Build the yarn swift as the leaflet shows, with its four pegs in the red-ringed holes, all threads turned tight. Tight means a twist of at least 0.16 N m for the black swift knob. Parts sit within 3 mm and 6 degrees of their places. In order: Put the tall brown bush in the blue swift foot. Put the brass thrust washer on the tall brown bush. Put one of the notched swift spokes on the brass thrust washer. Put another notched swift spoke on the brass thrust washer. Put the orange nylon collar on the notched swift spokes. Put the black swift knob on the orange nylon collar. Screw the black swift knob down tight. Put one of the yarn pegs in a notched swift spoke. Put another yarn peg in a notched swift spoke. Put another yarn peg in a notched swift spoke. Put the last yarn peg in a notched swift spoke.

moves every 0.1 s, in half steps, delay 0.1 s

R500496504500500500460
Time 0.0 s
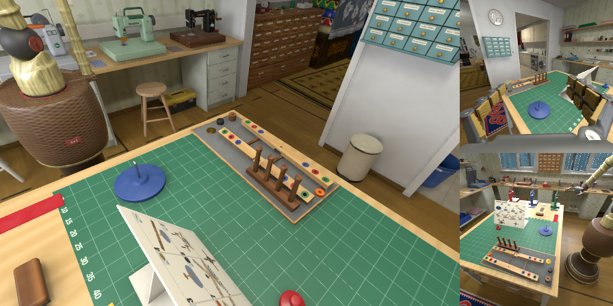C541 R353556383599507508509498400132e295470443

R508500509500500500460
R521504518500500500460
R539510528498500501500
R552516538498500504460
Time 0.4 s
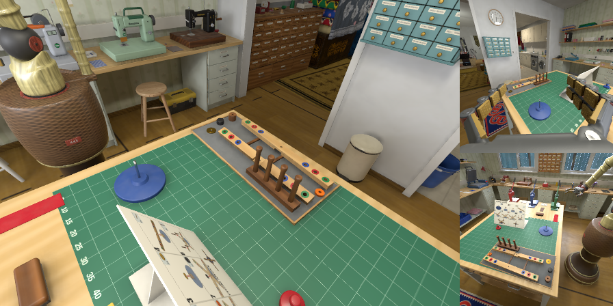C541 R356557385599507508508498400129e296470443

R566520549499498506460
R575524557498498508460
R582526560496498512460
R583528561493496516460
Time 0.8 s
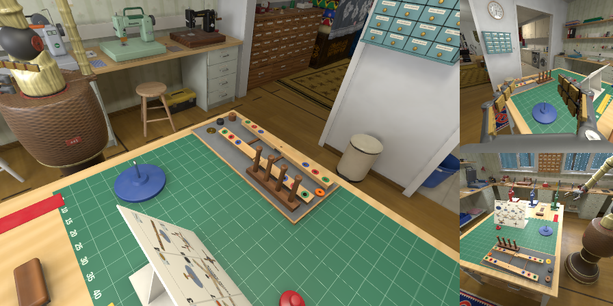C541 R371562395599512509510496401095e302468448

R584528563493496516468
R583528561493496516500
R583528561493494519500
R585528560493494519500
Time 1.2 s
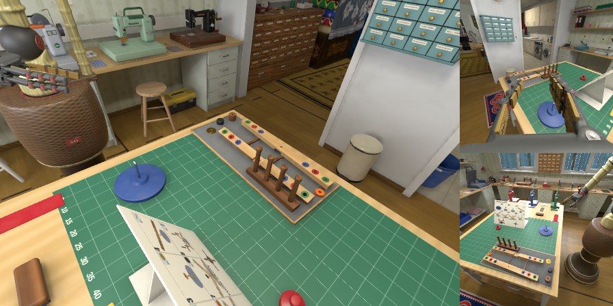C541 R390569408596524512514493401059e308466456

R585528560494494518500
R583528561494494518500
R582528560494494518500
R582526560494494518500
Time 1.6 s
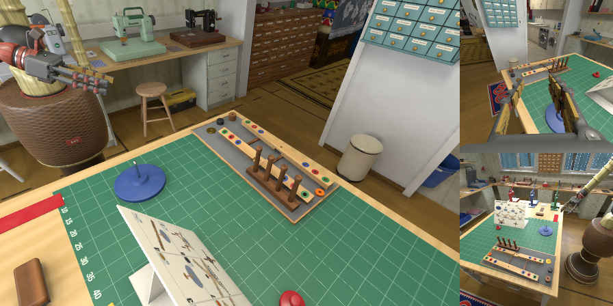C541 R408576421592537515520491402058e314465463

R582528560493494516500
R582528560493492516500
R582528560496492517500
R584526559496492517500
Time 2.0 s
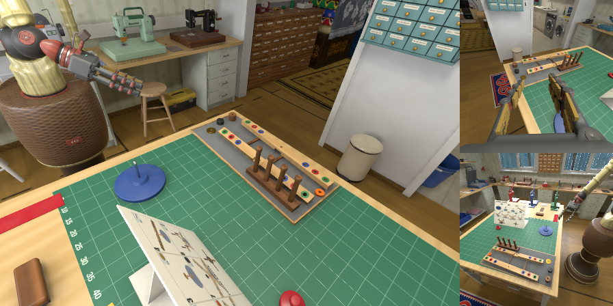C541 R426583433585549518526490404058e321465466

R584526559495492515500
R584526559495492515500
R582528560496492517500
R581528558496492517500
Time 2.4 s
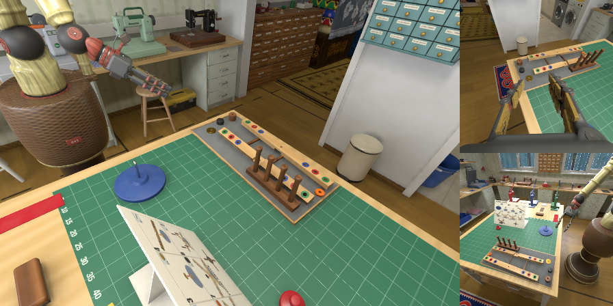C541 R445590446577560521533491406058e332467466

R583528557497490514500
R583530557497490514500
R583530557498490515500
R582530560498490515500
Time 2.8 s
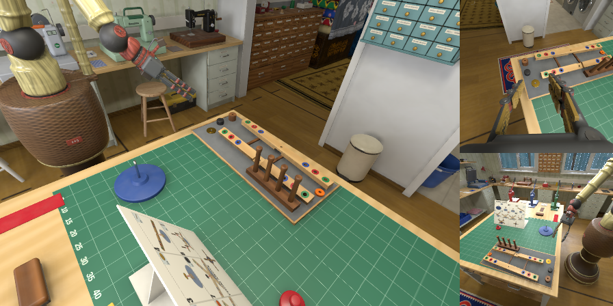C541 R463598459567570525541493409058e347471467

R582530560497490514500
R581532558497490514500
R581534555498492513500
R581536555498492513500
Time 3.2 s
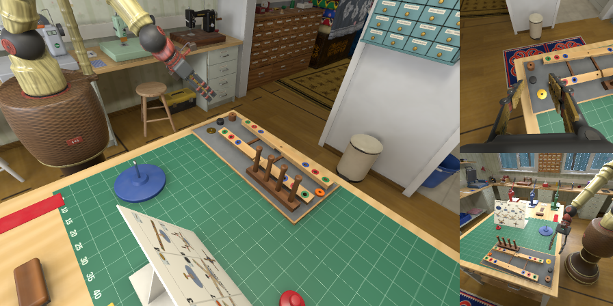C541 R481605471557578528548496412058e364478470

R576538554499492510500
R572538552500494507500
R561538545
R547538534500498500500
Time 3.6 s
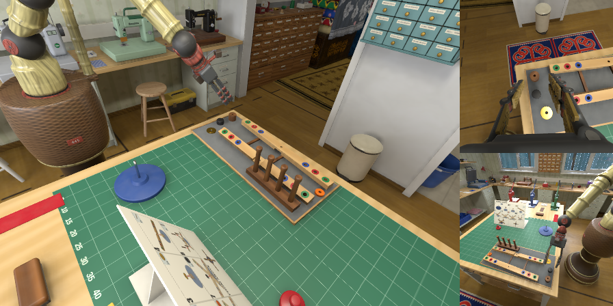C541 R498615483549582530553500415058e380490473

R529532520
R512526509
R501514502
R497506499
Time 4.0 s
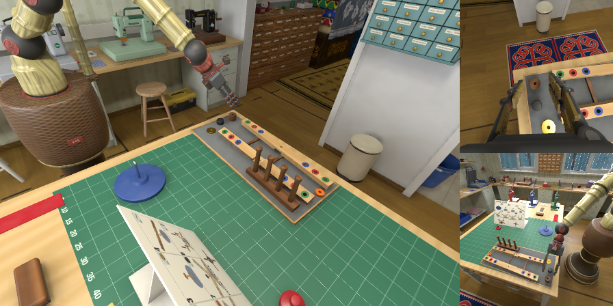C541 R503622487548582530553500415058e388498475

hold
R498498501
hold
hold
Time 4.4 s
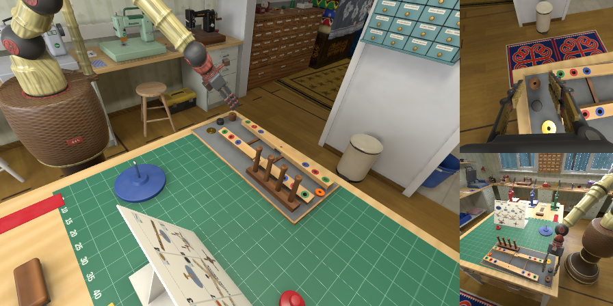C541 R504623487549582530553500415058e388498475

hold
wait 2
R494494499
R493492500
hold
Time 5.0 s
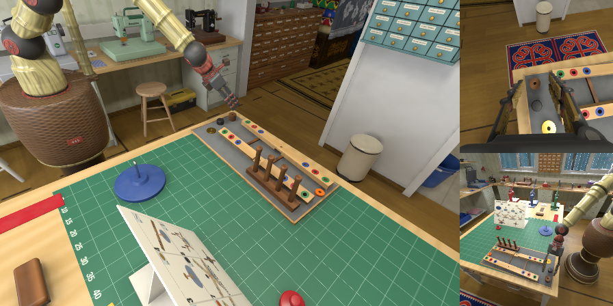C541 R504623487549582530553500415058e388498475

hold
hold
R498512504
R499528506
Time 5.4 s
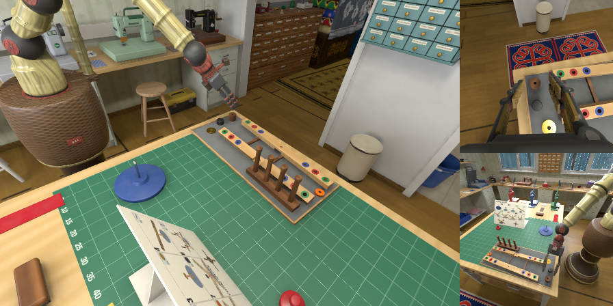C541 R503623487549582530553500415058e388498475

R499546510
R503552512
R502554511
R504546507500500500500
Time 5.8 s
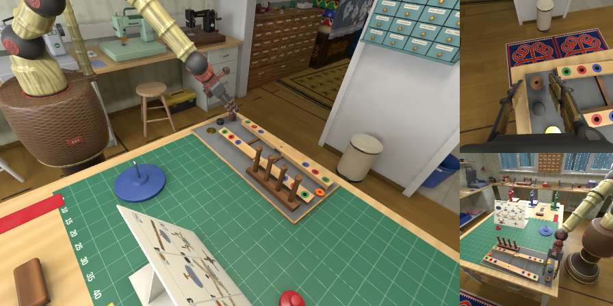C541 R504633489548582531553500415058e392504476

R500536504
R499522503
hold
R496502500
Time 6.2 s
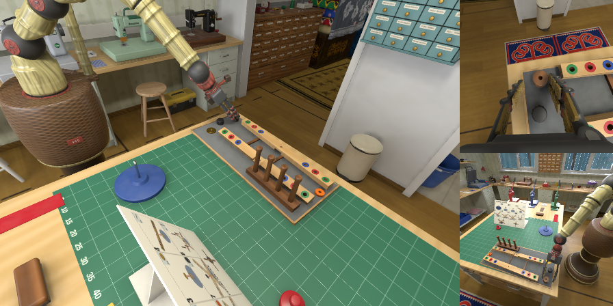C541 R505641490548582530553500415058e396509476

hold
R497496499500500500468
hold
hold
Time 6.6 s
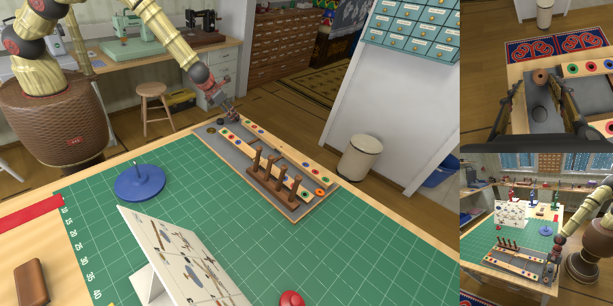C541 R505641490548582530553500415058e396510476

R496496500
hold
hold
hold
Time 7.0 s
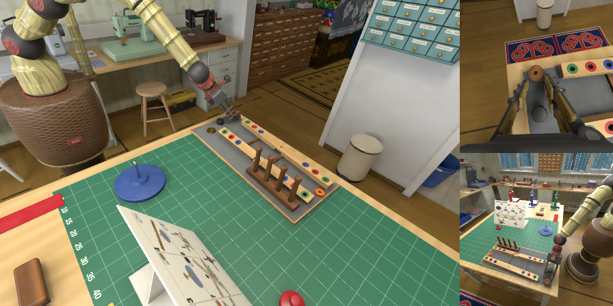C541 R505641490548582530553500415033e396510476

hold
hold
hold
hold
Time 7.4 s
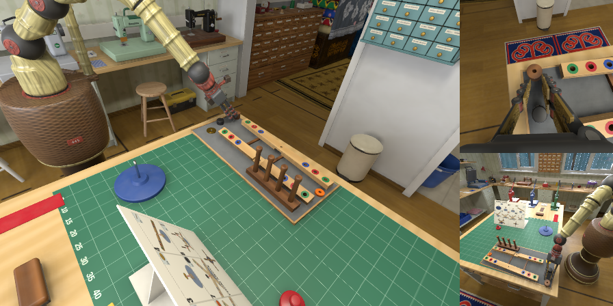C541 R505641490548582530553500415026e396510476

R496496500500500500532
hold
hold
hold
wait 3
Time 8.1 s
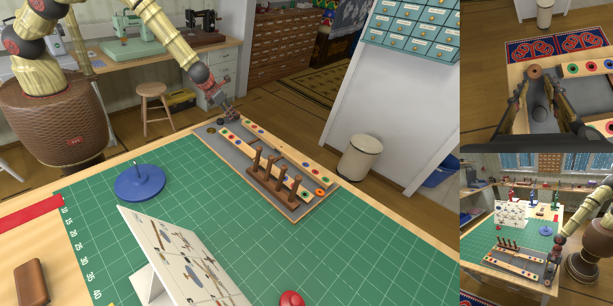C541 R505641490548582530553500415042e396510476

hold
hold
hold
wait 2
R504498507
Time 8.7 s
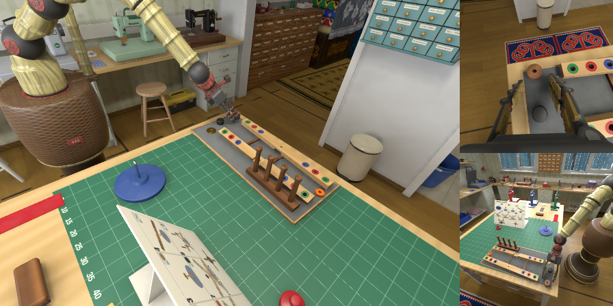C541 R505641490548582530553500415058e396510476

R513498513
R518500517
R515500517
R512500516502502499500
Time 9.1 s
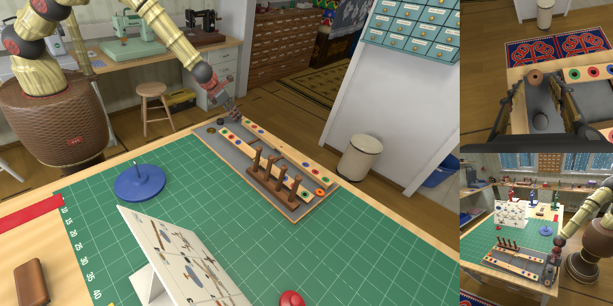C541 R509642492548582530553500415058e398511477

R512496511
R504498507
hold
hold
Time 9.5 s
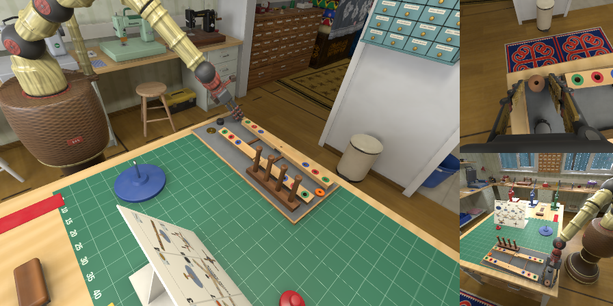C541 R511642495548582530553501415058e399513478

R497494499499500498468
hold
R496496500
hold
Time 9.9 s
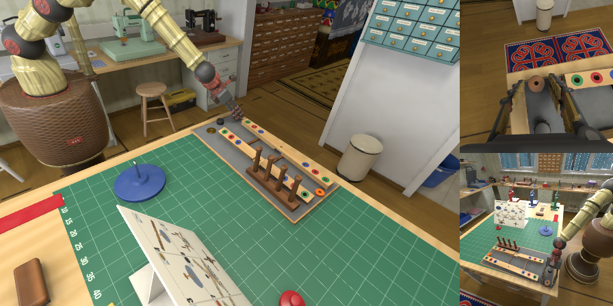C541 R511642495549582530553500415057e399513479

hold
hold
hold
hold
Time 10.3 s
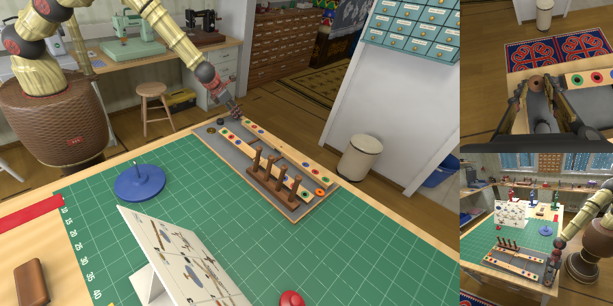C541 R511642495549582530553500415036e399513479

hold
hold
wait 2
R494482499
R493464497
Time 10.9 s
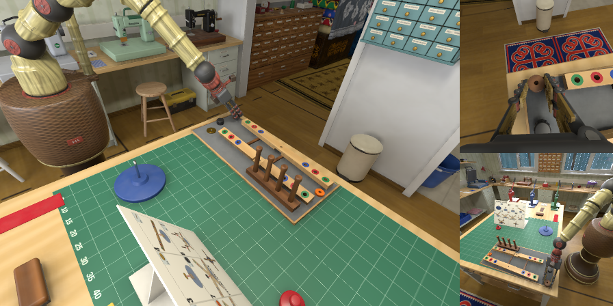C541 R511642494549582530553500415036e399513479

R485452483
R473450467
R458450448500504500500
R447454434501508502500
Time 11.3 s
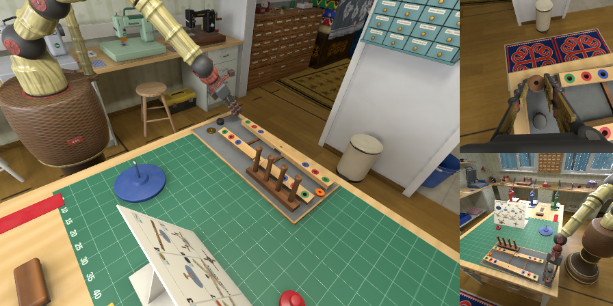C541 R508634491549582530552500415036e395507477

R441458424499510503500
R438464419499512503500
R437468417499514503500
R434470416499514503500
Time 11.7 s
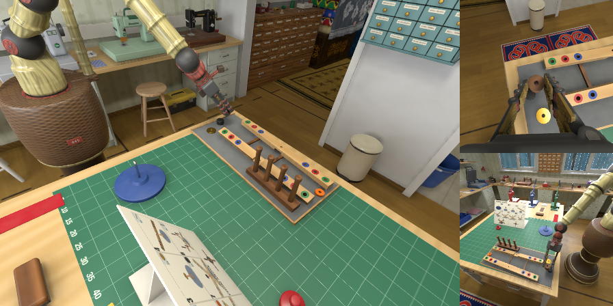C541 R497626475551582526546500411036e385496470

R434472416498512501500
R436472415498512501500
R436474415499514503500
R434476416499514503500
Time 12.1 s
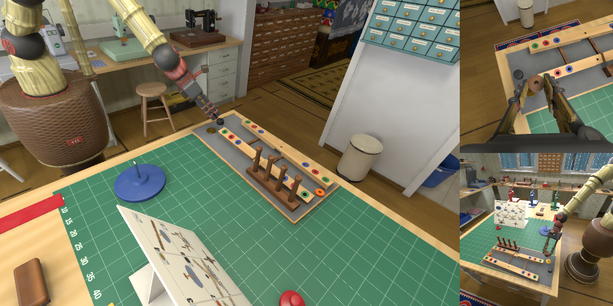C541 R484620457553582521537500407036e375488464

R434476416498514501500
R435476414500514500500
R435478414500514500500
R435480414498514501500
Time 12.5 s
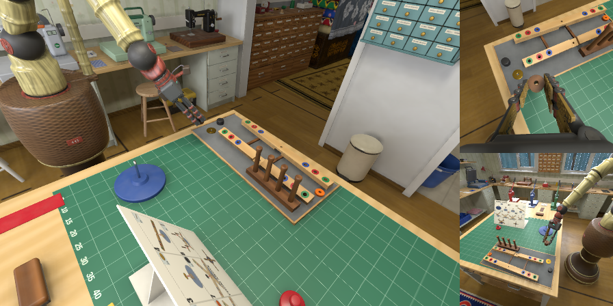C541 R470615439554583516527500404036e365482458

R435480414498514501500
R435480414500514500500
R435482414500514500500
R435484414500514500500
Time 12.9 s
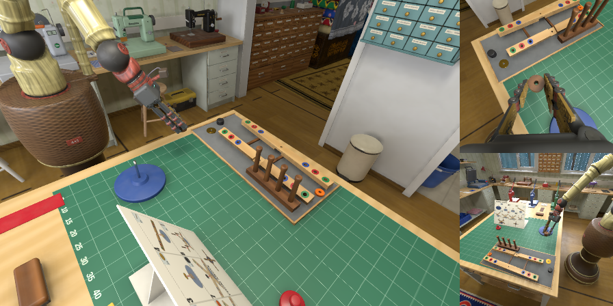C541 R457611420556582510518500402036e355478452

R433488415500514500500
R436490415499514498500
R439496420499510498500
R444502429500508500500
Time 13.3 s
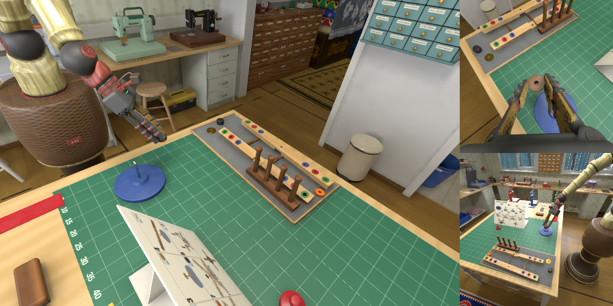C541 R443609402557582505508500400036e347476447

R457512442
R470522460
R483526480498502501500
R491520494
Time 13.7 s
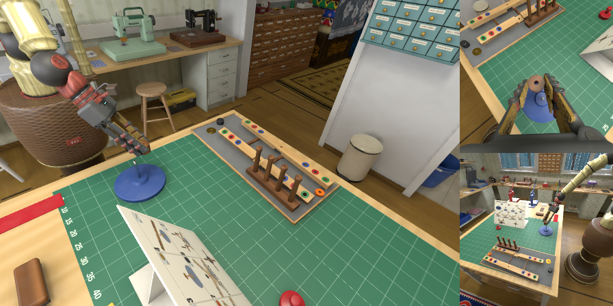C541 R434612389557582503504501400036e345478440

R496510500
hold
R497498499
hold
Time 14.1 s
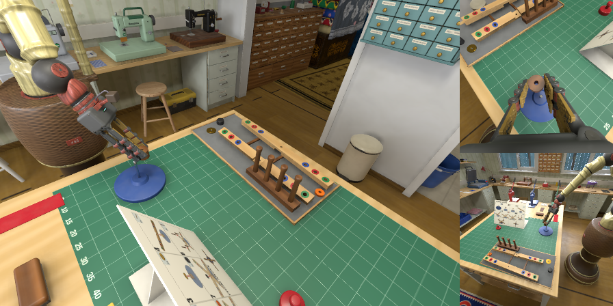C541 R434615388557582502503500400036e345480439

hold
hold
hold
R494496501
R490498499
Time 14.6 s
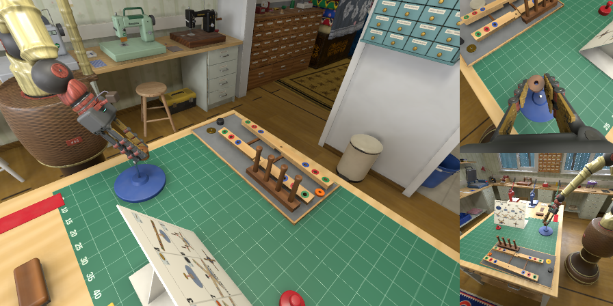C541 R434615388557582502503500400036e346480439

R486498497
R485498495
R485496495
R486498497
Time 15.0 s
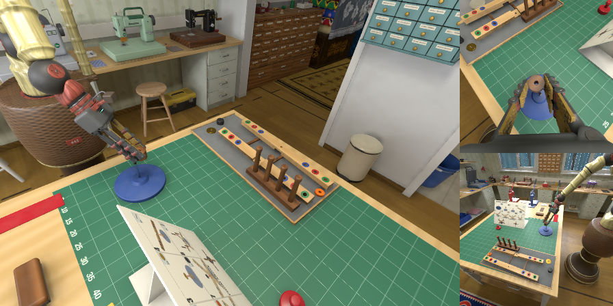C541 R432615388557582502503500400036e345480438

R486498497
R486498497
R486498497
R486498497
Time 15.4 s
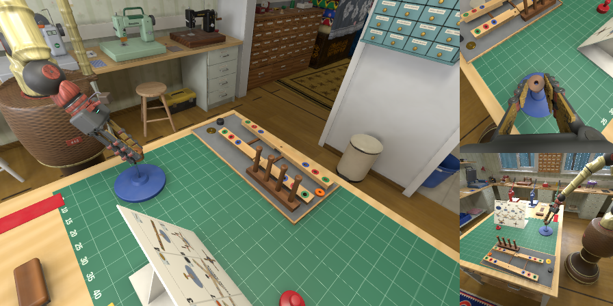C541 R429615387557582502503500400036e343480438

R486498497
R486500497
R489502497
R494506499
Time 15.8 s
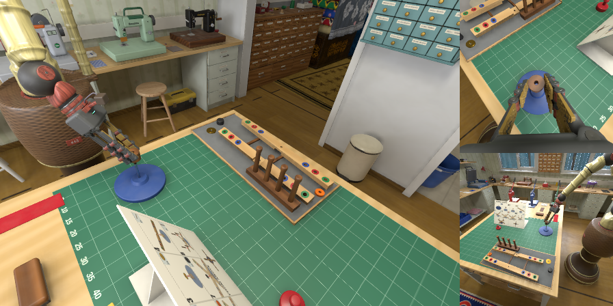C541 R427616386557582502503500400036e342480438

R497508499
R497508499
R497506499
R496506500
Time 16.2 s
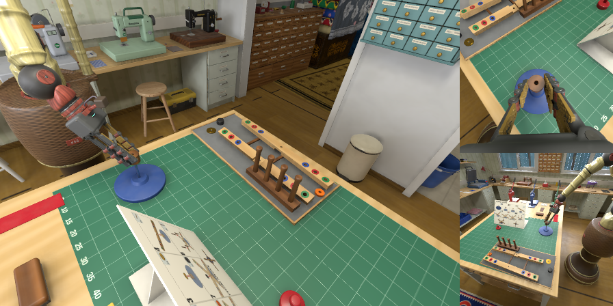C541 R427618386557582502503500400036e343481437

R497504502
hold
hold
hold
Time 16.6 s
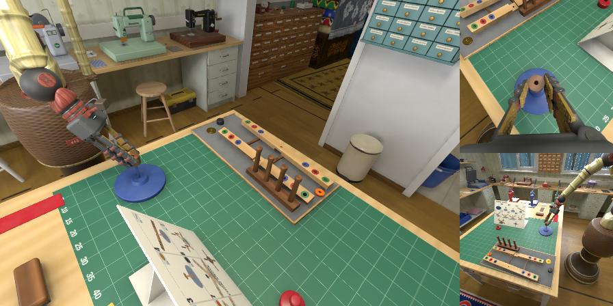C541 R427620386557582502503500400036e344481436

hold
hold
R498498501
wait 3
R496510500
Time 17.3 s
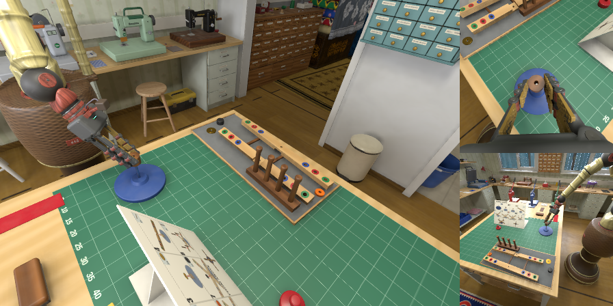C541 R427620386557582502503500400036e344481436

R496526500
R497544499
R498550501
R498550501
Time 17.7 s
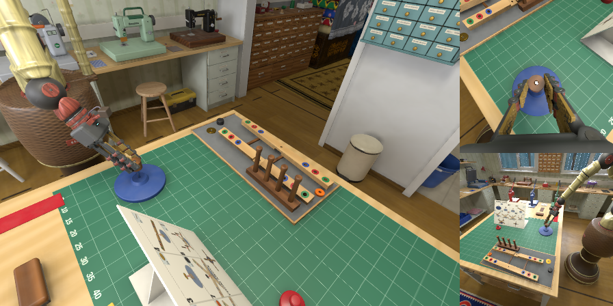C541 R427627386557582502504500400036e346485433

R497544499
R496532500
R497522502500500500514
R498508501
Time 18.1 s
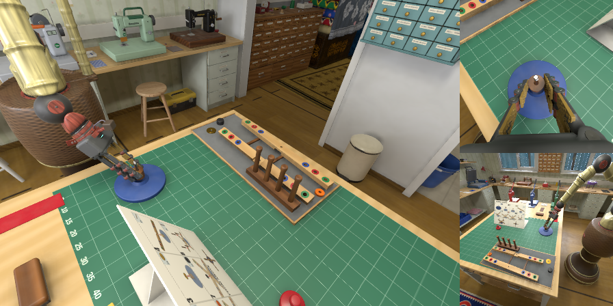C541 R427636386557582502504500400036e349491429

hold
hold
hold
hold
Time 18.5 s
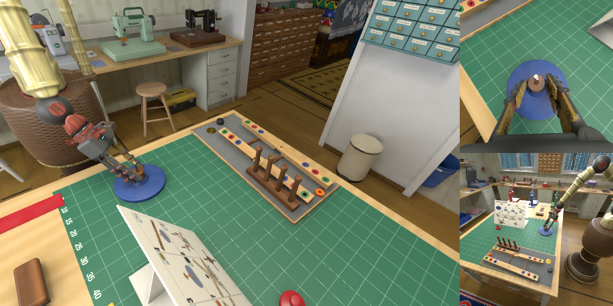C541 R427637386557582502504500400050e350492429

hold
hold
R493480500499500498514
R491460501
R495438503497496502500
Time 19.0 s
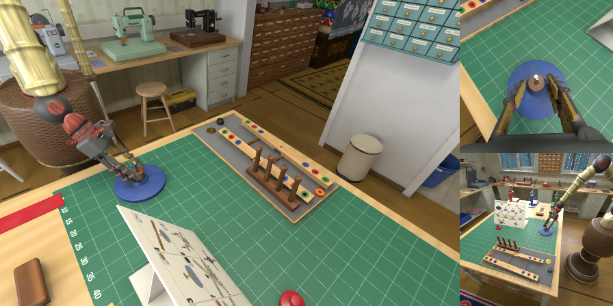C541 R426635386558582502504500400050e349491429

R504430507493490504500
R521432511489484505500
R535446518485478507500
R544458522485474509500
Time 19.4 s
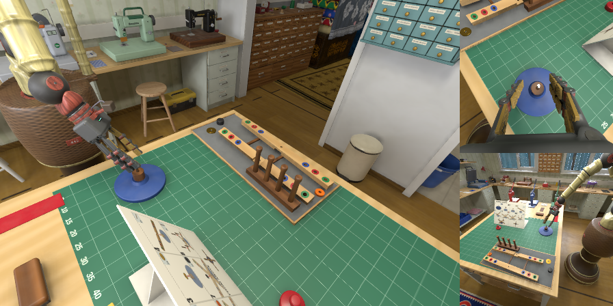C541 R429621387555584502512494401064e346483436

R548468524483470511500
R550478528482468509500
R550482530482468509500
R548484531482468509500
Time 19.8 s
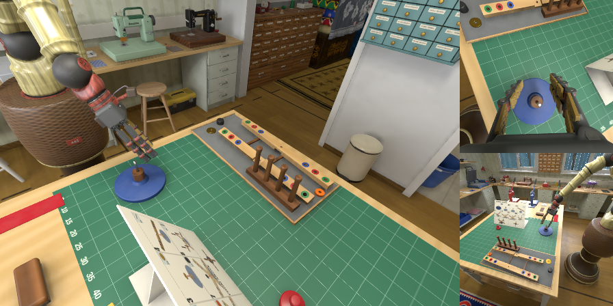C541 R440616393548588502535483408064e350481441

R547490534482468509500
R547494534485466510500
R547494537485466510500
R545496538485466510500
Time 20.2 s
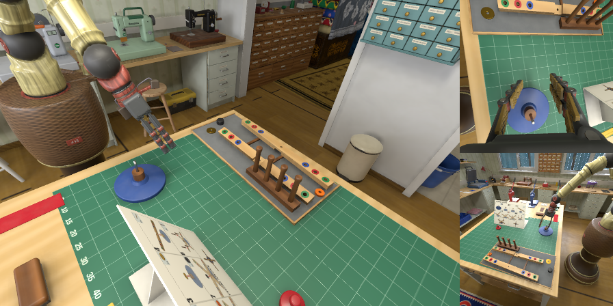C541 R451615400541591502558476422064e357482445

R542498542486466508500
R542500545486466508500
R539500544486466508500
R536502546487466510500
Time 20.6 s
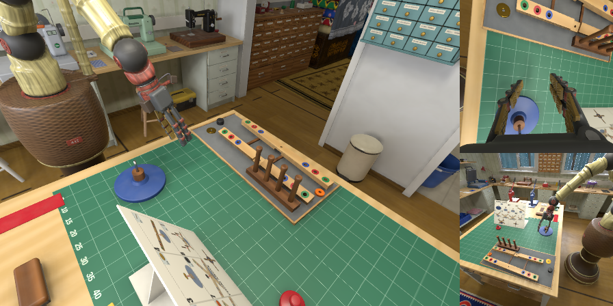C541 R461615409534594501577473442064e364484449

R537504548489466509500
R533506550489466509500
R532504551491466508500
R530504552492466510500
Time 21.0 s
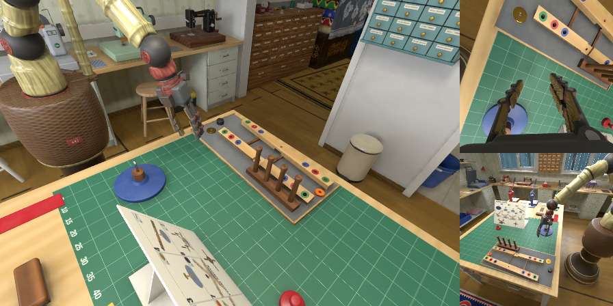C541 R469617419526597501591476466064e371488453

R527506554492464510500
R525508555492464510500
R522508555492464510500
R520510556494464509500
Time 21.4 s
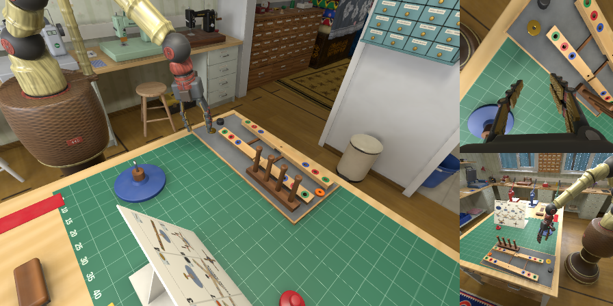C541 R475619431518598500598482493064e378492458

R519510557495464510500
R516510556495464510500
R514510557496464509500
R513512558498464508500
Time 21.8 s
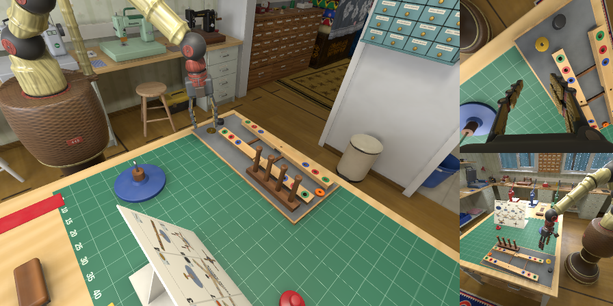C541 R480622443510599500597490521064e384497464

R511514559498466508500
R506520562497468511500
R505524565498470508500
R503534562499476506500
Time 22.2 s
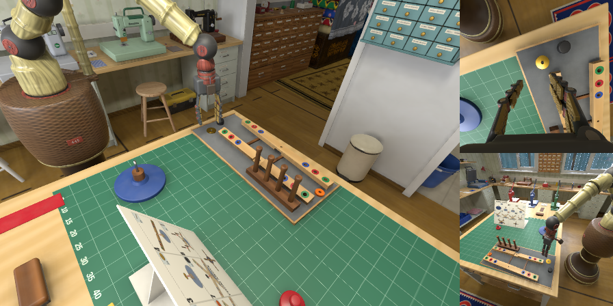C541 R483627456502600500589498545064e390502470

R501538551500486504500
R497534530501494502500
R499524510502498499500
R497512499
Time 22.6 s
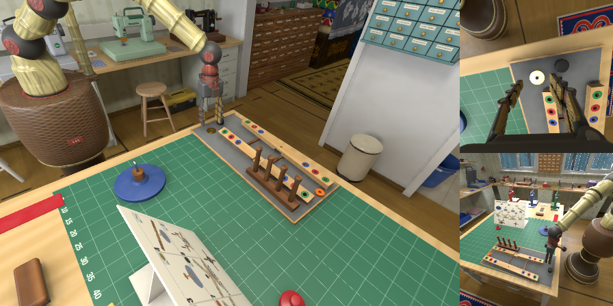C541 R483635465500600499585501553064e394507475

hold
hold
R497496502
hold
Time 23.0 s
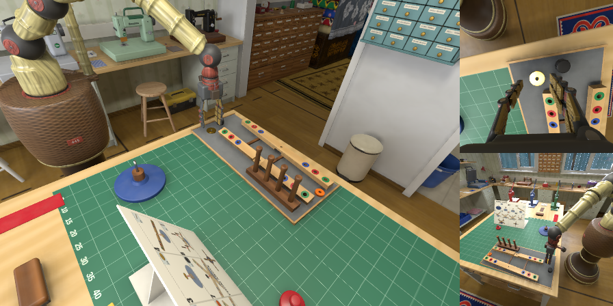C541 R483636465500600500585500553064e395508475

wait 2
R497498499500500500492
R497502499
R499506498
R499508498
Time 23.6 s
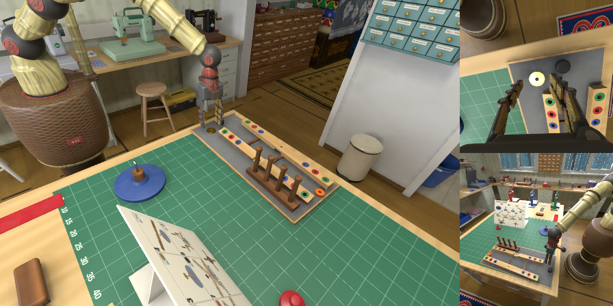C541 R483637465500600500585500553064e395508475

R499508498
R499508498
R497508499
R497508499
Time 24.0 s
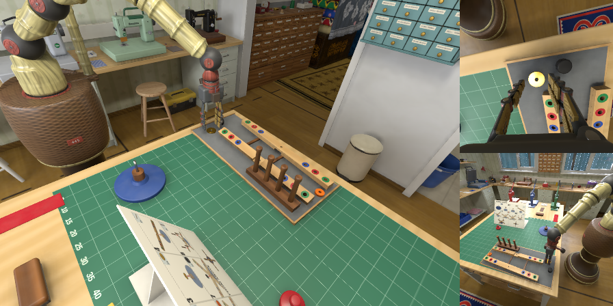C541 R484639464500600500585500553056e396510474

R497508499
R498508501
R498508501
R497506499
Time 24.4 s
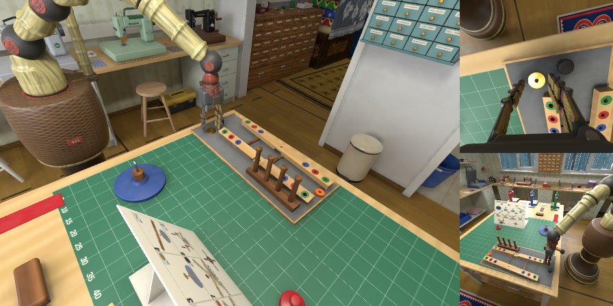C541 R484642464500600500585500553056e397512474

R497506499
R496504500
R496504500
R496502500
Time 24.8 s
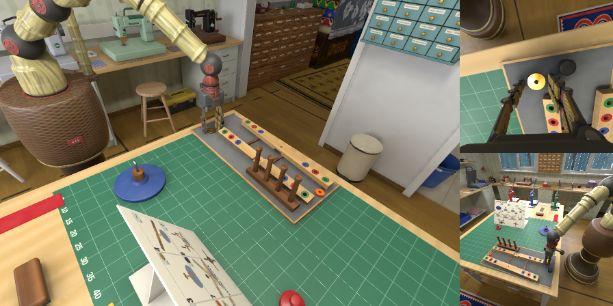C541 R484644464500600500585500553056e398513474

R496496500
hold
hold
R498496501
hold
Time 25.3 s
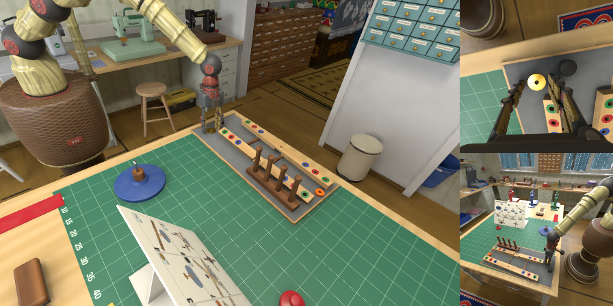C541 R484644464500600500585500553056e398513474

hold
R497496499500500500476
hold
hold
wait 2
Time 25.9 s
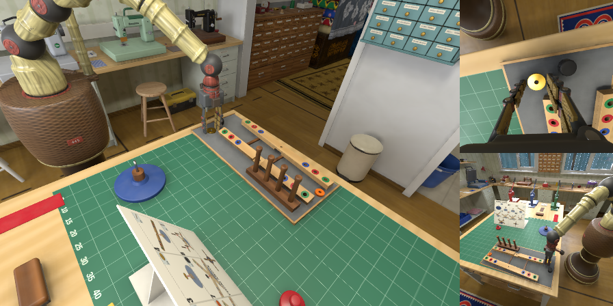C541 R484644464499600500585500553047e398513474

hold
hold
hold
hold
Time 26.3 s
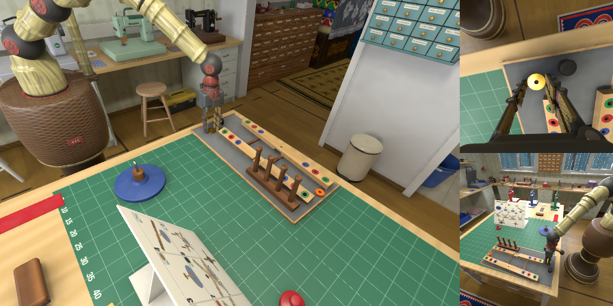C541 R484644464500600500585500553042e398513474

hold
R496480500
R493460497
R486442481499496498500
R472438463500492500500
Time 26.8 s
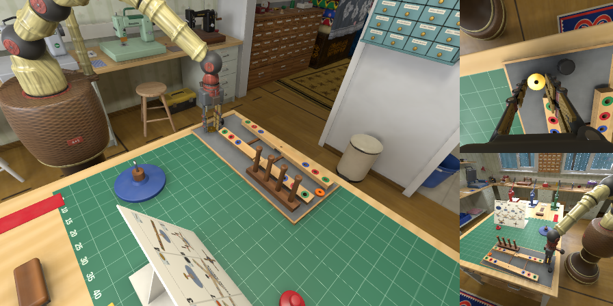C541 R484641464500600500585500553042e397511474

R459440441500482500500
R448444424500474500500
R443448415500470500500
R441452412498468501500
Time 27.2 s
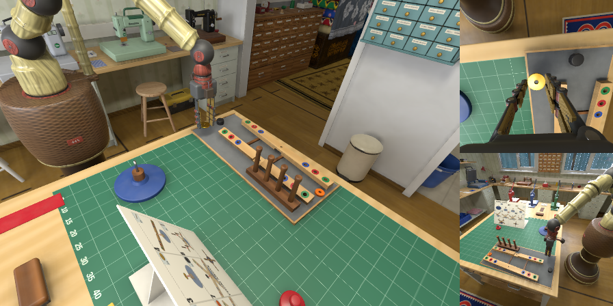C541 R476629453501600500577499563042e389501469

R440456410498466501500
R440460410499466503500
R439462409499468503500
R439466409498468501500
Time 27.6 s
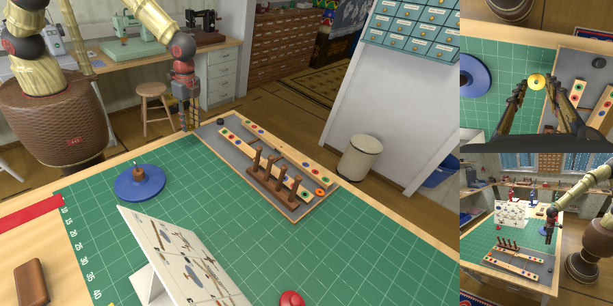C541 R464620433501600500560499580042e379492460

R436468408498468501500
R436468408498466501500
R437472407498466501500
R437478407498468501500
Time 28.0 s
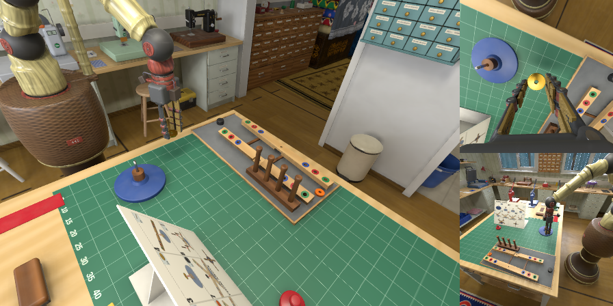C541 R451614414501600501538499592042e370487452

R441484412498472501500
R445492419498476501500
R455506436498484501500
R468520456497492499500
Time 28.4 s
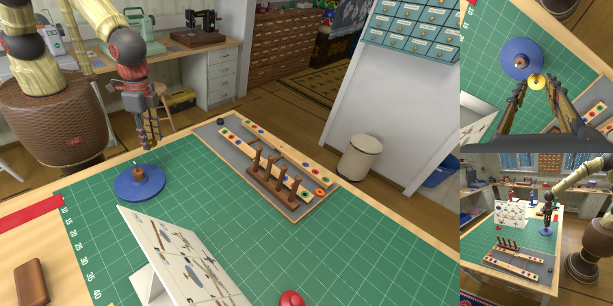C541 R439611395500600501518499598042e363486444

R484526477
R493522493
R497512499500500500500
hold
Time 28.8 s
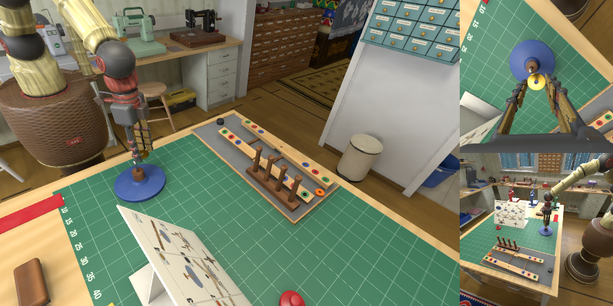C541 R435617388501600500514500599042e363488441

R496498500
hold
hold
hold
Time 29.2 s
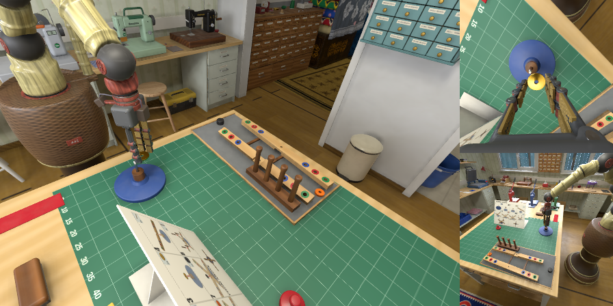C541 R435618388501600500514500599042e363488440

hold
R494496499
R491498496
R488498496
R486496497
R486496497
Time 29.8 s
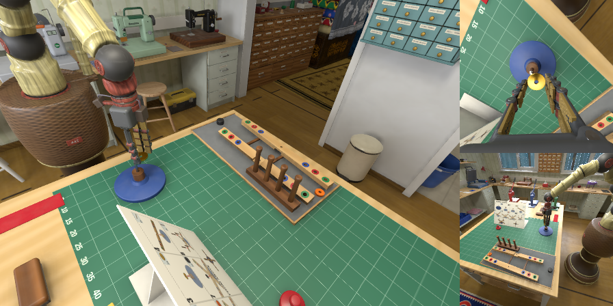C541 R434618388501600500514500599042e363488440

R488496496
R487496494
R487498494
R485498495
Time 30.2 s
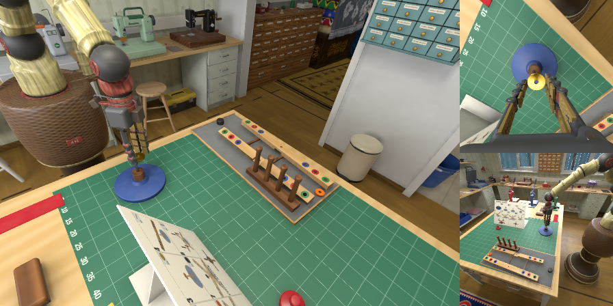C541 R432618387501600500514500599042e362488440

R486498497
R486498497
R489500497
R493504497
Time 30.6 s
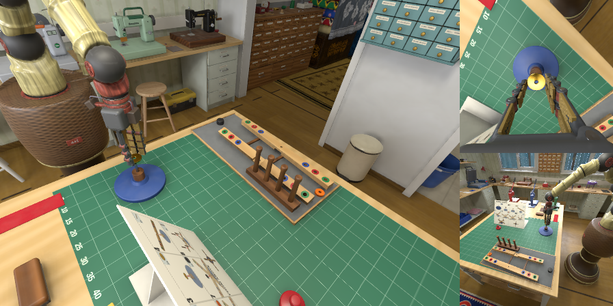C541 R429618386501600500514500599042e361487439

R496506498
R497508499
R498506501
R497508502
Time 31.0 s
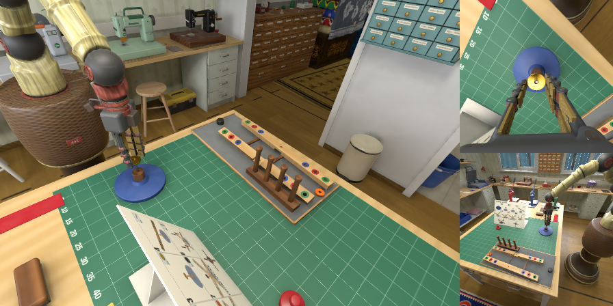C541 R429620385501600500514500599042e361488438

R496506500
hold
hold
R496510500
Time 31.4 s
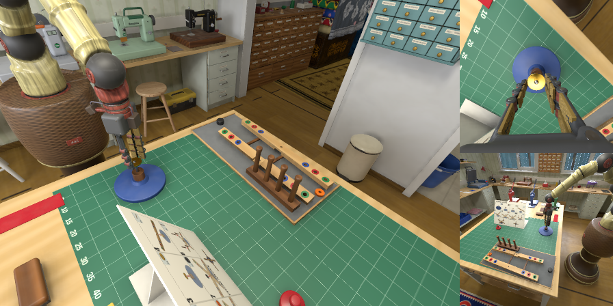C541 R429622385501600500514500599042e362489438

R496524500
R496534500
R497536499
R497528499
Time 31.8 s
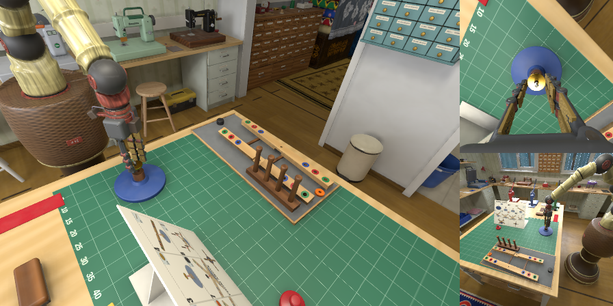C541 R429627385501600500514500599042e363491437

R496518500500500500514
hold
hold
R497498502
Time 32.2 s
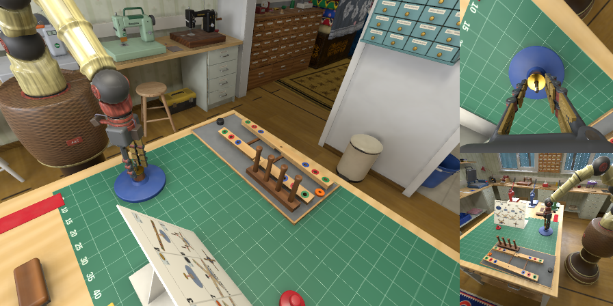C541 R429631385500600500514500599042e365493435

hold
hold
hold
R497496499
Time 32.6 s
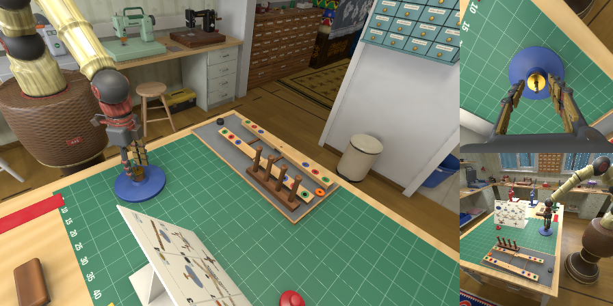C541 R429632385500600500514500599056e365493435

hold
hold
R498480501
R501462502499498498500
R516450507499494498500
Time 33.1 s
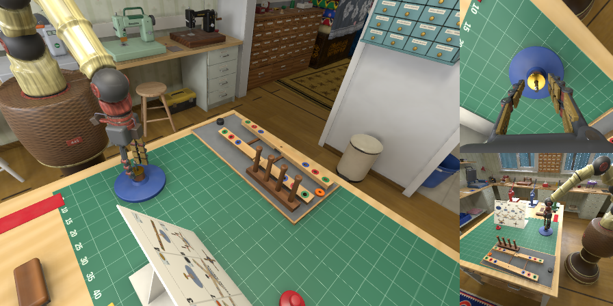C541 R429630385500600500514500599056e365493436

R531452516497488499500
R544464522495480496500
R550476523492472495500
R548482520492468495500
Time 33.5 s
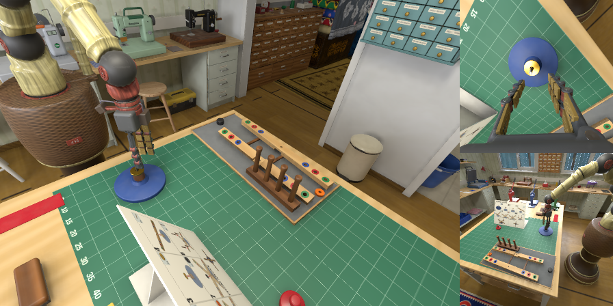C541 R437621389503600497502502600056e364490440

R545484519491466496500
R542486519490464495500
R543486520490462495500
R543488520490464495500
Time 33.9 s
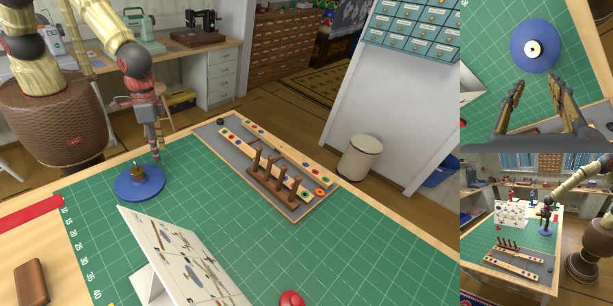C541 R447619393507599492477510597056e367490444

R543490520489464497500
R543492520487464498500
R543492520486464497500
R540492520487464498500
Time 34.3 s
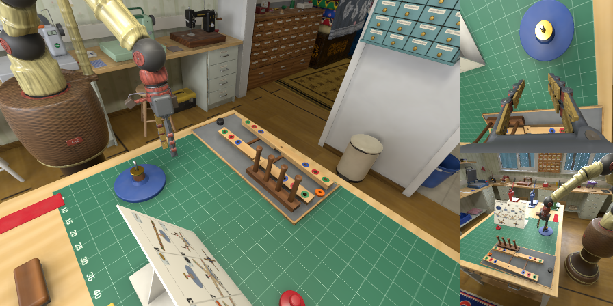C541 R457618397511598485452518586056e370490448

R542492519487464498500
R545492519487464498500
R543492520486466500500
R543492520486466500500
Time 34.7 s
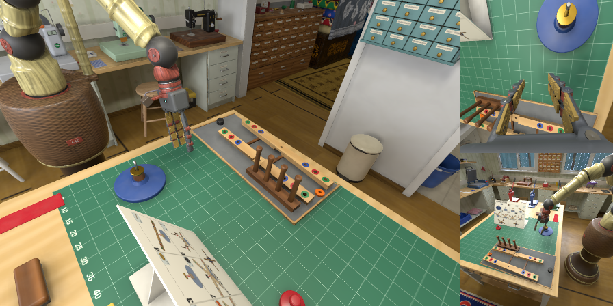C541 R467617401517597480431526567056e374492452

R543494520486464500500
R544494517484464501500
R543494520485466502500
R543494520483466503500
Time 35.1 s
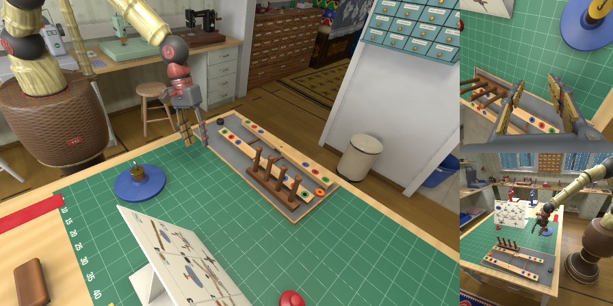C541 R477616405521594474416531544056e378494455

R543494520483466503500
R542496519483466503500
R545494519482466502500
R543496520482468504500
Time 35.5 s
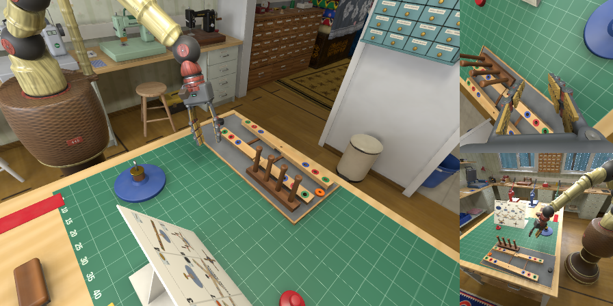C541 R487616410526591469407532517056e382497459

R541498521482468504500
R543496520482468504500
R542498519480468505500
R542498519480468505500
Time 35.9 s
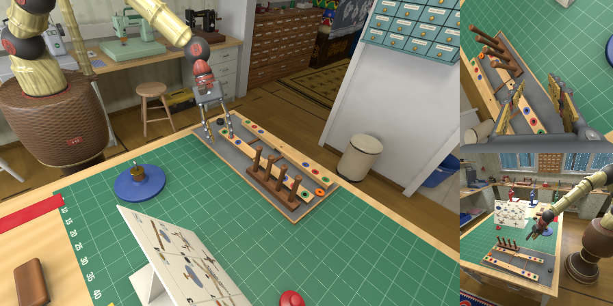C541 R497616414530588463405528490056e387501462

R542498519481468507500
R545498519479468508500
R544500517479470508500
R542502519479470508500
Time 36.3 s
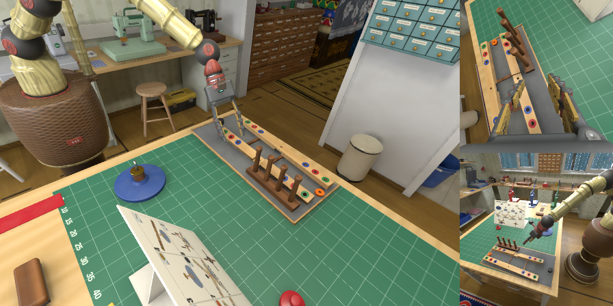C541 R507617418534584458409519464056e392506466

R543502520478470507500
R545504519480472505500
R548510520481476507500
R548520517485482507500
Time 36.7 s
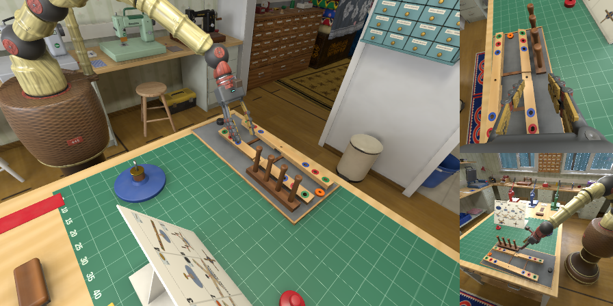C541 R518619422539580453418506443056e397513469

R543532513490488504500
R528530506496492500500
R510522501
R499508498
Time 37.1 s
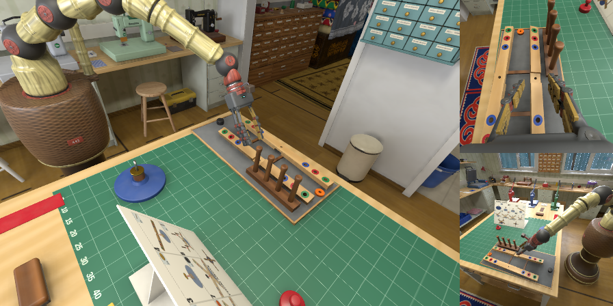C541 R526626424540578452423499436056e403524471

R494500499499500498500
R496498500
hold
hold
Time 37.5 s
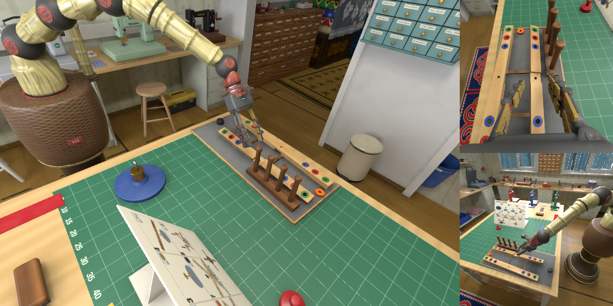C541 R526627424540578451423500436056e404525471

hold
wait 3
R494494499
hold
hold
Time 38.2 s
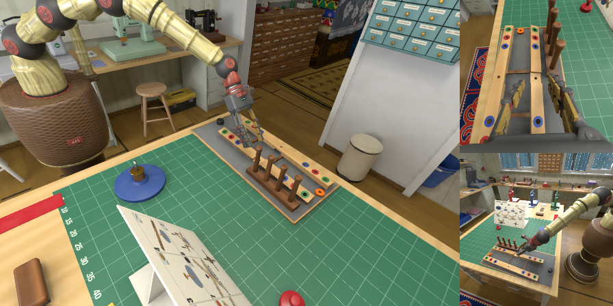C541 R526627424540578451423500436056e404525471

hold
R496500500504500495500
R494504499506500491500
R493508493510500486500
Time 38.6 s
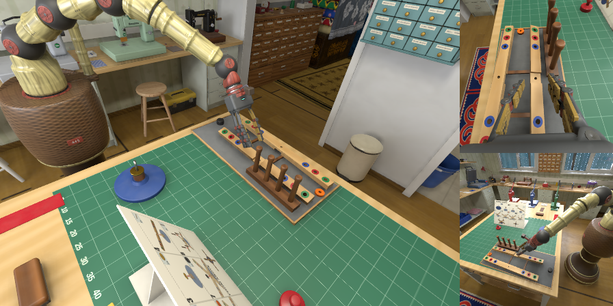C541 R526627424541578452423501436056e404525470

R495510492514500484500
R494514490516500483500
R494514490516500481500
R493516493514498482500
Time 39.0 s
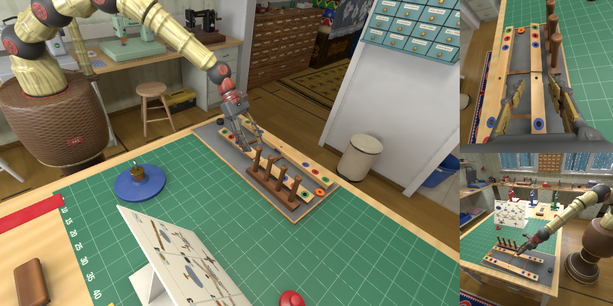C541 R526630422549577459424515437056e401523467

R494518494510498486500
R502522499506500491500
R506526501504500495500
R506526501
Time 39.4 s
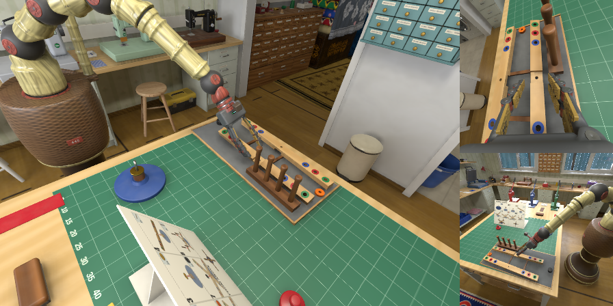C541 R526635421557575466426528439056e400524463

R503518501
R498506501
R497498502
hold
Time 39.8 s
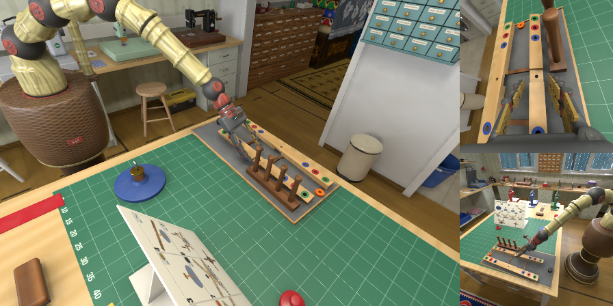C541 R528640421558575467427529439056e402528463

R494496501500500500468
R496496500
hold
hold
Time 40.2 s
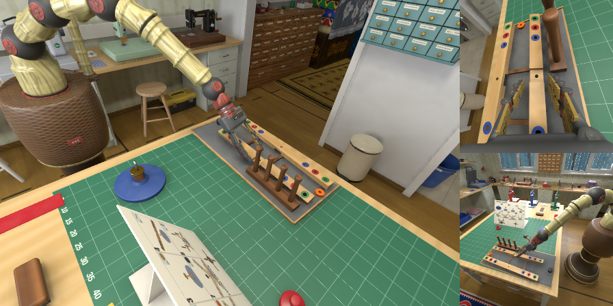C541 R528640421558575467427529439056e402528463

hold
hold
hold
hold
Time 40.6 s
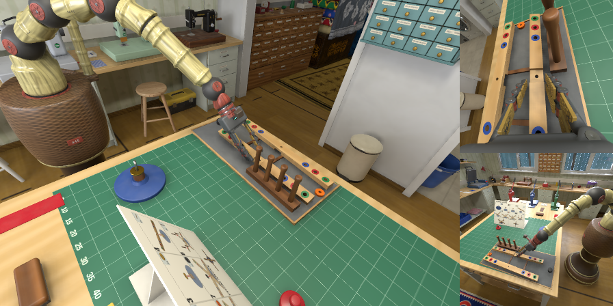C541 R528640421558575467427529439040e402528463

hold
hold
hold
hold
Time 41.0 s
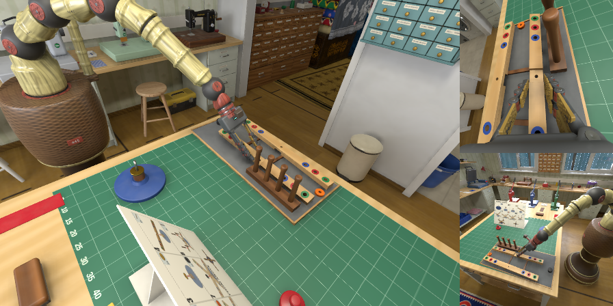C541 R528640421558575467427529439035e402528463

R496480500
R494462501
R493438504
R487426510
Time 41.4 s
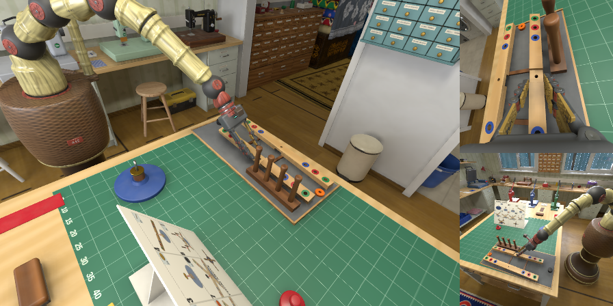C541 R528637421558575467427529439035e401525463

R480412522
R470408535
R456412551
R446418562
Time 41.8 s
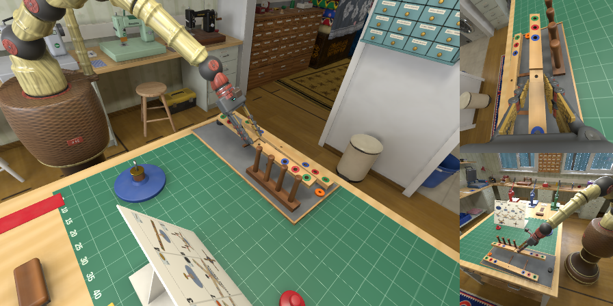C541 R524620425558575467427529439035e395512466

R437430570
R430440574
R426452574
R422458575
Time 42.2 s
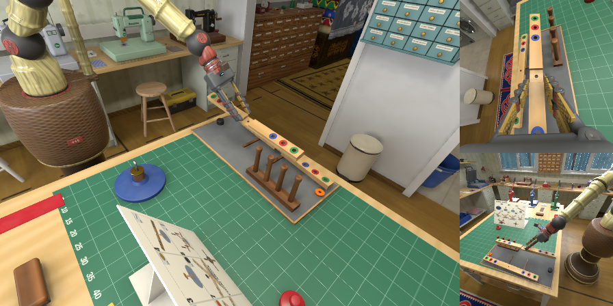C541 R512606439558574466427529439035e383496474

R415464572499502503500
R410470568500504504500
R406476565499506506500
R400482560498508508500
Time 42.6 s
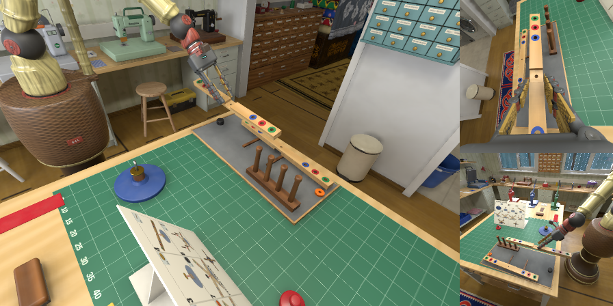C541 R495598454557575465426528440035e369485482

R397486550496508509500
R392490539498508508500
R388494520497508507500
R384498504495508508500
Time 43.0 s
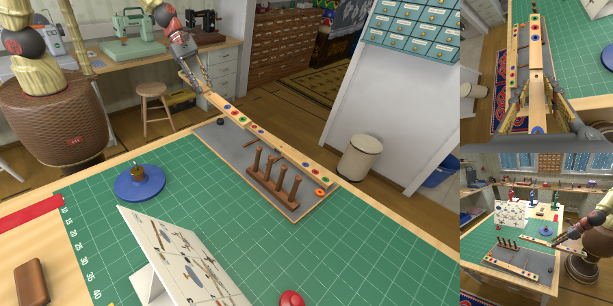C541 R474595465551577461421523443035e355477488

R385504482496508509500
R391508464496508509500
R401510444495510508500
R411510428495510508500
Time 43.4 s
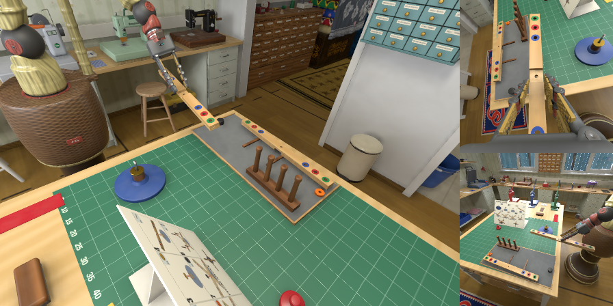C541 R450596462545578456417518447035e341471487

R421512418495510508500
R427512409495510508500
R437512403494508506500
R445512400494508506500
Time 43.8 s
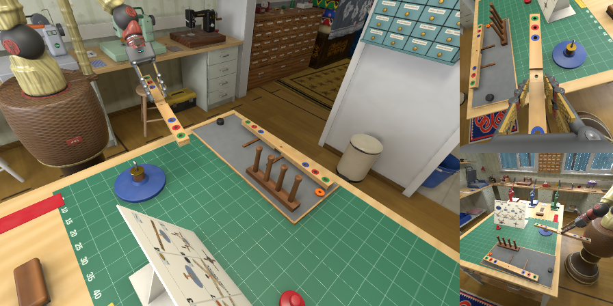C541 R434599445538579452413512452035e333469483

R448514398493510507500
R453514395493510507500
R460516393493510507500
R464516393494508506500
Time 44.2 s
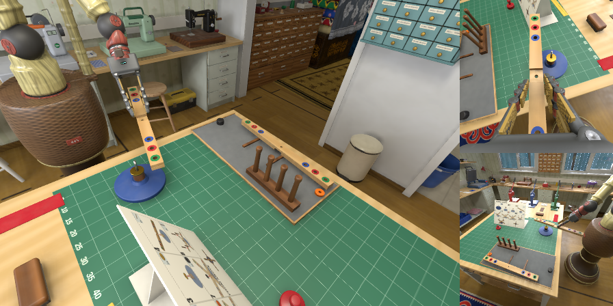C541 R423602423531579447410506457035e333470478

R467518398493506504500
R472520406495506503500
R480522426
R485524446
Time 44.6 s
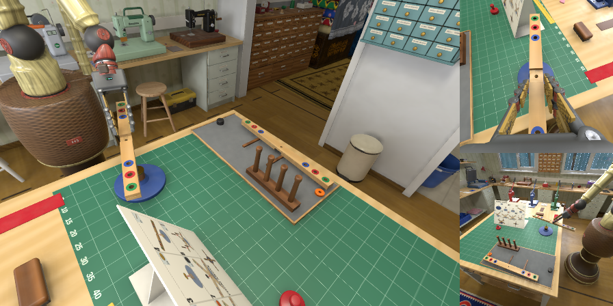C541 R417607402526579444408502461035e336473470

R491524470
R495518489
R497512499
hold
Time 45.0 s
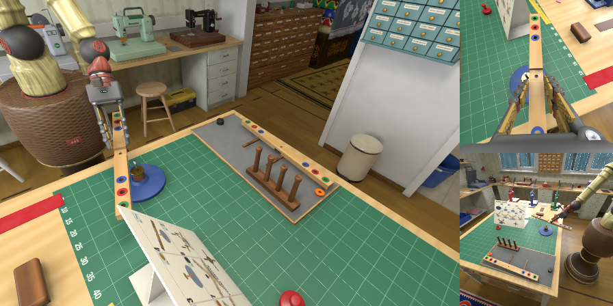C541 R415613394525579443408501462035e339477465

Re528490488
Re526490489
R497498499
hold
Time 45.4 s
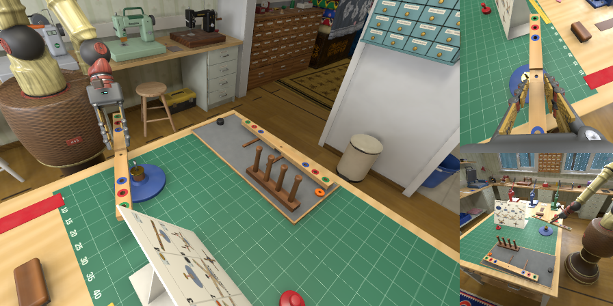C541 R416614394525578443408501462035e341477465

R498496501497500499500
hold
hold
R496496500
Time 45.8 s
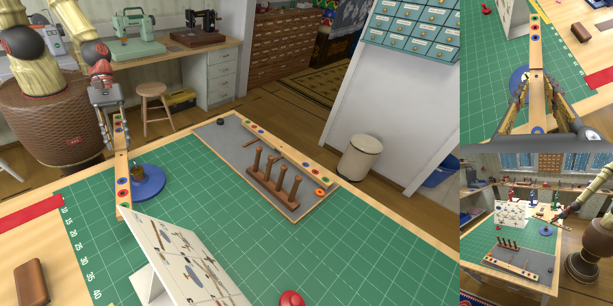C541 R416614394525578442408501462035e341477465

hold
hold
hold
R497496499
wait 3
R500496500
R504496500
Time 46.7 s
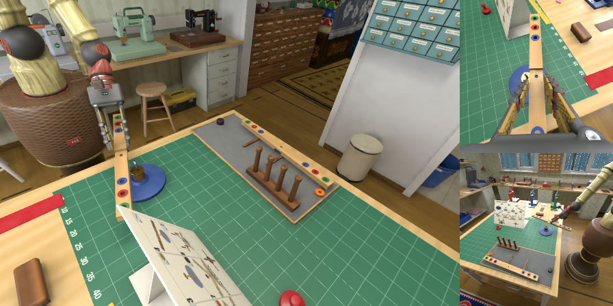C541 R416614394525578442408501462035e341477464

R507496500
R509498499
R509496499
R509496499
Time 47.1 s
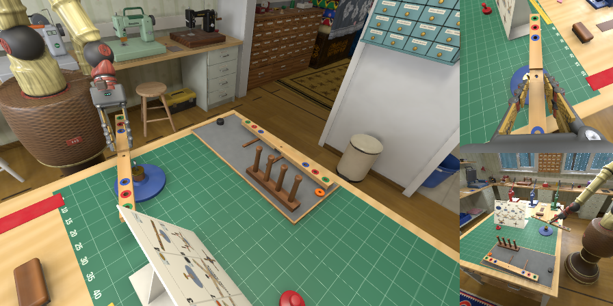C541 R418615394525578442408501462035e343477464

R507494500
R506496499
R508496497
R509496499
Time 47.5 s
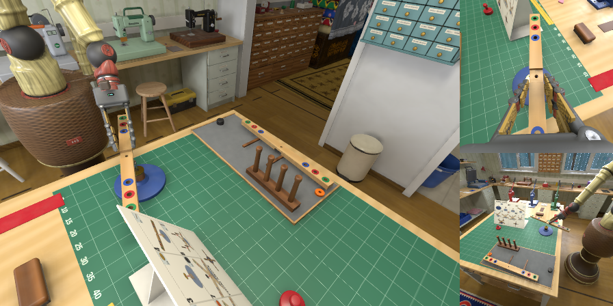C541 R420615394525578442408501462035e344478464

R509496499
R509496499
R509496499
R507496500
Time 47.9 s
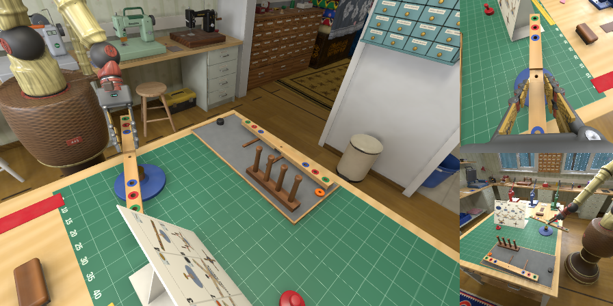C541 R423615393525578442408501462035e346478463

R507496500
R509498499
R506500499
R502504499
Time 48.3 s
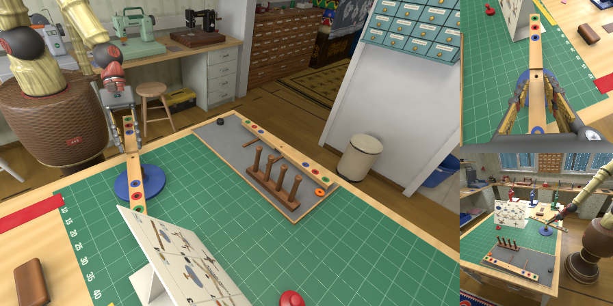C541 R425615393525578442408501462035e348479463

R498506501
R497506502
R497506502
R497506499
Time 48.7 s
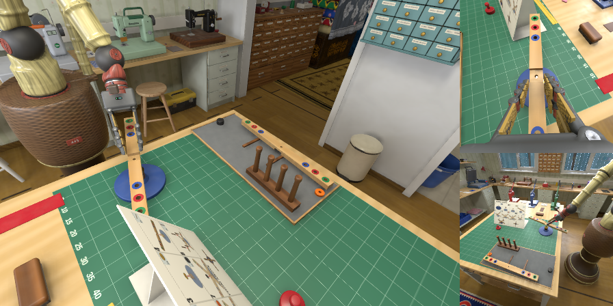C541 R426617393525578442408501462035e349480462

R497504499
R497500499
hold
hold
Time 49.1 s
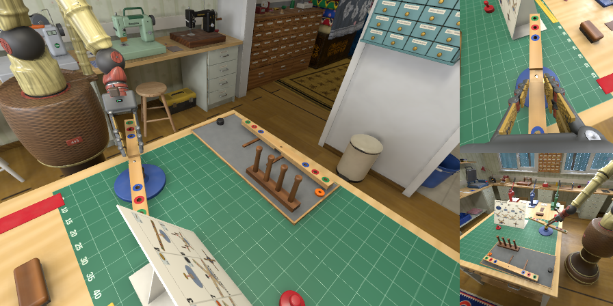C541 R426619393525578442408501461035e350481462

hold
R497498502
R497508502
R498518501
R497530499
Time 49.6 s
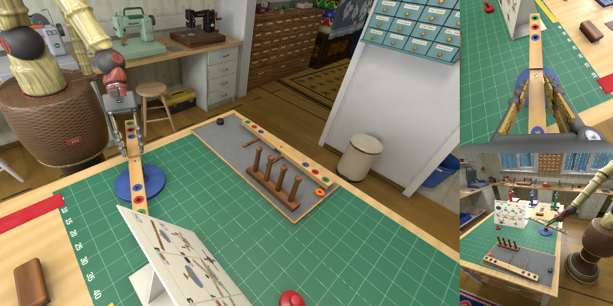C541 R426619393525577442408501462035e350482461

R497542499
R498542497
R498546497506500501512
R498542497
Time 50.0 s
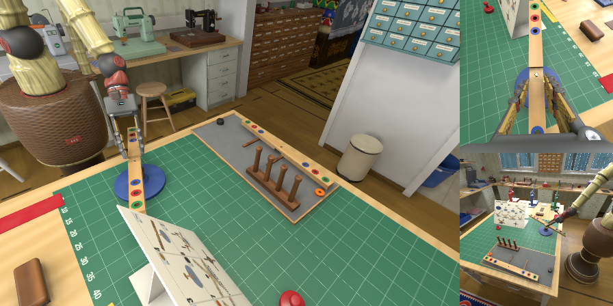C541 R426622393525576441407501462036e353485461

R496532498504498502500
hold
hold
R500506496
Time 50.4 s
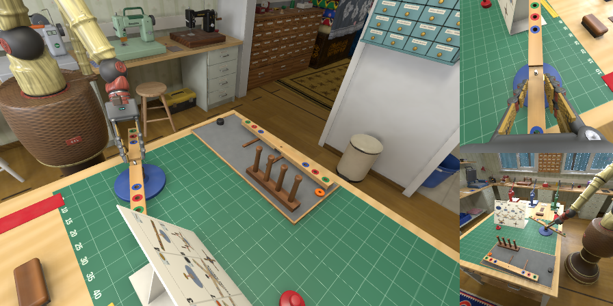C541 R426627393525578442408501462041e354487460

hold
hold
hold
hold
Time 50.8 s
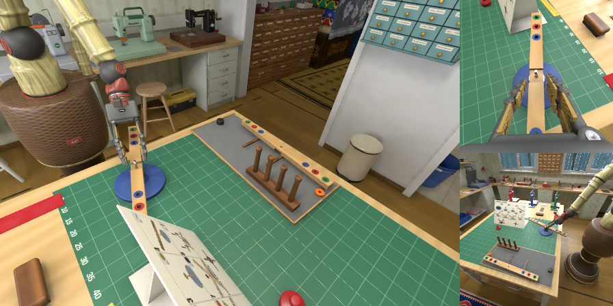C541 R425627393525578442408501462048e354487460

hold
hold
hold
hold
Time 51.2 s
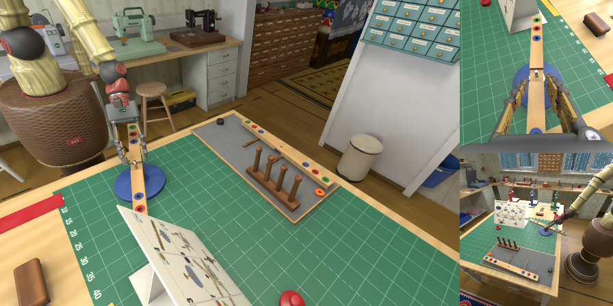C541 R426627393525578443408501462048e354487460

hold
hold
hold
hold
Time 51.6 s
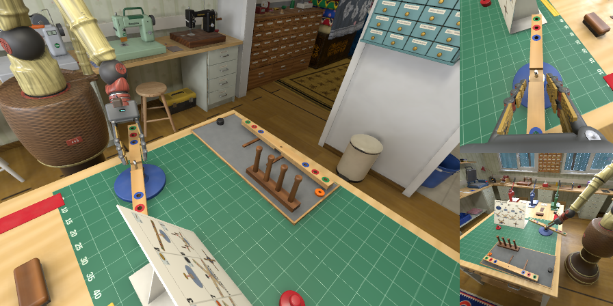C541 R426627393525578442408501462048e354487460

hold
hold
hold
hold
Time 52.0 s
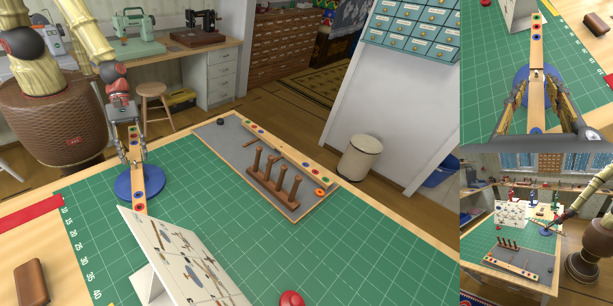C541 R426627393525578442408501462048e354487460

hold
hold
R496482505
R495468508500500500508
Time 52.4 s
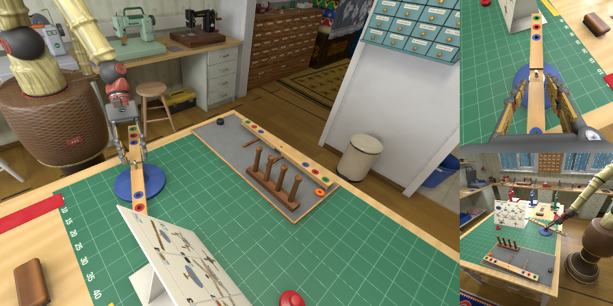C541 R426627393525578443408501462048e354487460

R495456508500498500500
R493456507501494502500
R496452505504488502500
R499452503505482504500
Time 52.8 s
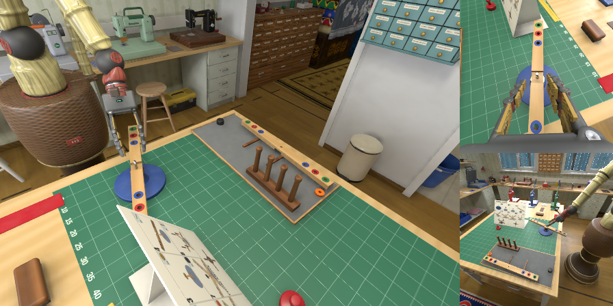C541 R425619395526578444409501459053e350482462

R503452501505480504500
R503456498504484502500
R503464498504488502500
R503474498501492502500
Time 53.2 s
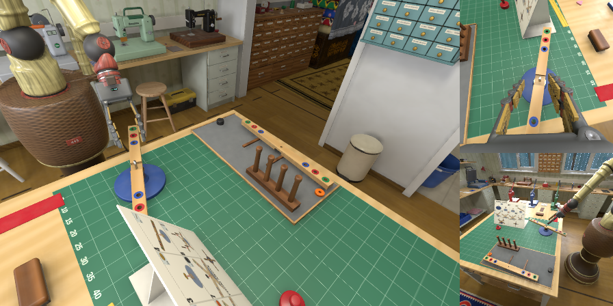C541 R426609395531581450415500447056e344474463

R502484499
hold
hold
hold
B501502500
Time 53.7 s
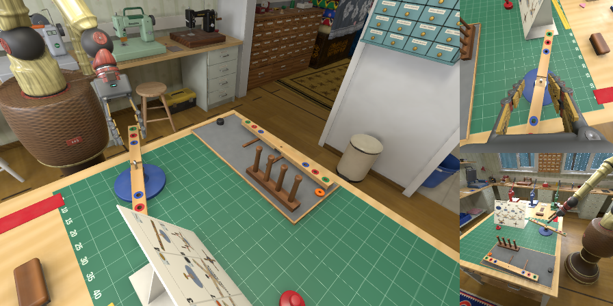C541 R427607395532581451416500445056e343472463

B503507500
B505514500
B508522500
B511530500
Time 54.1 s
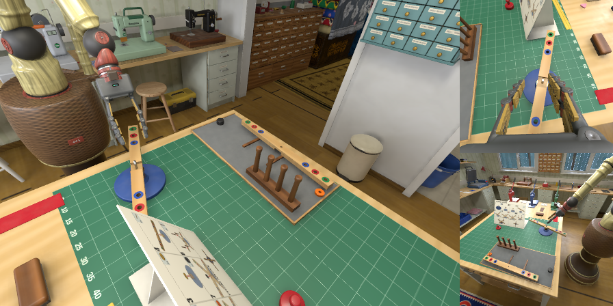C541 R429607395532581451416500445056e346472464

B514537500
B516543500
B518549500
B520554499
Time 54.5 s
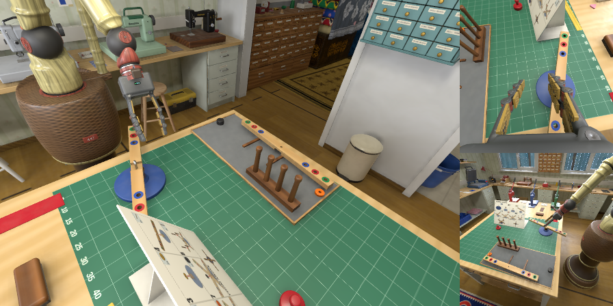C541 R445607401532581451416500445056e361472470

B521559499
B523562500
B524565500
B525567500
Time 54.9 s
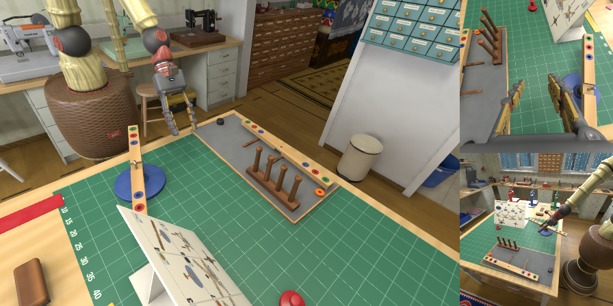C541 R469607411532581451416500445056e385472480

B525568500
B525567500
B524566500
B524565499
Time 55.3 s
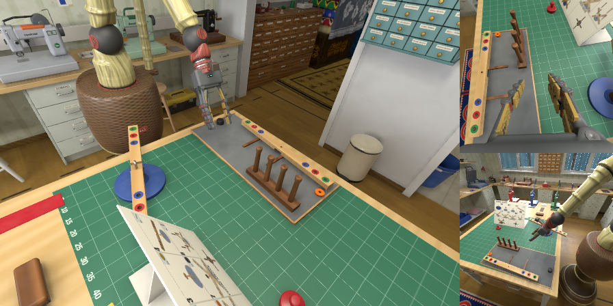C541 R498607423532581451416500445056e414472491

B523562499
B521558500
B519554500
B518549500
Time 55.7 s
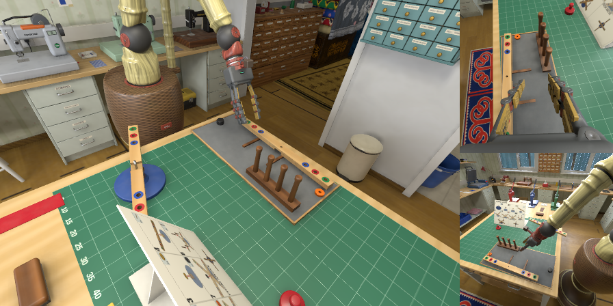C541 R524607433532581451416500445056e440472501

B516543500
B514536500
B511530500
B508522500
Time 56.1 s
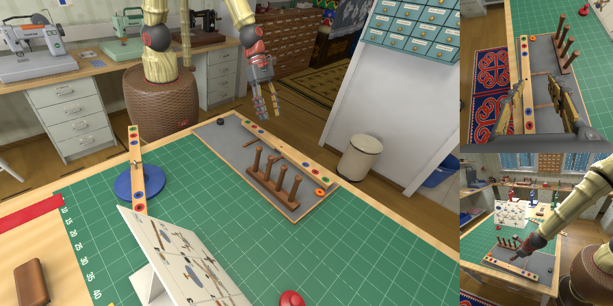C541 R543607440532581451416500446056e458472509

B505514500
B502507500
hold
hold
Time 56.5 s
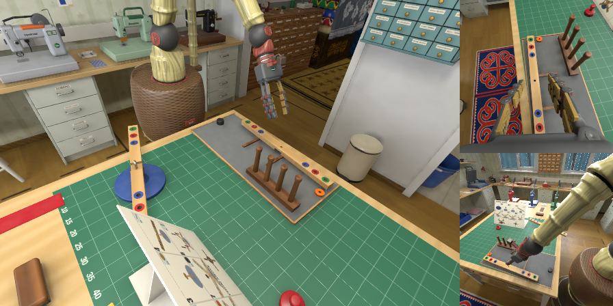C541 R549607443532581451416500446056e465472512

hold
hold
hold
hold
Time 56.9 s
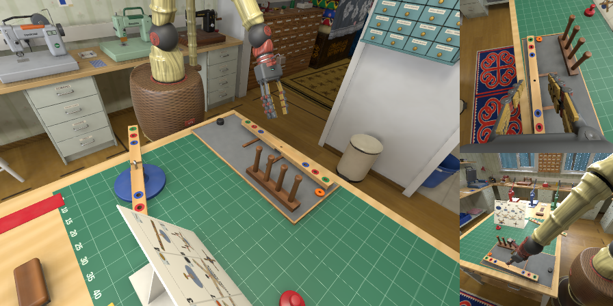C541 R549607443532581451416500445056e466472512

hold
R495512503500498500500
R496530505
R496548505500494500500
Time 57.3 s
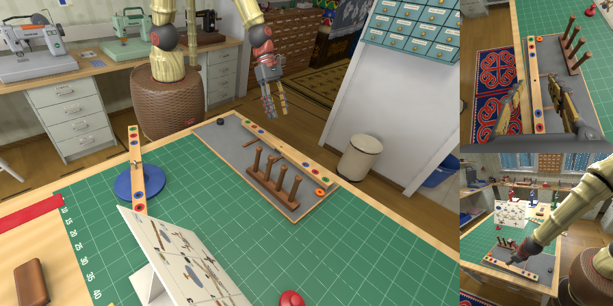C541 R549608443532581451416500445056e466473512

R498556504502492499500
R496558505503492501500
R497552502501494502500
R499538498500496500500
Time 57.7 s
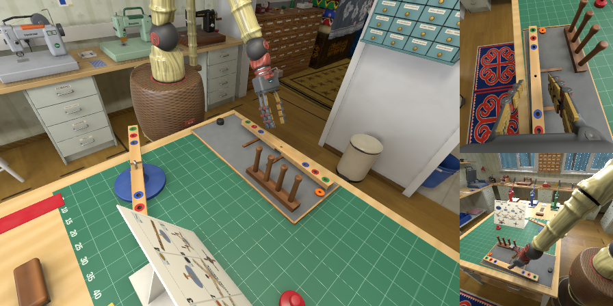C541 R549620444534582453419500441056e469480509

R499524498
R499510498
hold
hold
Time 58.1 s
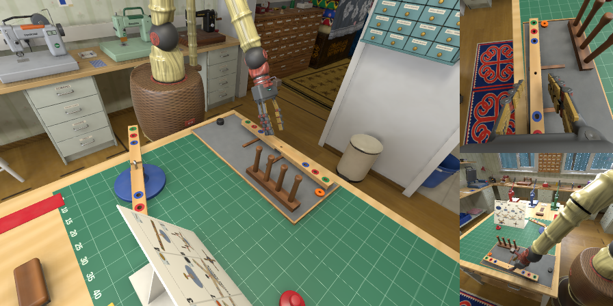C541 R549627444534582454420500440056e471485507

R497498502
hold
hold
hold
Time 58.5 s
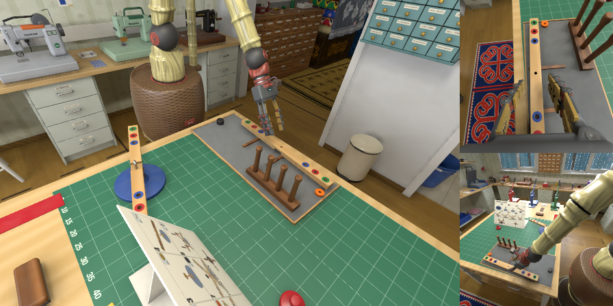C541 R550627444534582454420500440056e471485507

R498514501
R498532501
R500544500
R503544498
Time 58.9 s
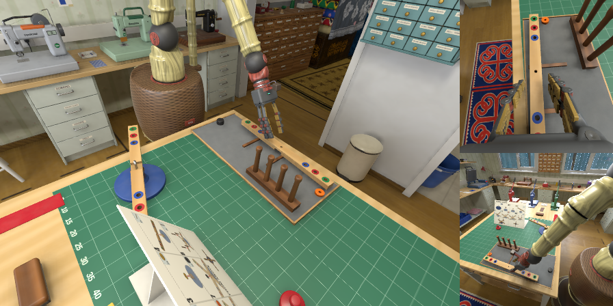C541 R550632444534582454420500440056e472488507

R501538497
R501526497
R499510498
hold
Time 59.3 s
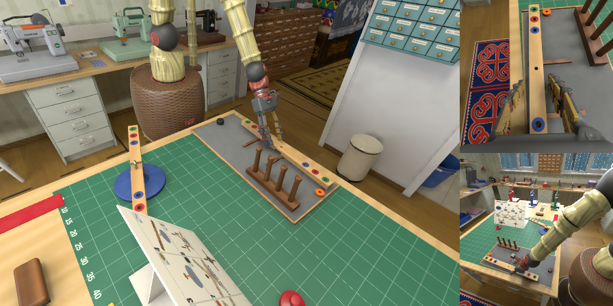C541 R551640443534582454420500440056e475496505

hold
R496496500500500500468
hold
hold
hold
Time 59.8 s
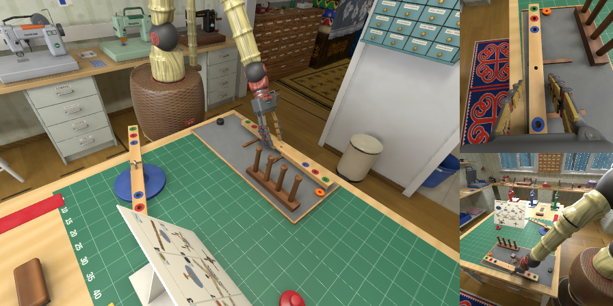C541 R551640443534582454420500440056e475496505

hold
hold
hold
hold
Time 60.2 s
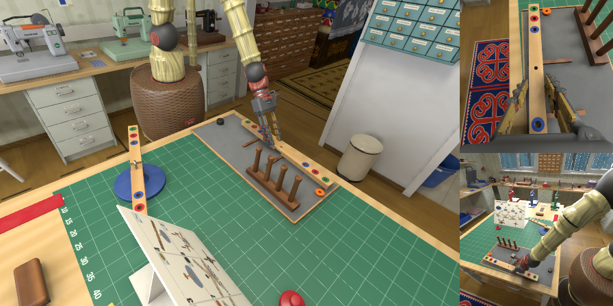C541 R551640443534582454420500440036e475496505

hold
hold
hold
hold
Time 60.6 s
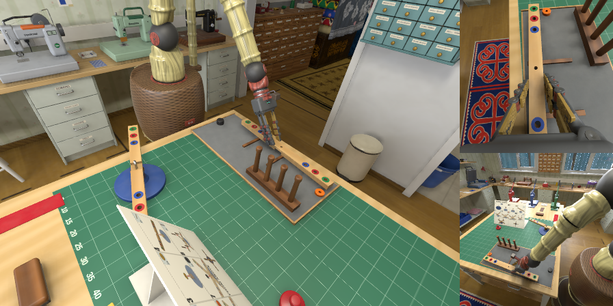C541 R551640443534582454420500440035e475496505

R498480501
R497464499
R497444499
R496432500502502499500
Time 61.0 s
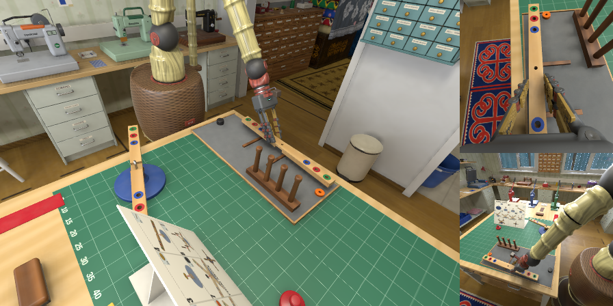C541 R551635443534582454420500440035e474493506

R494414499504508500500
R491404496507514500500
R489404493509518499500e480438510
R486408492510522501500
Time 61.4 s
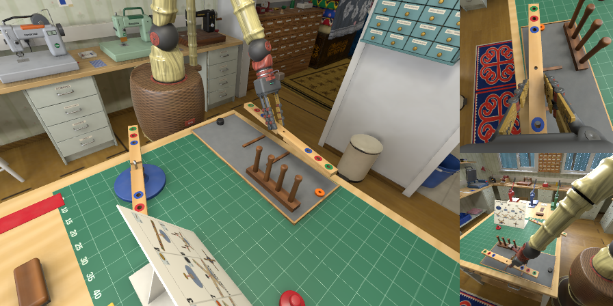C541 R550618443531584456416502446035e472479507

R479406492510526501500
R475404490513532501500
R468402487513534501500
R462402484513534501500
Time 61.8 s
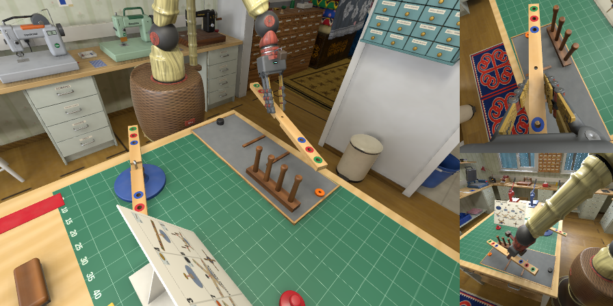C541 R546598441520588458406505465035e464468511

R451408479510534501500
R443414472508536502500
R429426466508536505500
R422436462506536506500
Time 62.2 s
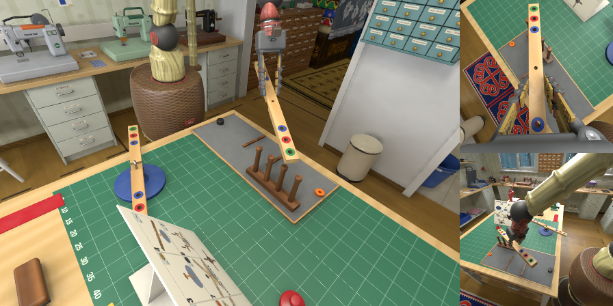C541 R535580436509592462401505491035e455463514

R414454457505538504500
R409468456503538505500
R405482453501536506500
R405494453501536506500
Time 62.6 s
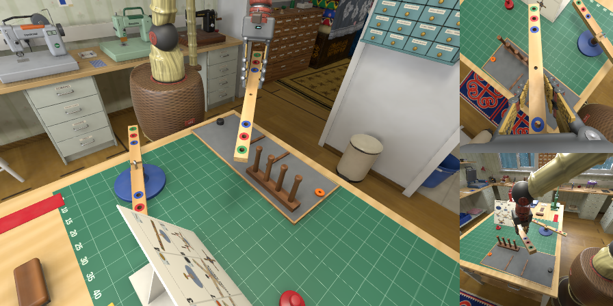C541 R518572427495594465402502518035e449462514

R403504455500538507500
R403512455498538508500
R405518453498538508500
R408524454495538508500
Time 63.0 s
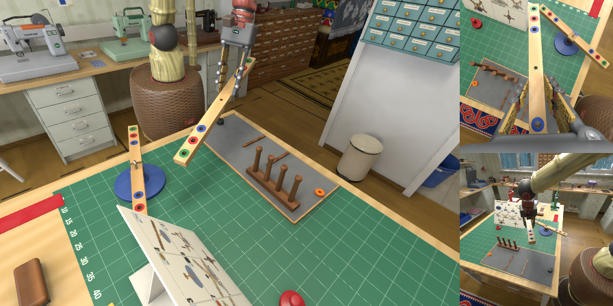C541 R498574418482594469410497544035e447462510

R409530456495538508500
R410534457494536509500
R410538457492536510500
R412540458492536510500
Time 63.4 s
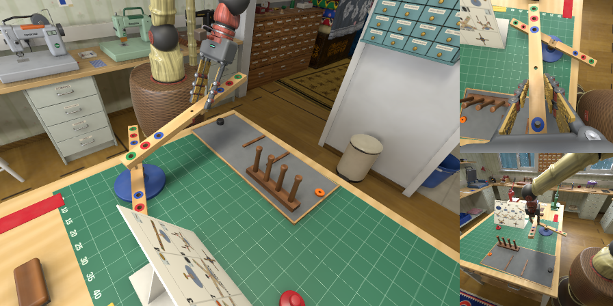C541 R480582408469591473426494567035e448465503

R415544461490536511500
R416546460489534512500
R417550462488534510500
R417556462488532510500
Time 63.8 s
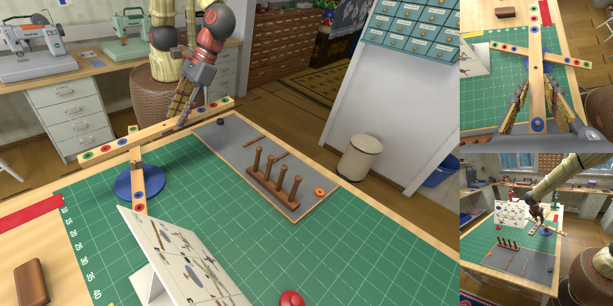C541 R462592400457587478446495584035e450469492

R420560463488528510500
R427562466489522509500
R438562473493516507500
R454556479495508503500
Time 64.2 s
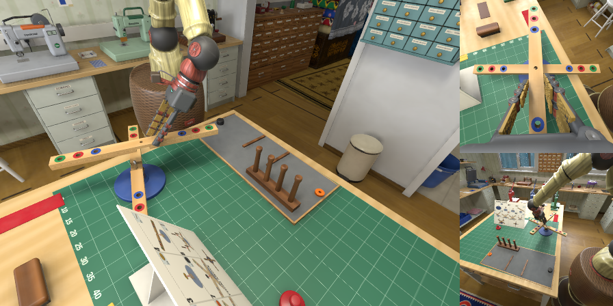C541 R446606392448583481463498593035e450477479

R472548489497504502500
R486534497
R497520502
R499506503
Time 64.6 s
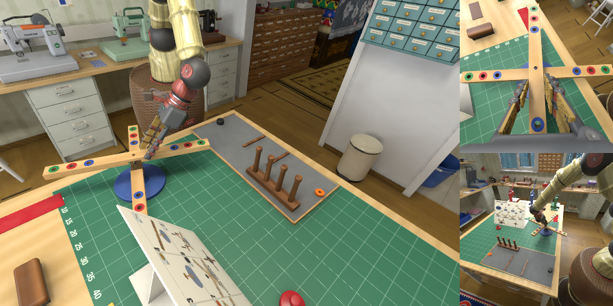C541 R441616389446582482466499594035e451482471

hold
hold
hold
hold
R502496503
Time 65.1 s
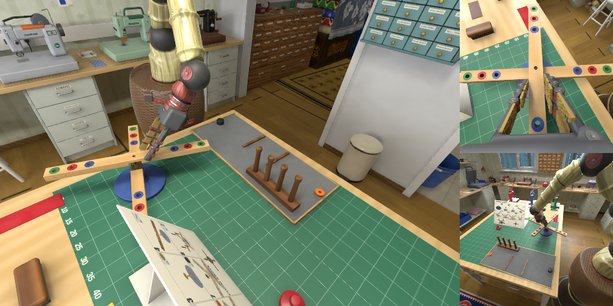C541 R441616389446582481466499594035e451483470

R505494504
hold
R502494503498500501500
hold
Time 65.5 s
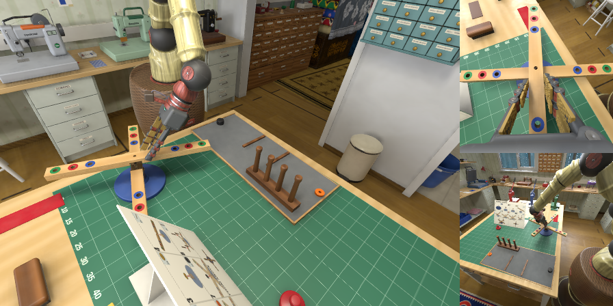C541 R442616389446582481466499594035e451483470

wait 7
R498498504
R496502505499498503500
R493506504
R495506503501498502500
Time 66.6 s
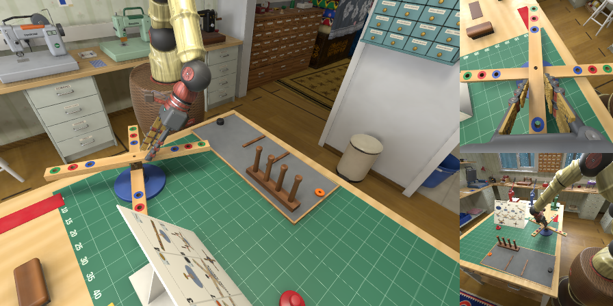C541 R441617390446582481466499594035e451483470

R496506505
R498506504
R498506504
R499506503
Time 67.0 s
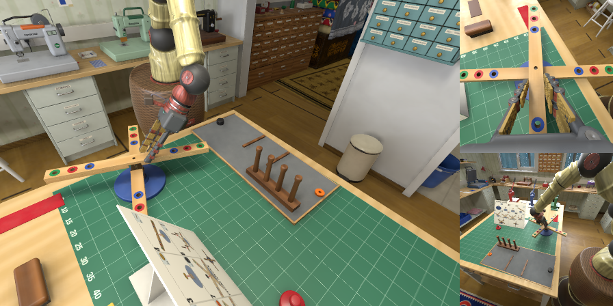C541 R440619390446582481465498594035e451484469

R502506503
R502506503
R499506503
R499506503
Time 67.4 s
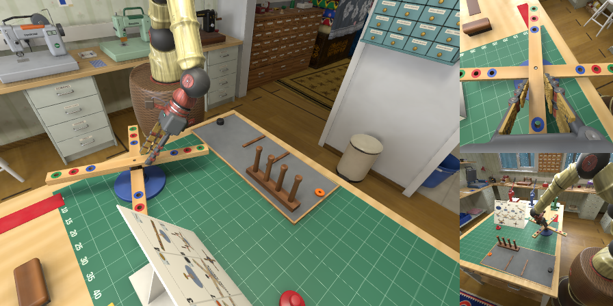C541 R440622390446582481465498594035e452485468

R499506503
R501506502
R501504502
R502502503
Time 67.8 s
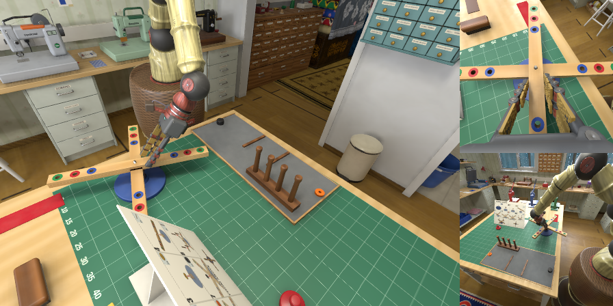C541 R440624390446582481465498594035e452487467

R500502504
R499502503
R499502503
R499502503
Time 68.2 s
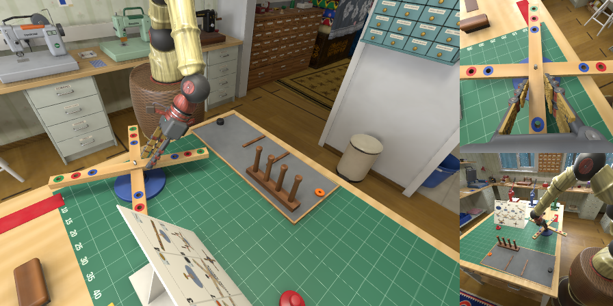C541 R440626390446582481465498594035e453488466

hold
hold
R502496503
R502500503
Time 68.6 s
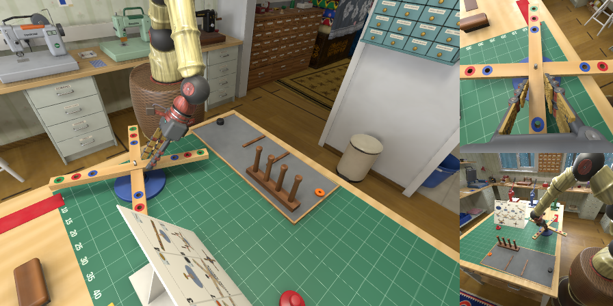C541 R440626390446582481465498594035e453488466

R499504503500500500513
R499502503
hold
hold
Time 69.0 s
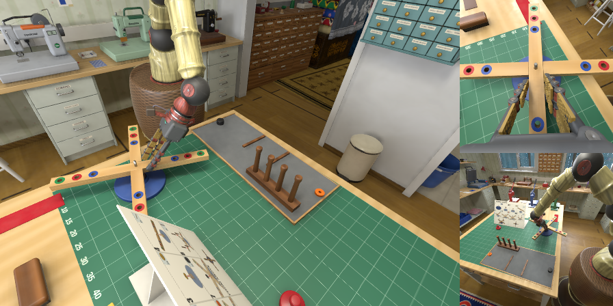C541 R440627390446582481465498594038e453489465

hold
hold
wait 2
R503480505
R508462505498500501504
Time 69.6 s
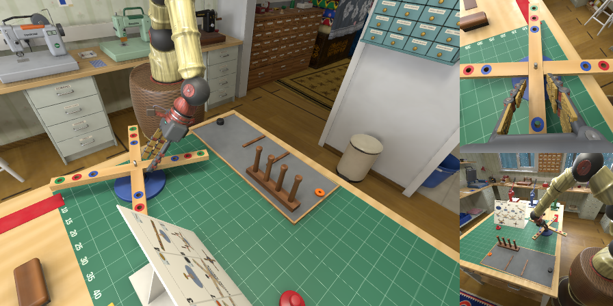C541 R440627390446582481465498594048e453489465

R519446504
R532442506502498499500
R553438502504492500500
R571438500508488497500
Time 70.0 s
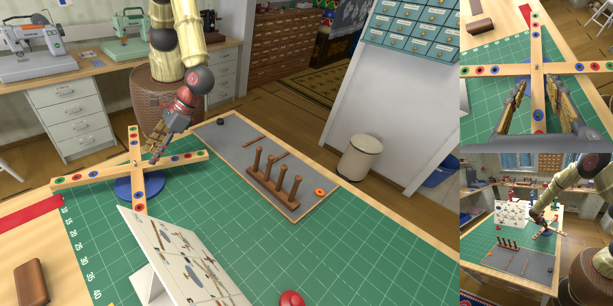C541 R444618390446582480464499593049e453484470

R589440499510480496500
R595446497513472494500
R598450498515468493500
R599456497515468493500
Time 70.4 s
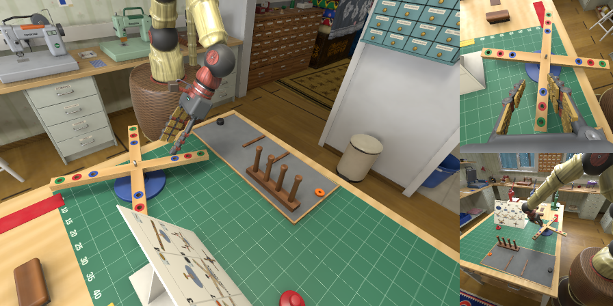C541 R462606389451584479451493587052e457480476

R601460496513466494500
R604466496513464494500
R606470495510464494500
R606476495510464494500
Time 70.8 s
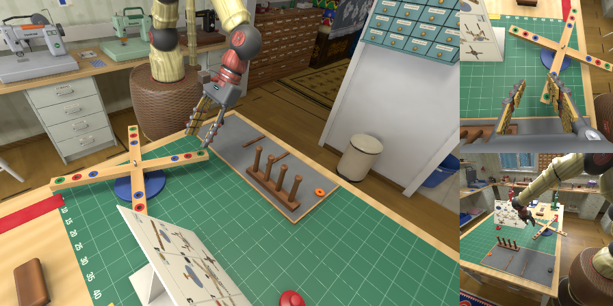C541 R484598388460588476430487571052e462480479

R607480494510464494500
R607484494508464495500
R607490494507462493500
R607494494506462494500
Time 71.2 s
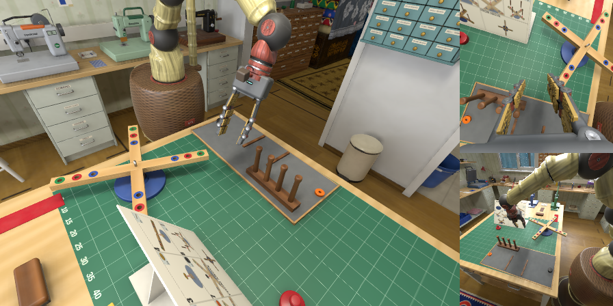C541 R508594387470592474414485549052e469483479

R606496492504464495500
R606504492504462495500
R606510492504462495500
R603516492501462494500
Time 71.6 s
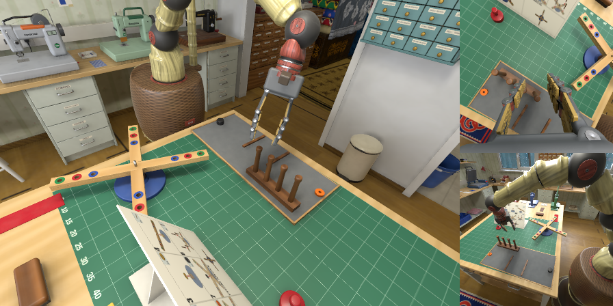C541 R532594386480594471404486523052e478489478

R603522492501462494500
R601528491500462496500
R600536490500462496500
R595544490498462497500
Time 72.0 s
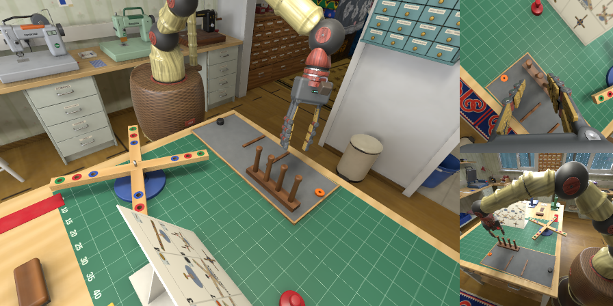C541 R555599384490594469401488495052e488498475

R591554490497464495500
R584562490495464496500
R571572489495470496500
R556576488496478498500
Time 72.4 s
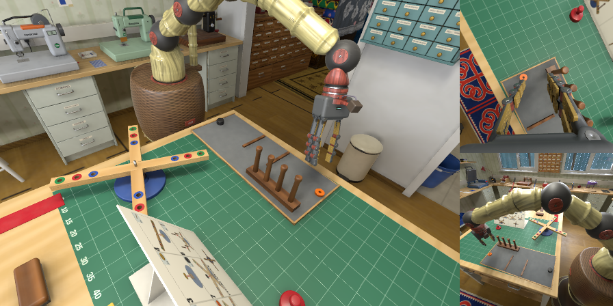C541 R575610382500594466406489468052e498511471

R536574489498486497500
R518564491498492497500
R503546493
R497530495
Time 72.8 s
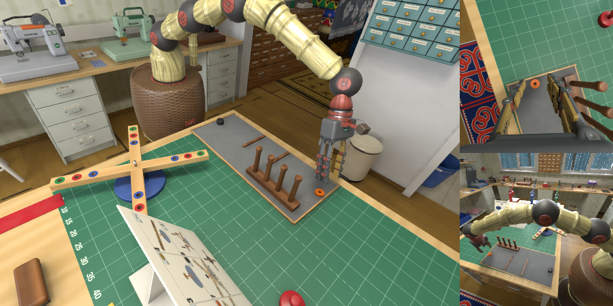C541 R585626380505594466410490457052e504524468

R496512498
R496506500
R496500500
hold
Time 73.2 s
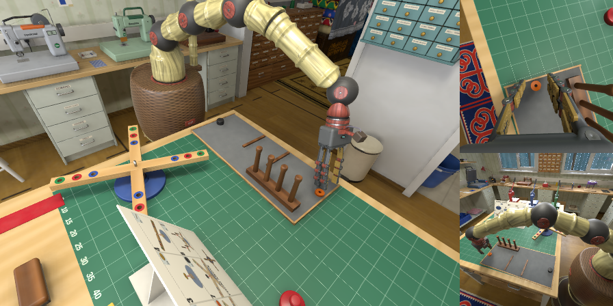C541 R585631379506593465410490457053e505527467

hold
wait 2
R494496501
R493496500
R493496500
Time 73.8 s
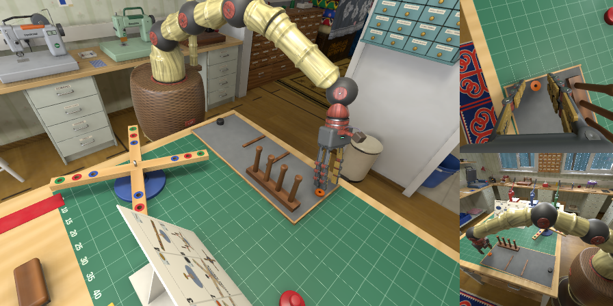C541 R585631379506593465410490457052e505527467

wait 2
R496496500500500500492
R496500500
R497506502
R497508502
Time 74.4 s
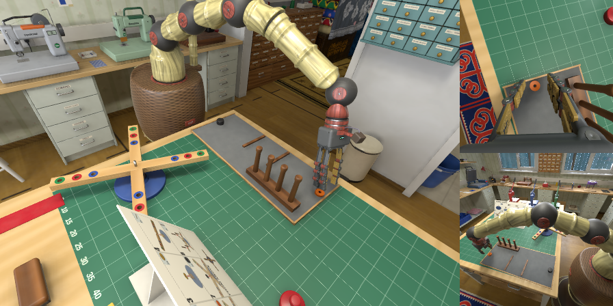C541 R585632379506594465410490457052e505527467

R497508502500498500500
R497506502
R495508503
R496506500
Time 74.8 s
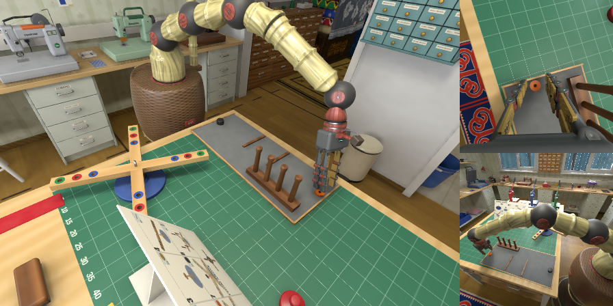C541 R585634380506594465410490457044e505528467

R496506500
R497506499
R496508500
R496508500
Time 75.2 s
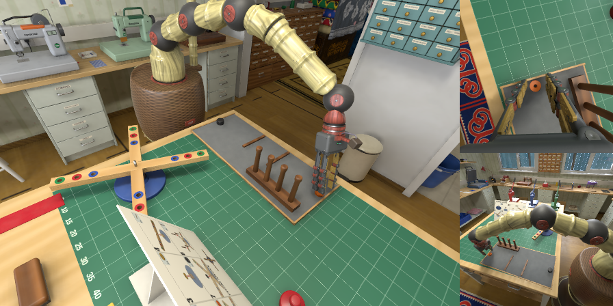C541 R585637379506594465410490457044e505529467

R497508499499498498500
R497506499
R496506500
R497508502
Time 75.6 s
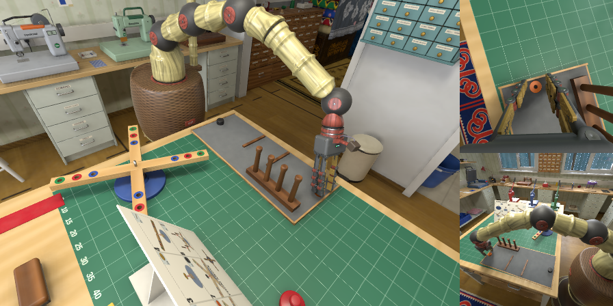C541 R585639379507593465411490456044e505530466

R497510502
R497508499
R497506499
R496504500
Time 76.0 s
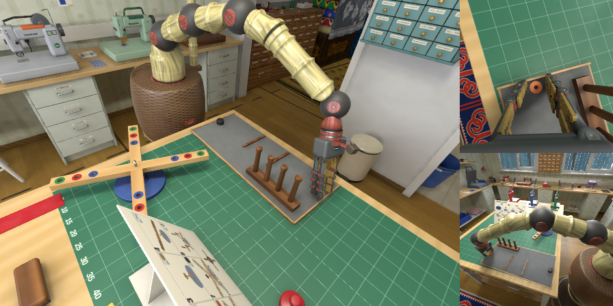C541 R585642379507593465411490456044e506532466

R496502500
R496500500
R498500501
R498502501
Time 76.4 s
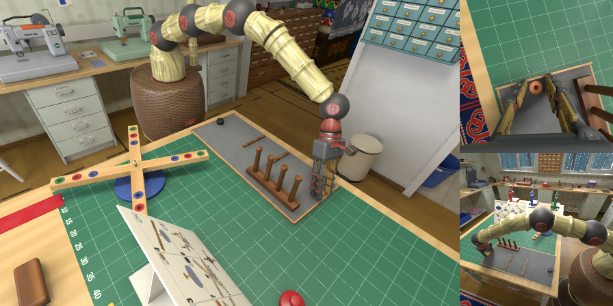C541 R585643379507593465411490456044e506533466

R497502502
R496496500
hold
hold
hold
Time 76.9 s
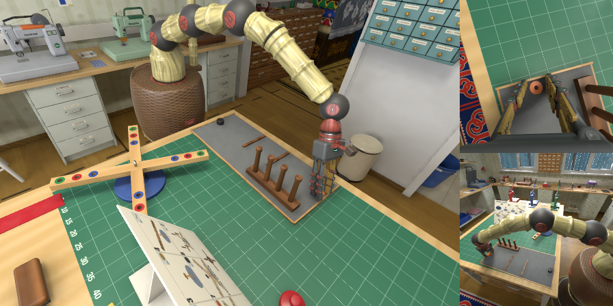C541 R585643379507593465411490456044e506533466

hold
hold
R497496502500500500476
hold
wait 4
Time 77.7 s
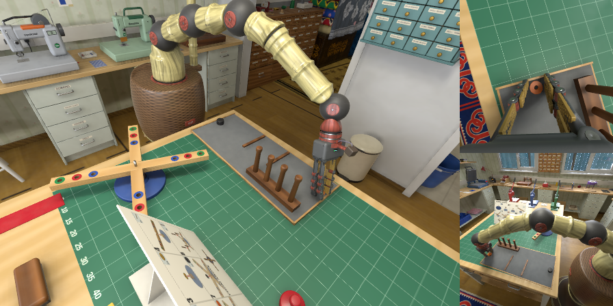C541 R585643379507593465411490456033e506533466

hold
hold
hold
hold
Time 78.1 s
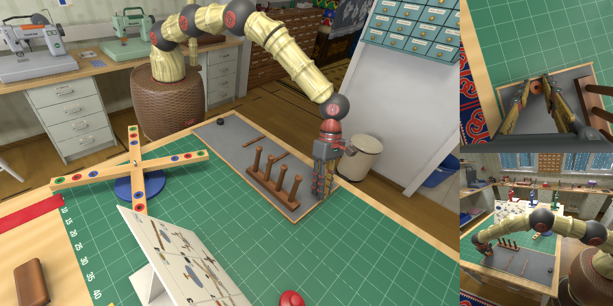C541 R585643379507593465411490456030e506533466

R496478500
R496460500
R493438500500502500500
R487428501
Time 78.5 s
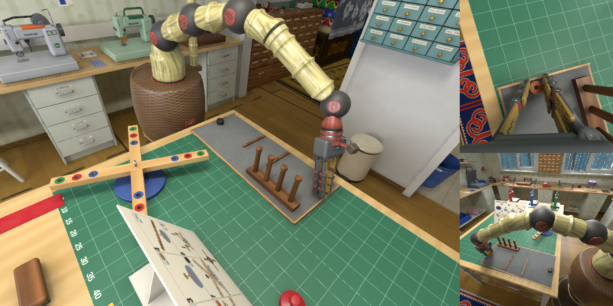C541 R585640379507593465411490456030e505531466

R478410502502506499500
R464404503503510501500
R447402502503514501500
R431412503503516501500
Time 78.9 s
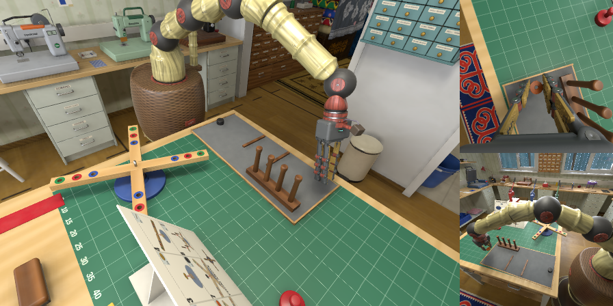C541 R581622379506594465409491460030e501519469

R415424504504518500500
R402438502504520500500
R395450502504520502500
R392462504502520503500
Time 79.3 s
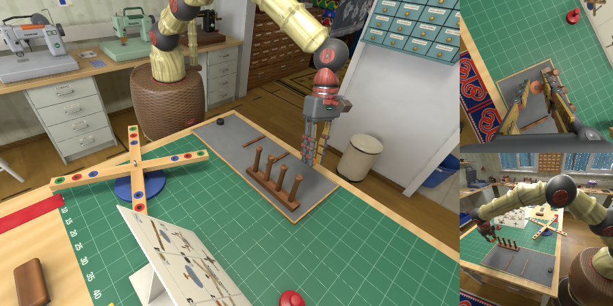C541 R564606380502594466404492471030e490503472

R390470505501520502500
R387478505503520501500
R386484503504520502500
R386488503504522502500
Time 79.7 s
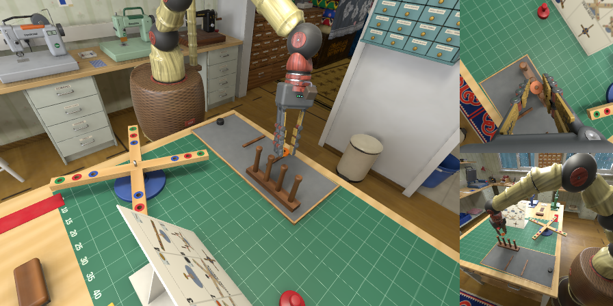C541 R542600381497595467401492485030e478491475

R386492503501522502500
R386494503501520502500
R386496506501520502500
R386500506501520502500
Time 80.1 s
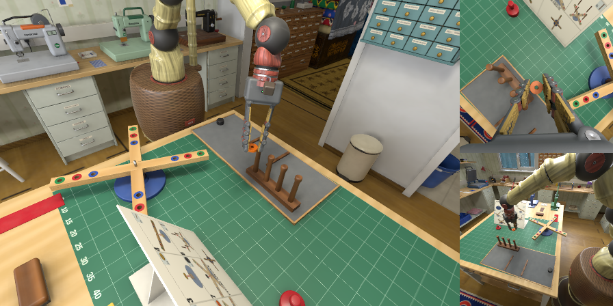C541 R518598381492595469400492500030e467483478

R387502505499520503500
R387502505499520503500
R387506505499520503500
R390506505499520503500
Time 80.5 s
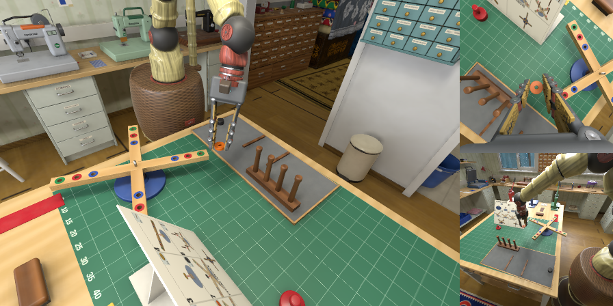C541 R494599382487595471401491515030e457478480

R390508505499520503500
R390508505499518503500
R390510505498520501500
R390512505497520502500
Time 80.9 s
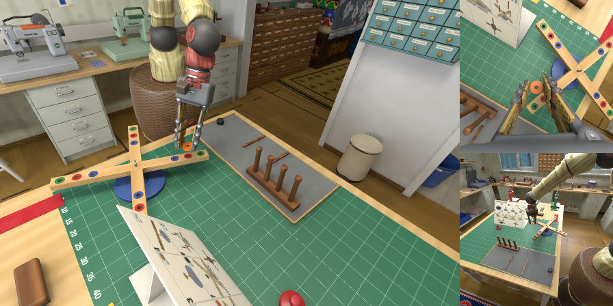C541 R470601383483595473405491529030e448475481

R391516507498518504500
R393518506498516504500
R397520505497514502500
R404526506498510501500
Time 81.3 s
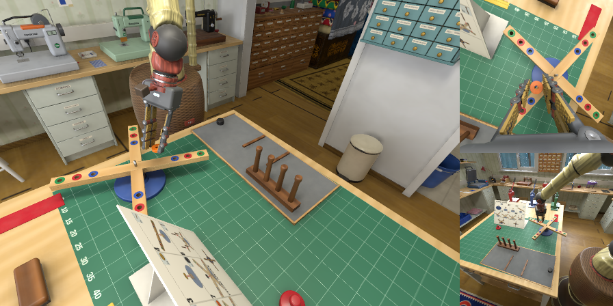C541 R446605383478594474409490541030e440474481

R423530506499506503500
R447532505499504503500
R472530504
R490524504
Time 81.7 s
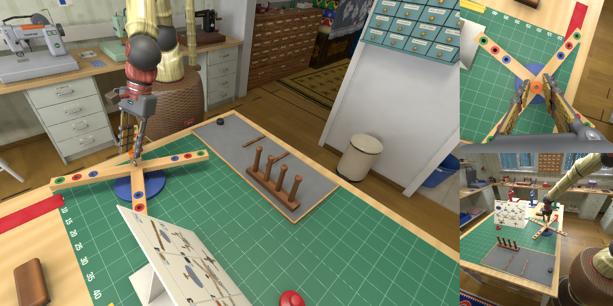C541 R429612384476594474412490546030e434476478

R499512503
hold
R499496503
hold
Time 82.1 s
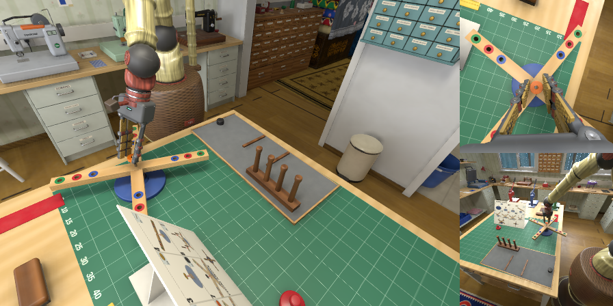C541 R428616384476594474412490547030e434477476

R499498503
hold
hold
hold
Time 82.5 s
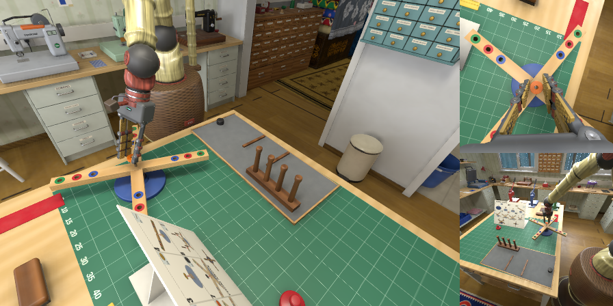C541 R428616384476594474412490547030e434477476

hold
hold
R503496505
hold
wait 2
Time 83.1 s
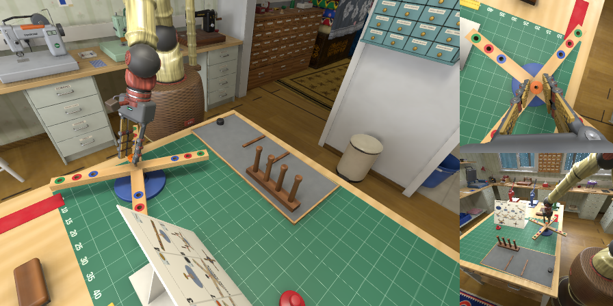C541 R429616384476594474412490547030e434477476

hold
R502500503
R503504505
R503506505
R503506505
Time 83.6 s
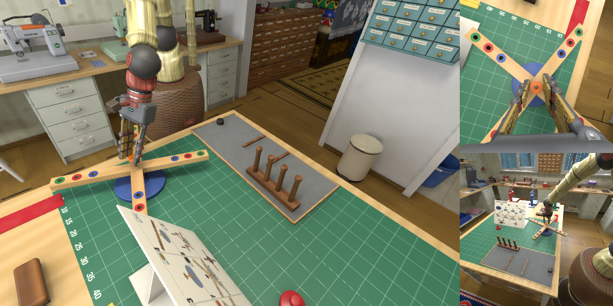C541 R429617384476594474412490547030e434478476

R502506503
R501506502
R499508503
R500510504
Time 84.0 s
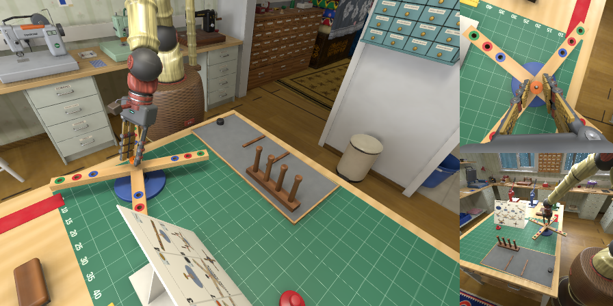C541 R429619384475593474412490547030e435479475

R502514503
R502510503
R503508505
R503506505
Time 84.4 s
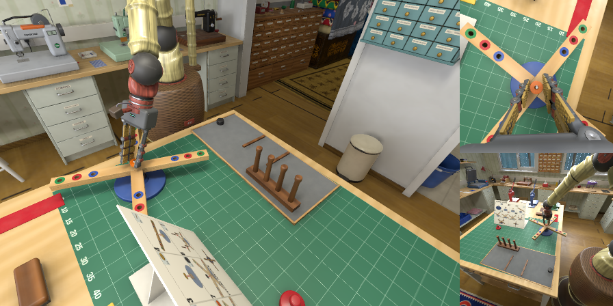C541 R429622384475593474412490547030e435480474

R500496504500500500500
hold
hold
hold
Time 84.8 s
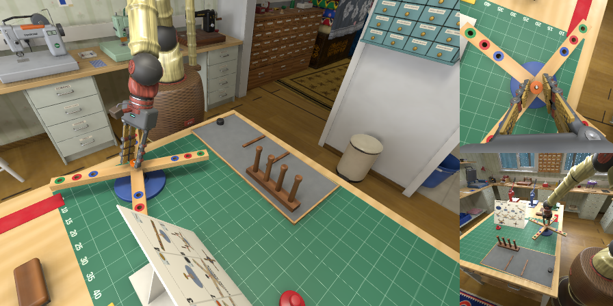C541 R429622384475593474412489546030e435480474

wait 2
R503502505
R503508505
R503514505501500497500
R502516503501500497514
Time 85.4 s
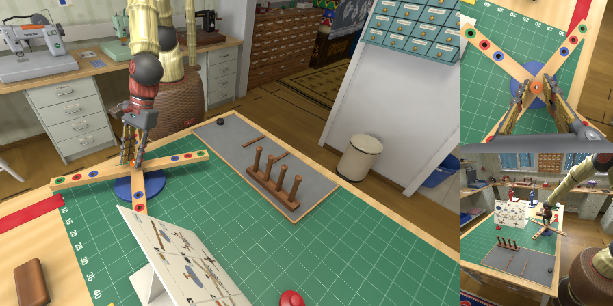C541 R429622384475593474412489547030e435480473

R502508503
R503500505
hold
hold
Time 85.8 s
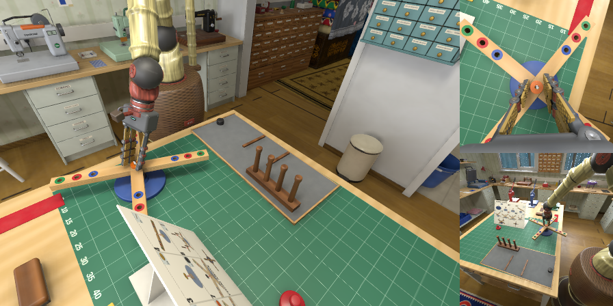C541 R429624384476593474412490547035e435481472

hold
hold
hold
R500480504500500500510
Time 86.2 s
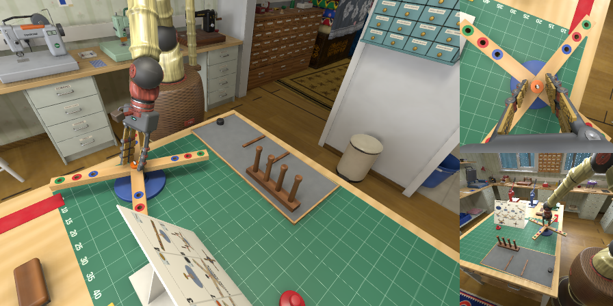C541 R429624385476594474412490547044e435481472

R504464510
R514454522
R524458539502500499500
R540466560503500498500
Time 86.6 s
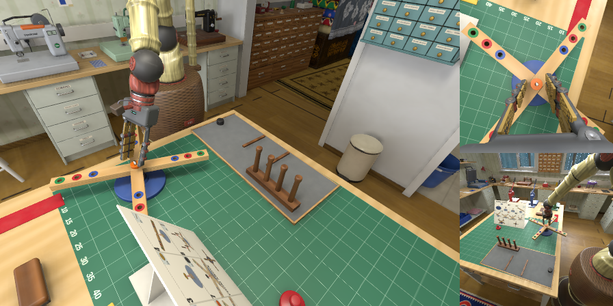C541 R431619386476594474412490547045e435478477

R552476576505500497500
R558486589507500493500
R560490592509500492500
R561496594509500492500
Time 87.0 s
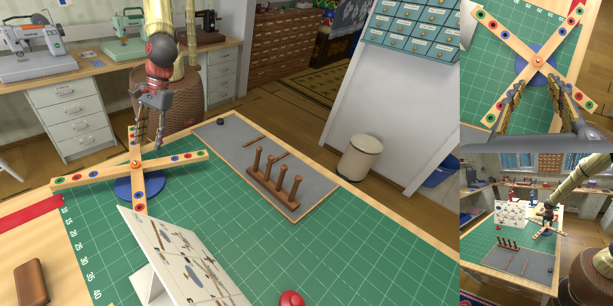C541 R441614401478595477412491546054e437472488

R563498593509500492500
R562502596511502491500
R562504596511502491500
R562506596510500489500
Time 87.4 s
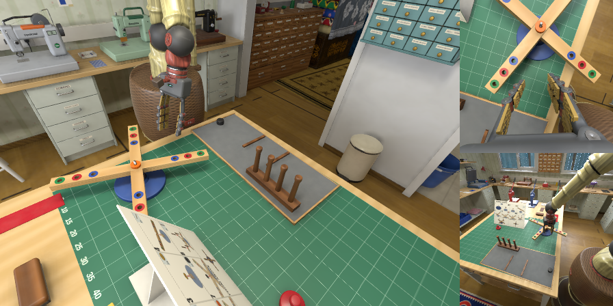C541 R454613421483597482412493547054e439468498

R561506594510500489500
R561508594511500491500
R561510594511500491500
R561510594511500491500
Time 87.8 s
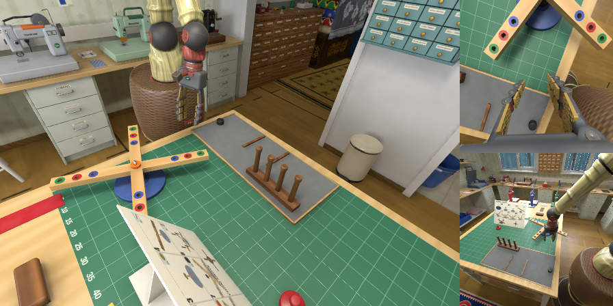C541 R467615441489599488412496546054e441466507

R561512594510500489500
R562514591510500489500
R560520592511500491500
R558524589511500491500
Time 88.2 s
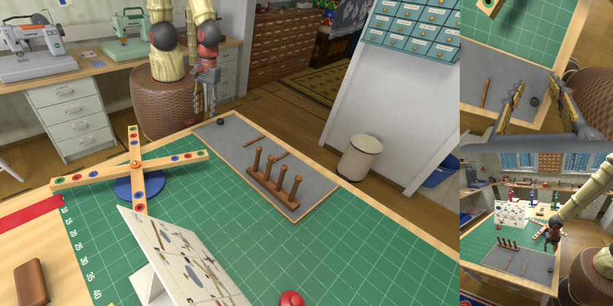C541 R481618461495600494411498546054e443465513

R554528582509500492500
R542534563
R529540546504500495500
R513536525
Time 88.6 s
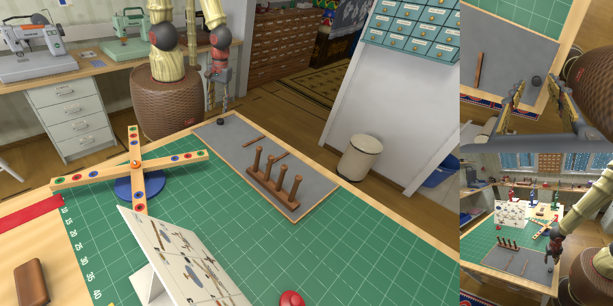C541 R492624477498600498411499547054e449467514

R504526510
R498514501
hold
hold
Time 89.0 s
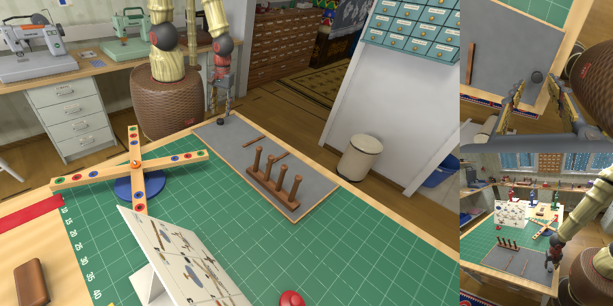C541 R494631481499600500411500546054e454469512

R498498501
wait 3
R497498499
hold
R496498498
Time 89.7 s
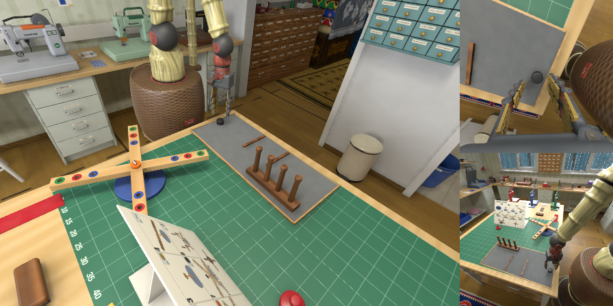C541 R494631481500600500411500546054e455469511

R495498496
hold
hold
R497500499
R497514502
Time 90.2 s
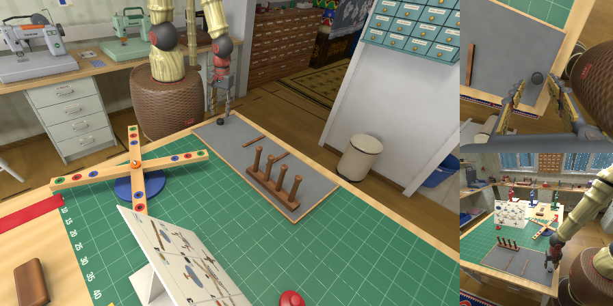C541 R494631480500600500411500547054e455470511

R496528505
R496540505
R497544502
R496538500
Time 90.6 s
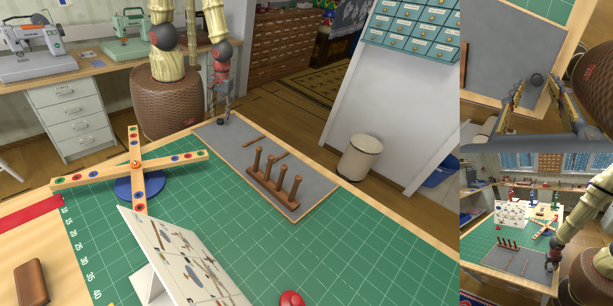C541 R494637481500600500411500547054e459473508

R496526500
hold
R497502502
R497502502500500500468
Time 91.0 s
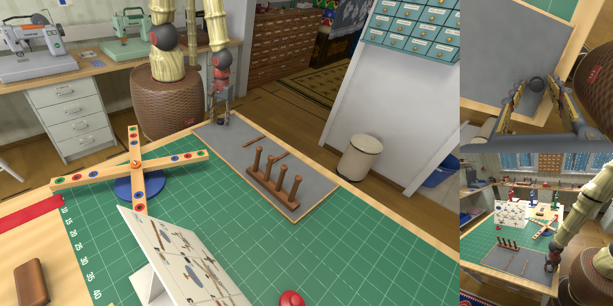C541 R493643481500600500411500546054e463476504

hold
hold
hold
hold
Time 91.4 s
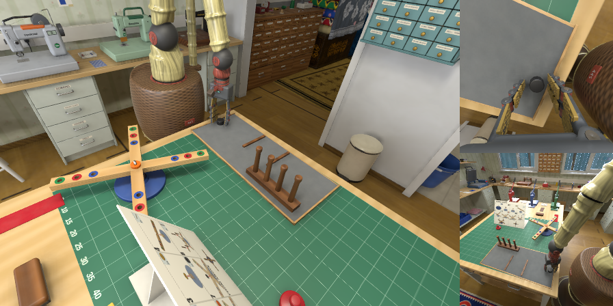C541 R494643481499600500411499546054e464476504

hold
hold
hold
hold
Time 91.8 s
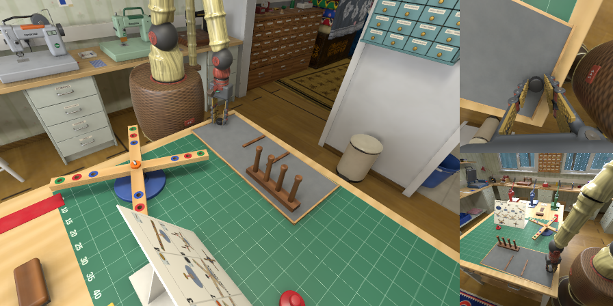C541 R493643481498600501411498546033e464476504

hold
hold
hold
hold
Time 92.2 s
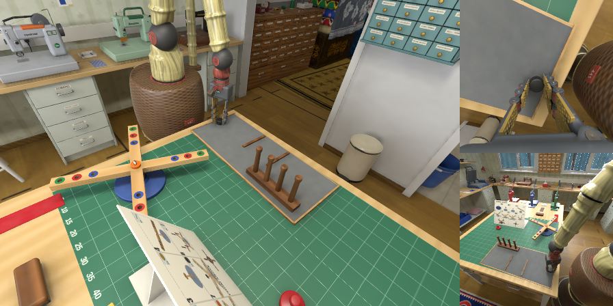C541 R493643481499600501411498546032e464476504

hold
R499486498
R497468495
R484452482
R469444463
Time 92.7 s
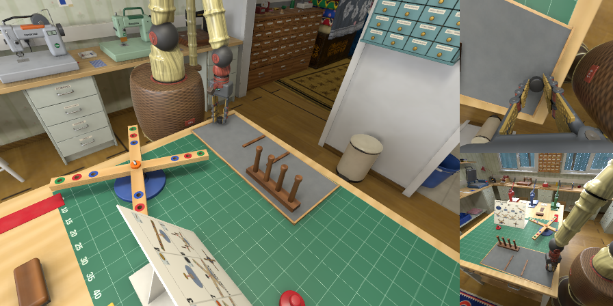C541 R493639480500600500411500546032e461474506

R454446442
R446450425
R441454414
R438460412
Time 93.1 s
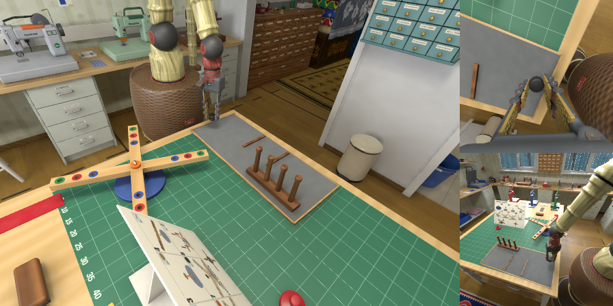C541 R484628467501600501411500546032e450469507

R437464410
R435466408
R435466408
R434468409
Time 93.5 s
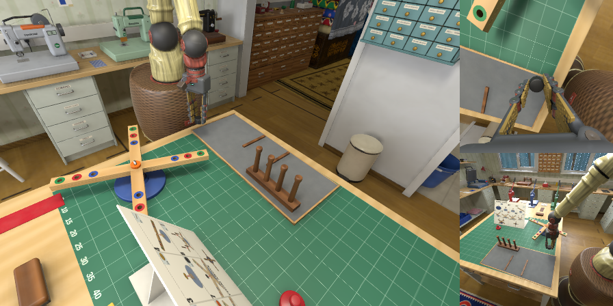C541 R471621447501600501411500546032e442468503

R435470408
R435472408
R435474408
R435474408
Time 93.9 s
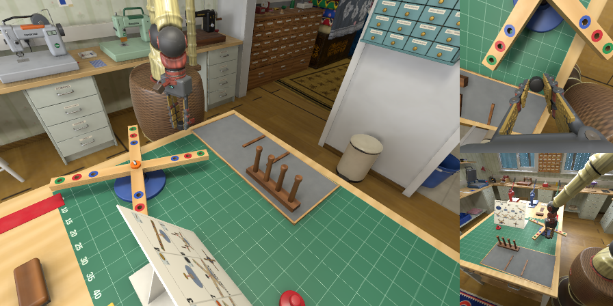C541 R458615428501600501411500547032e437469497

R435476408
R435478408
R437480407
R438482409
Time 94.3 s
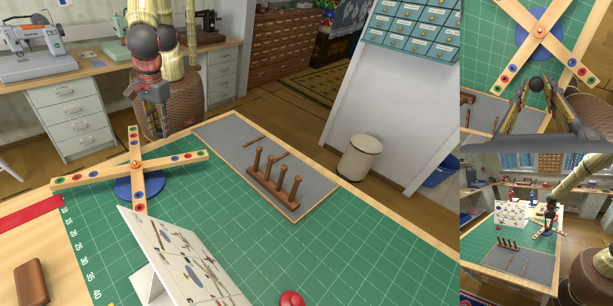C541 R444611408501600501411500546032e433472487

R441490414
R446498421
R456510438
R468520456
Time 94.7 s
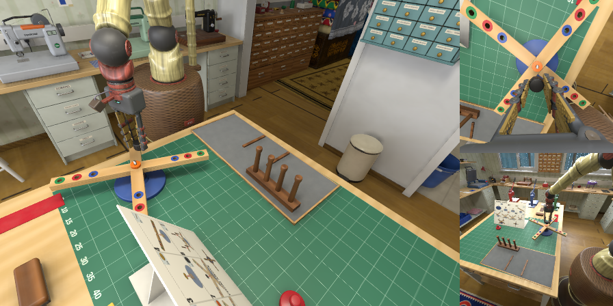C541 R432610389501600501411500547032e428477475

R485524479
R495522496
R501512502
hold
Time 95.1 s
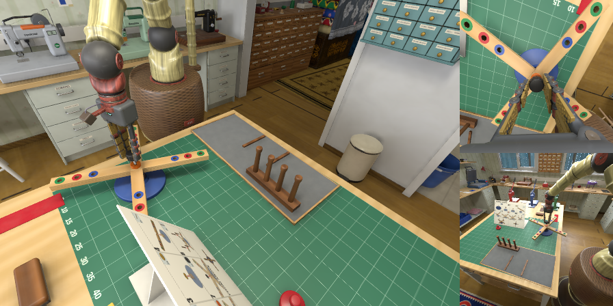C541 R429616385500600501411500546032e427482469

R499498503
hold
hold
hold
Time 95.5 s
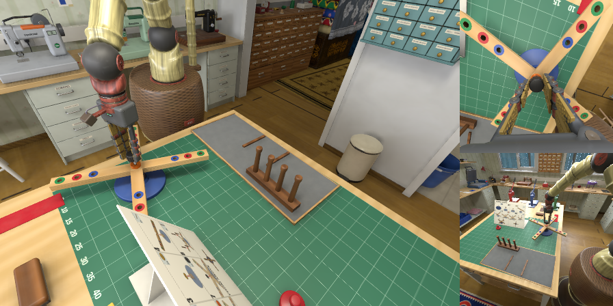C541 R429616385500600500411500546032e427482468

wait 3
R503496505
R504494507
hold
R500496504
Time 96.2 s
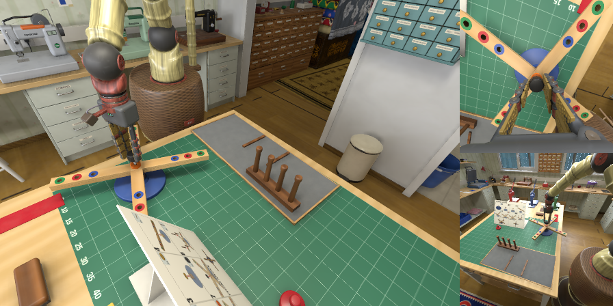C541 R429616385500600500411500547032e427482469

hold
hold
R499500503
R499504503
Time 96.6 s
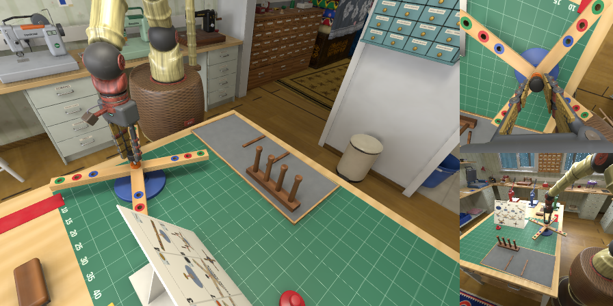C541 R429616385500600500411500546032e427482469

R499506503
R499506503
R499508503
R501508502
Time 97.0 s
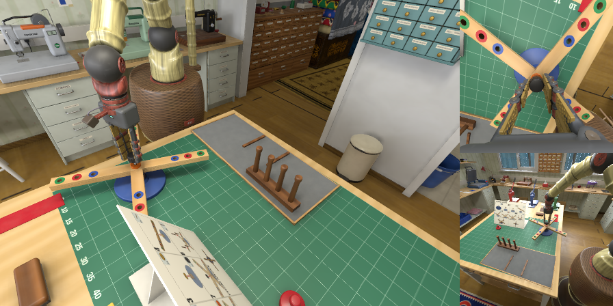C541 R429618385500600500411500546032e427483468

R501508502
hold
R500500504
hold
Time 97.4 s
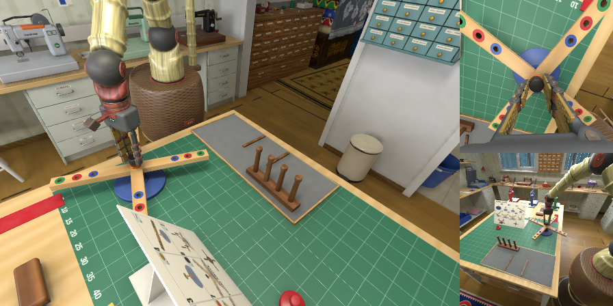C541 R429620385500600500411500546032e427484467

hold
R499496503500500500512
hold
hold
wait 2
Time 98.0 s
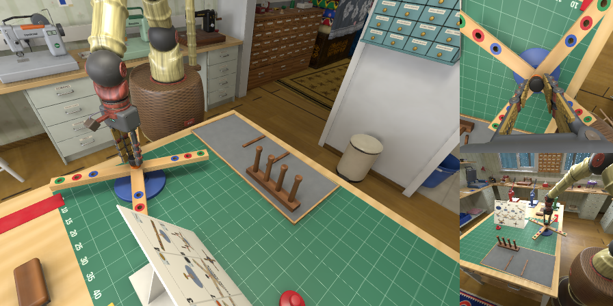C541 R429620385500600500411500546035e427484467

hold
hold
hold
R504496507
R505498508
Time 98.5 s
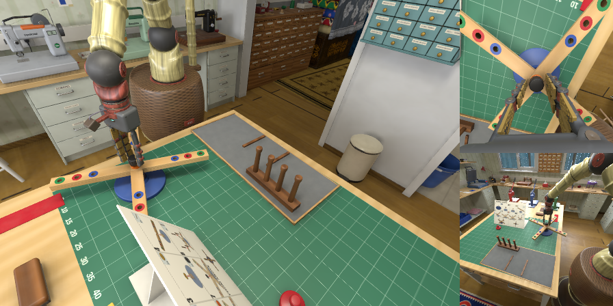C541 R429620385500600500411500547044e427484467

hold
R500496504
hold
hold
R500496504500500500476
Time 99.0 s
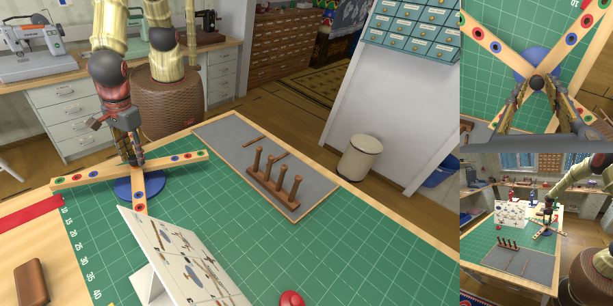C541 R430620386500600500411500547044e427483467

hold
hold
hold
hold
hold
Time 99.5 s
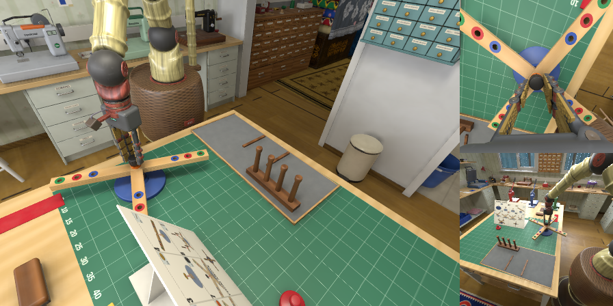C541 R430620386500600501411500547033e427483467

hold
hold
hold
hold
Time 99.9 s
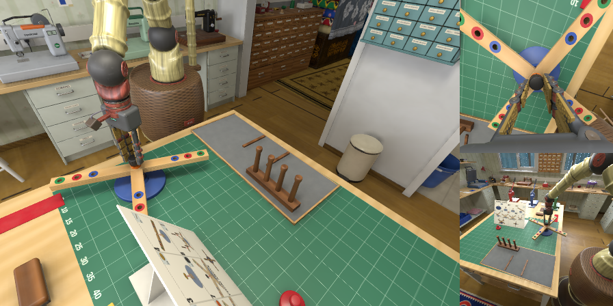C541 R430620386500600501412500547032e427483467

R501496502500522500500
R501496502500548500500
R501496502499576498500
R501496502499596498500
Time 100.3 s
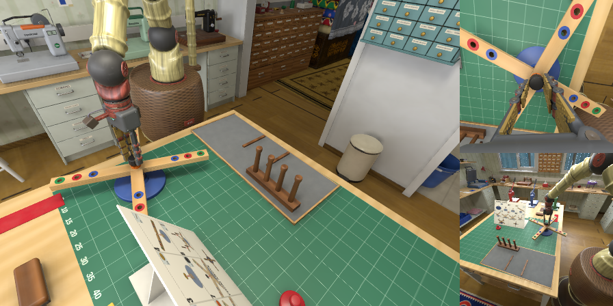C541 R430620386500600500425500566032e427483467

R499496503500604500500
R499496503500606500500
R500496504500606500500
R499496506500608500500
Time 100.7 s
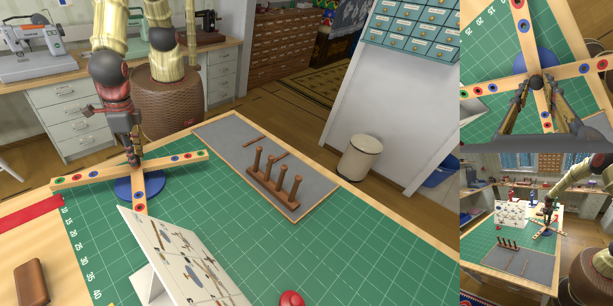C541 R430620386500600500492500600032e427484467

R499496506499608498500
R500496507499606498500
R498496508500606500500
R501496509500608500500
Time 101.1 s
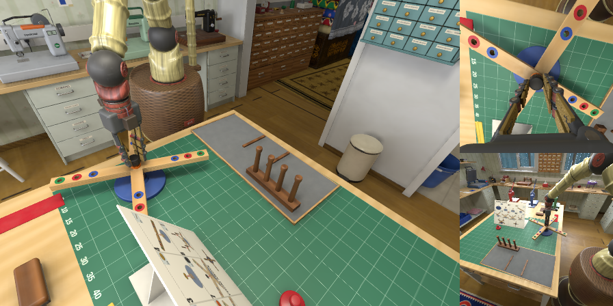C541 R430620385500600500565500576032e427483467

R502496511502608499500
R502496511502606499500
R502496511502606499500
R503496512502608499500
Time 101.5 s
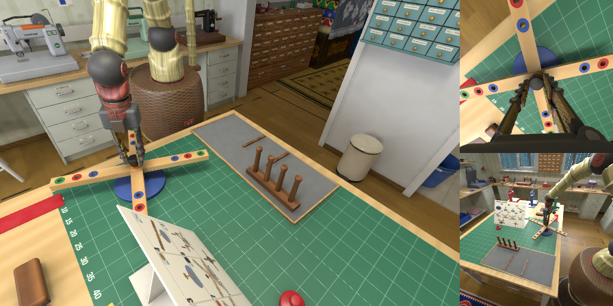C541 R429620385500600499600501507032e427483468

R505496511501608497500
R505496511502606496500
R506498510502606496500
R506498510501606497500
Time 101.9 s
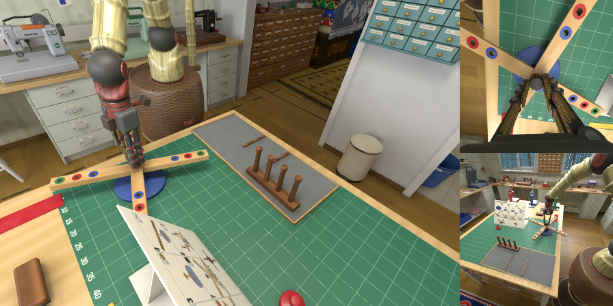C541 R429620385499600499575500433032e427483468

R508498509501608497500
R508498509500608496500
R509498506500606496500
R509498506500606496500
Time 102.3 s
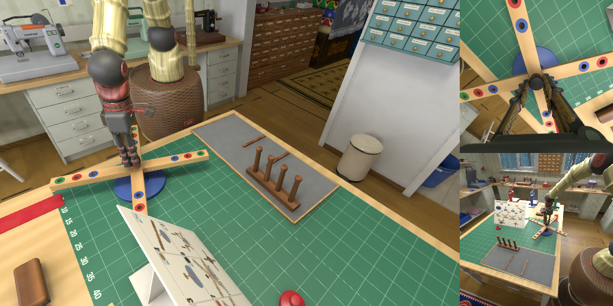C541 R429621386499600500505500400032e427484468

R509498506498606497500
R509498504499606498500
R509498504499608498500
R508498502498604497510
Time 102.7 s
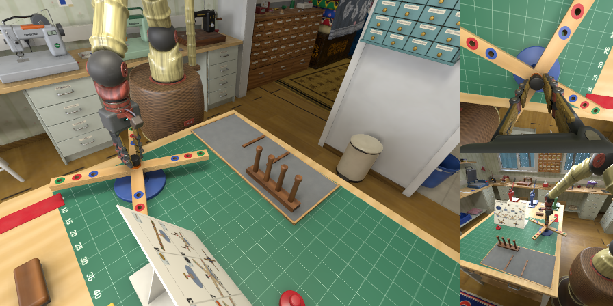C541 R429621386499600501432500426032e427484467

R507498503498584497500
R506496501499560498500
R506496501499534498500
hold
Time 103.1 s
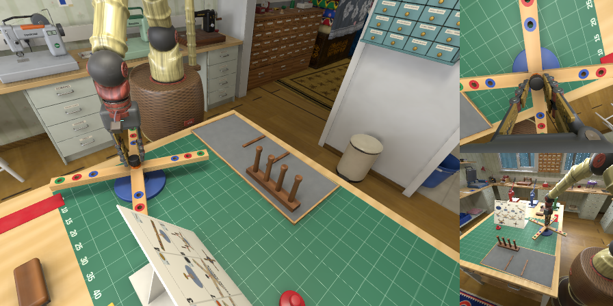C541 R429621386499600501404500474033e427484467

hold
hold
hold
hold
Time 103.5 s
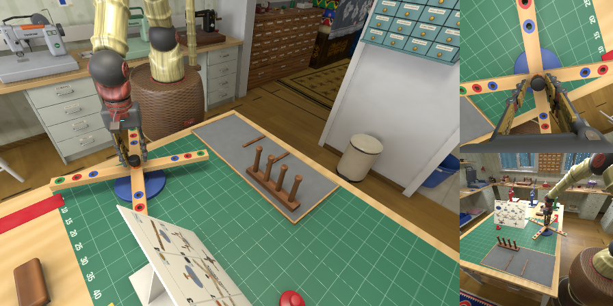C541 R430621386500600500403500476042e427484468

hold
hold
R502498503500476500500
R500498504500450500500
R499496503500422500500
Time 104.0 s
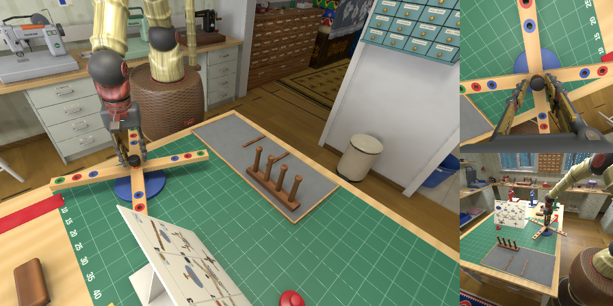C541 R430621386500600500405500469042e427484467

R499496503498400501500
R499496503498390501500
R499496503501388502500
R501494502501388502500
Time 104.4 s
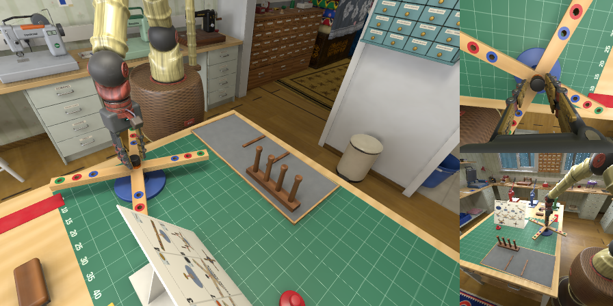C541 R430621386500600500445500416042e427484468

R501496502500388500500
R499496503500388500500
R499496503500388500500
R499496503500388500500
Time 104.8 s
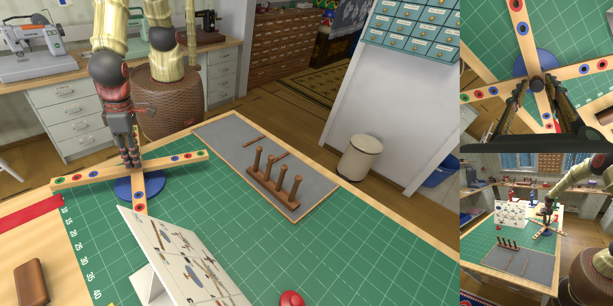C541 R430621386500600500525500403042e427484467

R499496503498388501500
R499496503498388501500
R500496504500388500500
R502496503500388500500
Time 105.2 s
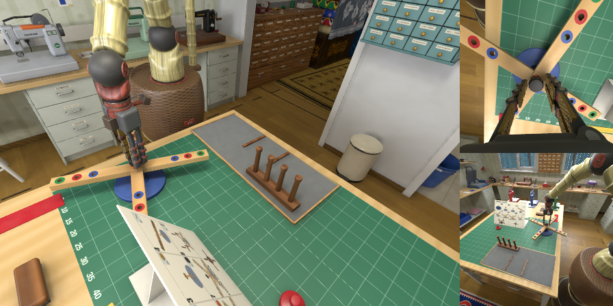C541 R430621386500600500589500454042e427484468

R501496502500388500500
R499496503498388501500
R499498503498388501500
R500496504499386503500
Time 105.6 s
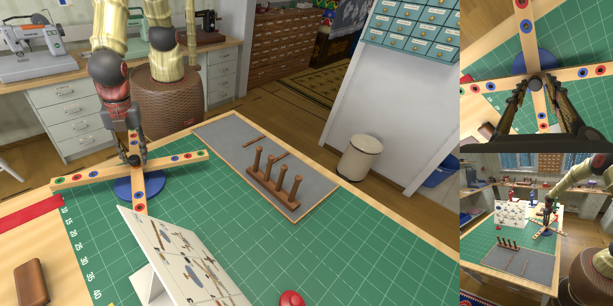C541 R430621386500600500594500534042e427484468

R499496503501386502500
R499496503500388500500
R499498503500388500500
R500496504498388501500
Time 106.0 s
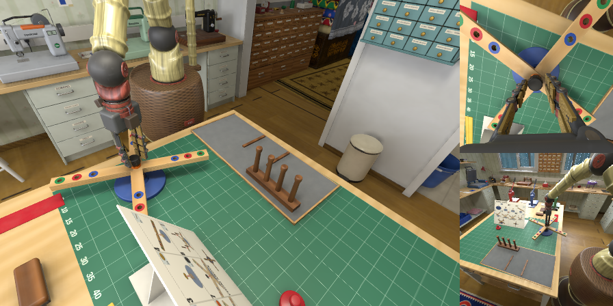C541 R430621386500600500537500593042e427484468

R502496503498388501500
R501496502500388500500
R499496503500388500478
R499496503498388501500
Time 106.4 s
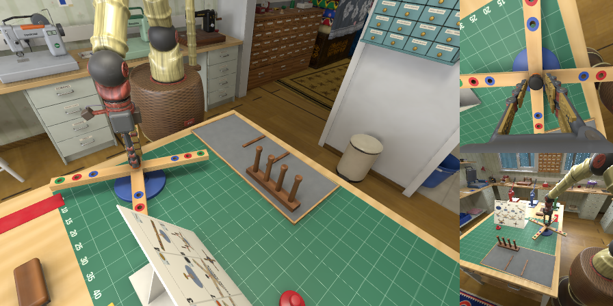C541 R430621386500600500456500590042e427485468

R499496503498392501500
R500496504500412500500
R500496504500440500500
R503496501500488500500
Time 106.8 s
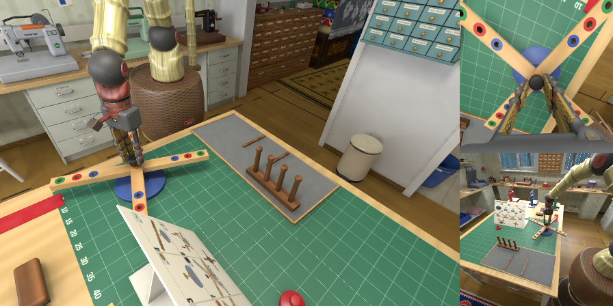C541 R429621386500600500406500535033e427485468

R503496501500536500500
R503496501500576500500
R503496501499602498500
R501496502499612498500
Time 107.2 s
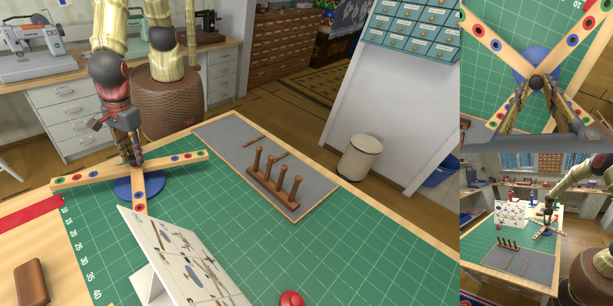C541 R429621386500600501414500551032e427485468

R501496502500614500500
R499496503500614500500
R500496504499614498500
R500496504499612498500
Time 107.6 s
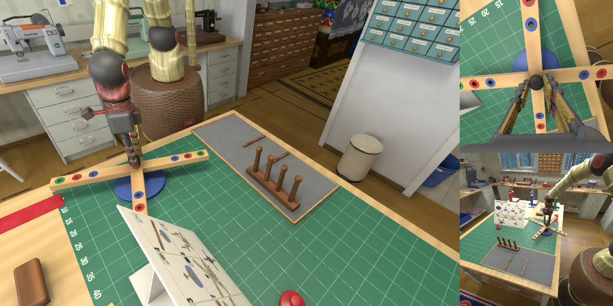C541 R430621386500600500479500598032e427485468

R499496506500612500500
R500496507500612500500
R500496507499612498500
R501496509499612498500
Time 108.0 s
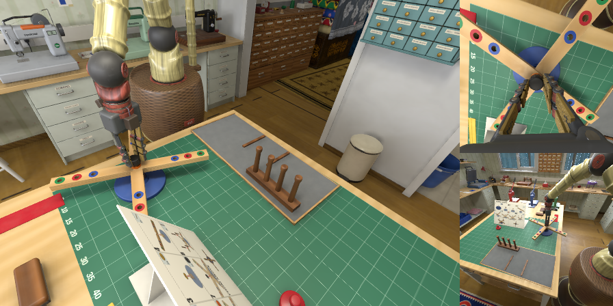C541 R430621385500600500559500581032e427485468

R501496509500614500500
R502496511502614499500
R502496511502612499500
R504496510502612499500
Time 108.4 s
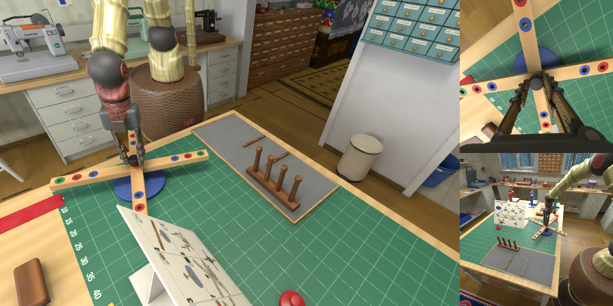C541 R429621385500600499599500511032e427485468

R505496511501612497500
R505496511501612497500
R506496510502612496500
R506496510502612496500
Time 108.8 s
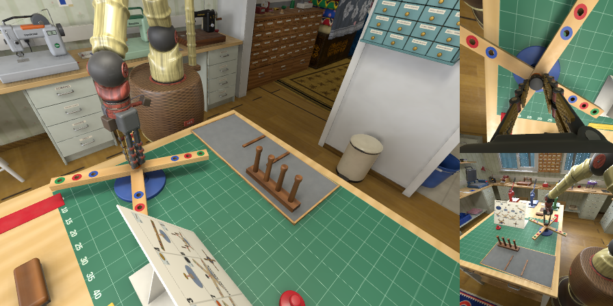C541 R429621385499600499575500434032e427485469

R508496509500612496500
R507496507500612496500
R509496506500612496500
R508496505501612497500
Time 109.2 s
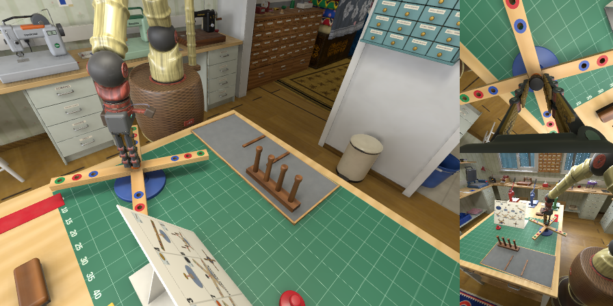C541 R429621386499600500502500400032e427485468

R508496505501612497500
R508496505498612497500
R508496505498608497510
R507496503499590498500
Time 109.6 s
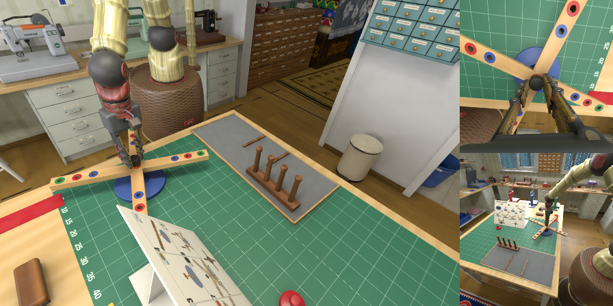C541 R429621386499600500427500431032e427485468

R505496504499566498500
R505496504499534498500
hold
hold
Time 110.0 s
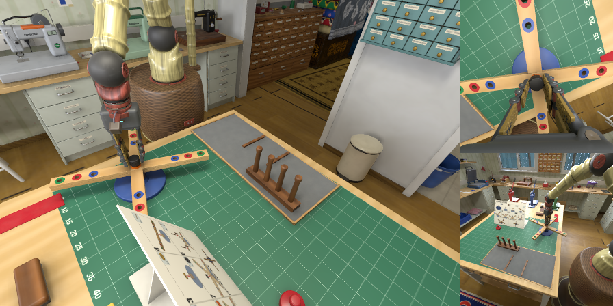C541 R429621386499600500403499475035e427485468

R499496503499500498500
Re498490478
Re502490477
hold
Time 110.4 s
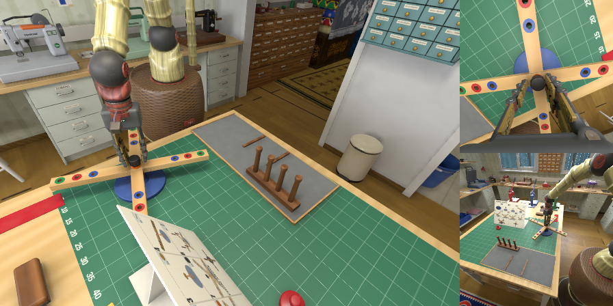C541 R430621386500600500403500475042e427485468

R501496502
hold
R499496503500496500500
R499496503500476500500
R499496503500452500500
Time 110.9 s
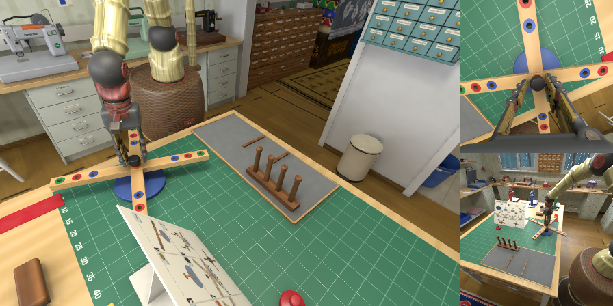C541 R430621386500600500404500472042e427485468

R499496503500424500500
R500496504501400502500
R500498504499390503500
R501498502498388501500
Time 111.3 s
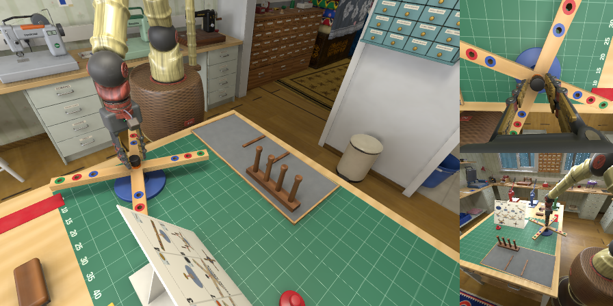C541 R430621386500600500437500422042e427485468

R501496502500388500500
R499494503500388500500
R499496503500388500500
R500496504500388500500
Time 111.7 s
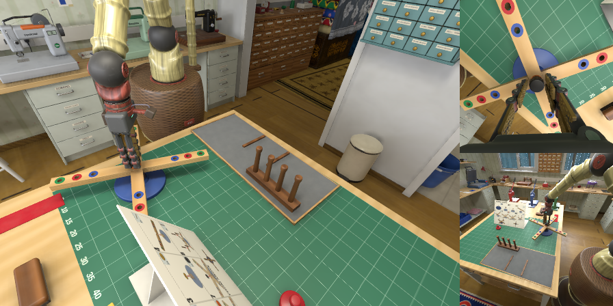C541 R430621386500600500515500401042e427485468

R500496504500388500500
R499496503498388501500
R499498503498388501500
R499498503501388502500
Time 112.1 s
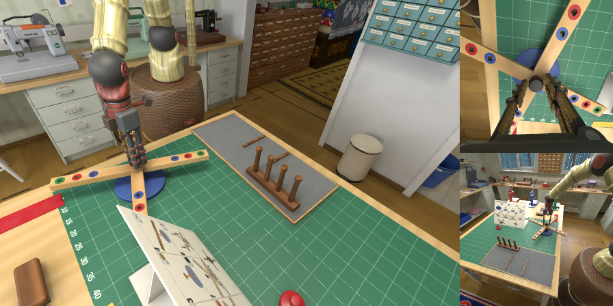C541 R430621386500600500583499445042e427485468

R499496503501388502500
R501496502500388500500
R500496504498388501500
R500496504498388501500
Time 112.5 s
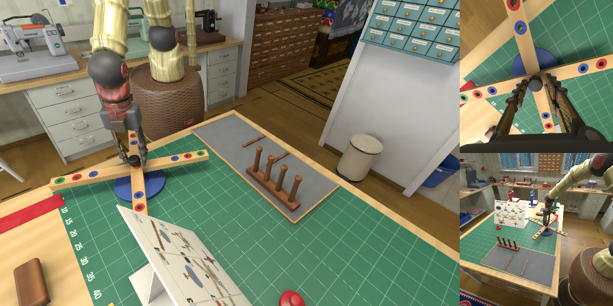C541 R430621386500600500597500524042e427485468

R500496504500388500500
R499496503500388500500
R498498501498388501500
R501496502498388501500
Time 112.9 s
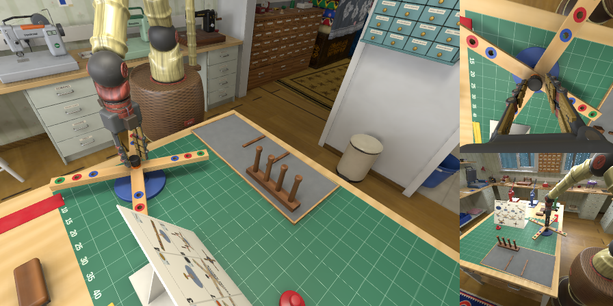C541 R430621386501600500547500588042e427485468

R502496503499388503500
R499496503499388503500
R499496503500388500500
R499496503500388500478
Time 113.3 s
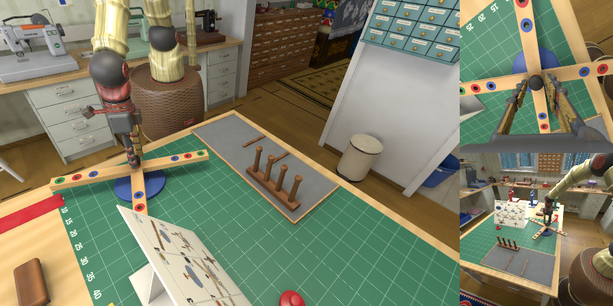C541 R430621386500600500466500594042e427485468

R499496503500388500500
R500496504500392500500
R502496503500410500500
R501496502498438501500
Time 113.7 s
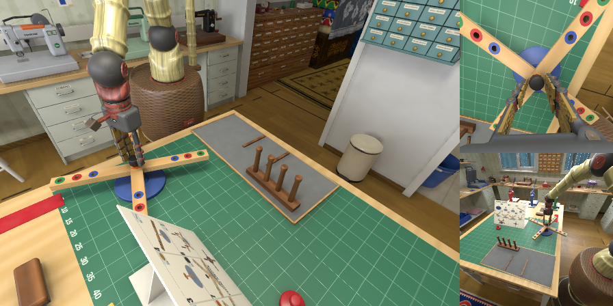C541 R430621386500600500409500541042e427485468

R499496503498488501500
R499496503500536500500
R499496503500576500500
R499496503499600498500
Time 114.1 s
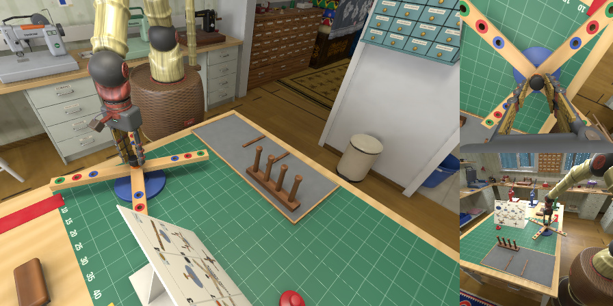C541 R430621386500600500410500543035e427485468

R502496503499610498500
R502496503500612500500
R500498504500612500500
R500498504501612497500
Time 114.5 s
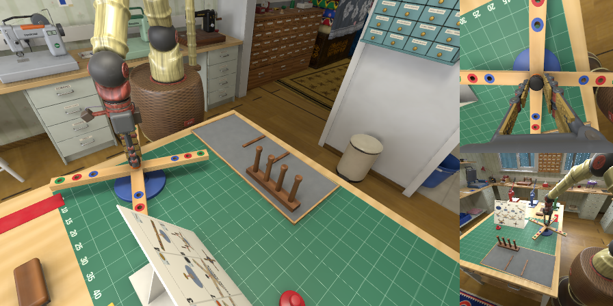C541 R430621386500600500469500595032e427485468

R501498506501614497500
R501498506499614498500
R501498506502612499500
R503498508501612497500
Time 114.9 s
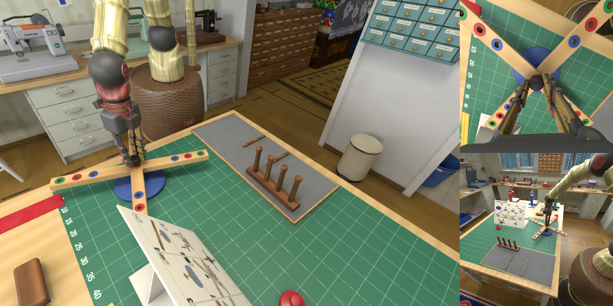C541 R429621385500600500550500587032e427485468

R503498508499612498500
R503498508501612497500
R503498508502612499500
R504498510502612499500
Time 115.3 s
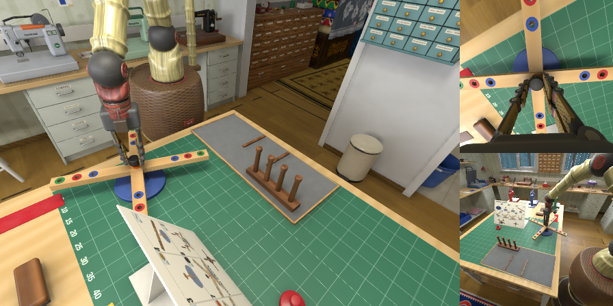C541 R429621385499600499598501522032e427485469

R504498510501612497500
R505498508501614497500
R505498508501614497500
R505498508500612496500
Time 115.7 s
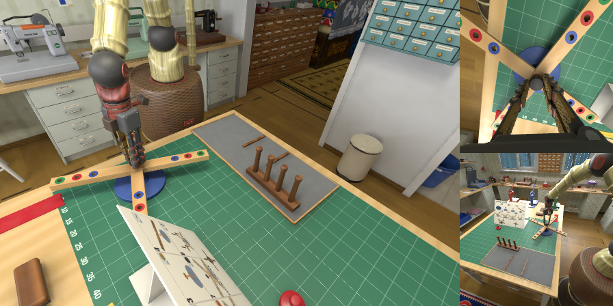C541 R429621385499600500581501442032e427486468

R507498507500612496500
R507498507498612497500
R507498507498612497500
R506496506498612497500
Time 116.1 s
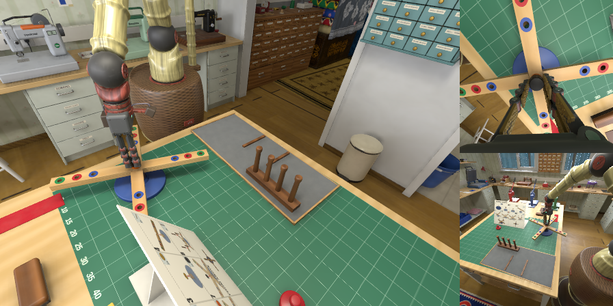C541 R429621386499600500512501401032e427486468

R508496505498612497500
R508496505498612497500
R507496503498612497500
R507496503499608498510
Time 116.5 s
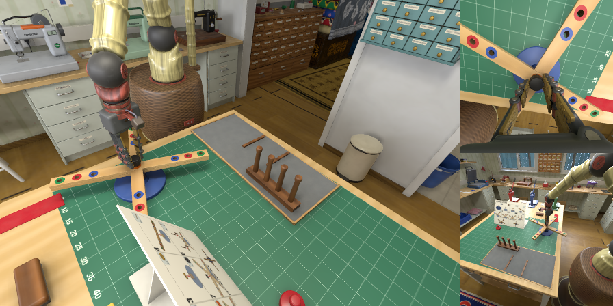C541 R429621386500600501435500424032e427486468

R507496503499590498500
R505496504497564499500
R505496504497534499500
R504496502499512498500
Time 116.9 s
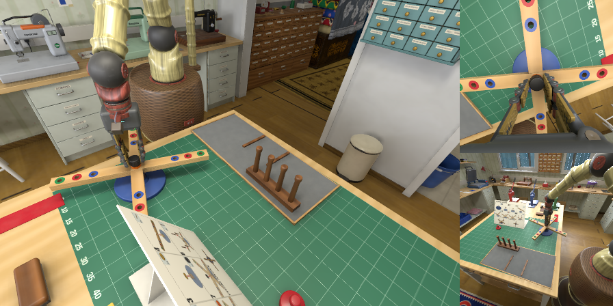C541 R430621386500600500404500473036e427486468

hold
R497498502
hold
hold
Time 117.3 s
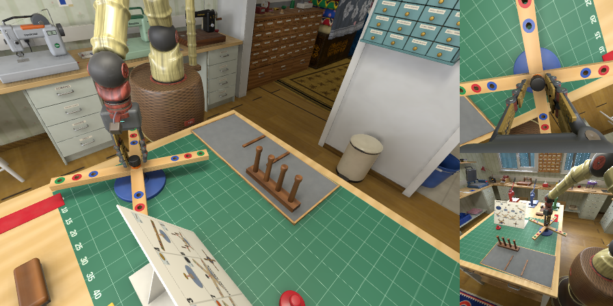C541 R430621386500600500403500475042e427486468

hold
R502496503500476500500
R499496503500450500500
R499496503498422501500
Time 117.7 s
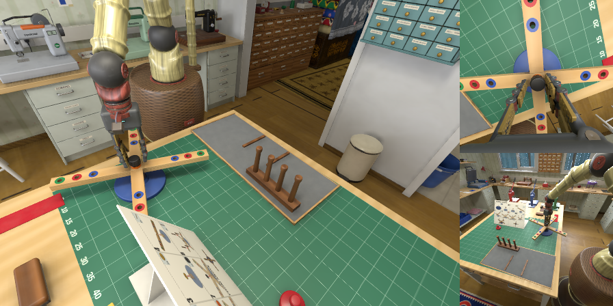C541 R430621386500600500407501464042e427486468

R499496503498400501500
R500496504501390502500
R499496503501388502500
R501496502500388500500
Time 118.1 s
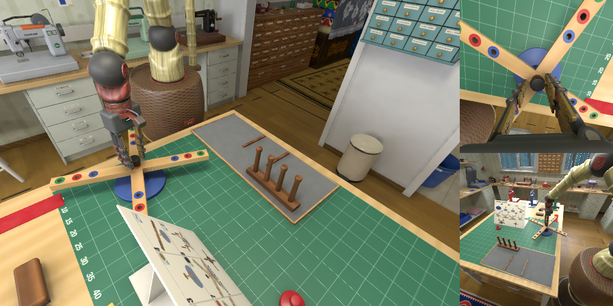C541 R430621386500600500455500411042e427486468

R501496502500388500500
R499496503500388500500
R500496504500388500500
R500498504498388501500
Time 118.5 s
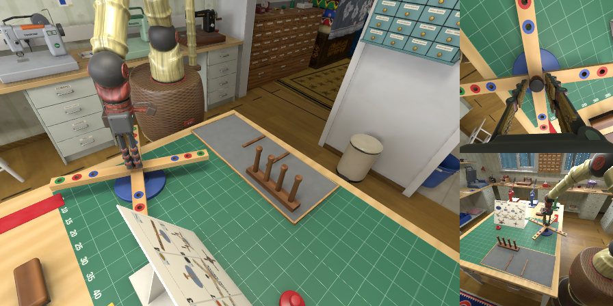C541 R430621386500600500535500406042e427486468

R499498503498388501500
R499496503500388500500
R499496503500388500500
R499496503500388500500
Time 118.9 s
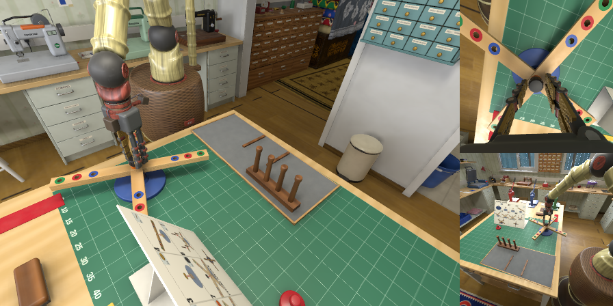C541 R430621386500600500593500463042e427486468

R499496503500388500500
R501496502498388501500
R499496503498388501500
R500496504499388503500
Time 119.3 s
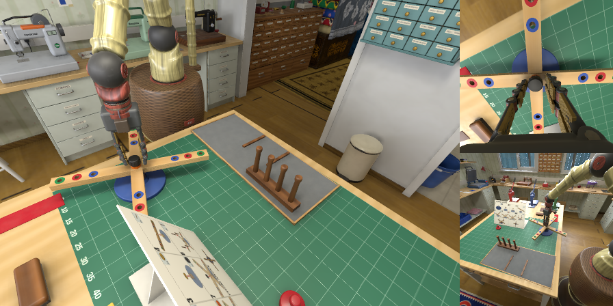C541 R430621386500600500590500544042e427486468

R499496503499388503500
R501496502500388500500
R501496502500388500500
R499496503500388500500
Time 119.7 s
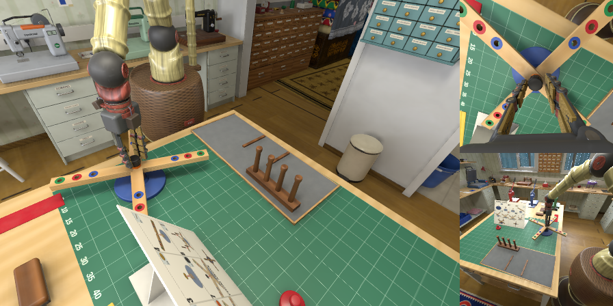C541 R430621386500600500528500596042e427486468

R500496504498388501500
R500496504498388501500
R500496504500388500478
R501496502500388500500
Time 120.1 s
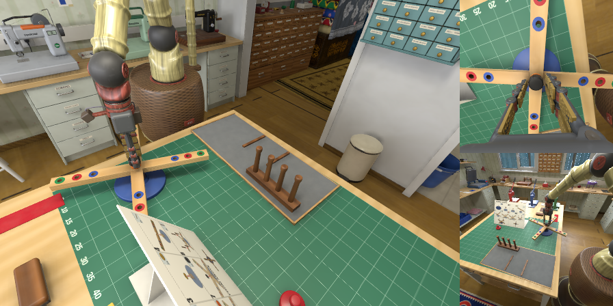C541 R430621386500600500448500585042e427486469

R500496500498392501500
R499498503498410501500
R500496504500440500500
R502496503500488500500
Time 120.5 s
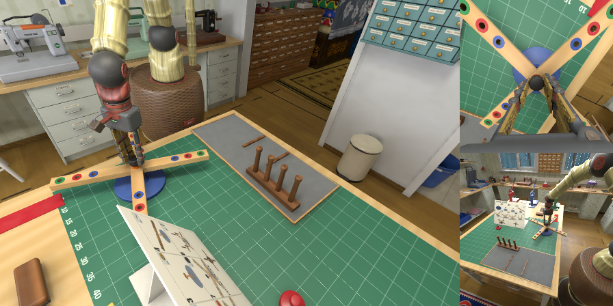C541 R429621386500600500405500530033e427486469

R504496502500536500500
R504496502500576500500
R501496502500602500500
R501496502499614498500
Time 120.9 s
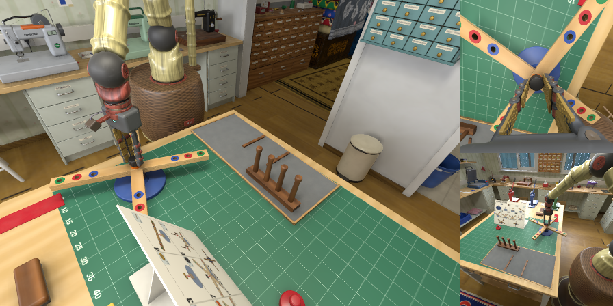C541 R430621386500600500419500559032e427486468

R502496503499614498500
R500496504500612500500
R500496504499612498500
R500496504499614498500
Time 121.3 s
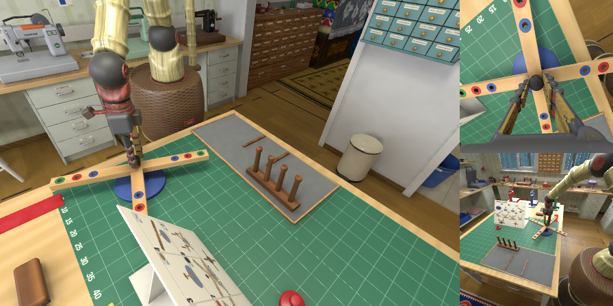C541 R430621386500600500490500599032e427486468

R501496506499614498500
R500496507499612498500
R500496507499612498500
R501496509500612500500
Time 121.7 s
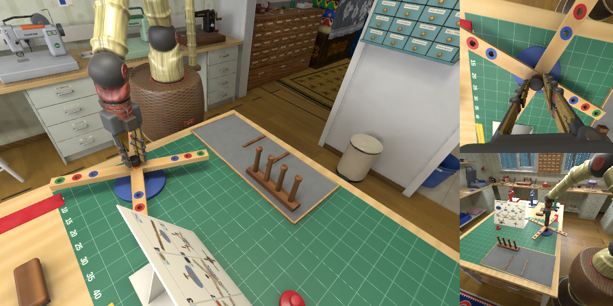C541 R430621385500600500567500574032e427486469

R501496509502612499500
R504496510501612497500
R504496510501614497500
R504496510501614497500
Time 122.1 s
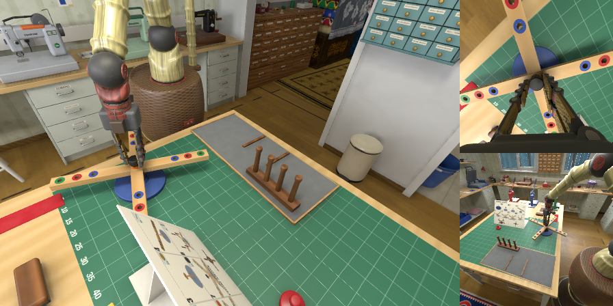C541 R429621385500600499600500501032e427486469

R504496510501612497500
R505496508501612497500
R505496508502612496500
R507496507501612494500
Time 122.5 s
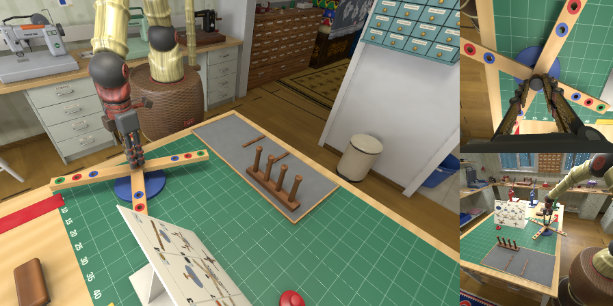C541 R429622385499600499568501426032e427486469

R507496507500612496500
R507496507499612498500
R507496507499612498500
R508496505498612497500
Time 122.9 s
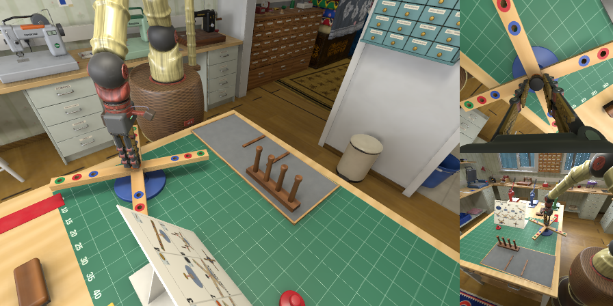C541 R429622386499600500491500400032e427486469

R508496505498614497500
R508496505498614497500
R507496503499608498510
R507496503499588498500
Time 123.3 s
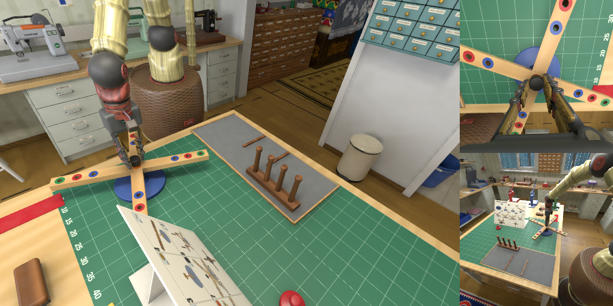C541 R429622386499600500420500440032e427486468

R507496503499564498500
R504496502499536498500
R504496502e499494491
Re502498492
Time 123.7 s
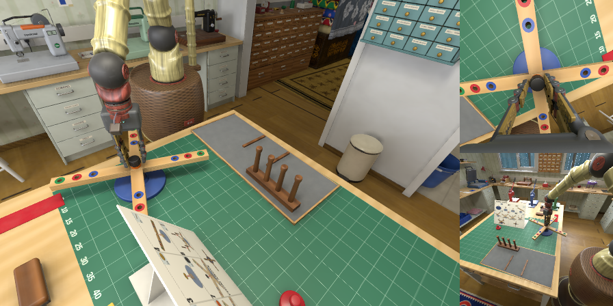C541 R430622386500600501403500476040e427486468

hold
hold
hold
hold
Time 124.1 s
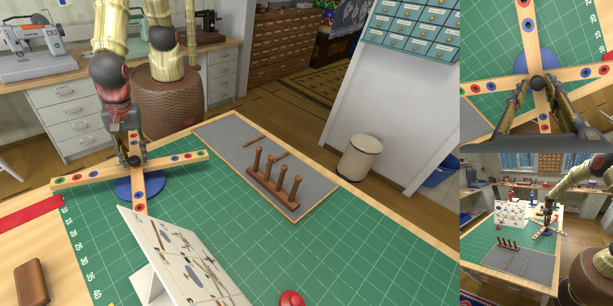C541 R430622386500600500403500476042e427486468

hold
R502496503500478500500
R501496502500452500500
R499496503498422501500
R499496503498402501500
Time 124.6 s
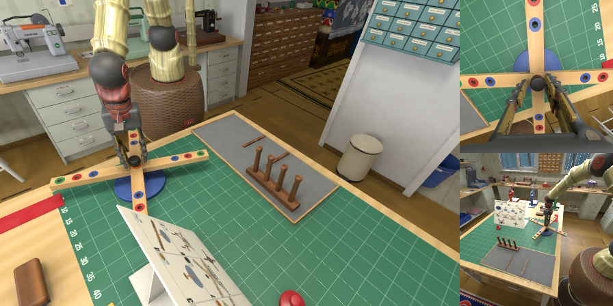C541 R430622386500600501408500460042e427486468

R500496504500394500500
R500496504500392500500
R499498503500390500500
R499496503500390500500
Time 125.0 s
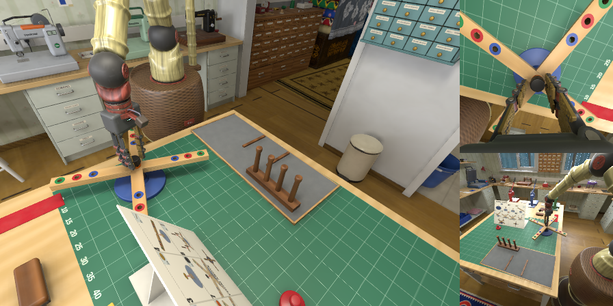C541 R430622386500600500461500408042e427486468

R499496503500390500500
R499496503498390501500
R500496504498392501500
R500496504501392502500
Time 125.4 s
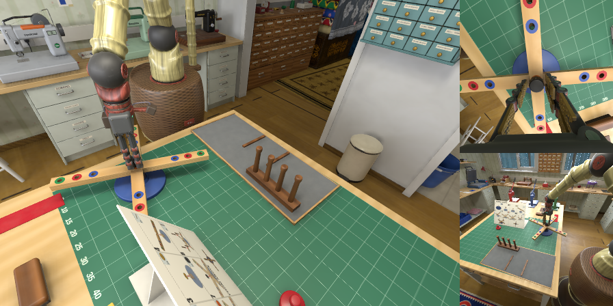C541 R430622386500600500541500409042e427486468

R499496503501390502500
R501498502500390500500
R501498502498392501500
R499496503498392501500
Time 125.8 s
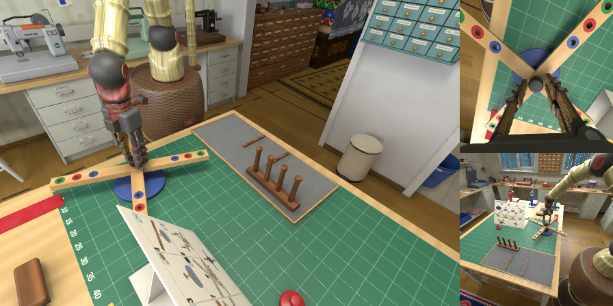C541 R430622386500600500594500467042e427486468

R499496503500390500500
R499496503500390500478
R499496503500390500500
R499496503498394501500
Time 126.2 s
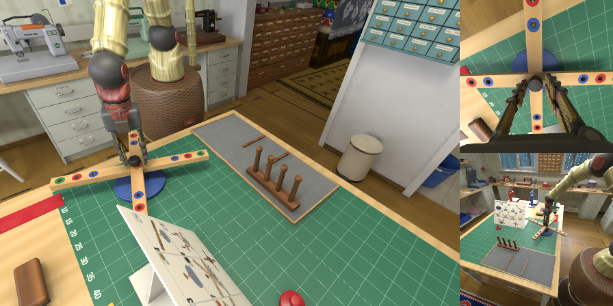C541 R430622386500600500589499545042e427486468

R500496504498414501500
R500496504498438501500
R501496502500466500500
R503496505
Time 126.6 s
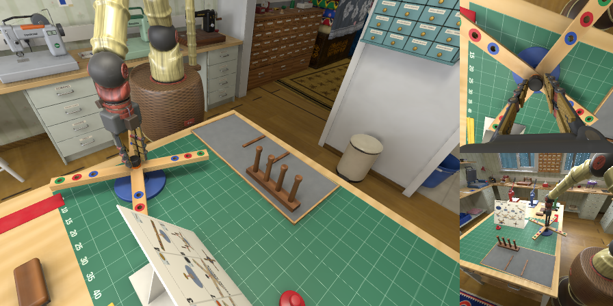C541 R429622386500600499544500590034e427486468

hold
hold
hold
hold
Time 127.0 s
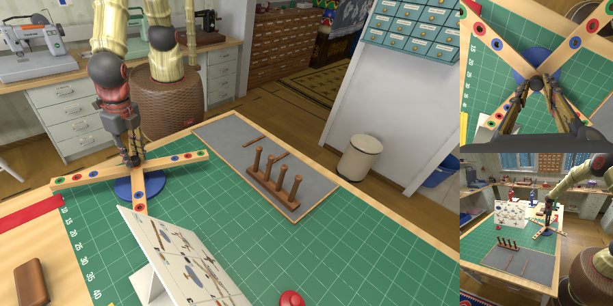C541 R429622386500600500539500592032e427486468

R504496507500520500500
R504496507500544500500
R504496507502570499500
R504496507502588499500
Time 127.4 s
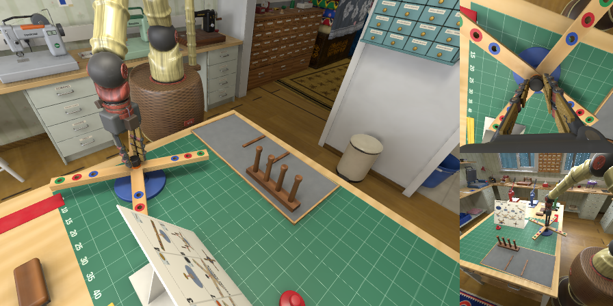C541 R429622386500600500552500585032e427486468

R504496507502596499500
R504496507501598497500
R504496507501598497500
R504496507501598497500
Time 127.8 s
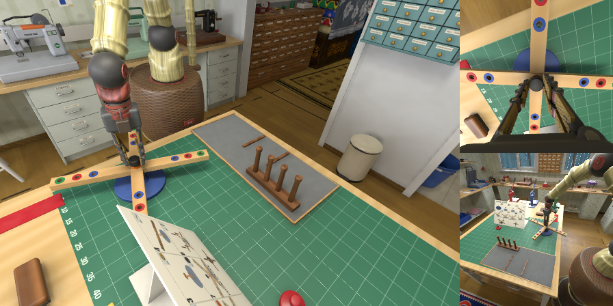C541 R429622386500600500594501535032e427486468

R504496507501600497500
R504496507501594497500
R504496507501566497500
R504496507501538497500
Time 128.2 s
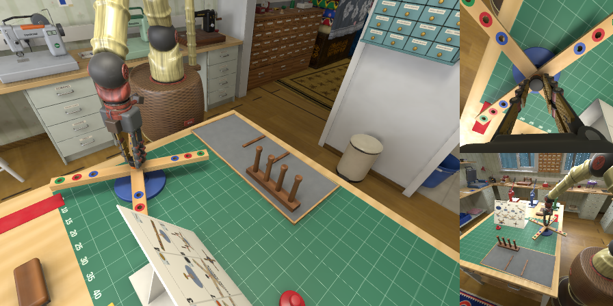C541 R429622386499600500594501466032e427486468

R504496507499524498500
R504496507499522498500
R504496507501522497500
R504496507501522497500
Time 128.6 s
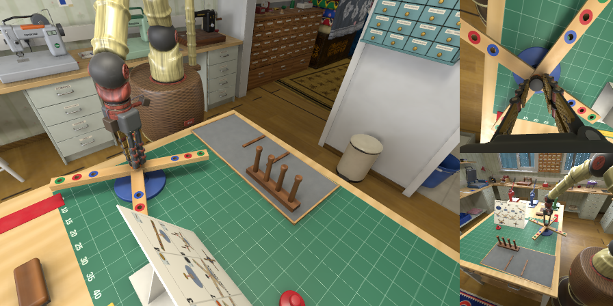C541 R429622386499600500585501447032e427486468

R504496507501536497500
R504496507501550497500
R504496507499556498500
R504496507498558497500
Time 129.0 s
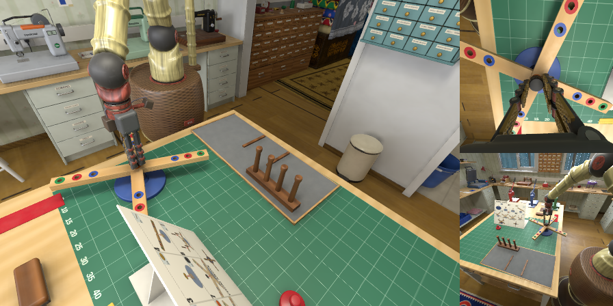C541 R429622386499600500569501428032e427486468

R504496507500560496500
R504496507498560497500
R504496507498558497500
R506496506498558497500
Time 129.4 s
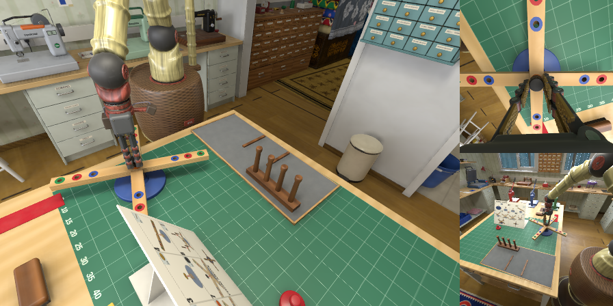C541 R429622386499600500533501406032e427486468

R506496506499558498500
R503496505499558498500
R503496505498560497500
R503496505499558498500
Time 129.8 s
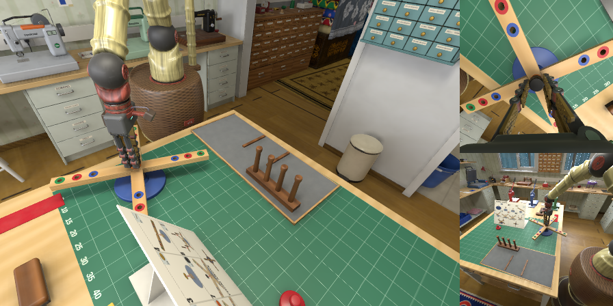C541 R429622386499600501493501400032e427486468

R499496503500480500500
hold
hold
hold
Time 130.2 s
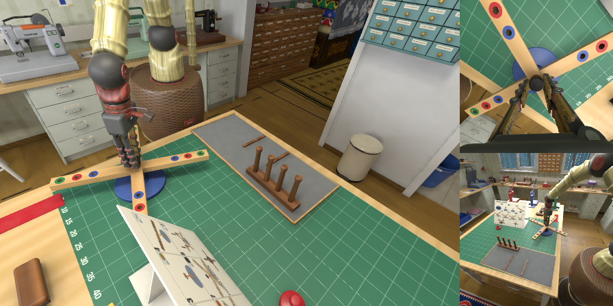C541 R429622386499600501491501400032e427486468

hold
R502496503500514500500
R502496503500526500500
R500496504498528501500
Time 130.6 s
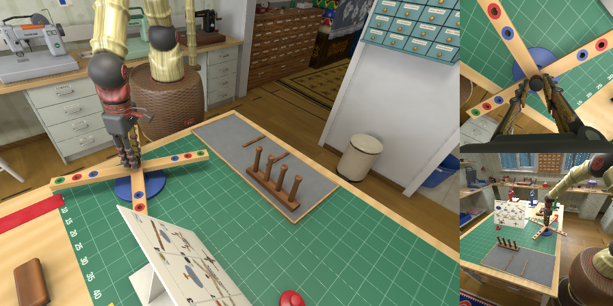C541 R429622386499600501485501401032e427486468

R499496503498522501500
R499496503500514500500
hold
hold
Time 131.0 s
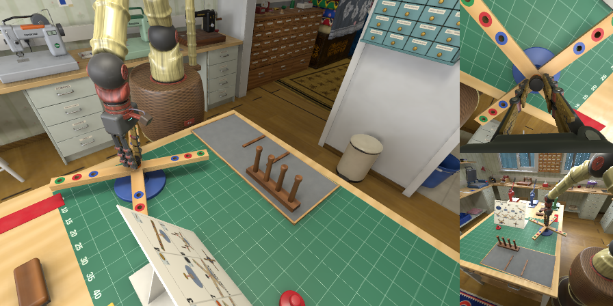C541 R429622386499600501473501404032e427486468

R499496503500502500514
hold
hold
hold
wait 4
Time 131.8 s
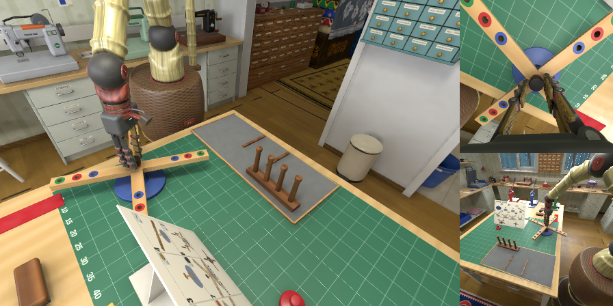C541 R429622386499600501473501404038e427486468

R502496503
hold
hold
hold
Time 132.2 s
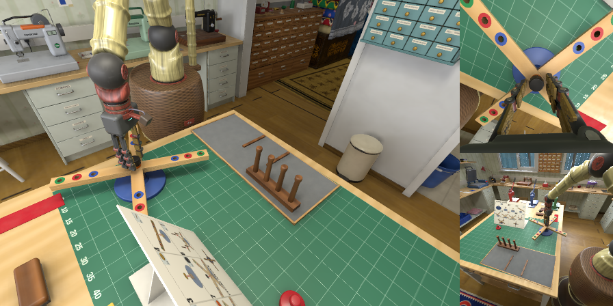C541 R429622386499600501472501404046e427486468

R499480503
R502462503498500501492
R511448507497500499500
R528448511500500496500
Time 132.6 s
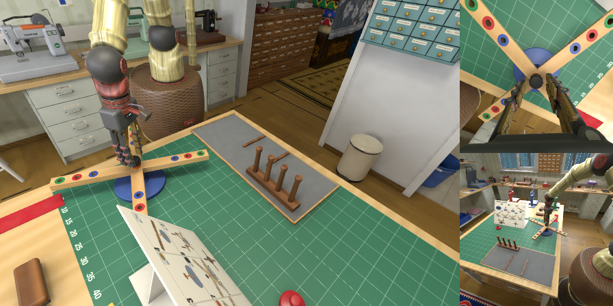C541 R430617386499600500472500404046e427485469

R555452513499500491500
R580462518497500488500
R596470522494498483500
R606478526493498478500
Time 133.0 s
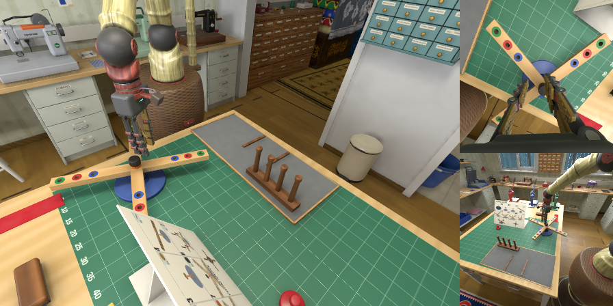C541 R443608388506600498472500404038e430480476

R611484527494500475500
R610488525493500474500
R612492524493498474500
R611494527493498474500
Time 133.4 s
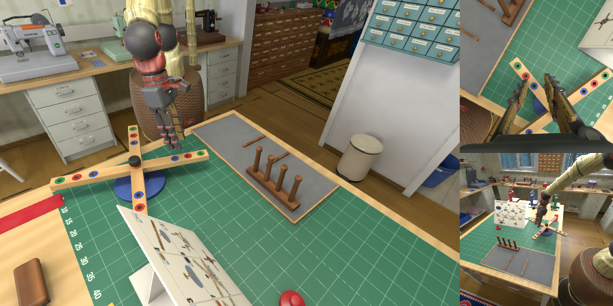C541 R466606393523597493473500404038e434477482

R613496526493498474500
R612498524493500474500
R612502524494500475500
R609506524494498475500
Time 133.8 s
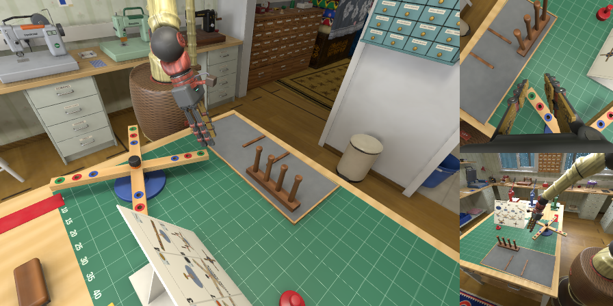C541 R490606398539591489474500404038e439477485

R607512520494498475500
R599518518493500478500
R581526513495500484500
R562530508498500489500
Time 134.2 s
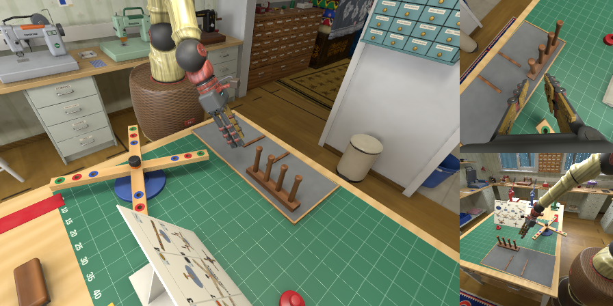C541 R512609402552584486474500403038e445480485

R537530503499500494500
R517526501
R504512500
R500502500
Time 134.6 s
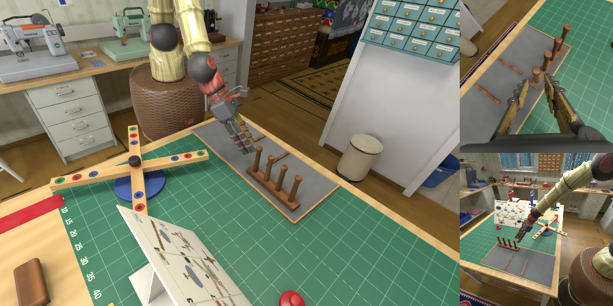C541 R520616402555582485474500403038e449485482

hold
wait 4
R499498503
hold
R498498501
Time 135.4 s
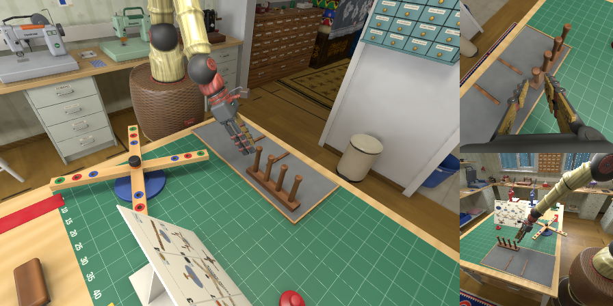C541 R520616402555582485474500403038e450486482

hold
R497498502
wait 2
R506510499
R515526498
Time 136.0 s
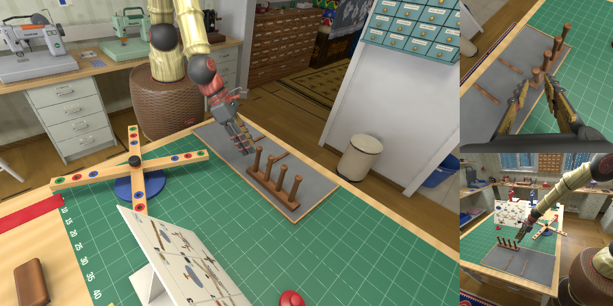C541 R520616402555582485474500403038e450486481

R522542498
R526550496499500498500
R524550497
R518544498
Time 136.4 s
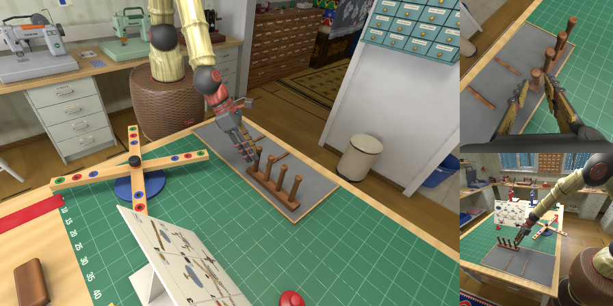C541 R524625401555582485475500403038e454492477

R512530497
R509520499
R504508500
hold
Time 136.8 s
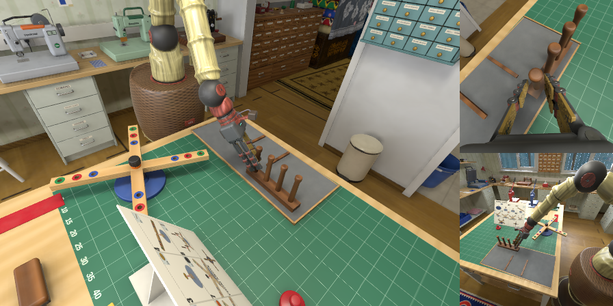C541 R528633400555582485474500403038e457497473

hold
R499496503500500500470
hold
hold
hold
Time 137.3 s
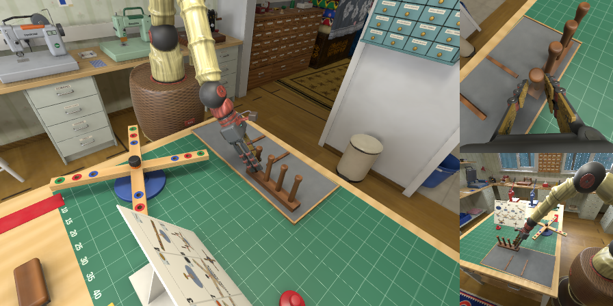C541 R528633400555582485474500403038e457498473

R498496501
hold
hold
hold
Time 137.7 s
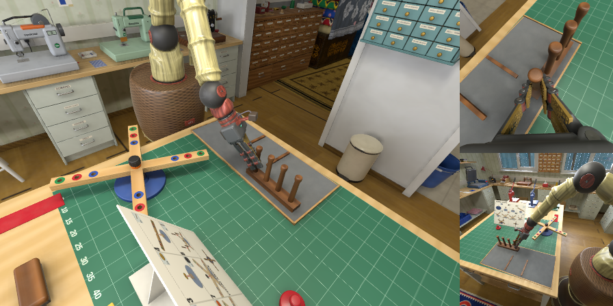C541 R528633400555582485474500403018e457498473

hold
hold
hold
hold
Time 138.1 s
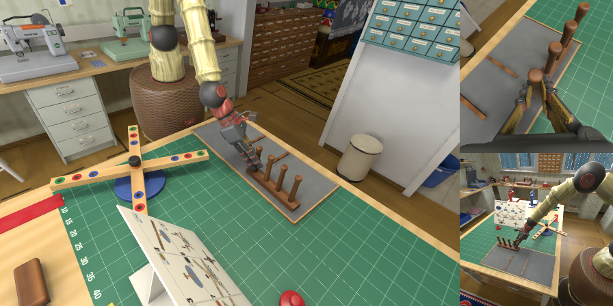C541 R528633400555582485474500403017e457498473

hold
hold
R498496501
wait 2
R498480501
R497464502
R496454500
R488452496
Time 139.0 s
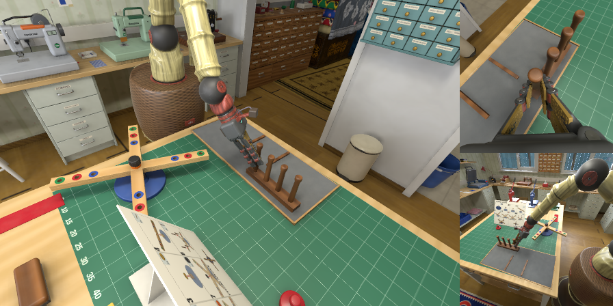C541 R528629400555582485474500403017e456495474

R471450483502504499500
R451450471502506499500
R432454460501510502500
R420460451500516504500
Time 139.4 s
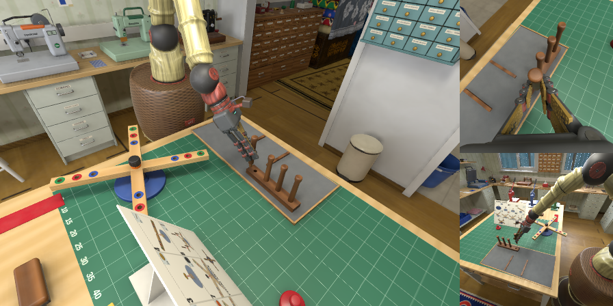C541 R521619396555582484471500404017e452490476

R413466448501518502500
R413470448501518502500
R412472446499520503500
R412474446499520503500
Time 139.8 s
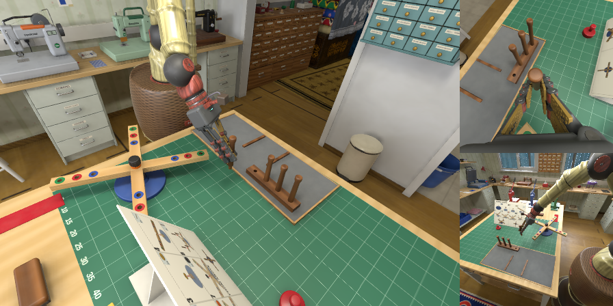C541 R502612384552583478459501409017e444486476

R412476446498520501500
R410480448498520501500
R410480447498520501500
R412482446500520500500
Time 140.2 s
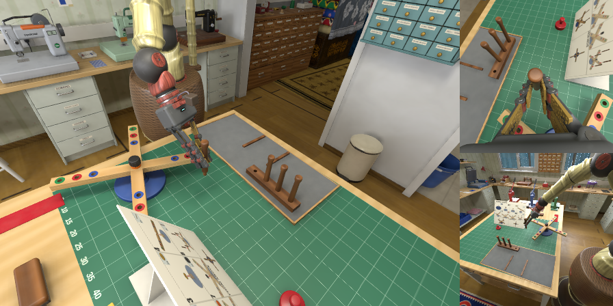C541 R483608372547583470446500416017e437484474

R412482446500520500500
R412484446498520501500
R410488448497520499500
R412490446497518499500
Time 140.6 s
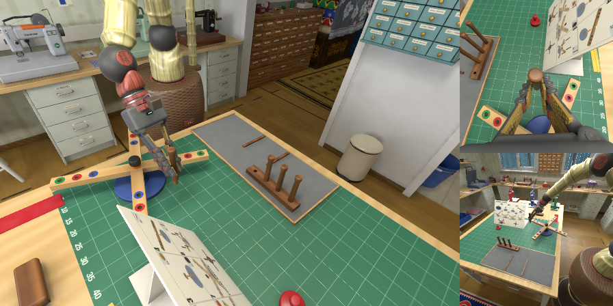C541 R464605360543583463435500424017e430485471

R417500450497516499500
R425506455497514499500
R442518468
R461524479498504501500
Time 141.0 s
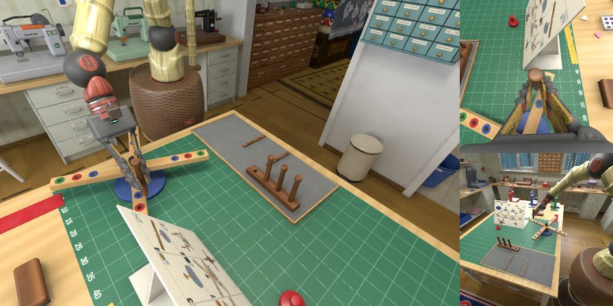C541 R447607349540582458427501432017e423489465

R480526491
R496522500
R502512503
R500502504
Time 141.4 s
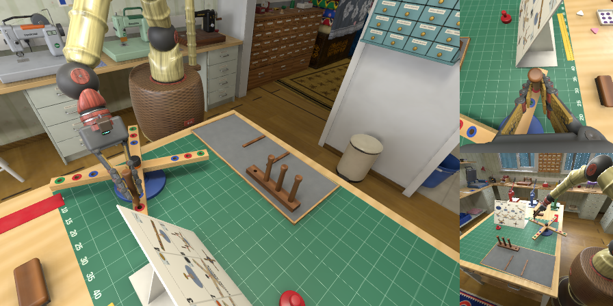C541 R443613346539582457426500433017e421493461

hold
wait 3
R502496503
hold
R502496503
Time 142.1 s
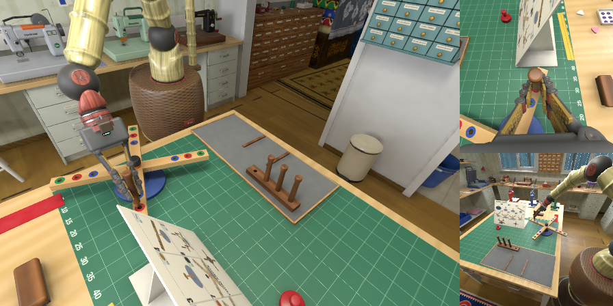C541 R443613347539582457426500433017e421493461

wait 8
R500498504
R501502506
R503504505
R502504503
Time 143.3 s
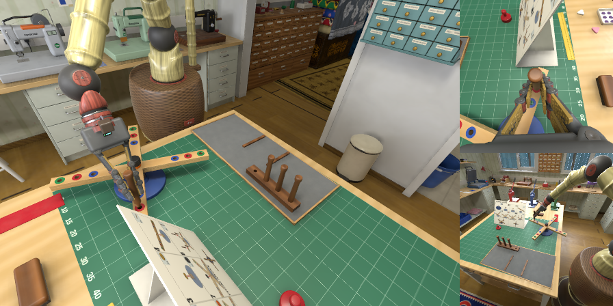C541 R443613347539582457426500433017e421493461

R499504503
R499504503
hold
R500498504
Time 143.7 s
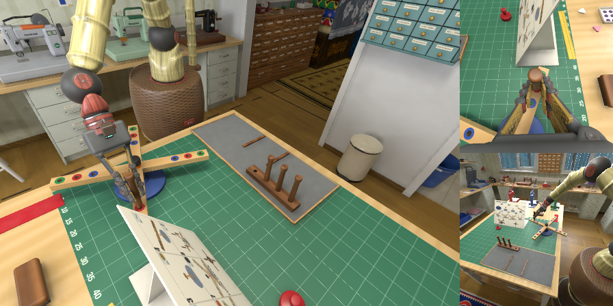C541 R444615347539582457426500433017e421494460

R500498504
hold
hold
hold
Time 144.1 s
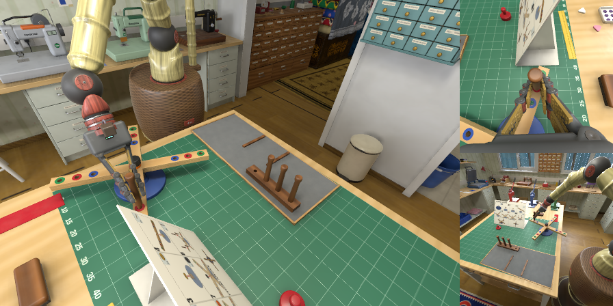C541 R444616347539582457426500433017e421494460

R499502503
R499508503
R499512503
R500508504
R500504504
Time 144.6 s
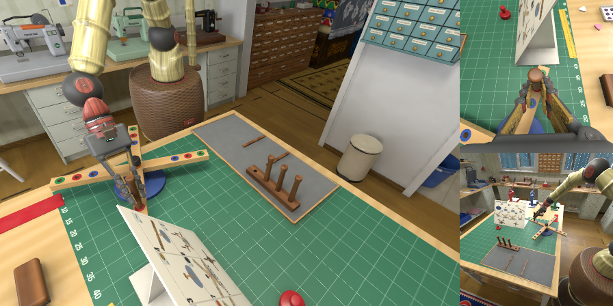C541 R443618347539582457426500433017e421495459

hold
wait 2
R499496503500500500521
hold
hold
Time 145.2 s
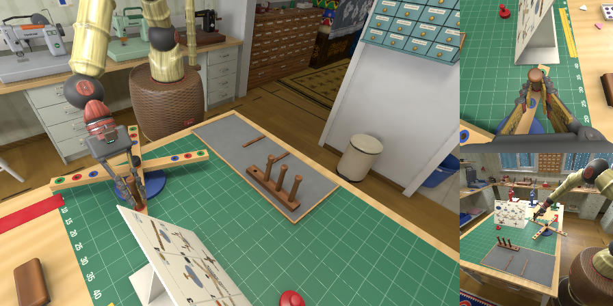C541 R443619347539582457426500433017e421496459

hold
hold
hold
hold
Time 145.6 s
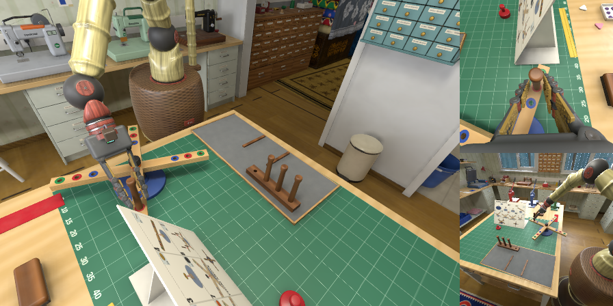C541 R443619347539582457426500433036e421496459

hold
R498490508
R489478516
R479464527
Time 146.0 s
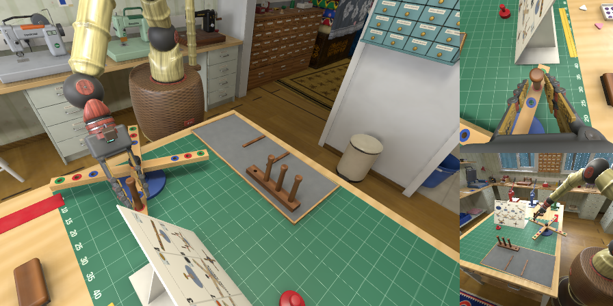C541 R443618348539582457426500433038e421495459

R470450535
R468440543
R471432551500498500500
R486436556500496500500
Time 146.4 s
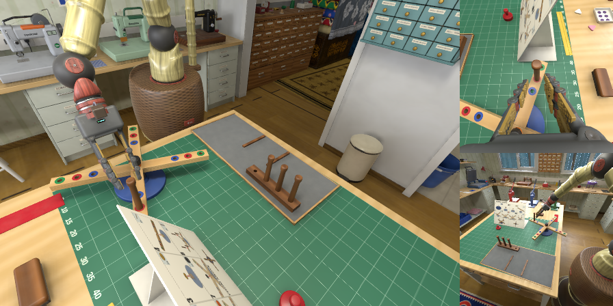C541 R437608355539581457426500433038e419488467

R510444557501494502500
R541458557503490501500
R570468555503486501500
R587482552502484503500
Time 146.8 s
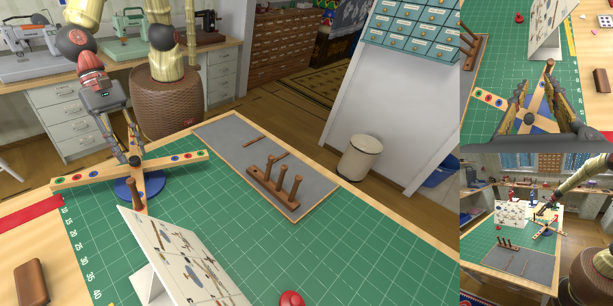C541 R441597367541582459430500429038e420479479

R597490546501482502500
R599496542503482501500
R600502539502482499500
R603506537500482500500
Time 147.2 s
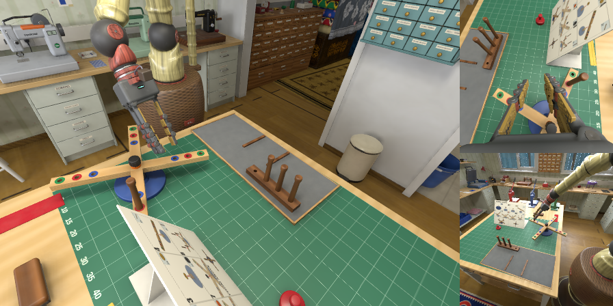C541 R462596376544583466439499421038e427476485

R602508535502484499500
R603508532502484499500
R602512531499482498500
R602514531499482498500
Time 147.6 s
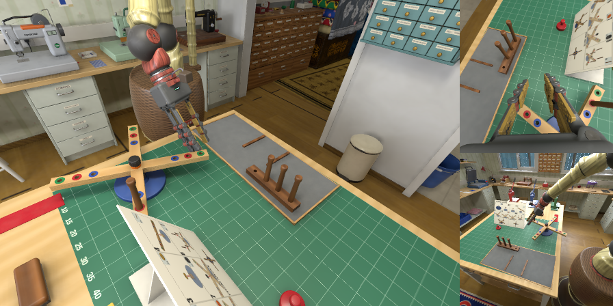C541 R484599383548583472449500414038e434477485

R602516531501484497500
R602518528501484497500
R601522526498484497500
R599526526498484497500
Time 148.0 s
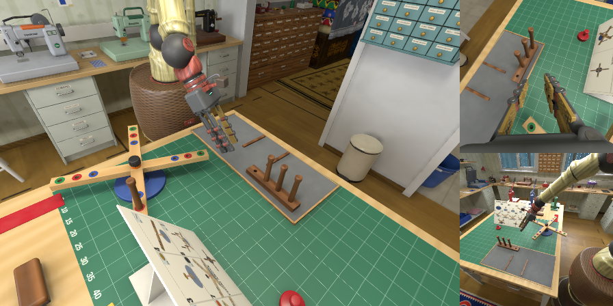C541 R506603388551583478460500408038e442479482

R594528522500486496500
R581530516501490497500
R562534508499494498500
R541532505
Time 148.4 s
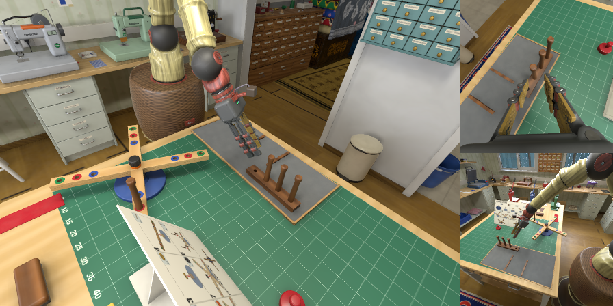C541 R525610392554582482469500405038e451485478

R522524501
R507514500
R500506500
hold
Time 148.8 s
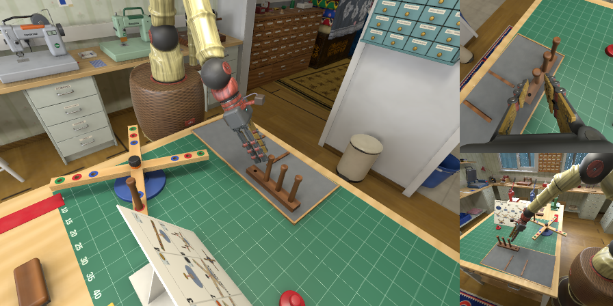C541 R530616392554582482469500405038e455488475

R500498500
hold
hold
hold
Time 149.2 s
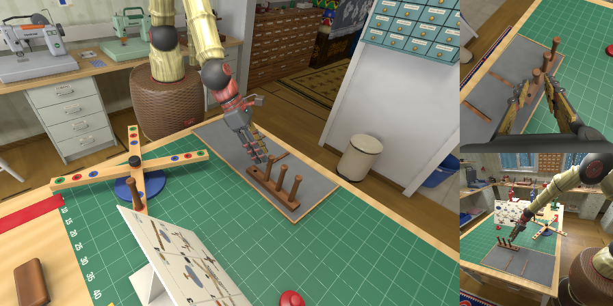C541 R530616392554582482469500405038e456489475

hold
hold
hold
R496498500
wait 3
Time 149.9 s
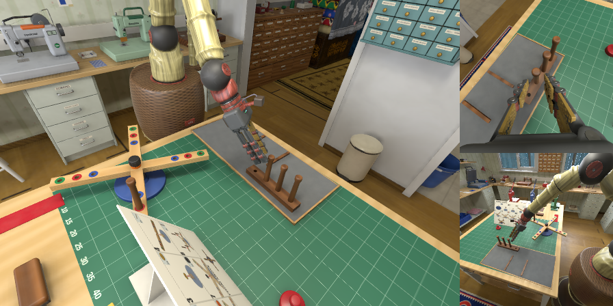C541 R529616392554582482469500405038e455489475

R504510500
R511526498
R517544497
R520550494
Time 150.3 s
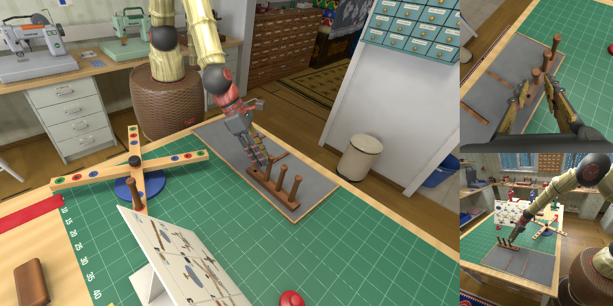C541 R531620391554582482469500405038e457491473

R520552494
R518542496
R513532499
R509520499
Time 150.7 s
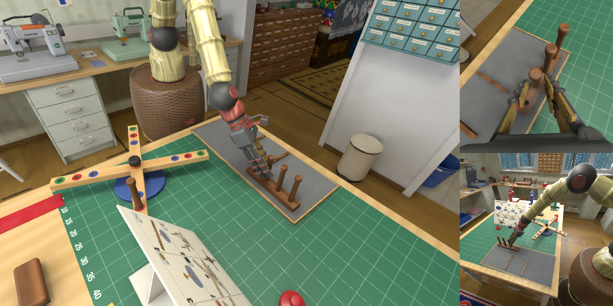C541 R536631390554582482469500405038e461499468

R504508500
hold
hold
R498496501500500500470
hold
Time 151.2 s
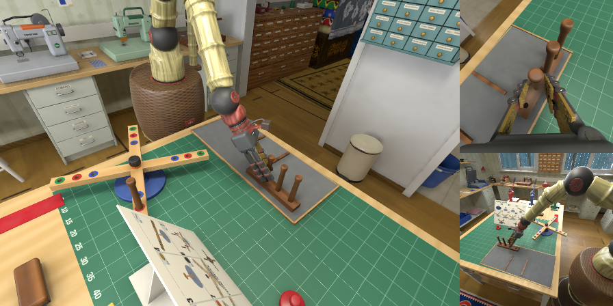C541 R537633390554582482469500405038e463501467

hold
hold
hold
hold
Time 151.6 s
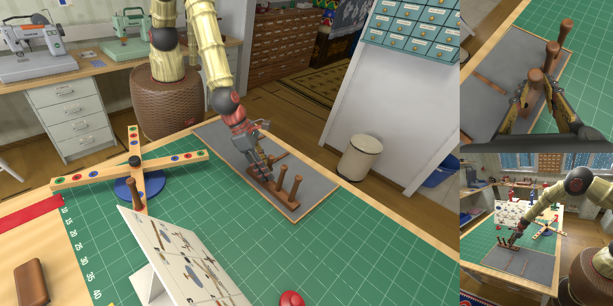C541 R537633389554582482469500405031e463501467

hold
hold
hold
hold
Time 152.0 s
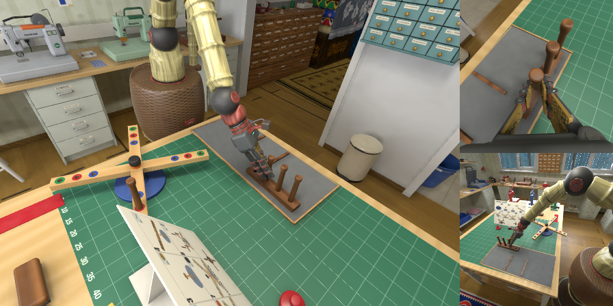C541 R537633389554582482469500405017e463501467

hold
hold
R498480504
R498464504
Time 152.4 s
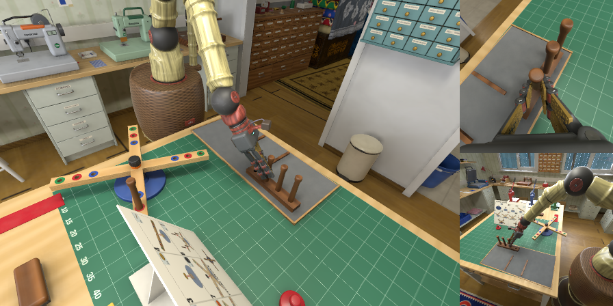C541 R537633390554582482469500405017e463501467

R495450503
R486446504
R464442506500504500500
R439442512500506500500
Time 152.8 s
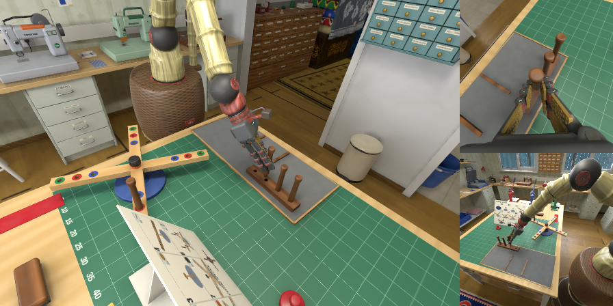C541 R535623390554582482469499405017e460495470

R416444517500508500500
R402450521501510502500
R395460521501512502500
R394466519501514502500
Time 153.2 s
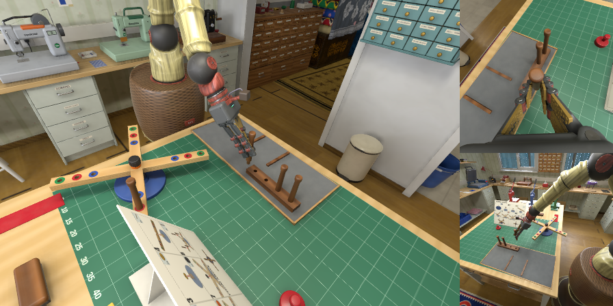C541 R517612393553582478462499407017e450485479

R394470519499512503500
R392472520499512503500
R388478521500512500500
R390482520500512500500
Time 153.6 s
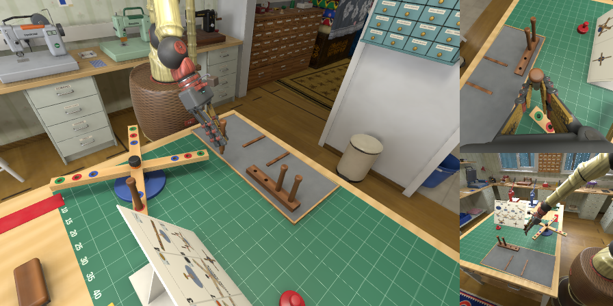C541 R494606397551582472454498411017e439478489

R397490520498512501500
R407502518499510503500
R427518515501508502500
R450530510
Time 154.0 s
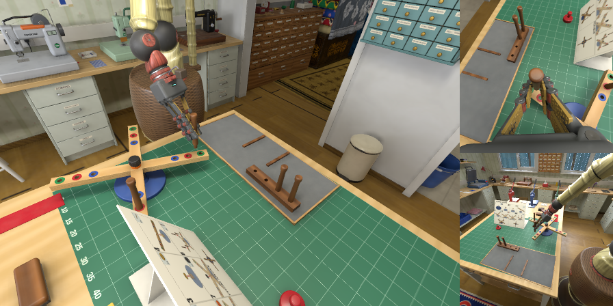C541 R473605401549581468447498415017e431475497

R473534505
R490528504
R498514504
R499502503
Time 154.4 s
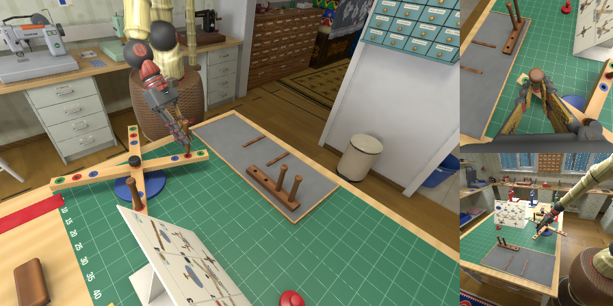C541 R468612401548582468446499416017e429477494

hold
hold
Re501508509
hold
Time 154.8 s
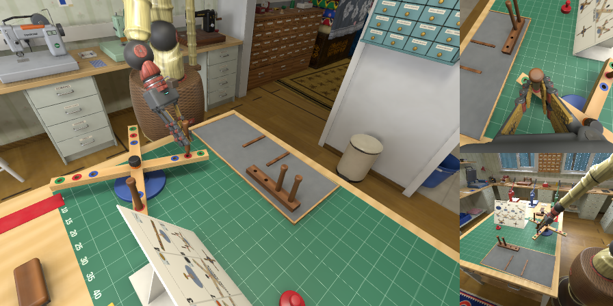C541 R468612402548582468446498416017e429478494

hold
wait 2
R499498503
R499502503
R499506503
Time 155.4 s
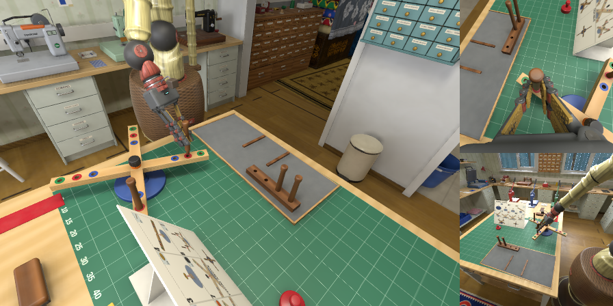C541 R468612402548582468446498416017e429478495

R498508501
R498506501
R499506503
R500504504
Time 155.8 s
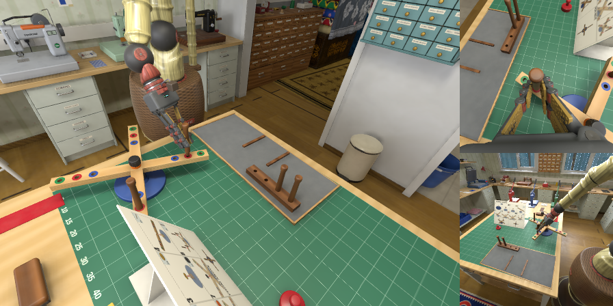C541 R468614401548582468446498416017e429479494

R500502504
R499500503
hold
hold
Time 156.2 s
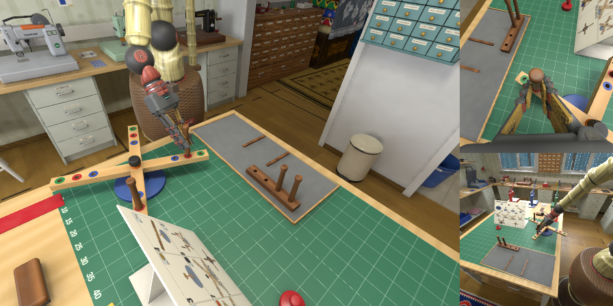C541 R468616401548582468446498416017e429480493

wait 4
R502498503
hold
hold
hold
R499502503
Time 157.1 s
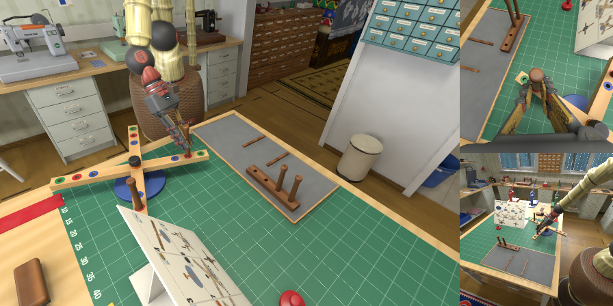C541 R468616401548582468446498416017e429480493

R499508503
R499510503
R499508503
R499504503
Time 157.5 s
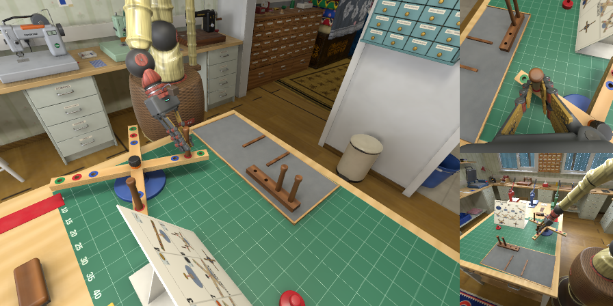C541 R468618401548582468446498416017e429481492

hold
hold
R501494502
R501492502
R499492503
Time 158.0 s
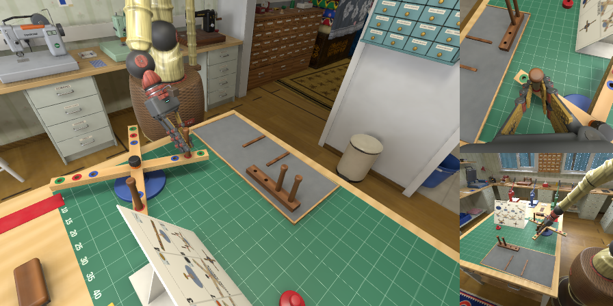C541 R468619401548582468446498416017e429482491

hold
hold
hold
R501498502
R499500503
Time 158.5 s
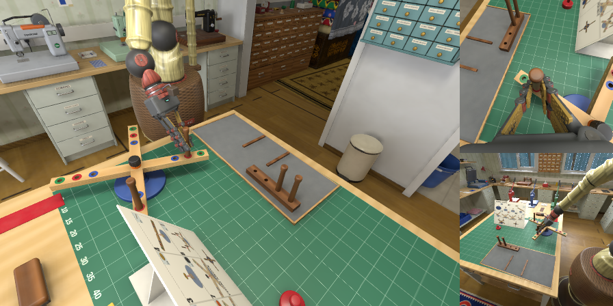C541 R468618401548582468446498416017e429481492

R499500503
R499500503
hold
hold
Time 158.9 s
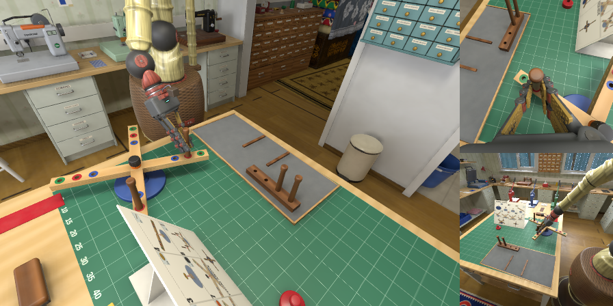C541 R468619401548582468446498416017e429482491

hold
R499496503498500501521
hold
hold
hold
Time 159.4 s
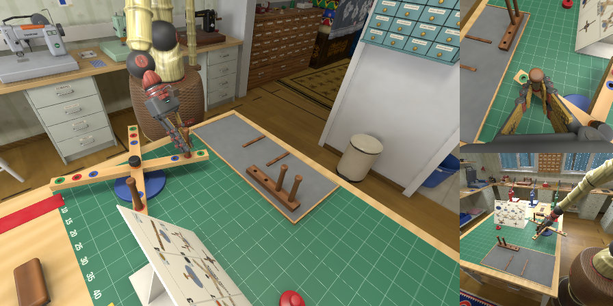C541 R468619401547582467446498416017e429482492

hold
hold
hold
hold
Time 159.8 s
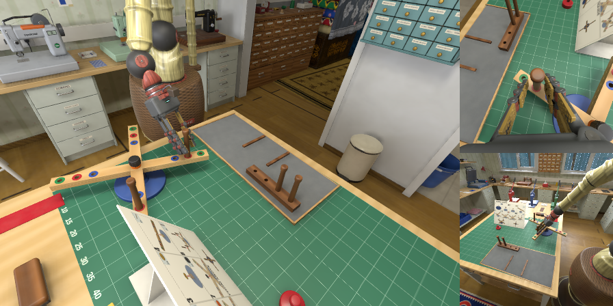C541 R468619401547582467446498416038e429482492

hold
R492486510
R480472517
R468456525
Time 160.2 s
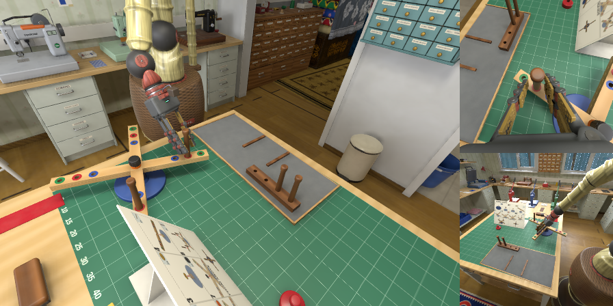C541 R467618402547582467446498416038e429481492

R463446531
R459432533
R462424533
R482422523503496501500
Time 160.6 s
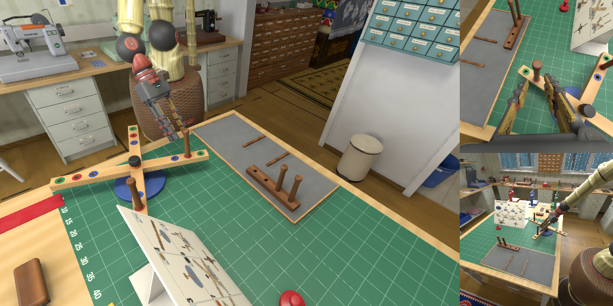C541 R460607407548581467446497416038e426475503

R508426514503494501500
R540434496503494501500
R564442486500494500500
R584452476500492500500
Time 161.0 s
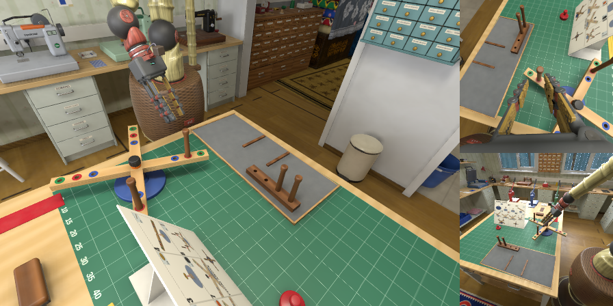C541 R461592410548582469448498415038e426468512

R592462470502490499500
R597476467502490499500
R598488464499492498500
R600498463499492498500
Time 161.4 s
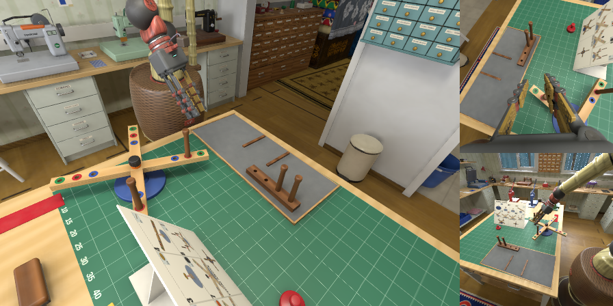C541 R480585403549583473454499411038e430468507

R598504464501492497500
R598512464501492497500
R595522464499492498500
R592530466499492498500
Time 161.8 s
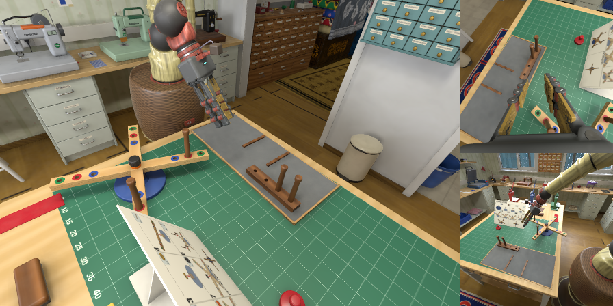C541 R501586395551583477459500409038e438471495

R590538467498492497500
R586548467498492497500
R581556471499492498500
R570562475499492498500
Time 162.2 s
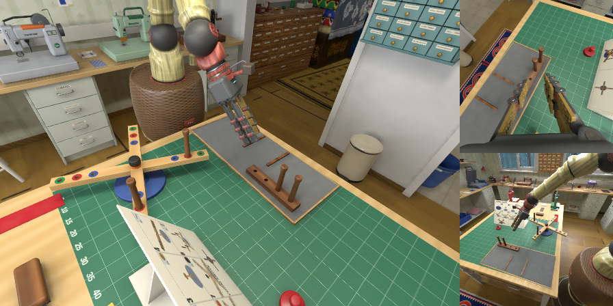C541 R521595387553583480465500406038e449479482

R560566479498494497500
R545564486
R531554490
R517538494499500498500
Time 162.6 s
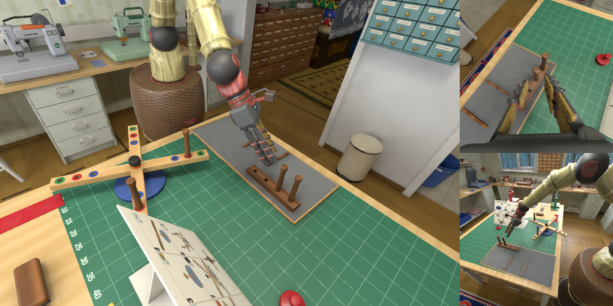C541 R535609382554582482469500405038e458490471

R510524496
R504512500
hold
R498498501
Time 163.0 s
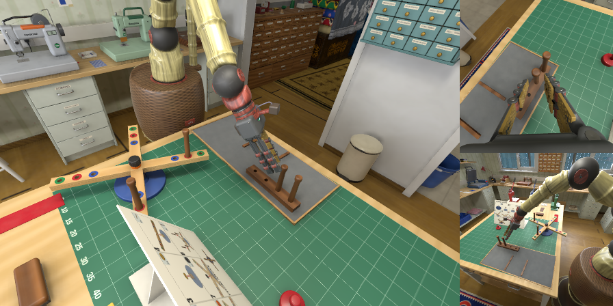C541 R538616381554582482469500405038e461495468

hold
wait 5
R497498502
hold
hold
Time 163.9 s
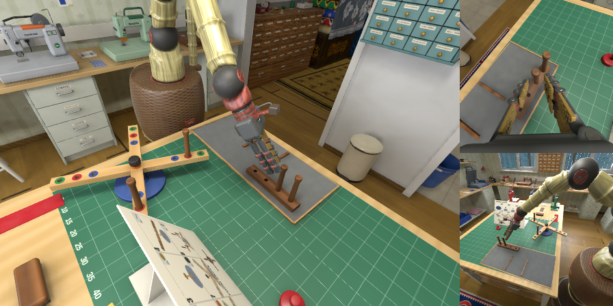C541 R538616381554582482469500405038e461495468

hold
R506510501
R512526500
R518544498
R520550494
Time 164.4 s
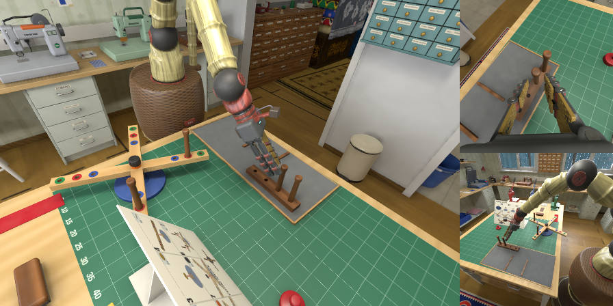C541 R539619381554582482469500405038e462497467

R520550494
R520544497
R513532499
R509520499
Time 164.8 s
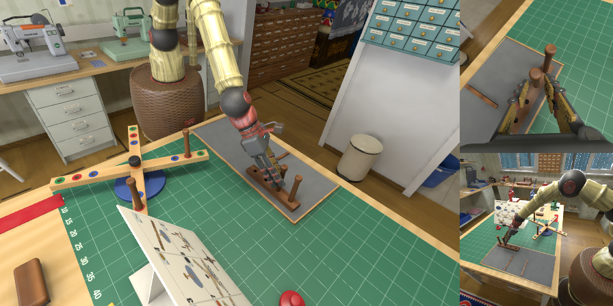C541 R544630379554582482469500405038e466505462

hold
R499500503
R498496501
R498496501500500500470
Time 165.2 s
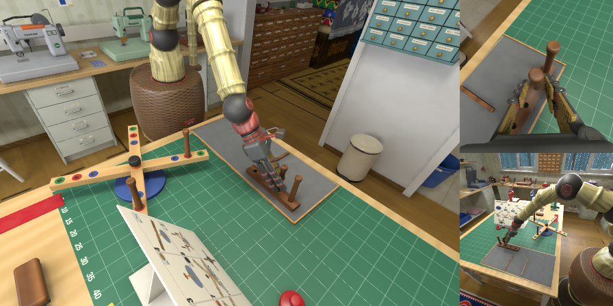C541 R545633379554582482469500405038e467507461

R498496501
hold
hold
hold
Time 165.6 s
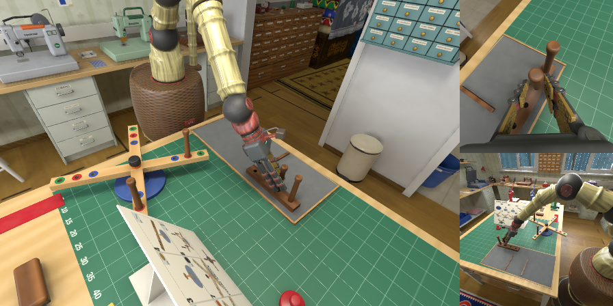C541 R545634379554582482469500405035e467507461

hold
hold
hold
hold
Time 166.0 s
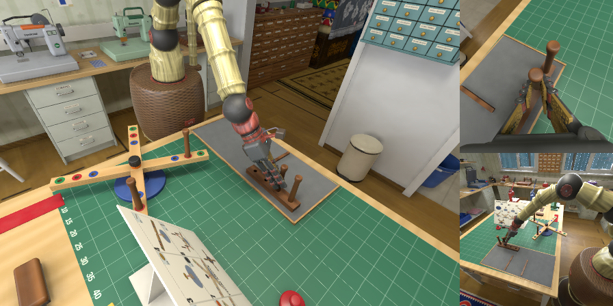C541 R545633379554582482469500405017e467507461

hold
hold
hold
R499480503
R497464502
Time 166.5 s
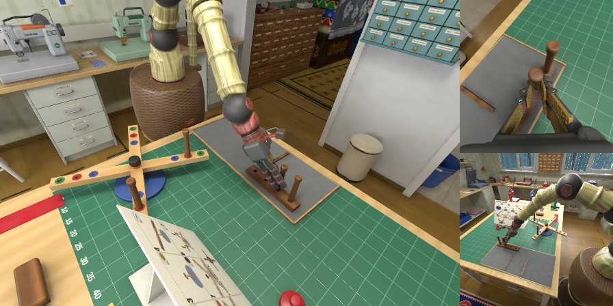C541 R545633379554582482469500405017e467507461

R492452503
R482454502
R462454500500502500500
R436458500
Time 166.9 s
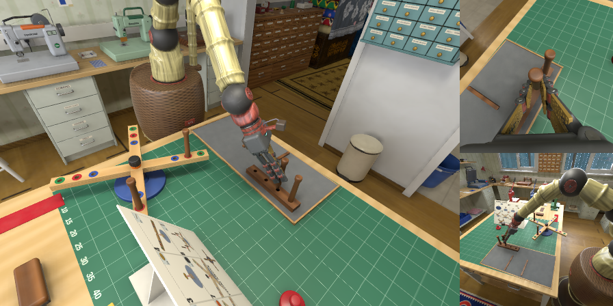C541 R544625379554582482469499405017e465502463

R412462499501506502500
R398466495502512503500
R392472497502516503500
R390476498502518503500
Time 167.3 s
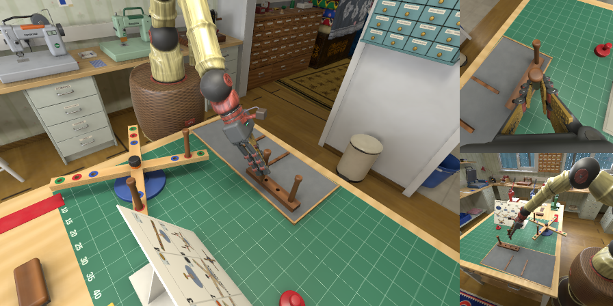C541 R527617378553582479464500407017e456494467

R387478497502518503500
R387480497502518503500
R387482497502518503500
R389482496502520503500
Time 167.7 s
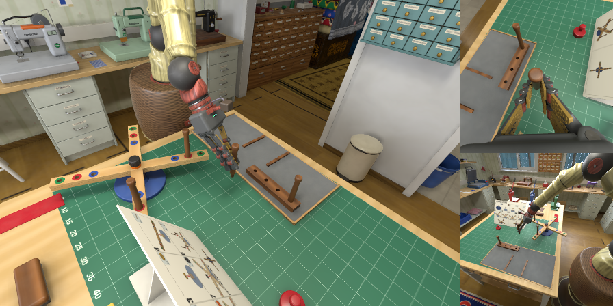C541 R503613377549583474452500412017e445487472

R389482496500520504500
R387484497500518504500
R387486497499518503500
R387486497499518503500
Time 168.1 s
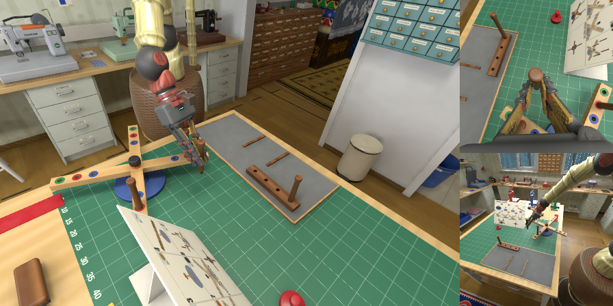C541 R479610376543584468441500420017e435482477

R387486497499520503500
R387486497498520501500
R388488499500520500500
R387488497498518501500
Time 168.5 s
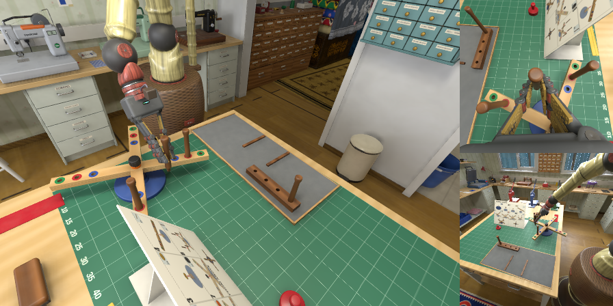C541 R455607375538584461430499429017e427479481

R387490497498518501500
R387492497498520501500
R387490497498520501500
R388492499497518499500
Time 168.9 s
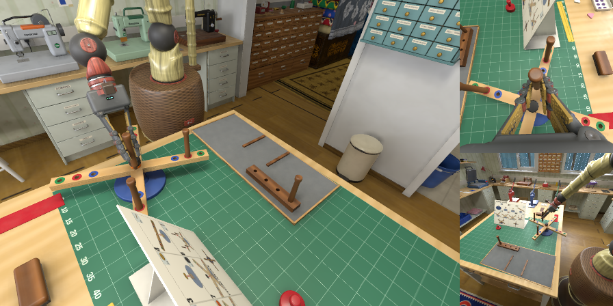C541 R431605374533583456421499439017e419478483

R388494499497518499500
R388498499497518499500
R394502496497514499500
R404508497498510501500
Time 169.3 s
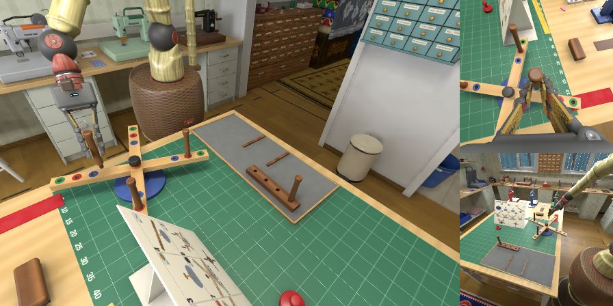C541 R407605373528582450414499450017e410479484

R423516498498506501500
R443520500498504501500
R472526504
R490524504
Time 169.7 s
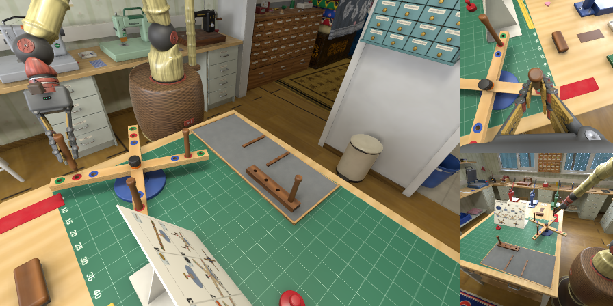C541 R390609372526582448411499454017e403483481

R499514503
hold
hold
hold
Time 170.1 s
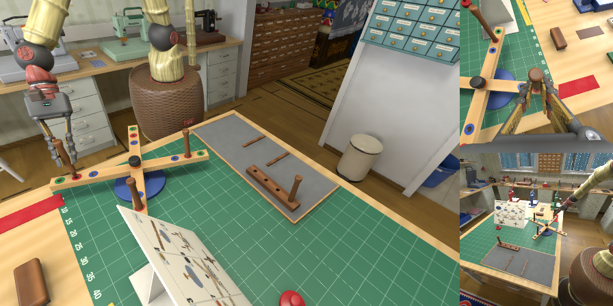C541 R389612372525582448411498454017e402485480

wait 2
R502496503
hold
R502496503
hold
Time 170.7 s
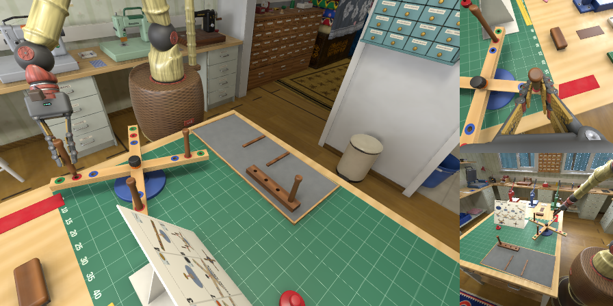C541 R389612372525582448411498454017e402485480

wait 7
R502500503
R502506503
R502508503
R501508502
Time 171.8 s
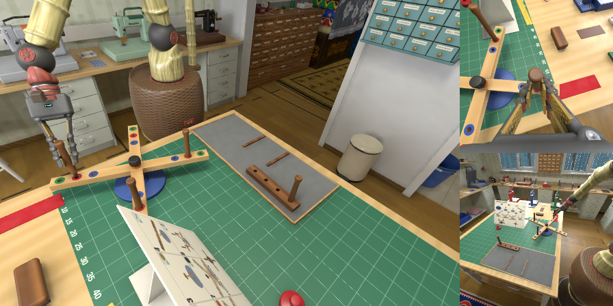C541 R389614372525582448411499454017e402485479

R499504503
R500502504
R499500503
R499500503
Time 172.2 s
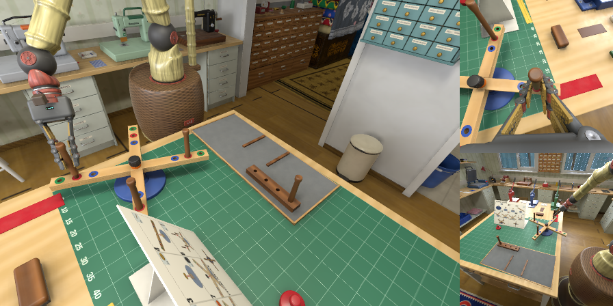C541 R389615372525582448411499454017e401486479

hold
hold
R501496502
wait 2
R500498504
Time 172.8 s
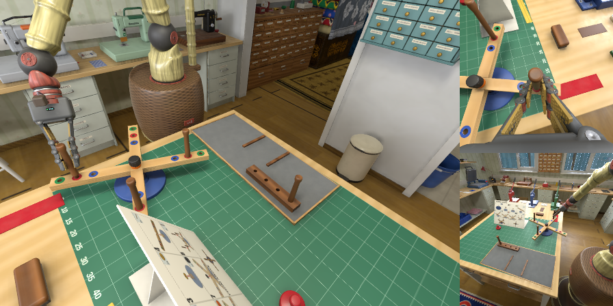C541 R389616372525582448411499454017e401486478

R500502504
R500508504
R499510503
R499508503
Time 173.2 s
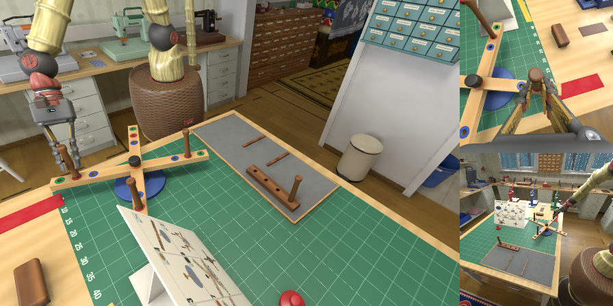C541 R389618372525582448411498454017e401487478

R499504503
hold
hold
hold
R502496503500500500521
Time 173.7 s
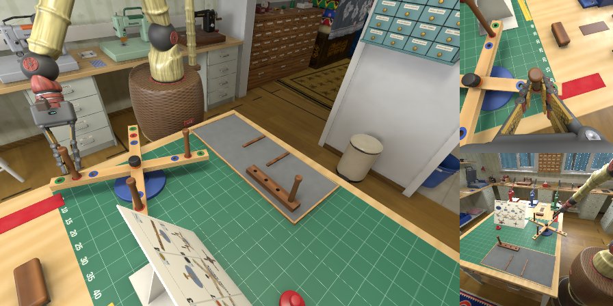C541 R389619372525582448411499454017e401488477

hold
hold
hold
R499496503
hold
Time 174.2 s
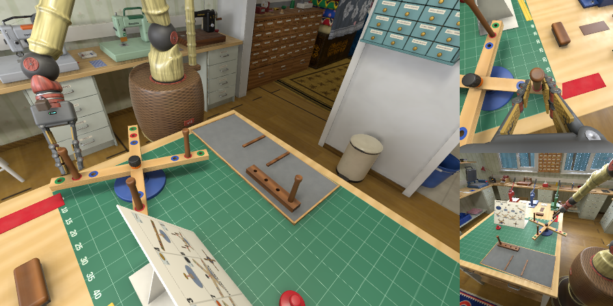C541 R390619372525582448411499454029e401488477

hold
hold
R498490508
R493478519
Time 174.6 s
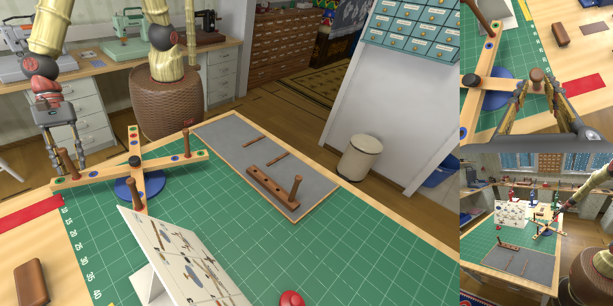C541 R389619372525582448411499454038e401488477

R487462532
R481448545
R482438551
R491430553
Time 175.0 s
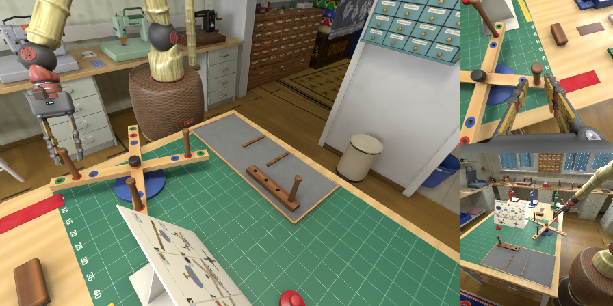C541 R387612378525582448411498454038e401483483

R514428548503496501500
R543428539503492501500
R571432526503490501500
R589440518503488501500
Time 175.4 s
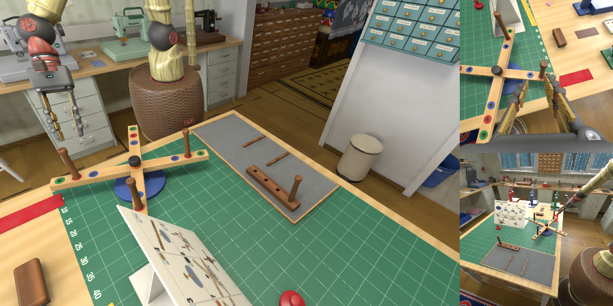C541 R389598387526582449412498452038e407474496

R600450508503484501500
R605460502502482499500
R608468499502482499500
R609474498502484499500
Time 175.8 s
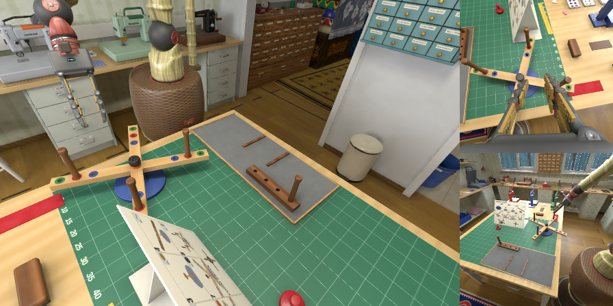C541 R410587389530583453417498444038e415469503

R611480496502484499500
R613484493501482497500
R612488491501482497500
R611494489501482497500
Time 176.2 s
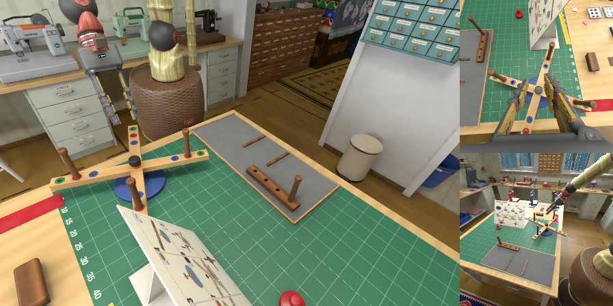C541 R433584388535584458425499434038e421467503

R611498489501482497500
R611500489501484497500
R611504489499484498500
R611508489498482497500
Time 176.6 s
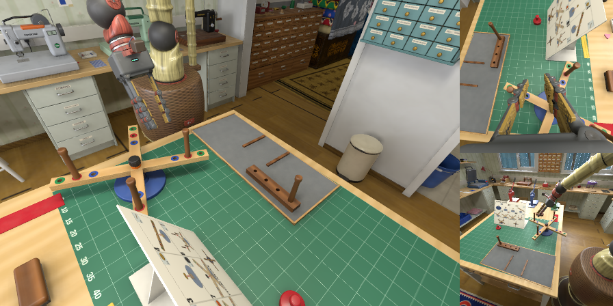C541 R457584385541584464433500426038e426469499

R610510488498482497500
R607514487500484496500
R607516487498484497500
R607520487497484495500
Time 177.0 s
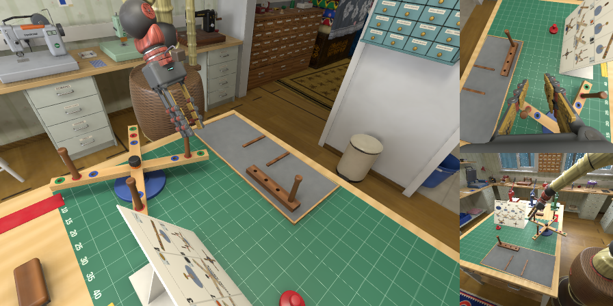C541 R480587382546583469443501418038e433472491

R607524487497484495500
R607528487497484495500
R607530487497482495500
R605534486497484495500
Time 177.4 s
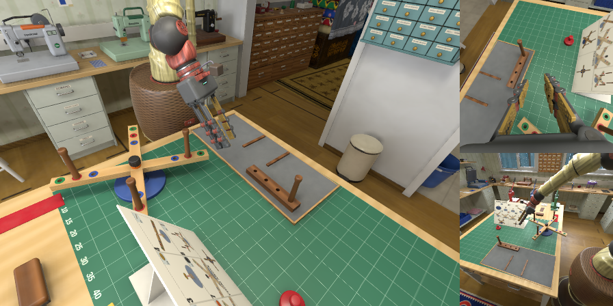C541 R503592378551582473453500412038e442478481

R602538486497484495500
R600540487497484495500
R596544487497488495500
R591546488497490495500
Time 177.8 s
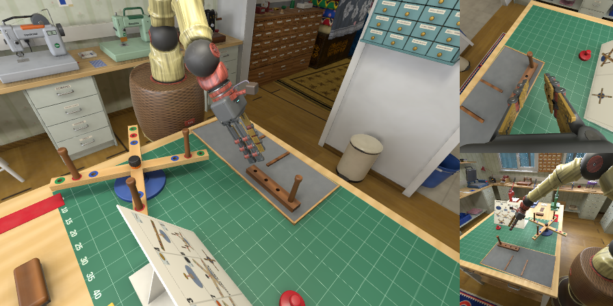C541 R525601375556580479464500407038e452487471

R580548488
R562544490498496497500
R543538494
R524528497
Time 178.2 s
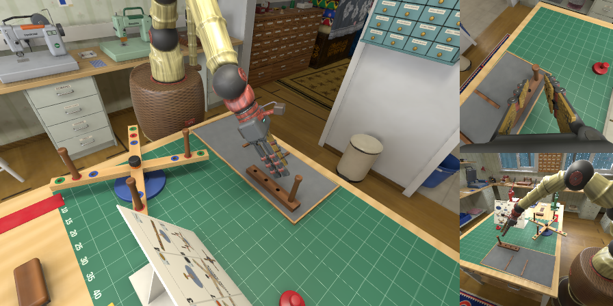C541 R543612372558579481469500405038e462497464

R511516498
R502506499
R500502500
hold
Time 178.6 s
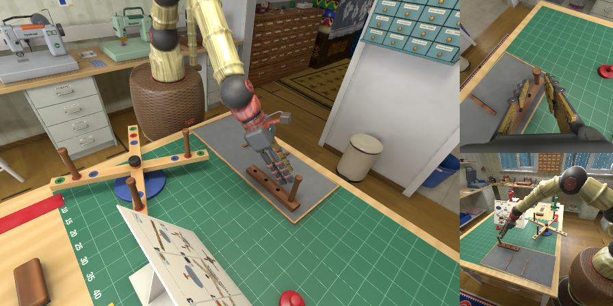C541 R546616371559579481470500405038e464501461

hold
hold
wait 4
R497496502
hold
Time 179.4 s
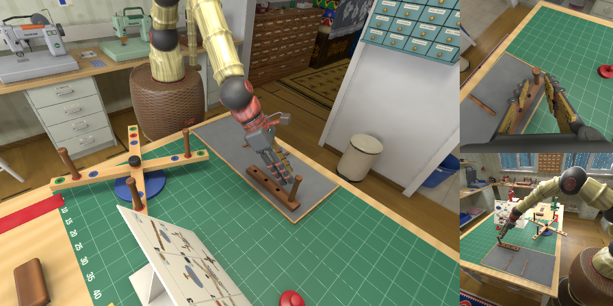C541 R546617371559579481469500405038e464501461

hold
hold
R504510500
R512526497
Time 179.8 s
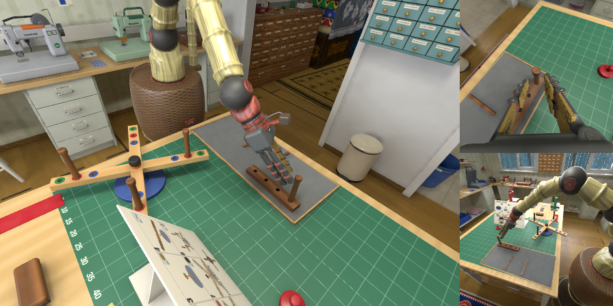C541 R546617371559579481469500405038e464501461

R521544496
R525550494
R525550494
R520542494
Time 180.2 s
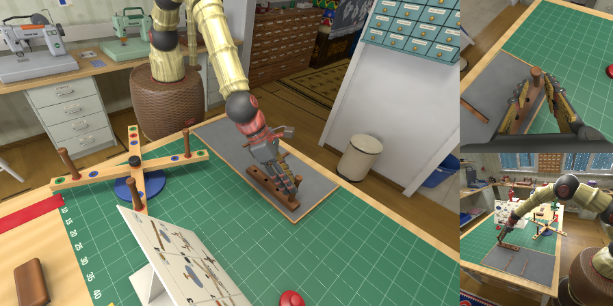C541 R551627369558579481470500405038e468508458

R515530498
R509520499
hold
R499500503
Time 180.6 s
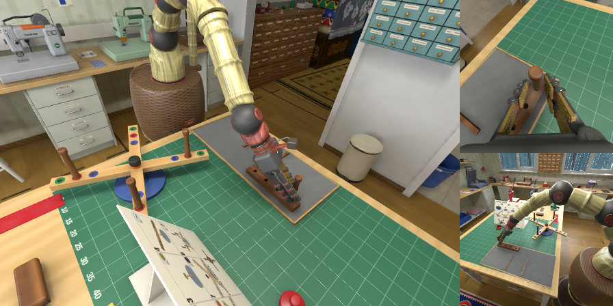C541 R554634368559579481470500405038e471514455

hold
R499498503500500500470
hold
hold
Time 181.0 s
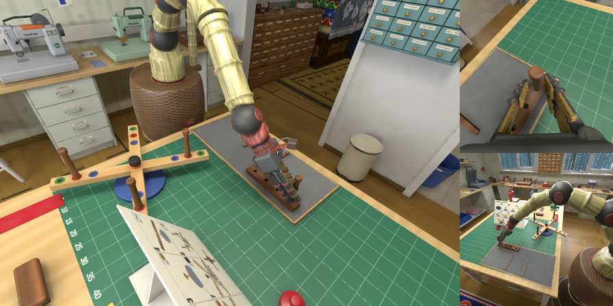C541 R554634368559579481470500405038e471515455

hold
hold
hold
hold
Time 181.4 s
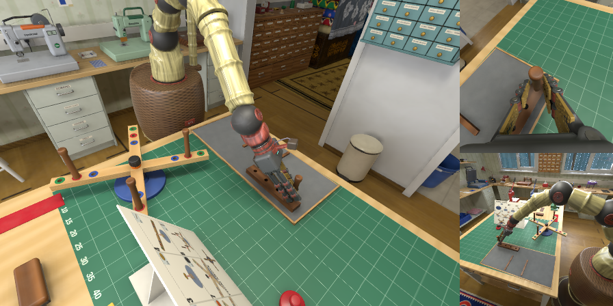C541 R554634368559579481470500405027e471515455

hold
hold
hold
hold
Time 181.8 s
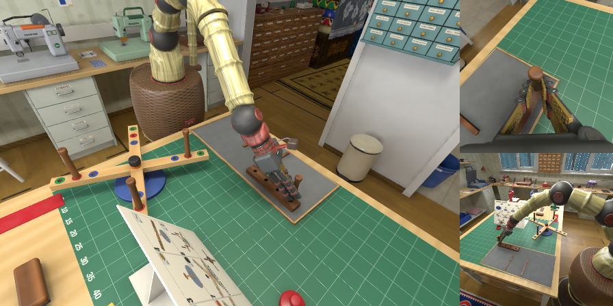C541 R554634368559579481469500405017e471515455

hold
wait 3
R497480502
R497464502
R494452506
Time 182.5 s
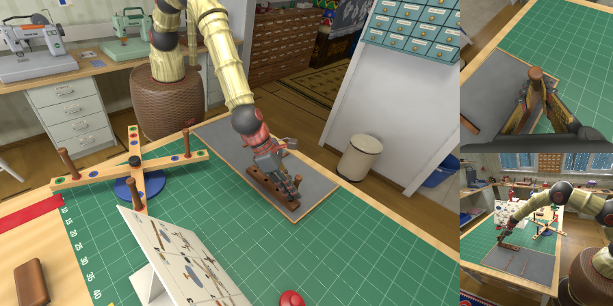C541 R554633368559579481469500405017e471514455

R488452515
R472454531501502502500
R457458548501504502500
R440462563501506502500
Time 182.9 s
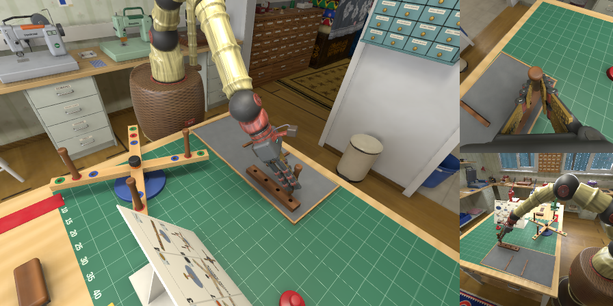C541 R551624371558579481469500405017e468506459

R427466572501510502500
R419470574504512502500
R415474572504514502500
R412480567502516503500
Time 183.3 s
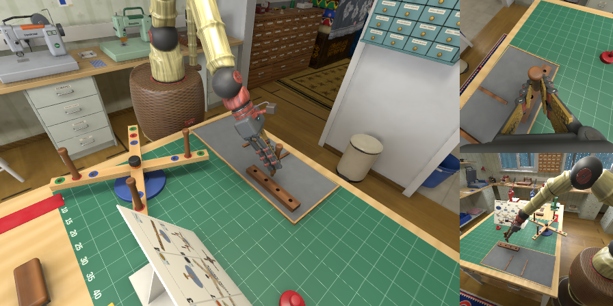C541 R537616385556579477462500408017e459492472

R409482566502516503500
R408480565502516503500
R405482559502516503500
R401484557504516502500
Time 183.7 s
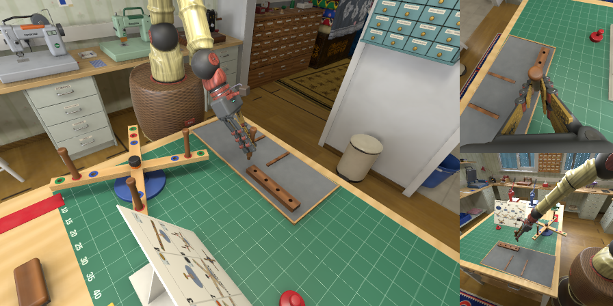C541 R518612399552580470451500413017e448482487

R399484554503516501500e457466553
R399484549501516502500e457470553
R397486546501516502500e461476558
R396490544501516502500e462480557
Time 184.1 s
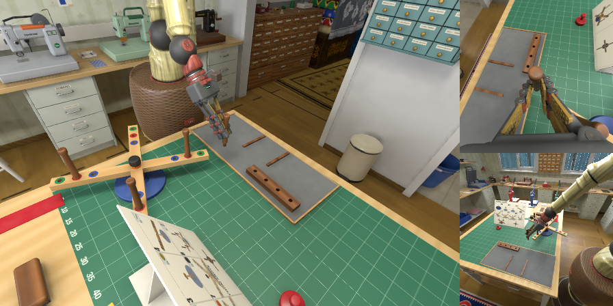C541 R497608410548580465441500419017e438475501

R393486541501516502500
R392486535501516502500
R390488531501518502500
R389490527498518501500
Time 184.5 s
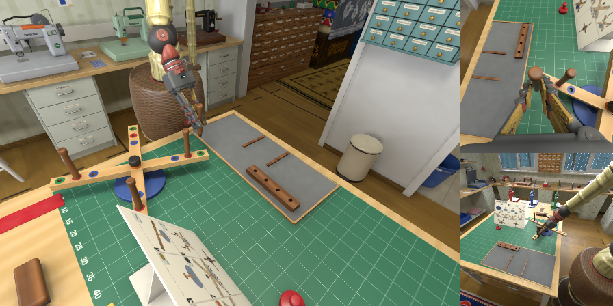C541 R474606419544580460432500427017e430471515

R388492525498516501500
R386494522500516500500
R386494517500518500500
R385496513498518501500
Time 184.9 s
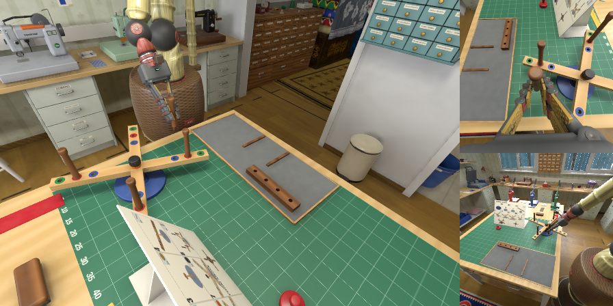C541 R451604425539580454424500435017e425470525

R386498510498516501500
R390504505500512500500
R398510500500510500500
R418518497
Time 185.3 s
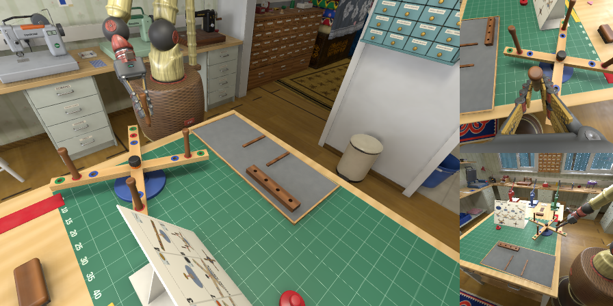C541 R428604427535579449417501444017e423470527

R440524498
R465526501499502503500
R486524500
R497514502
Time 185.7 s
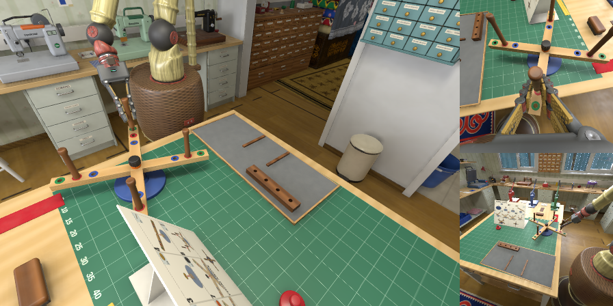C541 R414610426534579448416501446017e419473521

hold
R499496503
hold
hold
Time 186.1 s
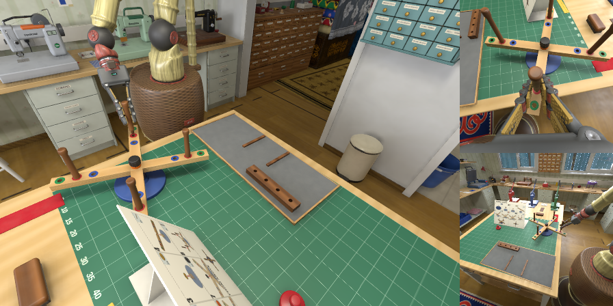C541 R414612426533579448415500447017e418474520

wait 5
R499502503
R499506503
R498508504
R498508504
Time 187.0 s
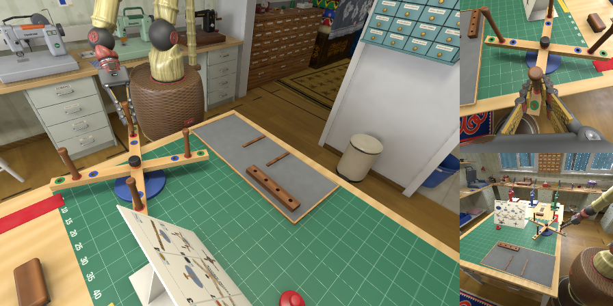C541 R414613426533579448415500447017e418475519

R500508504
R500506504
R499504503
R499502503
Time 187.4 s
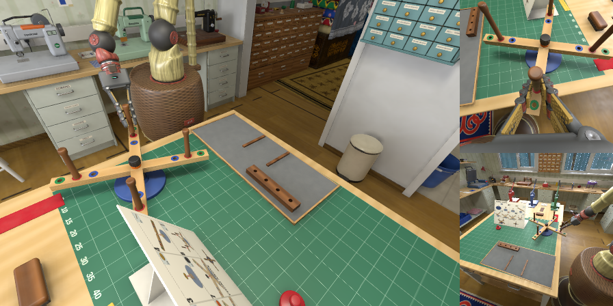C541 R414615427533579448415500447017e418476518

hold
hold
hold
R499498503
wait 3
R501504502
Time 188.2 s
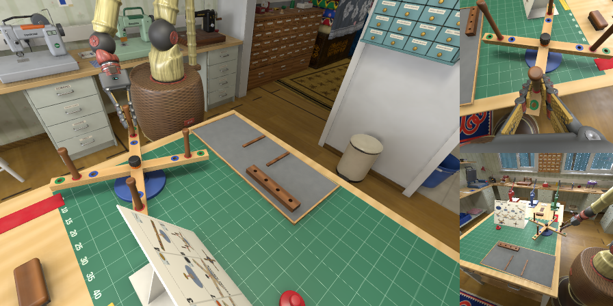C541 R414616426533579448415500447017e417476517

R501510502
R501510502
R499508503
hold
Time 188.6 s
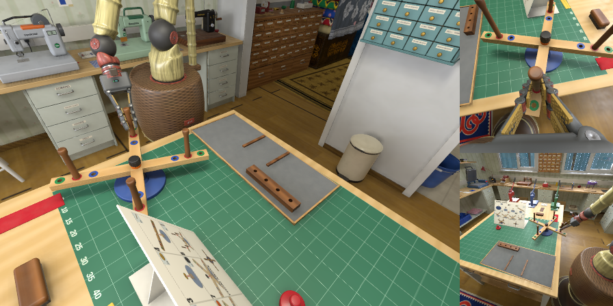C541 R414618426533579448415500447017e417477516

R499500503
hold
hold
R499498503500500500521
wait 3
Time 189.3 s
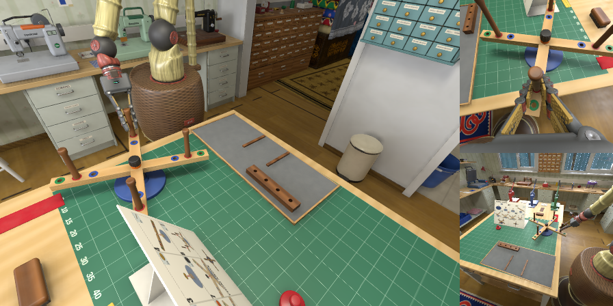C541 R414619426533579448415500447017e416478516

hold
hold
hold
hold
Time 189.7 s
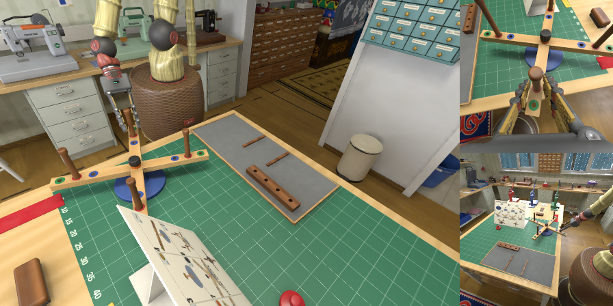C541 R414619426533579448415500447036e416478516

R499494503
R494486513
R487474525
R480460536
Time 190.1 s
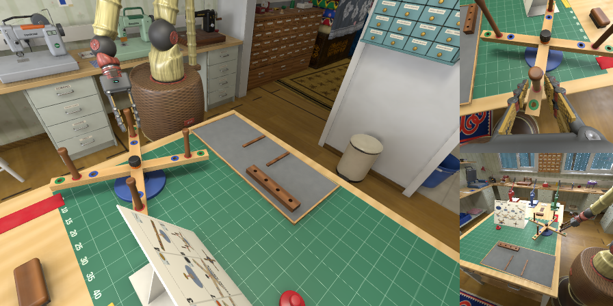C541 R413618427533579448415500447038e417477517

R474450542500500500522
R470436550
R468424551
R472416546
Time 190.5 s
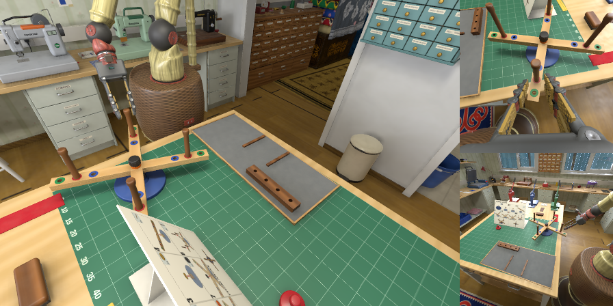C541 R408608436533578447415500447038e420472527

R478416537
R485424528
R488436519
R491452513
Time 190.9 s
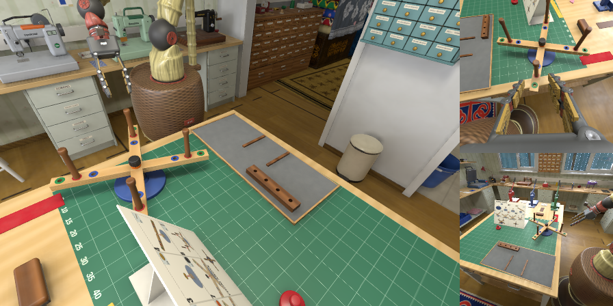C541 R403591444533578447415500447060e430466539

R491466508
R496482505
hold
hold
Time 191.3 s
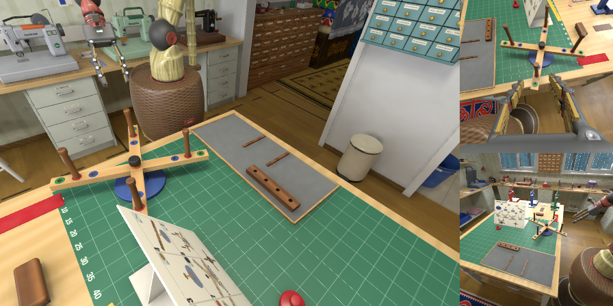C541 R402584445533579448415500447060e434465544

hold
hold
hold
hold
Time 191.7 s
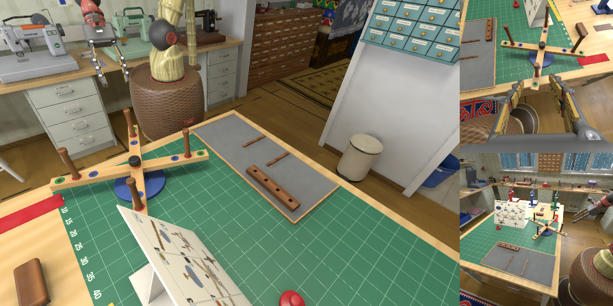C541 R402584445533579448415500447060e434465544

hold
hold
hold
hold
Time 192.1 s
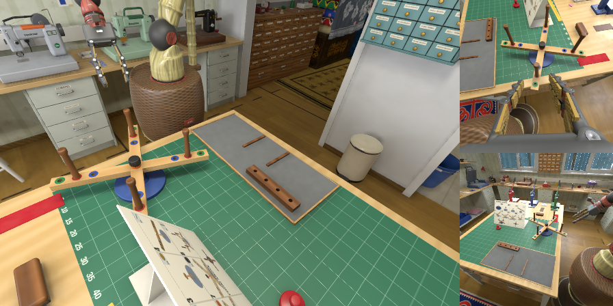C541 R402584445533579448415500447060e433465543

done
